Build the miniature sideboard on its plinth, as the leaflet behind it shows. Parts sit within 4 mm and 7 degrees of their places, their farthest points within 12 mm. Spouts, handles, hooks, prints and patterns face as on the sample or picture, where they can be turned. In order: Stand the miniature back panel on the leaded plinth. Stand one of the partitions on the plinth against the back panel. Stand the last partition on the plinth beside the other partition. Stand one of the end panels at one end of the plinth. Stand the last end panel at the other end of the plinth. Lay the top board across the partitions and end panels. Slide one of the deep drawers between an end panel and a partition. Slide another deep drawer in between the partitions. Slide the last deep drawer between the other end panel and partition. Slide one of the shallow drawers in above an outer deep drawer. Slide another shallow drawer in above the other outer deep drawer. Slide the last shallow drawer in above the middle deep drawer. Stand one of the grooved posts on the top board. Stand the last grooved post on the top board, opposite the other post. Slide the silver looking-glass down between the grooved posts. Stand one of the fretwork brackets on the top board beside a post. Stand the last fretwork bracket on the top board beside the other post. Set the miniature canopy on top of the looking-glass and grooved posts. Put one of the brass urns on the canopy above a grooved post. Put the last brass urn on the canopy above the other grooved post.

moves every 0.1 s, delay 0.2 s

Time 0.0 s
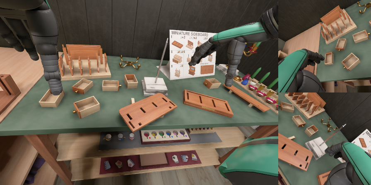C539 R554535320501600500448501585096t515488623i521606624m504606625r487607622l472604602e616506234 L464531293500600500552500415096t515512623i521394624m504394625r487393622l472396602e406496224 E468526

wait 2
Li501500500r500511501l500502501
Li502500500m501500500r500542494l502524507
Lm502500500r502564467l506554496
Li502500500r503553447l507562469
Lr502526452l504540454
Ll502514464
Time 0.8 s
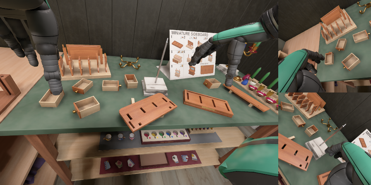C539 R554535320501600500448501585096t515488623i521606624m504606625r487607622l472604602e616506234 L464531293500600500552500415096t515512623i523395624m505394625r488435615l474420609e406496224 E468526

Lr500500493l501500484
Lr500500498l501500497
Lr500499499l501500498 B501500497
Ll500500498 B502500490
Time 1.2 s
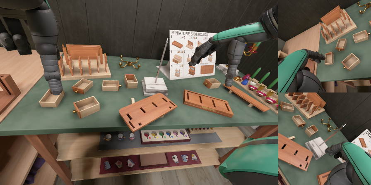C539 R554535320501600500448501585096t515488623i521606624m504606625r487607622l472604602e616506234 L464531293500600500552500415096t515512623i524395624m506394625r490461568l478462564e406496224 E468526

B504500481
Ll500500498 B506500471
B509500461
B510501452
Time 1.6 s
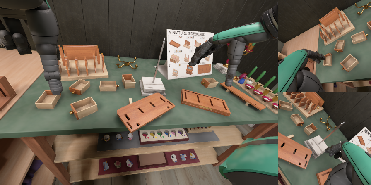C539 R554535320501600500448501585096t515488623i521606624m504606625r487607622l472604602e616506234 L464531293500600500552500415096t515512623i524395624m506394625r490460566l479461562e406496225 E468526

B512501444
B513500437
B515500430
B516500425
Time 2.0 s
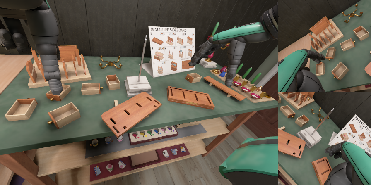C539 R554535320501600500448501585096t515488623i521606624m504606625r487607622l472604602e616506234 L464531293500600500552500415096t515512623i524395624m506394625r490460566l478461560e406496224 E468526

B517500422
B517500419
B518500418
B518500417
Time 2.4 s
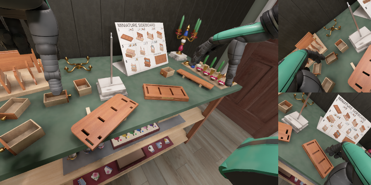C539 R554535320501600500448501585096t515488623i521606624m504606625r487607622l472604602e617506232 L464531293500600500552500415096t515512623i524395624m506394625r490460566l478461560e407496228 E468526

B517500419
R500500500 L500500500 B516500421
B516500424
B516500429
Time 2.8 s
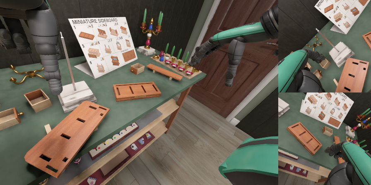C539 R554535320501600500448501585096t515488623i521606624m504606625r487607622l472604602e616506234 L464531293500600500552500415096t515512623i524395624m506394625r490460566l478461560e407496224 E468526

B514500435
B512500442
B511500450
B509500459
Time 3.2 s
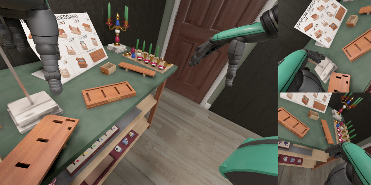C539 R554535320500600500448501585096t515488623i521606624m504606625r487607622l472604602e616506234 L464531293500600500552500415096t515512623i524395624m506394625r490460566l478461560e406496224 E468526

B507500467
B505501477
B503501487
hold
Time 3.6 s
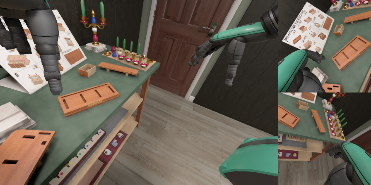C539 R554535320500600499448501585096t515488623i521606624m504606625r487607622l472604602e616506234 L464531293500600500552500415096t515512623i524395624m506394625r490460566l478461560e406496224 E468526

hold
hold
hold
hold
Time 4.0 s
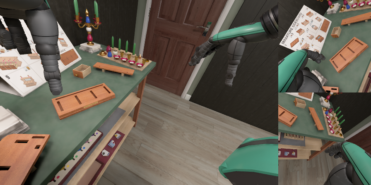C539 R554535320501600500448501585096t515488623i521606624m504606625r487607622l472604602e616506234 L464531293500600500552500415096t515512623i524395624m506394625r490460566l478461560e406496224 E468526

hold
E506500
E527501
E559503
E593505
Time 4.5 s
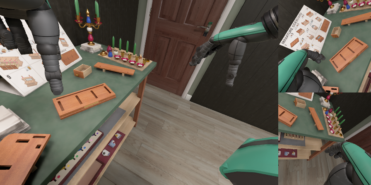C539 R555535319501600500449501586096t515488623i521606624m504606625r487607622l472604602e616506233 L464531293500600500551500414096t515512623i524395624m506394625r490460566l478461560e406496226 E468526

E621506
E636506
E637506
E623506
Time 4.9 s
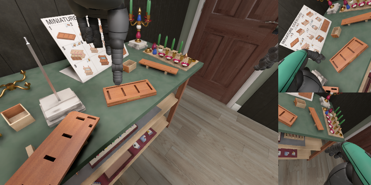C542 R587533292500600499484501599096t515488623i521606624m504606625r487607622l472604602e612504189 L493529301500600500516500401096t515512623i524395624m506394625r490460566l478461560e414495259 E491527

E595505
E558503
hold
hold
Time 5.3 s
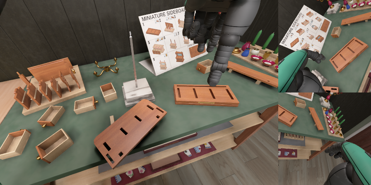C543 R610533243500600499532501595096t515488623i521606624m504606625r487607622l472604602e584504140 L531529294500600500468500405096t515512623i524395624m506394625r490460566l478461560e442494294 E519528

hold
hold
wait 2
L495495502t500497501i500506501m500503500
L489492505500499500500t500492501i500511501m500508500
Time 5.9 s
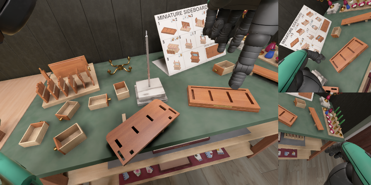C543 R611533236500600499537501593096t515488623i521606624m504606625r487607622l472604602e579504135 L536529292500600500463500407096t515512623i524395624m506394625r490460566l478461560e447494298 E523529

L475495511501497500500t500488501i500514501m500512500
L462501518501495500500t500488501i500512500m500512500
L453505522501494500500t500488500i500511500m500512500e455512501
L450507524501493500500t500488500i500511500m500512500e451515498
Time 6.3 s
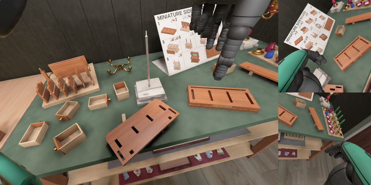C542 R611533236500600499537501593096t515488623i521606624m504606625r487607622l472604602e579504135 L528527296500600501466501406082t515503624i524407626m506403625r490460566l478461560e442495298 E523529

L449507524501493500500t500489500i500511500m500512500e450517494
L449508524501493500500t500488500i500512500m500512500e451520491
L449507524501493500500t500489500i500512500m500512500e454520487
L449508524501493501500t500490500i500507500m500512500e455523485
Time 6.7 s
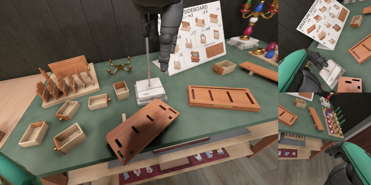C543 R611532236500600499537501593096t515488623i521606624m504606625r487607622l472604602e579504135 L510529304501600502474502404058t515491625i524419626m506416625r490460566l478461560e422501297 E523529

L449508525501493501500t500491500i500506500m500505500e457523481
L450508526501493500500t500497500m500505500
L451507527501493500500t500496500m500503500
L451508528501493501500t500498499i500502499m500502499l500500499
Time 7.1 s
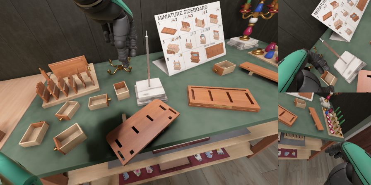C542 R611533236500600499537501593096t515488623i521606624m504606625r487607622l472604602e579504135 L486534316501600503485503401032t515477625i524431626m506429625r490460566l478461560e402511291 E523529

L452508530501493501500t501489497i499506498m500505498r500500498l501499498
L452508530501493500500t500498500i500501500m500501500r500500499l500500499
L453508531501493500500t500493499i500503500m500504500r500500498l501499499
L454507532502493500500t500490498i500504499m500505499r500500497l500500497
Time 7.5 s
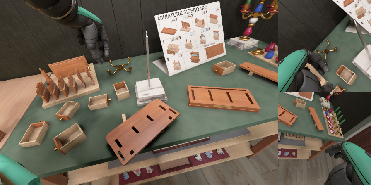C542 R611533236500600499537501593096t515488623i521606624m504606625r487607622l472604602e579504135 L465537329500600504495504400021t516471623i523436624m506434624r490460566l479461559e388521281 E523529

L455507534502493501500t499503501i500498501m501499501r500500501l500500501
L456507535501493501500i500496501
L457508536501493500500r500500502l500500502
L458508536502493500500m500498500r500500501
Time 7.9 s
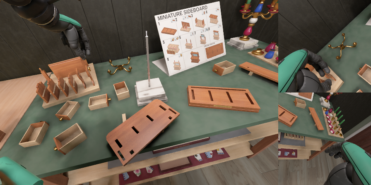C542 R611533236500600499537501593096t515488623i521606624m504606625r487607622l472604602e579504135 L445541343500600506505506400016t515467623i523436625m506436625r490460564l478461558e382528272 E523529

L459508537502493500500
L460507539502493500500
L461507540501493500500
L462507541501493500500
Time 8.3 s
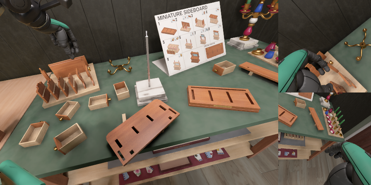C542 R611533236500600499537501593096t515488623i521606624m504606625r487607622l472604602e579504135 L427544358499600507515507401026t514474625i524433626m507433625r490460566l478461559e380530270 E523529

L463508542502494501500
L463508542502494501500e509495516
Re499498500 L463508542502493500500e512492517
L464508542502493500500
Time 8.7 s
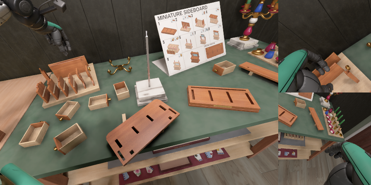C542 R611533236500600499537501593096t515488623i521606624m504606625r487607622l472604602e579504135 L410548375498600508524508403026t514474625i524433626m506433625r490460566l478461559e382530274 E523529

L464509542502493500500
L466513540502494500500
L473520532502495501500
L483525523502496501500
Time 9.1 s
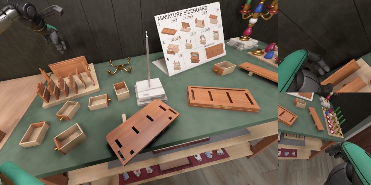C542 R611533236500600499537501593096t515488623i521606624m504606625r487607622l472604602e579504135 L394552393497600508533509406026t514474625i524433626m506433625r490460566l478461559e389527283 E523529

L492523512
L499517505
L502509501
L502504500
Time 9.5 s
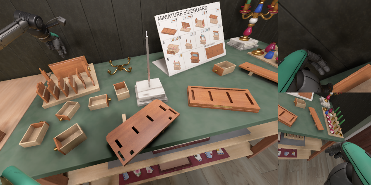C542 R611533236500600499537501593096t515488623i521606624m504606625r487607622l472604602e579504135 L387562401496599509537510408026t514474625i524433626m506433625r490460566l478461559e395528289 E523529

hold
hold
hold
L501503497500499500500t501495500i500504500m500503500
L503507494500498500500t501493500i500506500m500505500
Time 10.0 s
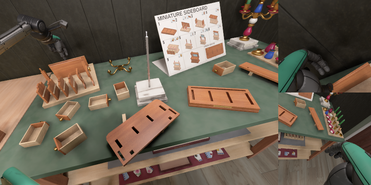C542 R611533236500600499537501593096t515488623i521606624m504606625r487607622l472604602e579504135 L387564401496599510537511408026t514474625i524433626m506433625r490460566l478461559e395529289 E523529

L502511493500498501500i500506500
L502513495t500494500i500506500m500505500
L500513497500499500500t500495500i500506500m500505500
L500510499t500495500i500506500m500505500
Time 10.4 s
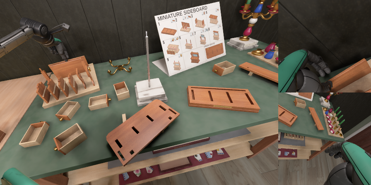C542 R611533236500600499537501593096t515488623i521606624m504606625r487607622l472604602e579503135 L388566399495599510539511409016t515468625i524438626m506437625r490460566l478461559e393529287 E523529

Lt500495500i500507500m500505500
L501501500t500495500i500507500m500505500
Lt500499499i500502499m500505500
L500500500m500506500
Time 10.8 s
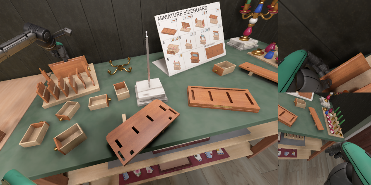C542 R611533236500600499537501593096t515488623i521606624m504606625r487607622l472604602e579504135 L388571398495599510540511409004t515463625i524445626m506443625r490460566l478461559e392531286 E523529

Lt500490497i499506498m500502499
Lt502480494i498511497m499505497r500500497l501500498
Lt503471489i496515495m499509494
Lt503471488i495516494m499512493r500500497l501499497
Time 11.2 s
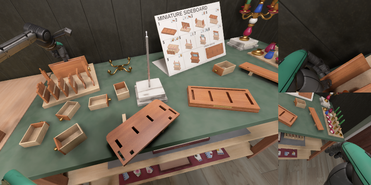C542 R611533236500600499537501593096t515488623i521606624m504606625r487607622l472604602e579504135 L388571398495599510540511409002t515463625i524446626m507446626r490460566l478461559e392531286 E523529

Li495516493r500500498l502503499
Ll502502500
hold
Li498514495l502502501
hold
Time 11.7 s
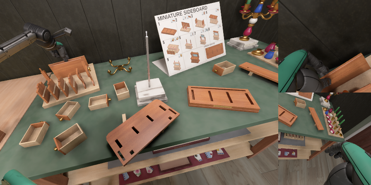C542 R611533236500600499537501593096t515488623i521606624m504606625r487607622l472604602e579504135 L388571398495599510540511409000t515461625i523446626m508446625r490460563l480463557e392531286 E523529

L500500500l501502501
hold
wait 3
L500492500
L500482500e501492501
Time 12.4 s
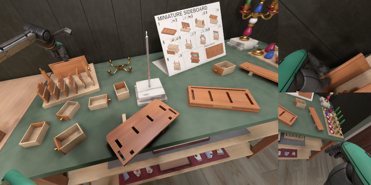C542 R611533236500600499537501593096t515488623i521606624m504606625r487607622l472604602e579504135 L388571398495599510540511409000t515461625i525446627m508446625r490460562l481465558e392531286 E523529

L501467500
L502456499
L508450498500501500500
L515449496500502500500
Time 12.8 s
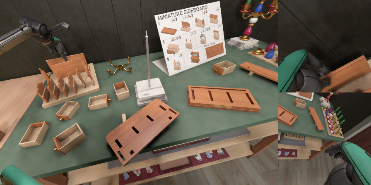C543 R611533236500600499537501593096t515488623i521606624m504606625r487607622l472604602e579503135 L388563398495599510540511409000t515461625i525447627m508445626r490460562l481465558e392528286 E523529

L527454495500503500500
L537462493499504500500
L547475491499505500500e507489503
L552485490500505500500
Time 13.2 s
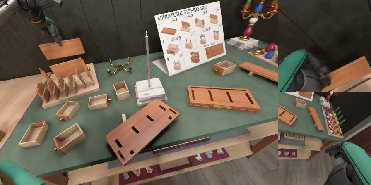C542 R611533236500600499537501593096t515488623i521606624m504606625r487607622l472604602e579503135 L394543397495599511538512408000t515461625i525447627m508445626r490460562l481465558e395523289 E523529

L554494490500505500500
L555498490499505500500
L555500490499505500500
L555499491499505500500e512493507
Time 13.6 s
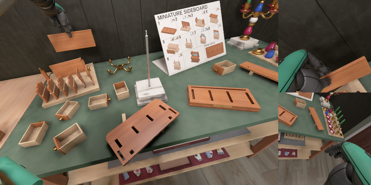C543 R611532236500600499537501593096t515488623i521606624m504606625r487607622l472604602e579503135 L416535393496599511531512406000t515461625i525447627m508445626r490460562l481465558e397520290 E523529

L555499490499506499500
L555499489500506499500
L554500488500505499500
L554500487499505500500
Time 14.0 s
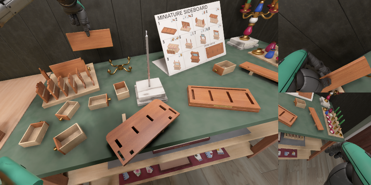C543 R611533236500600499537501593096t515488623i521606624m504606625r487607622l472604602e579503135 L439535389497599510524510403000t515461625i525447627m508445626r490460562l481465558e402518293 E523529

L554500485499506500500e519494510
L554499484500506500500e520491509
L553499483500505499500e520492508
L553499482499505499500e522493508
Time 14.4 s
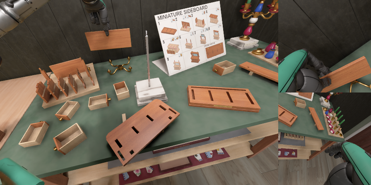C543 R611533236500600499537501593096t515488623i521606624m504606625r487607622l472604602e579503135 L462536384498600510516510402000t515461625i525447627m508445626r490460562l481465558e409516297 E523529

L553500481499505500500
L552499480500506500500
L552500478500506499500
L551499477499505499500e528494506
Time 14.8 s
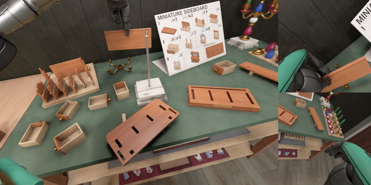C543 R611533236500600499537501593096t515488623i521606624m504606625r487607622l472604602e579503135 L485535376499600509509509401000t515461625i525447627m508445626r490460562l481465558e419513301 E523529

L550499476499505500500e529491504
L550499475500506500500e530491503
L550499474500506500500
L549500473499505499500
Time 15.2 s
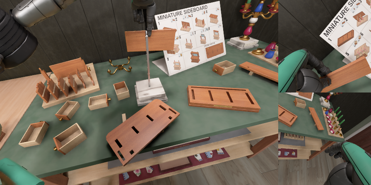C542 R611533236500600499537501593096t515488623i521606624m504606625r487607622l472604602e579503135 L507536367500600509501509400000t515461625i525447627m508445626r490460562l481465558e431510304 E523529

L548500473499505499500
L548500472500505500500e534494497
L548500471500506500500
L548500470500506499500
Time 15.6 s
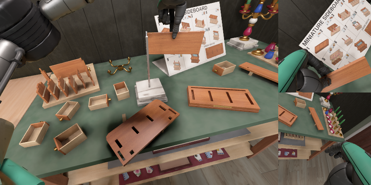C542 R611533236500600499537501593096t515488623i521606624m504606625r487607622l472604602e579503135 L526536357501600508494508401000t515461625i525447627m508445626r490460562l481465558e445509305 E523529

L547501471500505499500
L547503472500505500500e538497489
L546510472499505500500
L543518474499505499500
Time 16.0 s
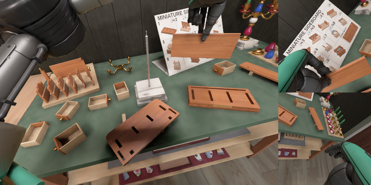C542 R611533236500600499537501593096t515488623i521606624m504606625r487607622l472604602e579503135 L549536344502600508485508401000t515461625i525447627m508445626r490460562l481465558e461507302 E523529

L532531481500504499500
L520543489
L509547495e506519504
L503543498e499516505
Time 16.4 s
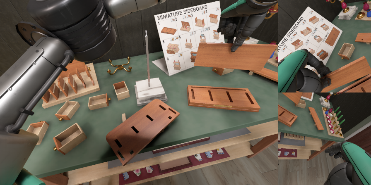C543 R611533236500600499537501593096t515488623i521606624m504606625r487607622l472604602e579503135 L566544333502600507478508403000t515461625i525447627m508445626r490460562l481465558e474510298 E523529

L499530500e498510504
L499519500
L499508500
L499505499
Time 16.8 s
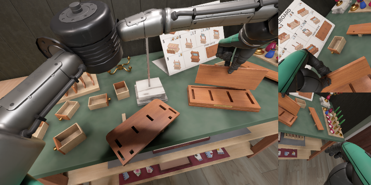C543 R611532236500600499537501593096t515488623i521606624m504606625r487607622l472604602e579503135 L568561332503600507478508403000t515461625i525447627m508445626r490460562l481465558e476516300 E523529

hold
hold
hold
hold
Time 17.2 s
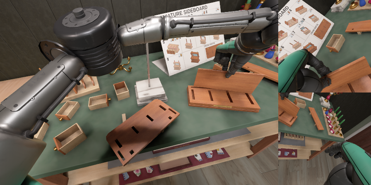C542 R611533236500600499537501593096t515488623i521606624m504606625r487607622l472604602e579503135 L568564332503600507478508403000t515461625i525447627m508445626r490460562l481465558e475518300 E523529

hold
L500498500
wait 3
L499500501500499500500
L498501502501497499500
L497502504502496499500
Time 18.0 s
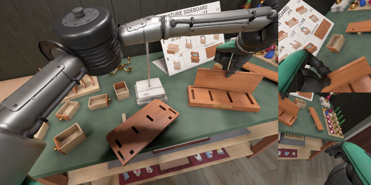C542 R611533236500600499537501593096t515488623i521606624m504606625r487607622l472604602e579503135 L568564332503600507478508403000t515461625i525447627m508445626r490460562l481465558e475518300 E523529

L497502505502495499500
L497502505502495498500
L498502503502495498500
L498502502
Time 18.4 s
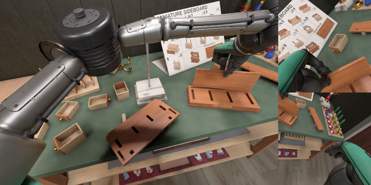C542 R611533236500600499537501593096t515488623i521606624m504606625r487607622l472604602e579503135 L568565333504599510483510402000t515461625i525447627m508445626r490460562l481465558e475518300 E523529

L499503501
L500504500
L500505500
L500505500
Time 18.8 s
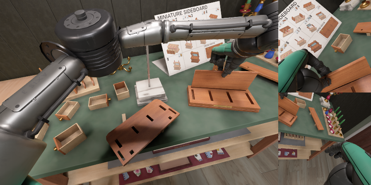C542 R611533236500600499537501593096t515488623i521606624m504606625r487607622l472604602e579503135 L567566335505599512488512402000t515461625i525447627m508445626r490460562l481465558e475519301 E523529

L500506500
L500507499
L500508499
L501509500
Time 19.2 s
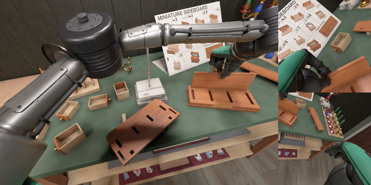C542 R611533236500600499537501593096t515488623i521606624m504606625r487607622l472604602e579503135 L567568335505599512488512402000t515461625i525447627m508445626r490460562l481465558e476520301 E523529

hold
L500503500500499501500
L500500500
hold
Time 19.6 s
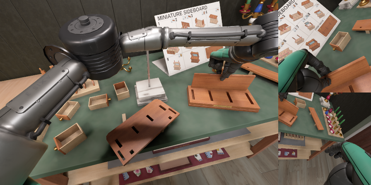C542 R611533236500600499537501593096t515488623i521606624m504606625r487607622l472604602e579504135 L567570335505599512488513402000t515461625i525447627m508445625r490460562l481465558e475521301 E523529

hold
hold
Lt502483494i498508497m498508496
L500499500t500497499i500501499m500501499l500500501
Lt500501500i500499500m500499500l500499500
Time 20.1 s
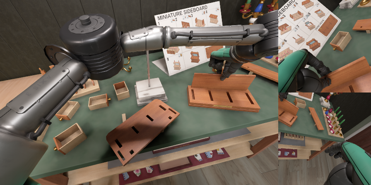C542 R611533236500600499537501593096t515488623i521606624m504606625r487607622l472604602e579503135 L567569335504599512488512401000t515461625i525447627m508445625r490460562l481465558e476520301 E523529

L500497500t500501500i499499500m500499500l501500500
L500491500t500502500i499498500m500498500l501500500
L499482500t500502500i500498500m500498500
L499469499t500506499i500488500m500494499r500500501l500499500e498485497
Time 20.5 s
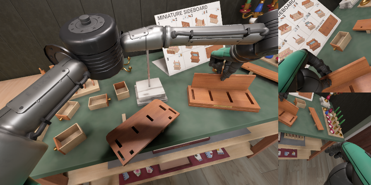C543 R611533236500600499537501593096t515488623i521606624m504606625r487607622l472604602e579503135 L567569335504599512488512401004t515463625i525445627m508443626r490460562l480465558e476520301 E523529

L497459499500501500500t500511499i499487500m499489499r500500502l499497501e496479496
L485457495500503500500i499489499m499490500e484478501
L470463490500505500500m499494500r500500502l500498502
L456478486499508500500r500500502l500499500
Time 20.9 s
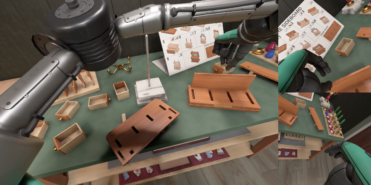C543 R611532236500600499537501593096t515488623i521606624m504606625r487607622l472604602e579503135 L566555334505599512488513402021t514471624i524434627m508435625r490460564l479463559e475515300 E523529

L448492484499509501500m499500500l500499500
L445499483499509501500e439499510
L444501482499509501500e438501504
L444501482498510501500i500501500e438505499
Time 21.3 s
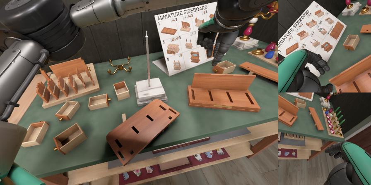C543 R611533236500600499537501593096t515488623i521606624m504606625r487607622l472604602e579503135 L547547328506599511477512404028t514475624i524431626m507432625r490460566l479462559e457510304 E523529

L444500482498510501500e439508494
L444501483499510502500e440510489
L444501484499509502500e440513484
L444500487498509502500e438514477
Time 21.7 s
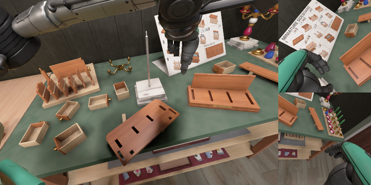C542 R611533236500600499537501593096t515488623i521606624m504606625r487607622l472604602e579503135 L524547320507599509463510408028t514475624i524432626m506432625r490460566l479461559e430512304 E523529

L443501489498510502500
L442501492499511502500
L441501494499510502500
L441501498498510502500
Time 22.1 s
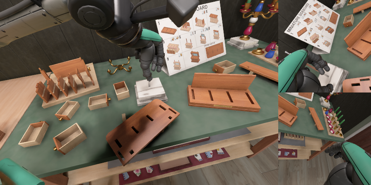C543 R611532236500600499537501593096t515488623i521606624m504606625r487607622l472604602e579503135 L500547315506600506451509414028t514475624i524432626m506432625r490460566l479461559e404517295 E523529

L442500501498510502500
L443500504499510502500
L443500506499510501500
L443500510499510501500
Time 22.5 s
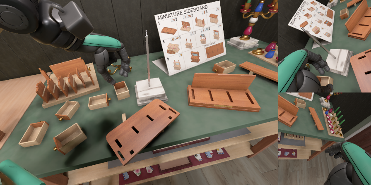C543 R611532236500600499537501593096t515488623i521606624m504606625r487607622l472604602e579503135 L476547314505600504438506422028t514475624i524432626m506432625r490460566l479461559e383528274 E523529

L444500513499511502500e488515465
L445500517499511502500e493514476
L446499520499510502500e497510485
L447500522499510502500e498505492
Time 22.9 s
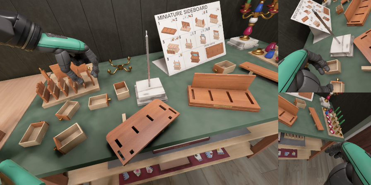C542 R611533236500600499537501593096t515488623i521606624m504606625r487607622l472604602e579504135 L452547319504600502427505432028t514475624i524432626m506432625r490460566l479461559e374535254 E523529

L448499523500510502500e500501499
L449499524500509502500e501499504
L449500525500509502500
L449500525500510502500
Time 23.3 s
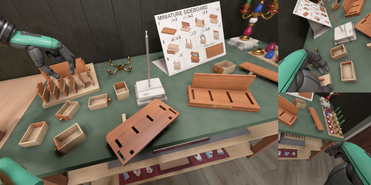C542 R611533236500600499537501593096t515488623i521606624m504606625r487607622l472604602e579504135 L429547328503600501418503443028t514475624i524432626m506432625r490460566l479461559e373538250 E523529

L449499525500510502500
L449501525500509501500
L452505524500509501500
L465518517501507502500
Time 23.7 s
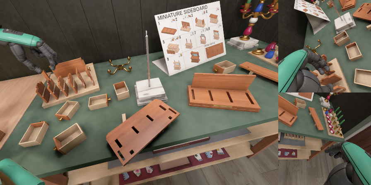C543 R611533236500600499537501593096t515488623i521606624m504606625r487607622l472604602e579503135 L407547339501600500411501454028t514475624i524432626m506432625r490460566l479461559e374536255 E523529

L481530510
L492528505
L498519501500500501500
L500510500
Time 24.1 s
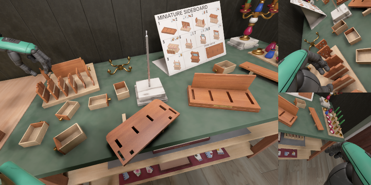C543 R611533236500600499537501593096t515488623i521606624m504606625r487607622l472604602e579503135 L394556345500600500408500461028t514475624i524432626m506432625r490460566l479461559e376534260 E523529

L500505500
hold
hold
hold
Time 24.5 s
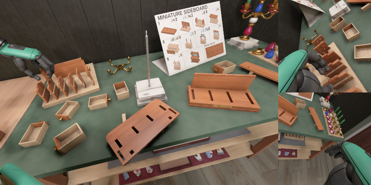C543 R611533236500600499537501593096t515488623i521606624m504606625r487607622l472604602e579503135 L394560345499600500408500462028t514475624i524432626m506432625r490460566l479461559e376534259 E523529

hold
hold
L501500500
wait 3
L501505500t501495500i500506500m500505500
L502510499499499500500
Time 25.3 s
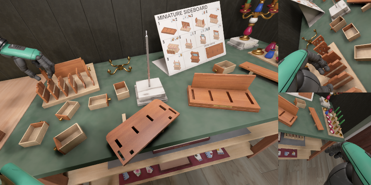C543 R611533236500600499537501593096t515488623i521606624m504606625r487607622l472604602e579503135 L394560345499600500408500462028t514475624i524432626m506432625r490460566l479461559e375534259 E523529

L501513499499498500500i500506500m500505500
L501514499t500496500i500507499m500505500
L500513500500499500500t500497500i500506500m500505500
L500510500t500497500i500506500m500505500e499504498
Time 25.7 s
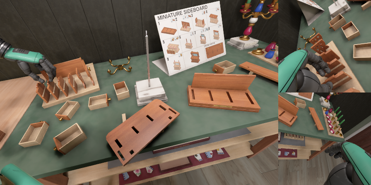C543 R611533236500600499537501593096t515488623i521606624m504606625r487607622l472604602e579503135 L395565345499600499408499460018t515470624i524438626m506437625r490460566l479461559e375534258 E523529

L500505500t500496500i500505500m500505500e499503499
Lt500496500i500506500m500505500e499502500
Lt500496500m500505500
Lt500501500i499501499m500505500
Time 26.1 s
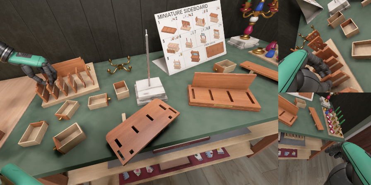C543 R611532236500600499537501593096t515488623i521606624m504606625r487607622l472604602e579503135 L395568344499600499409499459007t515467624i524445626m506443625r490460566l479461559e375535257 E523529

Lt500494498i498505498m500502499
Lt502483494i497509496m499506496r500500498l500499498
Lt503472489i497513495m499509494r500500497l501500497
Lt503471488i497514494m499511494l501500497
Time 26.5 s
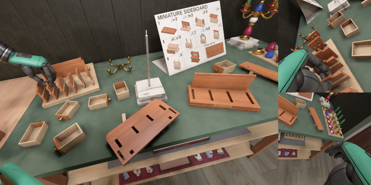C543 R611532236500600499537501593096t515488623i521606624m504606625r487607622l472604602e579503135 L395568344499600499409499460004t515467624i524447626m506447625r490460566l479461559e375535257 E523529

Lr500500498l502503500
Lt503473488
Li495515494m499511494l502502501
Li495512495l502501501
Li494513494
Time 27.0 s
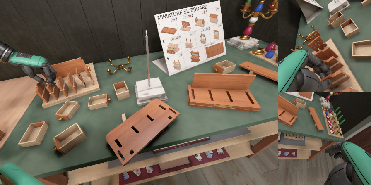C543 R611532236500600499537501593096t515488623i521606624m504606625r487607622l472604602e579503135 L395568344499600499409499460002t515464624i526448626m506447625r490460563l480462557e375535257 E523529

Ll501501501
hold
hold
hold
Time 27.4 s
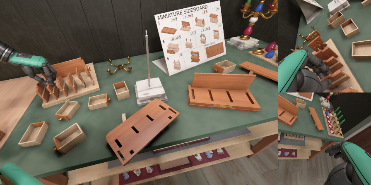C543 R611532236500600499537501593096t515488623i521606624m504606625r487607622l472604602e579503135 L395568344500600499409499460002t515464624i524447626m504447625r490460563l481465559e375535257 E523529

hold
L500491500
L500481500
L500467500
L501456499
L505448497500501500500
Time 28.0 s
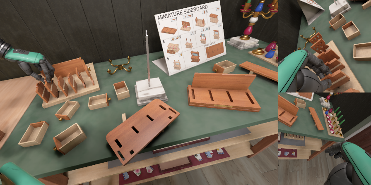C543 R611532236500600499537501593096t515488623i521606624m504606625r487607622l472604602e579503135 L395564344500600499409499460002t515464624i524447626m504447625r490460563l481465559e375535258 E523529

L510446496
L521451492500502500500
L532458489500503500500
L542470485500505500500
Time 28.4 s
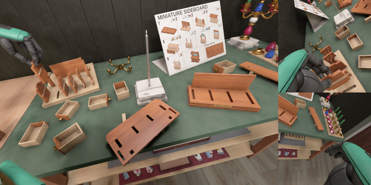C543 R611532236500600499537501593096t515488623i521606624m504606625r487607622l472604602e579503135 L398541344500600500408500460002t515464624i524447626m504447625r490460563l481465559e377532264 E523529

L549480483500506500500
L553491482500506500500
L554497482499505500500
L554500481499505499500
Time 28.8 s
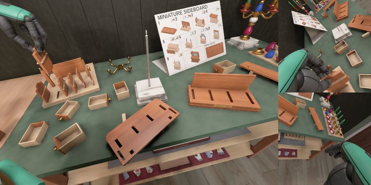C543 R611532236500600499537501593096t515488623i521606624m504606625r487607622l472604602e579503135 L414530338499600500406500466002t515464624i524447626m504447625r490460563l481465559e379530267 E523529

L554500482500506499500
L555500482500506499500
L555500483500506499500
L555501485500506499500e511491515
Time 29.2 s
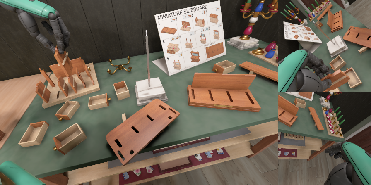C543 R611532236500600499537501593096t515488623i521606624m504606625r487607622l472604602e579503135 L439529330499600500403499475002t515464624i524447626m504447625r490460563l481465559e380529269 E523529

Re499497499 L556500486500506499500e512487518
Re501502500 L556500487500506499500
L556501489500506499500
L557500491500505499500e524487526
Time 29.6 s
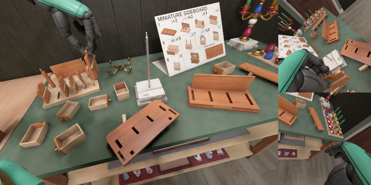C542 R611533236500600499537501593096t515488623i521606624m504606625r487607622l472604602e579503135 L463530323500600500401500484002t515464624i524447626m504447625r490460563l481465559e384526276 E523529

L557499492500505499500e528483526
L556499492500506499500e531484526
L556499494500506499500e535486526
L557500496500506499500e540485525
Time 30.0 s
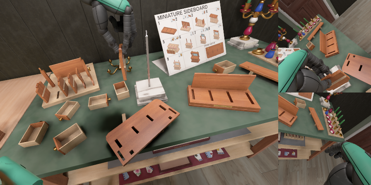C543 R611532236500600499537501593096t515488623i521606624m504606625r487607622l472604602e579504135 L487530319500600500400500492002t515464624i524447626m504447625r490460563l481465559e394519287 E523529

L558501498500506499500e543486523
L558500500500505499500e544488520
L557499501501505499500e549489518
L557499502501506499500e550490514
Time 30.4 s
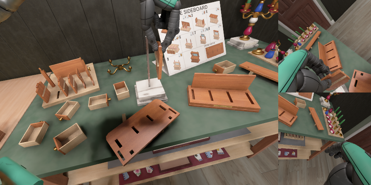C543 R611533236500600499537501593096t515488623i521606624m504606625r487607622l472604602e579504135 L512530318500600500400500501002t515464624i524447626m504447625r490460563l481465559e411513297 E523529

L557500503500506499500
L557500504500505499500
L557500505500505499500
L557502505501506499500
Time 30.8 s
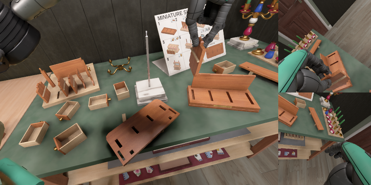C542 R611533236500600499537501593096t515488623i521606624m504606625r487607622l472604602e579504135 L536530318500600500400500509002t515464624i524447626m504447625r490460563l481465559e432509304 E523529

L556506504501506499500e558499495
L553515504500505499500e555505491
L547525504500504499500e547510490
L533539504501503499500
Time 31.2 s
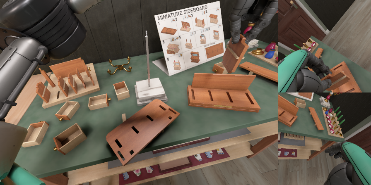C543 R611533236500600499537501593096t515488623i521606624m504606625r487607622l472604602e579504135 L560531320501600500402501518002t515464624i524447626m504447625r490460563l481465559e458509303 E523529

L518547503
L506551503
L501545502
L499533502
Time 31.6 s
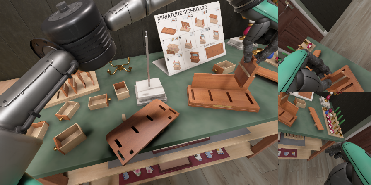C542 R611533236500600499537501593096t515488623i521606624m504606625r487607622l472604602e579504135 L572546321501600500402501521002t515464624i524447626m504447625r490460563l481465559e471515302 E523529

L499520501e496507503
L499509500e498501501
L500504500
hold
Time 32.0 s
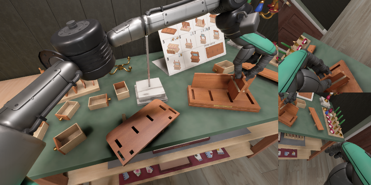C543 R611533236500600499537501593096t515488623i521606624m504606625r487607622l472604602e579504135 L572561321501600501402501521002t515464624i524447626m504447625r490460563l481465559e470522304 E523529

hold
hold
hold
L499499499
hold
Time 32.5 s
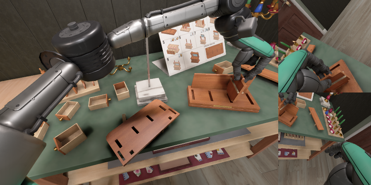C542 R611533236500600499537501593096t515488623i521606624m504606625r487607622l472604602e579504135 L572562321502600501402501521002t515464624i524447626m504447625r490460563l481465559e469523304 E523529

L500500501499500500500
L501502503
L502503503498500499500
L503503503
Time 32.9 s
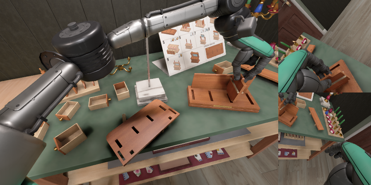C542 R611533236500600499537501593096t515488623i521606624m504606625r487607622l472604602e579504135 L572562322502600500402502521002t515464624i524447626m504447625r490460563l481465559e470523304 E523529

L502503502499500499500
L500503500
L499504500
L500505500
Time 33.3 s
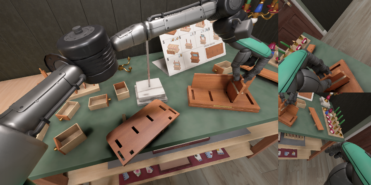C542 R611533236500600499537501593096t515488623i521606624m504606625r487607622l472604602e579504135 L573564322503600498402503521002t515464624i524447626m504447625r490460563l481465559e471525304 E523529

L500506500
L500505500
L500507500
L500508500
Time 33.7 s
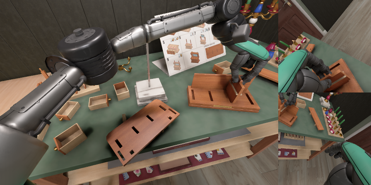C542 R611533236500600499537501593096t515488623i521606624m504606625r487607622l472604602e579504135 L573566323503600498402503521001t515464624i524447626m504447625r490460563l481465559e471526304 E523529

L500510500
L500510501
L500506501
L500502500
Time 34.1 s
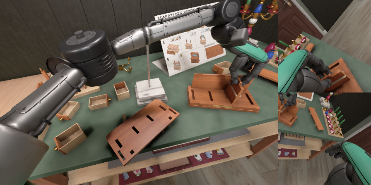C542 R611533236500600499537501593096t515488623i521606624m504606625r487607622l472604602e579504135 L574568323503600498402504521001t515463624i524447626m504447625r490460563l481465559e471527304 E523529

L500500500
hold
L500500500
hold
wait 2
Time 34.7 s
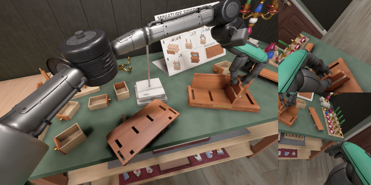C542 R611533236500600499537501593096t515488623i521606624m504606625r487607622l472604602e579504135 L573567322503600498402503521001t515463624i524447626m504447625r490460563l481465559e470527304 E523529

Lt503475489i496513494l500500501
L500499500t501488496i498507498m500505498l499500500
Lt500501500i501500500m500500501l501500500
L500498500i501499500m500499500l501500500
L500497500t500501500i500498500m500499500l501500500
L500491500t500501499m500498499
L499484500t500502499i500497499m500497499
L499472499t500505500i500491500m501494500r500500501l500499500e501483497
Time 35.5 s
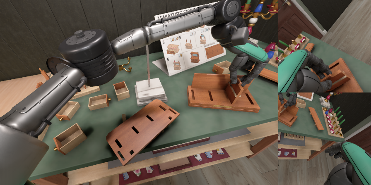C542 R611533236500600499537501593096t515488623i521606624m504606625r487607622l472604602e579504135 L573567322503600498402503521006t515466624i524445626m504445625r490460563l480465559e470527304 E523529

L500461499t500504501i500493500m501494501r500500502l499497501
L500451500t500501501i500495500m502495501
L499447500r500500502l499497501
L496446500r500500502
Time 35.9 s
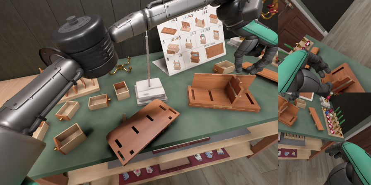C543 R611533236500600499537501593096t515488623i521606624m504606625r487607622l472604602e579504135 L573553322503600498402503521017t515470624i524437626m505439625r490460564l479463559e471521303 E523529

L491447500500499500500
Re500500500 L482451502500498500500e494475494
L471456504500497500500
L460466507500496501500
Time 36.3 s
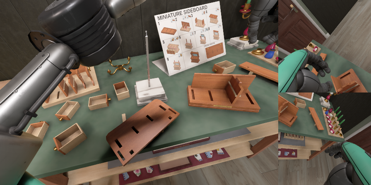C542 R611533236500600499537501593096t515488623i521606624m504606625r487607622l472604602e579504135 L571531323503600498402503520017t515469624i524437626m506437626r490460566l479461560e475511299 E523529

L452477508500496501500
L448488508500495501500e448496510
L446494508500494500500e444498508
L446499508500494500500
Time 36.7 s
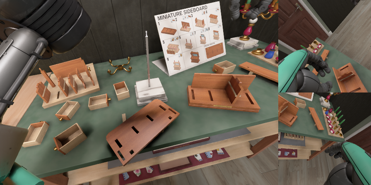C542 R611533236500600499537501593096t515488623i521606624m504606625r487607622l472604602e579504135 L554518325503600498401503514017t515469624i524437626m506437626r490460566l479461560e462505301 E523529

L446499508500495501500
L446500509500495501500
L446500509500495501500e455506495
L446500509500495501500e455506491
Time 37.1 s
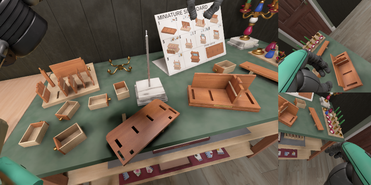C543 R611532236500600499537501593096t515488623i521606624m504606625r487607622l472604602e579504135 L533517328503600499400503507017t515469624i524437626m506437626r490460566l479461560e439505303 E523529

L446499508500494501500
L446500508500494501500
L446501508500495501500
L447503509500495501500
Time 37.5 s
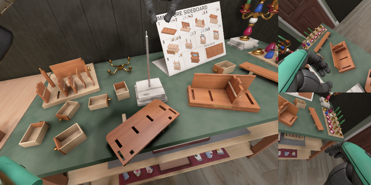C542 R611533236500600499537501593096t515488623i521606624m504606625r487607622l472604602e579504135 L508517333502600500400502497017t515469624i524437626m506437626r490460566l479461560e420509300 E523529

L448507508500495501500e466512483
L451517507500495501500e467514482
L456527507500495501500e469517481
L467539506e473519482
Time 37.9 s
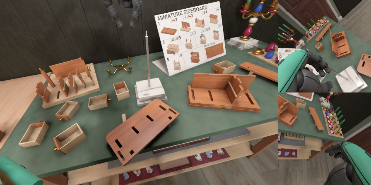C542 R611533236500600499537501593096t515488623i521606624m504606625r487607622l472604602e579504135 L485520336502600500401502490017t515469624i524437626m506437626r490460566l479461560e405514294 E523529

L478547505499498500500e476520483
L489551503
L496553501
L499555500500500501500
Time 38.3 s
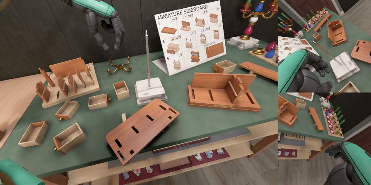C543 R611532236500600499537501593096t515488623i521606624m504606625r487607622l472604602e579504135 L472537338502600499401502485017t515469624i524437626m506437626r490460566l479461560e393522286 E523529

L500554500
L500549500
L500541500
L500525500
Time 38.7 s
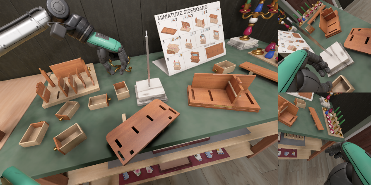C543 R611533236500600499537501593096t515488623i521606624m504606625r487607622l472604602e579504135 L472560338501600499401501485017t515469624i524437626m506437626r490460566l479461560e388529282 E523529

L500511500
hold
hold
L500500500
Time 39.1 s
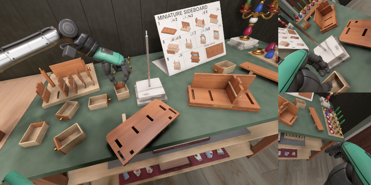C543 R611533236500600499537501593096t515488623i521606624m504606625r487607622l472604602e579504135 L472569338501600499401501485017t515469624i524437626m506437626r490460566l479461560e387531281 E523529

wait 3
R500497499e503502499 L500496500
R499490498e510502497 L500488499501500500500e500495498
R499481498501500500500e515496496 L500479499e500489497
R499474498e516488497 L500474498501500499500e501485497
R500472499e515484499 L499471499e503485499
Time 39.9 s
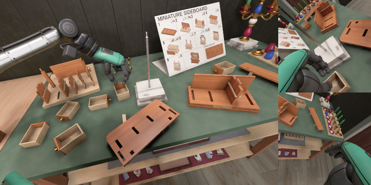C542 R611532236500600499537501593096t515488623i521606624m504606625r487607622l472604602e581506135 L472569338501600500401501485017t515469624i524437626m506437626r490460566l479461560e387532281 E523529

R500476500e512483500 L499475500e504487500
R500479501e510483499 L500479501e504488500
R500480501e509481499 L500482501e504488499
R500481501e508479500 L500482501e505489500
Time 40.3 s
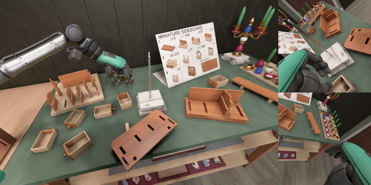C539 R613534241500600500538500593096t515488623i521606624m504606625r487607622l472604602e589513140 L475570344502600501401502486017t515469624i524437626m506437626r490460566l479461560e391538287 E523529

R501485501e507479500 L500485500499500500500e506491500
R501492502499500500500e505484500 L500493500e506498500
R500498502e503493501 Le504504500
hold
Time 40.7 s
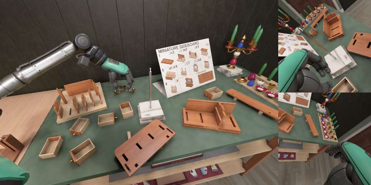C537 R616538245500600500538500592096t515488623i521606624m504606625r487607622l472604602e594516144 L477574349502600500401502486017t515469624i524437626m506437626r490460566l479461560e395546291 E523529

L500500501500499501500
hold
L500498499500500500500
L498496500t500505500i500495500m500495500
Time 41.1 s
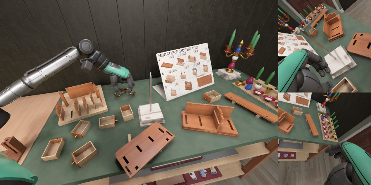C536 R616540247500600499538501592096t515488623i521606624m504606625r487607622l472604602e595517145 L478577350501600500401501486017t515469624i524437626m506437626r490460566l479461560e396549292 E523529

L493492501t500506500
L482493503500498500500
L467498505500496500500
L455503507500495500500
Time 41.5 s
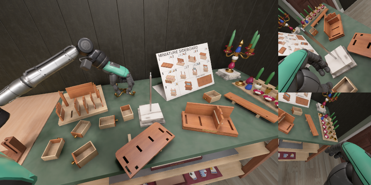C536 R616540247500600499538501592096t515488623i521606624m504606625r487607622l472604602e595517145 L476575350501600500401501486023t515472624i524434626m506434626r490460566l479461560e396549292 E523529

L448505508500495500500
L446507509500495501500
L445508509500494501500
L446508509500494500500
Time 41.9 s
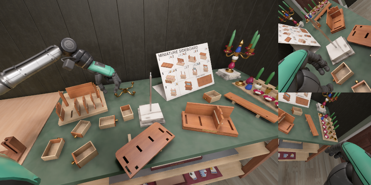C536 R616539247500600499538501592096t515488623i521606624m504606625r487607622l472604602e595517145 L459576353501600500402501479027t515475624i524432626m506432626r490460566l479461560e388544284 E523529

L445508509500495500500
L445508509500495501500
L445508509500494501500
L449510508500495501500
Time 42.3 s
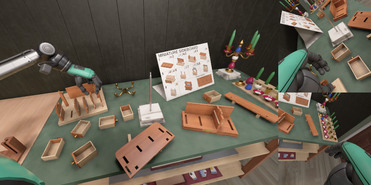C536 R616539247500600499538501592096t515488623i521606624m504606625r487607622l472604602e595517145 L436580357501600500404501471027t515475624i524432626m506432626r490460566l479461560e382537276 E523529

L456512507500496501500
L469513505500497501500
L485514503500498500500
L497511501
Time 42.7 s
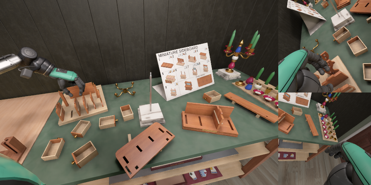C536 R616539247500600499538501592096t515488623i521606624m504606625r487607622l472604602e595517145 L414584360500600500407500464027t515475624i524432626m506432626r490460566l479461560e381534273 E523529

L501507500
hold
hold
hold
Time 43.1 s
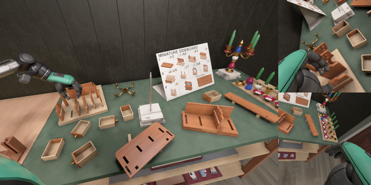C536 R616539247500600499538501592096t515488623i521606624m504606625r487607622l472604602e595517145 L410589361500600500407500463027t515475624i524432626m506432626r490460566l479461560e381535273 E523529

L500505500500499501500t500494500i500506500m500506500
L499510500500498501500
L499514500i500506500m500506500
L499514500500499500500t500496500i500506500m500506500
L500513500t500496500i500506500m500506500
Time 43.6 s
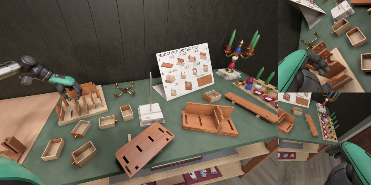C536 R616539247500600499538501592096t515488623i521606624m504606625r487607622l472604602e595517145 L410591361499600500408499461019t515471624i524436626m506436626r490460566l479461560e381535273 E523529

L500510500t500496500i500506500m500506500
Lt500496500i500507499m500506499
Lt500495500i500507499m500506499
Lt500499499i499502499m500501499
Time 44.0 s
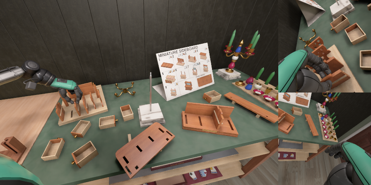C536 R616539247500600499538501592096t515488623i521606624m504606625r487607622l472604602e595517145 L410596361499600500408499461008t515466624i524443626m506443626r490460566l479461560e381536273 E523529

L500500500t501488496i498504498m500504497r500500499l500500499
Lt503477491i497509496m499509495r500500497l501500497
Lt504471487i497513494m499513493
Lt504473488r500500497
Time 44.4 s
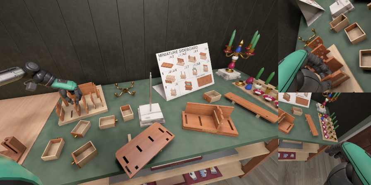C536 R616539247500600499538501592096t515488623i521606624m504606625r487607622l472604602e595517145 L410597361499600500408499461004t515465624i524446625m506446625r490460566l479461560e381536273 E523529

Li497514494m499513493r500500497l501500497
Ll502503500
Ll502502500
hold
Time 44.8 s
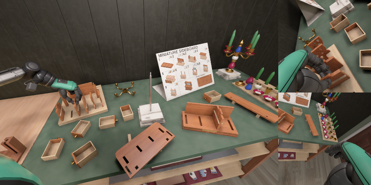C536 R616539247500600499538501592096t515488623i521606624m504606625r487607622l472604602e595517145 L410597361499600500408499461002t515463624i524447625m507446625r490460562l479461557e381536273 E523529

Ll501501501
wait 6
L500491499
L500481499
L500467499
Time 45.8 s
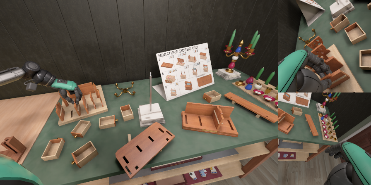C536 R616539247500600499538501592096t515488623i521606624m504606625r487607622l472604602e595517145 L410597361499600500408499461002t515463624i526447625m506446625r491460561l481464557e381536273 E523529

L503458498
L510452494499501501500
L517452488499502501500
L528460481500504500500
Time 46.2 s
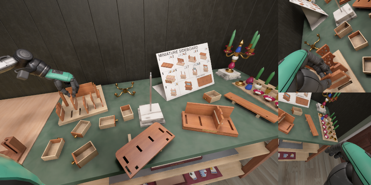C536 R616539247500600499538501592096t515488623i521606624m504606625r487607622l472604602e595517145 L411582360499600500408499461002t515463624i526447625m506446625r491460561l481464557e380533272 E523529

L537471475500505499500e496491489
L543483471500506499500e496492488
L546492469500506500500
L547498469500506500500
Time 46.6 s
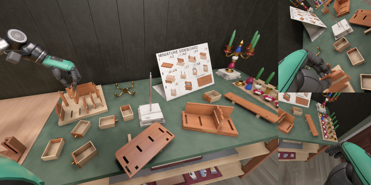C536 R616539247500600499538501592096t515488623i521606624m504606625r487607622l472604602e595517145 L424567352499600500406499466002t515463624i526447625m506446625r491460561l481464557e379530268 E523529

L547500469500506499500
L548501470499506499500
L548500472499506499500
L550500475500506499500
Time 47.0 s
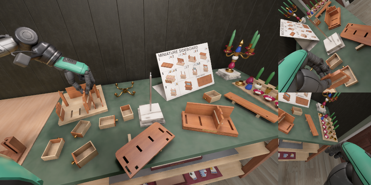C536 R616539247500600499538501592096t515488623i521606624m504606625r487607622l472604602e595517145 L441566340499600500404499474002t515463624i526447625m506446625r491460561l481464557e378527264 E523529

L551500477500506499500
L552501479500506499500
L552500482500506499500
L553500486500507499500e529536543
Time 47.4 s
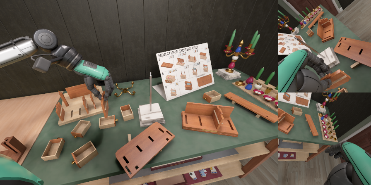C536 R616539247500600499538501592096t515488623i521606624m504606625r487607622l472604602e595517145 L462566329499600500402499482002t515463624i526447625m506446625r491460561l481464557e380531270 E523529

L554499490500507499500e536534544
L555500493500506499500
L556500496500506499500
L556500499500506499500
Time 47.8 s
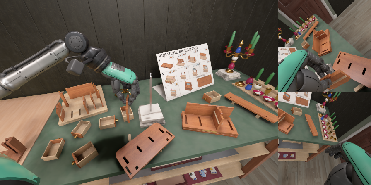C536 R616540247500600499538501592096t515488623i521606624m504606625r487607622l472604602e595517145 L488566323500600500400500493002t515463624i526447625m506446625r491460561l481464557e391546288 E523529

L556500503500506499500
L555500507500506499500
L555499510501506499500
L555499512501506499500
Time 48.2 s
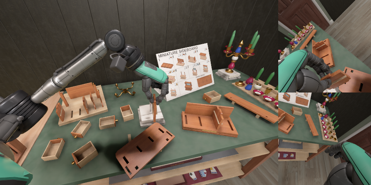C536 R616540247500600499538501592096t515488623i521606624m504606625r487607622l472604602e595517145 L512567323501600500400501502002t515463624i526447625m506446625r491460561l481464557e413555303 E523529

L554500514500506499500
L554501515500506499500
L554502515501506499500
L553505514501506498500
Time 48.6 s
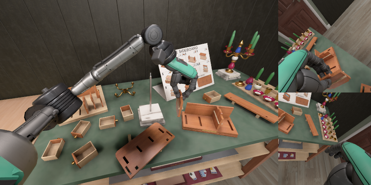C536 R616540247500600499538501592096t515488623i521606624m504606625r487607622l472604602e595517145 L535567328501600499401501511002t515463624i526447625m506446625r491460561l481464557e437555311 E523529

L551512514500506498500
L542525512500504499500e539496494
L531537510501503499500
L516543507
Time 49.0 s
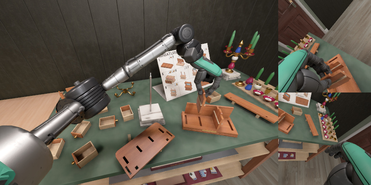C536 R616540247500600499538501592096t515488623i521606624m504606625r487607622l472604602e595517145 L557570334501600499402501520002t515463624i526447625m506446625r491460561l481464557e460552311 E523529

L505543503
L499533502
L498520501500500499500
L499510501
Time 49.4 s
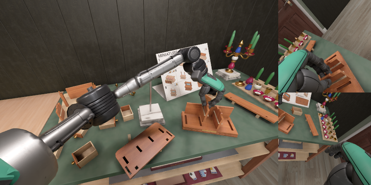C536 R616540247500600499538501592096t515488623i521606624m504606625r487607622l472604602e595517145 L564586336501600500402501522002t515463624i526447625m506446625r491460561l481464557e467556308 E523529

hold
L499501500
hold
hold
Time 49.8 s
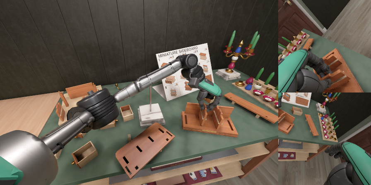C536 R616540247500600499538501592096t515488623i521606624m504606625r487607622l472604602e595517145 L563591336502600500402502522002t515463624i526447625m506446625r491460561l481464557e466559308 E523529

hold
L501500501500499500500
L502502502500497500500
L502503503500496500500
L502504502500497500500
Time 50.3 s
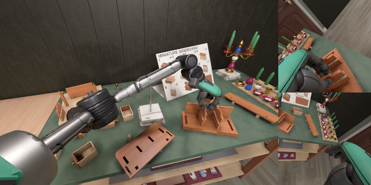C536 R616540247500600499538501592096t515488623i521606624m504606625r487607622l472604602e595517145 L563592336502600500402502521002t515463624i526447625m506446625r491460561l481464557e466559308 E523529

L501504500
L500504499
L499505500
L499505500
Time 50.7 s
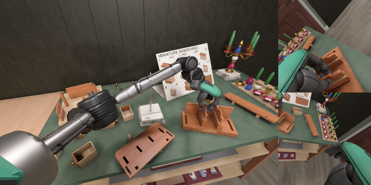C536 R616540247500600499538501592096t515488623i521606624m504606625r487607622l472604602e595517145 L564594337502600500402502518002t515463624i526447625m506446625r491460561l481464557e466559307 E523529

L500507500
L500508500
L500509501
L499510501
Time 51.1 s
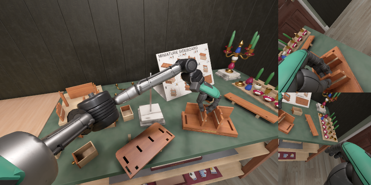C536 R616540247500600499538501592096t515488623i521606624m504606625r487607622l472604602e595517145 L564595337502600500402502518001t515463624i526447625m506446625r491460561l481464557e466560307 E523529

L499510500
hold
L499505501500500501500
L499502501
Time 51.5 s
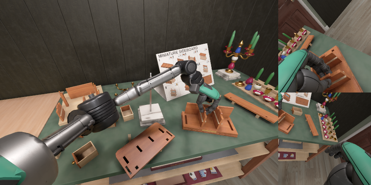C536 R616540247500600499538501592096t515488623i521606624m504606625r487607622l472604602e595517145 L564596337503600501402503518001t515463624i525447625m506446625r491460561l481464557e466561307 E523529

hold
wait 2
L500501501t502484494i497508497m499508496l499500500
Lt500497499i500501499m500502499l499500500
L500500501t500501500i500499500m500499500l501500500
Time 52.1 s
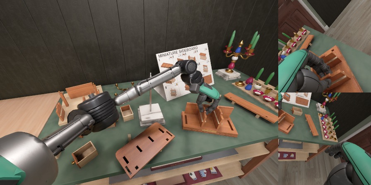C536 R616540247500600499538501592096t515488623i521606624m504606625r487607622l472604602e595517145 L564596337502600501402502518001t515463624i526447625m506446625r491460561l481464557e466561307 E523529

L499498501t500501500i500498500m500498500l501500500
L499492500t500501500i500498500m500498500
L498485499t500502500i500498500m500498500
L489480496500499500500t500507500i500491500m500492500r500500502l500499501
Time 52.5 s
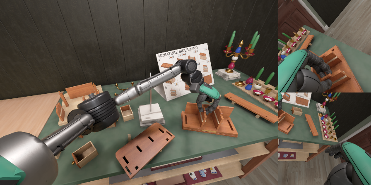C536 R616540247500600499538501592096t515488623i521606624m504606625r487607622l472604602e595517145 L564596337502600500402502518006t515465624i526445625m506444625r491460561l480464557e466561307 E523529

L476479493500498500500t500510500i500488500m500489500l499498502e472497508
L461485490500496500500t500507500i499490500
L450492487500495501500i498494500r500500502l500498502
L445497484500495501500r500500502l500499500
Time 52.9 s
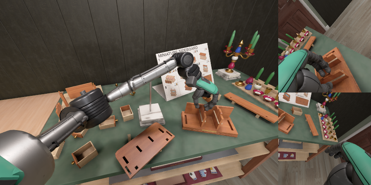C536 R616540247500600499538501592096t515488623i521606624m504606625r487607622l472604602e595517145 L557588335502600501401502516022t515473624i526435625m506435625r491460563l479463558e460559309 E523529

L444499483499496501500l500499501
L445499483499496501500r499500502l500499500
L445499484499495501500
L445499485499495500500e443494482
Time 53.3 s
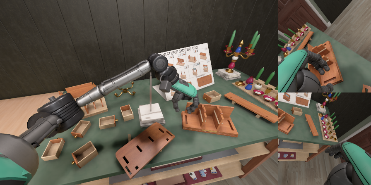C536 R616539247500600499538501592096t515488623i521606624m504606625r487607622l472604602e595517145 L535586328501600501400501508027t515474624i524432625m506432625r491460565l479462559e437562308 E523529

L445499486499495500500e443489478
L444499487499495501500e445484474
L444499489499495501500
L444499492499496501500
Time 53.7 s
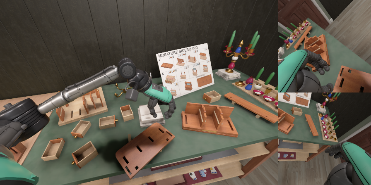C536 R616540247500600499538501592096t515488623i521606624m504606625r487607622l472604602e595517145 L512586322502600501400502501028t515474624i524432625m506432625r490460566l479461559e413561301 E523529

L443499495499496501500
L443499498499495501500
L444498500500495501500
L444498503500495500500
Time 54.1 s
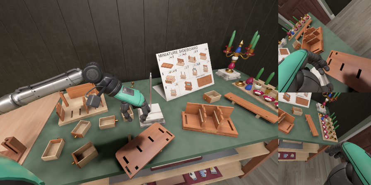C536 R616540247500600499538501592096t515488623i521606624m504606625r487607622l472604602e595517145 L488585319501600501400501494028t515474624i524432625m506432625r490460566l479461559e391550286 E523529

L444498507499495500500e483452455
L445499511499495501500e490466462
L445498514499495501500
L446498516500495500500
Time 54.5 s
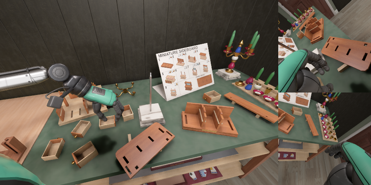C536 R616540247500600499538501592096t515488623i521606624m504606625r487607622l472604602e595517145 L464584321501600501401501486028t515474624i524432625m506432625r490460566l479461559e379527266 E523529

L447499518500495500500
L448499521500495501500
L449498524499495501500
L450498525499495501500
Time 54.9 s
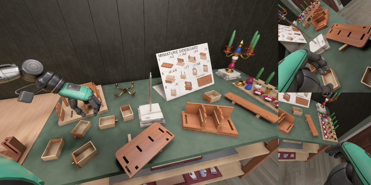C536 R616539247500600499538501592096t515488623i521606624m504606625r487607622l472604602e595517145 L441584328501600501402501478028t515474624i524432625m506432625r490460566l479461559e377519255 E523529

L450498526500496500500
L450499526500495500500
L450499526500495501500
L450499526500495501500
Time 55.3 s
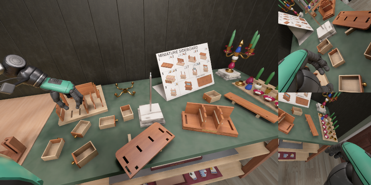C536 R616539247500600499538501592096t515488623i521606624m504606625r487607622l472604602e595517145 L419583338501600500404501472028t515474624i524432625m506432625r490460566l479461559e376521255 E523529

L452500526500495501500
L456503523500496501500
L463506519500497501500
L479510512
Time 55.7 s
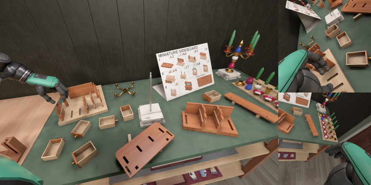C536 R616539247500600499538501592096t515488623i521606624m504606625r487607622l472604602e595517145 L399583349501600500406500465028t515474624i524432625m506432625r490460566l479461559e377526261 E523529

L493512504500499501500
L500509500
L500504500
L500501500
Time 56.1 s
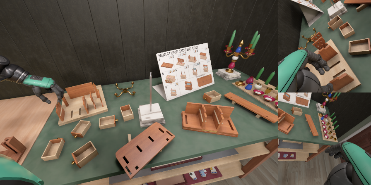C536 R616539247500600499538501592096t515488623i521606624m504606625r487607622l472604602e595517145 L391587353500600499407500463028t515474624i524432625m506432625r490460566l479461559e378530266 E523529

hold
hold
L500505499500499500500t500496500i500504500m500505500
L500510499500498500500
L500513499500498500500i500505500m500505500
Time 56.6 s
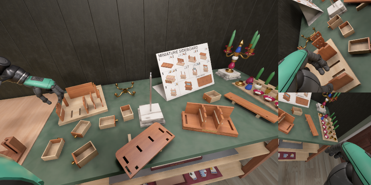C536 R616539247500600499538501592096t515488623i521606624m504606625r487607622l472604602e595517145 L391588353500600500407500463028t515474624i524432625m506432625r490460566l479461559e378530266 E523529

L500513500t500497500i500505500m500505500
L500512500t500497500i500505500m500505500
L500510500t500497500i500505500m500505500
Lt500497500i500505500m500505500
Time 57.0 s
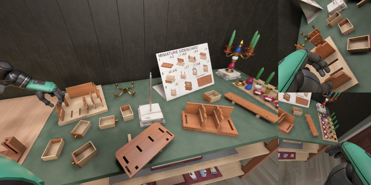C536 R616539247500600499538501592096t515488623i521606624m504606625r487607622l472604602e595517145 L391593353500600499408499461018t515470624i524437625m506438625r490460566l479461559e378530266 E523529

Lt500497500i500505500m500505500
L501500500t500496500i500505500m500505500
Li500505500m500506500
Lt500501500i500505500m500501499
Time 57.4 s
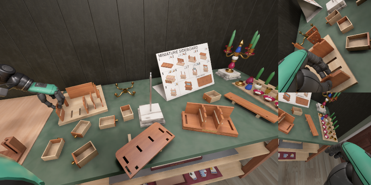C536 R616539247500600499538501592096t515488623i521606624m504606625r487607622l472604602e595517145 L391596353500600499408499461010t515467624i524442625m506443626r490460566l479461559e378531267 E523529

Lt501491497i499504498m500505497r500500499l500500499
Lt502479492i498508496m499509494r500500497l500500497
Lt503471487i497510494m499512493l501500497
Lt503473488l503503499
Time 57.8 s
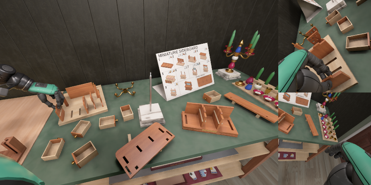C536 R616540247500600499538501592096t515488623i521606624m504606625r487607622l472604602e595517145 L391596353500600500408499461005t515467624i524447626m506447625r490460566l479461559e378531267 E523529

Lt503474489i497511495l502502500
Li497512495l502502501
Lm498513493l501502501
Lt503475489
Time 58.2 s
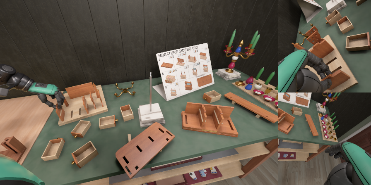C536 R616539247500600499538501592096t515488623i521606624m504606625r487607622l472604602e595517145 L391596353500600500408500461002t515464623i524447625m507447625r490460563l480463557e378531267 E523529

Ll501501501
hold
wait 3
L500492500
L501485499500499500500
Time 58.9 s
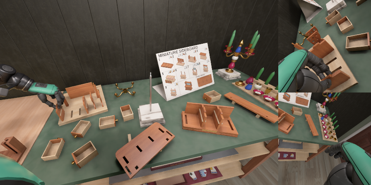C536 R616539247500600499538501592096t515488623i521606624m504606625r487607622l472604602e595517145 L391596353500600500408500461002t515464623i524447625m504447625r490460563l480465559e378531267 E523529

L509480497500495500500
L519479495500491501500
L529482493500488501500
L536487490500485500500
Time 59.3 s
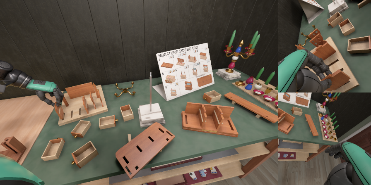C536 R616539247500600499538501592096t515488623i521606624m504606625r487607622l472604602e595517145 L391592353500600500409500459002t515464623i524447625m504447625r490460563l480465559e378529264 E523529

L540490489500483499500
L540490490500483499500
L540491490500483499500
L540492490500482500500
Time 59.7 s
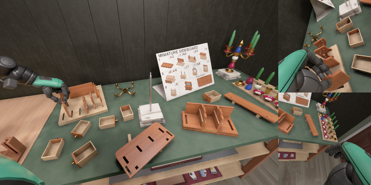C536 R616539247500600499538501592096t515488623i521606624m504606625r487607622l472604602e595517145 L406585349499600500420499440002t515464623i524447625m504447625r490460563l480465559e377520256 E523529

L540492490500482500500e510469495
L539492490500483499500e515465499
L537494491500484499500
L532496492500486499500
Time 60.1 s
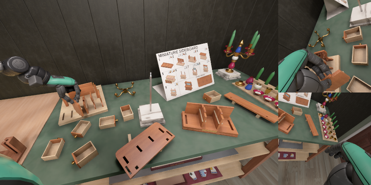C536 R616540247500600499538501592096t515488623i521606624m504606625r487607622l472604602e595517145 L423581345499600500438499422002t515464623i524447625m504447625r490460563l480465559e380510252 E523529

L521496495500491499500
L508496498
L500496499
L499497500
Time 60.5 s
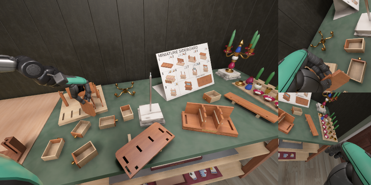C536 R616540247500600499538501592096t515488623i521606624m504606625r487607622l472604602e595517145 L436579342500600500454500411002t515464623i524447625m504447625r490460563l480465559e387496253 E523529

hold
hold
L500500500
hold
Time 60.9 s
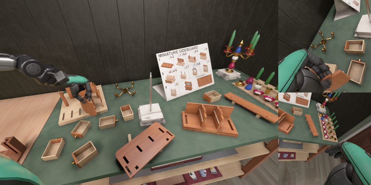C536 R616539247500600499538501592096t515488623i521606624m504606625r487607622l472604602e595517145 L437578342500600500454500411002t515464623i524447625m504447625r490460563l480465559e388496253 E523529

hold
hold
B501497501
B504490505
B508479510
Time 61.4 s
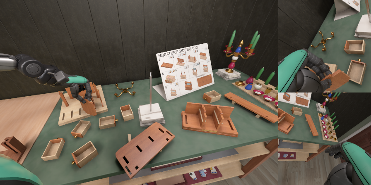C536 R616539247500600499538501592096t515488623i521606624m504606625r487607622l472604602e595517145 L437578342500600500454500411002t515464623i524447625m504447625r490460563l480465559e388496253 E523529

B512468514
B515457518
B519449523
B522443526
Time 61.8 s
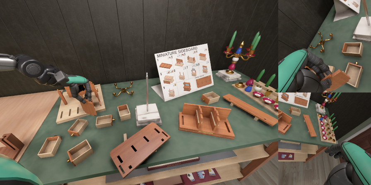C536 R616539247501600499538500592096t515488623i521606624m504606625r487607622l472604602e593517144 L437578342501600500454500411002t515464623i524447625m504447625r490460563l480465559e386496254 E523529

B524440528
B524438528
B524438528
B523440527
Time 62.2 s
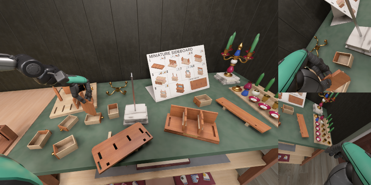C536 R616539247500600499538501592096t515488623i521606624m504606625r487607622l472604602e591517144 L437578342500600500454500411002t515464623i524447625m504447625r490460563l480465559e384496254 E523529

B521445526
B518452522
B515460518
B512469514
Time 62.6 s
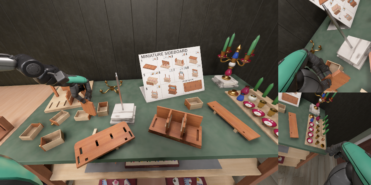C536 R616540247500600499538501592096t515488623i521606624m504606625r487607622l472604602e594517145 L436578342500600500454500411002t515464623i524447625m504447625r490460563l480465559e387496253 E523529

B508480510
B503491504
hold
hold
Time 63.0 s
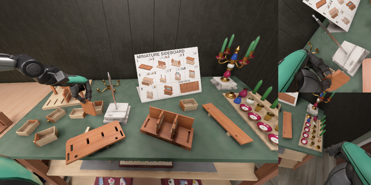C536 R616540247500600499538501592096t515488623i521606624m504606625r487607622l472604602e593517145 L436578342500600500454500411002t515464623i524447625m504447625r490460563l480465559e386496253 E523529

hold
hold
hold
Le496505499
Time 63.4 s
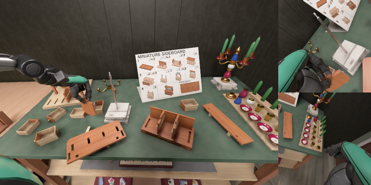C536 R616539247500600499538501592096t515488623i521606624m504606625r487607622l472604602e596517145 L437578342500600500454500411002t515464623i524447625m504447625r490460563l480465559e388496253 E523529

Le489516498
L498500500e484525497
Le484528497
L499499500e485529498
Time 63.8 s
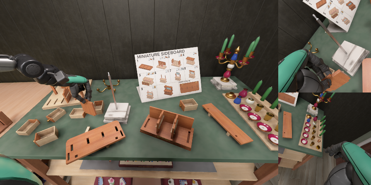C536 R616540247500600499538501592096t515488623i521606624m504606625r487607622l472604602e595517145 L437578342500600500454500411002t515464623i524447625m504447625r490460563l480465559e385499253 E523529

Le487529499
Le489528500
Le491527500
Le493524501
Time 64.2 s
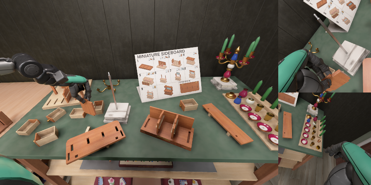C536 R616539247500600499538501592096t515488623i521606624m504606625r487607622l472604602e595517145 L436578342500600500454500411002t515464623i524447625m504447625r490460563l480465559e379511252 E523529

Le494523501
L500499500e495522501
Le496522501
L499499500e497520501
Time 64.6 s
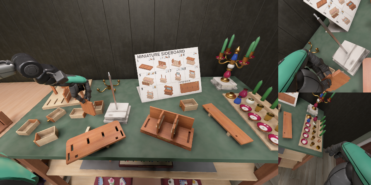C536 R616539247500600499538501592096t515488623i521606624m504606625r487607622l472604602e595517145 L437578342501600500454500411002t515464623i524447625m504447625r490460563l480465559e376521252 E523529

Le497519500
Le498518501
Le499517502
Le499516501
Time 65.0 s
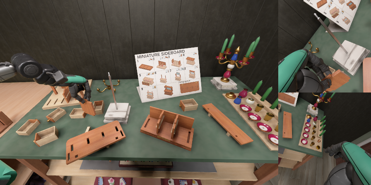C536 R616540247500600499538501592096t515488623i521606624m504606625r487607622l472604602e595517145 L437578342501600500454500411002t515464623i524447625m504447625r490460563l480465559e374530252 E523529

Le500516502
Le500516502
Le500516502
Re500500499 Le501516502
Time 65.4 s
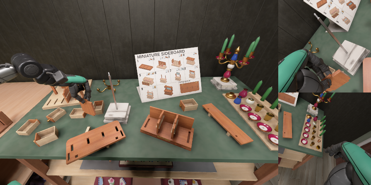C536 R616540247500600499538501592096t515488623i521606624m504606625r487607622l472604602e595517145 L437578342500600500454500411002t515464623i524447625m504447625r490460563l480465559e374537253 E523529

L499500500e502517501
L499499500500499500500e502515502
Le502515502
L500499500e503516503
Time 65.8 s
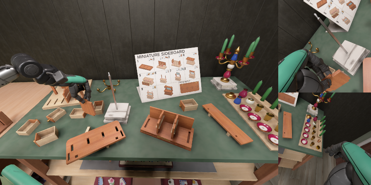C536 R616540247500600499538501592096t515488623i521606624m504606625r487607622l472604602e595517145 L437578342501600500454500411002t515464623i524447625m504447625r490460563l480465559e375544254 E523529

L500492500
L501482499
L509474496500496500500
L520469495500492500500
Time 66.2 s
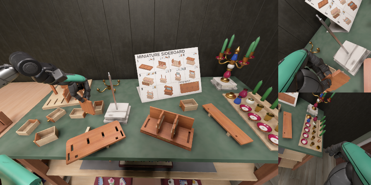C536 R616540247500600499538501592096t515488623i521606624m504606625r487607622l472604602e595517145 L437576342500600500454500411002t515464623i524447625m504447625r490460563l480465559e376550255 E523529

L533475492500487500500
L541484490500483500500
L545492489500481500500
L546496489501480500500
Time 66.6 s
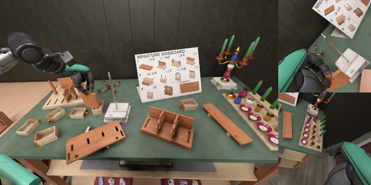C536 R616540247500600499538501592096t515488623i521606624m504606625r487607622l472604602e595517145 L447565339500600500468500405002t515464623i524447625m504447625r490460563l480465559e377545261 E523529

L546499488501480500500
L546499488500480499500
L546500488500481499500e539463544
L546500489500481500500e546458541
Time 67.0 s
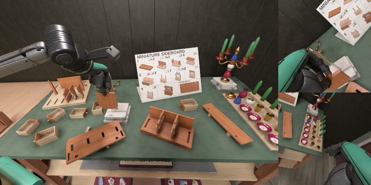C536 R616540247500600499538501592096t515488623i521606624m504606625r487607622l472604602e595517145 L466564334500600501496501400002t515464623i524447625m504447625r490460563l480465559e384533278 E523529

L545499489500480500500
L546499488500480499500
L546500487500481499500
L546500487500481500500e565475521
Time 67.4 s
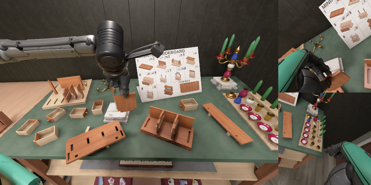C536 R616539247500600499538501592096t515488623i521606624m504606625r487607622l472604602e595517145 L484563329499600501524502403002t515464623i524447625m504447625r490460563l480465559e402517295 E523529

L546500487500481500500e567467509
L546500487500481500500e568462497
L546500488500481500500e567469491
L546500488500481500500e566477487
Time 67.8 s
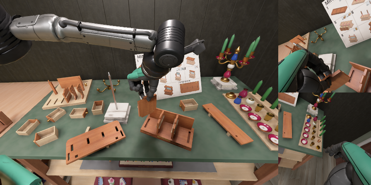C536 R616539247500600499538501592096t515488623i521606624m504606625r487607622l472604602e595517145 L504564324499600502551502414002t515464623i524447625m504447625r490460563l480465559e430505304 E523529

L545501488500481499500e562490488
L545501488500481499500e559501489
L545506488500481500500
L544512488500481500500e554524493
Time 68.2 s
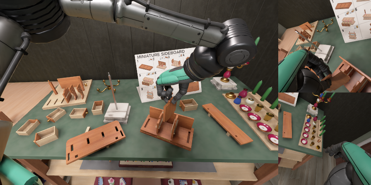C536 R616540247500600499538501592096t515488623i521606624m504606625r487607622l472604602e595517145 L523564320498600502573503432002t515464623i524447625m504447625r490460563l480465559e457495299 E523529

L538524490500484500500e544539501
L529537493500488500500e533550507
Re500500500 L516544497500493499500e518551511
L505544500500497499500e507546512
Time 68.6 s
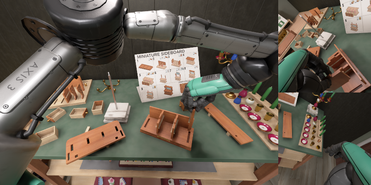C536 R616540247500600499538501592096t515488623i521606624m504606625r487607622l472604602e595517145 L539569316497600502587503451002t515464623i524447625m504447625r490460563l480465559e480505297 E523529

L499533501e499534510
L498522500e498522506
L499511500
L500504500
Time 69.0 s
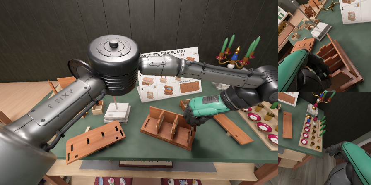C536 R616539247500600499538501592096t515488623i521606624m504606625r487607622l472604602e595517145 L543588315497600501590503457002t515464623i524447625m504447625r490460563l480465559e485524301 E523529

hold
hold
hold
hold
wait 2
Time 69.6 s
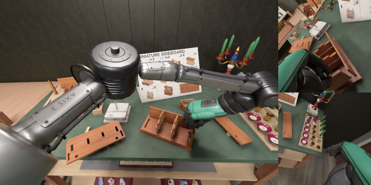C536 R616540247500600499538501592096t515488623i521606624m504606625r487607622l472604602e595517145 L543590315498600501590503456002t515464623i524447625m504447625r490460563l480465559e485527302 E523529

L499499500
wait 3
L500500501
L500501503500501501500
L501502504501502501500
L501503505501502501500
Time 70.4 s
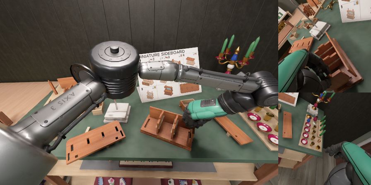C536 R616540247500600499538501592096t515488623i521606624m504606625r487607622l472604602e595517145 L543590315498600501590503456002t515464623i524447625m504447625r490460563l480465559e485527302 E523529

L501503505501502501500
L500502504
L500502501
L499503500e499507502
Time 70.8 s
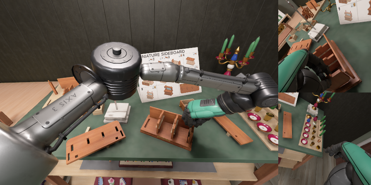C536 R616540247500600499538501592096t515488623i521606624m504606625r487607622l472604602e595517145 L543591317496600503588505454002t515464623i524447625m504447625r490460563l480465559e486528301 E523529

L499505500e499509502
L499506500
L500506500
L500508500
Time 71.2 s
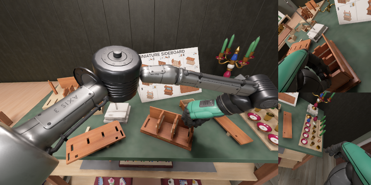C536 R616540247500600499538501592096t515488623i521606624m504606625r487607622l472604602e595517145 L543593317496600503588505453002t515464623i524447625m504447625r490460563l480465559e485530302 E523529

L500508500
L500509500
L500510500
L500507500e500508501
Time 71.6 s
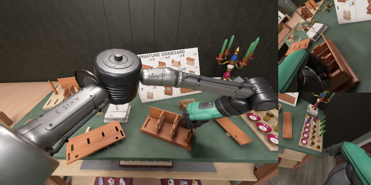C536 R616540247500600499538501592096t515488623i521606624m504606625r487607622l472604602e595517145 L543594318496600503588505453001t515463623i524447625m504447625r490460563l480465559e486531302 E523529

L500504500e500505501
L500501500
hold
L500501500
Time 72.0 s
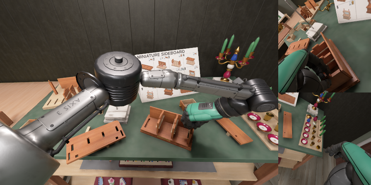C536 R616540247500600499538501592096t515488623i521606624m504606625r487607622l472604602e595517145 L543595318496600503588505453001t515463623i524447625m504447625r490460563l480465559e486532302 E523529

hold
hold
Lt503477491i497511496m501511494
L500500500t501490496i499505498m500505497l500500501
L500499500t500501500i501500500m499500500l500499500
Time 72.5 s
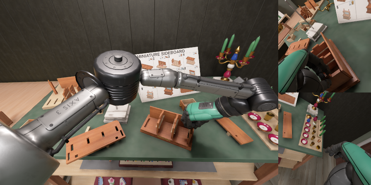C536 R616539247500600499538501592096t515488623i521606624m504606625r487607622l472604602e595517145 L543595317496600503588505453002t515463623i524447625m504447625r490460563l480465559e485532302 E523529

L500498500t500501500i500499500m499499500l501500500
L500493500t500501500i500498500m500498500l501500500e500493499
L499487501t500501500i500498500m500498500e499487499
L493481509500499500500t500503500i500496500m499496500e493484502
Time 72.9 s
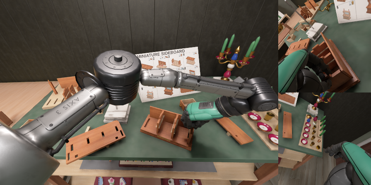C536 R616539247500600499538501592096t515488623i521606624m504606625r487607622l472604602e595517145 L543594317496600503588505453004t515465624i525446625m504446625r490460563l480464559e485532302 E523529

L485481519t500504500i500494500m500493500r500500501l500499500e487481505
L477486530499498500500t500502500i499494500m501494500r500500502l499498501e480474505
L471492538499497500500m502496500e479478506
L468494542500496499500t500500501r500500502l500498501e475488509
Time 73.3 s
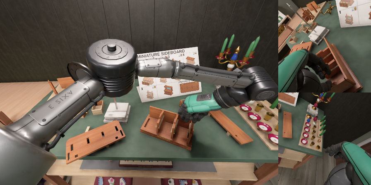C536 R616539247500600499538501592096t515488623i521606624m504606625r487607622l472604602e595517145 L540588321496600503589505454012t515468624i524441625m504442625r490460563l480464559e482525303 E523529

L467495543500496499500m501499500e473495510
L466496542500496499500l500499500e476496509
L465496540500497500500l500499500
L464495539500497500500
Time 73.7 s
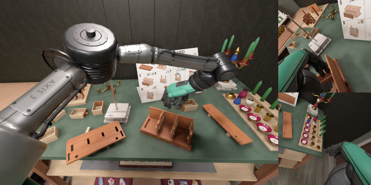C536 R616540247500600499538501592096t515488623i521606624m504606625r487607622l472604602e595517145 L527585338497600502591504459017t515469624i523437625m506438625r490460566l479462560e472519306 E523529

L462495537500496500500
L459496534500496500500
L458496532500496499500e474498504
L456496530501496499500e474496503
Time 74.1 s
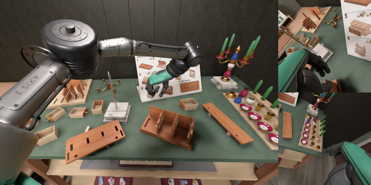C536 R616539246500600499538501592096t515488623i521606624m504606625r487607622l472604602e595517145 L511583355497600501593503464017t515469625i523437625m506437625r490460566l479461560e462518309 E523529

L455496528501497499500e472497502
L453497524500497500500e471499501
L451495522500496500500e471499500
L451495520500496500500e469499498
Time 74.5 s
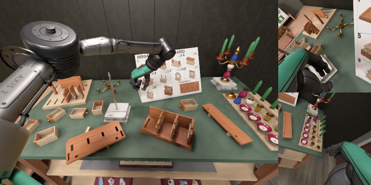C536 R616540247500600499538501592096t515488623i521606624m504606625r487607622l472604602e595517145 L493582368498600501595502469017t515469625i523437625m506437625r490460566l479461560e450518311 E523529

L450496518500497499500e470501498
L450497517500497500500e470503497
L450497516501496500500e474504497
L455499515501496500500e478503496
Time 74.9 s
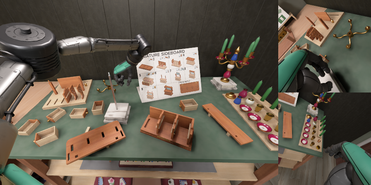C536 R616540247500600499538501592096t515488623i521606624m504606625r487607622l472604602e595517145 L472580376499600500596501474017t515469625i523437625m506437625r490460566l479461560e437518310 E523529

L462500512500497500500
L477497508
L491496503
hold
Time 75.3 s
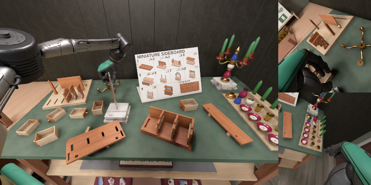C536 R616540247500600499538501592096t515488623i521606624m504606625r487607622l472604602e595517145 L453580382500600500598500478017t515469625i523437625m506437625r490460566l479461560e428519309 E523529

hold
L500499500
hold
hold
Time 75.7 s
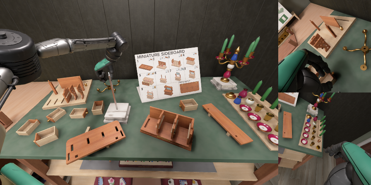C536 R616540247500600499538501592096t515488623i521606624m504606625r487607622l472604602e595517145 L451579383499600500598501479017t515469625i523437625m506437625r490460566l479461560e427519309 E523529

hold
B500501501
B505502509
B513503525
B522505542
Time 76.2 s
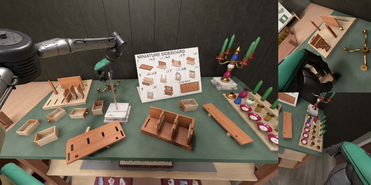C536 R616540247500600499538501592096t515488623i521606624m504606625r487607622l472604602e595517145 L451578383499600500598501479017t515469625i523437625m506437625r490460566l479461560e427519309 E523529

B529508555
B534510563
B536510567
B534509564
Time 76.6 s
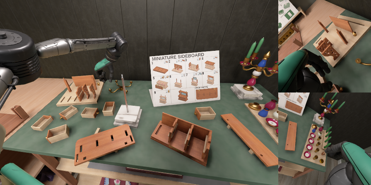C536 R616540247500600500538500592096t515488623i521606624m504606625r487607622l472604602e593517141 L451578383499600500598501479017t515469625i523437625m506437625r490460566l479461560e429519309 E523529

B529508555
B522506542
B513504526
hold
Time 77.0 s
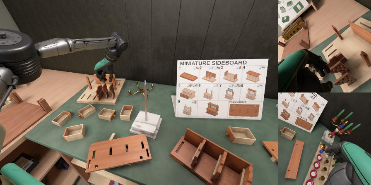C536 R616540247500600499538501592096t515488623i521606624m504606625r487607622l472604602e594517141 L451579383499600500598501479017t515469625i523437625m506437625r490460566l479461560e428519308 E523529

hold
hold
hold
hold
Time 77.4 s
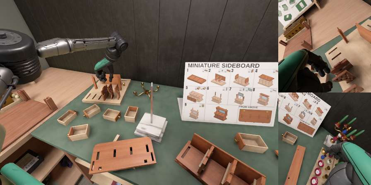C536 R616540247500600499538501592096t515488623i521606624m504606625r487607622l472604602e595517145 L451578383499600500598501479017t515469625i523437625m506437625r490460566l479461560e427519309 E523529

hold
hold
hold
L498495500t500501500i500499500m501499500
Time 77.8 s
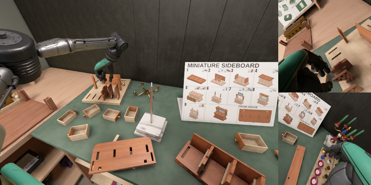C536 R616540247500600499538501592096t515488623i521606624m504606625r487607622l472604602e595517144 L451579383499600500598501479017t515469625i523437625m506437625r490460566l479461560e427519308 E523529

L494494504t500505500i500495500m501494500
L484502510500498500500
L477512514500497499500i500496500m500496500
L476520514
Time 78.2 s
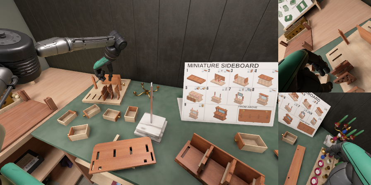C536 R616540247500600499538501592096t515488623i521606624m504606625r487607622l472604602e595517145 L450577384499600500598501479019t515470625i523436625m507436625r490460566l479461560e427519309 E523529

L481522511500499500500
L489519506
L497513502
L500507500
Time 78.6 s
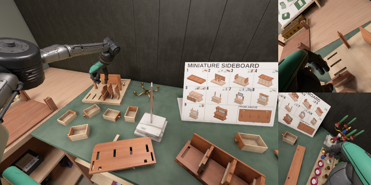C536 R616540247500600499538501592096t515488623i521606624m504606625r487607622l472604602e595517145 L440585390500600499598500482027t515474625i524432625m507432625r490460566l479461560e427524309 E523529

L501503500
hold
L500500500
hold
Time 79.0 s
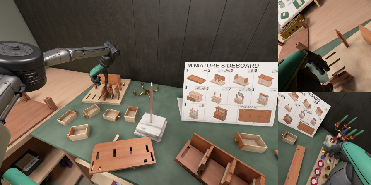C536 R616540247500600499538501592096t515488623i521606624m504606625r487607622l472604602e595517145 L440588390500600500598500482027t515474625i523432625m507432625r490460566l479461560e427526310 E523529

hold
L499504501501499500500t500493500i500505500m500505500
L499509503501498501500
L499512503t500493500i500505500
L499513502500499500500t500494500i500505500m500505500
L499512501t500495500i500505500m500505500
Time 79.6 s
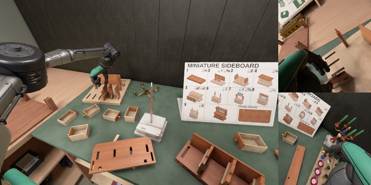C536 R616540247500600499538501592096t515488623i521606624m504606625r487607622l472604602e595517145 L439589390499600501598501483022t515471625i524434626m507434625r490460566l479461560e428527310 E523529

L500509500t500495500i500505500m500505500
L500504500t500495500i500506500m500505500e503499501
Lt500495500i500506500m500505500
Lt500499499i500501499m500502500
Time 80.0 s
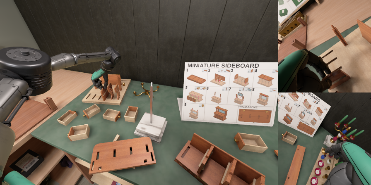C536 R616540247500600499538501592096t515488623i521606624m504606625r487607622l472604602e595517145 L439595391499600501599501484007t515463625i524441626m507441625r490460566l479461560e429529311 E523529

Lt501488496i499505498m499504498r500500499l500500499
Lt503477490i498509496m499508495r500500497l500500497
Lt504470486i497514494m499512493l501500497
Lr500500497
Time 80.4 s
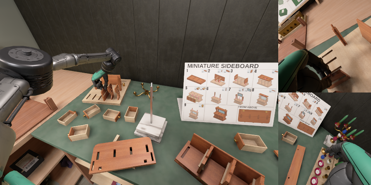C536 R616540247500600499538501592096t515488623i521606624m504606625r487607622l472604602e595517145 L439595391499600501599501484005t515463625i524444626m507443626r490460566l479461560e429529311 E523529

Li497515494m499513493r500500497l501499497
L500500500l502502500
hold
hold
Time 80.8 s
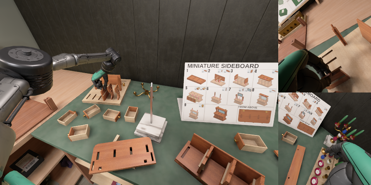C536 R616540247500600499538501592096t515488623i521606624m504606625r487607622l472604602e595517145 L439595391499600501599501484002t515460624i524444625m507443625r490460562l479461556e429529311 E523529

hold
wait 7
L500492500
L500482500
L500469499
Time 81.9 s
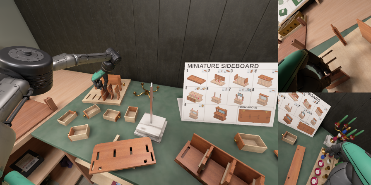C536 R616540247500600499538501592096t515488623i521606624m504606625r487607622l472604602e595517145 L439595391499600501599501484002t515460624i525444626m506443625r490460561l480463557e430529311 E523529

L500459497
L502452493500501500500
L505450486500502501500e490475490
L508454475500503501500
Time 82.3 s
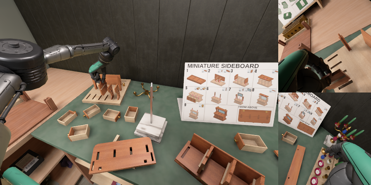C536 R616540247500600499538501592096t515488623i521606624m504606625r487607622l472604602e595517145 L439581391499600501599501484002t515460624i525444625m506443625r490460561l480463557e428524310 E523529

L511462464500504500500
L513474456500506500500
L515485451499506500500
L517493449499506500500e475496485
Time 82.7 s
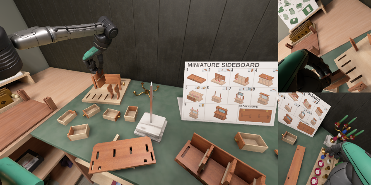C536 R616539247500600499538501592096t515488623i521606624m504606625r487607622l472604602e595517145 L443563379499600502598502479002t515460624i525444625m506443625r490460561l480463557e420514304 E523529

L518498448499507501500e479496486
L520501448499507501500
L522502449499507500500
L525500451499507500500e496495495
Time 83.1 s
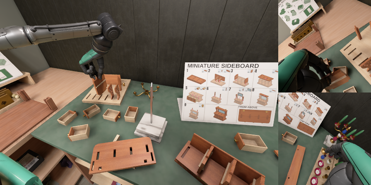C536 R616540247500600499538501592096t515488623i521606624m504606625r487607622l472604602e595517145 L451561357498600502595503469002t515460624i525444625m506443625r490460561l480463557e409512298 E523529

L528500453499507500500e504488497
L532500454499507500500e512480498
L535502456498507500500e518477500
L538501459499507500500e526474501
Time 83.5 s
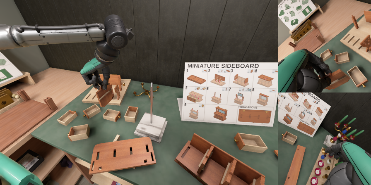C536 R616540247500600499538501592096t515488623i521606624m504606625r487607622l472604602e595517145 L462561337498600502591503460002t515460624i525444625m506443625r490460561l480463557e407510296 E523529

L541501462499508500500e533473502
L544501466499508500500e540475503
L547500469499507500500e546472499
L550501474498507500500e550476499
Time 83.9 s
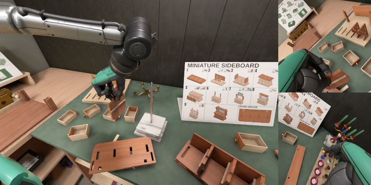C536 R616540247500600499538501592096t515488623i521606624m504606625r487607622l472604602e595517145 L478561321498600502586503450002t515460624i525444625m506443625r490460561l480463557e417500296 E523529

L553501478498507499500e553479495
L554501481499507499500e554482492
L554502482499507499500e553490493
L554502484499507499500
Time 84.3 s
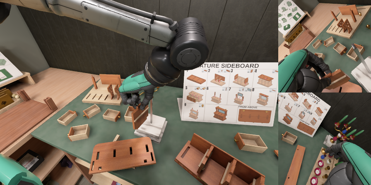C536 R616540247500600499538501592096t515488623i521606624m504606625r487607622l472604602e595517145 L498561310497600502581503442002t515460624i525444625m506443625r490460561l480463557e437489295 E523529

L553505484499507499500
L552512485500507499500
L548521486500506499500
L535535489500504499500e540517498
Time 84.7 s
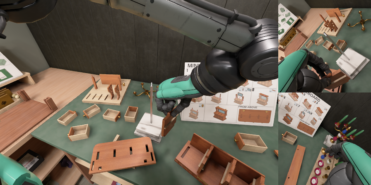C536 R616540247500600499538501592096t515488623i521606624m504606625r487607622l472604602e595517145 L520563304497600502575504434002t515460624i525444625m506443625r490460561l480463557e459487293 E523529

L521545493499503499500
L510547497e520525509
L503542500e512529514
L500531501e506523512
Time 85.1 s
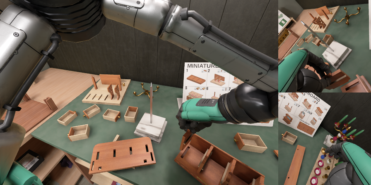C536 R616540247500600499538501592096t515488623i521606624m504606625r487607622l472604602e595517145 L533578300497600502571503430002t515460624i525444625m506443625r490460561l480463557e476494292 E523529

L500519500e503517509
L500509499e501509505
Le501504502
L500501500
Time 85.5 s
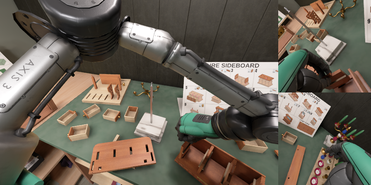C536 R616540247500600499538501592096t515488623i521606624m504606625r487607622l472604602e595517144 L533589300498600502571503429002t515460624i525444625m506443625r490460561l480463557e479504296 E523529

L500500500
hold
hold
hold
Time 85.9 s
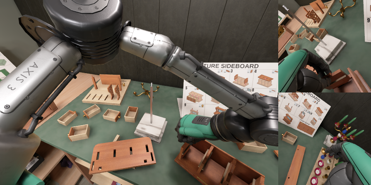C536 R616540247500600499538501592096t515488623i521606624m504606625r487607622l472604602e595517145 L534591300498600502571503429002t515460624i525444625m506443625r490460561l480463557e480505297 E523529

L502500501501499500500
L503501502502498500500
L504502502503498500500e506507500
L504503502503498501500e506509501
L503503502e504509502
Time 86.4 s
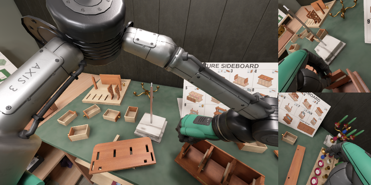C536 R616540247500600499538501592096t515488623i521606624m504606625r487607622l472604602e595517145 L534591301498600504572504431002t515460624i525444625m506443625r490460561l480463557e481506297 E523529

L502502501e501507503
L500504500e499509505
L499504501e499509505
L499506500e500511505
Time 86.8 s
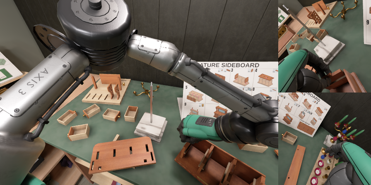C536 R616539247500600499538501592096t515488623i521606624m504606625r487607622l472604602e595517145 L535591301497600506573506432002t515460624i525444625m506443625r490460561l480463557e482509298 E523529

L500506500e498509505
L500507500e499511505
L500508500
L500509500
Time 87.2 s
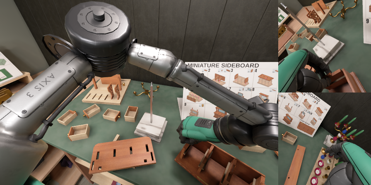C536 R616540247500600499538501592096t515488623i521606624m504606625r487607622l472604602e595517145 L535594302497600506573506432001t515460624i525444625m506443625r490460561l480463557e482513300 E523529

Re501500500 L500509500e500508503
L499506500
L499503501
L500501501500500500500
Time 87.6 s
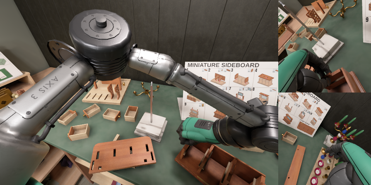C536 R616539247500600499538501592096t515488623i521606624m504606625r487607622l472604602e595517145 L536595302497600506573506432001t515460624i525444625m506443625r490460561l480463557e482515301 E523529

L500501500
L500501500
hold
hold
L500500500t502482493i498510497m499509496l500501500
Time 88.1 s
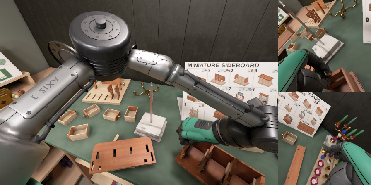C536 R616539247500600499538501592096t515488623i521606624m504606625r487607622l472604602e595518145 L535595302497600506573506432001t515460624i525444625m506443625r490460561l480463557e481516301 E523529

Lt501496498i499502499m500502499l500501500
L500499500t500501500i500499500m500499500l500499500
L500497500t500501500i500498500m500499500l500499500
L500492500t500501500i500498500m500498500
L500485500t500502500i500498500m500498500l501500500
L499475500t500506500i500495500m500494500r500500502l501500501e496484496
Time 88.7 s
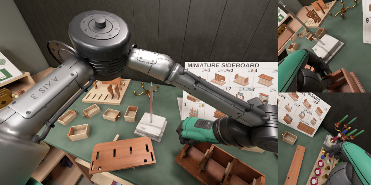C536 R616539247500600499538501592096t515488623i521606624m504606625r487607622l472604602e595518145 L535594301497600506573506432006t515463624i525442626m506441625r490460561l479463556e481515301 E523529

L499469500i499496500m500496500l500499501e496474491
L500472500m500498500e496476491
L500481499r500500502
L500490500r500500502l500499501
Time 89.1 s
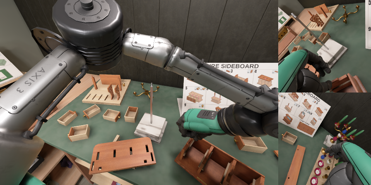C536 R616540247500600499538501592096t515488623i521606624m504606625r487607622l472604602e596518145 L535584302497600507573506432016t514468624i524438626m506437625r490460563l479463557e479509299 E523529

Lr500500502
Lr500500502
Ll500499501
hold
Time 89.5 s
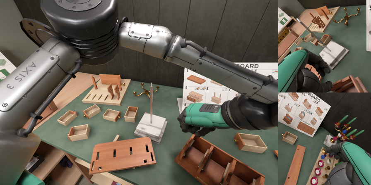C536 R616540247500600499538501592096t515488623i521606624m504606625r487607622l472604602e595518145 L535580302497600506573506432016t515469624i524438626m506437625r490460564l479462558e478506298 E523529

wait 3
L500500500
hold
hold
Lt500501500i500498500
L500500500t500510502i500487502m500493502r500501505l500501501
Lt500525502i499472502m500479503r499499524l501502515
Lt500537500i498466500m499470503r497474550l499491538
Lt501532498i497470497m498469500r497444551l494458547
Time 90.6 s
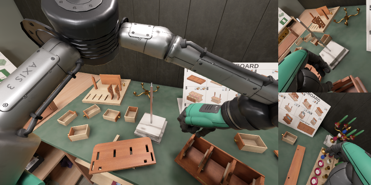C536 R616540247500600499538501592096t515488623i521606624m504606625r487607622l472604602e595518145 L536580302497600506573506432020t514471625i524434626m506436625r490460567l479461559e479506298 E523529

Lt501522496i498482496r498442532l491438530
Lm498485497r500459508l494448508
Lr501483498l499472495
Lr500489498l500488495
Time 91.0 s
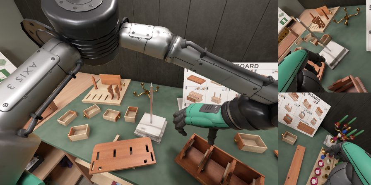C536 R616540247500600499538501592096t515488623i521606624m504606625r487607622l472604602e595518145 L536580302497600506573506432093t515508624i521398625m505402628r487415624l474427609e479506298 E523529

Li501494498m500489498r500491498l501498499
Li502495498m501488497r498488496l498494497
Li502495498m501488497r498488496l497497498
Li502495498m500488496r498488495l496497498
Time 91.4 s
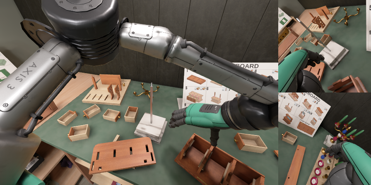C536 R616540247500600499538501592096t515488623i521606624m504606625r487607622l472604602e595518145 L536580302497600506573506432096t515512623i521393624m504392625r488394621l472398603e479506298 E523529

Li501495498r499489495l496497498
Li501495498m500493498r499490494l497495496
Li500495497m500495498r499492496l498494496
Li500495497m500495498l498494495
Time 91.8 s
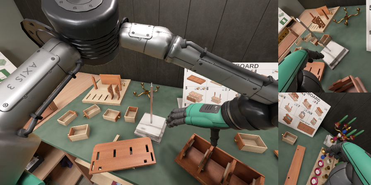C536 R616540247500600499538501592096t515488623i521606624m504606625r487607622l472604602e595518145 L536580302497600506573506432096t515513623i523388622m504377621r486380616l468395601e479506298 E523529

Lr500497499l498493495
Lr500498499l498494495
Li501495497m500499500r500498499l498495495
Ll499497497
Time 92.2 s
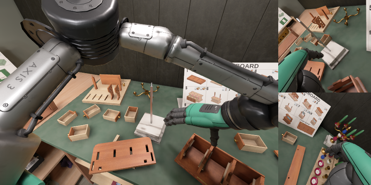C536 R616540247500600499538501592096t515488623i521606624m504606625r487607622l472604602e595518145 L536580302497600506573506432096t515513623i523386621m504371619r485372612l465387596e479506298 E523529

hold
L500497500i500495497
L500489499l499497497e499489494
L499480499500502500500l499497497e496479489
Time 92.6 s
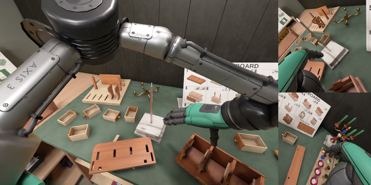C536 R616540247500600499538501592096t515488623i521606624m504606625r487607622l472604602e595518145 L536580302497600506573506432096t515513623i524385620m504370619r485370611l464383593e479506298 E523529

L497472500500506500500i500495497l499497497e490478491
L494469500500510500500l499497497e482481496
L491474500500514500500l499497497e478485500
L490482501500518500500i501495497l499497497e475488502
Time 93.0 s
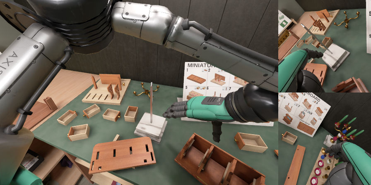C536 R616540247500600499538501592096t515488623i521606624m504606625r487607622l472604602e595518145 L535574302497600506572506431096t515513623i523384620m504370619r485370611l463380589e476499295 E523529

L490487501499519500500l499497497e474490503
L490490501499519500500l499498497
L490491501500519500500i500495497
L489493501500519500500i500495497l499498497
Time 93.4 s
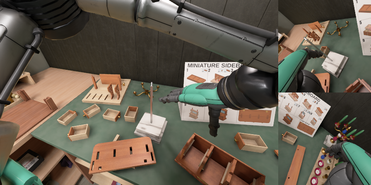C536 R616540247500600499538501592096t515488623i521606624m504606625r487607622l472604602e596518145 L531564302499600506552506414096t515513623i524382619m504370619r485370611l461376585e466493296 E523529

L489494501500519500500
L490495501500519500500i501495497
L490496500500519500500i501495497
L489496501500519500500e469502502
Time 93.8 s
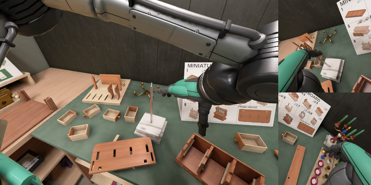C536 R616540247500600499538501592096t515488623i521606624m504606625r487607622l472604602e595518145 L528561302500600506529505404096t515513623i524379617m504370619r485370611l461376584e454492298 E523529

L489496501500519500500i500496497e468508504
L489497501500519500500i500496497
L489498501499519500500i500496496
L490497501499519500500l500499499
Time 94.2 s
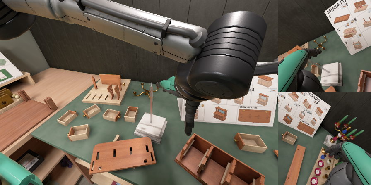C536 R616540247500600499538501592096t515488623i521606624m504606625r487607622l472604602e595518145 L523559302502600505497505400096t515513623i525374614m504370619r485370611l461375583e441494299 E523529

L490498501500519500500i500496496
L489499501500519500500
L489499501500519500500
L489499501500519501500
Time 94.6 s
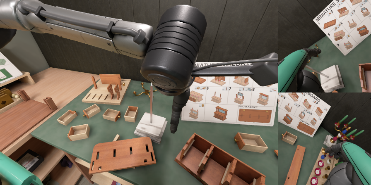C536 R616539247500600499538501592096t515488623i521606624m504606625r487607622l472604602e595518145 L519558302503600503469504405096t515513623i524373613m504370619r485370611l461374582e427500300 E523529

L490499501500519501500e471513493
L490499501500519500500e472515492
L490498501500519500500
L489499500499519500500i501496496
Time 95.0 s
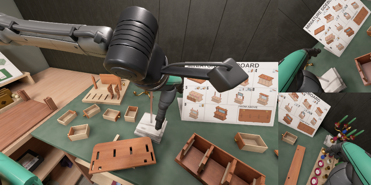C536 R616539247500600499538501592096t515488623i521606624m504606625r487607622l472604602e596518145 L514558303503600502443504418096t515513623i524372612m504370619r485370611l461374582e414506298 E523529

L489500501499519501500
L490500501500519501500
L490500501500519500500
L490500500500520500500i500496496
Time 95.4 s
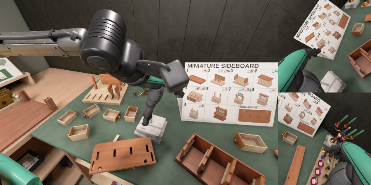C536 R616540247500600499538501592096t515488623i521606624m504606625r487607622l472604602e596518145 L510558303503600501423503437096t515513623i525372612m504370619r485370611l461374582e404514295 E523529

L490500501500520501500
L490500501500519501500
L489500501500519500500
L489499500500520500500i501496496
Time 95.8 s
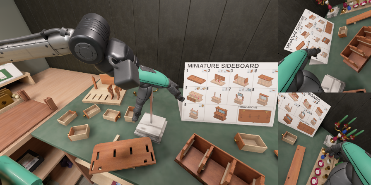C536 R616540247500600499538501592096t515488623i521606624m504606625r487607622l472604602e596518145 L506558303503600500408503461096t515513623i525371612m504370619r485370611l461374582e397521292 E523529

L490499500500520501500
L490500500500519501500
L490500501500519501500e498501498
L490500501500519500500i500496496
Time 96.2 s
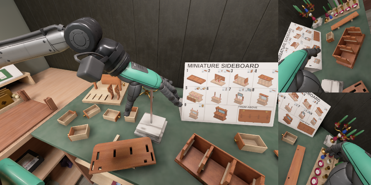C536 R616540247500600499538501592096t515488623i521606624m504606625r487607622l472604602e596518145 L501558303503600499401502489096t515513623i525371611m504370619r485370611l461374582e394525290 E523529

L490500501500520500500
L490500501500520501500
L490501501500520501500i500496496
L490501500500519500500
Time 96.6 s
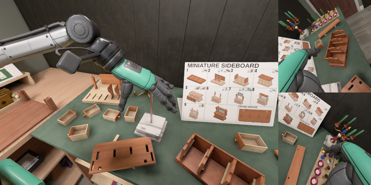C536 R616540247500600499538501592096t515488623i521606624m504606625r487607622l472604602e595518145 L497558303502600498401502517096t515513623i525370611m504370619r485370611l461374582e393526290 E523529

L490501500500519500500
L490502500500519501500i501496496
L490502501501519501500
L490502501501519501500
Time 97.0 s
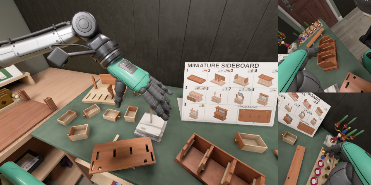C536 R616540247500600499538501592096t515488623i521606624m504606625r487607622l472604602e595518145 L493558303501600498410502544096t515513623i525369610m504370619r485370611l461374582e395526291 E523529

L490502501500519500500i500496496e506496504
L490503500500519500500
L490504500500519501500
L490505501500520501500i500496496
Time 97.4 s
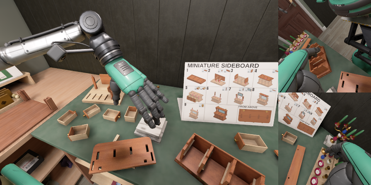C536 R616540247500600499538501592096t515488623i521606624m504606625r487607622l472604602e595518145 L488560304500600499426501568096t515513623i525369610m504370619r485370611l461374582e397526293 E523529

L491505501500520500500
L490506500501519500500
L490507500501518501500i501496496
L490508500500519501500
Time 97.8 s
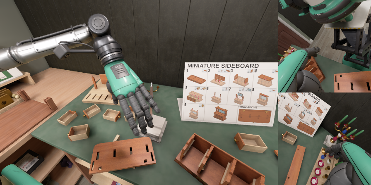C536 R616540247500600499538501592096t515488623i521606624m504606625r487607622l472604602e595518145 L484562304500600499449501586096t515513623i525368609m504370619r485370611l461374582e400526296 E523529

L491510501500519500500
L491512501500519500500i500496496e504498504
L490515501501518500500e505497503
L490520500501517500500e505501503
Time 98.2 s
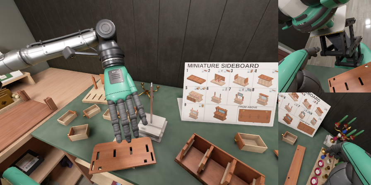C536 R616540247500600499538501592096t515488623i521606624m504606625r487607622l472604602e596518145 L480565304500600500475500597096t515513623i525367609m504370619r485370611l461374582e402527298 E523529

L491530500500516501500e502507503
L494533500500513501500i501496496e504507504
L497521500e501506502
Le499503500
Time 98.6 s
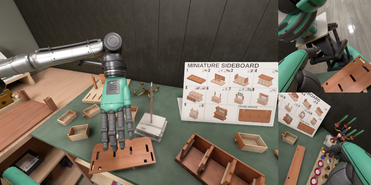C536 R616540247500600499538501592096t515488623i521606624m504606625r487607622l472604602e595518145 L476574304500600500500500600096t515513623i525367608m504370619r485370611l461374582e404528299 E523529

Li500496496
L500499500
L500507500500500500500i500496496
L500528501
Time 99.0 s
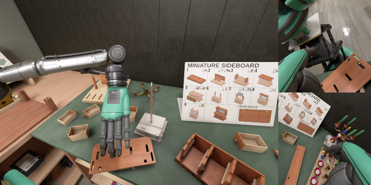C536 R616540247500600499538501592096t515488623i521606624m504606625r487607622l472604602e595518145 L475579304499600500506500600096t515513623i525366607m504370619r485370611l461374582e404529300 E523529

L500546501i501496496
L500550500e503512503
L500543500i501496496e504508503
L500530500i500496496
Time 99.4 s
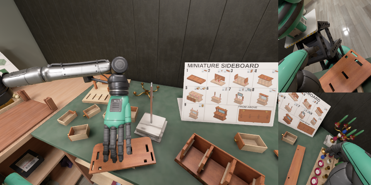C536 R616540247500600499538501592096t515488623i521606624m504606625r487607622l472604602e595518145 L475590305499600500506500600096t515513623i525364606m504370619r485370611l461374582e405533300 E523529

L500518500i500496496
L500508500
L500503500i500500499
hold
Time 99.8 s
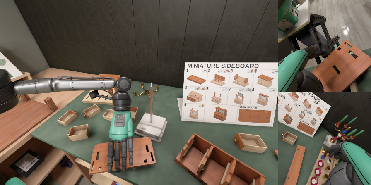C536 R616540247500600499538501592096t515488623i521606624m504606625r487607622l472604602e595518145 L475604305499600500506500600096t515513623i526360602m504370619r485370611l461374582e406536302 E523529

Li500502501
Li500501501
Li500501502
L500501500l500501501
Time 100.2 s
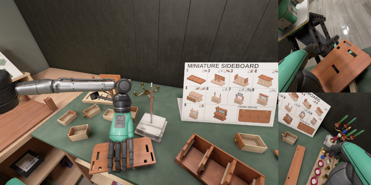C536 R616540247500600499538501592096t515488623i521606624m504606625r487607622l472604602e596518145 L475605305499600500506500600096t515512623i526361601m504370619r485370611l461374582e406537302 E523529

L501506499
L502511498499499499500
L502513498i500500499l501502502
L501514498
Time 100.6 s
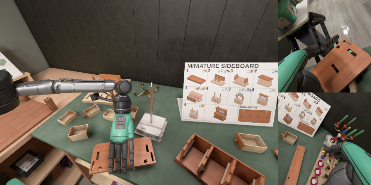C536 R616540247500600499538501592096t515488623i521606624m504606625r487607622l472604602e596518145 L475607304499600500506500600096t515512623i526361603m504370619r485370611l461375583e407537302 E523529

L500512499i500500499
L500509500
L500505500
Li500500501
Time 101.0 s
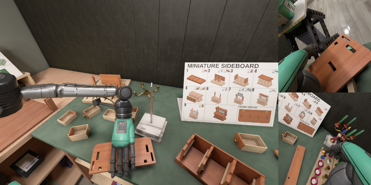C536 R616540247500600499538501592096t515488623i521606624m504606625r487607622l472604602e596518145 L476612304500600500505500600096t515512623i526362602m504370619r485370611l462377585e407539302 E523529

hold
hold
Lt500495501m500511504r501510506
Lt498491502m500513506r502512507
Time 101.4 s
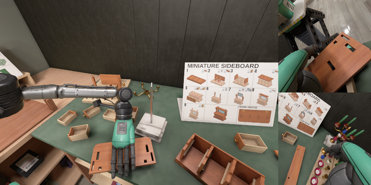C536 R616540247500600499538501592096t515488623i521606624m504606625r487607622l472604602e596518145 L476613304500600500505500600096t515513623i526361602m504370619r485370611l462377585e408540302 E523529

Lt497481504m500513506r502512507
Lt497472504m500513504r502513506
Lm500512503r501511504
Lt502474502m500514504r501511504
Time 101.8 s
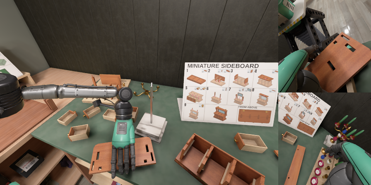C536 R616540247500600499538501592096t515488623i521606624m504606625r487607622l472604602e596518145 L476613304500600500505500600096t513502625i526362603m504381624r487382618l462377585e408540302 E523529

Lt506474501r501513505
hold
Lt505479502r502513504
Lt499481502
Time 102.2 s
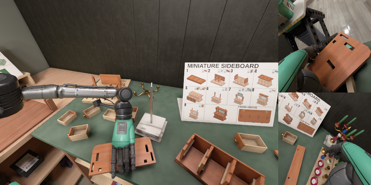C536 R616540247500600499538501592096t515488623i521606624m504606625r487607622l472604602e595518145 L476613304500600500505500600096t518496626i526362603m503381624r486384619l462377585e407540302 E523529

Lt497482502
hold
L500500500 E499501
E490510
E479522
E474526
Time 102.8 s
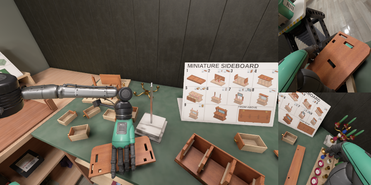C536 R616540247500600499538501592096t515488623i521606624m504606625r487607622l472604602e596518145 L476613304500600500505500600096t521498626i526362603m503381624r486386619l462377585e407540302 E523529

hold
hold
hold
hold
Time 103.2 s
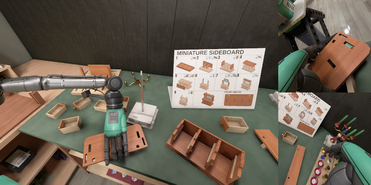C541 R614537258500600499530501595096t515488623i521606624m504606625r487607622l472604602e602515154 L469611302500600500497500600096t521498626i526362603m503381624r486386619l462377585e401537295 E518534

hold
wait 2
L500492500
L500482500
L501469499500499500500
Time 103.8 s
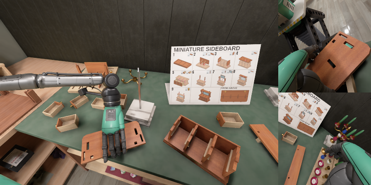C542 R613537259500600499529501596096t515488623i521606624m504606625r487607622l472604602e603515156 L468610302500600500495500600096t521498626i526362603m503381624r486386619l462377585e400537294 E517534

L502460497500497500500e494486495
L508459494500492500500
L515464489500487500500
L519474486499484500500
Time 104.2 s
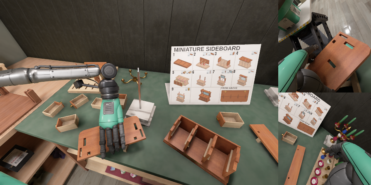C542 R613537259500600499529501596096t515488623i521606624m504606625r487607622l472604602e603515156 L468599302500600500493500600096t521498626i526362603m503382624r486386619l462377585e398533292 E517534

L520482486499482500500
L520489486500482500500
L520492486500482500500
L520494486500481499500e498495497
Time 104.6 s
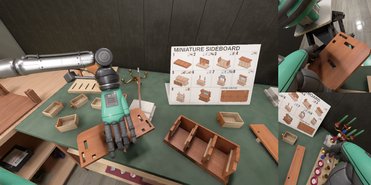C542 R613537259500600499529501596096t515488623i521606624m504606625r487607622l472604602e603515156 L476587297500600500472500596096t521498626i526362603m503382624r486386619l462377585e397530291 E517534

L521496486500481499500
L521497486500482499500
L521498486500482500500
L521498488500482499500
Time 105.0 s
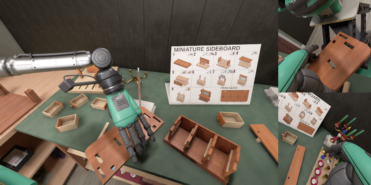C542 R613537259500600499529501596096t515488623i521606624m504606625r487607622l472604602e603515156 L484585291500600500447500585096t521498626i526362603m503382624r486386619l462377585e396529290 E517534

L521498489500482499500
L521498490500481499500
L521498492500481500500
L522498493500481500500e509492506
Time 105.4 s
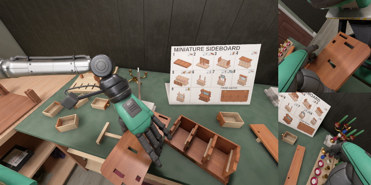C542 R613537259500600499529501596096t515488623i521606624m504606625r487607622l472604602e603515156 L494584286500600500426500567096t521498626i526362603m503382624r486386619l462377585e396528290 E517534

L522498494500482500500e510489507
L523498496501482499500e511487507
L523497497501481499500
L523497498500481499500
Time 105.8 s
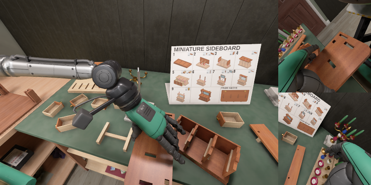C542 R613537259500600499529501596096t515488623i521606624m504606625r487607622l472604602e603515156 L503583282499600500411499545096t521498626i526362603m503382624r486386619l462377585e400525293 E517534

L523498499500482500500
L524498501500482500500
L524498502500481499500
L524497503500481499500e527484508
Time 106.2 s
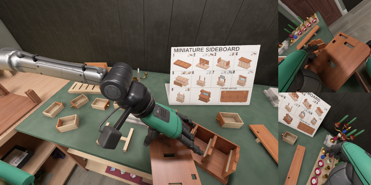C542 R613538259500600499529501596096t515488623i521606624m504606625r487607622l472604602e603515156 L513583282499600501402499519096t521498626i526362603m503382624r486386619l462377585e408520297 E517534

L524497504500481499500
L524497506500481500500
L524497506500481500500
L525497506500481499500
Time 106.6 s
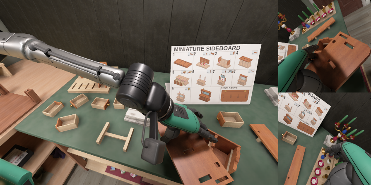C542 R613537259500600499529501596096t515488623i521606624m504606625r487607622l472604602e603515156 L523582283499600501400499492096t521498626i526362603m503382624r486386619l462377585e419513301 E517534

L525498505501481499500
L524498505501481500500
L524499505500482500500
L523502505500483499500
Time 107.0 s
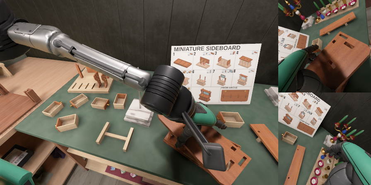C542 R613537259500600499529501596096t515488623i521606624m504606625r487607622l472604602e603515156 L533581286499600501406499465096t521498626i526362603m503382624r486386619l462377585e432510304 E517534

L520506505500485499500e530498500
L511510503500491500500
L504511501
L499509500
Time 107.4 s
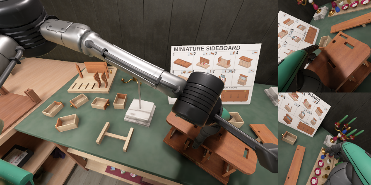C542 R613537259500600499529501596096t515488623i521606624m504606625r487607622l472604602e603515156 L543582288499600501418500443096t521498626i526362603m503382624r486386619l462377585e446509305 E517534

L499504500
hold
hold
hold
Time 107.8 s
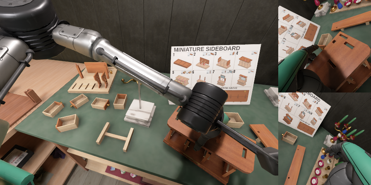C542 R613537259500600499529501596096t515488623i521606624m504606625r487607622l472604602e603515156 L544586289499600501420499441096t521498626i526362603m503382624r486386619l462377585e449511305 E517534

L500500500
L499503501
L499505501500501499500
L499505501
L499505500499501499500
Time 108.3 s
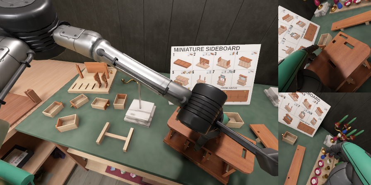C542 R613537259500600499529501596096t515488623i521606624m504606625r487607622l472604602e603515156 L544587289499600501419499441096t521498626i526362603m503382624r486386619l462377585e449511305 E517534

L499505501
L499504501
L500503500
L500504500
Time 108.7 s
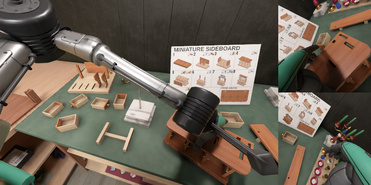C542 R613537259500600499529501596096t515488623i521606624m504606625r487607622l472604602e603515156 L543590289500600500419500442096t521498626i526362603m503382624r486386619l462377585e448513306 E517534

L500504500
L500504500
L500504500
L500506500
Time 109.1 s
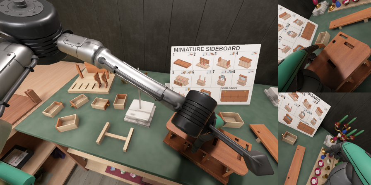C542 R613537259500600499529501596096t515488623i521606624m504606625r487607622l472604602e603515156 L543592289500600500419500442096t521498626i526362603m503382625r486386619l462377585e449515306 E517534

L500505500
L500505500
L500507500
L500499500500500500500
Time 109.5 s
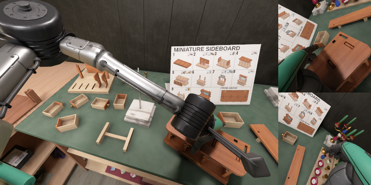C542 R613537259500600499529501596096t515488623i521606624m504606625r487607622l472604602e603515156 L543593289500600500419500442096t521498626i526362603m503382625r486386619l462377585e449516307 E517534

hold
hold
hold
hold
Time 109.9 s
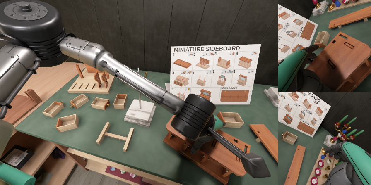C542 R613537259500600499529501596096t515488623i521606624m504606625r487607622l472604602e603515156 L544593289500600500419500442096t521498626i526362603m503382625r486386619l462377585e449516307 E517534

hold
Lt497502500m500491497r499492496
Lt503517496m500487494r498488494
Lt505517496m500487494r497488494
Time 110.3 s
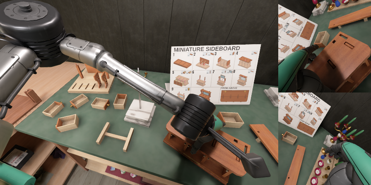C542 R613537259500600499529501596096t515488623i521606624m504606625r487607622l472604602e603515156 L543593289500600500419500442096t521498626i526362603m503382625r486386619l462377585e449516307 E517534

L500500501t504514496m500489495r498488493
Lt495505498m501497499
Lt491501499m501501500r501496497
Lt491500500r501500500
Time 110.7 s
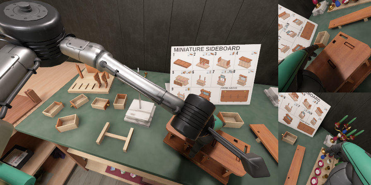C542 R613537259500600499529501596096t515488623i521606624m504606625r487607622l472604602e603515156 L543593289500600500419500442096t525514622i526362603m503367618r483372612l462377585e449516307 E517534

hold
Lm501501500
hold
hold
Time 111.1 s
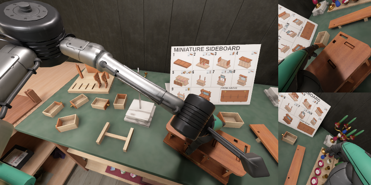C542 R613537259500600499529501596096t515488623i521606624m504606625r487607622l472604602e603515156 L543593289500600500419500442096t515515622i526362603m504370619r484370611l462377585e449516307 E517534

L500492500
L500482499
L500471499
L499466500500500501500e494482494
L500470500e495482494
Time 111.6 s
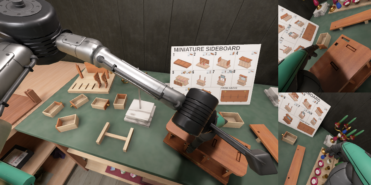C542 R613537259500600499529501596096t515488623i521606624m504606625r487607622l472604602e603515156 L544590289500600500419501442096t515515622i526362603m504370619r484370611l462377585e448514306 E517534

L500479500
L500489500
hold
hold
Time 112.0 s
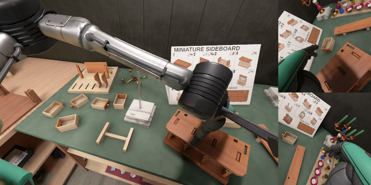C542 R613537259500600499529501596096t515488623i521606624m504606625r487607622l472604602e603515156 L544578289500600500419500442096t515515622i526362603m504370619r484370611l462377585e446508304 E517534

hold
Li500501501
Lt500499500i499509508m500504502r501509505l500501502
Lt500498501i499517514m501511505r502546510l503517513
Li498526518m502519506r504582486l512560515
Lt501498501i499525514m502519504r505577456l517581486
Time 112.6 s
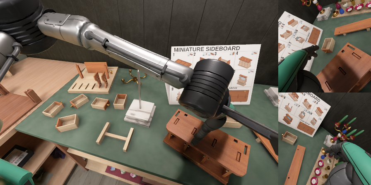C542 R613537259500600499529501596096t515488623i521606624m504606625r487607622l472604602e603515156 L544577289500600500419500442096t515515622i526364605m504371619r484372612l462377585e446508304 E517534

Lm501513502r506544446l512563462
Lr503509466l508529459
Lr500501488l502504483
Lr500500497l501500494
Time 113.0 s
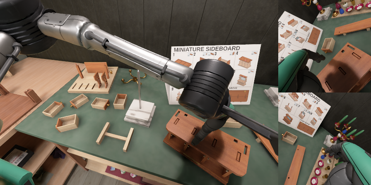C542 R613537259500600499529501596096t515488623i521606624m504606625r487607622l472604602e603515156 L544577289500600500419500442096t515512623i524396625m506393625r490460573l478460571e446508304 E517534

L499497502500499500500t500495501i500504500m500506500
L498493505500497500500t500489501i500509500m500512500
L497493513501493500500t499489501i500509500m500512500
L496497523501487501500t499494500m500510500
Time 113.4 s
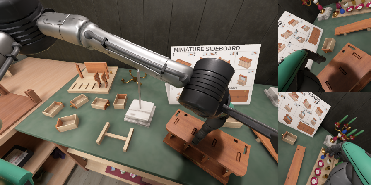C542 R613537259500600499529501596096t515488623i521606624m504606625r487607622l472604602e603515156 L543576290500600500419500441096t516510624i523401626m506396625r490460566l479461560e445508304 E517534

L494501530502483502500t500495500i500499499m500505500
L494503531502482503500i500499500m500501500e505497499
L494504531502482502500t501487501i500504500m500505500r500500498l500500498e507496498
L494504531502481502500t500498500i500499500m500501500r500500499l500500499
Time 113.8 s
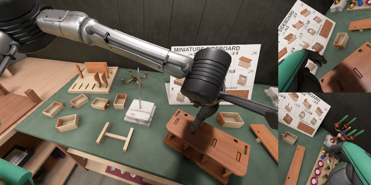C542 R613537259500600499529501596096t515488623i521606624m504606625r487607622l472604602e603515156 L541576300498600502432500426077t515500624i524407626m506408625r490460566l479461560e445507304 E517534

L494504531502481502500t500491500i500503500m500505500r500500499l500500499
L494504531501482503500t499505500i500499500m500498500r500500501l500500501
L493504531501482503500
L492504529501482503500t500506500
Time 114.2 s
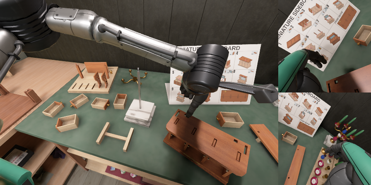C542 R613537259500600499529501596096t515488623i521606624m504606625r487607622l472604602e603515156 L538577313494600503455500411067t515492625i524409626m506411625r490460565l479461559e448506304 E517534

L491504528501482503500
L490504527501482503500e510500499
L489504526501482503500
L488504525501482503500
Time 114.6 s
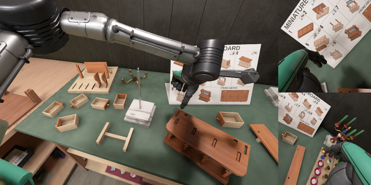C542 R613537259500600499529501596096t515488623i521606624m504606625r487607622l472604602e603515156 L535579326489599502480499402074t515498625i524409626m506409625r490460566l478461560e452508304 E517534

L487505524500482503500
L485505523500482503500
L484505522500482503500
L483504520500482503500
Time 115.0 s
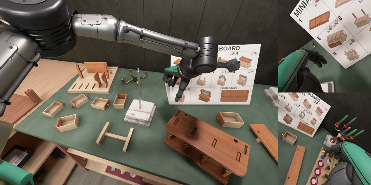C542 R613537259500600499529501596096t515488623i521606624m504606625r487607622l472604602e603515156 L529581336484599498507499400074t515498625i524409626m506409625r490460566l478461560e456510304 E517534

L482504519499482503500
L480504518499482503500e506504501
L478504517499482503500
L477504515499482502500
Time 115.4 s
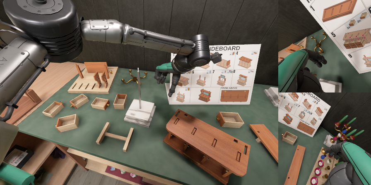C542 R613537259500600499529501596096t515488623i521606624m504606625r487607622l472604602e603515156 L521583345481598493533499406074t515498625i524409626m506409625r490460566l478461560e458513305 E517534

L476505513499482502500
L474505512498482503500
L472504510498482503500
L471504508498482502500
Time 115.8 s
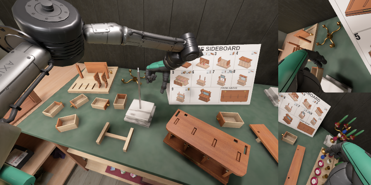C542 R613537259500600499529501596096t515488623i521606624m504606625r487607622l472604602e603515156 L512585351481597486557500418074t515498625i524409626m506409625r490460566l478461560e458515305 E517534

L470504508498482502500e494503502
L469504507498482502500
L468504506498482502500
L467505505497482502500
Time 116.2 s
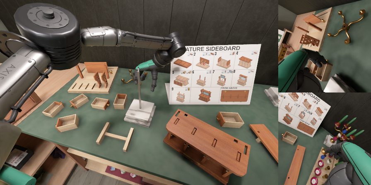C542 R613537259500600499529501596096t515488623i521606624m504606625r487607622l472604602e603515156 L499587354483596478577499436074t515498625i524409626m506409625r490460566l478461560e456518307 E517534

L467506505497482502500
L467505506498481502500
L467507506497482502500
L467508506497482501500
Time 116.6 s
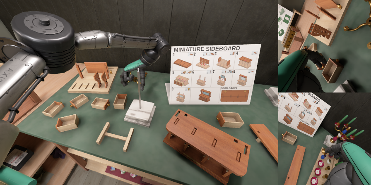C542 R613537259500600499529501596096t515488623i521606624m504606625r487607622l472604602e603515156 L485589356487595471591500459074t515498625i524409626m506409625r490460566l478461560e451521308 E517534

L471514505497484501500e493510501
L478522503498488501500
L487524502499493501500
L495519501500497500500
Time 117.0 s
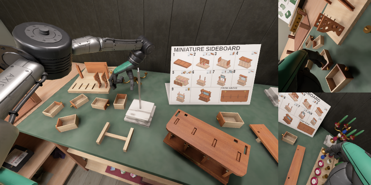C542 R613537259500600499529501596096t515488623i521606624m504606625r487607622l472604602e603515156 L474593358493594465598500481074t515498625i524409626m506409625r490460566l478461560e447525309 E517534

L499512500
L500506500
L500503500500500500500
hold
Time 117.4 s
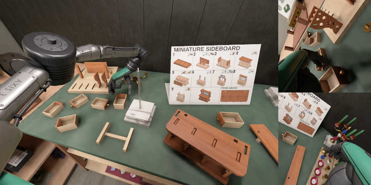C542 R613537259500600499529501596096t515488623i521606624m504606625r487607622l472604602e603515156 L470601358495593464599500487074t515498625i524409626m506409625r490460566l478461560e447530309 E517534

hold
hold
L499504500500500501500t500496500i500503500m500506500
L498508501500499502500t500490500i500509500m500511500
L499512501t500490500i500510500m500512500
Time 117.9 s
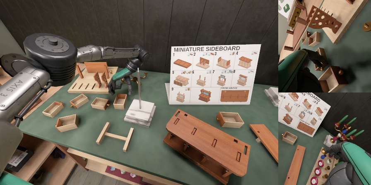C542 R613537259500600499529501596096t515488623i521606624m504606625r487607622l472604602e603515156 L470602358495593464599500487074t515498625i524409626m506409625r490460566l478461560e447531309 E517534

L499513501t500490500i500509500m500510500
L499512500t500492500i500504500m500505500
L499509501t500498500i500504500m500503500
L500505500i500501499
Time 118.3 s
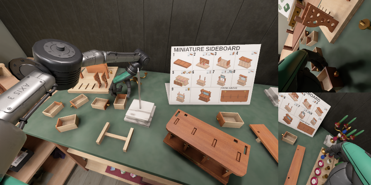C542 R613537259500600499529501596096t515488623i521606624m504606625r487607622l472604602e603515156 L470606359494593464599502488053t515488625i523418626m506421625r490460566l478461560e449534309 E517534

Lt501493499i500504499m500505499r500500498l501500498
L500500500t501485498i500506499m500508498r500500497
Lt501484498i500507500m500509498l501500497
Lt501482497i499509499m500511497r500500497
Li499510499m500512498r500500497l501500498
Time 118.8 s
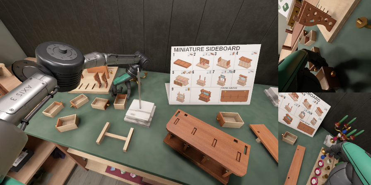C542 R613537259500600499529501596096t515488623i521606624m504606625r487607622l472604602e603515156 L470609359494593464599502488049t515486625i524422625m506422625r490460564l479461558e449535309 E517534

Ll500500498
Li499509499r500500497l500500498
Lm499510497l501502500
Lm500509498
Li500508499
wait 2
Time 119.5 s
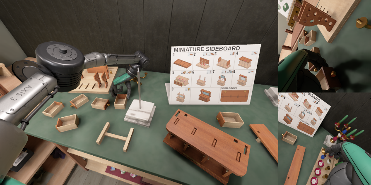C542 R613537259500600499529501596096t515488623i521606624m504606625r487607622l472604602e603515156 L470609359494593464599502488048t515486624i524423625m507423626r491460559l480462555e449535309 E517534

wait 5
L500492500
L500482500
L500468500e495480500
L499457499
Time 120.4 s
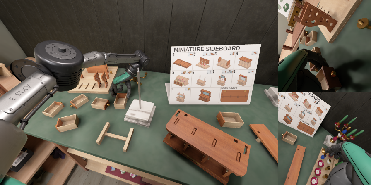C542 R613537259500600499529501596096t515488623i521606624m504606625r487607622l472604602e603515156 L470607359494593464599502488048t515486624i524423625m507423626r491460559l480462555e449535309 E517534

L499449497500502500500
L498447493500505500500
L497451487500510500500e480468494
Re501501500 L496458481500515500500e476466490
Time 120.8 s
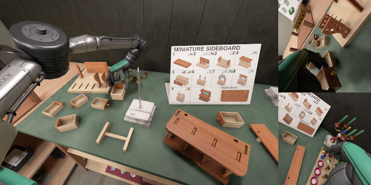C542 R613537259500600499529501596096t515488623i521606624m504606625r487607622l472604602e603515156 L469588358494593465599502486048t515486624i524423625m507423626r491460559l480462555e445525309 E517534

L495470477500517500500e476467488
L495479476500518500500e477471487
L495488475499519501500e478480488
L495491475499519500500e476485488
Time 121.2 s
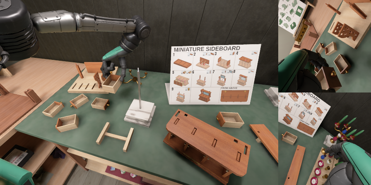C542 R613537259500600499529501596096t515488623i521606624m504606625r487607622l472604602e603515156 L468573350486594468594502465048t515486624i524423625m507423626r491460559l480462555e435511305 E517534

L495497475499518500500
L495497475500518500500
L495500475500519500500
L495501475500519500500
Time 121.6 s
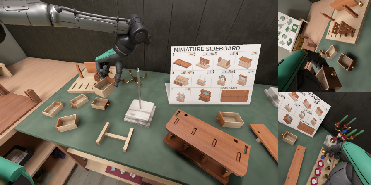C542 R613537259500600499529501596096t515488623i521606624m504606625r487607622l472604602e603515156 L465570340478593472581501441048t515486624i524423625m507423626r491460559l480462555e425504300 E517534

L494504475500518500500
L494506475500518500500
L495511476499518500500e481501490
L495517477499518500500
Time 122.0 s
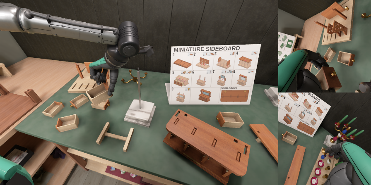C542 R613537259500600499529501596096t515488623i521606624m504606625r487607622l472604602e603515156 L463571329471593479561502421048t515486624i524423625m507423626r491460559l480462555e415503295 E517534

L495530480499515500500
L496541485500510500500
L499545493500505500500
L500542498
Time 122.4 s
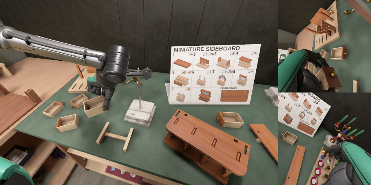C542 R613537259500600499529501596096t515488623i521606624m504606625r487607622l472604602e603515156 L461581320467593486541501409048t515486624i524423625m507423626r491460559l480462555e408506292 E517534

L500527500
L500512500
hold
hold
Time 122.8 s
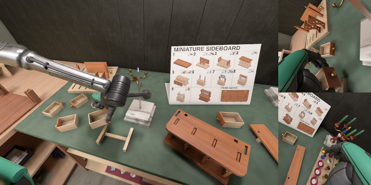C542 R613537259500600499529501596096t515488623i521606624m504606625r487607622l472604602e603515156 L460595319466593487538501407048t515486624i524423625m507423626r491460559l480462555e410512296 E517534

L500500500
hold
hold
hold
hold
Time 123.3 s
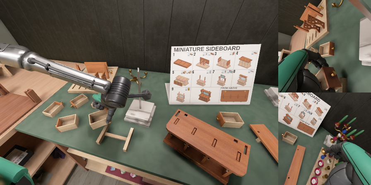C542 R613537259500600499529501596096t515488623i521606624m504606625r487607622l472604602e603515156 L461596319467593487538501408048t515486624i524423625m507423626r491460559l480462555e410513297 E517534

B494503497
B482508491
B470514483
B460519478
B452523474
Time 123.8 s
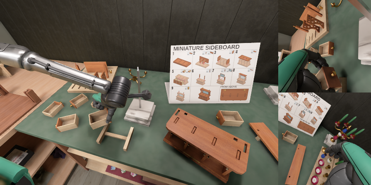C542 R613538259500600499529501596096t515488623i521606624m504606625r487607622l472604602e602515154 L460596318466593486538500408048t515486624i524423625m507423626r491460559l480462555e409512295 E517534

B447525472
B447525471
B451524473
B456521476
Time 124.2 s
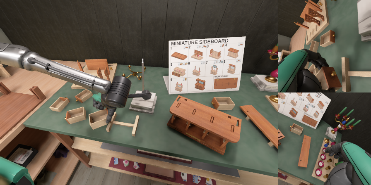C542 R613537259500600499529501596096t515488623i521606624m504606625r487607622l472604602e603515156 L461596319466593487538501408048t515486624i524423625m507423626r491460559l480462555e410513297 E517534

B464517481
B475512486
L502500502 B488506493
hold
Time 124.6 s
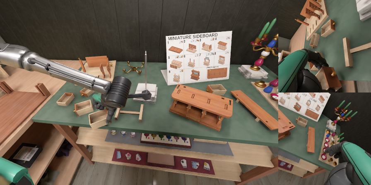C542 R613537259500600500529500596096t515488623i521606624m504606625r487607622l472604602e604515156 L461596319467593487538501408048t515486624i524423625m507423626r491460559l480462555e411513297 E517534

hold
hold
hold
hold
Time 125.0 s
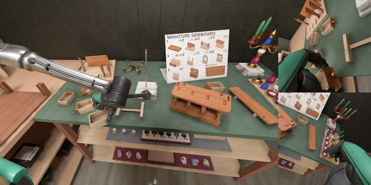C542 R613537259500600499529501596096t515488623i521606624m504606625r487607622l472604602e603515155 L460596319467593487538501408048t515486624i524423625m507423626r491460559l480462555e410513296 E517534

hold
hold
hold
hold
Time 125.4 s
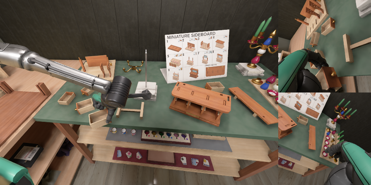C542 R613537259500600499529500596096t515488623i521606624m504606625r487607622l472604602e603515156 L461596319467593487538501408048t515486624i524423625m507423626r491460559l480462555e410513297 E517534

hold
L503495499500503500500
L508491498500506500500
L516493496500511500500
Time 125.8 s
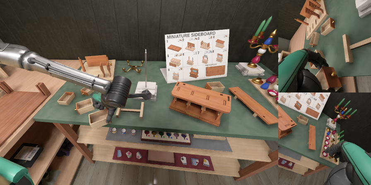C542 R613537259500600499529501596096t515488623i521606624m504606625r487607622l472604602e603515156 L461596319467593487538501408048t515486624i524423625m507423626r491460559l480462555e410513297 E517534

L522497494500516500500
L525499494500519500500
L525500494500519500500
L525501494500518500500e514495505
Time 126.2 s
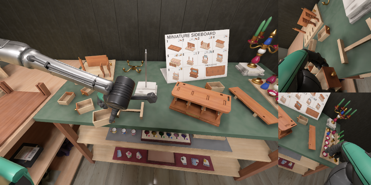C542 R613537259500600499529501596096t515488623i521606624m504606625r487607622l472604602e603515156 L467594318465593492523501403048t515486624i524423625m507423626r491460559l480462555e412511297 E517534

L525501494500518500500e514493504
L525500494500519500500
L525501493500519500500
L525501494500518499500
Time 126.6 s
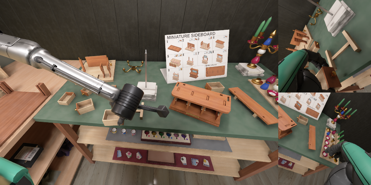C542 R613537259500600499529501596096t515488623i521606624m504606625r487607622l472604602e603515156 L477594316464593502496501400048t515486624i524423625m507423626r491460559l480462555e419509299 E517534

L524501494499518499500
L524501494499519500500
L524501494500519500500e509497502
L524501495500518499500e509496501
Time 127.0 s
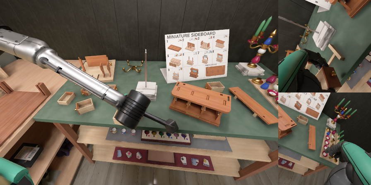C542 R613537259500600499529501596096t515488623i521606624m504606625r487607622l472604602e603515156 L488594313466593511469500405048t515486624i524423625m507423626r491460559l480462555e423508301 E517534

L524501495500518499500
L524501494500519500500
L524501494500519500500
L524501494500518500500
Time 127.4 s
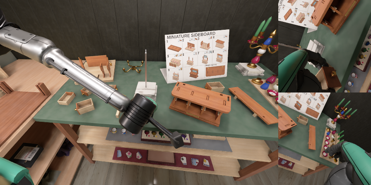C542 R613537259500600499529501596096t515488623i521606624m504606625r487607622l472604602e603515156 L498595312470593520445500417048t515486624i524423625m507423626r491460559l480462555e427507302 E517534

L524501494500518499500e508499501
L524501494500519499500e509498500
L524501495500519499500
L524501495500518500500
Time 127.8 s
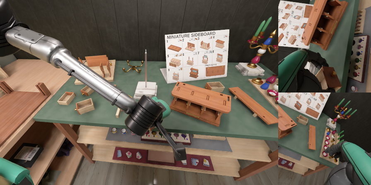C542 R613537259500600499529501596096t515488623i521606624m504606625r487607622l472604602e603515156 L509596309476593528424500435048t515486624i524423625m507423626r491460559l480462555e431507303 E517534

L524501495500518500500
L524501495500519500500
L524501494500519499500
L523501494500518499500e511498500
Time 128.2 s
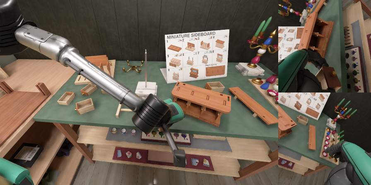C542 R613537259500600499529501596096t515488623i521606624m504606625r487607622l472604602e603515156 L520596307484593533409499458048t515486624i524423625m507423626r491460559l480462555e435507303 E517534

L523501495500518500500
L524500495500519500500
L524500495499519500500
L524501495500518500500
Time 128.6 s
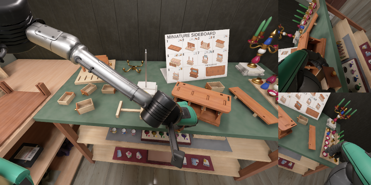C542 R613537259500600499529501596096t515488623i521606624m504606625r487607622l472604602e603515156 L530597305493593536401499484048t515486624i524423625m507423626r491460559l480462555e439506303 E517534

L524502495500518500500
L523502494500519500500e523491495
L523502495500519500500e527485491
L524502494499519499500e532483487
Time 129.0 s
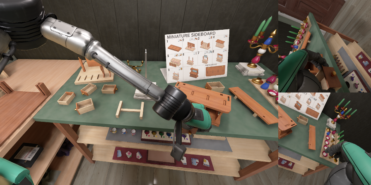C542 R613537259500600499529501596096t515488623i521606624m504606625r487607622l472604602e603515156 L540597303502593537400499508048t515486624i524423625m507423626r491460559l480462555e447505303 E517534

L524504494499518499500
L523506496500516499500
L521508499501514500500e550484470
L515508503500509500500
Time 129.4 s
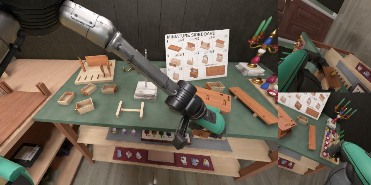C542 R613537259500600499529501596096t515488623i521606624m504606625r487607622l472604602e603515156 L551599301513593533408499538048t515486624i524423625m507423626r491460559l480462555e461497297 E517534

L508506507
L503503507
L501501504e500504503
Le497503504
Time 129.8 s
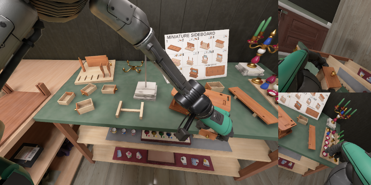C542 R613537259500600499529501596096t515488623i521606624m504606625r487607622l472604602e603515156 L558602303517593532414499550048t515486624i524423625m507423626r491460559l480462555e476494289 E517534

L501500500
hold
hold
hold
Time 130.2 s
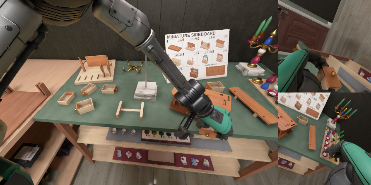C542 R613537259500600499529501596096t515488623i521606624m504606625r487607622l472604602e603515156 L558602303518593532414499550048t515486624i524423625m507423626r491460559l480462555e476495289 E517534

L500500502
L501500505501500499500
L501500506
L501500506501501499500
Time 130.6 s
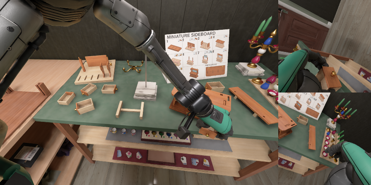C542 R613537259500600499529501596096t515488623i521606624m504606625r487607622l472604602e603515156 L559603304518593532414499550048t515486624i524423625m507423626r491460559l480462555e476495289 E517534

L501501505501501499500e497506506
L501501505e495506507
L502500505e498504504
L503500506e502502500
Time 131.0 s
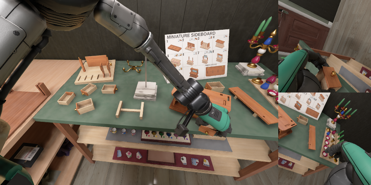C542 R613537259500600499529501596096t515488623i521606624m504606625r487607622l472604602e603515156 L559603306519592533414500551048t515486624i524423625m507423626r491460559l480462555e475496291 E517534

L503500505e504502499
L503500504e503501499
L503499505e504500498
L502500505e503501499
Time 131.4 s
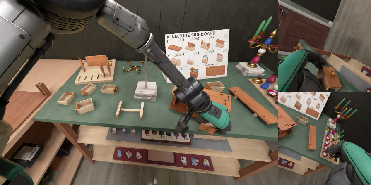C542 R613537259500600499529501596096t515488623i521606624m504606625r487607622l472604602e603515156 L560603309519592533414500551048t515486624i524423625m507423626r491460559l480462555e475498292 E517534

L502500505e504502499
L503499505e503501499
L503499505e503501499
L503500504e502502500
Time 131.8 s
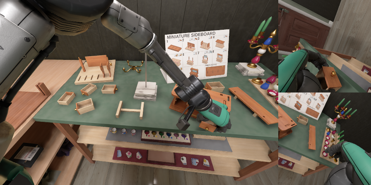C542 R613537259500600499529501596096t515488623i521606624m504606625r487607622l472604602e603515156 L561603311519592533414500551048t515486624i524423625m507423626r491460559l480462555e477498291 E517534

Le502502500
hold
hold
Lt501483497l500501500
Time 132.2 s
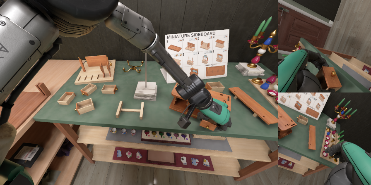C542 R613537259500600499529501596096t515488623i521606624m504606625r487607622l472604602e603515156 L563603312519592533414500551048t515486624i524423625m507423626r491460559l480462555e478499291 E517534

Lt500492499i500504499m500504499
Lt500501500i500499500m500499500l500499500
Ll500499500
Lt500501500i500498500m500498500
Lt500502500i500498500m500498500
Lt500503500i500497500m500497500
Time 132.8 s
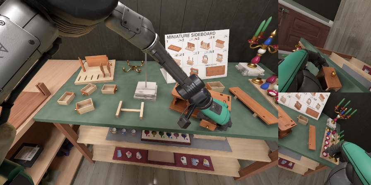C542 R613537259500600499529501596096t515488623i521606624m504606625r487607622l472604602e603515156 L563603312519592533414500551051t515488624i524422625m507422626r490460559l479462555e478499291 E517534

Lt500506500i500493500m500493500r500500502l501500502
Lt500503500r500500504
hold
Li499499500m499499499l500500501
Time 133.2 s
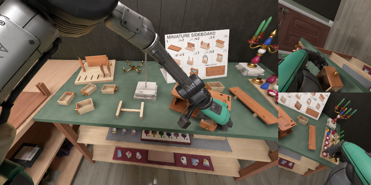C542 R613537259500600499529501596096t515488623i521606624m504606625r487607622l472604602e603515156 L563603312519592533414500551060t515492624i524417625m507417626r491460560l479462556e478499291 E517534

L497499496r500500502
L494499490r500500502l500499501
L489499483501500499500
L485500477r499500502l500499501
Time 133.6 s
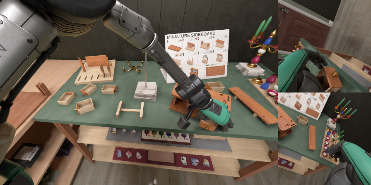C542 R613537259500600499529501596096t515488623i521606624m504606625r487607622l472604602e603515156 L562603311519592533414499551063t515492624i523414625m506415625r491460564l479462558e478499291 E517534

L482503481505500497500
L482506492510500494500l500500501
L482507503514499492500
L482508509515498491500
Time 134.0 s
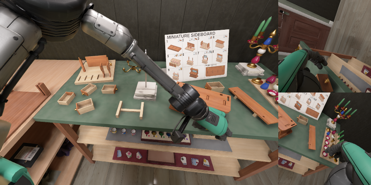C542 R613537259500600499529501596096t515488623i521606624m504606625r487607622l472604602e603515156 L556604303522590538414500551063t515492624i523414625m506415625r490460566l479461559e466501298 E517534

L485507510514498491500
L488506507512499493500
L494504505509500495500
L499503505504500498500
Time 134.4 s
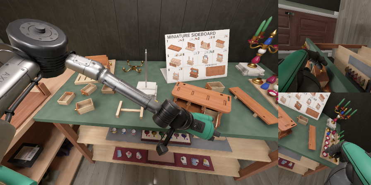C542 R613537259500600499529501596096t515488623i521606624m504606625r487607622l472604602e603515156 L550607306531578554413500550063t515492624i523414625m506414625r490460566l479461559e445524308 E517534

L503501508m500501501
L505499511
L506499513m500502501
L507499514m499503501
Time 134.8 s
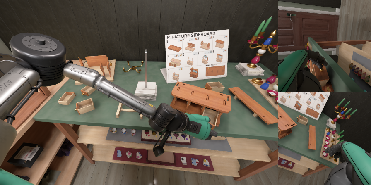C542 R613537259500600499529501596096t515488623i521606624m504606625r487607622l472604602e603515156 L549607309535572559414500550064t515492624i523414625m507412625r490460566l479461559e440530309 E517534

L508499516
L509499518m499504500
L509500517m499505500
L508500516m500506499
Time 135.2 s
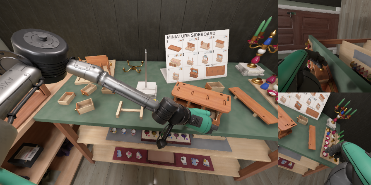C542 R613537259500600499529501596096t515488623i521606624m504606625r487607622l472604602e603515156 L552606314535572559414500550065t515492624i523414625m506411626r490460566l479461559e443528309 E517534

L506501514m500507499
L505501511
L503501508m499508499
Lm499508500
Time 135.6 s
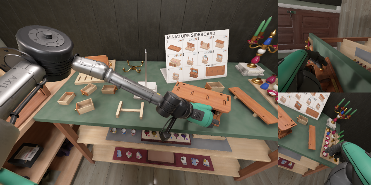C542 R613537259500600499529501596096t515488623i521606624m504606625r487607622l472604602e603515156 L555606319535573559414500550065t515492624i523414625m506411625r490460566l479461559e446527309 E517534

Lm499509500
hold
Lt500501500i500499500
L496500499t500505500i500494500m500503500
L492499492
L483494489499500501500m500501499
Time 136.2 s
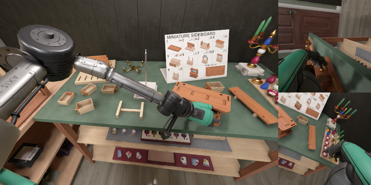C542 R613537259500600499529501596096t515488623i521606624m504606625r487607622l472604602e603515156 L556606320535572559414500551064t515492624i523414625m506412626r490460566l479461559e447527309 E517534

L473488490499502501500m500495500
L461487497499504501500m500494500
L451491505499506501500
L445495511499507501500
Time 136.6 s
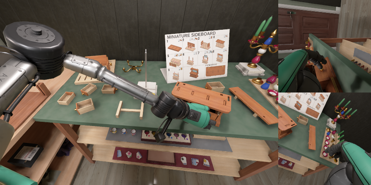C542 R613537259500600499529501596096t515488623i521606624m504606625r487607622l472604602e603515156 L549604316535573559414500551071t515497624i523409625m506414625r490460566l479461559e440524308 E517534

L443497513498507501500
L449498511498507501500
L460498509499505502500
L467498508499504502500e481490487
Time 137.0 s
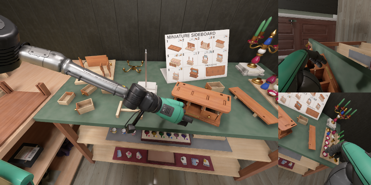C542 R613537259500600499529501596096t515488623i521606624m504606625r487607622l472604602e603515156 L527601319540574554419500559073t515497624i523409625m506409625r490460566l479461559e421516303 E517534

L468497508499504501500e473502486
L458498511499506501500e459514480
L447497513499507502500e453519473
L441498513499507503500e455522469
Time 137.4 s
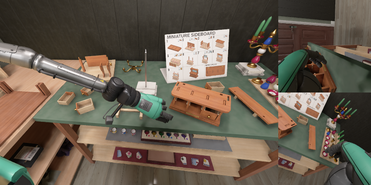C542 R613537259500600499529501596096t515488623i521606624m504606625r487607622l472604602e603515156 L512600322543575550423500564073t515497624i523409625m506409625r490460566l479461559e409512296 E517534

L442497513499507502500e460526468
L443498513499507502500e466528469
L443497514499507502500e474527471
Re501504501 L443498514499508503500e481524476
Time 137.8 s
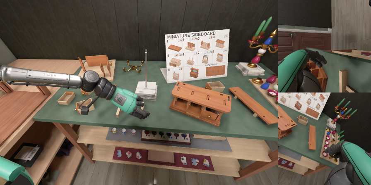C542 R613537259500600499529501596096t515488623i521606624m504606625r487607622l472604602e603515156 L489599327546577544430500572073t515497624i523409625m506409625r490460566l479461559e391522284 E517534

Re500498500 L443497514499508502500e487519481
L443496514499507502500e492510486
L443497512499507502500e495505491
L444497513499508502500
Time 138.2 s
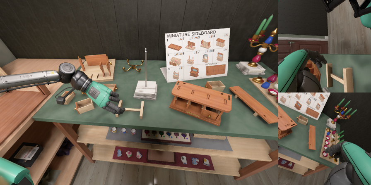C542 R613536259500600499529501596096t515488623i521606624m504606625r487607622l472604602e603515156 L465597332549579538439500579073t515497624i523409625m506409625r490460566l479461559e381532272 E517534

L444496514499508502500
L445497514499508502500
L446498513499507502500
L451500512500507502500
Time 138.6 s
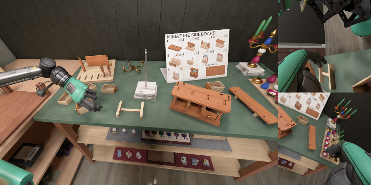C542 R613537259500600499529501596096t515488623i521606624m504606625r487607622l472604602e603515156 L441597337551580532447500585073t515497624i523409625m506409625r490460566l479461559e380534270 E517534

L459503510500506502500
L476508507500504501500
L492511504
L500509501
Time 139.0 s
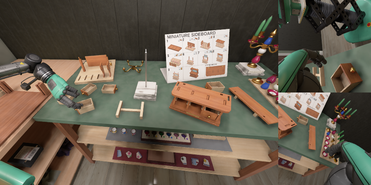C542 R613537259500600499529501596096t515488623i521606624m504606625r487607622l472604602e603515156 L422597340551582526455500589073t515497624i523409625m506409625r490460566l479461559e382533274 E517534

L501505501
hold
hold
hold
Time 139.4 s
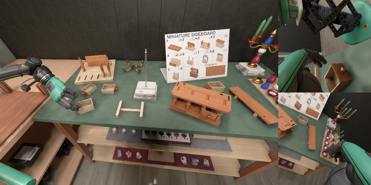C542 R613537259500600499529501596096t515488623i521606624m504606625r487607622l472604602e603515156 L418601342551582525457500590073t515497624i523409625m506409625r490460566l479461559e384534276 E517534

hold
L501505497499500500500t500497500i500503500m500503500
L501510495t500491500i500508500m500508500
L501514496498499499500t500488500i500512500m500512500
L500515497t500488500i500512500m500512500
L500514499t500498500i500501500m500501500
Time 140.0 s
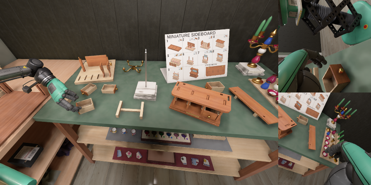C542 R613537259500600499529501596096t515488623i521606624m504606625r487607622l472604602e603515156 L418603341551582524457500590068t515494624i523412625m506412625r490460566l479461559e384534276 E517534

L500511500t500493499i500503500m500503499r500499498l500499499
L500506500t501486498i500505499m500506498r500500497l501500497
Lt501483497i500509499m500509498
Lr500500497l501499497
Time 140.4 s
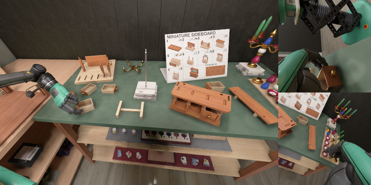C542 R613537259500600499529501596096t515488623i521606624m504606625r487607622l472604602e603515156 L418609340552582524456502590052t515486624i523419626m506419625r490460566l479461559e385535278 E517534

Lt501483497i499509499m500510498r500500497l501499497
hold
Lr500500497l500500498
hold
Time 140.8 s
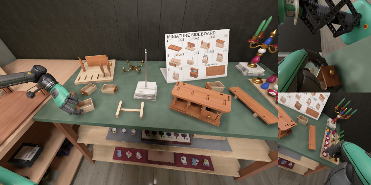C542 R613537259500600499529501596096t515488623i521606624m504606625r487607622l472604602e603515156 L418609340552582524456502590048t515484624i524421625m506421625r490460562l479460555e385535278 E517534

Lr500499497l500500498
Lt502483497l501501501
Ll501501501
hold
Ll501501501
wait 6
L499494500
L497486499
L490478497
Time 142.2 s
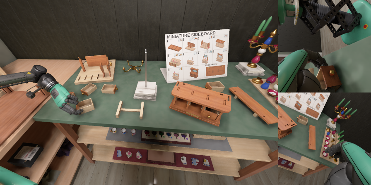C542 R613537259500600499529501596096t515488623i521606624m504606625r487607622l472604602e603515156 L418609340552582524456502590048t515484624i523421625m506421625r490459558l479462554e385535278 E517534

L483474495
L478472493
L475472492
L474474492
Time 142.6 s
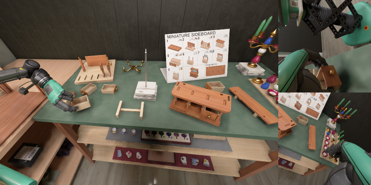C542 R613537259500600499529501596096t515488623i521606624m504606625r487607622l472604602e603515156 L414601339552582524456502590048t516484624i523421625m506421625r490459558l479462554e382534274 E517534

L477477493
L483483495
L489489497
L495494499
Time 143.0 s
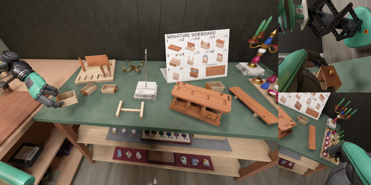C542 R613537259500600499529501596096t515488623i521606624m504606625r487607622l472604602e603515156 L404590336552582524456502590048t516484624i523421625m506421625r490459558l479462554e379535268 E517534

hold
hold
hold
L504495499
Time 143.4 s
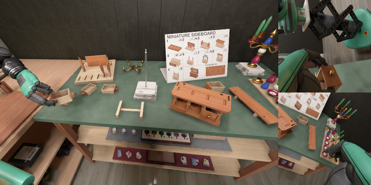C542 R613537259500600499529501596096t515488623i521606624m504606625r487607622l472604602e603515156 L401587335552582524456502590048t516484624i523421625m506421625r490459558l479462554e379534268 E517534

L510491498500499500500
L524493495500497500500
L537498492500496500500
L546502490500495500500
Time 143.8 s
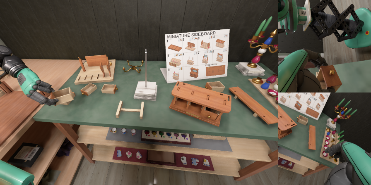C542 R613537259500600499529501596096t515488623i521606624m504606625r487607622l472604602e603515156 L404585335551582524455502589048t516484624i523421625m506421625r490459558l479462554e378535267 E517534

L551504489500494500500
L553504489500493499500
L553505489500493499500
L553505489501494499500
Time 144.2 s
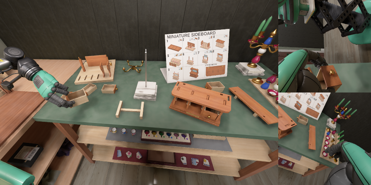C542 R613537259500600499529501596096t515488623i521606624m504606625r487607622l472604602e603515156 L424586331549583528448501585048t516484624i523421625m506421625r490459558l479462554e376537261 E517534

L554505489501494499500
L554505489500493499500
L554505489500493499500
L554505489500494499500
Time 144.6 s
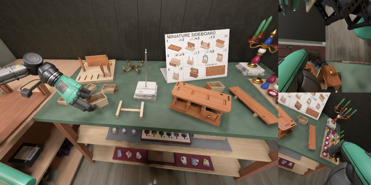C542 R613537259500600499529501596096t515488623i521606624m504606625r487607622l472604602e603515156 L444588327546582533441501581048t516484624i523421625m506421625r490459558l479462554e375537259 E517534

L554505489500494499500
L554505489500494499500
L554505489500494499500e511491526
L555505489501493499500e515489529
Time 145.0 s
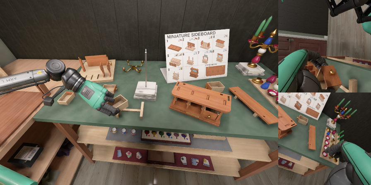C542 R613537259500600499529501596096t515488623i521606624m504606625r487607622l472604602e603515156 L469591322542582538433501574048t516484624i523421625m506421625r490459558l479462554e378536265 E517534

L554504489501493499500e520488532
L554506488500494499500e526487536
L555505489500494499500
L555505488500494499500
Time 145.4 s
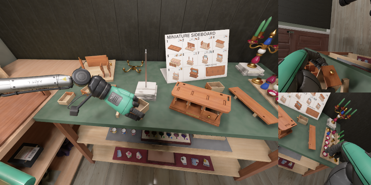C542 R613537259500600499529501596096t515488623i521606624m504606625r487607622l472604602e603515156 L491593318539582542426500567048t516484624i523421625m506421625r490459558l479462554e384532277 E517534

L554505488500494500500e546483538
L554505488501494500500e547489534
L555506488500494499500e549497531
L555504487500494498500e549512527
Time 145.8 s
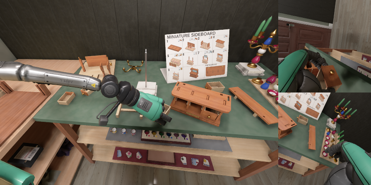C542 R613537259500600499529501596096t515488623i521606624m504606625r487607622l472604602e603515156 L513596314534582546420499560048t516484624i523421625m506421625r490459558l479462554e400524293 E517534

L553508488500494499500e543534523
L546508493501494499500e535544515
L536511497500495499500e529543508
L523509503e518530503
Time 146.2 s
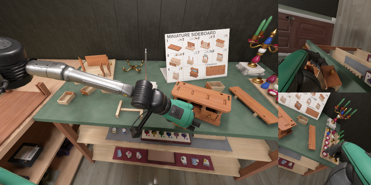C542 R613537259500600499529501596096t515488623i521606624m504606625r487607622l472604602e603515156 L536598309530582549415500553048t516484624i523421625m506421625r490459558l479462554e420529305 E517534

L512507507e509518501
L505504507e503510500
L502502504e500508499
hold
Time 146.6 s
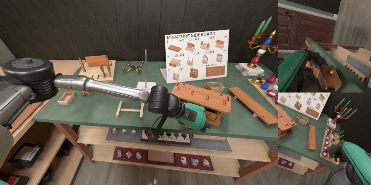C542 R613537259500600499529501596096t515488623i521606624m504606625r487607622l472604602e603515156 L544602311529582550413500550048t516484624i523421625m506421625r490459558l479462554e429542307 E517534

hold
hold
hold
L500500501
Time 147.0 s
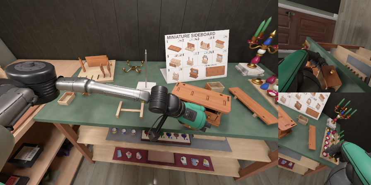C542 R613537259500600499529501596096t515488623i521606624m504606625r487607622l472604602e603515156 L545603312529582550413500550048t516484624i523421625m506421625r490459558l479462554e429544307 E517534

L501501502501500500500
L502502504501501500500e501505500
L502503504501501500500e501507500
L502503504501501500500e501507499
L502502504502501500500e502506499
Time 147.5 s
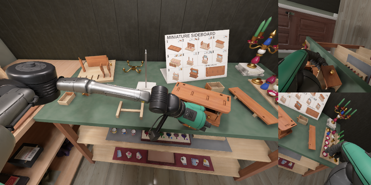C542 R613537259500600499529501596096t515488623i521606624m504606625r487607622l472604602e603515156 L545603313529581550414500551048t516484624i523421625m506421625r490459558l479462554e429545307 E517534

L502501505e502503500
L502501504e503501501
L503499505e504499501
L503499505
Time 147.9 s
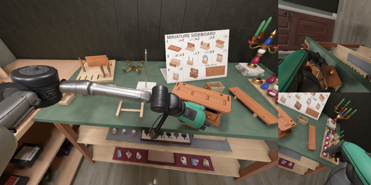C542 R613537259500600499529501596096t515488623i521606624m504606625r487607622l472604602e603515156 L546604314530580551414499552048t516484624i523421625m506421625r490459558l479462554e430547307 E517534

L503499505
L503499505
L503500505
L503500505
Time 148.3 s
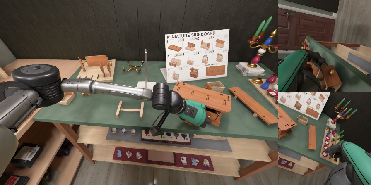C542 R613537259500600499529501596096t515488623i521606624m504606625r487607622l472604602e603515156 L547604316530580551414499552048t516484624i523421625m506421625r490459558l479462554e431546307 E517534

L503500505
L503499505
L503499505
L502499505
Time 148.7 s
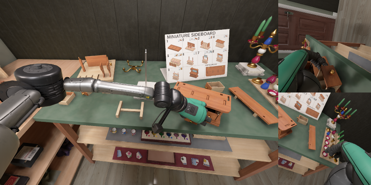C542 R613537259500600499529501596096t515488623i521606624m504606625r487607622l472604602e603515156 L548604318530580551414498552048t516484624i523421625m506421625r490459558l479462554e433546307 E517534

L502499505
L503499505
hold
L501500502
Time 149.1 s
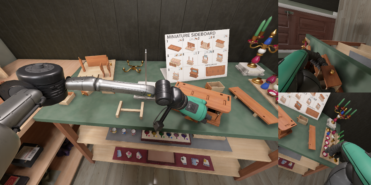C542 R613537259500600499529501596096t515488623i521606624m504606625r487607622l472604602e603515156 L549604321530580551414498552048t516484624i523421625m506421625r490459558l479462554e434546308 E517534

hold
hold
hold
Lt500491499i500504500m500505499
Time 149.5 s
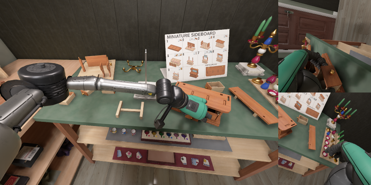C542 R613537259500600499529501596096t515488623i521606624m504606625r487607622l472604602e603515156 L550604322530580551414498552048t516484624i523421625m506421625r490459558l479462554e435546308 E517534

Lt500499500i500501500m500501500
Lt500501500i500499500m500499500
Lt500501500i500498500m500498500
Lt500502500i500497500m500498500
Lt500502500i500497500m500497500
Lt500506500i500495500m500495500r500500502l500500502
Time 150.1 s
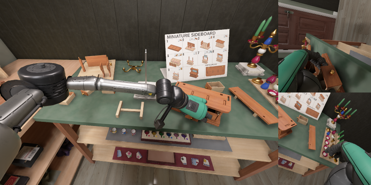C542 R613537259500600499529501596096t515488623i521606624m504606625r487607622l472604602e603515156 L550604322530580551414498552052t516486624i524419625m506419625r490459558l479462554e435546308 E517534

Li500497500m500496500r500501504
Lt499504500i500498500l500499504
Lr500502503
L498500496r500500502l500499503
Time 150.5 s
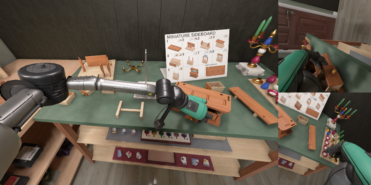C542 R613537259500600499529501596096t515488623i521606624m504606625r487607622l472604602e603515156 L550604322530580551414498552061t516491624i524415625m507415625r490460561l479462556e435546308 E517534

L494500490r500500502
L489500483e489500498
L485500477r500500502
L481503482502500499500
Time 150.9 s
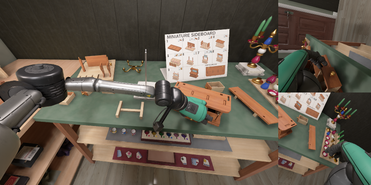C542 R613537259500600499529501596096t515488623i521606624m504606625r487607622l472604602e603515156 L549604319530580552414499552062t515492624i524415625m507415625r490461564l479461559e433547307 E517534

L477508496505499496500e471524487
L477510507506498495500r500499501e470528484
L481509510506498496500e477521486
L490505508e488511491
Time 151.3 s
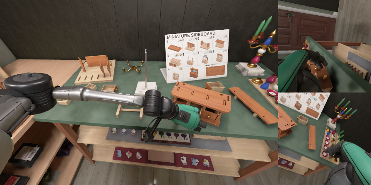C542 R613537259500600499529501596096t515488623i521606624m504606625r487607622l472604602e603515156 L542606314532578554414499551062t515492624i524415625m507415625r490461565l479461559e424551305 E517534

L498503505502499499500e497504497
L503500506e502499501
L505499508500500500500e505498503
L506497512
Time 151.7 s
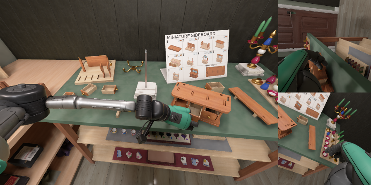C542 R613537259500600499529501596096t515488623i521606624m504606625r487607622l472604602e603515156 L537608318534573559413500549062t515492624i524415625m507415625r490460566l479461560e418557301 E517534

L507498513
L508498514
L508499513
L507500511
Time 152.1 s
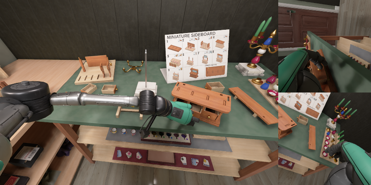C542 R613537259500600499529501596096t515488623i521606624m504606625r487607622l472604602e603515156 L540608322534573559413500550062t515492624i524415625m507415625r490460566l479461560e421556302 E517534

L506500509
L503499506
hold
hold
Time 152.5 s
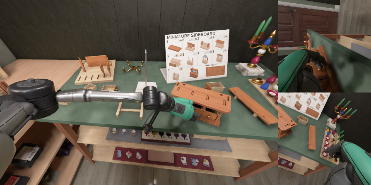C542 R613537259500600499529501596096t515488623i521606624m504606625r487607622l472604602e603515156 L543608327534573559413500550062t515492624i524415625m507415625r490460566l479461560e424555303 E517534

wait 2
Ri501500500r500492501l500499501
Ri502500500m501500500r500462496l502480507
Rm502500500r502437471l505448499
Ri502500500m502500500r502445450l507437472 Lm499499501
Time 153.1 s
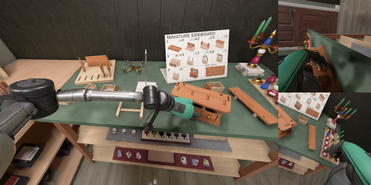C542 R613537259500600499529501596096t515488623i522606624m504606625r487602622l472603603e603515156 L543608327534573559413500550063t515492624i524415625m507415625r490460566l479461560e425555304 E517534

Rr502471450l505456452
Rr501494474
Rl500500480
Rr501500498
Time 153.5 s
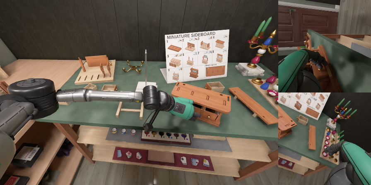C542 R613537259500600499529501596096t515488623i524605624m506606625r489540577l479539580e603515156 L543608327534573559413500550063t515492624i524415625m506414625r490460566l479461560e425555304 E517534

Rl501500498 L499499498m499499500
L495498492e494498499
Rr500500498 L489495486
L483489482m501500499
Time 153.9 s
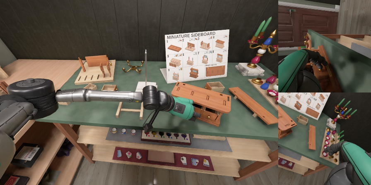C542 R613537259500600499529501596096t515488623i524605624m506606625r490540568l479539560e603515156 L542607326534573559413500550063t515492624i524415625m506414626r490460566l479461560e424555303 E517534

L478482482
Rr500500499 L473475487m501501500
L471471490e471479491
L472471492
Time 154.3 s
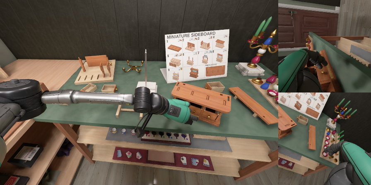C542 R613537259500600499529501596096t515488623i524605624m506606625r490540567l479539560e603515156 L534602319534573559413500550063t515492624i524415625m506414625r490460566l479461560e417553301 E517534

L477475493
L483482495
L490489497
L496495499
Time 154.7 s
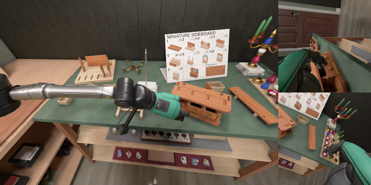C542 R613537259500600499529501596096t515488623i524605624m506606625r490540566l479539560e603515156 L524591316534573559413500549063t515492624i524415625m506415625r490460566l479461560e405546296 E517534

hold
hold
hold
hold
L502499499499501499500
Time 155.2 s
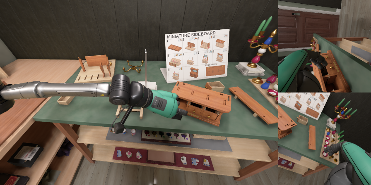C542 R613537259500600499529501596096t515488623i524605624m506606625r490540566l479539560e603515156 L522588316534573559413500549063t515492624i524415625m506415625r490460566l479461560e402544295 E517534

L504497499498502498500
L506494498497502497500
L508492497496502495500e502495502
L509490497495503494500
L511487498494503492500
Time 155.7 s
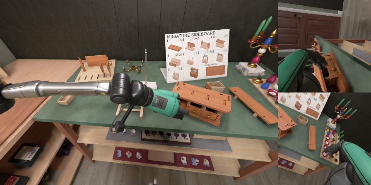C542 R613537259500600499529501596096t515488623i524605624m506606625r490540566l479539560e603515156 L523587315537574557414503551063t515492624i524415625m506415625r490460566l479461560e403544295 E517534

L513484499493502491500
L514480500493502489500e504495503
L515475503493501487500e504493503
L516471507492500486500e505492504
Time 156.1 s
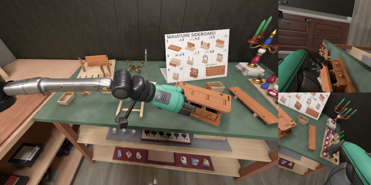C542 R613537259500600499529501596096t515488623i524605624m506606625r490540566l479539560e603515156 L529582314546574549417517553063t515492624i524415625m506415625r490460566l479461560e404543296 E517534

L516468511492498485500e506493504
L515465516492495483500e506492504
L514461522492493482500e505493504
L512459528492490482500e506493504
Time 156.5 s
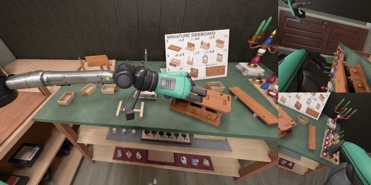C542 R613537259500600499529501596096t515488623i524605624m506606625r490540566l479539560e603515156 L536570316561568541423539550063t515492624i524415625m506415626r490460566l479461560e406539298 E517534

L508457535492487482500e505491504
L504458540492485482500e505490503
L499462546492482484500e507491504
L495464551492479485500e507490504
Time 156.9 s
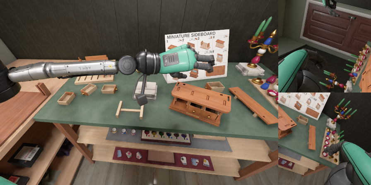C542 R613537259500600499529501596096t515488623i524605624m506606625r490540566l479539560e603515156 L542553328571556543430563533063t515492624i524415625m506415626r490460566l479461560e409536300 E517534

L489469555491476487500e506490503
L483474556490475490500e508488503
L478481555488474493500e506487502
L474489552487473496500e506489502
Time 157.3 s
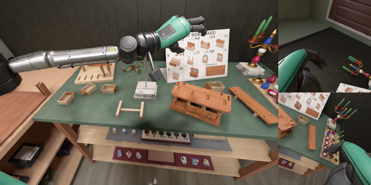C542 R613537259500600499529501596096t515488623i524605624m506606625r490540566l479539560e603515156 L540537350567547557440580505063t515492624i524415625m506415626r490460566l479461560e411531301 E517534

L471497547485474499500e507489502
L469503541484475501500e507489502
L467508534483476504500e508488502
L467512526481478506500e507487501
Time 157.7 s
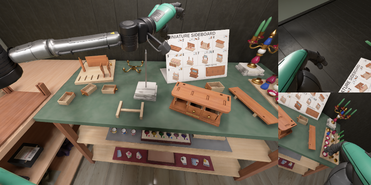C542 R613537259500600499529501596096t515488623i524605624m506606625r490540566l479539560e603515156 L528532373546555570451581469063t515492624i524415625m506415626r490460566l479461560e414527302 E517534

L467511518480481506500e505488500
L466510512479483507500
L464504507480484507500
L462498503480486506500
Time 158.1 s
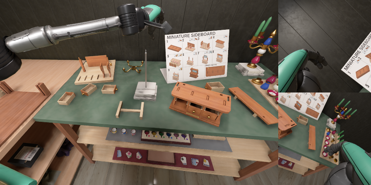C542 R613537259500600499529501596096t515488623i524605624m506606625r490540566l479539560e603515156 L513537385520575563461565435063t515492624i524415625m506415626r490460566l479461560e416522302 E517534

L462492498480488505500
L463486494481491503500e497483494
L466483490483493502500
L470483487484496501500
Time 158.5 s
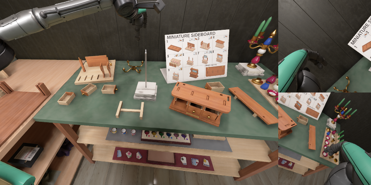C542 R613537259500600499529501596096t515488623i524605624m506606625r490540566l479539560e603515156 L498538386503590544471543414063t515492624i524415625m506415626r490460566l479461560e416517301 E517534

L476484485485498500500
L480485485486500500500e496490494
L485485486488501499500e497489494
L488487487490501499500
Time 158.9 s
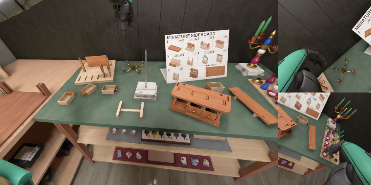C542 R613537259500600499529501596096t515488623i524605624m506606625r490540566l479539560e603515156 L484531380498598518479517404063t515492624i524415625m506415626r490460566l479461560e414512299 E517534

L491489488492501499500
L494493491494502499500
L496495495
L498498498
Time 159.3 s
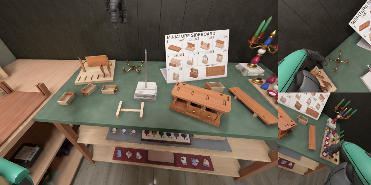C542 R613537259500600499529501596096t515488623i524605624m506606625r490540566l479539560e603515156 L478526374499600503478503403063t515492624i524415625m506415626r490460566l479461560e413509297 E517534

L499499499499500500500
hold
hold
hold
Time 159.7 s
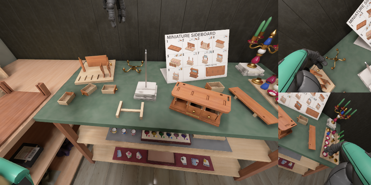C542 R613537259500600499529501596096t515488623i524605624m506606625r490540566l479539560e603515156 L477525372500600500477500403063t515492624i524415625m506415626r490460566l479461560e412509296 E517534

R499498504500499500500
R498498511500498500500
R497507523500495500500
R495518534500492500500
R494527543500491500500
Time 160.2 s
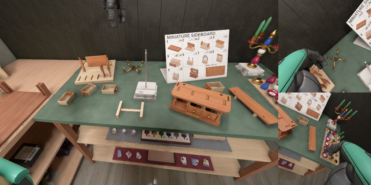C542 R613537261500600499527501596096t515488623i524605624m506606625r490540566l479539560e605515158 L477525372500600500477500403063t515492624i524415625m506415626r490460566l479461560e412509296 E517534

R493530546500491500500
R492531547501490500500
R492531547501490500500
R493531547501490500500
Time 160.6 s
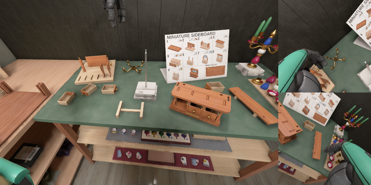C542 R610546278500600499515501599096t515488623i524605624m506606625r490540566l479539560e616520173 L477525372500600500477500403063t515492624i524415625m506415626r490460566l479461560e412509296 E517534

R493532547501490499500
R493532546501489499500
R492531546501489499500 L500500500
R492531547501490499500
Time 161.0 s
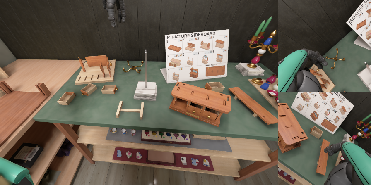C542 R607560298500600499501501600096t515488623i524605624m506606625r490540566l479539560e623538195 L477525372500600500477500403063t515492624i524415625m506415626r490460566l479461560e412509296 E517534

R492531547501490499500e490526546
R493531547501490500500e488520543
R494531546501490500500
R494529541501491499500
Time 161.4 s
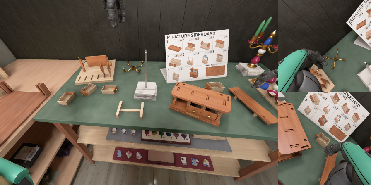C542 R604573317500600499485501599096t515488623i524605624m506606625r490540566l479539560e621552215 L477525372500600500477500403063t515492624i524415625m506415626r490460566l479461560e412509296 E517534

R495525534501493499500
R497514521501496499500
R499503509501498499500
R501497502
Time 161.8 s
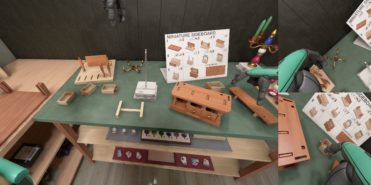C542 R601585334499600499473501596096t515488623i524605624m506606625r490540566l479539560e614558231 L477524372500600500477500403063t515492624i524415625m506415626r490460566l479461560e412508296 E517534

hold
hold
hold
R499496503500501499500t500503501i500494501m500497500
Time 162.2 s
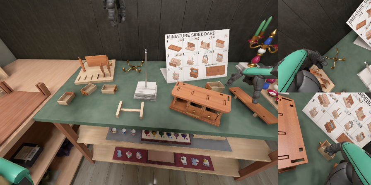C542 R601586337500600500471500596096t515488623i524605624m506606625r490540566l479539560e613558234 L477524372500600500477500403063t515492624i524415625m506415626r490460566l479461560e412509296 E517534

R497493508501502498500t500508501i500489501m500492500
R494498519502504494500t500512501i500487501m500488500
R491507529502506491500t500512501i500495500m500488500
R488512539503508488500t500505500i500496500m500495500
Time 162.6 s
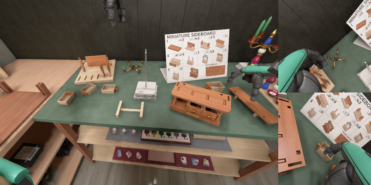C542 R601584339502600501473500596091t515493624i524597626m506601625r490540566l479539560e613558235 L477524372500600500477500403063t515492624i524415625m506415626r490460566l479461560e412509296 E517534

R487515544503509486500i500500499m501500500
R486517545503510485500t500507500i500495500m500497500r500500499l500501499
R486517543503510486500t500502500i500499500m500498500l500501500
R489518537502508488500t500506501i500497501m500496500l500500499
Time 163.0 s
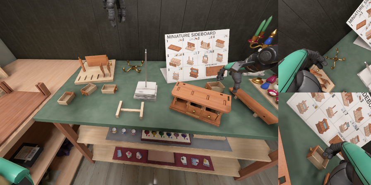C542 R597590356520598503484501599077t515500624i524592625m506594625r490540566l479539560e605558247 L477524372500600500477500403063t515492624i524415625m506415626r490460566l479461560e412508296 E517534

R492519528501506490500t500498500i500501500m500499500l500500501
R496517516501503494500i500501500
R498513506m500501500
R501508500
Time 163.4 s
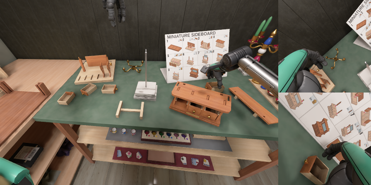C542 R593598370535594501495501600071t515505625i524590626m506591625r490540566l479539560e591557261 L477524372500600500477500403063t515492624i524415625m506415626r490460566l479461560e412508296 E517534

R500504499
hold
hold
hold
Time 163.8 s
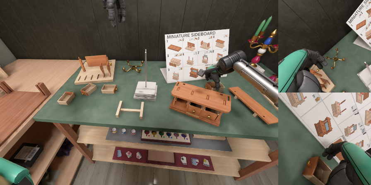C542 R593601371535593502495500600073t515503625i524591626m506591625r490540566l479539560e588558262 L477524372500600500477500403063t515492624i524415625m506415626r490460566l479461560e412509296 E517534

hold
R500503503t500502500i500498500m500497500
R500507506t500507500i500492500m500492500
R499511507501499500500t500511500i500489500m500488500
R500512505t500511500i500489500m500488500
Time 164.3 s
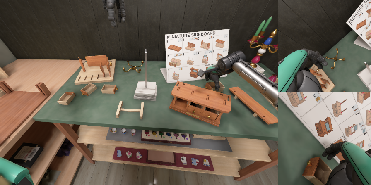C542 R593602372535594502495500600072t515503625i524590626m506590625r490540566l479539560e588558262 L477524372500600500477500403063t515492624i524415625m506415626r490460566l479461560e412509296 E517534

R500512502t500509500i500495500m500495500
R500509500t500503500i500495500m500496500
R500506499i500498500m500498500l500500499
Rt501508499i499495499m500495499r500501498l500500498
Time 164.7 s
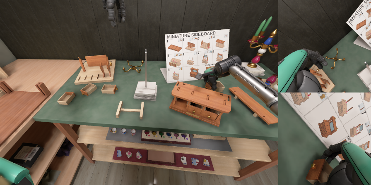C542 R593607373535593503494499600051t515514625i524579626m506579625r490540566l479539560e585559264 L477524372500600500477500403063t515492624i524415625m506415626r490460566l479461560e412509296 E517534

Rt501515498i499493499m500492498r500500497l501500497
Rt501516498i499492499
Rt502518497i500490499m500490498r500500497l501501497
Rr500500497
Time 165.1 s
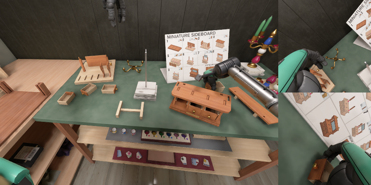C542 R593608373535593503494499600048t515514625i523578625m506578625r490540563l479539558e585559264 L477524372500600500477500403063t515492624i524415625m506415626r490460566l479461560e412508296 E517534

Rl500500498
Rr500500497l500500498
R500500500l501498500
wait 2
Rl501499501
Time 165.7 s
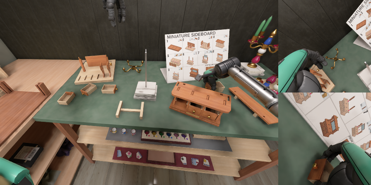C542 R593608373535593503494499600048t515515624i524577625m507577625r491540559l479539555e585559264 L477524372500600500477500403063t515492624i524415625m506415626r490460566l479461560e412509296 E517534

hold
Ri499491499
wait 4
R500491500
R500481500
R500466500e507485501
R499456498
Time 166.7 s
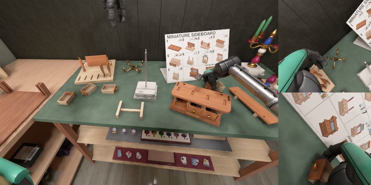C542 R592607373535593503494499600048t516514624i524577625m507577625r491540559l480538556e585559264 L477524372500600500477500403063t515492624i524415625m506415626r490460566l479461560e412509296 E517534

R495447495500498500500
R489447489499495500500
R480452481499491500500
R471462473500487500500
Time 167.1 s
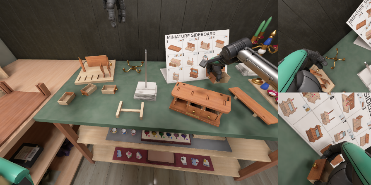C542 R591587372536593504492499600048t516514624i524577625m507577625r491540559l480538556e589553264 L477525372500600500477500403063t515492624i524415625m506415626r490460566l479461560e412509296 E517534

R464475466500484500500
R460486462499483500500e521506481
R458494460499482500500e519507481
R457499459499481501500e516508481
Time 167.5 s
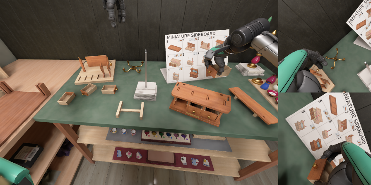C542 R578573360535593511473499596048t516514624i524577625m507577625r491540559l480538556e597552258 L477525372500600500477500403063t515492624i524415625m506415626r490460566l479461560e412509296 E517534

R457500459499481501500
R457501459499481501500
R457501460499481501500
R457501460499481501500
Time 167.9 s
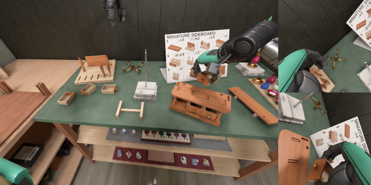C542 R561572343531593520448499586048t516515624i524577625m507577625r491540559l480538556e604555250 L477524372500600500477500403063t515492624i524415625m506415626r490460566l479461560e412509296 E517534

R458503460499481500500
R458506460499481500500
R460515462499482500500
R464525466499484501500
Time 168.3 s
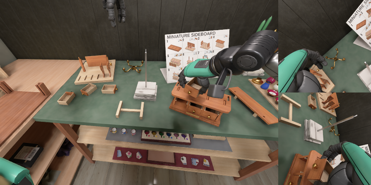C542 R543572327525593527427499568048t516515624i524577625m507577625r491540559l480538556e606558246 L477525372500600500477500403063t515492624i524415625m506415626r490460566l479461560e412509296 E517534

R475539476499489501500
R486549487499494501500
R495551495499497500500
R500545501e500513487
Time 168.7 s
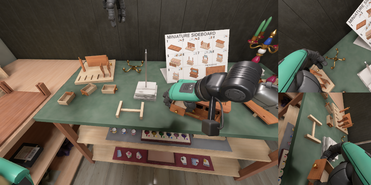C542 R530585315519593531415500553048t516515624i524577625m507577625r491540559l480538556e606564242 L477524372500600500477500403063t515492624i524415625m506415626r490460566l479461560e412509296 E517534

R504531506e501506492
R505516508
R504506506
R501502503
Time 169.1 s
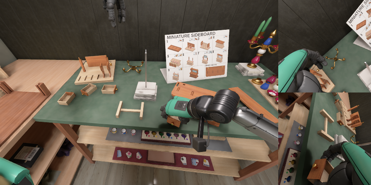C542 R530601316518593530414500551048t516515624i524577625m507577625r491540559l480538556e606570237 L477525372500600500477500403063t515492624i524415625m506415626r490460566l479461560e412509296 E517534

hold
R500499500
hold
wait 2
R501499502501499500500
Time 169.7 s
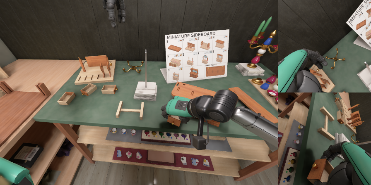C542 R531602317518594530414500551048t516515624i524577625m507577625r491540559l480538556e606570237 L477525372500600500477500403063t515492624i524415625m506415626r490460566l479461560e412509296 E517534

R502499504
R503499505
R503499505500499500500
R503500505
R502500505500499500500
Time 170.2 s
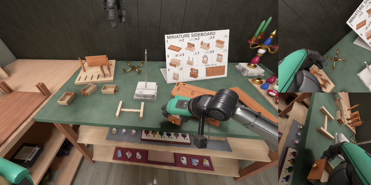C542 R531602319518593531414500551048t516515624i524577625m507577625r491540559l480538556e606570237 L477525372500600500477500403063t515492624i524415625m506415626r490460566l479461560e412509296 E517534

R502499505501499500500
R503499505501499500500
R503500505
R503500505500499500500
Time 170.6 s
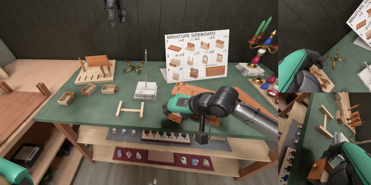C542 R532602321517593532413499549048t516515624i524577625m507577625r491540559l480538556e605570238 L477525372500600500477500403063t515492624i524415625m506415626r490460566l479461560e412509296 E517534

R503499505
R503499505
R503499505
R503499505
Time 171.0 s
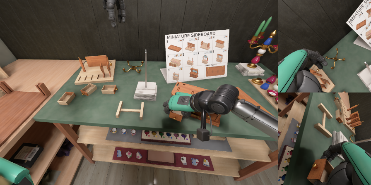C542 R534602323517593532412499548048t516515624i524577625m507577625r491540559l480538556e605569238 L477525372500600500477500403063t515492624i524415625m506415626r490460566l479461560e412509296 E517534

R503499505
R502500505
R502500505
R502499503
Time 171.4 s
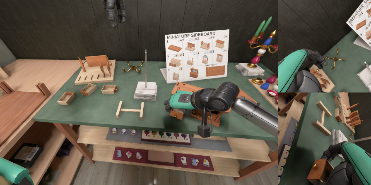C542 R535602325517593532412499548048t516515624i524577625m507577625r491540559l480538556e605569239 L477525372500600500477500403063t515492624i524415625m506415626r490460566l479461560e412509296 E517534

hold
hold
R500500500
hold
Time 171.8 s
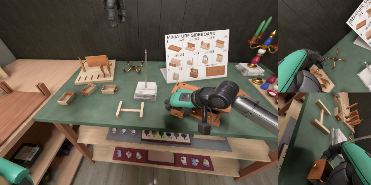C542 R536602327517593532412499548048t516514624i524577625m507577625r491540559l480538556e605569240 L477525372500600500477500403063t515492624i524415625m506415626r490460566l479461560e412509296 E517534

Rt500509499i500495500m500495499
Rt501500500i500499500m500499500
Rt500499500i500501500m500501500
Rt500499500i500502500m500502500
Rt500499500i500503500m500503500
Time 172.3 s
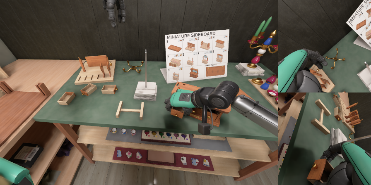C542 R536602327517593532412499548050t516513624i524578626m507577626r491540559l480538556e605569240 L477525372500600500477500403063t515492624i524415625m506415626r490460566l479461560e412509296 E517534

Rt500498500i500503500m500503500
Rt499494500i500506500m500506500r500500502l500500501
Rt499496500r500499503
Rr499501504
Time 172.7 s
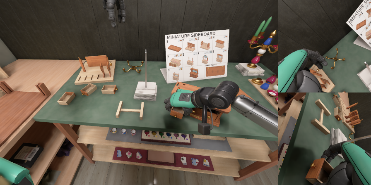C542 R536602327517593532412499548055t516511624i524581626m507581626r491540559l480538556e605569240 L477525372500600500477500403063t515492624i524415625m506415626r490460566l479461560e412509296 E517534

Rr499501504l500500501
R498500496
R494500489r500500502
R490500482r500500502l500501501
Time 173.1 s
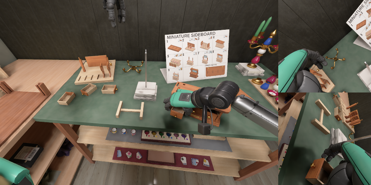C542 R536602327517593532412499548063t515508624i524585626m507585626r490540563l479538557e605569240 L477525372500600500477500403063t515492624i524415625m506415626r490460566l479461560e412509296 E517534

R487500475501500499500
R492503475505501497500
R501507480510501494500l500501501
R508509485514501492500
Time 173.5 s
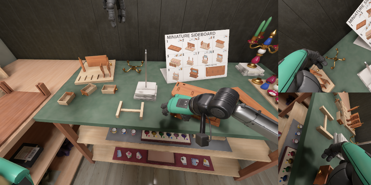C542 R532602319518592534412499548063t515508624i524585626m507585626r490541566l479538558e606570237 L477525372500600500477500403063t515492624i524415625m506415626r490460566l479461560e412509296 E517534

R512510488516501490500
R512509490515501491500l500500501
R510508493512500492500
R508505496508500494500
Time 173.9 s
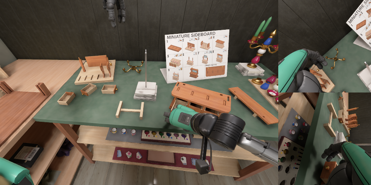C542 R536606313529581551413500550063t515508624i524585626m507585626r490541566l479539559e609572228 L477525372500600500477500403063t515492624i524415625m506415626r490460566l479461560e412509296 E517534

R505502500504500497500
R504500505
R505498509
R506497511
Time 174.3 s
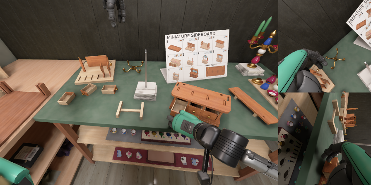C542 R539607313534573559413500550063t515508624i524585626m507585626r490541566l478539560e610573222 L477525372500600500477500403063t515492624i524415625m506415626r490460566l479461560e412509296 E517534

R507496512
R508497513
R509498515
R509499516
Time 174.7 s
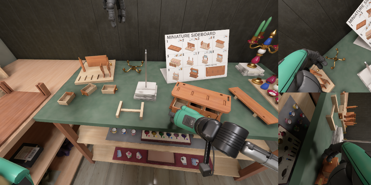C542 R541606317534573559413500550063t515508624i524585626m507585626r490541566l478539560e611572224 L477525372500600500477500403063t515492624i524415625m506415626r490460566l479461560e412509296 E517534

R509499514
R507499511
R505500508
R503500505
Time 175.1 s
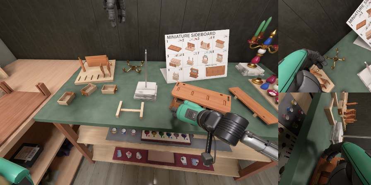C542 R545606324534573559413501550063t515508624i524585626m507585626r490541566l478539560e611571226 L477525372500600500477500403063t515492624i524415625m506415626r490460566l479461560e412509296 E517534

hold
hold
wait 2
R496498493 L496498499500498500500t500502500i500497500m500497500
R493495486 L491498499501495501500t500505500i500495500m500495500
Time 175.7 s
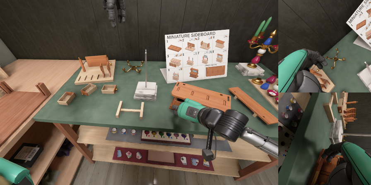C542 R546606325534573559413500550063t515508624i524585626m507585626r490541566l478539560e610570227 L477525372500600500477500403063t515492624i524415625m506415626r490460566l479461560e412509296 E517534

R496487481498501501500e507493494 L482507499501490502500i500495500
R504478479496502503500e512485492 L474519499500485502500
R519469479493504505500e518475485 L469527499500482502500e482507491
R532465479490505506500e520466478 L467528499500481502500
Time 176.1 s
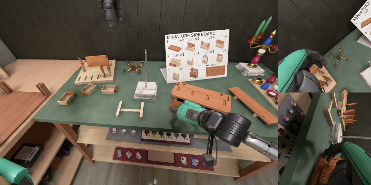C542 R544603321534574558414500550063t515508624i524585626m507585626r490541566l478539560e612569225 L473525372499600501484500401070t515496624i524410625m506410626r490460566l479461560e410509295 E517534

R539462478488505507500 L467528498500481502500
R541462477488506508500 L468530497499481502500
R541463477488506509500 L468531498499481503500
R540463478488506509500 L467530499499481503500
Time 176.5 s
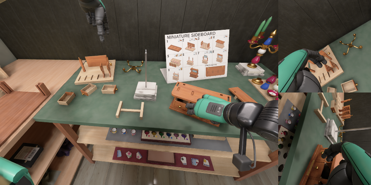C542 R556590311531583546417500555063t515508624i524585626m507585626r490541566l478539560e620557216 L460537372496600500511500401072t515497624i524409625m506410625r490460566l479461560e403512292 E517534

R541463478488506509500 L467530500499482502500
R541463478489506509500 L467530499499482502500
R541463478489506509500 L467529499499481502500
R542463477489505509500 L467530499499481502500
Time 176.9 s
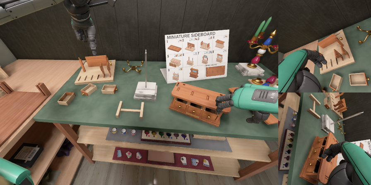C542 R572576301523593529422500562063t515508624i524585626m507585626r490541566l478539560e624543202 L446551371494600497538500407072t515497624i524409625m506410625r490460566l479461560e398518289 E517534

R542464477489505510500 L468530499499481502500
R541465478489505510500 L468530499499481502500
R539468479490505510500 L467530499498482502500e497506500
R534473481492505508500 L467530499498482502500e498506500
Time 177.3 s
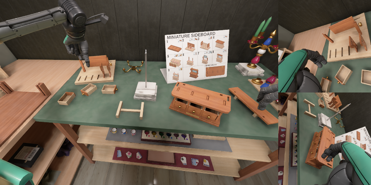C542 R589561290512598513427500568063t515508624i524585626m507585626r490541566l478539560e623534192 L432563370492600494562500421072t515497624i524409625m506410625r490460566l479461560e395522288 E517534

R522481488494503505500 L467529499498481502500e500506501
R510490495497501503500 L467530499498481502500e501507502
R504494499 L467529500498482501500
L467531499498482501500
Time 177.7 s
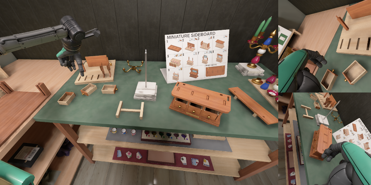C542 R602550282501600501431500572063t515508624i524585626m507585626r490541566l478539560e623532189 L417576369492599489581500441072t515497624i524409625m506410625r490460566l479461560e394525288 E517534

L467531499498481501500
L468531499498481501500
L471531499498483501500
L476529499498486500500
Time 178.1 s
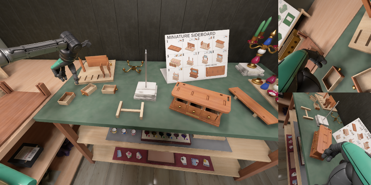C542 R603549282500600500431499573063t515508624i524585626m507585626r490541566l478539560e623532190 L403589369494599485594500465072t515497624i524409625m506410625r490460566l479461560e395529290 E517534

L486523500499492500500
L495516500
L499509500
L500504500
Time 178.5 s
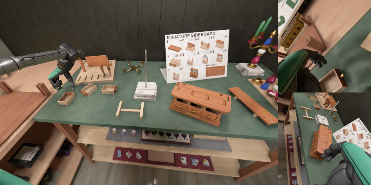C542 R603549282500600500431500573063t515508624i524585626m507585626r490541566l478539560e623532189 L393601368497598481599500485072t515497624i524409625m506410625r490460566l479461560e399533293 E517534

hold
hold
hold
L500504499500500501500t500493500i500506500m500506500
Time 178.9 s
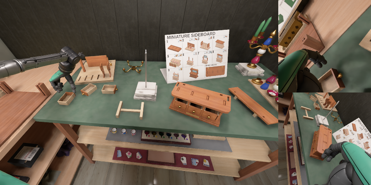C542 R603549282500600500431500573063t515508624i524585626m507585626r490541566l478539560e623532190 L393604368497598481599500485072t515497624i524409625m506410625r490460566l479461560e399534293 E517534

L500509499t500488500i500511500m500511500
L501513499500499501500t500487500i500512500m500512500
L500513500t500499500i500501500m500501500
L500512500t500494500i500502500m500502499r500500499l500500499e504500503
L500509500t501488499i500505500m500505499r500500497l500500497e503500503
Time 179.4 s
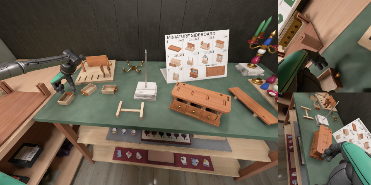C542 R603549282500600500431500573063t515508624i524585626m507585626r490541566l478539560e623532190 L393607368496598481599501485053t515487624i524419625m506419626r490460566l479461560e400535294 E517534

L500504500t501481497i499510499m500510498l501500497
Lr500500497
Lt502483497i499510499m500510498r500500497l501499498
Ll500500498
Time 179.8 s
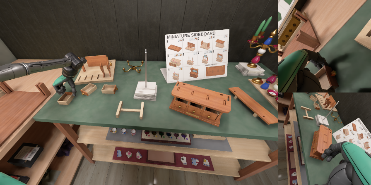C542 R603548282500600500431500573063t515508624i524585626m507585626r490541566l478539560e623532190 L393610368496598481599502486048t515484624i524420626m507420625r490460563l479461557e401536295 E517534

Lr500500497l500500498
Lr500500497l500500498
hold
Lr500499497l500499498
Ll501501501
Ll501501501
hold
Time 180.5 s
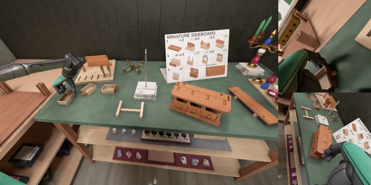C542 R603548282500600500431499573063t515508624i524585626m507585626r490541566l478539560e623532190 L393610368496598481599502486048t515484624i524421625m507421625r491460558l479460553e401536295 E517534

Ll501501501
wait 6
L500493500
L500482500
L501468500500501500500
L502457498500502500500
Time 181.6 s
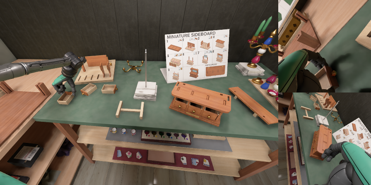C542 R603548282500600500431500573063t515508624i524585626m507585626r490541566l478539560e623532190 L393608368496598481599502485048t515484624i524421625m507421625r491459557l480462554e401535294 E517534

L509451494500506500500
L518453491500511500500
L525463489500515501500e487487486
L529474488500518501500e489490488
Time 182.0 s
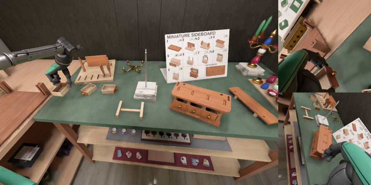C542 R603548282500600500431500573063t515508624i524585626m507585626r490541566l478539560e623532190 L396591367495598482598501479048t515484624i524421625m507421625r491459557l480462554e396531291 E517534

L531484487499519500500
L531491487499519500500
L530495487500519500500
L530498487500519500500
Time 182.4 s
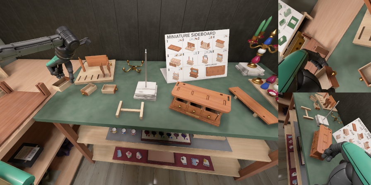C542 R603548282500600500431500573063t515508624i524585626m507585626r490541566l478539560e623532190 L408581362490598484589502455048t515484624i524421625m507421625r491459557l480462554e391527286 E517534

L531499487500519499500
L531499487500519499500
L531500486499519500500
L531500486499519500500
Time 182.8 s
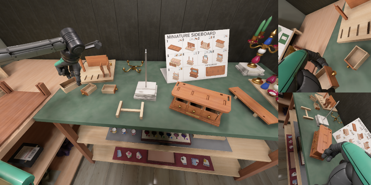C542 R603548282500600500431500573063t515508624i524585626m507585626r490541566l478539560e623532190 L421580356486598488573502431048t515484624i524421625m507421625r491459557l480462554e389528282 E517534

L531500487500519500500e498496499
L530500487500519499500
L531499487500519499500
L531500486500519500500
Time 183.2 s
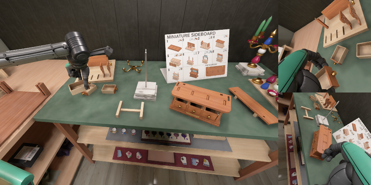C542 R603548282500600500431500573063t515508624i524585626m507585626r490541566l478539560e623532190 L434580351482598492551502414048t515484624i524421625m507421625r491459557l480462554e388528281 E517534

L531500486500519500500
L530500487499519500500
L530500487499519500500
L531500487500519499500
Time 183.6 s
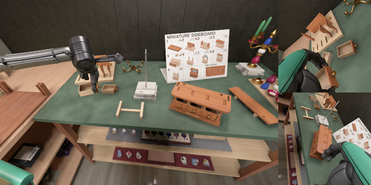C542 R603548282500600500431500573063t515508624i524585626m507585626r490541566l478539560e623532190 L446580346481598496528502404048t515484624i524421625m507421625r491459557l480462554e388527281 E517534

L531499486500519499500
L530499486500519500500e503495505
L530500487500519500500
L531500487500519500500
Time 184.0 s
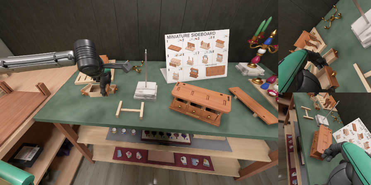C542 R603548282500600500431500573063t515508624i524585626m507585626r490541566l478539560e623532190 L461580340481598502497501400048t515484624i524421625m507421625r491459557l480462554e389527283 E517534

L531500487499519500500
L530500486499519500500
L530500486500519499500
L530499487500519499500e508495508
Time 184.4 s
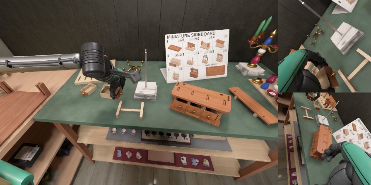C542 R603548282500600500431500573063t515508624i524585626m507585626r490541566l478539560e623532190 L472580335481598506472501404048t515484624i524421625m507421625r491459557l480462554e392525285 E517534

L530499487500519499500e510493508
L531500487500519500500
L531500486500519500500
L530500486500519500500
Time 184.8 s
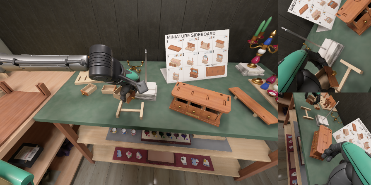C542 R603548282500600500431500573063t515508624i524585626m507585626r490541566l478539560e623532190 L485580330484598511447501415048t515484624i524421625m507421625r491459557l480462554e396523289 E517534

L530500487500519499500
L530500487499519499500
L530499487499519500500e517495511
L530499487500519500500e516493510
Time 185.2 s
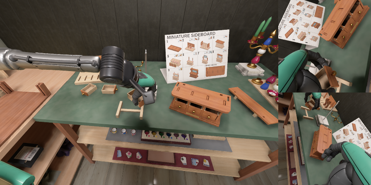C542 R603549282500600500431500573063t515508624i524585626m507585626r490541566l478539560e623532190 L500581324488598515423501436048t515484624i524421625m507421625r491459557l480462554e401522294 E517534

L530499487500519499500
L530500486500519499500
L530500486500519500500
L530499487500520500500
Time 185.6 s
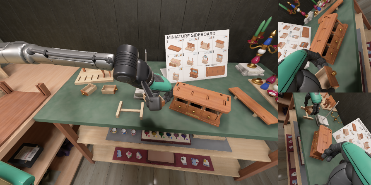C542 R603549282500600500431500573063t515508624i524585626m507585626r490541566l478539560e623532190 L513580318493598517408500460048t515484624i524421625m507421625r491459557l480462554e409520298 E517534

L531500487500520500500
L530500487500519499500e523499509
L530499487499519499500e526497508
L530499487499519500500e527500508
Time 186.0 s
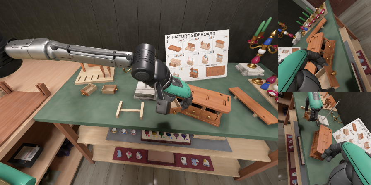C542 R603549282500600500431500573063t515508624i524585626m507585626r490541566l478539560e623532190 L526581313497598519401500488048t515484624i524421625m507421625r491459557l480462554e418520303 E517534

L530500487500519500500
L530501487500519499500
L530503487500519499500
L530504487500519500500
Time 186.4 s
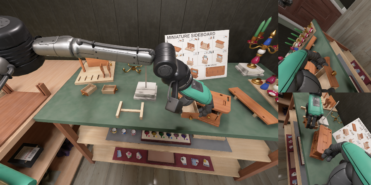C542 R603549282500600500431500573063t515508624i524585626m507585626r490541566l478539560e623532190 L539581307502598518401499516048t515484624i524421625m507421625r491459557l480462554e430521306 E517534

L529508487500519500500
L528514488500518500500
L520526493500512499500e523519502
L511533500500506499500e514517501
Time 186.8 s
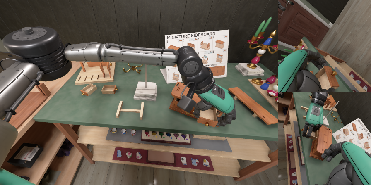C542 R603549282500600500431500573063t515508624i524585626m507585626r490541566l478539560e623532190 L552584302507598517409499542048t515484624i524421625m507421625r491459557l480462554e443526309 E517534

L506527506
L505513508
L503505506
L502502503
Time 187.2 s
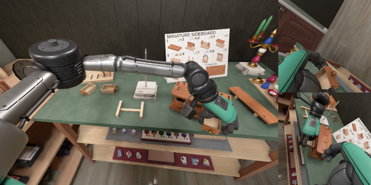C542 R603548282500600500431500573063t515508624i524585626m507585626r490541566l478539560e623532189 L557594301509598516413500550048t515484624i524421625m507421625r491459557l480462554e450533309 E517534

hold
hold
hold
L500499501
L501499503
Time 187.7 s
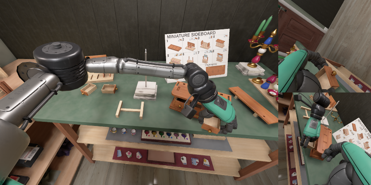C542 R603548282500600500431500573063t515508624i524585626m507585626r490541566l478539560e623532190 L558595303509598516413500550048t515484624i524421625m507421625r491459557l480462554e452534309 E517534

L502499504500501500500
L502498505
L502498505
L502499505501500500500
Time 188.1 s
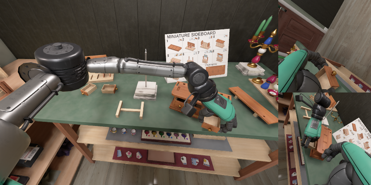C542 R603548282500600500431500573063t515508624i524585626m507585626r490541566l478539560e623532190 L559595305509598516414500551048t515484624i524421626m507421625r491459557l480462554e452535309 E517534

L502499505
L503499505
L503499505
L503500505
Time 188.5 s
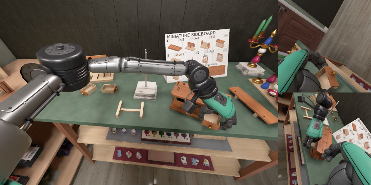C542 R603548282500600500431500573063t515508624i524585626m507585626r490541566l478539560e623532190 L559595307509598517414499551048t515484624i524421625m507421625r491459557l480462554e453535309 E517534

L503500505
L503499505
L502499505
L502500504
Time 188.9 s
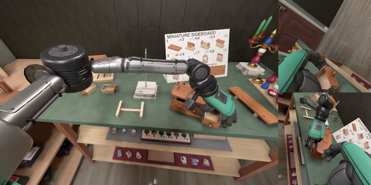C542 R603548282500600500431500573063t515508624i524585626m507585626r490541566l478539560e623532190 L561595309509598517414499551048t515484624i524421626m507421625r491459557l480462554e455536309 E517534

L503500505
L503500505
L503500505
L503499505
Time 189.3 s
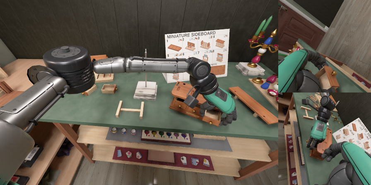C542 R603548282500600500431500573063t515508624i524585626m507585626r490541566l478539560e623532190 L562595311509598517414499551048t515484624i524421626m507421625r491459557l480462554e456537308 E517534

L503499505
L502499505
L502499505
L503499505
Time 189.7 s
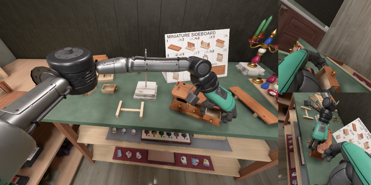C542 R603548282500600500431500573063t515508624i524585626m507585626r490541566l478539560e623532190 L563595313509598517414499551048t515484624i524421626m507421625r491459557l480462554e458537308 E517534

hold
L501500501
hold
hold
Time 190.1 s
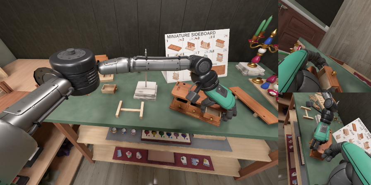C542 R603548282500600500431500573063t515508624i524585626m507585626r490541566l478539560e623532190 L564595315509598517414499551048t515484624i524421626m507421625r491459557l480462554e459538308 E517534

Lt501484497i499509499
Lt500492499i500504500m500504499l499500500
Lt500501500i500499500m500499500l500500501
Ll501500500
Lt500501500i500498500m500498500l501500500
Lt500502500i500498500m500498500
Lt500503500i500497500m500497500
Lt500506500i500495500m500495500r500501502l500500502
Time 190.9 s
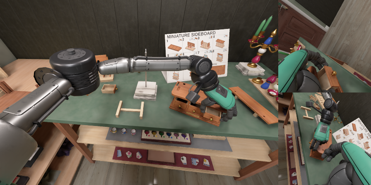C542 R603548282500600500431500573063t515508624i524585626m507585626r490541566l478539560e623532190 L564595315509598517414499551051t515486624i524420626m507420625r491459557l479462554e459538308 E517534

Lt500504500i500497500m500497500r500501506l500500503
Lt500503500
hold
L497500496m499500500r499500502l500500501e497496500
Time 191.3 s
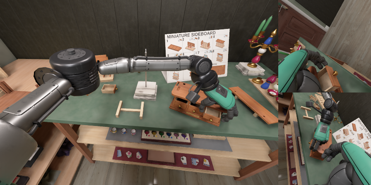C542 R603548282500600500431500573063t515508624i524585626m507585626r490541566l478539560e623532190 L564595315509598517414499551061t515491624i524415626m507415625r491460561l479462557e459538308 E517534

L494500490r499500502e494494501
L490499483l500499501e489493502
L486500477r500500502
L483501481504500498500l500499501
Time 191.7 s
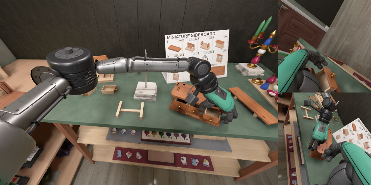C542 R603549282500600500431499573063t515508624i524585626m507585626r490541566l478539560e623532190 L563595313509598517414499551061t515492624i524415626m506415625r490460564l479462558e458537308 E517534

L482504490510500495500r500500502
L482506499514499492500l500500501
L483507504514499491500
L486506506513499492500
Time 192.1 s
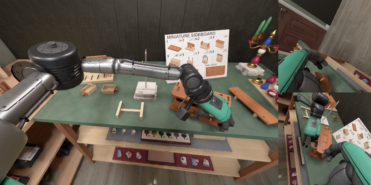C542 R603549282500600500431499573063t515508624i524585626m507585626r490541566l478539560e623532190 L556596307514595526414499550062t515492624i524415626m506415625r490460566l478461559e449534309 E517534

L489506505511499494500e484497499
L494503505507500496500
L499501505503500498500
L502500506
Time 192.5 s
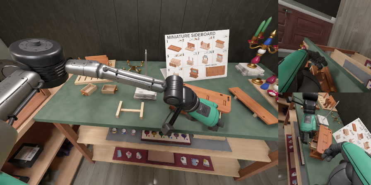C542 R603549282500600500431499573063t515508624i524585626m507585626r490541566l478539560e623532190 L551599309524587542413500549062t515492624i524415626m506415625r490460566l478461559e440532309 E517534

L505498509
L507497511
L508497513
L508498514
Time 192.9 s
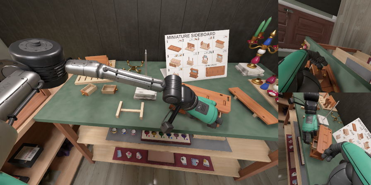C542 R603549282500600500431500573063t515508624i524585626m507585626r490541566l478539560e623532190 L552598313524587543413500549062t515492624i524415626m506415625r490460566l478461559e440532309 E517534

L507499513
L506499511
L505499509e505498500
L503500505
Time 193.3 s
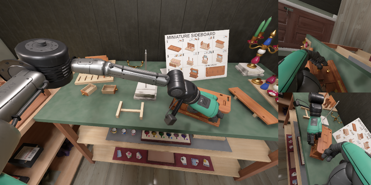C542 R603549282500600500431500573063t515508624i524585626m507585626r490541566l478539560e623532190 L555598318524587543413500549062t515492624i524415626m506415625r490460566l478461559e443532309 E517534

hold
hold
hold
L496498494t500504500i500496500m500495500
L491496488t500506500i500494500m500494500
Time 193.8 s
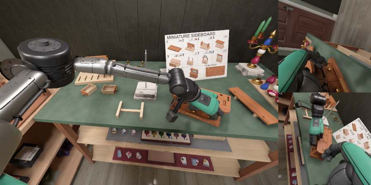C542 R603549282500600500431500573063t515508624i524585626m507585626r490541566l478539560e623532190 L557598320524587544413500549061t515492624i524415626m506415625r490460566l478461559e444532309 E517534

L482492488t500505500
L473489494
L462492505
L454497516499501501500e457497492
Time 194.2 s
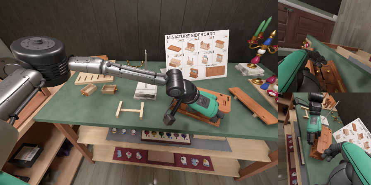C542 R603549282500600500431499573063t515508624i524585626m507585626r490541566l478539560e623532190 L554597317524587544413500549070t515496624i524411626m506410625r490460566l478461559e440531309 E517534

L451500522e456500489
L450501523499500501500e456504486
L450501522499500501500e457507483
L450502521e460509481
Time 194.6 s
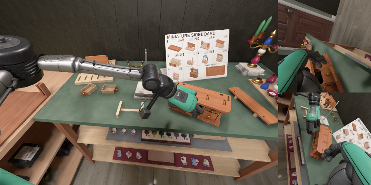C542 R603548282500600500431499573063t515508624i524585626m507585626r490541566l478539560e623532190 L537594320524587543413500550072t515497624i524409626m506409625r490460566l478461559e423529306 E517534

L450502522499500501500e464508480
L450502523e469508480
L451502523499500501500e472507480
L451501522499500501500e475505480
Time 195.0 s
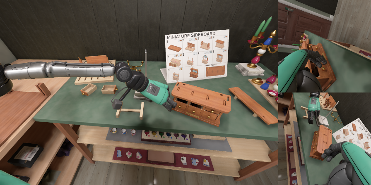C542 R603548282500600500431499573063t515508624i524585626m507585626r490541566l478539560e623532190 L514595330524588542413500550072t515497624i524409626m506409625r490460566l478461559e406533298 E517534

L451501521499500501500e479504481
L451501522499500501500
L450501522
L450502522499500501500
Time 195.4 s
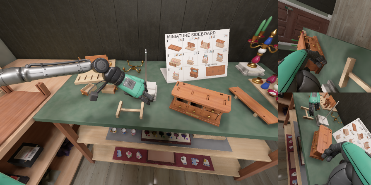C542 R603548282500600500431499573063t515508624i524585626m507585626r490541566l478539560e623532190 L493595339523588541413500550072t515497624i524409626m506409625r490460566l478461559e394535289 E517534

L451502522
L451502522499500501500
L451501522
L451501522499500501500e498498498
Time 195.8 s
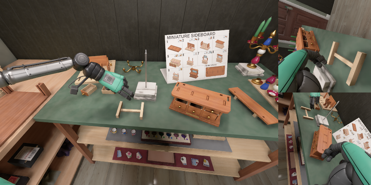C542 R603549282500600500431500573063t515508624i524585626m507585626r490541566l478539560e623532190 L472596349523589540413500550072t515497624i524409626m506409625r490460566l478461559e388537283 E517534

L451501522e500497501
L451501522
L451502521499500501500
L451502522
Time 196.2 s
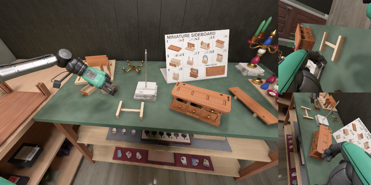C542 R603548282500600500431500573063t515508624i524585626m507585626r490541566l478539560e623532190 L450597358522590538413500550072t515497624i524409626m506409625r490460566l478461559e387536281 E517534

L451503522
L453503521499500501500
L458507519
L466509516
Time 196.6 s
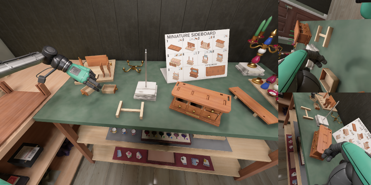C542 R603548282500600501431499573063t515508624i524585626m507585626r490541566l478539560e623532190 L429597367522590537413500550073t515497624i524409626m506409625r490460566l478461559e390538284 E517534

L481512509
L494512503
L500509500
L500504500
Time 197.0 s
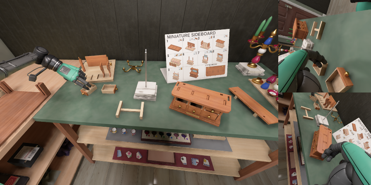C542 R603548282500600500431500573063t515508624i524585626m507585626r490541566l478539560e623532189 L415601373522591536414500550073t515497624i524409626m506409625r490460566l478461559e398541292 E517534

L500502500
hold
hold
hold
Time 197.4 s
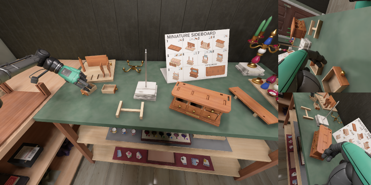C542 R603548282500600500431500573063t515508624i524585626m507585626r490541566l478539560e623532190 L415603373521591537414500550073t515497624i524409626m506409625r490460566l478461559e398542292 E517534

L500504500500499500500t500493500i500504500m500506500
L500510500t500488500i500510500m500511500
L500514500499499500500t500487500i500511500m500512500
L500515500t500495500i500511500m500510500
L500513499500499499500t500497500i500505500m500505500
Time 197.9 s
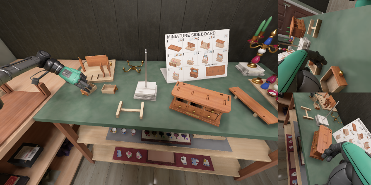C542 R603548282500600500431500573063t515508624i524585626m507585626r490541566l478539560e623532190 L415605373520591537413500549063t515492624i524413626m506414625r490460566l478461559e399543292 E517534

L500510499t500501500i500500499m500499500
L499506500t501492499i500501499m500502499r500499499l501500499
Lt501485498i499504499m500505499r500500497l501500497
Lt501482497i499507499m500508498
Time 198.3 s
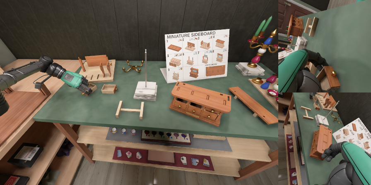C542 R603548282500600500431499573063t515508624i524585626m507585626r490541566l478539560e623532190 L415611373521591537413501549051t515487624i524421626m506421625r490460566l478461559e400546293 E517534

Lt501484498r500500497
Lt501483497i500509499m500511498r500500497l501499497
Lr500500497
Lm500510498r500500497
Lr500500497l500500498
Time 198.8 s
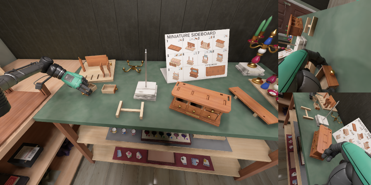C542 R603548282500600500431500573063t515508624i524585626m507585626r490541566l478539560e623532190 L415611373521591537413501548048t515484624i524421625m506421625r490460563l479461556e400546293 E517534

Ll501502500
hold
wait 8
L500492500
L501482499
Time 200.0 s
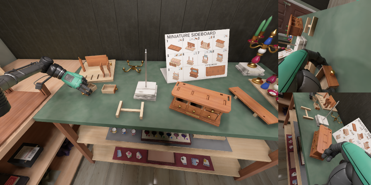C542 R603548282500600500431500573063t515508624i524585626m507585626r490541566l478539560e623532190 L415611373521591537413501548048t515484624i524422625m506422625r490460559l480462554e400546293 E517534

L505472496
L513467493
L528473486500500501500
L542483479e478488478
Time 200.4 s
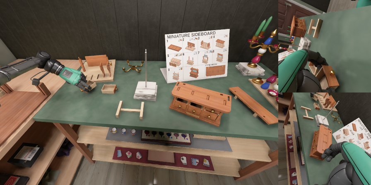C542 R603548282500600500431500573063t515508624i524585626m507585626r490541566l478539560e623532189 L416603372521591537412500548048t515484624i524422625m506422625r490460559l480462554e397543291 E517534

L548491475500501500500e483491482
L549495474
L550497474
L550498475
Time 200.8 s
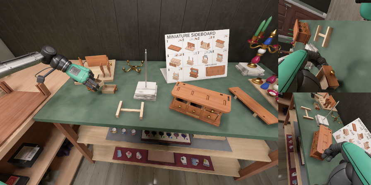C542 R603548282500600500431499573063t515508624i524585626m507585626r490541566l478539560e623532190 L434597364520591537413499549048t515484624i524422625m506422625r490460559l480462554e389538283 E517534

L549497475
L549497475
L549497475
L550497475e505497507
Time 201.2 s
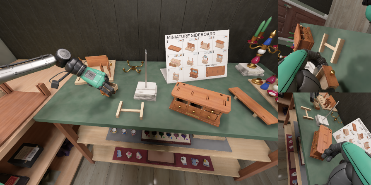C542 R603549282500600500431500573063t515508624i524585626m507585626r490541566l478539560e623532190 L455596353520591537413500549048t515484624i524422625m506422625r490460559l480462554e386538279 E517534

L550497475e507495510
L549497475
L549497475500501500500
L549496475
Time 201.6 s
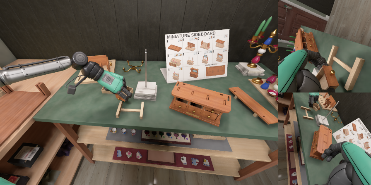C542 R603548282500600500431500573063t515508624i524585626m507585626r490541566l478539560e623532190 L473595344521591537413500549048t515484624i524422625m506422625r490460559l480462554e388537282 E517534

L549497475
L549497475
L549497475e524495521
L549497475e529493522
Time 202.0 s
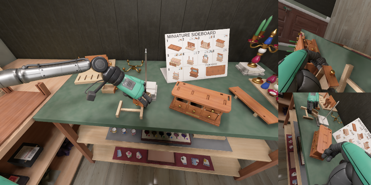C542 R603548282500600500431500573063t515508624i524585626m507585626r490541566l478539560e623532190 L497593332521591537413500550048t515484624i524422625m506422625r490460559l480462554e394536289 E517534

L549498475e532493522
L548499475e535495521
L543503479e534497518
L535506486
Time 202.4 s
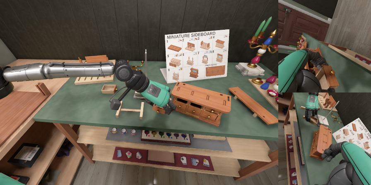C542 R603548282500600500431500573063t515508624i524585626m507585626r490541566l478539560e623532190 L515593323521591537413500550048t515484624i524422625m506422625r490460559l480462554e406534298 E517534

L522507496
L511505505
L504503507
hold
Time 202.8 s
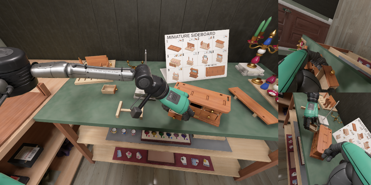C542 R603549282500600500431500573063t515508624i524585626m507585626r490541566l478539560e623532190 L531596318521591537413499550048t515484624i524422625m506422625r490460559l480462554e419534305 E517534

L500500501
hold
hold
hold
L500500501
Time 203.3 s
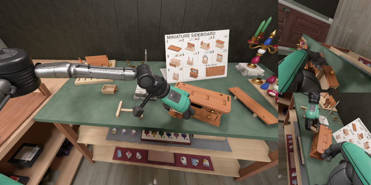C542 R603549282500600500431500573063t515508624i524585626m507585626r490541566l478539560e623532190 L532596319521591537413500550048t515484624i524422625m506422625r490460559l480462554e421535305 E517534

L501500503
L502499504500500499500
L503499505
L503499505501501499500
L503499505
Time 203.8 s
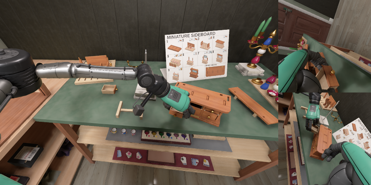C542 R603549282500600500431500573063t515508624i524585626m507585626r490541566l478539560e623532190 L532596321522590537413501550048t515484624i524422625m506422625r490460559l480462554e421535305 E517534

L503499505
L503499505
L503500504
L502500505
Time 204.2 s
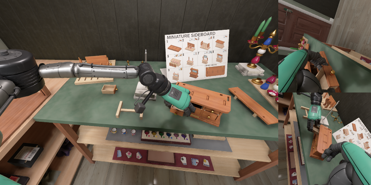C542 R603549282500600500431500573063t515508624i524585626m507585626r490541566l478539560e623532190 L534596323522590537414501551048t515484624i524422625m506422625r490460559l480462554e422536306 E517534

L502500505
L503499505
L503499505
L503500504
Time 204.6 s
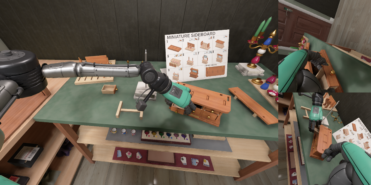C542 R603549282500600500431500573063t515508624i524585626m507585626r490541566l478539560e623532190 L535596325522590537414500551048t515484624i524422625m506422625r490460559l480462554e424537306 E517534

L503500505
L503499505
L503499505
L503499505
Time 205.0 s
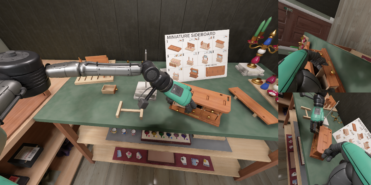C542 R603549282500600500431500573063t515508624i524585626m507585626r490541566l478539560e623532190 L536596327522590537414500551048t515484624i524422625m506422625r490460559l480462554e425537307 E517534

L503500505
L502500505e503498501
L502500505
hold
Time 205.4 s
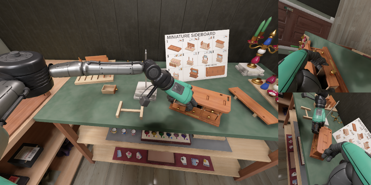C542 R603549282500600500431500573063t515508624i524585626m507585626r490541566l478539560e623532190 L537596329522590537414500551048t515484624i524422625m506422625r490460559l480462554e427538307 E517534

L501499501
hold
hold
Lt501485497i499507499m500508498l499500500
Lt500494500i500503500m500503500l499500500
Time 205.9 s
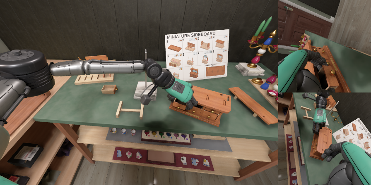C542 R603548282500600500431500573063t515508624i524585626m507585626r490541566l478539560e623532190 L538596331522590537414500551048t515484624i524422625m506422625r490460559l480462554e428537307 E517534

Lt500501500i500499500m500499500l501500500
Lt500501500l501500500
Lt500501500i500498500m500498500
Lt500502500i500498500m500498500
Lt500504500i500495500m500495500r500500501
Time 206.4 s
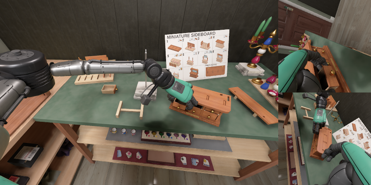C542 R603548282500600500431500573063t515508624i524585626m507585626r490541566l478539560e623532190 L538596331522590538414500551051t515487624i524420625m506420625r490460559l479462554e428537307 E517534

Lt500505500r500500502l500500502
Ll500499504
Lt500502500r500500505
Lr500499504l500499503
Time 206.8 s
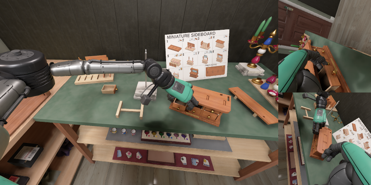C542 R603548282500600500431500573063t515508624i524585626m507585626r490541566l478539560e623532190 L538596331522590538414500551058t515490624i524416625m506416625r490460560l479462554e428537307 E517534

L497500494
L493500488r500500502l500500502
L488500481r500500502
L484500476
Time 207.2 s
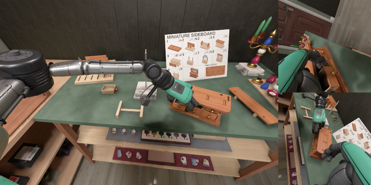C542 R603548282500600500431500573063t515508624i524585626m507585626r490541566l478539560e623532190 L537596329522590537414500551061t515492624i524415625m506415625r490460564l479461559e427537307 E517534

L479503484502499499500e476496492
L476506498504499498500e476499491
L478507507504499498500e479502491
L484506508503499498500e485503493
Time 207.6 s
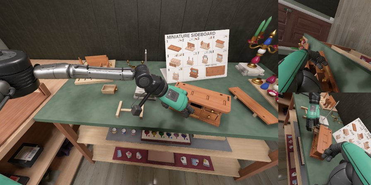C542 R603548282500600500431499573063t515508624i524585626m507585626r490541566l478539560e623532190 L530597322523589540413500550061t515492624i524415625m506415625r490460566l479461560e419536305 E517534

L492503507
L499501506
L503499507
L505498509
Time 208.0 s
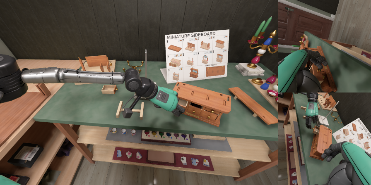C542 R603549282500600500431500573063t515508624i524585626m507585626r490541566l478539560e623532190 L524599325525587543413501549061t515492624i524415625m506415625r490460566l479461560e413537302 E517534

L507497511
L508497513
L508499513
L507499513
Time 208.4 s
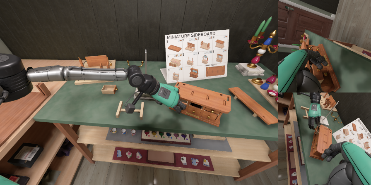C542 R603549282500600500431500573063t515508624i524585626m507585626r490541566l478539560e623532190 L527598329525587543413501549061t515492624i524415625m506415625r490460566l479461560e415537303 E517534

L506499510
L504499508
L502500504
L501500501
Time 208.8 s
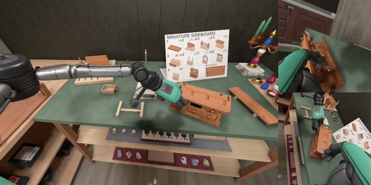C542 R603549282500600500431500573063t515508624i524585626m507585626r490541566l478539560e623532190 L529598334525587543413500549061t515492624i524415625m506415625r490460566l479461560e419538304 E517534

hold
hold
L496498493t500504500i500496500m500496500
L491496487t500505500i499494500m500494500
L485492485500497500500t500505500e482489493
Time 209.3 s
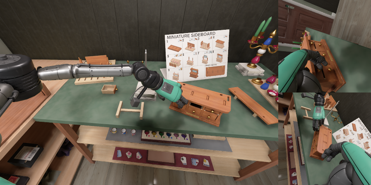C542 R603549282500600500431500573063t515508624i524585626m507585626r490541566l478539560e623532190 L530598335525587543413500549062t515492624i524415625m506415625r490460566l479461560e420538305 E517534

L480490489500492500500
L476492496500487500500
L473497503499483501500
L471500506499481501500
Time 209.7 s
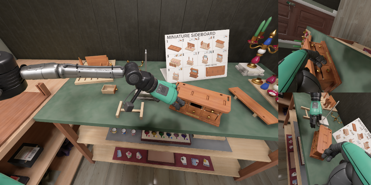C542 R603549282500600500431499573063t515508624i524585626m507585626r490541566l478539560e623532190 L523595330522587545409501542072t515497624i523409625m507409625r490460566l479461560e413535302 E517534

L471501507499481500500
L472501507499481500500
L472501506499481501500
L472501507499481501500
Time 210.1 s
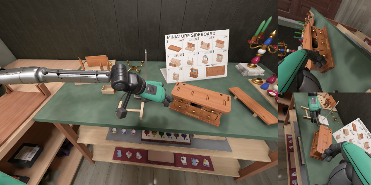C542 R603549282500600500431499573063t515508624i524585626m507585626r490541566l478539560e623532190 L510595332509587548401501517072t515497624i523409625m507409625r490460566l479461560e404534297 E517534

L473501508499481500500
L473501509499481500500
L474502510499481500500
L475501511499481500500
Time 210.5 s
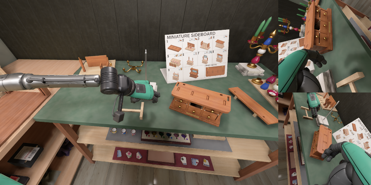C542 R603549282500600500431499573063t515508624i524585626m507585626r490541566l478539560e623532190 L498595335495588547401501489072t515497624i523409625m507409625r490460566l479461560e397536291 E517534

L476501513499481500500
L477501514500481500500e497498497
L477502516500481500500
L478501517499481500500
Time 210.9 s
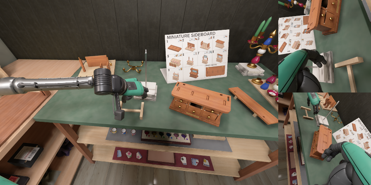C542 R603548282500600500431500573063t515508624i524585626m507585626r490541566l478539560e623532190 L487596340483589543408500462072t515497624i523409625m507409625r490460566l479461560e393537288 E517534

L480501518499482500500
L481501520499482500500
L481502521499481500500
L482502522500481500500
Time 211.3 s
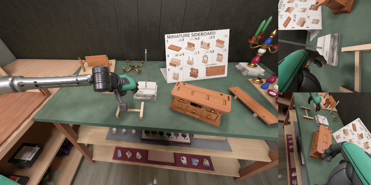C542 R603548282500600500431500573063t515508624i524585626m507585626r490541566l478539560e623532190 L477596347472589536421500438072t515497624i523409625m507409625r490460566l479461560e393536287 E517534

L483501523500481500500
L484501525500481499500
L484501526499481499500
L484502526499482500500
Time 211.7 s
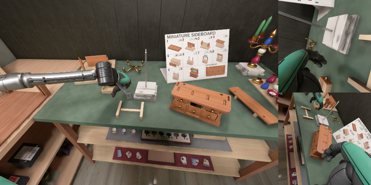C542 R603548282500600500431500573063t515508624i524585626m507585626r490541566l478539560e623532190 L469597357464590526442500419072t515497624i523409625m507409625r490460566l479461560e395537290 E517534

L485502526500482500500e514498511
L484502526500481499500
L484502526500481499500
L484505525500482500500
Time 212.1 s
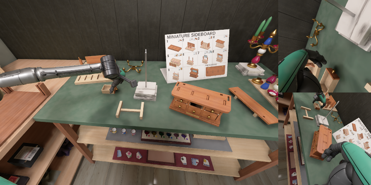C542 R603548282500600500431500573063t515508624i524585626m507585626r490541566l478539560e623532190 L463598368459590514466500406072t515497624i523409625m507409625r490460566l479461560e401537294 E517534

L486508522500484500500
L492511513500491500500
L498512505501497500500
L500509500
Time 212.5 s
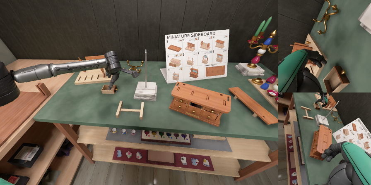C542 R603549282500600500431500573063t515508624i524585626m507585626r490541566l478539560e623532190 L456601377458591503491499400072t515497624i523409625m507409625r490460566l479461560e408538299 E517534

L500504499
L500501500
hold
hold
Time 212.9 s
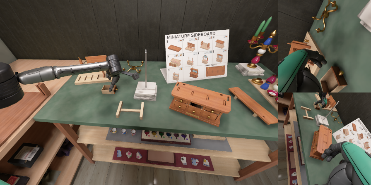C542 R603548282500600500431500573063t515508624i524585626m507585626r490541566l478539560e623532190 L456604378458591503492500400072t515497624i523409625m507409625r490460566l479461560e409540300 E517534

hold
L500504500t500493500i500507500m500506500
L500509501t500487500i500513500m500511500
L500512501500500501500t500487500i500513500m500512500
L500513501t500499500i500501500m500501500
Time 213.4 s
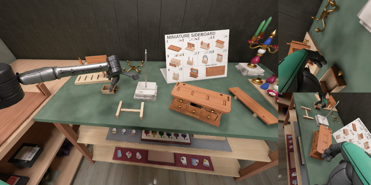C542 R603548282500600500431500573063t515508624i524585626m507585626r490541566l478539560e623532190 L456606378458590504491500400067t515494624i523413625m506412625r490460566l479461560e409540300 E517534

L500512500t500495500i500502500m500502500r500500499l500500499
L500510500t501493499i500503500m500502499r500500497l501499498
L500505500t501490499i500505500m500505499l501500497
Lt501490499i500506500m500505499r500500497
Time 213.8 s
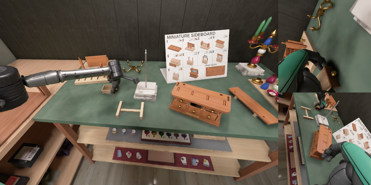C542 R603549282500600500431500573063t515508624i524585626m507585626r490541566l478539560e623532190 L456611378457590504491500400052t515486624i523420625m507419625r490460566l478461559e410543300 E517534

Lt501489499i500507500m500505500r500500497l500500497
Lt502488499m500506500
Lt502486498i500508499m500506499r500500497l500500498
Lt502485498i499509499m500507499l500499498
Lt502483498r499499498
hold
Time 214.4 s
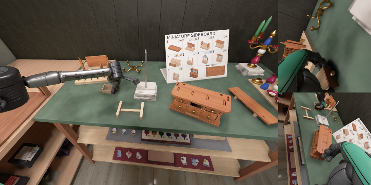C542 R603549282500600500431500573063t515508624i524585626m507585626r490541566l478539560e623532190 L456611378457590504491500400048t514484624i524422625m507421625r491460560l479461555e411543300 E517534

Lt502482497i499510498m499508498r500499498l501502500
Ll501502500
Lr500500499
Li500510499l501501501
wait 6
L500493500e499494500
L500483500e498490500
L500469500
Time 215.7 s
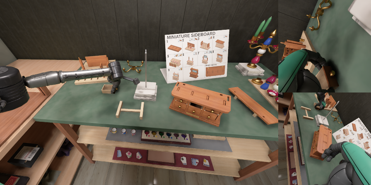C542 R603549282500600500431500573063t515508624i524585626m507585626r490541566l478539560e623532190 L456611378457590504491500400048t514484624i524422625m506421625r490459558l479462554e411543300 E517534

L501459498501501500500
L507452493501505500500
L514452487500510500500
L520461482499514500500
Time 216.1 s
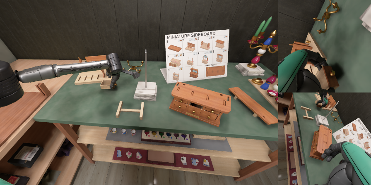C542 R603549282500600500431500573063t515508624i524585626m507585626r490541566l478539560e623532190 L456600378457590504491501400048t515484624i524422625m506421625r490459558l479462554e409538300 E517534

L524472478499516500500e492488495
L527483477500518500500e494491496
L528490476500518500500
L527494477500518500500
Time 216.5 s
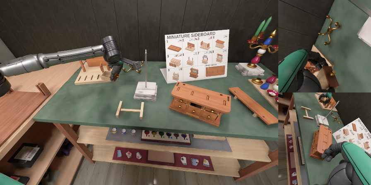C542 R603548282500600500431500573063t515508624i524585626m507585626r490541566l478539560e623532190 L464583371459590512473500404048t515484624i524422625m506421625r490459558l479462554e405533297 E517534

L526497477500518500500
L527499476499519500500
L527500476499519500500
L527500477500519500500
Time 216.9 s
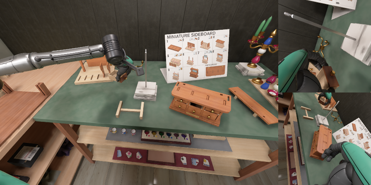C542 R603548282500600500431500573063t515508624i524585626m507585626r490541566l478539560e623532190 L476580362463590523448501415048t515484624i524422625m506421625r490459558l479462554e403532296 E517534

L527500477500518499500e500498500
L527500476500518499500e502497501
L527500476500519500500e503498502
L527500477499519500500
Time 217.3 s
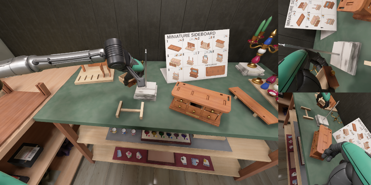C542 R603548282500600500431500573063t515508624i524585626m507585626r490541566l478539560e623532190 L488580352471590532427500432048t515484624i524422625m506421625r490459558l479462554e403532296 E517534

L527500477499518500500
L526499477500518500500
L526499477500519500500
L527500477500519499500
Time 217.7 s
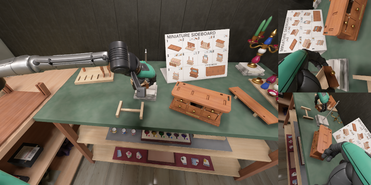C542 R603548282500600500431500573063t515508624i524585626m507585626r490541566l478539560e623532190 L500580342480590538411500455048t515484624i524422625m506421625r490459558l479462554e405531297 E517534

L527500477500518499500
L526500477499518500500e511496506
L526499478499519500500
L527499478500519500500
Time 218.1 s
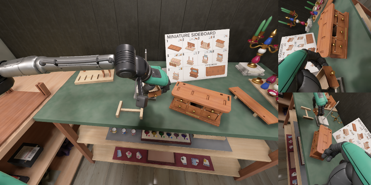C542 R603548282500600500431500573063t515508624i524585626m507585626r490541566l478539560e623532190 L510580334490590542403500477048t515484624i524422625m506421625r490459558l479462554e408532299 E517534

L527501477500518500500
L526500477500518500500
L526501478500519500500
L526502478500519500500
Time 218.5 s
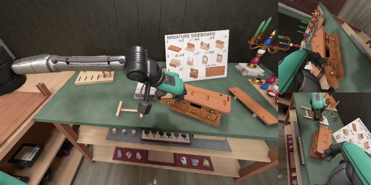C542 R603549282500600500431500573063t515508624i524585626m507585626r490541566l478539560e623532190 L524581323503590543400499508048t515484624i524422625m506421625r490459558l479462554e415532303 E517534

L527504478499518499500e521501508
L527509477499518499500e523503507
L525516480500517500500
L517525488500512500500
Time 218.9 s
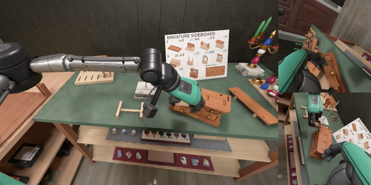C542 R603548282500600500431500573063t515508624i524585626m507585626r490541566l478539560e623532190 L535582314514591540406500534048t515484624i524422625m506421625r490459558l479462554e423532306 E517534

L509534497
L505526505
L504513508
L503505506
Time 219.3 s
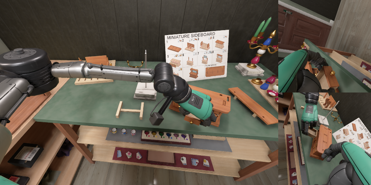C542 R603549282500600500431500573063t515508624i524585626m507585626r490541566l478539560e623532190 L543592309520591537413499550048t515484624i524422625m506421625r490459558l479462554e431537308 E517534

L502502503
hold
hold
hold
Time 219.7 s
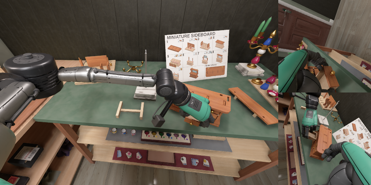C542 R603549282500600500431500573063t515508624i524585626m507585626r490541566l478539560e623532190 L545596311521591537413500550048t515484624i524422625m506421625r490459558l479462554e432540308 E517534

L500499501
L501499503
L502498505
L503499505501500500500
L503499505
L502499505
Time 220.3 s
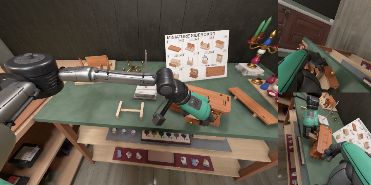C542 R603549282500600500431500573063t515508624i524585626m507585626r490541566l478539560e623532190 L545596312521591537413500550048t515484624i524422625m506421625r490459558l479462554e433540308 E517534

L502499505
L502499505
L503499505
L503499505e505496501
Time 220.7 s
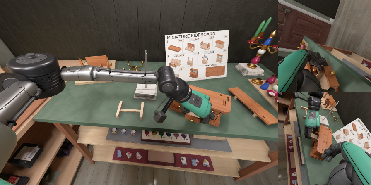C542 R603549282500600500431500573063t515508624i524585626m507585626r490541566l478539560e623532190 L546596314521590538413499550048t515484624i524422625m506421625r490459558l479462554e434540308 E517534

L503500504e504496501
L503500505e504499501
L503499505
L503499505
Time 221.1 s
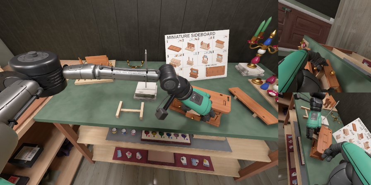C542 R603549282500600500431500573063t515508624i524585626m507585626r490541566l478539560e623532190 L548596316521590538413499550048t515484624i524422625m506421625r490459558l479462554e435539309 E517534

L502499505
L502500505
L503500505
L503500504
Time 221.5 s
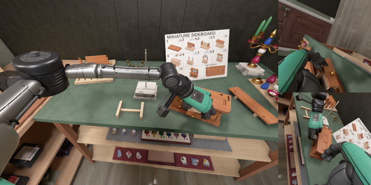C542 R603548282500600500431500573063t515508624i524585626m507585626r490541566l478539560e623532190 L549595319521590538413499550048t515484624i524422625m506421625r490459558l479462554e437539309 E517534

L503499505
L503499505
L502499504
hold
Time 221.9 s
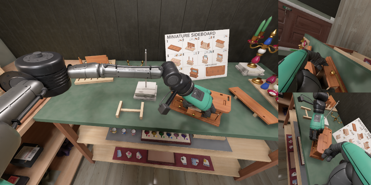C542 R603548282500600500431500573063t515508624i524585626m507585626r490541566l478539560e623532190 L550595321521590538413499550048t515484624i524422625m506421625r490459558l479462554e438539309 E517534

hold
L500500500
hold
Lt501489499i500506500m500505499
Lt500498500i500501500m500501500
Lt500501500i500499500m500499500
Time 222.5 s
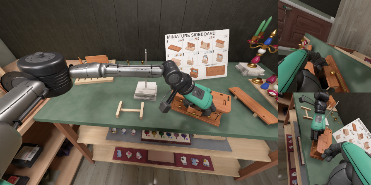C542 R603548282500600500431500573063t515508624i524585626m507585626r490541566l478539560e623532190 L551595322521590538413499550048t515484624i524422625m506421625r490459558l479462554e439540309 E517534

Lt500501500i500498500m500498500
Lt500502500i500498500m500498500
Lt500502500i500497500m500497500
Lt500506500i500495500m500495500r500500502l500500501
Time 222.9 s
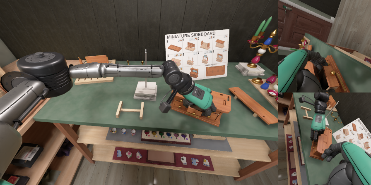C542 R603548282500600500431500573063t515508624i524585626m507585626r490541566l478539560e623532190 L551595322521590538413499550052t515486624i524420626m506419625r490459558l479462554e439540309 E517534

Lt500505500i500496500m500496500r500501504l500499503
Lm500498500l500500503
Lt500501500r500502503
L498500497r500500502l500500502
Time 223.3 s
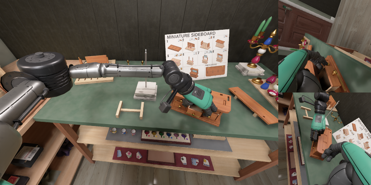C542 R603548282500600500431500573063t515508624i524585626m507585626r490541566l478539560e623532190 L551595322521590538413499550061t515491624i524415626m506415625r490460561l479462556e439540309 E517534

L495500491r500500502
L491499485
L486499478r500500502l500499501
L482502480501500500500
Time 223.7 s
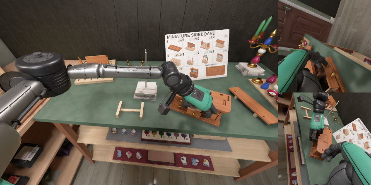C542 R603548282500600500431500573063t515508624i524585626m507585626r490541566l478539560e623532190 L549595319521590538413499550062t515492624i524415626m506415625r490461564l479462558e438539309 E517534

L477506492503500498500
L476508504504500496500r500499501e473501494
L481508509504500497500
L488505508503500498500
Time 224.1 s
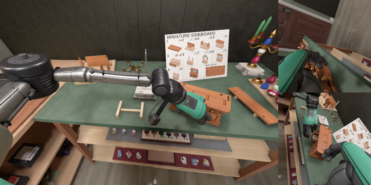C542 R603548282500600500431499573063t515508624i524585626m507585626r490541566l478539560e623532190 L541597314523589540413500550062t515492624i524415626m506415625r490461565l479461559e430539308 E517534

L496502506
L502500506
L505498508
L506497511
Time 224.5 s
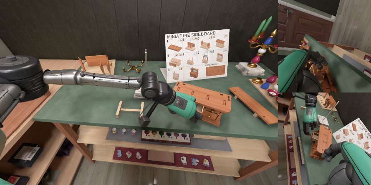C542 R603548282500600500431500573063t515508624i524585626m507585626r490541566l478539560e623532190 L537598317525587543413500550062t515492624i524415626m506415625r490460566l479461559e423540306 E517534

L508497513
L508498514
L508499514
L507500513
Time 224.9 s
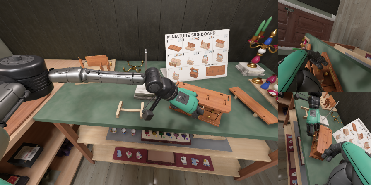C542 R603548282500600500431500573063t515508624i524585626m507585626r490541566l478539560e623532190 L540597322525587543413500550062t515492624i524415626m506415625r490460566l479461559e426540307 E517534

L506500509
L503499506
L501499503
hold
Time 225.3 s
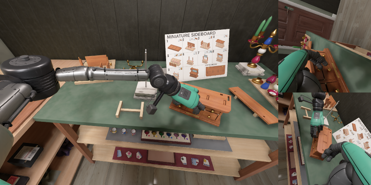C542 R603548282500600500431500573063t515508624i524585626m507585626r490541566l478539560e623532190 L543597327525587543413500550062t515492624i524415626m506415625r490460566l479461559e430541307 E517534

hold
L497498493
L492496487
L484491487499498500500e483491496
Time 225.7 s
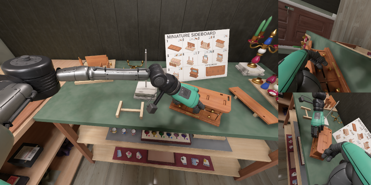C542 R603548282500600500431500573063t515508624i524585626m507585626r490541566l478539560e623532190 L543597327525587543413500550062t515492624i524415626m506415625r490460566l479461559e430541307 E517534

L476486492499496500500
L465485504498494501500
L455488514496491502500
L450489520495489502500
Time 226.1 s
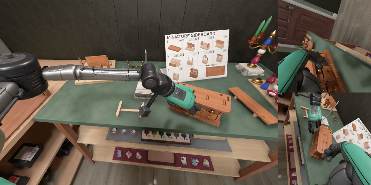C542 R603549282500600500431499573063t515508624i524585626m507585626r490541566l478539560e623532190 L535593323523587543411501546062t515492624i524415626m506415625r490460566l479461559e423538306 E517534

L450490522495489502500e463493481
L450491523496489503500e468492481
L452490525496489502500e471495480
L453490527495489502500e475497481
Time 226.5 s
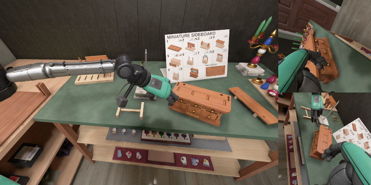C542 R603548282500600500431500573063t515508624i524585626m507585626r490541566l478539560e623532190 L517589330516590541406501534062t515492624i524415626m506415625r490460566l479461559e407536299 E517534

L454490530495489502500e482497485
L457491534495488501500e486498488
L460490537495488501500
L463490540495488501500
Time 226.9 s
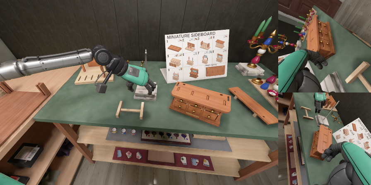C542 R603548282500600500431500573063t515508624i524585626m507585626r490541566l478539560e623532190 L494585343506593536401500516062t515492624i524415626m506415625r490460566l479461559e397534291 E517534

L465490542495489501500
L469490545496489500500
L471491546496489500500
L472492547496489500500
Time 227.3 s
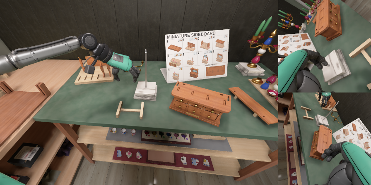C542 R603548282500600500431499573063t515508624i524585626m507585626r490541566l478539560e623532190 L478581360500596529400500499062t515492624i524415626m506415625r490460566l479461559e395534289 E517534

L473492547496489500500e520495516
L476493543496490500500e522494516
L479495537497491500500
L487497523498494500500
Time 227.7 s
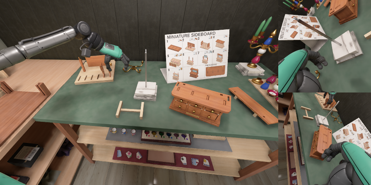C542 R603548282500600500431500573063t515508624i524585626m507585626r490541566l478539560e623532190 L466578380496597523401500483062t515492624i524415626m506415625r490460566l479461559e401533295 E517534

L495496510
L499496502
L499498500
L499499500
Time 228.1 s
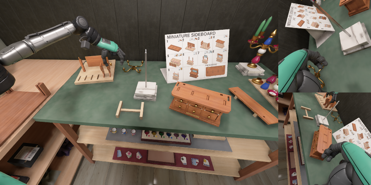C542 R603548282500600500431500573063t515508624i524585626m507585626r490541566l478539560e623532189 L461576388495598520403500476062t515492624i524415626m506415625r490460566l479461559e408532299 E517534

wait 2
B501503499
B503512494
B506526488
B510539482
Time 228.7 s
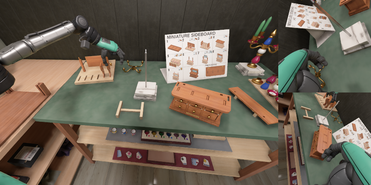C542 R603548282500600500431499573063t515508624i524585626m507585626r490541566l478539560e622532190 L461576388495598520403500476062t515492624i524415626m506415625r490460566l479461559e407532299 E517534

B513549478
B515556475
B517560472
B517561471
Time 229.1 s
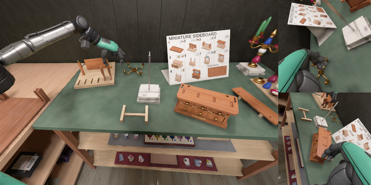C542 R603548282500600501431499573063t515508624i524585626m507585626r490541566l478539560e622532190 L461576388495598520403500476062t515492624i524415626m506415625r490460566l479461559e407532300 E517534

B516559473
B514553476
B512544480
B509533484
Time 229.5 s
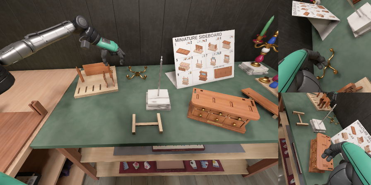C542 R603548282500600500431500573063t515508624i524585626m507585626r490541566l478539560e620532190 L461576388495598520403500476062t515492624i524415626m506415625r490460566l479461559e406532301 E517534

B505520490
hold
hold
hold
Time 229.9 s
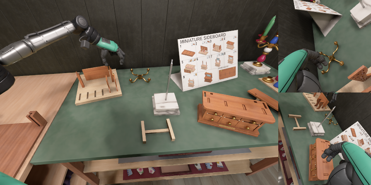C542 R603548282500600500431500573063t515508624i524585626m507585626r490541566l478539560e624532189 L461576388495598520403500476062t515492624i524415626m506415625r490460566l479461559e409532298 E517534

hold
hold
hold
hold
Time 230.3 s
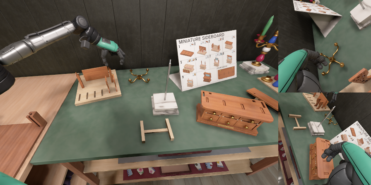C542 R603549282500600501431499573063t515508624i524585626m507585626r490541566l478539560e622532190 L461575388495598520403500476062t515492624i524415626m506415625r490460566l479461559e407532300 E517534

hold
hold
hold
hold
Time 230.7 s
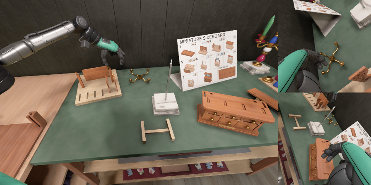C542 R603548282500600500431500573063t515508624i524585626m507585626r490541566l478539560e623532190 L461576388495598520403500476062t515492624i524415626m506415625r490460566l479461559e408532299 E517534

Lt500501500i499498500m500502500
Lt500506501i497492501m499515494
Lt500513500i494487500m499533477
Lt500517499i494486500m500537460
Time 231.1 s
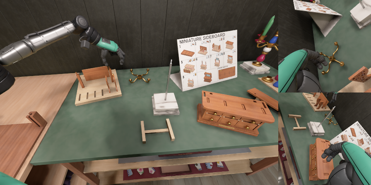C542 R603548282500600500431500573063t515508624i524585626m507585626r490541566l478539560e623532190 L461576388495598520403500476062t515492624i524415626m506415625r490460566l479461559e408532299 E517534

Lt500515498i494487498m500525458
Li498492498m500510476
Li498496499m501503491
Lm501501495
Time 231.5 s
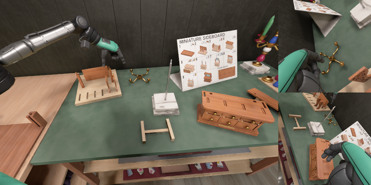C542 R603548282500600500431500573063t515508624i524585626m507585626r490541566l478539560e623532190 L461576388495598520403500476067t515509624i517398625m505454588r490460566l479461559e408532299 E517534

hold
L500499500t500493502i499502501
L498496501t500488502i499507502
L496492503500499500500t501484501i500511501
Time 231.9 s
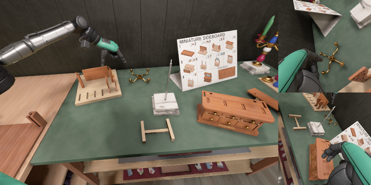C542 R603548282500600500431500573063t515508624i524585626m507585626r490541566l478539560e623532190 L461576388495598520403500476072t515512623i515395624m506457576r490460566l479461559e408532299 E517534

L489497509499496500500t500488500i500512501
L482505515498494500500t500491499
L481514516498495499500t500490500i500509500
L484519513499496499500t500487500i500510500
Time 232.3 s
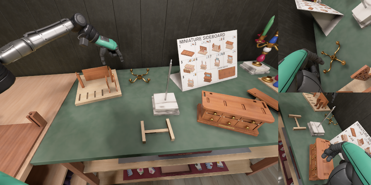C542 R603548282500600500431500573063t515508624i524585626m507585626r490541566l478539560e623532190 L459574390494598519403500474050t515497625i515407626m507457575r490460566l479461559e409531300 E517534

L491517507499497500500t500487500i500510499
L497512502t500490500i500509500
L500506500t500493500i500511500
L500503500t500500499i500504500m500500499
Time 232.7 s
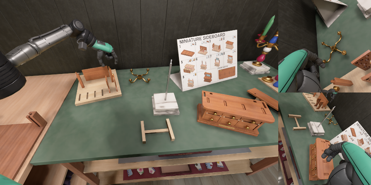C542 R603548282500600500431500573063t515508624i524585626m507585626r490541566l478539560e623532189 L452581395494598516405500468032t515484625i515418626m507457575r490460566l479461559e412534301 E517534

L500501500t500502500
Lt500502500i500502500
Lt501494500i501509499r500500499
Lt500499500i500502500r499500500
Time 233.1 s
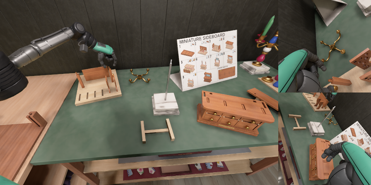C542 R603548282500600500431500573063t515508624i524585626m507585626r490541566l478539560e623532190 L452583395494598516405499468023t515479624i515426626m507457574r490460566l479461559e412535302 E517534

L500500500t500498500i500502500
L499506500500499500500t499500500i499500500m500500501r500500501
L498513501500497500500t500496500i500504500
L498516501500497500500i500505500
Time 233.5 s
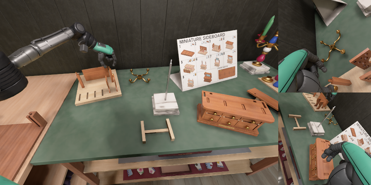C542 R603548282500600500431500573063t515508624i524585626m507585626r490541566l478539560e623532190 L452583395494598517405499468019t515477624i516430625m507457574r490460566l479461559e412535302 E517534

L498514500t500495500
L499509500501499500500t500496500i500505500
Lt500496500i500505500
L500500500500500500500t500496500i500505500
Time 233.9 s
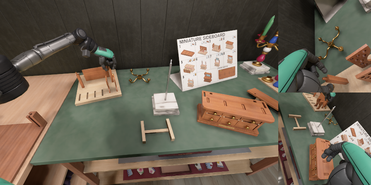C542 R603548282500600500431500573063t515508624i524585626m507585626r490541566l478539560e623532190 L452588395493598516406499465015t515475624i515433625m507457575r490460566l478461559e412537301 E517534

Lt500496500i501505500
Lt500496500i501505500
Lt500496500i501505500
Lt500496500i500505500
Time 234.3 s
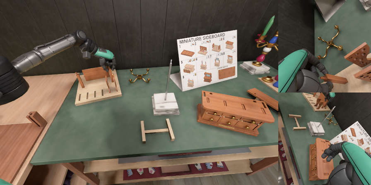C542 R603548282500600500431500573063t515508624i524585626m507585626r490541566l478539560e623532190 L452590396493598517407500464006t515469624i516439626m507457575r490460566l478461559e412538301 E517534

Lt500499499i500502499
Lt500495498i500506497m500500498r500500498l500500499
Lt501493498i501507497m500500497r500500497l501500497
Lt501494499i501505499r500500498l501500498
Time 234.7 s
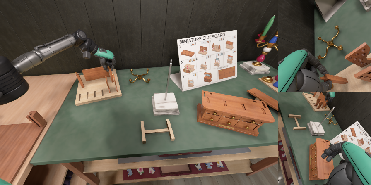C542 R603548282500600500431500573063t515508624i524585626m507585626r490541566l478539560e623532190 L452590396493598517407500464003t515467625i516442626m507457575r490460566l478461559e412538301 E517534

L500499499t500498500i500501500m500500501r500500501l501500500
Lt500501500i500499500l500500502
L500499500t500502500i500498500r500500502
Lt500503500i500498500m500500501
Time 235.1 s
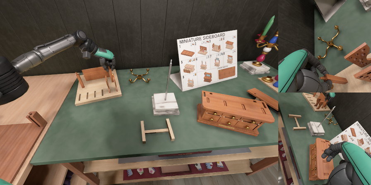C542 R603548282500600500431500573063t515508624i524585626m507585626r490541566l478539560e623532190 L452590395493598517407500464002t515467624i516443626m507457572r490460564l479461557e412538301 E517534

Lt500503500i500497500
Lt500506500i499493500
Lt500506500i499491500
L500499500t500501500i499497500
L500494500t500504500i499494500
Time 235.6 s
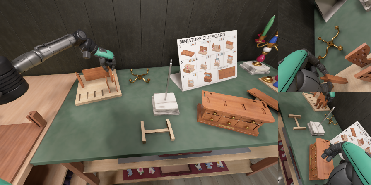C542 R603548282500600500431500573063t515508624i524585626m507585626r490541566l478539560e623532190 L452589395493598517407500464008t515471624i516439625m507457574r490460566l479461559e412538301 E517534

L500487500
L500479499500501500500i500495500e499489499
L500476499500502500500
L500483499500502500500
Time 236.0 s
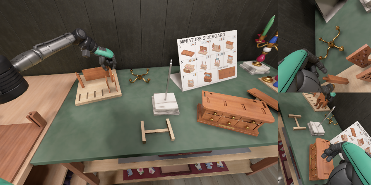C542 R603548282500600500431500573063t515508624i524585626m507585626r490541566l478539560e623532190 L452587396493598517407500464017t515476624i515431625m507457574r490460566l479461559e412537301 E517534

L500495500500503500500
L499505500
L500509500
L500506500
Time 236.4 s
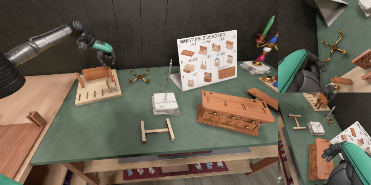C542 R603548282500600500431499573063t515508624i524585626m507585626r490541566l478539560e623532190 L452580395494598517405500467019t515477624i515429626m507457574r490460566l479461559e412534302 E517534

L500503500
hold
hold
hold
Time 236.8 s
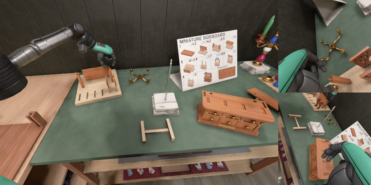C542 R603548282500600500431500573063t515508624i524585626m507585626r490541566l478539560e623532190 L452583395494598517405500468019t515477624i515429626m507457574r490460566l479461559e412535302 E517534

L500506500500498500500t500494500i500505500
L500513500499497500500
L500515500499497500500t500494500i500506500
L500513500t500495500i500506500
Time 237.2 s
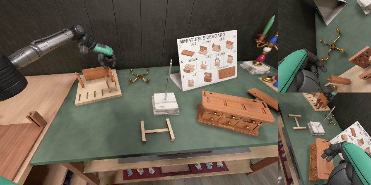C542 R603548282500600500431500573063t515508624i524585626m507585626r490541566l478539560e623532190 L452585395494598517406500466016t515475624i515431626m507457574r490460566l479461559e412535302 E517534

L500508500t500496500i500506500
Lt500496500i500506500
Lt500496500i501506500
Lt500496500i501506500
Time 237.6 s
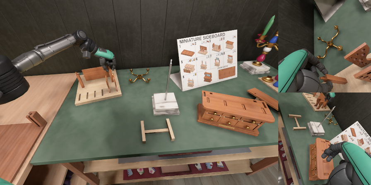C542 R603548282500600500431500573063t515508624i524585626m507585626r490541566l478539560e623532190 L452590395493599516407499465006t515469624i515438626m507457574r490460566l479461559e412537301 E517534

Lt500495500i501506500
Lt500497499i500504499
Lt501493498i501508497m500500497r500500498l500499498
Lt501492497r500500497l501500497
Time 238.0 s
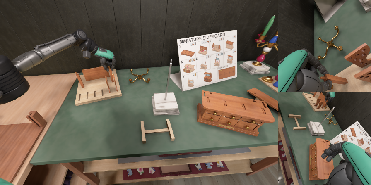C542 R603548282500600500431500573063t515508624i524585626m507585626r490541566l478539560e623532190 L452589395493598516406499465002t515467625i516442627m507457574r490460566l479461559e412537301 E517534

Lt501490497i502509497m500500497
Lm500500497r500500497l501500498
Lm500500497r500500497l500500498
L499497500
L499495500t501491498m500500497r500500497l500500498
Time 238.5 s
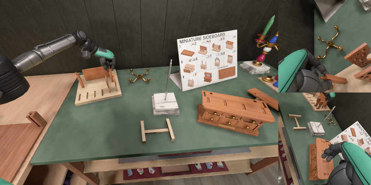C542 R603548282500600500431500573063t515508624i524585626m507585626r490541566l478539560e623532190 L452589395493598516406499465001t515466624i516443626m507457571r490460563l479461556e412537301 E517534

L500493500
L500493499m500500497r500499498l500499498
L500494499
L500496500
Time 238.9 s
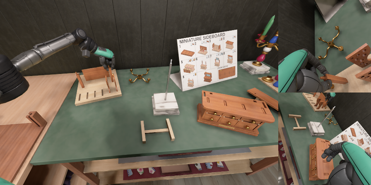C542 R603548282500600500431500573063t515508624i524585626m507585626r490541566l478539560e623532190 L452588396493598516407499464001t515466625i517443626m507456567r491460560l479461554e412537301 E517534

Lm500499498r499499499l500499499
hold
hold
L500491500t502488496i501512496m500500501r500499500
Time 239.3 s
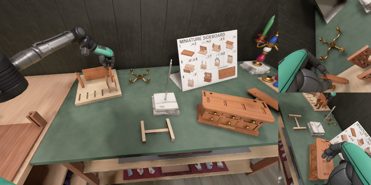C542 R603548282500600500431500573063t515508624i524585626m507585626r490541566l478539560e623532190 L452586395493598516407499465001t515466625i517443626m507456565r490459558l479459552e412536301 E517534

L502482499t503479492i503521491l500500501
L513475497500502500500t504469486i505531485
L527474494500504501500t504469486i506532484m500500499r500499499l500500499e507486503
L542478491500506500500r500499498e512487506
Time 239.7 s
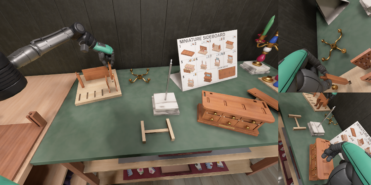C542 R603548282500600500431500573063t515508624i524585626m507585626r490541566l478539560e623532190 L452583395493598516407500465001t515465624i516443626m507456565r490458558l478459552e412535301 E517534

L552484490500508500500m500499498e517492506
L555490489500509500500t505469486l500499499e521495508
L555492488500509500500
L555492487500508500500
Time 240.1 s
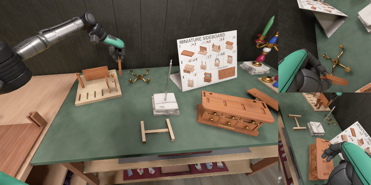C542 R603549282500600500431500573063t515508624i524585626m507585626r490541566l478539560e623532190 L471574392495598517403499474000t515465624i516444626m507455564r490457556l478459551e417531304 E517534

L555492486500508499500
L555492485500509499500
L554493483500509500500e529494505
L553492481500508500500e528493504
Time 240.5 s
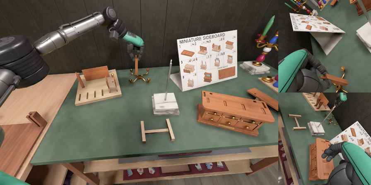C542 R603548282500600500431500573063t515508624i524585626m507585626r490541566l478539560e623532190 L492571387497598517401499485000t515465624i516444626m507455563r490457556l478458551e427529307 E517534

L553492479500508499500e528495503
L552492477500509499500e528496501
L550492475500509499500
L549492472500509500500
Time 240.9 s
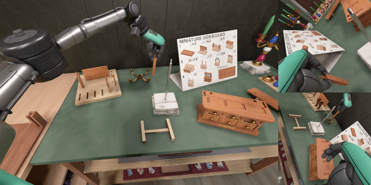C542 R603548282500600500431500573063t515508624i524585626m507585626r490541566l478539560e623532190 L517567378500599517400500499000t515465624i516444626m507455563r490457556l478458551e439527309 E517534

L548492470500508500500
L546492468500508500500
L545492466500509499500e525494496
L544492464500509499500e524492494
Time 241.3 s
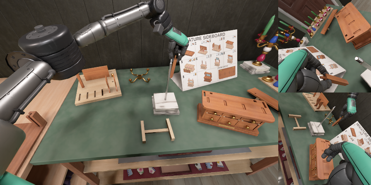C542 R603548282500600500431500573063t515508624i524585626m507585626r490541566l478539560e623532190 L538564366502599517401500511000t515465624i516444626m507455563r490457556l478458551e452526308 E517534

L543493463500508499500
L543494463500508500500
L542495464500508500500
L538497468500508499500
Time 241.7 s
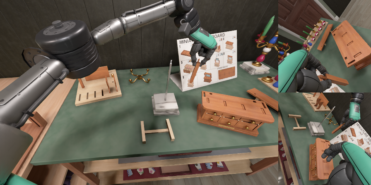C542 R603549282500600500431500573063t515508624i524585626m507585626r490541566l478539560e623532190 L557561352504598517403500524000t515465624i516444626m507455563r490457556l478458551e463524306 E517534

L531502473500506499500
L518509484500503500500
L506511495500501500500
L500509500
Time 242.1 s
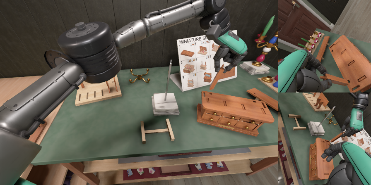C542 R603549282500600500431500573063t515508624i524585626m507585626r490541566l478539560e623532190 L572561339506598516406501533000t515465624i516444626m507455563r490457556l478458551e475524302 E517534

L499505501
Lt506469486m500500499
hold
hold
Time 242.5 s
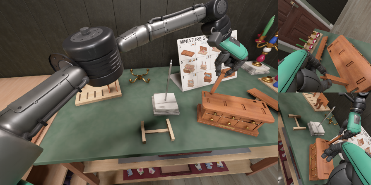C542 R603549282500600500431500573063t515508624i524585626m507585626r490541566l478539560e623532190 L573565338506598516406500534000t515465624i516444626m507455563r490457556l478458551e476526302 E517534

hold
Ll502502502
Li505526487
hold
Ll501502502
hold
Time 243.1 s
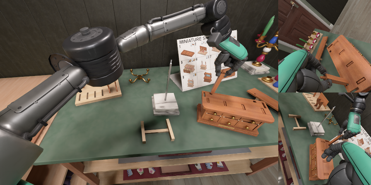C542 R603549282500600500431500573063t515508624i524585626m507585626r490541566l478539560e623532190 L573564339506598516406501534000t516465624i516444626m507455562r490457557l479460552e476526302 E517534

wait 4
L499500501
L499501503500501498500
L499503504499501497500
L499503505499501496500
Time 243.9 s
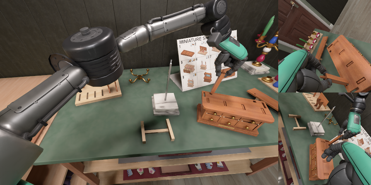C542 R603549282500600500431500573063t515508624i524585626m507585626r490541566l478539560e623532190 L573565339506598516406500534000t516464624i516443626m507455562r490457557l479462554e476526302 E517534

L499503504e496501501
L499503502500500498500
L500503501
L500504500
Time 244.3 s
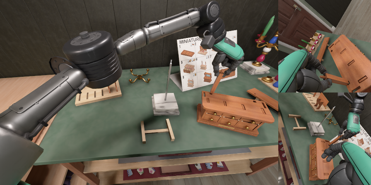C542 R603549282500600500431500573063t515508624i524585626m507585626r490541566l478539560e623532190 L573566340511598515407505535000t516464624i516443626m507455562r490457557l479462554e475528303 E517534

L500505500
L499505500
L499506500
L500507500
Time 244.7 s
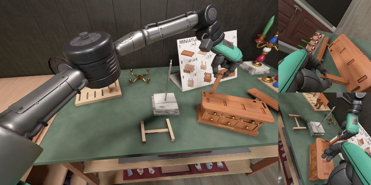C542 R603549282500600500431500573063t515508624i524585626m507585626r490541566l478539560e623532190 L573568341512598515406506535000t516464624i516443626m507455562r490457557l479462554e474529303 E517534

L500508501
L500509501
L500509501
L500505500
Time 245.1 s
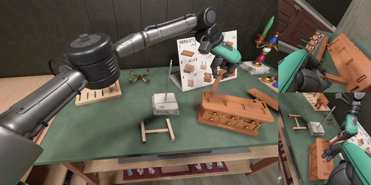C542 R603549282500600501431499573063t515508624i524585626m507585626r490541566l478539560e623532190 L573569341512598516407506535000t516463624i516443626m507455562r490457557l479462554e474529304 E517534

L500502500
L500500500
hold
hold
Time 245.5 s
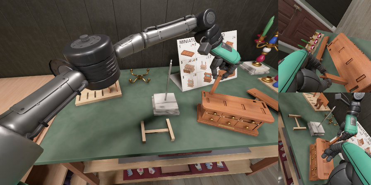C542 R603549282500600500431500573063t515508624i524585626m507585626r490541566l478539560e623532190 L573569341512598515406506535000t516463624i516442626m507455562r490457557l479462554e473530304 E517534

Lt505472487i505526487l500501501
L500500500t502486495i502513495
Lt500501500i501500500l500499500
L500498500i500499500l500499500
L500497500t500502500i500499500
L500492500t500502500i499499500
L500484500t500503500i500498500l501500500
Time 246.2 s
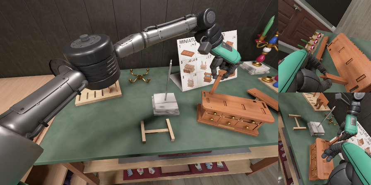C542 R603549282500600500431500573063t515508624i524585626m507585626r490541566l478539560e623532190 L573569341512598515406506535002t516465624i516440626m507455562r490457557l479461554e473529303 E517534

L496475501t500508500i499491499m500500502r500500503l501500502
L490472504500499501500t500511500i500488499m500503505r500502506
L474481513500497501500i499491499m500501506r500501504l500499504e478487506
L459495520500495500500m499502508r500503504l500500503
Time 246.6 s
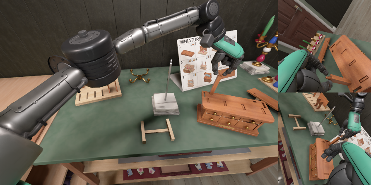C542 R603549282500600500431500573063t515508624i524585626m507585626r490541566l478539560e623532190 L572563341512598515407506535007t515469624i516438626m507455563r490457557l479461554e474527303 E517534

L450503525500494500500m499500506r500502504l500500503
L450506525499494501500m500500505
L452506524500494501500i500501500
L452506523500494501500r500499501e462502504
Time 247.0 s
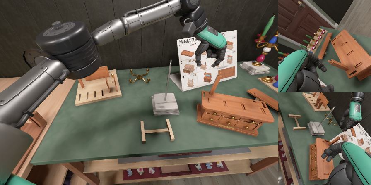C542 R603549282500600500431499573063t515508624i524585626m507585626r490541566l478539560e623532190 L557559348510598516404505529020t515477624i515428625m506457571r490460563l479461558e460524307 E517534

L451506523500494501500m500500501r500499501l500500501e463501501
L451506523500494501500e467502500
L451506523500494501500e469502498
L450507522499494501500
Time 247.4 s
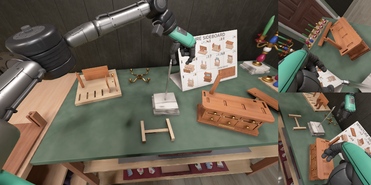C542 R603548282500600500431499573063t515508624i524585626m507585626r490541566l478539560e623532190 L536562358508598517402504520020t515478624i515429625m507457574r490460565l479461559e443526309 E517534

L450506520500494501500
L449507519500494501500
L449506517500494501500
L449506516500494501500e473502492
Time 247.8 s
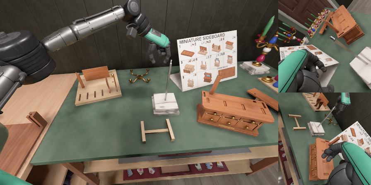C542 R603549282500600500431499573063t515508624i524585626m507585626r490541566l478539560e623532190 L518564367506598517401504513020t515478624i515429625m507457574r490460566l479461560e430528307 E517534

L448506515500494501500e474501491
L448505514500494500500e475502491
L448506512500494501500e477503491
L447507511500494501500e477503489
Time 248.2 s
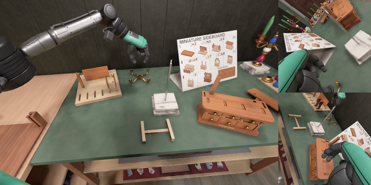C542 R603549282500600500431499573063t515508624i524585626m507585626r490541566l478539560e623532190 L493567375503598518400503502020t515478624i515429625m507457574r490460566l479461560e418530304 E517534

L447506510500494501500e479503489
L446507508500494501500e480503489
L446506506500494501500e480503487
L446506504500494500500e480503487
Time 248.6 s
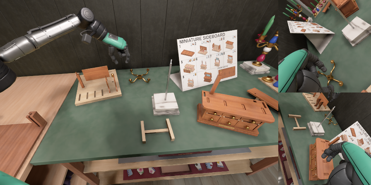C542 R603548282500600500431499573063t515508624i524585626m507585626r490541566l478539560e623532190 L471570379501598518400502494020t515478624i515429625m507457574r490460566l479461560e408531299 E517534

L447506504500494500500e483503488
L446507503499494501500e486503490
L446506503499494501500e488501490
L446506503500494501500
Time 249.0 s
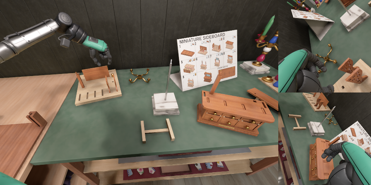C542 R603548282500600500431500573063t515508624i524585626m507585626r490541566l478539560e623532190 L448573381499598518401502485020t515478624i515429625m507457574r490460566l479461560e400532294 E517534

L447506503500494501500
L448508503500494501500
L454510502500495501500
L462512502500496501500
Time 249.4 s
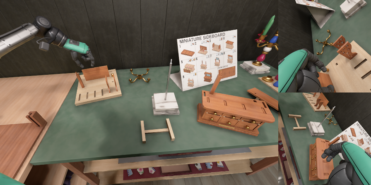C542 R603548282500600500431499573063t515508624i524585626m507585626r490541566l478539560e623532190 L425575383496598517403500476020t515478624i515429625m507457574r490460566l479461560e395533290 E517534

L479513501
L493512501
L500508501
L501504500
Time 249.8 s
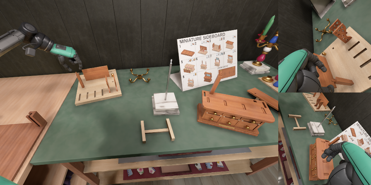C542 R603548282500600500431500573063t515508624i524585626m507585626r490541566l478539560e623532190 L409580383495598517404500471020t515478624i515429625m507457574r490460566l479461560e395535289 E517534

hold
hold
hold
L500507500499499500500t500495500i500505500
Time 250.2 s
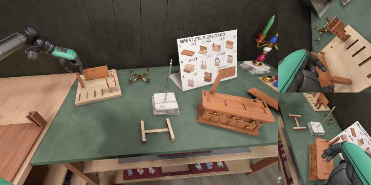C542 R603548282500600500431500573063t515508624i524585626m507585626r490541566l478539560e623532190 L409583383494598517404499471020t515478624i515429625m507457574r490460566l479461560e395536289 E517534

L500514499499498500500
L500516499i500505500
L499513499500499500500t499496500i500505500
L499508500t499496500i500505500
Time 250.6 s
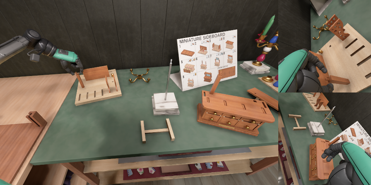C542 R603548282500600500431500573063t515508624i524585626m507585626r490541566l478539560e623532190 L409586383494599516405499470015t515475624i515432625m507457574r490460566l479461560e395537289 E517534

L500503500t500496500i501505500
Lt500496500i500505500
Lt500496500i500505500
Lt500496500i500505500
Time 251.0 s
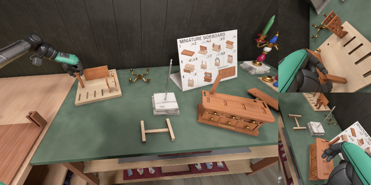C542 R603548282500600500431500573063t515508624i524585626m507585626r490541566l478539560e623532190 L409589383494599516405499469007t515470624i516438625m507457574r490460566l479461560e395538289 E517534

Lt500496500i501505500
Lt500498499i500503499
Lt501494498i501507497m500500498r500500498l500499498
Lt501493498i501507497m500500497r500500497l501500497
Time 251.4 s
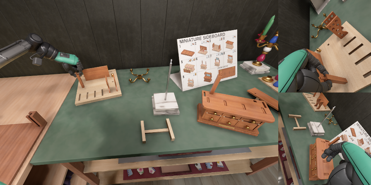C542 R603548282500600500431500573063t515508624i524585626m507585626r490541566l478539560e623532190 L409589383494599516405499469003t515467625i516442626m507457574r490460566l479461560e394538289 E517534

Lt501492498i501507498
Lm500500497r500500497l501499497
Lm500500497r500500497l501500497
L500499500m500500497
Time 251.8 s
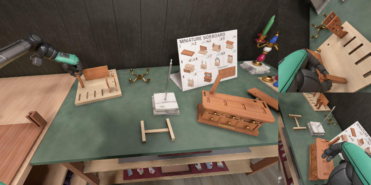C542 R603548282500600500431500573063t515508624i524585626m507585626r490541566l478539560e623532190 L409589383494599516405499469002t515466624i516443625m507457571r490460563l479461557e394538289 E517534

L500497500m500500497r500500497l500500498
L500495500
L500494500m500500497l500499498
L500493500r499499499e500494499
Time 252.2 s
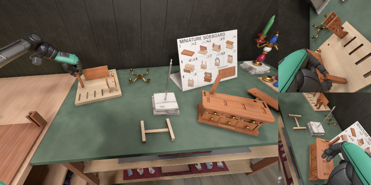C542 R603548282500600500431500573063t515508624i524585626m507585626r490541566l478539560e623532190 L409589383494599516405499469002t515466624i516443626m507456568r491460560l479461554e395538289 E517534

L500494500
L500495500m500499498r499499499l500499499
hold
hold
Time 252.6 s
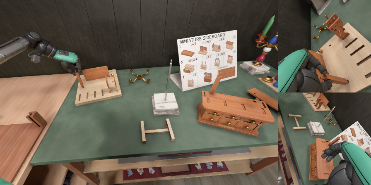C542 R603548282500600500431500573063t515508624i524585626m507585626r490541566l478539560e623532190 L409587383494599516405499469002t515466624i516443626m507456565r490459558l479460553e394536289 E517534

hold
L501493499500499500500t501490497i502510496m500500501r500499500
L503486498500497500500t502480493i504519492l500500501
L510485495500492500500t503471487i505528486
L518489491500486501500t503470486i504528485m500500499r500499499l500500499
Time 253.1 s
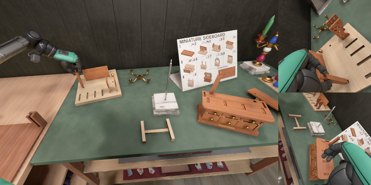C542 R603548282500600500431500573063t515508624i524585626m507585626r490541566l478539560e623532190 L409585383494599516405499468002t515466624i516443626m507455564r490459558l478459552e394536289 E517534

L522492489500483500500t506471487i502529484
L523493488500482500500t509473488m500500498r500499498
L523494489500482500500i505528485l500499499
L524494489500482499500t510471487
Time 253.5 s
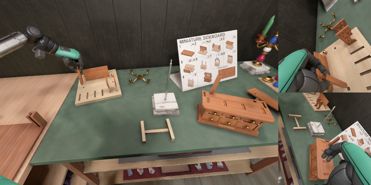C542 R603548282500600500431500573063t515508624i524585626m507585626r490541566l478539560e623532190 L415581380491599514412499452000t511464623i517444625m507455564r490457557l478459552e388534282 E517534

L523495489499482499500
L523496489499482500500
L523496489500482500500
L523496489500482500500
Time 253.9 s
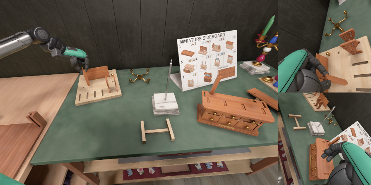C542 R603548282500600500431500573063t515508624i524585626m507585626r490541566l478539560e623532190 L425578375488599512428499431000t514465624i516444625m507455563r490457556l478458551e384534276 E517534

L523497489500482500500
L522498490500483500500
L514497494500489499500
L506496498500495499500
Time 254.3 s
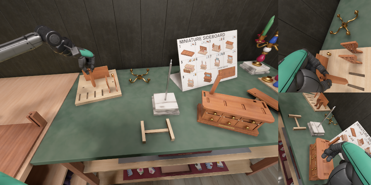C542 R603548282500600500431500573063t515508624i524585626m507585626r490541566l478539560e623532190 L435577371485598508448499415000t515465624i516444625m507455563r490457556l478458551e383533276 E517534

L501497499
hold
hold
hold
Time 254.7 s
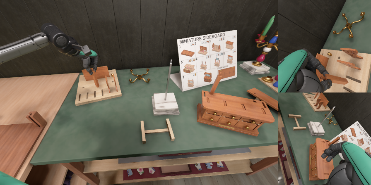C542 R603548282500600500431500573063t515508624i524585626m507585626r490541566l478539560e623532190 L439576369485599507457500410000t515465624i516444625m507455563r490457556l478458551e384533277 E517534

R500497499 L500497500
R500490499e500493500 L500490500e501495500
R499482499e499486500 L500481499e501489499
R499475499501500500500e500483502 L499474499e502486499
R499477499e500488505 L499476499e502489499
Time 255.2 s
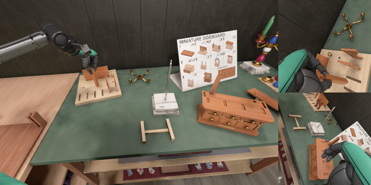C542 R603548282500600500431500573063t515508624i524585626m507585626r490541566l478539560e623532190 L439575369485599507457499410000t515465624i516444625m507455563r490457556l478458551e384534277 E517534

R500482500e500491504 L500482499500500500500e502491499
R500484501e500490503 L500484500e502490499
R501484500e499488502 L500484501e502488499
R500481500e499487503 L500482500e503486500
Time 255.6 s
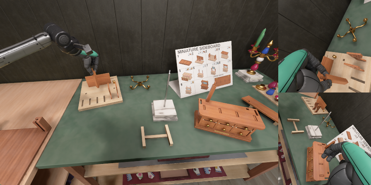C540 R604547285500600501431499573063t515508624i524585626m507585626r490541566l478539560e624536195 L440574372485599507457500410000t515465624i516444625m507455563r490457556l478458551e386537281 E517534

R500480500e499486505 L500480499e503486500
R500481500e499487505 L499481500e503487499
R500483500e499487504 L500483501e503488500
R500486501499500500500e498490504 L500487501e504492500
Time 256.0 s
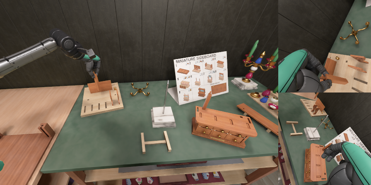C538 R605549288500600501431499573063t515508624i524585626m507585626r490541566l478539560e624540199 L441576376485599507457500410000t515465624i516444625m507455563r490457556l478458551e388541284 E517534

R500493501e498495504 Le504498500
R500498501
hold
Li506527486
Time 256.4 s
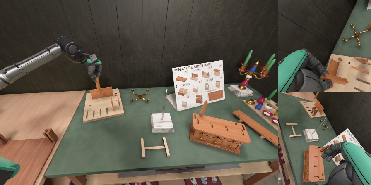C537 R606552291500600500431499573063t515508624i524585626m507585626r490541566l478539560e624545204 L442579379485599507456500410000t515465624i516444625m507455563r490457556l478458551e390547286 E517534

hold
hold
B501496498
B504488495
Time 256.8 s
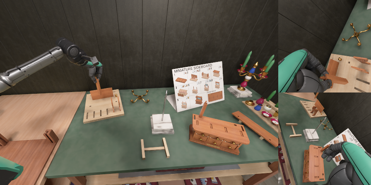C537 R606553292500600500431500573063t515508624i524585626m507585626r490541566l478539560e624546204 L442580379485599507456500410000t515465624i516444625m507455563r490457556l478458551e390548286 E517534

B508477491
B512466486
B515455482
B518447479
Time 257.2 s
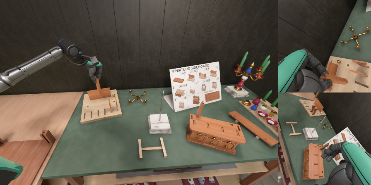C537 R606552292500600500431500573063t515508624i524585626m507585626r490541566l478539560e627546204 L442581379485599507456500410000t515465624i516444625m507455563r490457556l478458551e393548286 E517534

B520442476
B521438474
B521437474
B521437474
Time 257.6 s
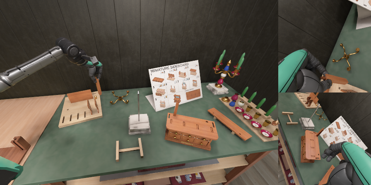C537 R606553292500600500431500573063t515508624i524585626m507585626r490541566l478539560e624546204 L442580379485599507456500410000t515465624i516444625m507455563r490457556l478458551e390548286 E517534

B520440475
B518444477
B516451480
B514459483
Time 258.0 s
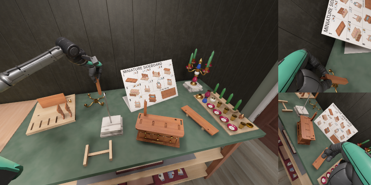C537 R606553292500600500431499573063t515508624i524585626m507585626r490541566l478539560e624546204 L442580379484599507456500410000t515465624i516444625m507455563r490457556l478458551e390548286 E517534

B511469487
B507480492
B503491496
hold
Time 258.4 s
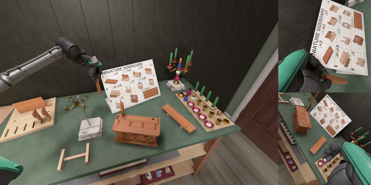C537 R606553292499600500431499573063t515508624i524585626m507585626r490541566l478539560e623546204 L442580379484598507456500410000t515465624i516444625m507455563r490457556l478458551e389548286 E517534

hold
hold
hold
hold
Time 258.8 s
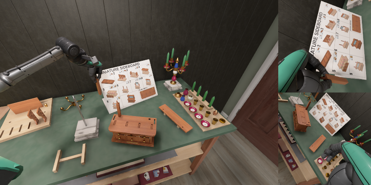C537 R606553292500600500431499573063t515508624i524585626m507585626r490541566l478539560e624546204 L442580379484599507456500410000t515465624i516444625m507455563r490457556l478458551e390548286 E517534

hold
hold
hold
hold
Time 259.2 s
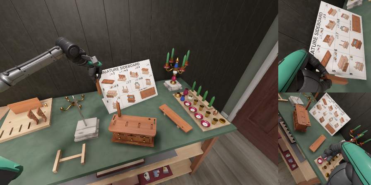C537 R606553292500600500431499573063t515508624i524585626m507585626r490541566l478539560e624546204 L442580379484599507456500410000t515465624i516444625m507455563r490457556l478458551e390548286 E517534

hold
L504495498500497500500
L509492496500493500500
L516494493500488500500
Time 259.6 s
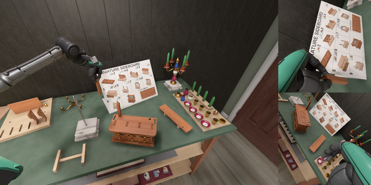C537 R606553292500600500431500573063t515508624i524585626m507585626r490541566l478539560e625546204 L442580379485599507456500410000t515465624i516444625m507455563r490457556l478458551e391548286 E517534

L521499490500484500500
L524501489500481500500
L524502488500480500500
L524503488499481501500
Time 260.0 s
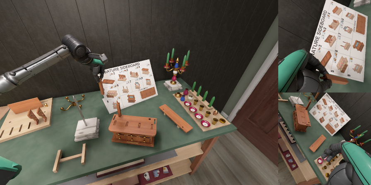C537 R606553292500600500431500573063t515508624i524585626m507585626r490541566l478539560e625546204 L448578376484599505471500404000t515465624i516444625m507455563r490457556l478458551e393549289 E517534

L524503488499481501500
L525503489500481500500
L525504489500480500500
L524504488499481500500
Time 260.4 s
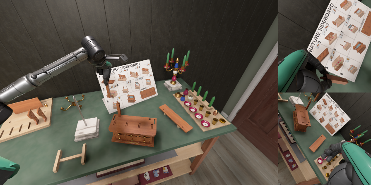C537 R606553292500600500431500573063t515508624i524585626m507585626r490541566l478539560e624546204 L458579371483598500499500400000t515465624i516444625m507455563r490457556l478458551e401552295 E517534

L524504488499481500500
L524503489500481500500
L524503489500481501500e531501514
L525504488499481501500e527485515
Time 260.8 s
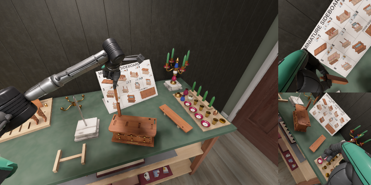C537 R606553292500600500431500573063t515508624i524585626m507585626r490541566l478539560e624546204 L468581366484599495528500404000t515465624i516444625m507455563r490457556l478458551e412555302 E517534

L526503488499481500500e523465516
L525503488500481500500e522458514
L524503488500481500500e525460511
L524503488499481500500e528466508
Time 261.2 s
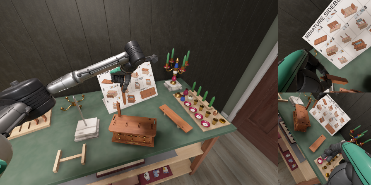C537 R606553292500600500431500573063t515508624i524585626m507585626r490541566l478539560e624546204 L479583361485598491553500415000t515465624i516444625m507455563r490457556l478458551e423550308 E517534

L524503489499481500500e532471506
L524503489500480500500e532476503
L524503488500480500500e533480501
L524503488500481500500e535485500
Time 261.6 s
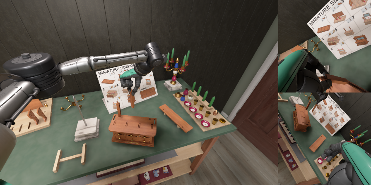C537 R606553291500600500431500573063t515508624i524585626m507585626r490541566l478539560e624546204 L489584356488598487575500434000t515465624i516444625m507455563r490457556l478458551e436534312 E517534

L524504488499481500500e534489498
L524504488499481499500e533492497
L524505488500481499500e532495496
L522507488500483500500e530497495
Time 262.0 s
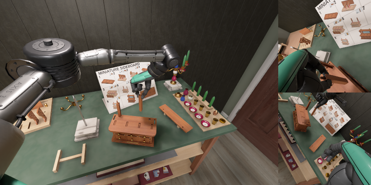C537 R606553291500600500431500573063t515508624i524585626m507585626r490541566l478539560e624546204 L499586351492598485591501458000t515465624i516444625m507455563r490457556l478458551e450528312 E517534

L519511489499485500500e527501495
L512513494499490500500e517504496
L505513498e508504498
L500510500e503501499
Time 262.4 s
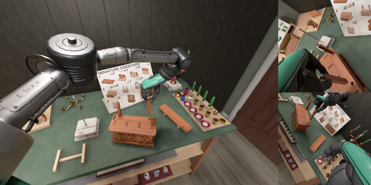C537 R606553291500600500431500573063t515508624i524585626m507585626r490541566l478539560e624546204 L509589346497599483598500482000t515465624i516444625m507455563r490457556l478458551e463526310 E517534

L499505500e500498499
Le500496499
hold
hold
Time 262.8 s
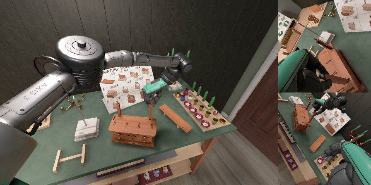C537 R606553292500600500431500573063t515508624i524585626m507585626r490541566l478539560e624546204 L510593346497598483599500486000t515465624i516444625m507455563r490457556l478458551e466527309 E517534

hold
Lt506470486i505527487l502502502
Li504522490
hold
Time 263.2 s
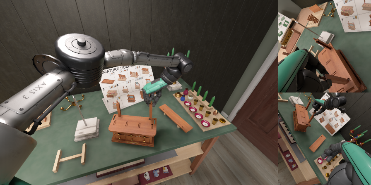C537 R606553291500600500431500573063t515508624i524585626m507585626r490541566l478539560e624546204 L510593346497598483599500486000t515465624i516444625m507455563r490457556l478458551e466527309 E517534

Ll501502502
Lt505472487l501502502
Lt505473487
hold
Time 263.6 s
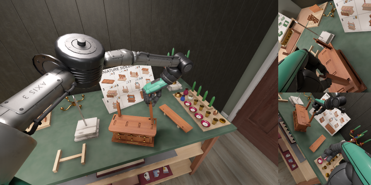C537 R606553291500600500431500573063t515508624i524585626m507585626r490541566l478539560e624546204 L510593346497598483599500486000t516463623i517442626m507455563r490457556l479461553e466527309 E517534

hold
hold
L500500501501500504500
L501501501501500507500
L502502501500500508500
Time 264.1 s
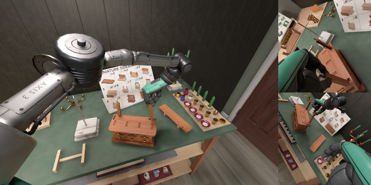C537 R606553291500600500431500573063t515508624i524585626m507585626r490541566l478539560e624546204 L510593346497598483599500486000t516462623i517442626m507455563r490457556l479462554e466527309 E517534

L502502501500500507500e518503494
L501501501501500504500
L500499501501500502500
hold
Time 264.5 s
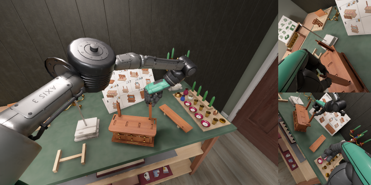C537 R606553291500600500431500573063t515508624i524585626m507585626r490541566l478539560e624546204 L510594346488598483599509486000t516462623i517442626m507455563r490457556l479462554e472528307 E517534

hold
hold
hold
L501500500
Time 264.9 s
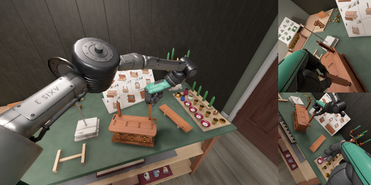C537 R606553291500600500431500573063t515508624i524585626m507585626r490541566l478539560e624546204 L510594347485598484598512486000t516462623i517442626m507455563r490457556l479462554e474528307 E517534

L501502499500501501500
L501503499
L500503500
L500504501
L500505500
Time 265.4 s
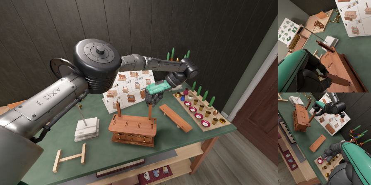C537 R606553291500600500431500573063t515508624i524585626m507585626r490541566l478539560e624546204 L510594347484597484598513485000t516462623i517442626m507455563r490457556l479462554e474529307 E517534

L500505500
L499505500
L499506499
L500508500
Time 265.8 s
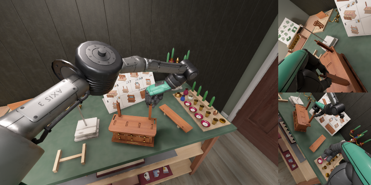C537 R606553291500600500431500573063t515508624i524585626m507585626r490541566l478539560e624546204 L510596347484597484598513485000t516462623i517442626m507455563r490457556l479462554e475530306 E517534

L500509500500500500500
L500510500
hold
L500504500
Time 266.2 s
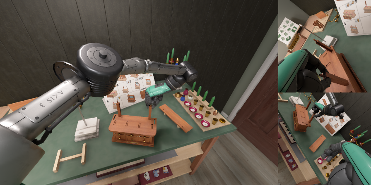C537 R606553292500600500431499573063t515508624i524585626m507585626r490541566l478539560e624546204 L510597347484597484598514485000t516461623i517441626m507455563r490457556l479462554e475531307 E517534

L500501500
L500500500
L500500500
hold
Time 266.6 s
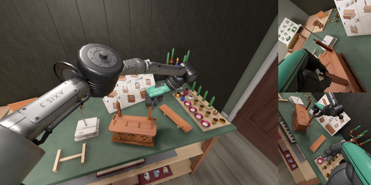C537 R606553292500600500431500573063t515508624i524585626m507585626r490541566l478539560e624546204 L510598347484597484598514485000t516461622i517440626m507455563r490457556l479462554e475531307 E517534

hold
L500500500500500501500
L501501500
L501501500500501501500
hold
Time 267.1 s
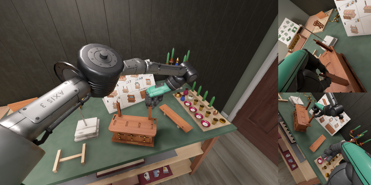C537 R606553291500600500431500573063t515508624i524585626m507585626r490541566l478539560e624546204 L510598347483597484598515485000t516461622i517440626m507455563r490457556l479462554e475531306 E517534

hold
L500500500t502487495i501514496
Lt499500500i500501500
L500499500t500501500i500499500
L500497499t500502500i500499499
L500492499t501502499i500499499
L500486500t500502500i500498500
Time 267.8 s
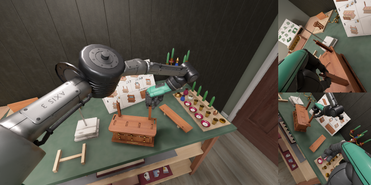C537 R606553291500600500431500573063t515508624i524585626m507585626r490541566l478539560e624546204 L511598347482597484598515484001t516462623i517438627m507455563r490457556l479462554e476532306 E517534

L500479500t500507501i499495500m500501504r500502502l500500502
L499475499500501500500i499496499m500501507r500503504l500500503e501475496
L495476498501506500500t499506501i499498499m500502507r500502507e492472498
L491481498501512499500t499503501i499501499m500500503e481471500
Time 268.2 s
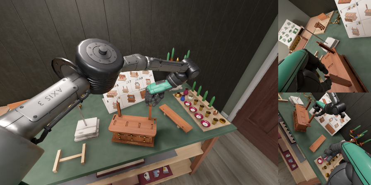C537 R606553291500600500431500573063t515508624i524585626m507585626r490541566l478539560e624546204 L511592347482597484598515484005t516465623i517436626m507456564r490457557l479462554e476528306 E517534

L487487497501516499500m499500502r500500504l500500502
L485488497501518499500m499500502r500500502
L484490496501519498500r500500502
L485490496500519498500m500500502r500500502l500499501
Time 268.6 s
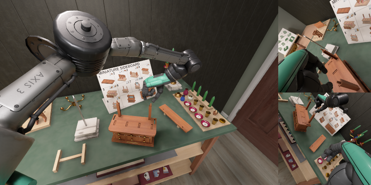C537 R606553291500600500431500573063t515508624i524585626m507585626r490541566l478539560e624546204 L507584346481598488594515470011t515471624i515434625m507457570r490460563l479462557e469516306 E517534

L485491496500519499500m500500502
L485491496501519499500
L484491496501518498500m500499502l501500501
L484491496500518498500e469485494
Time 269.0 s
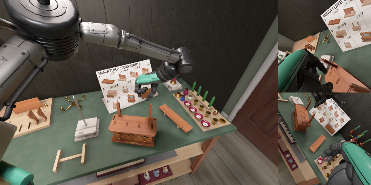C537 R606553292500600500431499573063t515508624i524585626m507585626r490541566l478539560e624546204 L501580345481598494582513445011t515471624i515434625m506457572r490460566l478461559e456507306 E517534

L484492496500519499500e469486492
L484492497500519499500
L484492497500518499500
L485491497500518498500
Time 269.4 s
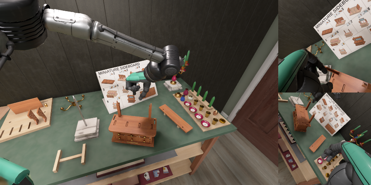C537 R606553292500600500431499573063t515508624i524585626m507585626r490541566l478539560e624546204 L494577343483598500564511424011t515471624i515434625m506457574r490460566l479461560e443501303 E517534

L485492497500519498500
L484492496500519498500
L484491496500518499500
L484491497499518499500e458514488
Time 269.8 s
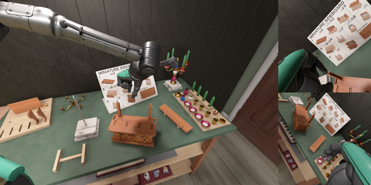C537 R606553291500600500431499573063t515508624i524585626m507585626r490541566l478539560e624546204 L488574342485599504541510410011t515471624i515434625m506457574r490460566l479461560e427499299 E517534

L484492497499519499500e457518486
L483492497499519499500e457523484
L484492497500518499500e459526483
L483492497499518499500
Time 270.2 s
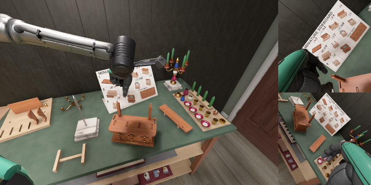C537 R606553292500600500431499573063t515508624i524585626m507585626r490541566l478539560e624546204 L482571341488599506519508402011t515471624i515434625m506457574r490460566l479461560e409504294 E517534

L483492497499519499500
L484492497499519499500
L484492497499519499500
L484492497498519499500
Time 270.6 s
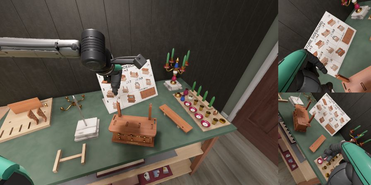C537 R606553292500600500431499573063t515508624i524585626m507585626r490541566l478539560e624546204 L476568339492599508491507401011t515471624i515434625m506457574r490460566l479461560e393515285 E517534

L484493497498519499500
L484492497498519500500
L484492497499519500500
L485492497499519500500
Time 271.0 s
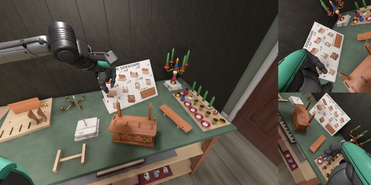C537 R606553292500600500431499573063t515508624i524585626m507585626r490541566l478539560e624546204 L469564337497600507461505408011t515471624i515434625m506457574r490460566l479461560e383526276 E517534

L485492497498519500500
L484492497498519500500
L484493497498519500500
L485493497498519500500
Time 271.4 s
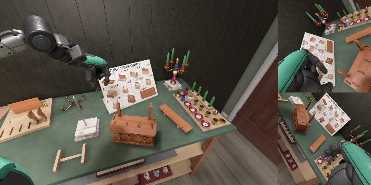C537 R606553292500600500431500573063t515508624i524585626m507585626r490541566l478539560e624546204 L462561336499600506437504422011t515471624i515434625m506457574r490460566l479461560e379533269 E517534

L485493497498519500500
L485493497498519500500
L485492497499519501500
L485493497499519501500
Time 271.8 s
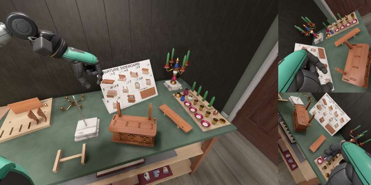C537 R606553292500600500431500573063t515508624i524585626m507585626r490541566l478539560e624546204 L456558335501600503418502442011t515471624i515434625m506457574r490460566l479461560e378537266 E517534

L485494497498519501500
L486494497498518501500
L491494498499512500500
L496495499500506500500
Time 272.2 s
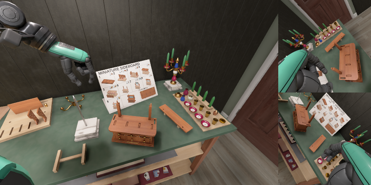C537 R606553292500600500431500573063t515508624i524585626m507585626r490541566l478539560e624546204 L449555334501600501406501467011t515471624i515434625m506457574r490460566l479461560e378536266 E517534

L498496499
hold
hold
hold
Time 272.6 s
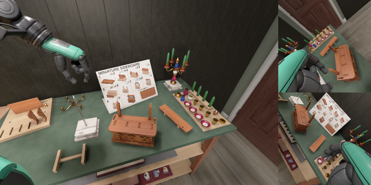C537 R606553292500600500431500573063t515508624i524585626m507585626r490541566l478539560e624546204 L447553333500600501402501478011t515471624i515434625m506457574r490460566l479461560e378535267 E517534

B500501503
B499505513
B497511528
B494516543
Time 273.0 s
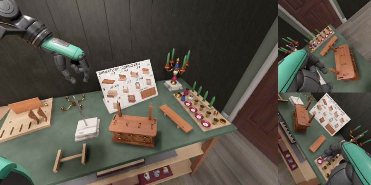C537 R606553292500600500431499573063t515508624i524585626m507585626r490541566l478539560e624546203 L447553333500600500402500478011t515471624i515434625m506457574r490460566l479461560e378535267 E517534

B493521555
B492524564
B491527570
B490527574
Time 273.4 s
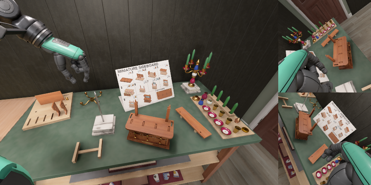C537 R606553292499600500431499573063t515508624i524585626m507585626r490541566l478539560e625546201 L447553333500600500402500478011t515471624i515434625m506457574r490460566l479461560e380535270 E517534

B490527574
B490526571
B491524564
B493521555
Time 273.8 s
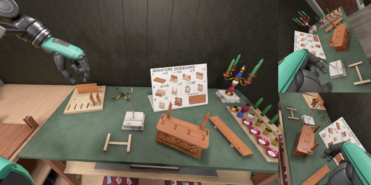C537 R606553291500600500431500573063t515508624i524585626m507585626r490541566l478539560e626546200 L447553333500600500402501478011t515471624i515434625m506457574r490460566l479461560e381535270 E517534

B495517544
B497511530
B498505515
B500503509
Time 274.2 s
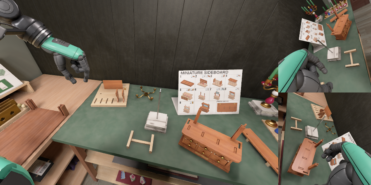C537 R606553292500600500431500573063t515508624i524585626m507585626r490541566l478539560e626546202 L447553333501600500402501478011t515471624i515434625m506457574r490460566l479461560e380535268 E517534

B501506515
B503511529
B504517544
B505521556
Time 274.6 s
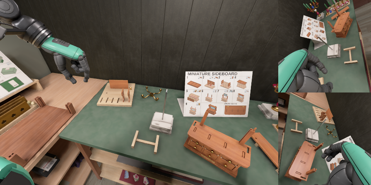C537 R606553292499600501431499573063t515508624i524585626m507585626r490541566l478539560e623546203 L446552333500600501402500478011t515471624i515434625m506457574r490460566l479461560e378535269 E517534

B505525565
B505527571
B505528575
B505528575
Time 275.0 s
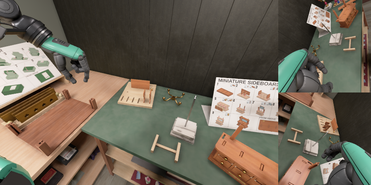C537 R606553291500600500431500573063t515508624i524585626m507585626r490541566l478539560e625546199 L447553333500600500402500478011t515471624i515434625m506457574r490460566l479461560e381535269 E517534

B505527572
B504525566
B504521558
B504517547
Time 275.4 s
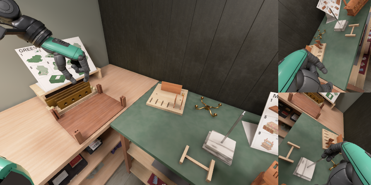C537 R606553291500600500431500573063t515508624i524585626m507585626r490541566l478539560e625546200 L447553333501600500402501478011t515471624i515434625m506457574r490460566l479461560e381535269 E517534

B503512533
B501507519
B501503509
B504503512
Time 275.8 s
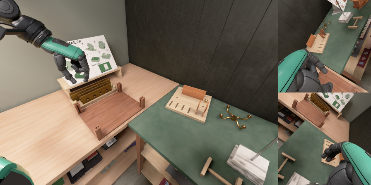C537 R606553291500600500431500573063t515508624i524585626m507585626r490541566l478539560e625546203 L447553333501600500402501478011t515471624i515434625m506457574r490460566l479461560e379535267 E517534

B508507525
B511512541
B514516553
B517518563
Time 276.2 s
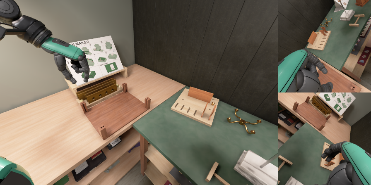C537 R606553292499600501431499573063t515508624i524585626m507585626r490541566l478539560e623546202 L446552333500600501402500478011t515471624i515434625m506457574r490460566l479461560e378535269 E517534

B519520570
B519522574
B519522574
B519521572
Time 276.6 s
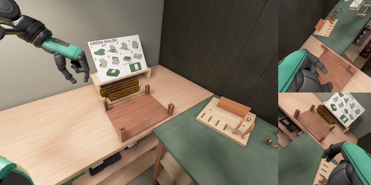C537 R606553292500600500431500573063t515508624i524585626m507585626r490541566l478539560e625546199 L447553333500600500402500478011t515471624i515434625m506457574r490460566l479461560e380535269 E517534

B518519567
B515517559
B512513547
B509509534
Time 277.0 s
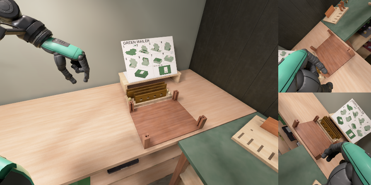C537 R606553291500600500431500573063t515508624i524585626m507585626r490541566l478539560e625546200 L447553333501600500402501478011t515471624i515434625m506457574r490460566l479461560e380535268 E517534

B506505519
hold
hold
hold
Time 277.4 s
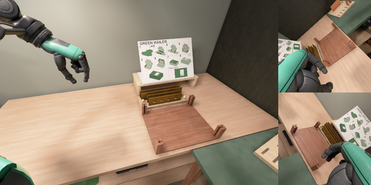C537 R606553291500600500431500573063t515508624i524585626m507585626r490541566l478539560e625546204 L447553333501600500402501478011t515471624i515434625m506457574r490460566l479461560e379535267 E517534

hold
hold
hold
hold
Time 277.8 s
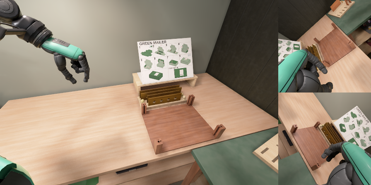C537 R606553292500600500431499573063t515508624i524585626m507585626r490541566l478539560e624546204 L447553333500600501402500478011t515471624i515434625m506457574r490460566l479461560e378535267 E517534

hold
hold
E493502
E472508
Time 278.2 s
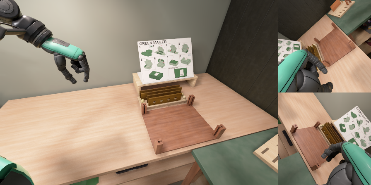C537 R606553292500600500431500573063t515508624i524585626m507585626r490541566l478539560e624546204 L447553333500600500402500478011t515471624i515434625m506457574r490460566l479461560e378535267 E517534

E439516
E405524
E381529
E372531
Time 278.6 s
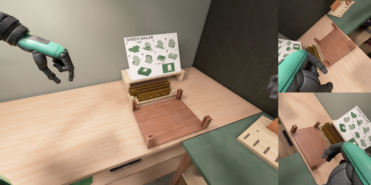C539 R595552306500600500422500562063t515508624i524585626m507585626r490541566l478539560e626545222 L431552325500600501407500464011t515471624i515434625m506457574r490460566l479461560e373534250 E509537

E382529
E408523
E444514
hold
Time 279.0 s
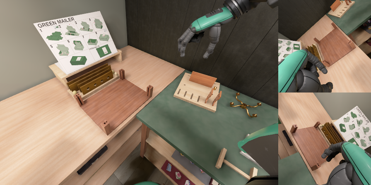C546 R541549344500600500401500516063t515508624i524585626m507585626r490541566l478539560e609542286 L390548280500600501436500423011t515471624i515434625m506457574r490460566l479461560e376531186 E479544

hold
hold
hold
hold
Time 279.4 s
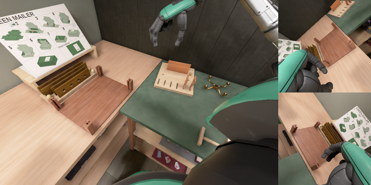C548 R524548349500600500400500502063t515508624i524585626m507585626r490541566l478539560e600541301 L383548265500600501447500415011t515471624i515434625m506457574r490460566l479461560e382530170 E472546

hold
R502498503500503500500t500503500i499498500m499496500
R506497508500506500500t500509500i499492500m499491500
R511504515500512500500t500512500i500489500m500488500
R515513521500517501500t500511500i500489500m500488500
R517519524501519501500t500510500i500488500m500489500
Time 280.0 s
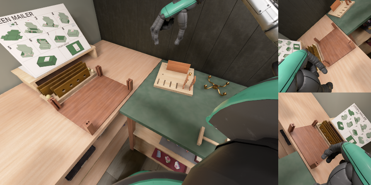C548 R525547352499600500400499508053t515512625i523581626m506580626r490541566l478539560e600540302 L383548264500600501448500415011t515471624i515434625m506457574r490460566l479461560e383530169 E471546

R518520524501519501500t500509500i500494500m500494500
R517520524501519500500t500503500i500494500m500496500
R517520524501520500500t500504500
R516520525501520501500t500503499i500496499m500497499
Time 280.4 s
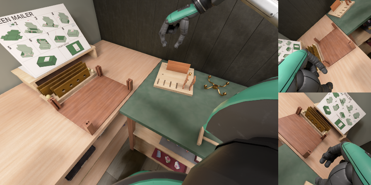C548 R532555362498600500406498535029t515524625i524569626m506568626r490541566l478539560e606534295 L383548264500600501448500415011t515471624i515434625m506457574r490460566l479461560e382530169 E471546

R517521525501519501500t500502500i500499500m500500499
R517521524500519500500
R517521524501519500500i500501500m500501500
R516521524501519500500
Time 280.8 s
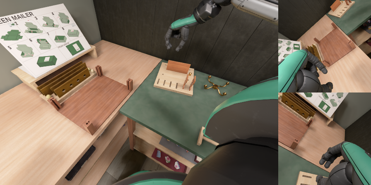C548 R539564372498600501420497560024t515527624i524566625m506566625r490541566l478539560e609527291 L383548264500600501448501415011t515471624i515434625m506457574r490460566l479461560e383530169 E471546

R517520524501520500500
R516521524501520500500
R516521524501519500500
R516521524501519500500
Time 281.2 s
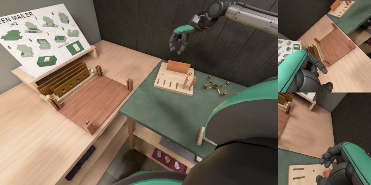C548 R547573383498600502440497580025t515527625i524566625m506567625r490541566l478539560e608529292 L383548264500600501448500415011t515471624i515434625m506457574r490460566l479461560e382530169 E471546

R517521524501519500500
R516521524501520500500
R516521524501520500500
R516521524501519500500
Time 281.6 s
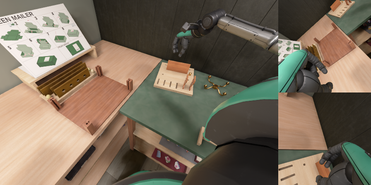C548 R554582393498600504465496594025t515527625i524566625m506567625r490541566l478539560e606537295 L383548264500600501448500415011t515471624i515434625m506457574r490460566l479461560e382530169 E471546

R516521524501519500500
R516521524501520499500
R516521524501520499500
R516521524501519499500
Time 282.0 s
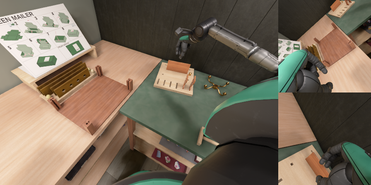C548 R561591403499600505493495600025t515527625i524566625m506567625r490541566l478539560e601547299 L383548264500600501448500415011t515471624i515434625m506457574r490460566l479461560e382530169 E471546

R516522524501519499500
R515523523501519499500
R513524520501517499500
R507521512501510500500
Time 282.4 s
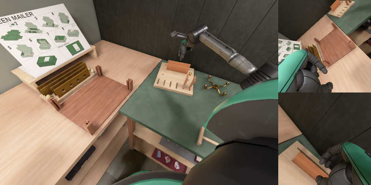C548 R568600414501600506521494598025t515527625i524566625m506567625r490541566l478539560e591556305 L383548264500600501448500415011t515471624i515434625m506457574r490460566l479461560e382530169 E471546

R502516504
R500509500
R499504500
hold
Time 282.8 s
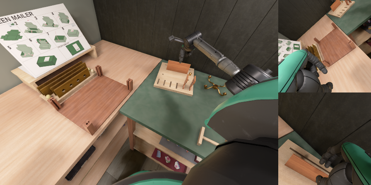C548 R571609418502600506533494594025t515527625i524566625m506567625r490541566l478539560e584560309 L383548264500600501448500415011t515471624i515434625m506457574r490460566l479461560e383530169 E471546

R500500500
hold
hold
R500503503499500500500t500504500i500498500m500498500
R501507506t500506500i500495500m500496500
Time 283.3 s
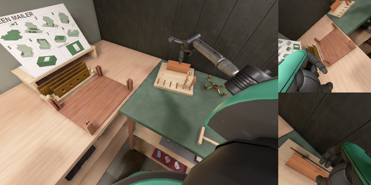C548 R571609418502600507533493594025t515527625i524566625m506567625r490541566l478539560e583560309 L383548264500600501448500415011t515471624i515434625m506457574r490460566l479461560e383530169 E471546

R500511507
R500512505t500505500i500495500m500496500
R500511502t500505500i500495500m500496500
R500509500t500505500i500495500m500496500
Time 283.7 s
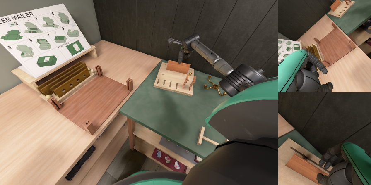C548 R571612420502600505533494594017t515531625i524563625m506563625r490541566l478539560e580561311 L383548264500600501448500415011t515471624i515434625m506457574r490460566l479461560e382530169 E471546

R501505499t500505500i500495500m500496500
Rt500505500i500495500m500496500
R500500500t500505500i500495500m500496500
Rt499501500i500499500m500496501
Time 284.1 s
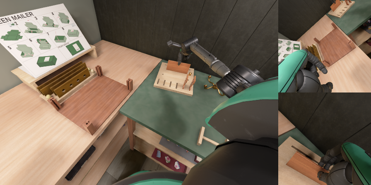C548 R571616420502600506533494594005t516537625i524556626m506558625r490541566l478539560e578562311 L383548264500600501448500415011t515471624i515434625m506457574r490460566l479461560e382530169 E471546

R500500500499499500500m500495500
Rt500507498i499496499m500499499
R500500500500500500500t501515495i498492498m500497497r500500498l501500498
Rt502523491i498489496m499494495r500500497
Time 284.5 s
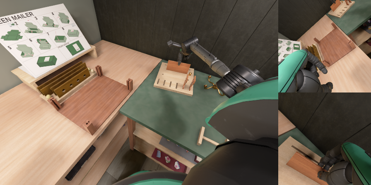C548 R571616421502600505532494594003t515538625i524555626m506555626r490541566l478539560e578562311 L383548264500600501448500415011t515471624i515434625m506457574r490460566l479461560e382530169 E471546

Rt502523491i497488495m499491495l501501497
Rr500500498l502498499
hold
Rt503521491i498490496
Rl501498501
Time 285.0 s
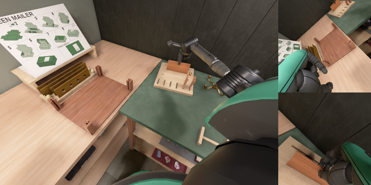C548 R571616420502600505532494594000t515541625i524555626m506555625r490540563l480538557e578562311 L383548264500600501448500415011t515471624i515434625m506457574r490460566l479461560e382530169 E471546

hold
Rl501499501
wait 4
R500491500 L501498497
R499482499500499500500 L503498493
R495474494500494500500e516490496 L507507485
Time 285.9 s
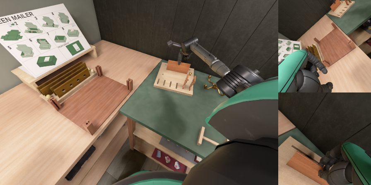C548 R571616420502600505532495594000t515541624i524555626m506555625r490540563l481536558e578562311 L383548264500600501448500415011t515471624i515434625m506457574r490460566l479461560e382530169 E471546

R490472488500488500500 L511520477
R486473484500484500500 L513530471
R484475482500481500500 L514534469499500500500
R483476482499480500500 L512533473
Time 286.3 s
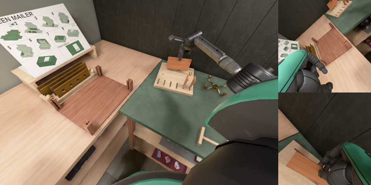C548 R568605417502600506521494598000t515541624i524555626m506555625r490540563l481536558e584559309 L387553257500600501448501415011t515471624i515434625m506457574r490460566l479461560e385536164 E471546

R483477482499480500500 L510528479e519525483
R483478482499480501500 L506515488
R483478482500481501500 L502502496
R483477482500481501500
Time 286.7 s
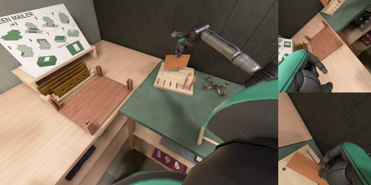C548 R561596410501600505493495600000t515541624i524555626m506555625r490540563l481536558e593554304 L392565247500600500448500415011t515471624i515434625m506457574r490460566l479461560e394548154 E471546

R483477482500480500500 L500498500
R484478482499480500500
R484478482499480501500
R483477482499480501500
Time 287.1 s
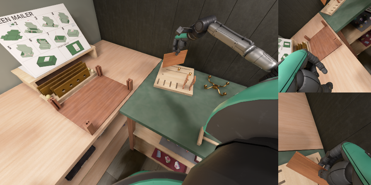C548 R553586402499600506465495594000t515541624i524555626m506555625r490540563l481536558e598549301 L392565246500600500447500415011t515471624i515434625m506457574r490460566l479461560e394549153 E471546

R483477482500481500500
R483478482500481500500
R483478482499481501500
R483478482499481501500
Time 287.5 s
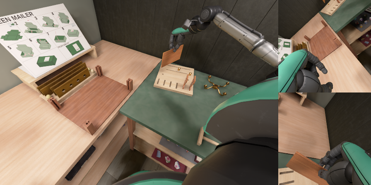C548 R546577394498600505440495580000t515541624i524555626m506555625r490540563l481536558e600546300 L392565246500600500447500415011t515471624i515434625m506457574r490460566l479461560e394549154 E471546

R483478482500480500500
R483478482500480500500
R483478483499481500500
R483478482499481500500
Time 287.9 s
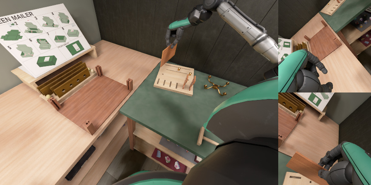C548 R540569387497600504422495563000t515541624i524555626m506555625r490540563l481536558e599545301 L392565246500600500447500415011t515471624i515434625m506457574r490460566l479461560e394549154 E471546

R483478482499481500500
R483478482500481500500
R483479482500481500500
R483478482499481500500
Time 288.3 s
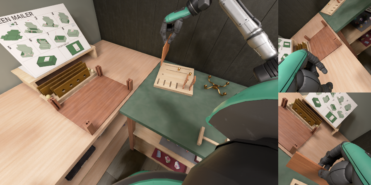C548 R532559379496600502406495535000t515541624i524555626m506555625r490540563l481536558e595547305 L392565246500600500447500415011t515471624i515434625m506457574r490460566l479461560e394549154 E471546

R483478482499480500500
R483479482500480500500
R483480482500481500500
R484480482499481500500
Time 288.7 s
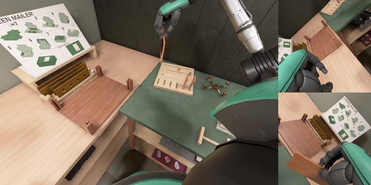C548 R525550371496600501400496507000t515541624i524555626m506555625r490540563l481536558e587547311 L392565246500600500447500415011t515471624i515434625m506457574r490460566l479461560e394549154 E471546

R484482483499482500500e485490510
R489486488500488500500e493488506
R495491494500494500500e498491502
R499495498
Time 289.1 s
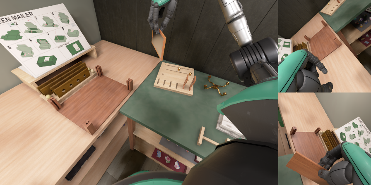C548 R518542364496600500402496480000t515541624i524555626m506555625r490540563l481536558e580544316 L392565246500600500447500415011t515471624i515434625m506457574r490460566l479461560e395549153 E471546

hold
R500499500
hold
hold
hold
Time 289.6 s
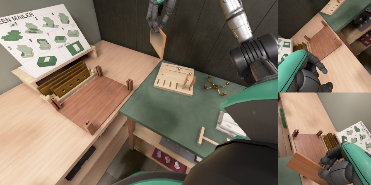C548 R517540363496600499403496477000t515541624i524555626m506555625r490540563l481536558e579542317 L392565247500600500447500415011t515471624i515434625m506457574r490460566l479461560e394549154 E471546

B500500499
B497496491
B491489475
B485481458
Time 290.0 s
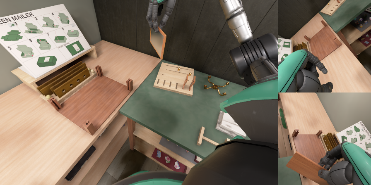C548 R517540363496600499403496477000t515541624i524555626m506555625r490540563l481536558e579542317 L392565247500600500447500415011t515471624i515434625m506457574r490460566l479461560e395549153 E471546

B480475445
B477471436
R504500499500500501500 B476470432
B477472435
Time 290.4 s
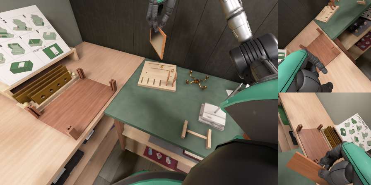C548 R517540363496600499403496477000t515541624i524555626m506555625r490540563l481536558e575542319 L392565246500600500447500415011t515471624i515434625m506457574r490460566l479461560e395549151 E471546

B480475443
B484481455
B490488471
B496494486
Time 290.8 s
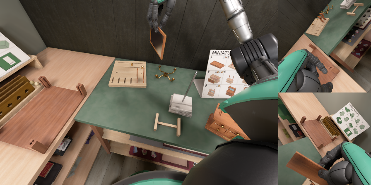C548 R517540363495600499403495477000t515541624i524555626m506555625r490540563l481536558e575542318 L392565247500600500447500415011t515471624i515434625m506457574r490460566l479461560e393549152 E471546

B498493488
B496486475
B492476457
B489468443
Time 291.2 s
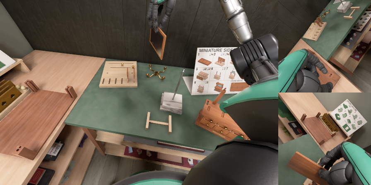C548 R517540363496600499403496477000t515541624i524555626m506555625r490540563l481536558e579542317 L392566247500600500447500415011t515471624i515434625m506457574r490460566l479461560e396549153 E471546

B487463435
B487462433
B488465436
B489471445
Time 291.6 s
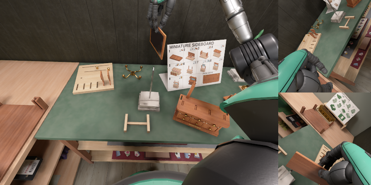C548 R517541363495600499403495477000t515541624i524555626m506555625r490540563l481536558e574542318 L392565246500600500447500415011t515471624i515434625m506457574r490460566l479461560e393549150 E471546

B492478458
R497498498 B495486474
B499493487
B500492486
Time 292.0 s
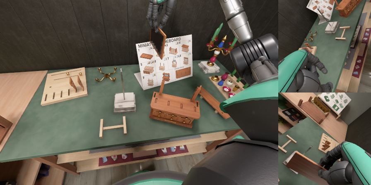C548 R517540363495600499403495477000t515541624i524555626m506555625r490540563l481536558e577542317 L392565247500600500447500415011t515471624i515434625m506457574r490460566l479461560e394549152 E471546

B501484471
B501473453
B501465441
B500460434
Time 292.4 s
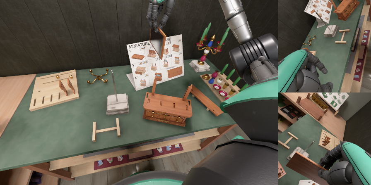C548 R517540363496600500403496477000t515541624i524555626m506555625r490540563l481536558e579542319 L392566247501600500448501415011t515471624i515434625m506457574r490460566l479461560e397550152 E471546

B500460433
B500463438
B500470448
B500479462
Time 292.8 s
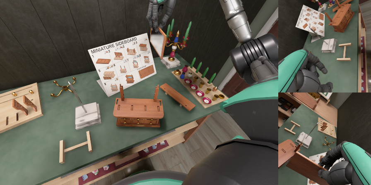C548 R517541363495600499403495477000t515541624i524555626m506555625r490540563l481536558e574542316 L392565246500600500447499415011t515471624i515434625m506457574r490460566l479461560e393549149 E471546

B500489479
hold
hold
hold
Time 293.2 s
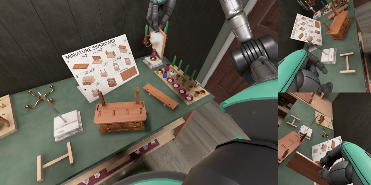C548 R517540363495600499403495477000t515541624i524555626m506555625r490540563l481536558e578542316 L392565246500600500447499415011t515471624i515434625m506457574r490460566l479461560e393549153 E471546

hold
hold
hold
hold
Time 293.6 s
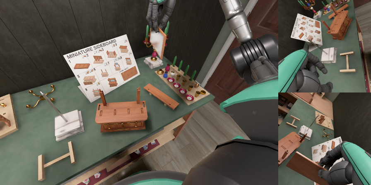C548 R517540363496600499403496477000t515541624i524555626m506555625r490540563l481536558e579542317 L392565247500600500447500415011t515471624i515434625m506457574r490460566l479461560e395549154 E471546

hold
R498499499
R497496497500497500500
R494494494500493500500e496493503
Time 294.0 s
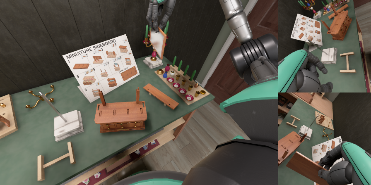C548 R517540363495600499403495477000t515541624i524555626m506555625r490540563l481536558e579542317 L392565246500600500447500415011t515471624i515434625m506457574r490460566l479461560e394549153 E471546

R489498490500488500500e495493503
R485504486500484500500e494496503
R482508484500482500500e492498504
R482509483500481500500e489500505
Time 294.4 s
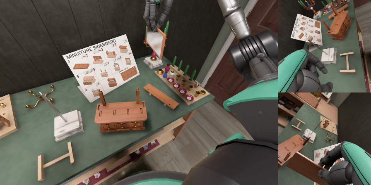C548 R514540360496600499406496465000t515541624i524555626m506555625r490540563l481536558e577540318 L392565247500600500447500415011t515471624i515434625m506457574r490460566l479461560e394550154 E471546

R482509483500481500500e489498505
R482509483500481500500e490497504
R482509483500481500500e489497504
R482510484500481500500e489496504
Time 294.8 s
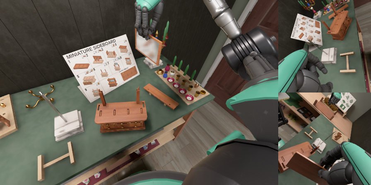C548 R506543352497600498420496441000t515541624i524555626m506555625r490540563l481536558e574540319 L392565247500600500447500415011t515471624i515434625m506457574r490460566l479461560e395549153 E471546

R482510484500481500500e487495505
R482510484499481500500e487495504
R482509483500481500500e487493504
R482509483500482500500e486494504
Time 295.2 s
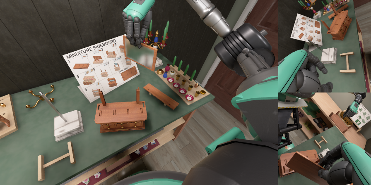C548 R499548346498600497439496420000t515541624i524555626m506555625r490540563l481536558e569538321 L392565246500600500447500415011t515471624i515434625m506457574r490460566l479461560e395549154 E471546

R482510483500482500500e484496504
R482510484500481500500e482494504
R482510484500481500500e482495503
R482510483499481501500e482494503
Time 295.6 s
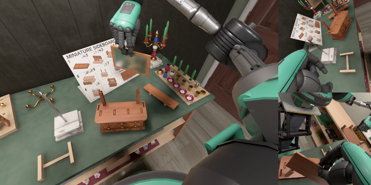C548 R491552338499600496463496407000t515541624i524555626m506555625r490540563l481536558e562535323 L392565246500600500447500415011t515471624i515434625m506457574r490460566l479461560e394550154 E471546

R482510483500481501500e480494503
R483511484500482500500e481491502
R483513485500483500500e481492501
R486516487500485500500e483495501
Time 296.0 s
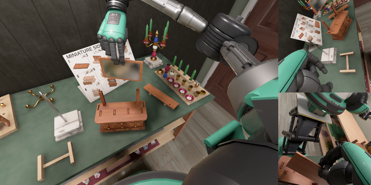C548 R483557331499600496491496400000t515541624i524555626m506555625r490540563l481536558e554533325 L392565246500600500447500415011t515471624i515434625m506457574r490460566l479461560e395549153 E471546

R491516491500491500500e491501500
R497514497500497500500e498504500
R500508500
R502505500
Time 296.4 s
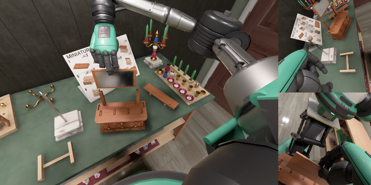C548 R479562327501600496508496400000t515541624i524555626m506555625r490540563l481536558e548531325 L392565246500600500447500415011t515471624i515434625m506457574r490460566l479461560e395549154 E471546

R501501500
hold
hold
hold
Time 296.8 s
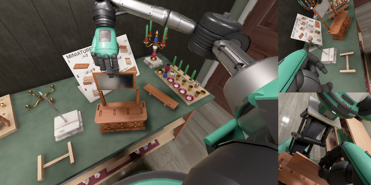C548 R479565327500600496508496400000t515541624i524555626m506555625r490540563l481536558e548532325 L392565247500600500447500415011t515471624i515434625m506457574r490460566l479461560e394549154 E471546

R502503503499500499500
R503506506498500499500
R503507507498500499500
R502505506498499499500e497497500
R501503504e498493500
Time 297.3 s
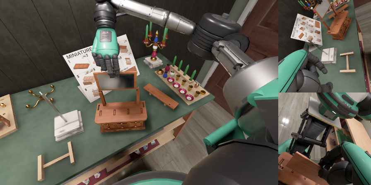C548 R479566328501600494508494401000t515541624i524555626m506555625r490540563l481536558e548533325 L392565247500600500447500415011t515471624i515434625m506457574r490460566l479461560e395549154 E471546

R500501502e499493500
hold
hold
hold
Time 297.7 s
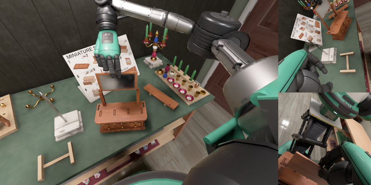C548 R480568330502600492509492401000t515541624i524555626m506555625r490540563l481536558e547531325 L392565247500600500447500415011t515471624i515434625m506457574r490460566l479461560e395549154 E471546

hold
R501500500500501499500
R501501499
R501503499
R500504500
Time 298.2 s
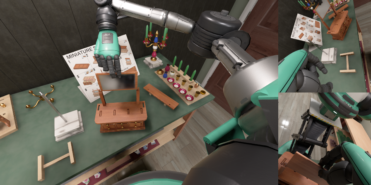C548 R480568330503600492508492401000t515541624i524555626m506555625r490540563l481536558e547531325 L392565247500600500447500415011t515471624i515434625m506457574r490460566l479461560e395549153 E471546

R500505500
R500506500
R500506500
R500505500
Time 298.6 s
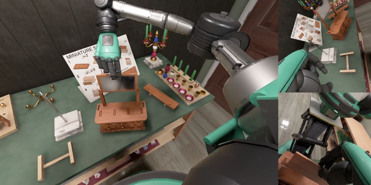C548 R480570330503600492508492401000t515541624i524555626m506555625r490540563l481536558e547532325 L392565247500600500447500415011t515471624i515434625m506457574r490460566l479461560e395549153 E471546

R500504500
hold
hold
R501500500
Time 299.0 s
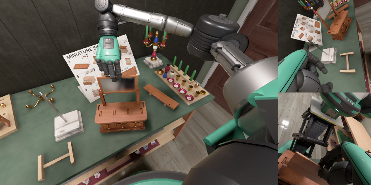C548 R480572330503600492508492401000t515541624i524555626m506555625r490540563l481536558e547533325 L392565247500600500447500415011t515471624i515434625m506457574r490460566l479461560e395549153 E471546

R501505500
R500511500
R500516500
R500518500
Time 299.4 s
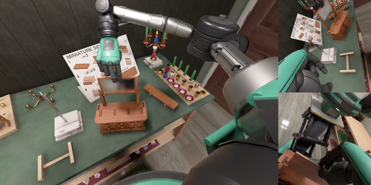C548 R480574330503600492508492401000t515541624i524555626m506555625r490540563l481536558e547533325 L392565247500600500447500415011t515471624i515434625m506457574r490460566l479461560e395549154 E471546

R501518499
R500518499e501504500
R500518500
R500517500
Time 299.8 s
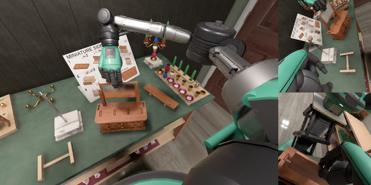C548 R480582330503600492508492401000t515541624i524555626m506555625r490540563l481536558e548537325 L392565247500600500447500415011t515471624i515434625m506457574r490460566l479461560e395549153 E471546

R500516500
R501515500
R501511500
R500508500
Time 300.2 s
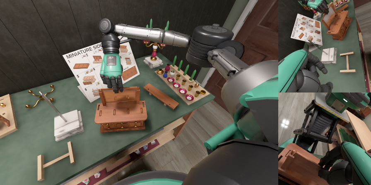C548 R480589330503600492508492401000t515541624i524555626m506555625r490540563l481536558e548539325 L392565246500600500447500415011t515471624i515434625m506457574r490460566l479461560e395549153 E471546

R500505500
R500504499
R500502499
hold
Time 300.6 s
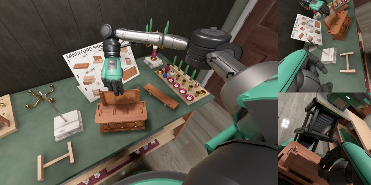C548 R480592330503600492508492401000t515541624i524555626m506555625r490540563l481536558e547540324 L392565246500600500447500415011t515471624i515434625m506457574r490460566l479461560e395549154 E471546

hold
Lt500502501i500498501m500500501
Lt500510502i500489502m499500509
Lt500524502i502475502m498487533
Lt500533500i505470500m498458548
Lt500530497i508472497m499445541
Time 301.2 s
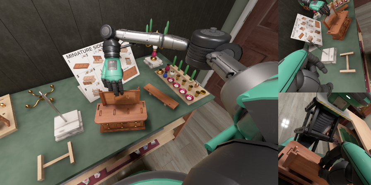C548 R480593329503600492508492401000t515541624i524555626m506555625r490540563l481536558e547541324 L392565246500600500447500415015t515474625i515431626m506457576r490460566l479461560e394549154 E471546

Lt500520496i506483496m502454519
Li504491498m502472503
Lm502487499
hold
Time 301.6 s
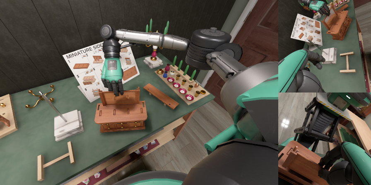C548 R480593329503600492508492401000t515541624i524555626m506555625r490540563l481536558e547541324 L392565246500600500447500415084t515506625i521400626m504413625r490460566l479461560e394549154 E471546

Lm500497500
Rt502513496i499494498m500495498
Rt500502500i500499500m500499500
R500499500t500499500i500501500m500501500
R500498500t500499500i500502500m500502500
R500496500t500499499i499502499m500502499
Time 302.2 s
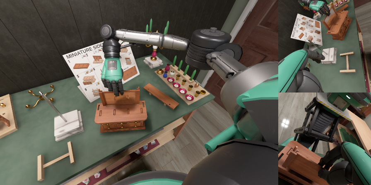C548 R480592329503600492508492401000t515540625i525555626m506556625r490540563l481536558e547541324 L392565246500600500447500415096t515512623i524394624m506394625r490460566l479461560e394549154 E471546

R500489500t500498500i500503500m500502500
R502483501500502500500t500493499i499506499m500506500r500500501l499501500
R507477503500507501500t500494500i500504500m500505501r500500502l499502501e512488501
R512476505500512501500m500502500l499502502
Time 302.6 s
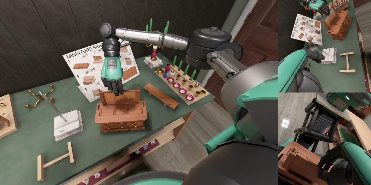C548 R480590329503600492508492401005t515538625i524558626m506558625r490540563l481536558e548540324 L392565246500600500447500415096t515512623i524394624m506394625r490460566l479461560e395549153 E471546

R515479507501516500500r500500502l500502501
R518483508501518500500
R518483508501519500500r500500501l500501500
R518484508500519500500
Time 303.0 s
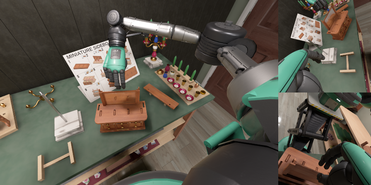C548 R483582331501600493496493400015t515532625i524562626m506562625r490540565l479537559e555536324 L392565247500600500447500415096t515512623i524394624m506394625r490460566l479461560e395549154 E471546

R518484508500519500500
R518484508501519500500
R518485508501519500500
R518485508501519500500
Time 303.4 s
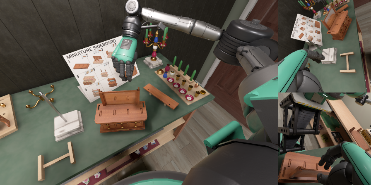C548 R492575335499600494465494406015t515532625i524562626m506562625r490540566l479539560e568534322 L392565246500600500447500415096t515512623i524394624m506394625r490460566l479461560e395549154 E471546

R518485508501520499500e526492488
R518485508501519499500
R518485508500519500500
R518485508500519500500
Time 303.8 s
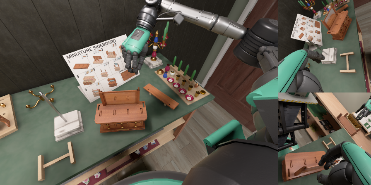C548 R499568338498600496440496420015t515532625i524562626m506562625r490540566l479539560e580532317 L392565247500600500447500415096t515512623i524394624m506394625r490460566l479461560e394549153 E471546

R518485508501519500500
R517485508501519499500
R518485508501519499500
R518485508500519499500
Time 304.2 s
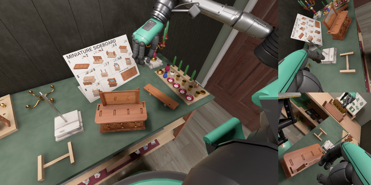C548 R506563341498600497422496437015t515532625i524562626m506562625r490540566l479539560e589530311 L392565247500600500447500415096t515512623i524394624m506394625r490460566l479461560e395550153 E471546

R518485508500519499500
R517485508501519499500
R518486508501519499500
R518486508500519500500
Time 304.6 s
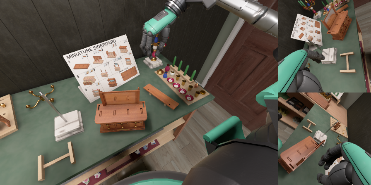C548 R514556345499600499407498464015t515532625i524562626m506562625r490540566l479539560e597529305 L392565247500600500447500415096t515512623i524394624m506394625r490460566l479461560e395550154 E471546

R518487508500519499500
R515488507500517499500
R509491505501510499500
R504494502501505500500
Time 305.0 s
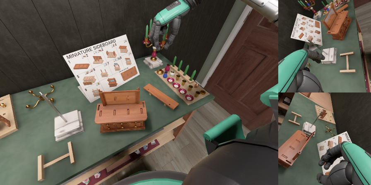C548 R522550349499600499400499492015t515532625i524562626m506562625r490540566l479539560e602529300 L392565247500600500447500415096t515512623i524394624m506394625r490460566l479461560e394550154 E471546

R501496501
R500498500
hold
hold
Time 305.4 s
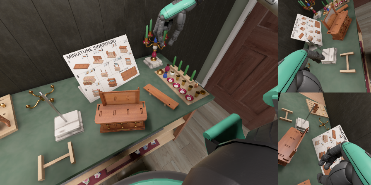C548 R524547350500600500400500503015t515532625i524562626m506562625r490540566l479539560e604529298 L392565247500600500447500415096t515512623i524394624m506394625r490460566l479461560e395550154 E471546

hold
B497500494
B491499479
B484499460
R503498497500500500500 B479499449
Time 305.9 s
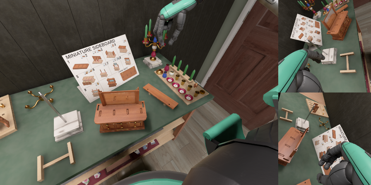C548 R524547350500600500400500503015t515532625i524562626m506562625r490540566l479539560e603529298 L392565246500600500447500415096t515512623i524394624m506394625r490460566l479461560e395549153 E471546

B479499450
B483499461
B491500479
hold
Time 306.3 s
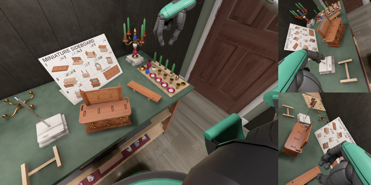C548 R524547350500600500400500503015t515532625i524562626m506562625r490540566l479539560e601529301 L392565247500600500447500415096t515512623i524394624m506394625r490460566l479461560e394550153 E471546

hold
hold
hold
R503499498
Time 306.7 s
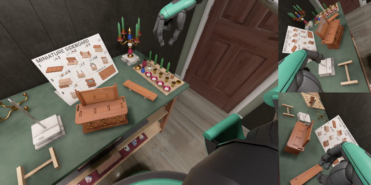C548 R524547350500600500400500502015t515532625i524562626m506562625r490540566l479539560e604529297 L392566246500600500447500415096t515512623i524394624m506394625r490460566l479461560e395549153 E471546

hold
hold
hold
hold
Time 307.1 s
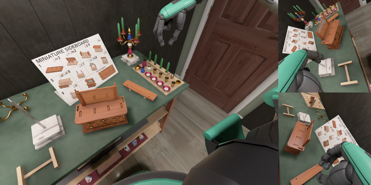C548 R524547350500600500400500502015t515532625i524562626m506562625r490540566l479539560e603529298 L392565247500600500447500415096t515512623i524394624m506394625r490460566l479461560e394550154 E471546

hold
hold
R500504500e499506501 L500504500e501492495
R500511500e499515502 L500511500e502487492
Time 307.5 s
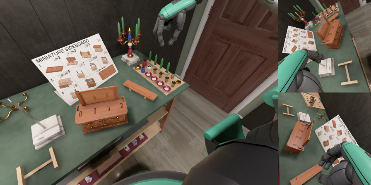C548 R524547350500600500400500502015t515532625i524562626m506562625r490540566l479539560e604529298 L392565247500600500447500415096t515512623i524394624m506394625r490460566l479461560e395550153 E471546

R499520501e499524503 L500519501e502492492
R500525501e499528503 L500525502e503499494
R500529501e500529502 L500529502e504502495
R500528500499500500500e500527501 L500528500e504505496
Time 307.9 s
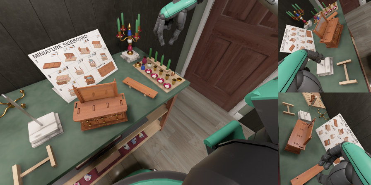C549 R525548349500600500400500503015t515532625i524562626m506562625r490540566l479539560e604528297 L392566245500600500448500415096t515512623i524394624m506394625r490460566l479461560e396540149 E471546

R500523500e500524502 L501523499e503508498
R500518500500500500500e500521502 L500519499500500500500e503508499
R500518500e500519501 L500518500e503507500
R500518499e501519501 L500518500e503507500
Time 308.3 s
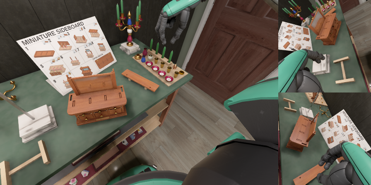C550 R527548346500600499400500503015t515532625i524562626m506562625r490540566l479539560e606529294 L394566242500600500448500415096t515512623i524394624m506394625r490460566l479461560e399532144 E471546

R501517499e501520501 L500517500e505506500
R501512499e499521502 L501512499e505507500
R500504499501500500500e499513502 Le505501499
R500499499
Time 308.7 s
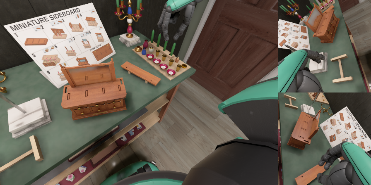C552 R529546343500600499400500503015t515532625i524562626m506562625r490540566l479539560e608527291 L396564239500600499447500415096t515512623i524394624m506394625r490460566l479461560e403524141 E471546

hold
hold
hold
hold
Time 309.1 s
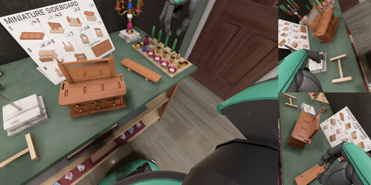C553 R529543341500600501400500503015t515532625i524562626m506562625r490540566l479539560e608528291 L397561238500600500447500415096t515512623i524394624m506394625r490460566l479461560e404522140 E471546

E508497
E531487
E564473
E596459
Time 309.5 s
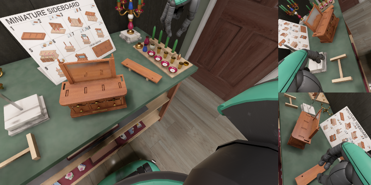C553 R530544341500600500400500504015t515532625i524562626m506562625r490540566l479539560e609528290 L397562239500600500447500415096t515512623i524394624m506394625r490460566l479461560e404522141 E472546

E616450
E617450
E599457
E566472
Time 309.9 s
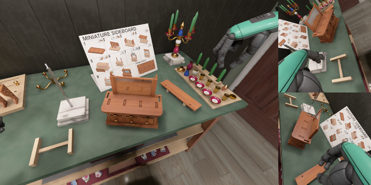C544 R573547318501600500409500542015t515532625i524562626m506562625r490540566l479539560e626532240 L410565275500600500418500442096t515512623i524394624m506394625r490460566l479461560e379526181 E495536

hold
hold
hold
hold
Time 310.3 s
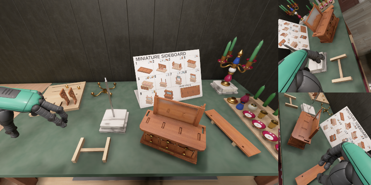C537 R596551292501600500424500565015t515532625i524562626m506562625r490540566l479539560e625535203 L428569296500600500405500467096t515512623i524394624m506394625r490460566l479461560e372529215 E511529

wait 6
L498496504501501500500t500489502i500509502m500505500
L495493511t500483502i500515502m500511500
L489496524502501500500t500483501i500515501m500512500
L484502536504502501500t500488500i500510500m500512500
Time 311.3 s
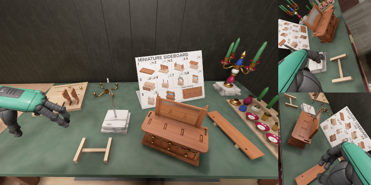C537 R597551291501600500425500566015t515532625i524562626m506562625r490540566l479539560e625535202 L428568297500600500405500469096t515510623i524396625m506394625r490460566l479461560e372529217 E511529

L480506545505502501500t500489500i500509499m500512500
L478508549505502502500t500487500i500510500m500512500
L477509551505502502500t500485500i500511500m500512500
L478509551506503502500i500512500m500512500
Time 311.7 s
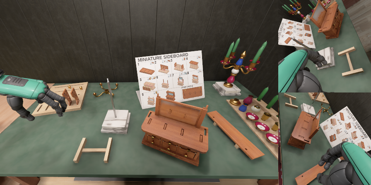C537 R597551291501600500425500566015t515532625i524562626m506562625r490540566l479539560e625535202 L422568311499600505404501471066t515492624i524412626m506410625r490460566l479461560e371531227 E511529

L478509551506503501500t500491500i500512500m500512500
L477510550506502501500t500498500i500506500m500512500
L477510550506502501500t500498500i500506500m500505500
L477510551506502502500t500501500i500501500m500501500
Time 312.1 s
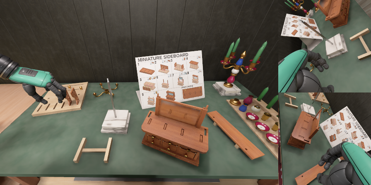C537 R597551291501600500425500566015t515532625i524562626m506562625r490540566l479539560e625535202 L413572333497599512403500475036t515477624i524427626m506425626r490460566l479461560e372534244 E511529

L477510551506502502500t501492499i500506499m500502499r500500499l500499499
L477510550506502502500t500499500i500502500m500502500r500501500l500499500
L480512545506502501500t500494499i500504499m500504499r500500499
L484514537505502501500t500501500i500499500m500501500r500500501l500500501
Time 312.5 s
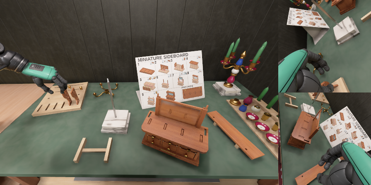C537 R597551291501600500425500566015t515532625i524562626m506562625r490540566l479539560e625535202 L403577354496598519402500478029t515475624i524432625m506430625r490460566l479461559e378539261 E511529

L490514522t500501500
L496512508
L499508501e499498499
L500504499e498498498
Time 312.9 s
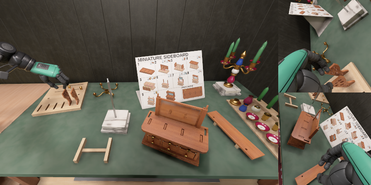C537 R597551291501600500425501566015t515532625i524562626m506562625r490540566l479539560e625535201 L396582369496597525402501481024t515472624i524434625m506433625r490460566l479461560e387542275 E511529

hold
L500501500
hold
hold
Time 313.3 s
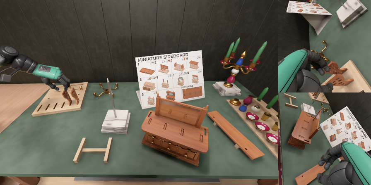C537 R597551291501600500425500566015t515532625i524562626m506562625r490540566l479539560e625535202 L396585370495597525402500481025t515473624i524433625m506433625r490460566l479461560e387542275 E511529

L500504499t500498500i500502500m500502500
L501509498t500496500i500504500m500504500
L501512498500499501500m500504500
L501512499t500496500i500504500m500504500
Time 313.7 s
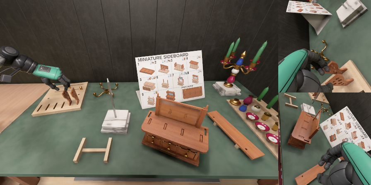C537 R597551291501600500425500566015t515532625i524562626m506562625r490540566l479539560e625535202 L396585370495597525402500480025t515473624i524433625m506433625r490460566l479461560e387542275 E511529

L500512500t500497500i500504500m500504500
L500509500t500497500i500504500m500504500
L500505500t500497500i500504500m500504500
Lt500497500i500504500m500504500
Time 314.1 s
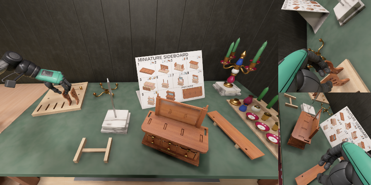C537 R597551291501600500425500566015t515532625i524562626m506562625r490540566l479539560e625535202 L396591369494597525402499480015t515468624i524438625m506438625r490460566l479461560e386544274 E511529

Lt500497500i500504500m500504500
Lt500496500i500505500m500505500
Li500505500m500505500
Lt500496500i500505500m500505500
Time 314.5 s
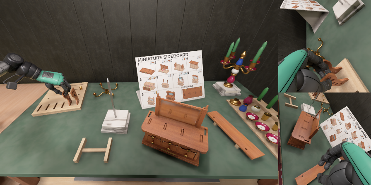C537 R597551291501600500425500566015t515532625i524562626m506562625r490540566l479539560e625535202 L396592369494597525402499480007t515465624i524443625m506443625r490460566l479461560e386544274 E511529

Lt500495499i499502499m500501499r500500499
Lt501486495i498505498m500504497r500500497l500500498
Lt502477490i498509495m499508494l501500497
Lt503477490i498510495m499510494r500500497
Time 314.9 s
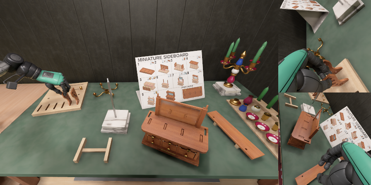C537 R597551291501600500425500566015t515532625i524562626m506562625r490540566l479539560e625535202 L396592369494597525402499480003t515464625i524447626m506447626r490460566l479461560e386544274 E511529

Lt503477490i498512495m499512494r500500497l501499497
Lt502478491i497512495r500500497
Lr500500497l500500498
Lr500500497l500500498
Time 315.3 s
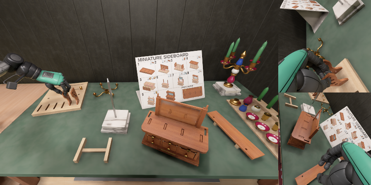C537 R597551291501600500425500566015t515532625i524562626m506562625r490540566l479539560e625535202 L396592369494597525402499480000t515461624i524446625m505446625r490460563l479461557e386544274 E511529

hold
Lr500499498l501502500
hold
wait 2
Ll501500500
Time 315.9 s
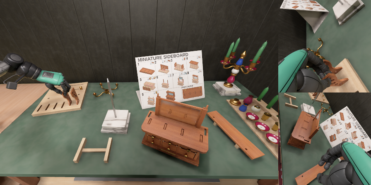C537 R597551291501600500425500566015t515532625i524562626m506562625r490540566l479539560e625535202 L396592369494597525402499480000t515462624i524446625m506447625r491459559l480462554e386544274 E511529

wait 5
L500498500
L500496500
L500494500
L500494499
L500494499
L500495500
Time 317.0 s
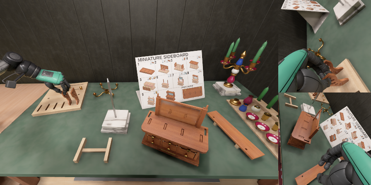C537 R597551291501600500425500566015t515532625i524562626m506562625r490540566l479539560e625535202 L396590369494597525402499480000t515462624i524446625m506447625r491459559l480462554e386544274 E511529

hold
L500498500
L500499500
hold
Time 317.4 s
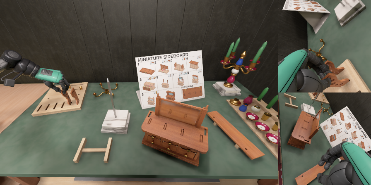C537 R597551291501600500425500566015t515532625i524562626m506562625r490540566l479539560e625535202 L396589369494597525402499480000t515462624i524446625m506447625r491459559l480462554e386544274 E511529

L500497500
L500489500
L501479499
L501467498
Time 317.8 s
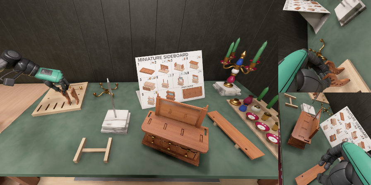C537 R597551291501600500425500566015t515532625i524562626m506562625r490540566l479539560e625535202 L396588369494597525402499480000t515462624i524446625m506447625r491459559l480462554e386543274 E511529

L504458494500501500500
L509454486500503500500
L515457477500504500500
L522466468500505500500
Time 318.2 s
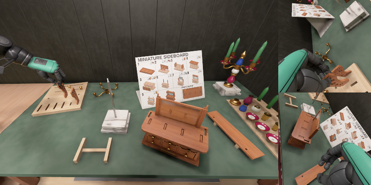C537 R597551291501600500425501566015t515532625i524562626m506562625r490540566l479539560e625535202 L397573368494597526402499481000t515462624i524446625m506447625r491459559l480462554e386540274 E511529

L527477461500506499500
L531488458500507499500
L532495457499508499500
L534499458499508499500
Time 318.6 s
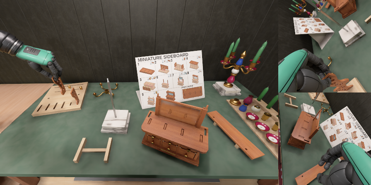C537 R597551291501600500425500566015t515532625i524562626m506562625r490540566l479539560e625535202 L407561354497596527401500488000t515462624i524446625m506447625r491459559l480462554e380537265 E511529

L537501459499508499500
L539501461499508499500
L542501465499509499500
L544500469500509499500
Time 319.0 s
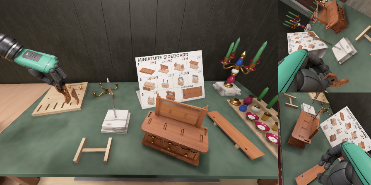C537 R597551291501600500425501566015t515532625i524562626m506562625r490540566l479539560e625535202 L422560337500596526400500500000t515462624i524446625m506447625r491459559l480462554e374535253 E511529

L546500473500509499500
L549500477499509499500
L552500483499509498500
L553500489499508498500e509503529
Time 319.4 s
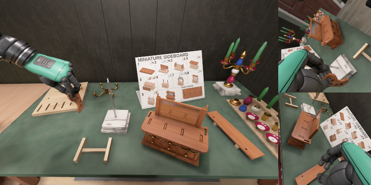C537 R597551291501600500425501566015t515532625i524562626m506562625r490540566l479539560e625535202 L441560324504596526401501513000t515462624i524446625m506447625r491459559l480462554e373535249 E511529

L553500495500508499500e514503534
L553499501500508499500e520504541
L554500505500508499500e525506544
L554499508500507499500e529504543
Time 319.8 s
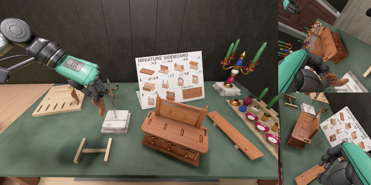C537 R597551291501600500425500566015t515532625i524562626m506562625r490540566l479539560e625535202 L464561320508597525403502525000t515462624i524446625m506447625r491459559l480462554e378537261 E511529

L554499508500507499500
L553500508500507499500
L550502507500507499500
L543506507500506499500
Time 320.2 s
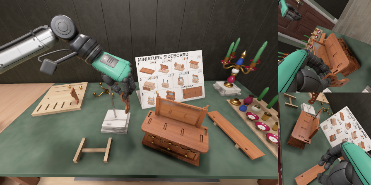C537 R597551291501600500425501566015t515532625i524562626m506562625r490540566l479539560e625535202 L487560323511597523406503535000t515462624i524446625m506447625r491459559l480462554e390538280 E511529

L531510505500504499500
L515512503501502499500
L503511501
L499507499
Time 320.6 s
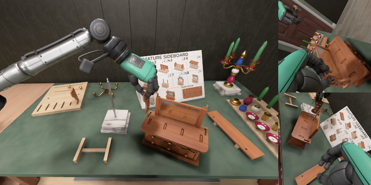C537 R597551291501600500425501566015t515532625i524562626m506562625r490540566l479539560e625535202 L502563325513597522409503542000t515462624i524446625m506447625r491459559l480462554e404539291 E511529

L499503500
hold
L500500500
hold
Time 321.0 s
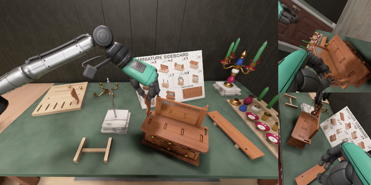C537 R597551291501600500425500566015t515532625i524562626m506562625r490540566l479539560e625535202 L503566326514596522409503542000t515462624i524446625m506447625r491459559l480462554e405541292 E511529

hold
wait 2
L502501501e500496500
L503502501e502497501
L504503502500500501500
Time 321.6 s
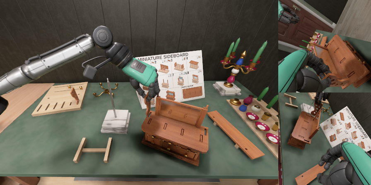C537 R597551291501600500425500566015t515532625i524562626m506562625r490540566l479539560e625535202 L503566325514596522409503542000t515462624i524446625m506447625r491459559l480462554e405541291 E511529

L504504502
L504504501501501501500
L503504501
L501503500
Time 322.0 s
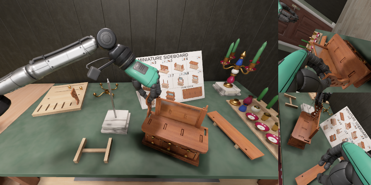C537 R597551291501600500425500566015t515532625i524562626m506562625r490540566l479539560e625535202 L505568326513597522409503542000t515462624i524446625m506447625r491459559l480462554e406541293 E511529

L500503500
L500504500
L500505500
L500505500
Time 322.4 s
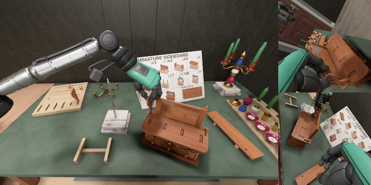C537 R597551291501600500425500566015t515532625i524562626m506562625r490540566l479539560e625535202 L506569327513596523410502543000t515462624i524446625m506447625r491459559l480462554e407541293 E511529

L500505500
L500507500
L500508500
L499506500
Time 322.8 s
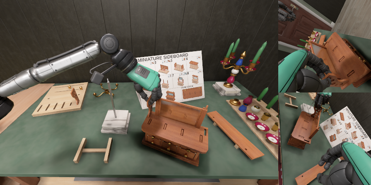C537 R597551291501600500425500566015t515532625i524562626m506562625r490540566l479539560e625535202 L506571327513596523410502543000t515462624i524447625m506447625r491459559l480462554e406542293 E511529

L499501500
L500499501
hold
hold
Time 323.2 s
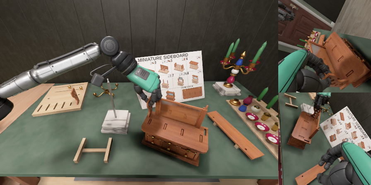C537 R597551291501600500425500566015t515532625i524562626m506562625r490540566l479539560e625535202 L506572327513596523410502543000t515462624i524447625m506447625r491459559l480462554e406543293 E511529

hold
L499499499t501487496i498507498m500506497l499500500
Lt500499500i500501500m500501500l499500500
L500498500t500501500i500499500m500499500l501500500
L500496500t500501500i500498500m500498500l501500500
L500491500t500501499i500498499m500498499
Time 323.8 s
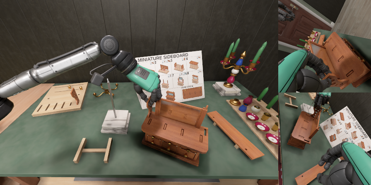C537 R597551291501600500425500566015t515532625i524562626m506562625r490540566l479539560e625535202 L506572327513596523410502543002t515463625i524446626m506446625r490459558l479462554e406542292 E511529

L499486501500499500500t500502500i500497500m500497500
L493484511500498500500t500508500i500491500m500491500r500500502l500500502
L485486523500496500500t500509500i500489500m500489500r500500504l500500503
L477494536500494500500r500501503
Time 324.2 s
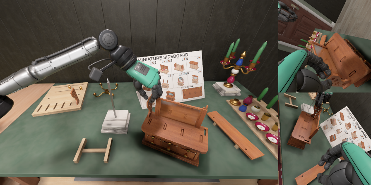C537 R597551291501600500425500566015t515532625i524562626m506562625r490540566l479539560e625535202 L505568327513596523409502542007t515465624i524443625m506443625r490459558l479462554e407541293 E511529

L471502543500493500500e496497498
L469506546500492500500r500500502l500500501
L469506546500492501500r500500502
L467506544500492501500l500499501
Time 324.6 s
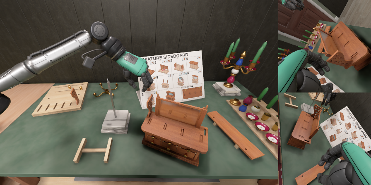C537 R597551291501600500425500566015t515532625i524562626m506562625r490540566l479539560e625535202 L495566343511596524406502534025t515473624i524433625m506433625r491460562l479462557e406540292 E511529

L465507542500492500500r499500502
L462508539500491500500l500499501
L459508536501491501500r500500502e499498499
L455507531501491501500l500500501e496497498
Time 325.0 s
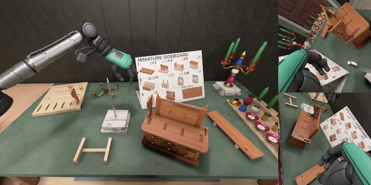C537 R597551291501600500425500566015t515532625i524562626m506562625r490540566l479539560e625535202 L480569361508597524403502523026t515474624i524433625m506433625r490460564l479461558e407540293 E511529

L452507526501491501500r500500501e493499495
L449508519500491501500e490501493
L446507513500490500500e485501490
L445508506500491500500e481502486
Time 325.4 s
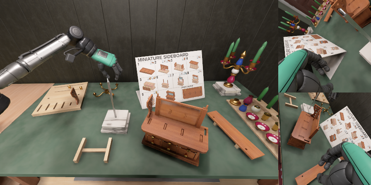C537 R597551291501600500425500566015t515532625i524562626m506562625r490540566l479539560e625535202 L461572374503597526400501510026t515474624i524433625m506433625r490460566l478461559e406540292 E511529

L445507500500492501500e479501484
L446506495500492501500
L446506493500492500500
L445507492500492500500
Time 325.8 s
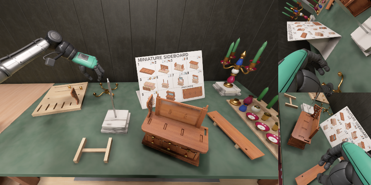C537 R597551291501600500425500566015t515532625i524562626m506562625r490540566l479539560e625535202 L437575376500597525400500497026t515474624i524433625m506433625r490460566l478461559e399540287 E511529

L446508492500492501500
L452510493500493501500
L461511494500495500500
L478513497500497500500
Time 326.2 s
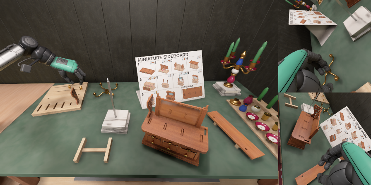C537 R597551291501600500425500566015t515532625i524562626m506562625r490540566l479539560e625535202 L414578373496597525401500485026t515474624i524433625m506433625r490460566l478461559e390542279 E511529

L492513499
L500510500
L501504500
hold
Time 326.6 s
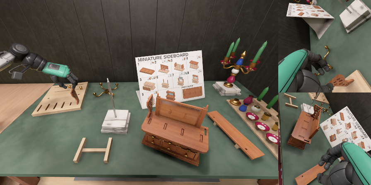C537 R597551291501600500425500566015t515532625i524562626m506562625r490540566l479539560e625535202 L406584371496597525402500481026t515474624i524433625m506433625r490460566l478461559e387543276 E511529

hold
L500505500500499500500t500498500i500502500m500502500
L500510500t500496500i500504500m500504500e499500498
L500513500500499500500e499500498
L500512500t500497500i500504500m501504500
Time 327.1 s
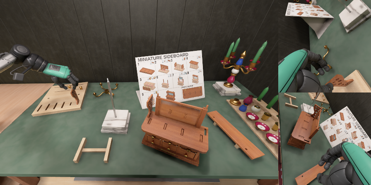C537 R597551291501600500425500566015t515532625i524562626m506562625r490540566l479539560e625535202 L406585371495597525402500481026t515474624i524433625m506433625r490460566l478461559e387543276 E511529

L500512500t500497500i500504500m501504500
L500509500t500497500i500504500m500504500
L500505500t500497500i500504500m500504500
Lt500497500i500504500m500504500
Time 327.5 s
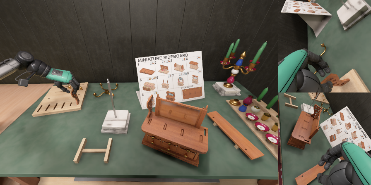C537 R597551291501600500425500566015t515532625i524562626m506562625r490540566l479539560e625535202 L406591372495597525402500480016t515469624i524438625m507438625r490460566l478461559e387545276 E511529

Lt500497500i500504500m500504500
Lt499497500i500504500m500504500
L500500500t499497500i500505500m500504500
Lt500496500i500505500m500505500
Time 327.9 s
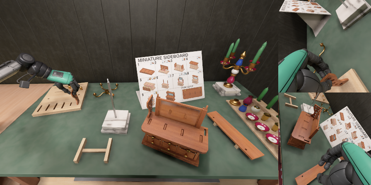C537 R597551291501600500425500566015t515532625i524562626m506562625r490540566l479539560e625535202 L406593372495597525402500480009t516466624i524442625m507442625r490460566l478461559e387545275 E511529

Lt501500500i499502500m500501500
Lt501491497i498503498m499503498r500500499l501500499
Lt502482493i498507497m499506496r500500497l501500497
Lt503476490i498510495m499510494
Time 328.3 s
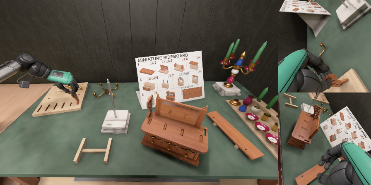C537 R597551291501600500425500566015t515532625i524562626m506562625r490540566l479539560e625535202 L406592372495597525402500480003t515464625i525447626m507446626r490460566l478461559e387545276 E511529

Lr500500497
Lt502478491i497511495m499510495r500500497l501499497
hold
Lr500500497
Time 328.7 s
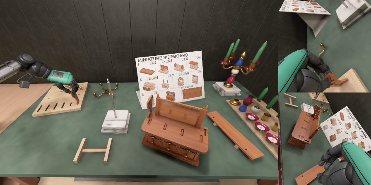C537 R597551291501600500425500566015t515532625i524562626m506562625r490540566l479539560e625535202 L406593372495597525402500480000t515462624i524447625m506447624r490460563l479461557e387545276 E511529

Lr500499497l500500498
Ll501502500
hold
hold
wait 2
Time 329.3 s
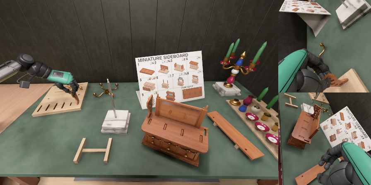C537 R597551291501600500425500566015t515532625i524562626m506562625r490540566l479539560e625535202 L406593372495597525402500480000t515462624i523447625m505447625r490459559l480462554e387545276 E511529

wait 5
L500498499
L500496499
L500494500
L500493500
L500494500
L500495500
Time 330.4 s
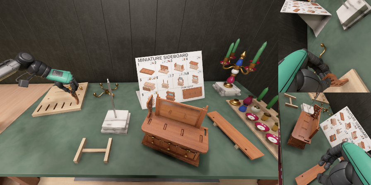C537 R597551291501600500425500566015t515532625i524562626m506562625r490540566l479539560e625535202 L406591372495597525402500480000t515462624i523447625m505447625r490459559l480462554e387545275 E511529

L500497500
hold
hold
L500491499
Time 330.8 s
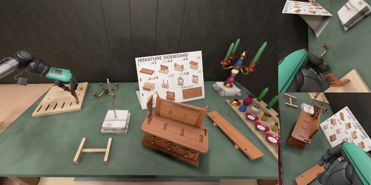C537 R597551291501600500425500566015t515532625i524562626m506562625r490540566l479539560e625535202 L406589372495597525402500480000t515462624i523447625m505447625r490459559l480462554e387544276 E511529

L500481499
L500467500
L500457500
L500449499
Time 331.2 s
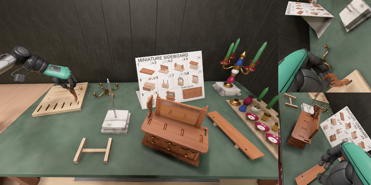C537 R597551291501600500425501566015t515532625i524562626m506562625r490540566l479539560e625535202 L406584371495597525402500480000t515462624i523447625m505447625r490459559l480462554e387543275 E511529

L500445499
L500443499e509480510
L501443499e512477513
L502444499e515476514
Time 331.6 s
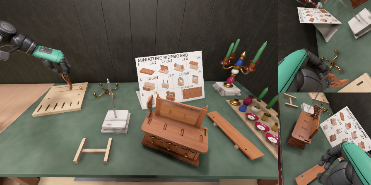C537 R597551291501600500425501566015t515532625i524562626m506562625r490540566l479539560e625535202 L406562371495597526402500480000t515462624i523447625m505447625r490459559l480462554e389538278 E511529

L507447499500501500500e517474513
L522460495500503500500
L539474490500504500500
L550488488500505500500
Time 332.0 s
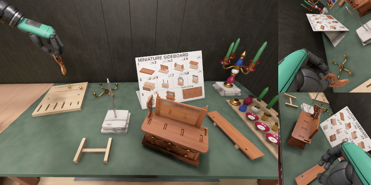C537 R597551291501600500425501566015t515532625i524562626m506562625r490540566l479539560e625535202 L407542371495597525402501480000t515462624i523447625m505447625r490459559l480462554e395528283 E511529

L553496488500506500500
L554500487500507500500
L555500487500507499500e502502502
L555499486500506499500
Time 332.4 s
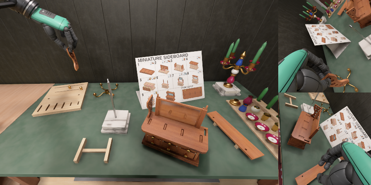C537 R597551291501600500425501566015t515532625i524562626m506562625r490540566l479539560e625535202 L429535366497597526401500489000t515462624i523447625m505447625r490459559l480462554e395528284 E511529

L554499485500506499500
L554500484500507499500
L553500484499507498500
L553500482499507498500e512498509
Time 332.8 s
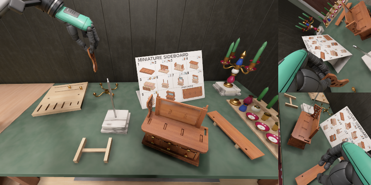C537 R597551291501600500425501566015t515532625i524562626m506562625r490540566l479539560e625535202 L453534360500597526400501498000t515462624i523447625m505447625r490459559l480462554e397528285 E511529

L553500481500507499500
L552499479500506499500
L551499478500506499500
L550500477500507499500
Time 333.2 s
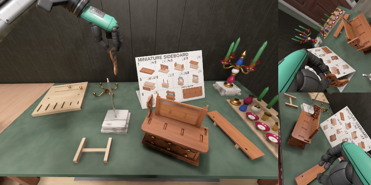C537 R597551291501600500425501566015t515532625i524562626m506562625r490540566l479539560e625535202 L473535353504597525400502507000t515462624i523447625m505447625r490459559l480462554e402528289 E511529

L550500475500507499500e519496510
L549500473500506499500e519495509
L548499471500506499500e521495509
L547499470500507499500e523495509
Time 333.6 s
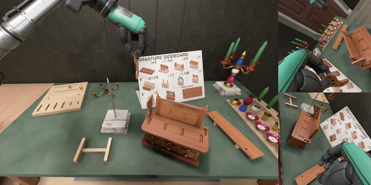C537 R597551291501600500425501566015t515532625i524562626m506562625r490540566l479539560e625535202 L497535342507597525402503518000t515462624i523447625m505447625r490459559l480462554e410527294 E511529

L546499469500507499500
L545500467500506499500
L545500466500506499500
L544500466499506499500
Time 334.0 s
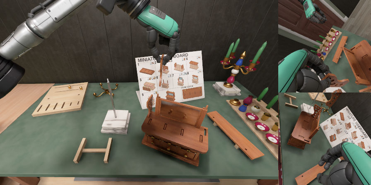C537 R597551291501600500425501566015t515532625i524562626m506562625r490540566l479539560e625535202 L518535329510597524404504527000t515462624i523447625m505447625r490459559l480462554e420525298 E511529

L544500466499507499500e531493505
L544499466500507499500e532491503
L543501466500506499500e533494502
L538513470500505499500e529501502
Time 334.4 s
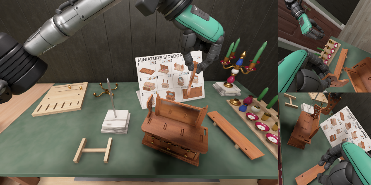C537 R597551291501600500425501566015t515532625i524562626m506562625r490540566l479539560e625535202 L537535315513597522407504536000t515462624i523447625m505447625r490459559l480462554e433523301 E511529

L531528476500504499500e519509502
L518543487e506517503
L506550496
L499552501
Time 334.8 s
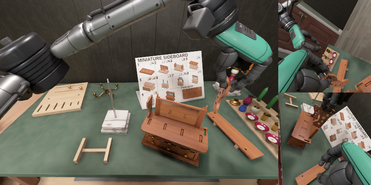C537 R597551291501600500425500566015t515532625i524562626m506562625r490540566l479539560e625535202 L552543303515597521410505542000t515462624i523447625m505447625r490459559l480462554e444524302 E511529

L499544501
L500532501
L500519500
L500510499
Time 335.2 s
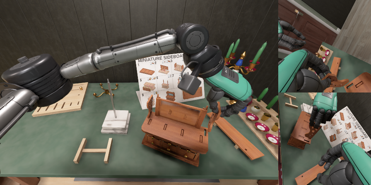C537 R597551291501600500425501566015t515532625i524562626m506562625r490540566l479539560e625535202 L552563303516597521410505543000t515462624i523447625m505447625r490459559l480462554e443533303 E511529

L500504500
hold
hold
hold
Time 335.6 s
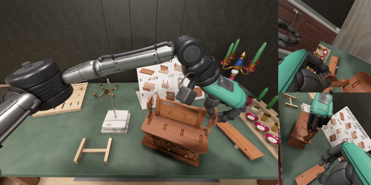C537 R597551291501600500425500566015t515532625i524562626m506562625r490540566l479539560e625535202 L552567303516596521410505543000t515462624i523447625m505447625r490459559l480462554e442536303 E511529

hold
hold
L500499499
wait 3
L500500501
L501502502501500501500
L502503503
L503503503501500501500
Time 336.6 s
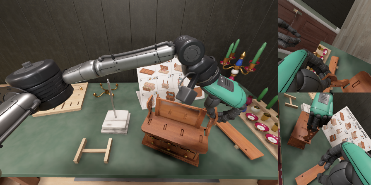C537 R597551291501600500425500566015t515532625i524562626m506562625r490540566l479539560e625535202 L553567303516596521410505543000t515462624i523447625m505447625r490459559l480462554e442536303 E511529

L503503504501500502500
L502503503
L500503501
L500504500e498499500
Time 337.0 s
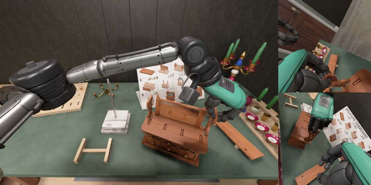C537 R597551291501600500425500566015t515532625i524562626m506562625r490540566l479539560e625535202 L554569305513597523410502543000t515462624i523447625m505447625r490459559l480462554e444536303 E511529

L500505500
L500505500
L500505499
L499506500
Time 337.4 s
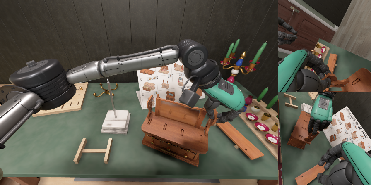C537 R597551291501600500425500566015t515532625i524562626m506562625r490540566l479539560e625535202 L554571305513596523410502543000t515462624i523447625m505447625r490459559l480462554e444536303 E511529

L499507501
L500508501
L500506501
L500502501
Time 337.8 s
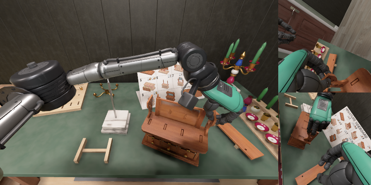C537 R597551291501600500425500566015t515532625i524562626m506562625r490540566l479539560e625535202 L554572305513596523410502543000t515462624i523447625m505447625r490459559l480462554e444537303 E511529

L500500501
hold
hold
R500499502500497500500t500495500i500505500m500505501 L500500500t501489496i499506498m500505498l499500500
R499501506500494500500t500489500i500510500m500511501 L500499500t500501500i500501500m500501500l500500501
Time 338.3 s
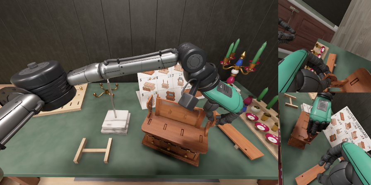C537 R597551291501600500425500566015t515532625i524562626m506562625r490540566l479539560e625535202 L554572305513596523410502543000t515462624i523447625m505447625r490459559l480462554e444537303 E511529

R498512512500489500500t500484500i500515500m500516500 L500498500i500499500m500499500l501500500
R498524516500484500500t500482500i500517500m500517500e500519526 L500497500t500501500i500498500m500498500l501500500
R497531518500482500500t500482500i500518500m500518500e498523530 L500491500t500501500i500497500m500497500
R497533519500481500500t500485500i500515500m500515500e496523531 L498484500t500502500i500497500m500497500
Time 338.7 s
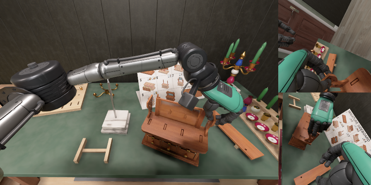C537 R597553294500600500420500559033t515523625i524571626m506571626r490540566l479539560e626538207 L554572305513596523410502543003t515464624i524446625m505446625r490459558l479462554e444537303 E511529

R497532519500481500500 L492474501500499500500t500503500i500497500m500497500
R497533519500481500500 L483471502499497500500i500496500m500496500r500500502l500500501e486485499
R497533519500482500500 L467475505498494501500r500501504l500500502
R497533519500482500500 L453485507498492502500i500497500m501497500l500499504
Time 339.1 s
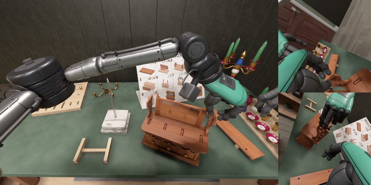C537 R596564301500600500408500538069t515505625i524589626m506589626r490540566l479539560e624547219 L553567305513596523410502543007t514465624i524443625m505443625r490459558l479462554e443534303 E511529

R496533519500481500500 L445492509497490502500r500502503
R496533519500481500500 L444495509496490502500r500500502l500499503e450500488
R497534518501481499500 L444496509496490502500r500500502e450500484
R498534518501482499500 L445496508496490502500r500500502e453501481
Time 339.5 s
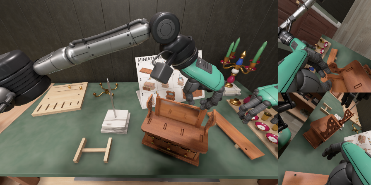C537 R595579309499600500401499512074t515502625i524591626m506592626r490540566l479539560e619555232 L538558307510597522406502534013t515467624i524439625m506439625r490460562l479462557e428531301 E511529

R498534516500483500500 L445496508496489502500r500500502e455503478
R498532514500485500500 L445497509496489501500e456503474
R499525509500491499500 L444497509496490501500r500499501e458503471
R499517503 L444497509496490502500e461501469
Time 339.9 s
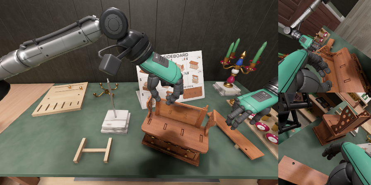C537 R593595318499600499402499482074t515502625i524591626m506592626r490540566l479539560e611559245 L512556311505598517401502517014t515467624i524439625m506439625r490461565l479461559e407532293 E511529

R500509500 L445496508496490502500
R501504499 L445495508496490501500
L445495509496490501500
R500500500 L444496509496490501500
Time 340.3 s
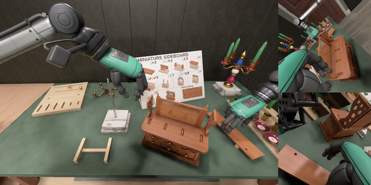C537 R593603320500600499404499474074t515502625i524591626m506592626r490540566l479539560e608561249 L488555315501599512400501502014t515467624i524439625m506439625r490460566l479461559e391532280 E511529

L445496509496490501500
L445496509497490500500
L445497509497490500500
L446497508496490500500
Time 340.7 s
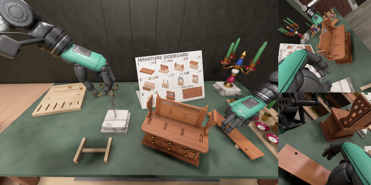C537 R593604320500600499403499474074t515502625i524591626m506592626r490540566l479539560e608561249 L465553318500600507401501487014t515467624i524439625m506439625r490460566l479461559e380534265 E511529

L451498508496491500500
L458499507497492500500
L474498504
L489497502499498501500
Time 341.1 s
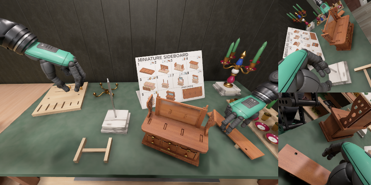C537 R593604320500600499403499474074t515502625i524591626m506592626r490540566l479539560e608561249 L442552322500600502404501473014t515467624i524439625m506439625r490460566l479461559e375534253 E511529

L498497501
L500498500
hold
hold
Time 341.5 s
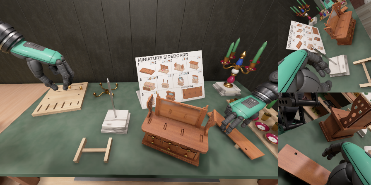C537 R593604320500600499403500474074t515502625i524591626m506592626r490540566l479539560e608561249 L435551323500600500405500468014t515467624i524439625m506439625r490460566l479461559e374534251 E511529

R500504502501500500500t500504500i500497500m500495500
R500509504t500509500i500491500m500489500
R500513504t500510500i500490500m500488500
R500514504t500509500i500491500m500488500
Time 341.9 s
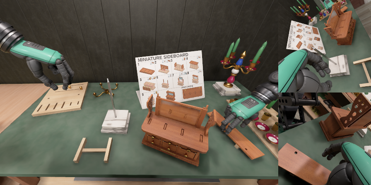C537 R593605321500600500403500474070t515504625i524590626m506589626r490540566l479539560e608561249 L435551323500600500405500468014t515467624i524439625m506439625r490460566l479461559e374534251 E511529

R500512502t500509500i500491500m500495500
R500509500t500502500i500495500m500496500
R500506500t500503499i499498499m500497499
R500503500t501513498i499495499m500492498r500500498l500501498
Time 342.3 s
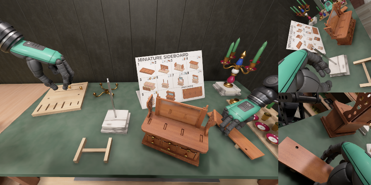C537 R593610322500600500403500474051t515512625i524578626m506578626r490540566l479539560e606562251 L435551323500600500405500468014t515467624i524439625m506439625r490460566l479461559e374534251 E511529

Rt502524496i499490498m500488497r500500497l501500497
Rt502526495i499489498m500487496l501500497
Rt502527495i499487498m499485496r500500497l501501497
Rt502527495i499487498r500500497l501500497
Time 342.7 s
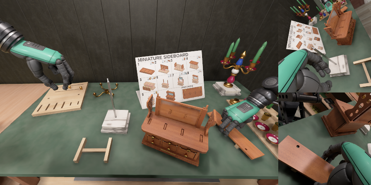C537 R593611322500600500403500474049t515513624i524577625m506577625r490540563l479539558e606563251 L435551323500600500405500468014t515467624i524439625m506439625r490460566l479461559e374534251 E511529

hold
Rr500500497l500500498
Rl501499500
hold
hold
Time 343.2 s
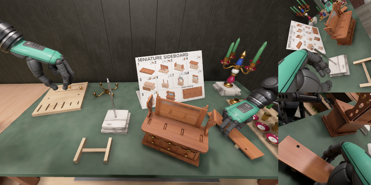C537 R593611322500600500403500474049t515513624i524577625m506577625r490540560l479539554e606563251 L435551323500600500405500468014t515467624i524439625m506439625r490460566l479461559e374534251 E511529

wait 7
R500492500
R500482500
R500468500
R500458499
R500450499e505481502
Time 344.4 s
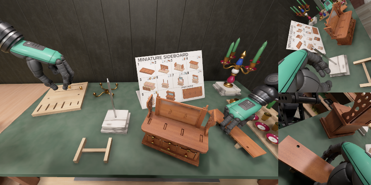C537 R593606322500600500403500474049t515513624i524577625m506576625r491540559l480538554e606562250 L435551323500600500405500468014t515467624i524439625m506439625r490460566l479461559e374534251 E511529

R499447500500501500500e507474502
R494447499500505501500e508476499
R490450498500510501500
R485458498500515500500
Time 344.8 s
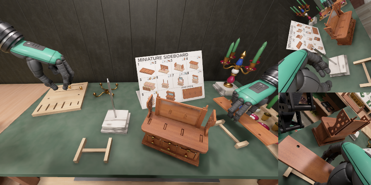C537 R593585322500600501403500475049t515513624i524577625m506576625r491540559l480538554e609554251 L435551323500600500405500468014t515467624i524439625m506439625r490460566l479461559e374534251 E511529

R483468498500517500500
R482477497500518501500
R483482497500518501500
R482486498500518501500
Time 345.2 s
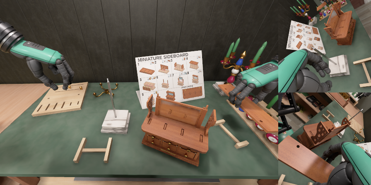C537 R587570321500600501400500493049t515513624i524577625m506576625r491540559l480538554e612549249 L435551323500600500405500468014t515467624i524439625m506439625r490460566l479461559e374534251 E511529

R482488498500519500500
R482490497500519500500
R482491497500518501500
R482493498500518501500e506496489
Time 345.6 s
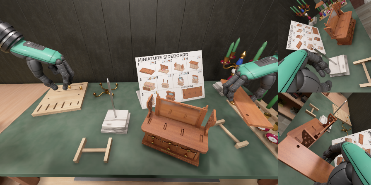C537 R579563320500600501403500524049t515513624i524577625m506576625r491540559l480538554e615549243 L435551323500600500405500468014t515467624i524439625m506439625r490460566l479461559e374534251 E511529

R482494498500519500500
R481495498500519500500
R481496497500518501500
R482496498500518501500
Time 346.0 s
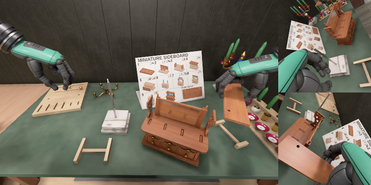C537 R572561319500600501411500546049t515513624i524577625m506576625r491540559l480538554e618548239 L435551323500600500405500468014t515467624i524439625m506439625r490460566l479461559e374534251 E511529

R482496498500519500500
R482496497500519500500 L500499500
R481496497500519500500
R481496498500519501500
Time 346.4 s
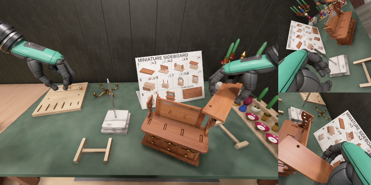C537 R563559318500600501430499571049t515513624i524577625m506576625r491540559l480538554e619548237 L435551323500600500405499468014t515467624i524439625m506439625r490460566l479461559e374534251 E511529

R481496498500518501500
R482496497500518500500
R481497497499518500500
R481496498499519500500
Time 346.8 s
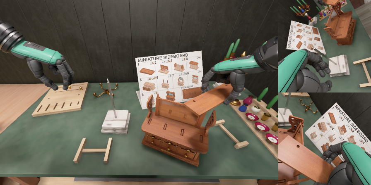C537 R556558317500600501451499587049t515513624i524577625m506576625r491540559l480538554e618547238 L435551323500600500405500468014t515467624i524439625m506439625r490460566l479461559e374534251 E511529

R481496498499519500500e492493517
R482496497500519500500
R482497497500519500500
R481497498500518500500
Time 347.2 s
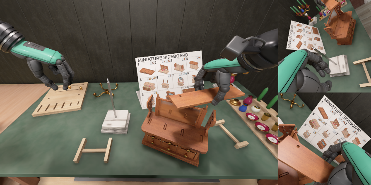C537 R548557316500600500477500597049t515513624i524577625m506576625r491540559l480538554e615545244 L435551323500600500405499468014t515467624i524439625m506439625r490460566l479461559e374534251 E511529

R481496498500518500500
R481496497500519500500
R481497497500519500500
R481497497500518500500e481485521
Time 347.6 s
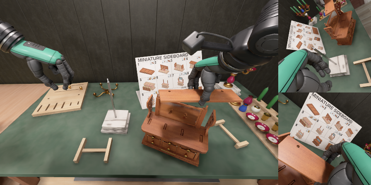C537 R540555315500600500504500600049t515513624i524577625m506576625r491540559l480538554e610542253 L435551323500600500405499468014t515467624i524439625m506439625r490460566l479461559e374534251 E511529

R482498498499518500500e481479519
R483501498499517500500e482479516
R485505498500515500500e484483513
R491509498500509500500e492489506
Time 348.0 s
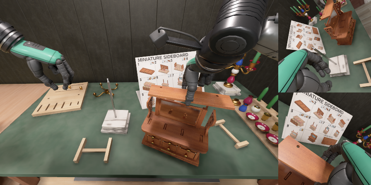C537 R532555314500600500531500595049t515513624i524577625m506576625r491540559l480538554e602537262 L435551323500600500405499468014t515467624i524439625m506439625r490460566l479461559e374534251 E511529

R497511499e500496500
R500508500e503495497
R501505500e503494497
hold
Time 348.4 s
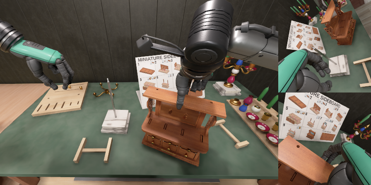C537 R529558314500600500541500591049t515513624i524577625m506576625r491540559l480538554e598532265 L435551323500600500405500468014t515467624i524439625m506439625r490460566l479461559e374534251 E511529

hold
hold
hold
hold
R501501502
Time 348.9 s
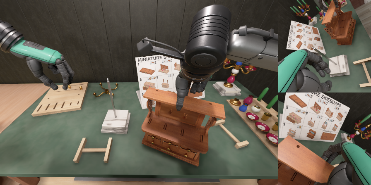C537 R529559314500600500541500591049t515513624i524577625m506576625r491540559l480538554e598530265 L435551323500600500405500468014t515467624i524439625m506439625r490460566l479461559e374534251 E511529

R502502504
R502503504e502497498
R502503504e502496498
R502502504e502496498
R502502504500499500500
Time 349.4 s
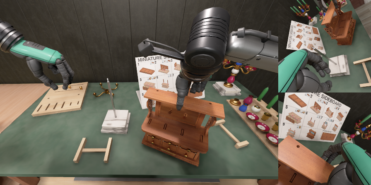C537 R529560315500600500541500591049t515513624i524577625m506576625r491540559l480538554e599530264 L435551323500600500405500468014t515467624i524439625m506439625r490460566l479461559e374534251 E511529

R502502504
R502503504
R502503504e500497499
R501503503
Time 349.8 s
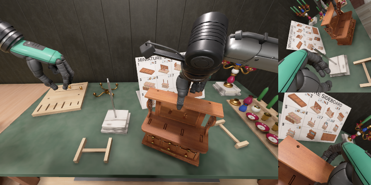C537 R530562317500600500540500592049t515513624i524577625m506576625r491540559l480538554e599529264 L435551323500600500405500468014t515467624i524439625m506439625r490460566l479461559e374534251 E511529

R500502501
R500504500
R500505500
R500505500
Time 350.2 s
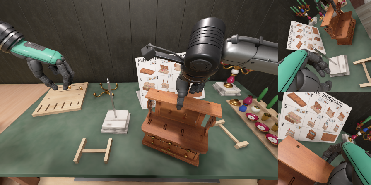C537 R531563318500600500540500592049t515513624i524577625m506576625r491540559l480538554e599529263 L435551323500600500405500468014t515467624i524439625m506439625r490460566l479461559e374534251 E511529

R500505500
R500505499
R500506499
R500506500
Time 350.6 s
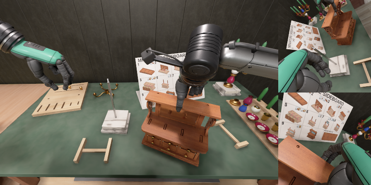C537 R531565318500600500540500592049t515513624i524577625m506576625r491540559l480538554e600530263 L435551323500600500405500468014t515467624i524439625m506439625r490460566l479461559e374534251 E511529

R501507500
R501498500
hold
hold
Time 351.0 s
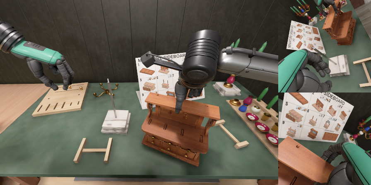C537 R531567318500600500540500592049t516513624i524577625m506576625r491540559l480538554e600531264 L435551323500600500405500468014t515467624i524439625m506439625r490460566l479461559e374534251 E511529

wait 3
Rt500515498i499493499m500492498l499500500
Rt500501500i500499500m500499500l499500500
Rt500499500i500501500m500501500l501500500
Rt500499500i500502500m500502500l501500500
Rt500499500i500503500m500502500
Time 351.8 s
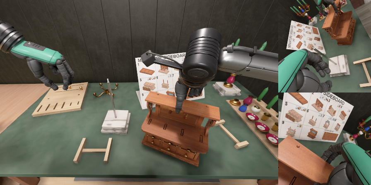C537 R531566318500600500540500592052t516510624i524577625m506577625r490540559l479538554e600531263 L435551323500600500405500468014t515467624i524439625m506439625r490460566l479461559e374534251 E511529

Rt500498500i500503500m500503500
Rt500494500i500507500m500508500r500500502l500500502
Rt499496500r500499503
Rt499499500r500500505l500501504
hold
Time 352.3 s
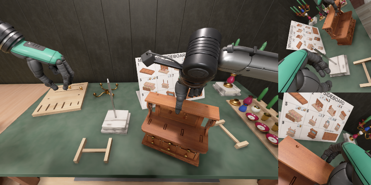C537 R531566318500600500540500592061t516507624i524583625m506583625r491540560l479538555e600531264 L435551323500600500405500468014t515467624i524439625m506439625r490460566l479461559e374534251 E511529

R500497499r499501503l500501503
R500492499t500501500r500500502
R499489497r500500502
R496490491500500499500
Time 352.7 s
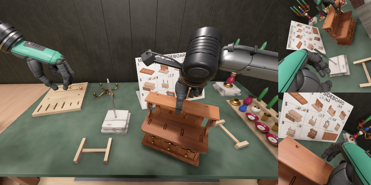C537 R531566318500600500540500592064t515507624i524586625m506586625r490540564l479539559e600531263 L435551323500600500405500468014t515467624i524439625m506439625r490460566l479461559e374534251 E511529

R495494487500501499500
R495498487e498492500
R496500491e500492499
hold
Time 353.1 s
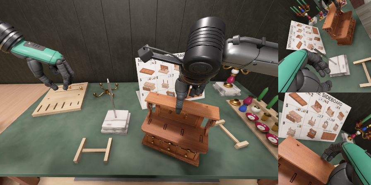C537 R529562314500600500541500591064t515507624i524586625m506586625r490540566l479539559e599529264 L435551323500600500405500468014t515467624i524439625m506439625r490460566l479461559e374534251 E511529

hold
hold
hold
R500501500
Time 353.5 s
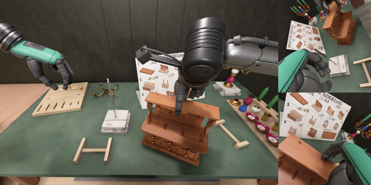C537 R528562313500600500541500591064t515507624i524586625m506586625r490540566l479539559e599527264 L435551323500600500405500468014t515467624i524439625m506439625r490460566l479461559e374534251 E511529

R500503500
R500504500
R500505500
R500506500
R500507499m501500501
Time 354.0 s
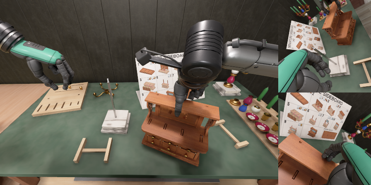C537 R528563313500600500541500591064t515507624i524586625m506586625r490540566l479539559e599527264 L435551323500600500405500468014t515467624i524439625m506439625r490460566l479461559e374534251 E511529

R500508499
R500509500m501500501
R500511500
R500500500499500500500i500501500
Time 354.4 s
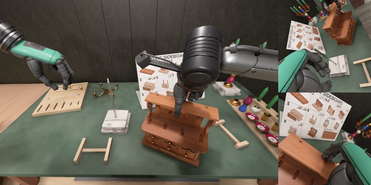C537 R528565313501600501541499591064t515507624i524586625m506586625r490540566l479539559e599528264 L435551323500600500405500468014t515467624i524439625m506439625r490460566l479461559e374534251 E511529

hold
R500500501498500501500m500500501
hold
hold
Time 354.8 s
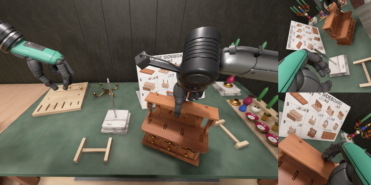C537 R528564313501600502541498591064t515507624i524586625m507586625r490540566l479539559e599528264 L435551323500600500405500468014t515467624i524439625m506439625r490460566l479461559e374534251 E511529

hold
R500498500499500501500
R500495500e500491498
R500493500499500500500e501486497
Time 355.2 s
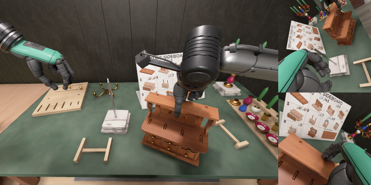C537 R528564313501600501541499591064t515507624i524586625m507587626r490540566l479539559e599528264 L435551323500600500405500468014t515467624i524439625m506439625r490460566l479461559e374534251 E511529

R500493499m500500499e501487497
R500495499
hold
hold
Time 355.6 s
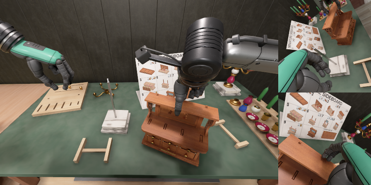C537 R528562313500600500541500591064t515507624i524586625m507586626r490540566l479539559e599524263 L435551323500600500405500468014t515467624i524439625m506439625r490460566l479461559e374534251 E511529

hold
R498502495
R495504491
R494504490
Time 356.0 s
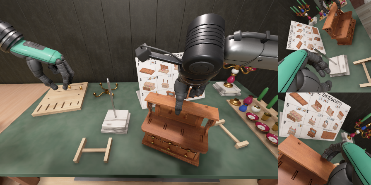C537 R528562313500600500541500591064t515507624i524586625m507586625r490540566l479539559e599523263 L435551323500600500405500468014t515467624i524439625m506439625r490460566l479461559e374534251 E511529

R495503491
R497502494
hold
hold
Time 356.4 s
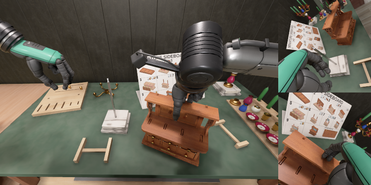C537 R526563309501600500541500591064t515507624i524586625m507587625r490540566l479539559e598524264 L435551323500600500405500468014t515467624i524439625m506439625r490460566l479461559e374534251 E511529

hold
R501501500
R500503500
R500505500
R500506500
R500508499m500500501
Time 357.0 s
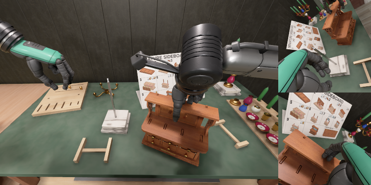C537 R526564309501600500541500591064t515507624i524586625m506586625r490540566l479539559e598524264 L435551323500600500405500468014t515467624i524439625m506439625r490460566l479461559e374534251 E511529

R500499500
hold
hold
hold
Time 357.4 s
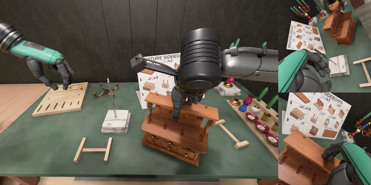C537 R526564309501600501541498591064t515507624i524586625m506586624r490540566l479539559e598525264 L435551323500600500405500468014t515467624i524439625m506439625r490460566l479461559e374534252 E511529

hold
hold
R500493500e499490498
R502485499500499500500e501482494
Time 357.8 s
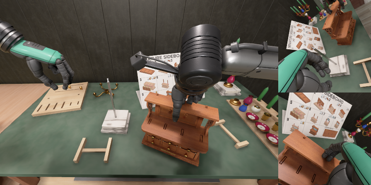C537 R526564309501600500541500591064t515507624i524587625m506586625r490540566l479539559e598524264 L435551323500600500405500468014t515467624i524439625m506439625r490460566l479461559e374534251 E511529

R509481497500495501500e511486486
R518482495500491501500e520494479
R527487492500487500500
R533492491500483500500
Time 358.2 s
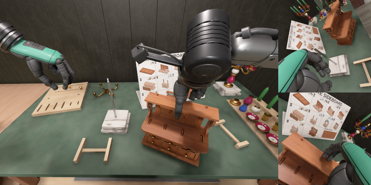C537 R528559308500600500539500592064t515507624i524587625m506586625r490540566l479539559e600520261 L435551323500600500405500468014t515467624i524439625m506439625r490460566l479461559e374534251 E511529

R535495491500482500500
R535497491500482500500
R534497490500482500500
R534497490500482500500
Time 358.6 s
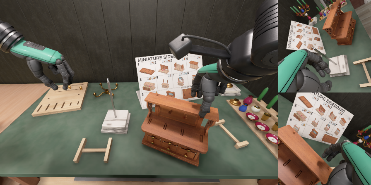C537 R540555305500600500517500599064t515507624i524587625m506586625r490540566l479539559e613523246 L435551323500600500405500468014t515467624i524439625m506439625r490460566l479461559e374534251 E511529

R535497491500482500500
R535497491500482500500
R535497491500482500500
R535497491500482500500
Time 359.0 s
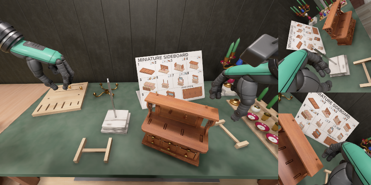C537 R555554301500600500491500600064t515507624i524587625m506586625r490540566l479539559e623529226 L435551323500600500405500468014t515467624i524439625m506439625r490460566l479461559e374534251 E511529

R535497491500482500500
R534498491500482500500
R534498491500482500500
R535498491500482500500
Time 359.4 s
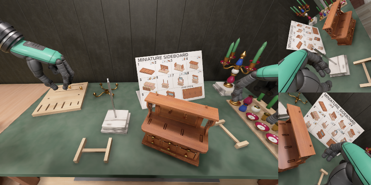C537 R569553297500600500465500594064t515507624i524587625m506586625r490540566l479539559e625533210 L435551323500600500405500468014t515467624i524439625m506439625r490460566l479461559e374534251 E511529

R535498491500482500500
R534499490500482500500
R533500491500482499500
R531501492500484499500
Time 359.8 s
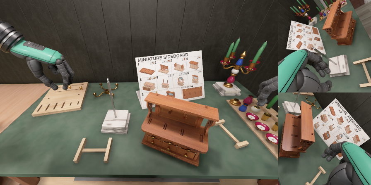C537 R584552293499600500442499581064t515507624i524587625m506586625r490540566l479539559e625534201 L435551323500600500405500468014t515467624i524439625m506439625r490460566l479461559e374534251 E511529

R520499495500490499500
R508497498499496500500
R501496499
R500498500500499500500
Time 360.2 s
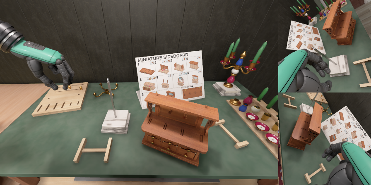C537 R596552290499600500426499567064t515507624i524586625m506586625r490540566l479539559e625534199 L435551323500600500405500468014t515467624i524439625m506439625r490460566l479461559e374534251 E511529

R500499500
hold
hold
B499502498
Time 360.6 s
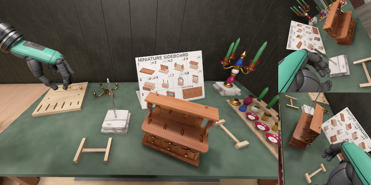C537 R597551290499600500425499566064t515507624i524586625m506586625r490540566l479539559e625534200 L435551323500600500405500468014t515467624i524439625m506439625r490460566l479461559e374534251 E511529

B496507491
B492514481
B487521471
B483528463
B480534456
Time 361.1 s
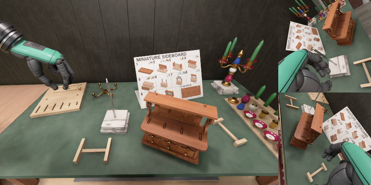C537 R596552290499600500425499566064t515507624i524586625m506586625r490540566l479539559e624534199 L435551323499600500405499468014t515467624i524439625m506439625r490460566l479461559e373534251 E511529

B478538449
B476542445
B475544442
B475544442
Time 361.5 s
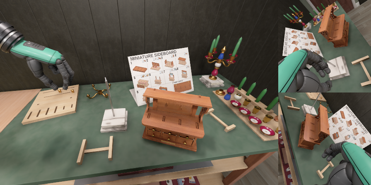C537 R596551290499600500425499566064t515507624i524586625m506586625r490540566l479539559e625534200 L435551323500600500405499468014t515467624i524439625m506439625r490460566l479461559e374534251 E511529

B476543442
B477541445
B478538450
B481533456
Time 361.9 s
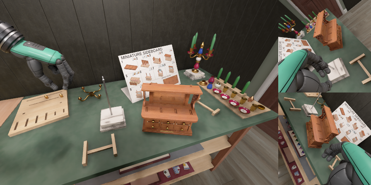C537 R597551290499600500425499566064t515507624i524586625m506586625r490540566l479539559e625534200 L435551323500600500405500468014t515467624i524439625m506439625r490460566l479461559e374534252 E511529

B484527464
B488520472
B492513482
B496506492
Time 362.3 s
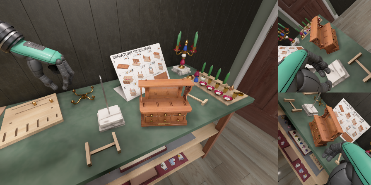C537 R597551290500600500425500566064t515507624i524586625m506586625r490540566l479539559e626534200 L435551323500600500405500468014t515467624i524439625m506439625r490460566l479461559e375534252 E511529

hold
hold
hold
hold
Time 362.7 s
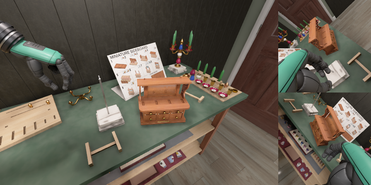C537 R596551290499600500425500566064t515507624i524586625m506586625r490540566l479539559e625534200 L435551323500600500405500468014t515467624i524439625m506439625r490460566l479461559e374534251 E511529

hold
L496497502500498500500t500506500i500494500m500494500
L492496506500494500500t500510500i500490500m500490500
L483503513500489500500
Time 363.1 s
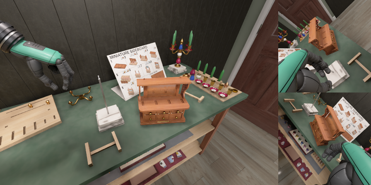C537 R596551290499600500425500566064t515507624i524586625m506586625r490540566l479539559e625534200 L435551323500600500405500468014t515467624i524439625m506439625r490460566l479461559e374534251 E511529

L474513518500484500500
L470518521500481500500
L469519522500480500500
L469520523500481500500
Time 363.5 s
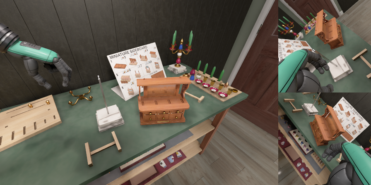C537 R596551290499600500425499566064t515507624i524586625m506586625r490540566l479539559e625534200 L428552328500600499411500455033t514477624i524429625m506429625r490460566l479461559e373534249 E511529

L469521523501481500500
L469520522501480500500
L469520522501480500500
L469521522500481500500
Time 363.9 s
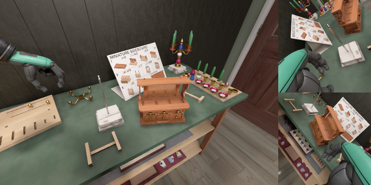C537 R596551290499600500425500566064t515507624i524586625m506586625r490540566l479539559e625534200 L416560336500600499425499434034t514477624i524429625m506429625r490460566l479461559e372534246 E511529

L470520522500481501500
L470520523500480501500
L470520523501480500500
L470521522501480500500
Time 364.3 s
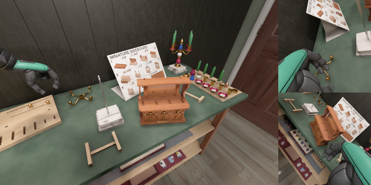C537 R596551290499600500425499566064t515507624i524586625m506586625r490540566l479539559e625534200 L403569345501600499447500415034t514477624i524429625m506429625r490460566l479461559e372535246 E511529

L469521522501480500500
L470520522500481500500
L470521523500481501500
L470521523500480501500
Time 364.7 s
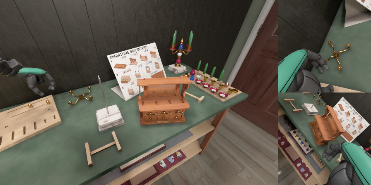C537 R596551290499600500425500566064t515507624i524586625m506586625r490540566l479539559e625534200 L388579356501600500477500403034t514477624i524429625m506429625r490460566l479461559e373536250 E511529

L470521523501480500500
L470521522501480500500
L470522522500481500500
L472523521500482501500e513507525
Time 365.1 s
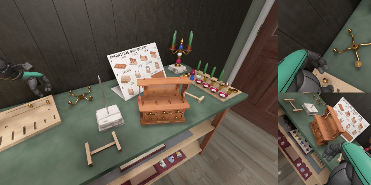C537 R596551290499600500425500566064t515507624i524586625m506586625r490540566l479539559e625534200 L377586364500600499502499400034t514477624i524429625m506429625r490460566l479461559e376539257 E511529

L476524519500484501500e514506524
L486519512501490501500
L496516504
L500509501
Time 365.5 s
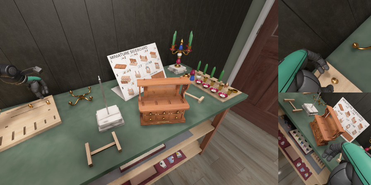C537 R597551290499600500425500566064t515507624i524586625m506586625r490540566l479539559e625534200 L363597374500600500531500405034t514477624i524429625m506429625r490460566l479461559e381543267 E511529

L501505500500500500500
hold
hold
hold
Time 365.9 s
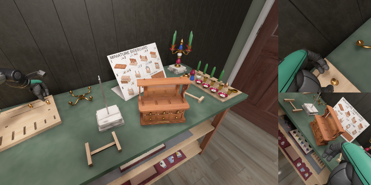C537 R597551290499600500425500566064t515507624i524586625m506586625r490540566l479539559e625534200 L362602375500600500534500406034t514477624i524429625m506429625r490460566l479461559e382544269 E511529

hold
hold
L501499500
hold
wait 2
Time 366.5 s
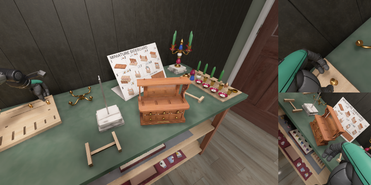C537 R596551290499600500425500566064t515507624i524586625m506586625r490540566l479539559e625534200 L362602375500600500534500406034t514477624i524429625m506429625r490460566l479461559e382544269 E511529

L500505499t501496500i500504500m500505500
L500510497
L500513497i500504500m500505500
L499514498t500497500i500504500m500505500
L500512499i500504500m500505500
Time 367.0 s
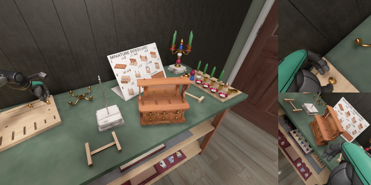C537 R596551290499600500425500566064t515507624i524586625m506586625r490540566l479539559e625534200 L362605374500600500534500406027t515474624i524432625m506433625r490460566l479461559e382544269 E511529

L500510499t500497500i500504500m500505500
L500505500i500505500m500505500
Lt500497500i500505500m500505500
L500500500t500497500i500505500m500505500
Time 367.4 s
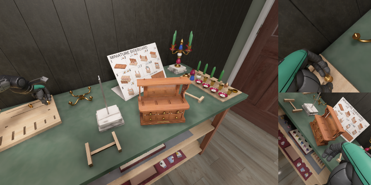C537 R596551290499600500425500566064t515507624i524586625m506586625r490540566l479539559e625534200 L362610374500600500534500406019t515471624i524436625m506438625r490460566l479461559e382546269 E511529

Lt500497500i500505500m500505500
Lt500497500i500505500m500505500
Lt500501500i500505500m500500499
Lt500496499i499501499m500502498
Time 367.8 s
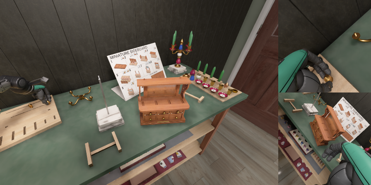C537 R596551290499600500425500566064t515507624i524586625m506586625r490540566l479539559e625534200 L362610374500600500534500406012t515469624i524442625m506443626r490460566l479461559e382546269 E511529

Lt501488497i499503498m500505497r500500498l500499498
Lt501485496i499504498m500506498r500500497l501500497
Lt501487496i499505498
Li499506498m499507498r500500497l501499498
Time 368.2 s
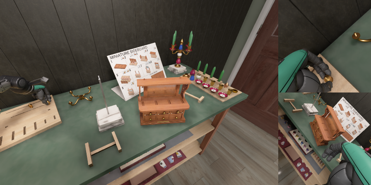C537 R597551290499600500425500566064t515507624i524586625m506586625r490540566l479539559e625534200 L362610374500600500534500406010t515468624i524443625m507444625r490460565l479461558e382546269 E511529

Li498507498m499507497r500500497l500500498
Ll500500498
Lt501488497r500500497l500500498
hold
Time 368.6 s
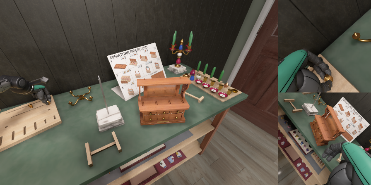C537 R596551290499600500425500566064t515507624i524586625m506586625r490540566l479539559e625534200 L362610374500600500534500406009t515468624i524443625m506445625r491460561l479460555e382546269 E511529

Lr499500497l500499498
hold
Lr500499498l501501501
Lr500499499l501501501
hold
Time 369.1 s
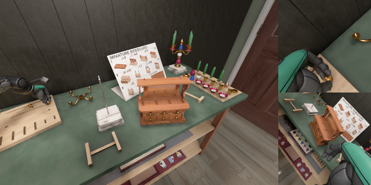C537 R596551290499600500425500566064t515507624i524586625m506586625r490540566l479539559e625534200 L362610374500600500534500406009t515468624i524443626m506445625r490460558l479460553e382546269 E511529

Ll501501501
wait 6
L500492500
L502483500
L512477501
L525475503500501500500
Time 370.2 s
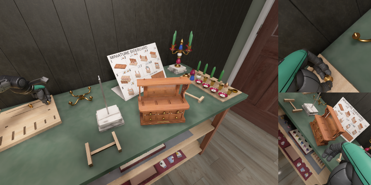C537 R597551290499600500425500566064t515507624i524586625m506586625r490540566l479539559e625534200 L362609374500600500534500406009t516468624i524443626m506445625r490459557l479462554e382546269 E511529

L538476505500502500500
L547479506500503500500
L551481507500503500500
L551482507500503500500
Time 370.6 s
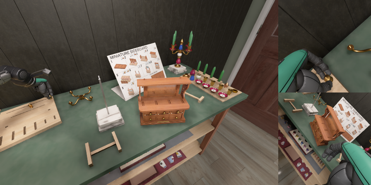C537 R597551290499600500425500566064t515507624i524586625m506586625r490540566l479539559e625534200 L371599375500600500532500405009t516468624i524443626m506445625r490459557l479462554e381543268 E511529

L551482506500503500500e507496512
L551482505499503500500e509495514
L551482504499503500500e510496514
L551482503500503499500e510496514
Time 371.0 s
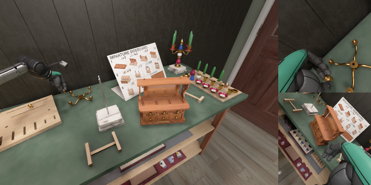C537 R597551290499600500425500566064t515507624i524586625m506586625r490540566l479539559e625534200 L390593378500600500529501404009t516468624i524443626m506445625r490459557l479462554e383542271 E511529

L551482502500503499500
L551482500500503500500
L551482498500503500500
L551482497500503500500
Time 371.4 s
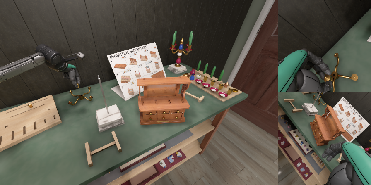C537 R596551290499600500425500566064t515507624i524586625m506586625r490540566l479539559e625534200 L415584380500600500524500403009t516468624i524443626m506445625r490459557l479462554e388540277 E511529

L551482496499503500500
L551481494499503500500
L550481492500503500500
L550482490500503500500e519492515
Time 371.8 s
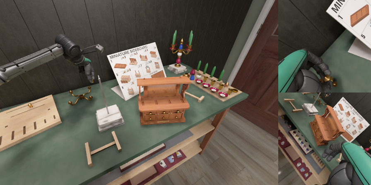C537 R596551290499600500425500566064t515507624i524586625m506586625r490540566l479539559e625534200 L436576379500600500520500402009t516468624i524443626m506445625r490459557l479462554e394539284 E511529

L550483488500503500500e520490514
L550482486500503500500
L549482484500503499500
L548483483499503499500
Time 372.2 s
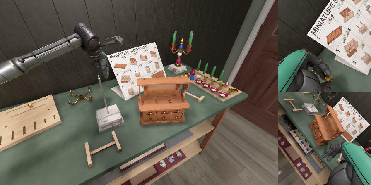C537 R596551290499600500425500566064t515507624i524586625m506586625r490540566l479539559e625534200 L458569375499600500516500401009t516468624i524443626m506445625r490459557l479462554e403536290 E511529

L548482483499503500500
L548482482500503500500e527488512
L548483482500503500500
L547484482500503500500
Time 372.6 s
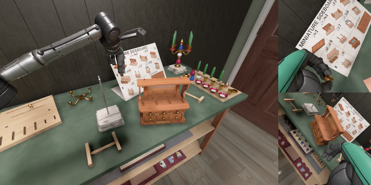C537 R597552290499600500425500566064t515507624i524586625m506586625r490540566l479539559e625534200 L479562368500600500512500401009t516468624i524443626m506445625r490459557l479462554e413534296 E511529

L542489485500503500500
L533497488500502500500
L518505493
L506510497
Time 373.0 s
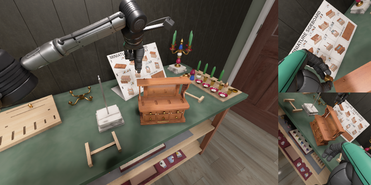C537 R596551290499600500425500566064t515507624i524586625m506586625r490540566l479539559e625534200 L498555361500600500508500400009t516468624i524443626m506445625r490459557l479462554e425530300 E511529

L500509500
L499505500
hold
hold
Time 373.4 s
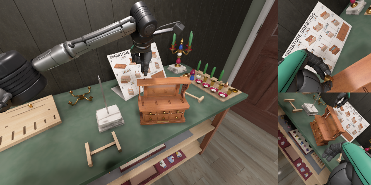C537 R596551290499600500425500566064t515507624i524586625m506586625r490540566l479539559e625534200 L503558359500600500507500400009t516468624i524443626m506445625r490459557l479462554e428531301 E511529

hold
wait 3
L499500501
L498502502
L498504503501500500500
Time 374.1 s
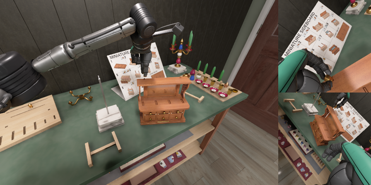C537 R596551290499600500425500566064t515507624i524586625m506586625r490540566l479539559e625534200 L503559359500600500507500400009t516468624i524443626m506445625r490459557l479462554e428531301 E511529

L498504503
L498503502501499500500
L498503501
L499504500
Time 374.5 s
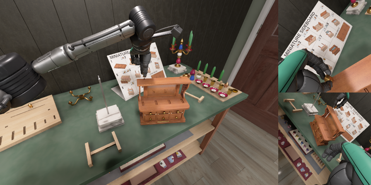C537 R596551290499600500425500566064t515507624i524586625m506586625r490540566l479539559e625534200 L502560360500600501507501400009t516468624i524443626m506445625r490459557l479462554e428532301 E511529

L500505500
L500505500
L500504500
L500504500
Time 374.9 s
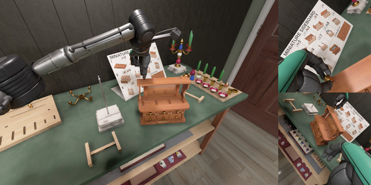C537 R596551290499600500425500566064t515507624i524586625m506586625r490540566l479539559e625534200 L502562361500600501507501400009t516468624i524443626m506445625r490459557l479462554e427533301 E511529

L500506500e497499499
L500508500
L499504500
L500500500
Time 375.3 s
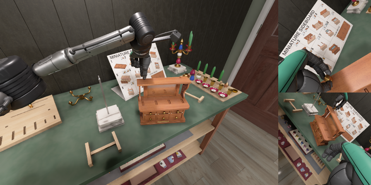C537 R596551290499600500425499566064t515507624i524586625m506586625r490540566l479539559e625534200 L502563361500600502508502400009t516468624i523443626m506445625r490459557l479462554e427533301 E511529

L500500500
hold
hold
L500501500
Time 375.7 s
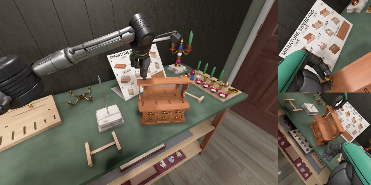C537 R596551290499600500425500566064t515507624i524586625m506586625r490540566l479539559e625534200 L502564361500600501508501400009t516468624i524443626m506445625r490459557l479462554e427533301 E511529

L499504501501500501500
L499506501
L499507501501500500500
L499506501
L499503501
L500500501500500501500
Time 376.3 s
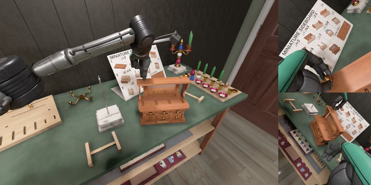C537 R596551290499600500425499566064t515507624i524586625m506586625r490540566l479539559e625534200 L502564361500600503507503400008t516468624i523443625m506445625r490459557l479462554e426533301 E511529

L500500501
hold
hold
L499500500t501490497i499505498m500505498
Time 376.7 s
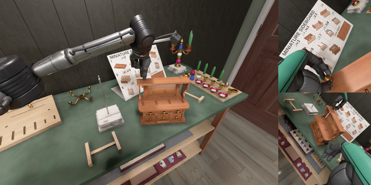C537 R596551290499600500425500566064t515507624i524586625m506586625r490540566l479539559e625534200 L502564361499600503507503400009t516468624i523444625m506445625r490459557l479462554e427533301 E511529

Lt500496499i500502499m500502499
L499499501t500501500i500499500m500499500
L500497501t500501500i500499500
L500491500t500502500i500498500m500498500
L498485500t500502500i500498500m500497500
L489482502500499500500t500504500i500494500m500494500r500500501l500500501
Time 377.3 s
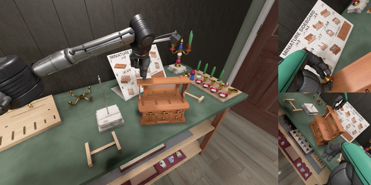C537 R596551290499600500425500566064t515507624i524586625m506586625r490540566l479539559e625534200 L502564361499600503507503400012t516470624i524442626m506444625r490459557l479462554e427533301 E511529

L478485506500497500500t499509500i500488500m500487500r500500502l500500502
L464495510500494500500i500489500m500488500r500499504
L452506513500493500500t499504500m500491500r500500504l500499504e471504491
L447512514499493500500e467505488
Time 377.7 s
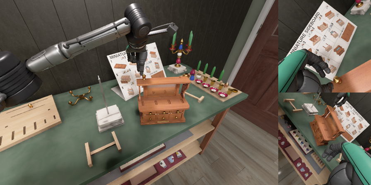C537 R596551290499600500425499566064t515507624i524586625m506586625r490540566l479539559e625534200 L497557362499600503509503400022t516474625i524436626m506438625r490459558l479462555e425531300 E511529

L447513514499492499500t500499500e469506487
L448513514500492500500r500500502l500500502e471507486
L448514514500492500500e474507486
L448514513500492500500r500500502e476505486
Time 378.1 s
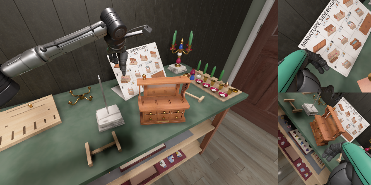C537 R596551290499600500425500566064t515507624i524586625m506586625r490540566l479539559e625534200 L476561368499600502520502402034t515478624i524429626m506429625r490459562l479461558e412533296 E511529

L447513512500492500500r500500502
L447514510500492500500
L447513509500492500500
L447513508500492500500
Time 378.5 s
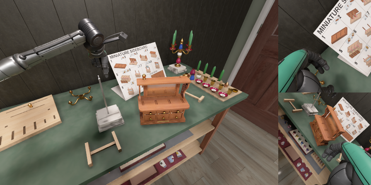C537 R596551290499600500425499566064t515507624i524586625m506586625r490540566l479539559e625534200 L454567373499600502531502405034t515478624i524429626m506429625r490459565l479461560e402535290 E511529

L446514507500492500500
L446514506500492500500
L446514504500492500500e486500486
L446514502500492500500
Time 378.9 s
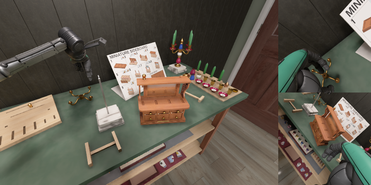C537 R596551290499600500425499566064t515507624i524586625m506586625r490540566l479539559e625534200 L431573377499600502542502409034t515478624i524429626m506429625r490459566l479461560e394538283 E511529

L446513500500492500500
L446514499500492500500
L447513498500492500500
L447514495500492500500
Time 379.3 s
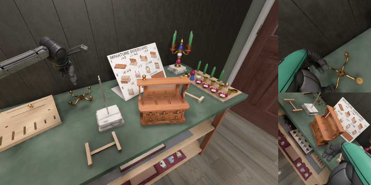C537 R597551290499600500425500566064t515507624i524586625m506586625r490540566l479539559e625534200 L408579378500600501552501415034t515478624i524429626m506429625r490459566l479461560e388539277 E511529

L447514494500492500500
L446514492500492500500
L447513492500492500500
L447513491500492500500
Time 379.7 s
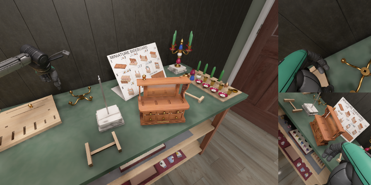C537 R596551290499600500425500566064t515507624i524586625m506586625r490540566l479539559e625534200 L385585376500600501562501422034t515478624i524429626m506429625r490459566l479461560e384540272 E511529

L447514491500493500500
L447514491500493500500e498499498
L448515492500492500500
L454515492500493501500
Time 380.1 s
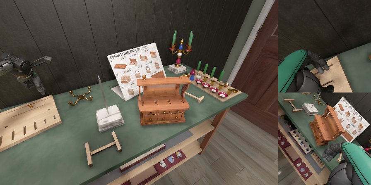C537 R596551290499600500425499566064t515507624i524586625m506586625r490540566l479539559e625534200 L363591373500600500570500429034t515478624i524429626m506429625r490459566l479461560e382541269 E511529

L463517493500494501500
L479516496
L492514499
L500509501500500500500
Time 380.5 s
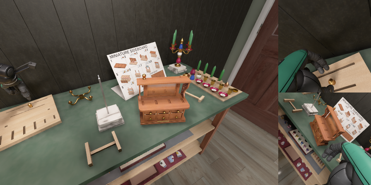C537 R596551290499600500425499566064t515507624i524586625m506586625r490540566l479539559e625534200 L343597369500600500577500436034t515478624i524429626m506429625r490459566l479461560e383542270 E511529

L501505501
L501501500
hold
hold
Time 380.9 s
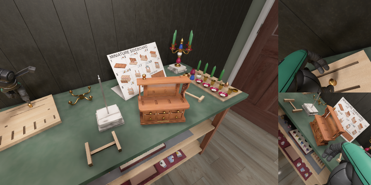C537 R596551290499600500425500566064t515507624i524586625m506586625r490540566l479539559e625534200 L341601369500600500578500437034t515478624i524429626m506429625r490459566l479461560e384543272 E511529

hold
L499504498t500497500i500503500m500502500
L499509496t500495500i500506500m500505500
L499512496t500495500
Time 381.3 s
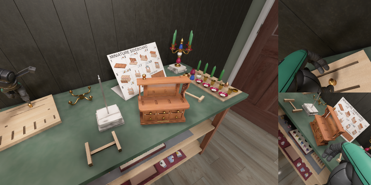C537 R596551290499600500425500566064t515507624i524586625m506586625r490540566l479539559e625534200 L341602369500600500578500437034t515478624i524429626m506429625r490459566l479461560e384543271 E511529

L500513497t500495500i500506500m500505500
L500512499t500496500i500506500m500505500
L500510500t500496500i500506500m500505500
L500506500t500496500i500506500m500505500
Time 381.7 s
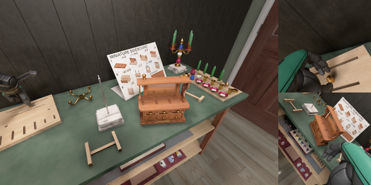C537 R596551290499600500425500566064t515507624i524586625m506586625r490540566l479539559e625534200 L341607367500600500578500437022t515472624i524436626m506434625r490459566l479461560e383544271 E511529

Lt500496500i500506500m500505500
Lt500495500i500506500m500505500
Lt500500499i500502499m500505500
Lt500498499i499503499m500501500
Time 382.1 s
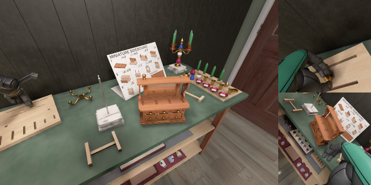C537 R596551290499600500425500566064t515507624i524586625m506586625r490540566l479539559e625534200 L341609367500600500578500437012t515468625i524442626m506441625r490459566l479461560e384545271 E511529

Lt501491497i499505498m500503498r500500499l500500499
Lt502483495i498508497m500505497r500500497l501500497
Lt502481495i498509497m500506497
Lm499507497r500500497
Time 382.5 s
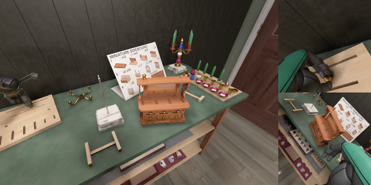C537 R596551290499600500425500566064t515507624i524586625m506586625r490540566l479539559e625534200 L341609367500600500578500437010t515468624i524444626m506442625r490459565l479461559e384545271 E511529

Lt502483495i498509497r499500497l501500497
hold
Li498510496r500500497
Lm500507496r500499497l500500498
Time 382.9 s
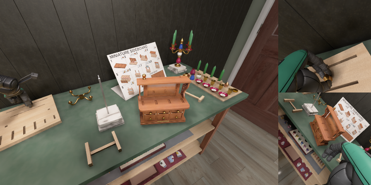C537 R596551290499600500425500566064t515507624i524586625m506586625r490540566l479539559e625534200 L341609367500600500578500437008t515466624i524444626m506442625r490460561l479461556e384545271 E511529

hold
hold
Lm500507497r500500498l501501501
hold
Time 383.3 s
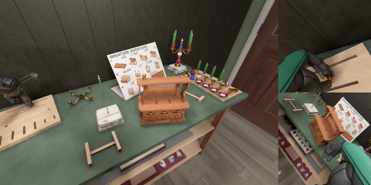C537 R596551290499600500425500566064t515507624i524586625m506586625r490540566l479539559e625534200 L341609367500600500578500437007t515466624i525444626m506443625r490459558l479461553e384545271 E511529

hold
hold
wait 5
L500491500
L500480500
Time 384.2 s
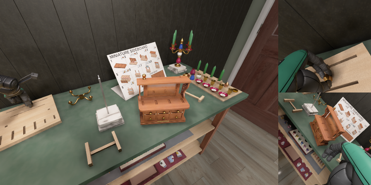C537 R596551290499600500425500566064t515507624i524586625m506586625r490540566l479539559e625534200 L341609367500600500578500437007t515466624i525444626m506442625r490459557l479462554e384545271 E511529

L503467500
L509459502500502500500
L522459506500506500500
L538466511500509500500
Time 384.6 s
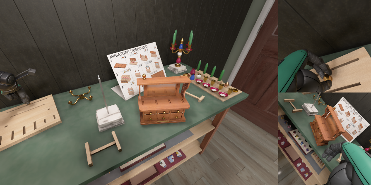C537 R596551290499600500425500566064t515507624i524586625m506586625r490540566l479539559e625534200 L341602367500600500578500437007t515466624i525444626m506442625r490459557l479462554e383543270 E511529

L548475515500511500500
L551482516500511500500e503494505
L553487517500512500500
L554489516500512500500
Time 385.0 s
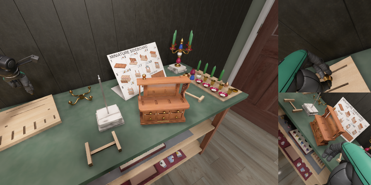C537 R596551290499600500425500566064t515507624i524586625m506586625r490540566l479539559e625534200 L355587372500600500570500429007t515466624i525444626m506442625r490459557l479462554e382540269 E511529

L554490516500512500500
L553491516500512499500
L553490516499513499500
L554490516500513500500
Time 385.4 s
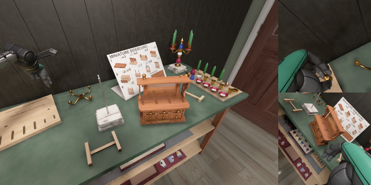C537 R596551290499600500425500566064t515507624i524586625m506586625r490540566l479539559e625534200 L378582379499600500557501418007t515466624i525444626m506442625r490459557l479462554e385539273 E511529

L554490516500512500500
L554490514500512500500e518495519
L555489512500512499500
L555489510501513500500
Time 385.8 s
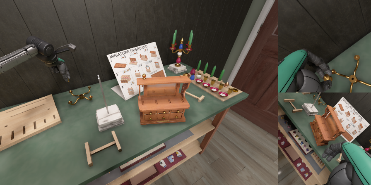C537 R596551290499600500425500566064t515507624i524586625m506586625r490540566l479539559e625534200 L401578385500600500541500409007t515466624i525444626m506442625r490459557l479462554e391539280 E511529

L555490507500513500500
L555489505500513500500
L556489503500512499500
L556490500500512499500e519495513
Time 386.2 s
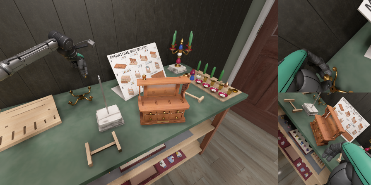C537 R596551290499600500425500566064t515507624i524586625m506586625r490540566l479539559e625534200 L424574390499600500523500403007t515466624i525444626m506442625r490459557l479462554e399538288 E511529

L555490497500513500500e519494512
L555489495500513500500e519496510
L555489493500513500500e520496510
L555490490500513500500e520496510
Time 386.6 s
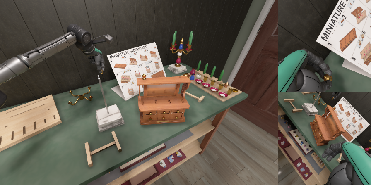C537 R596551290499600500425500566064t515507624i524586625m506586625r490540566l479539559e625534200 L448570391500600500505500400007t515466624i525444626m506442625r490459557l479462554e407536293 E511529

L555490488500513500500e520495509
L554489486500512499500
L553489484501512499500
L553490481500512500500
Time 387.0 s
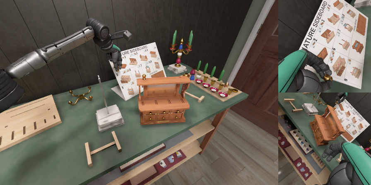C537 R596551290499600500425500566064t515507624i524586625m506586625r490540566l479539559e625534200 L471566387499600500486500401007t515466624i525444626m506442625r490459557l479462554e416534297 E511529

L552490480500512500500
L552490480500512500500
L552490480500513500500e526493505
L552489479500513499500e528492505
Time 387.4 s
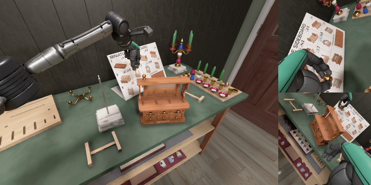C537 R596551290499600500425500566064t515507624i524586625m506586625r490540566l479539559e625534200 L494562379499600500469500405007t515466624i525444626m506442625r490459557l479462554e425533300 E511529

L552489479500512499500e529493503
L552491479500512500500e532494502
L552490480500512500500
L551492480500512500500
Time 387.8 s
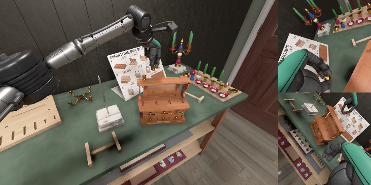C537 R596551290499600500425500566064t515507624i524586625m506586625r490540566l479539559e625534200 L516558371500600500452500412007t514466624i525444626m506442625r490459557l479462554e437531302 E511529

L546496482500511499500
L537501485500509499500
L521508492
L507511497
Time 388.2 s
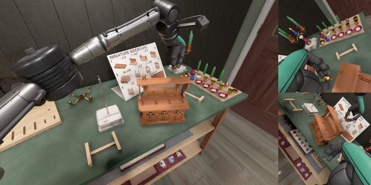C537 R596551290499600500425500566064t515507624i524586625m506586625r490540566l479539559e625534200 L535555364499600500439499421007t514466624i525444626m506442625r490459557l479462554e452529302 E511529

L500509500
L499505500
hold
hold
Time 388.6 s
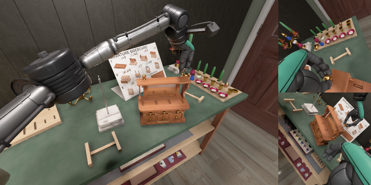C537 R596551290499600500425500566064t515507624i524586625m506586625r490540566l479539559e625534200 L543558361500600500434500425007t514466624i525444626m506442625r490459557l479462554e456531302 E511529

hold
hold
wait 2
L499499500
hold
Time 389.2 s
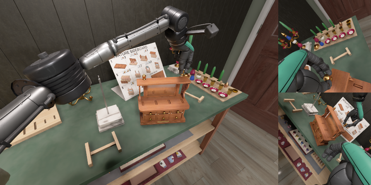C537 R596551290499600500425500566064t515507624i524586625m506586625r490540566l479539559e625534200 L543559361500600500434500425007t514466624i525444626m506442625r490459557l479462554e455531302 E511529

L499500500
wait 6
L500500501
L499501503
L499503504
L498504504500500499500
L499503503
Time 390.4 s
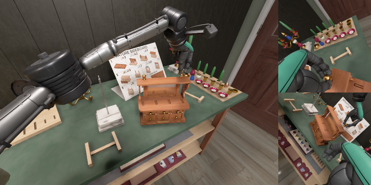C537 R596551290499600500425500566064t515507624i524586625m506586625r490540566l479539559e625534200 L543559361500600500434500425007t514466624i525444626m506442625r490459557l479462554e455531302 E511529

L499503502
L500503500
L500504500
L500504500
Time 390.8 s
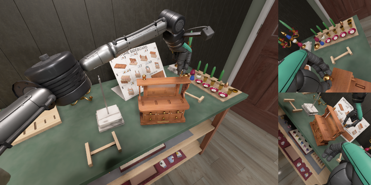C537 R596551290499600500425500566064t515507624i524586625m506586625r490540566l479539559e625534200 L542561363501600500434500425007t514466624i525444626m506442625r490459557l479462554e455532302 E511529

L499504500
L499505500
L500506500
L500508500
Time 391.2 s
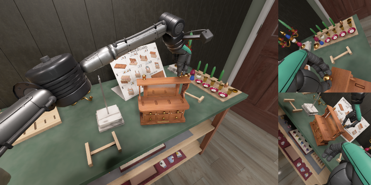C537 R596551290499600500425500566064t515507624i524586625m506586625r490540566l479539559e625534200 L542562363501600500434501425007t514466624i525444626m506442625r490459557l479462554e455533302 E511529

hold
L499502501
L499501501
hold
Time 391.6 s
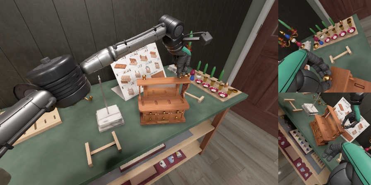C537 R596551290499600500425499566064t515507624i524586625m506586625r490540566l479539559e625534200 L542564363501600500434501425007t514466624i525444625m506442625r490459557l479462554e454534302 E511529

hold
L501501500502499501500e500496500
L503501500503499502500
L503501500503500501500
hold
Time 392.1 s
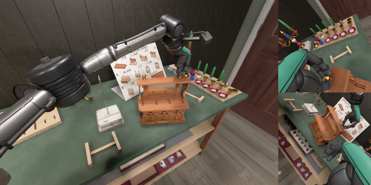C537 R596551290499600500425500566064t515507624i524586625m506586625r490540566l479539559e625534200 L542564363500600501435501424007t514466624i525444626m506442625r490459557l479462554e454533302 E511529

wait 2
L500500500t501492498i499505499m500504499
Lt500501500i500501500m500501500
L501499500i500499500m500499500
L501497500t500502500i500498500m500498500
L500493500t500501500i500497500m500497500
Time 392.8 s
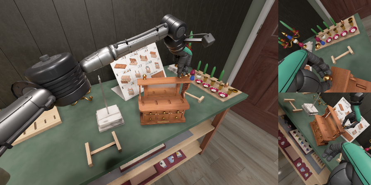C537 R596551290499600500425500566064t515507624i524586625m506586625r490540566l479539559e625534200 L543563363499600504435502424008t514466624i525444626m506442626r490459557l479462554e455533302 E511529

L500488500t500502500i500497500m500497500
L500486499t501506500i499492500m500494500r500500503l500500502
L500487499t501504500r500501504l500500503
L500492500t501502500r500502504
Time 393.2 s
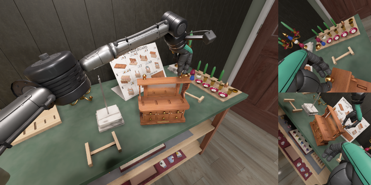C537 R596551290499600500425500566064t515507624i524586625m506586625r490540566l479539559e625534200 L543561363499600504435502424014t514469625i525441626m506439625r490459557l479462554e455531302 E511529

Lr500500505
Lr500500504l500500501
Ll500500501
L499499499t500496500i499505500m500503500r499500503l500499502
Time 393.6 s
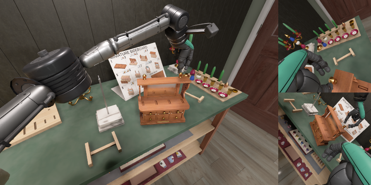C537 R596551290499600500425500566064t515507624i524586625m506586625r490540566l479539559e625534200 L543557363499600504435502424023t515473625i524434626m506434626r491461562l479462557e456530302 E511529

L493500497t500494500i499507500m500506500l500499502
L487500495i499507500
L479501492t500495500i500507500m500506500
L474501489500500501500t500495500i500507500m500506500
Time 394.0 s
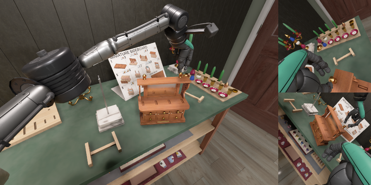C537 R596551290499600500425499566064t515507624i524586625m506586625r490540566l479539559e625534200 L542557362499600504434502424017t515470625i524438626m506436626r490460566l479461559e454530302 E511529

L472502488t500495500i500507500m500506500e468502501
L473503489t500495500i500506499m500506500e468502499
L474506490t500495500m500506500
L478509491t500495499
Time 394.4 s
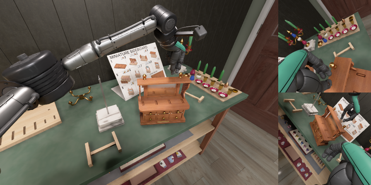C537 R596551290499600500425499566064t515507624i524586625m506586625r490540566l479539559e625534200 L532558358499600504435502424004t515464625i524446626m506444626r490460566l478461560e442532303 E511529

L486511494t500495498i500502499m500502498r500500499
L494511497500500500500t501490496i499505498m500504497r500500497l501499498
L499508499t501490496m500504497
Lt500497499i499502499m500502499r500500497l501500497
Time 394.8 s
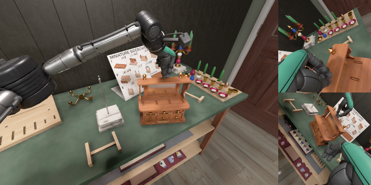C537 R596551290499600500425499566064t515507624i524586625m506586625r490540566l479539559e625534200 L524561355499600504435502424000t515460625i524449626m506449626r490460566l478461560e432534302 E511529

Lm500501500r500500497l500500498
Lr500500497l500500498
Lr500499498l500499498
L500502500
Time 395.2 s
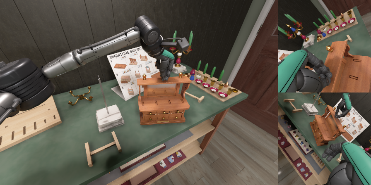C537 R596551290499600500425500566064t515507624i524586625m506586625r490540566l479539559e625534200 L523564354499600504435502424000t515458624i524450625m506449625r490460563l479461557e431535302 E511529

L500504500r500499499
L500506500
L499506500
L499506500
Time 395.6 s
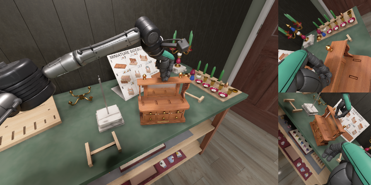C537 R596551290499600500425500566064t515507624i524586625m506586625r490540566l479539559e625534200 L523565354499600504435502424000t515458624i524450625m506449625r490459561l478460555e431536302 E511529

L500506500t501490497i499505499m499505498
Lt502484494i498508497m499507496r500499499l500500499
Lm499507496r500499498l500499498
Lr500499497
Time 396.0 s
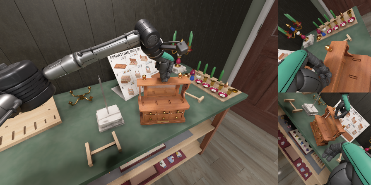C537 R596551290499600500425499566064t515507624i524586625m506586625r490540566l479539559e625534200 L523566355499600504435503424000t515458624i524450625m506449625r490459560l478460555e431536302 E511529

Ll500499498
Lr500499498
L501505500r500499498l500500498
hold
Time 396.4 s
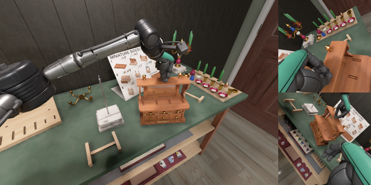C537 R596551290499600500425499566064t515507624i524586625m506586625r490540566l479539559e625534200 L523566355499600504435503424000t515457623i524451625m506451624r490458558l478458552e431536302 E511529

L501504501
L501499501
L501492500
L501485500
L500482500
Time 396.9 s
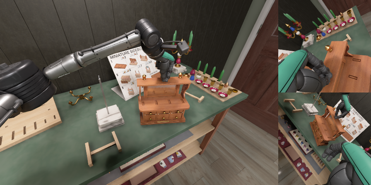C537 R596551290499600500425500566064t515507624i524586625m506586625r490540566l479539559e625534200 L524565354499600504435502424000t515456623i524451625m506451624r490457556l478459551e431536302 E511529

L499487499
L499494499
hold
hold
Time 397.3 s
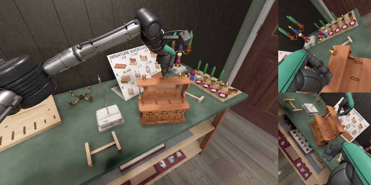C537 R596551290499600500425499566064t515507624i524586625m506586625r490540566l479539559e625534200 L524560354499600504435502424000t515456623i524451625m506450624r490457556l478459551e432534302 E511529

Lt502490496i498505498m500504498r500499499l500499499
Lt501499500i499501500m501500500r500499498
L499498500i499500500m500499500r500500501l501500501
L498491500i500501499r500501503l501501503
L492485501m499501500r500502504l501502504e496491499
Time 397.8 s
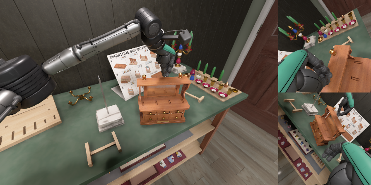C537 R596551290499600500425500566064t515507624i524586625m506586625r490540566l479539559e625534200 L524559354499600504435502424000t515457623i524450625m506450625r490457555l478458550e432534302 E511529

L479487502r500501503e483493496
L464491504
L456496505i499502500r500500501
L454500505m501502499l501500501
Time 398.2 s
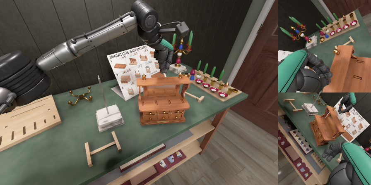C537 R596551290499600500425499566064t515507624i524586625m506586625r490540566l479539559e625534200 L519555355499600504435502424000t515457624i525449625m505449625r490458559l478460553e429531301 E511529

L454501505
L456501505i499503499
L462508505e473504487
L471515504r500500501
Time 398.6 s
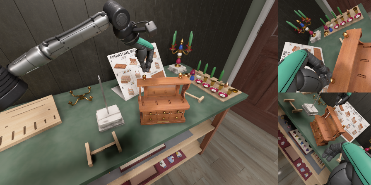C537 R596551290499600500425500566064t515507624i524586625m506586625r490540566l479539559e625534200 L501554357499600504435503424000t515458624i524449626m506449625r490458560l479460554e415534297 E511529

L484521502
L495525501t500497499
L501522501
L503516500
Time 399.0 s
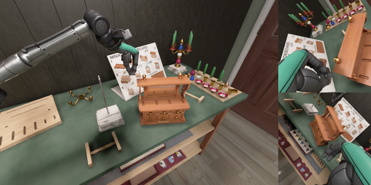C537 R597551290499600500425499566064t515507624i524586625m506586625r490540566l479539559e625534200 L488560359499600504435502424000t515458624i524450626m507449625r490458561l479460555e406537293 E511529

L503508500
L503503500
L503500500
L502500500
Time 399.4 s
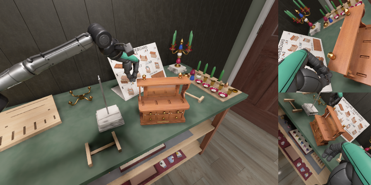C537 R596551290499600500425500566064t515507624i524586625m506586625r490540566l479539559e625534200 L489567359499600503435502424000t515458624i524450626m507449625r490458561l479460555e405539292 E511529

L502500500
hold
L502500500
hold
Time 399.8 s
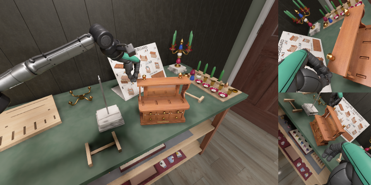C537 R596551290499600500425500566064t515507624i524586625m506586625r490540566l479539559e625534200 L490568359499600503435502424000t515458624i524450625m507449625r490458561l479460555e406539293 E511529

hold
L501499500
hold
Lt501497499i500501500
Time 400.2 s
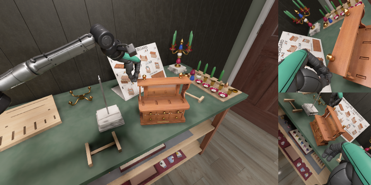C537 R596551290499600500425500566064t515507624i524586625m506586625r490540566l479539559e625534200 L490568359499600503435502424000t515458624i524451625m507449625r490458561l479460555e407539293 E511529

hold
hold
hold
Lt500498498i499500499r500501500
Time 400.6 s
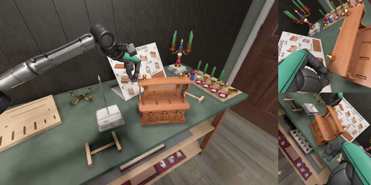C537 R596551290499600500425500566064t515507624i524586625m506586625r490540566l479539559e625534200 L490568359499600503435502424000t515458624i524451625m507450625r490458561l479460555e407539293 E511529

Lt500498499
hold
L498499499t501496499
L494497499t501496499i501499500
L492495499
L491495499
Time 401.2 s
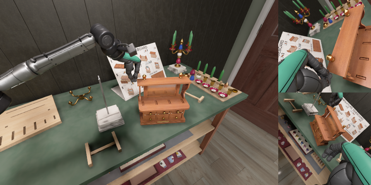C537 R596551290499600500425500566064t515507624i524586625m506586625r490540566l479539559e625534200 L490567359499600504435502424000t514460624i523452625m506450625r490459561l479460555e406539293 E511529

L494496499
L497498500
Li500498500
hold
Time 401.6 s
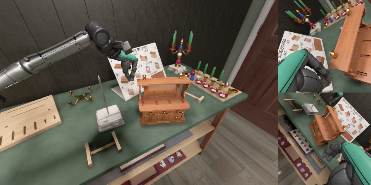C537 R596551290499600500425500566064t515507624i524586625m506586625r490540566l479539559e625534200 L487566358499600504435502424000t515460624i524452625m506450625r490459561l479460555e405539292 E511529

hold
L500491499t500501499i502494501m500497500
L498484496t500515501i505480503m500488501r500500502l500500502
L491483482500504500500t500528501i503464502m501469502r500501504l501502503
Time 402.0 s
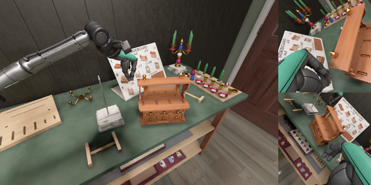C537 R596551290499600500425500566064t515507624i524586625m506586625r490540566l479539559e625534200 L487565359499600503435502424000t515460624i523452625m506450625r490459561l479460555e404539291 E511529

L483487466500508500500t500535501i503463501m500467501r500501505e475495482
L476489455500511500500t500525499i500474497r500501503l500501503e467496474
L472491451499512500500i497487497m499486498e464498468
L467492452498513500500e465499464
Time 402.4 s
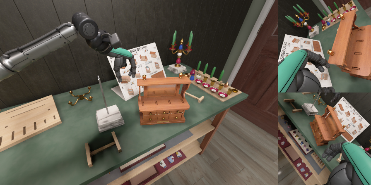C537 R596551290499600500425499566064t515507624i524586625m506586625r490540566l479539559e625534200 L482559349499600504429502429054t515488625i527418628m507420627r491460565l480462558e399537288 E511529

L463492457498514500500e467498460
L456492466498514501500i499500499m500499500
L450492474498514501500t500500501i500501500
L445493483498514500500
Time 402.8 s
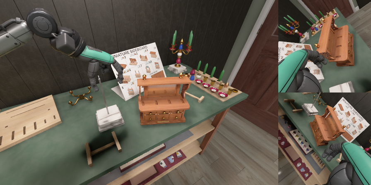C537 R596551290499600500425499566064t515507624i524586625m506586625r490540566l479539559e625534200 L468556330500600503417502444071t515496624i524410626m506411625r491460566l479461559e385536273 E511529

L444493490498513500500
L447495494499512500500
L455496496499510500500
L471497498499507501500
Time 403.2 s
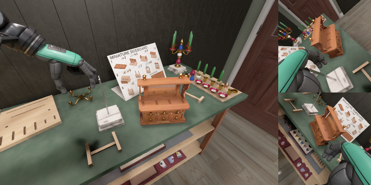C537 R597551290499600500425499566064t515507624i524586625m506586625r490540566l479539559e625534200 L446553324500600501408501460070t514496625i524411625m506411625r491460566l479461559e376535256 E511529

L487496499
hold
L500498500
L500499500
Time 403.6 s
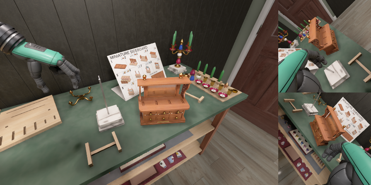C537 R597551290499600500425500566064t515507624i524586625m506586625r490540566l479539559e625534200 L435551323500600500405500468070t514496625i524411626m506411625r491460566l479461559e374534251 E511529

hold
hold
hold
L500500500
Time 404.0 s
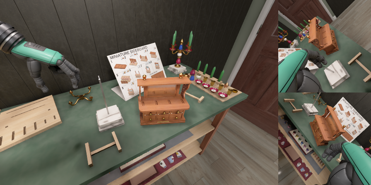C537 R597551290499600500425500566064t515507624i524586625m506586625r490540566l479539559e625534200 L435551323500600500405500468070t514496625i524411626m506411625r491460566l479461559e374534251 E511529

hold
hold
hold
hold
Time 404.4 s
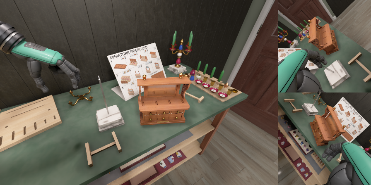C537 R596551290499600500425500566064t515507624i524586625m506586625r490540566l479539559e625534200 L435551323499600500405500468070t514496625i524411626m506411625r491460566l479461559e374534251 E511529

hold
hold
hold
hold
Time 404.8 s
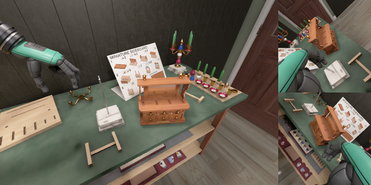C537 R596551290499600500425500566064t515507624i524586625m506586625r490540566l479539559e625534200 L435551323500600500405500468070t514496625i524411626m506411625r491460566l479461559e374534251 E511529

done
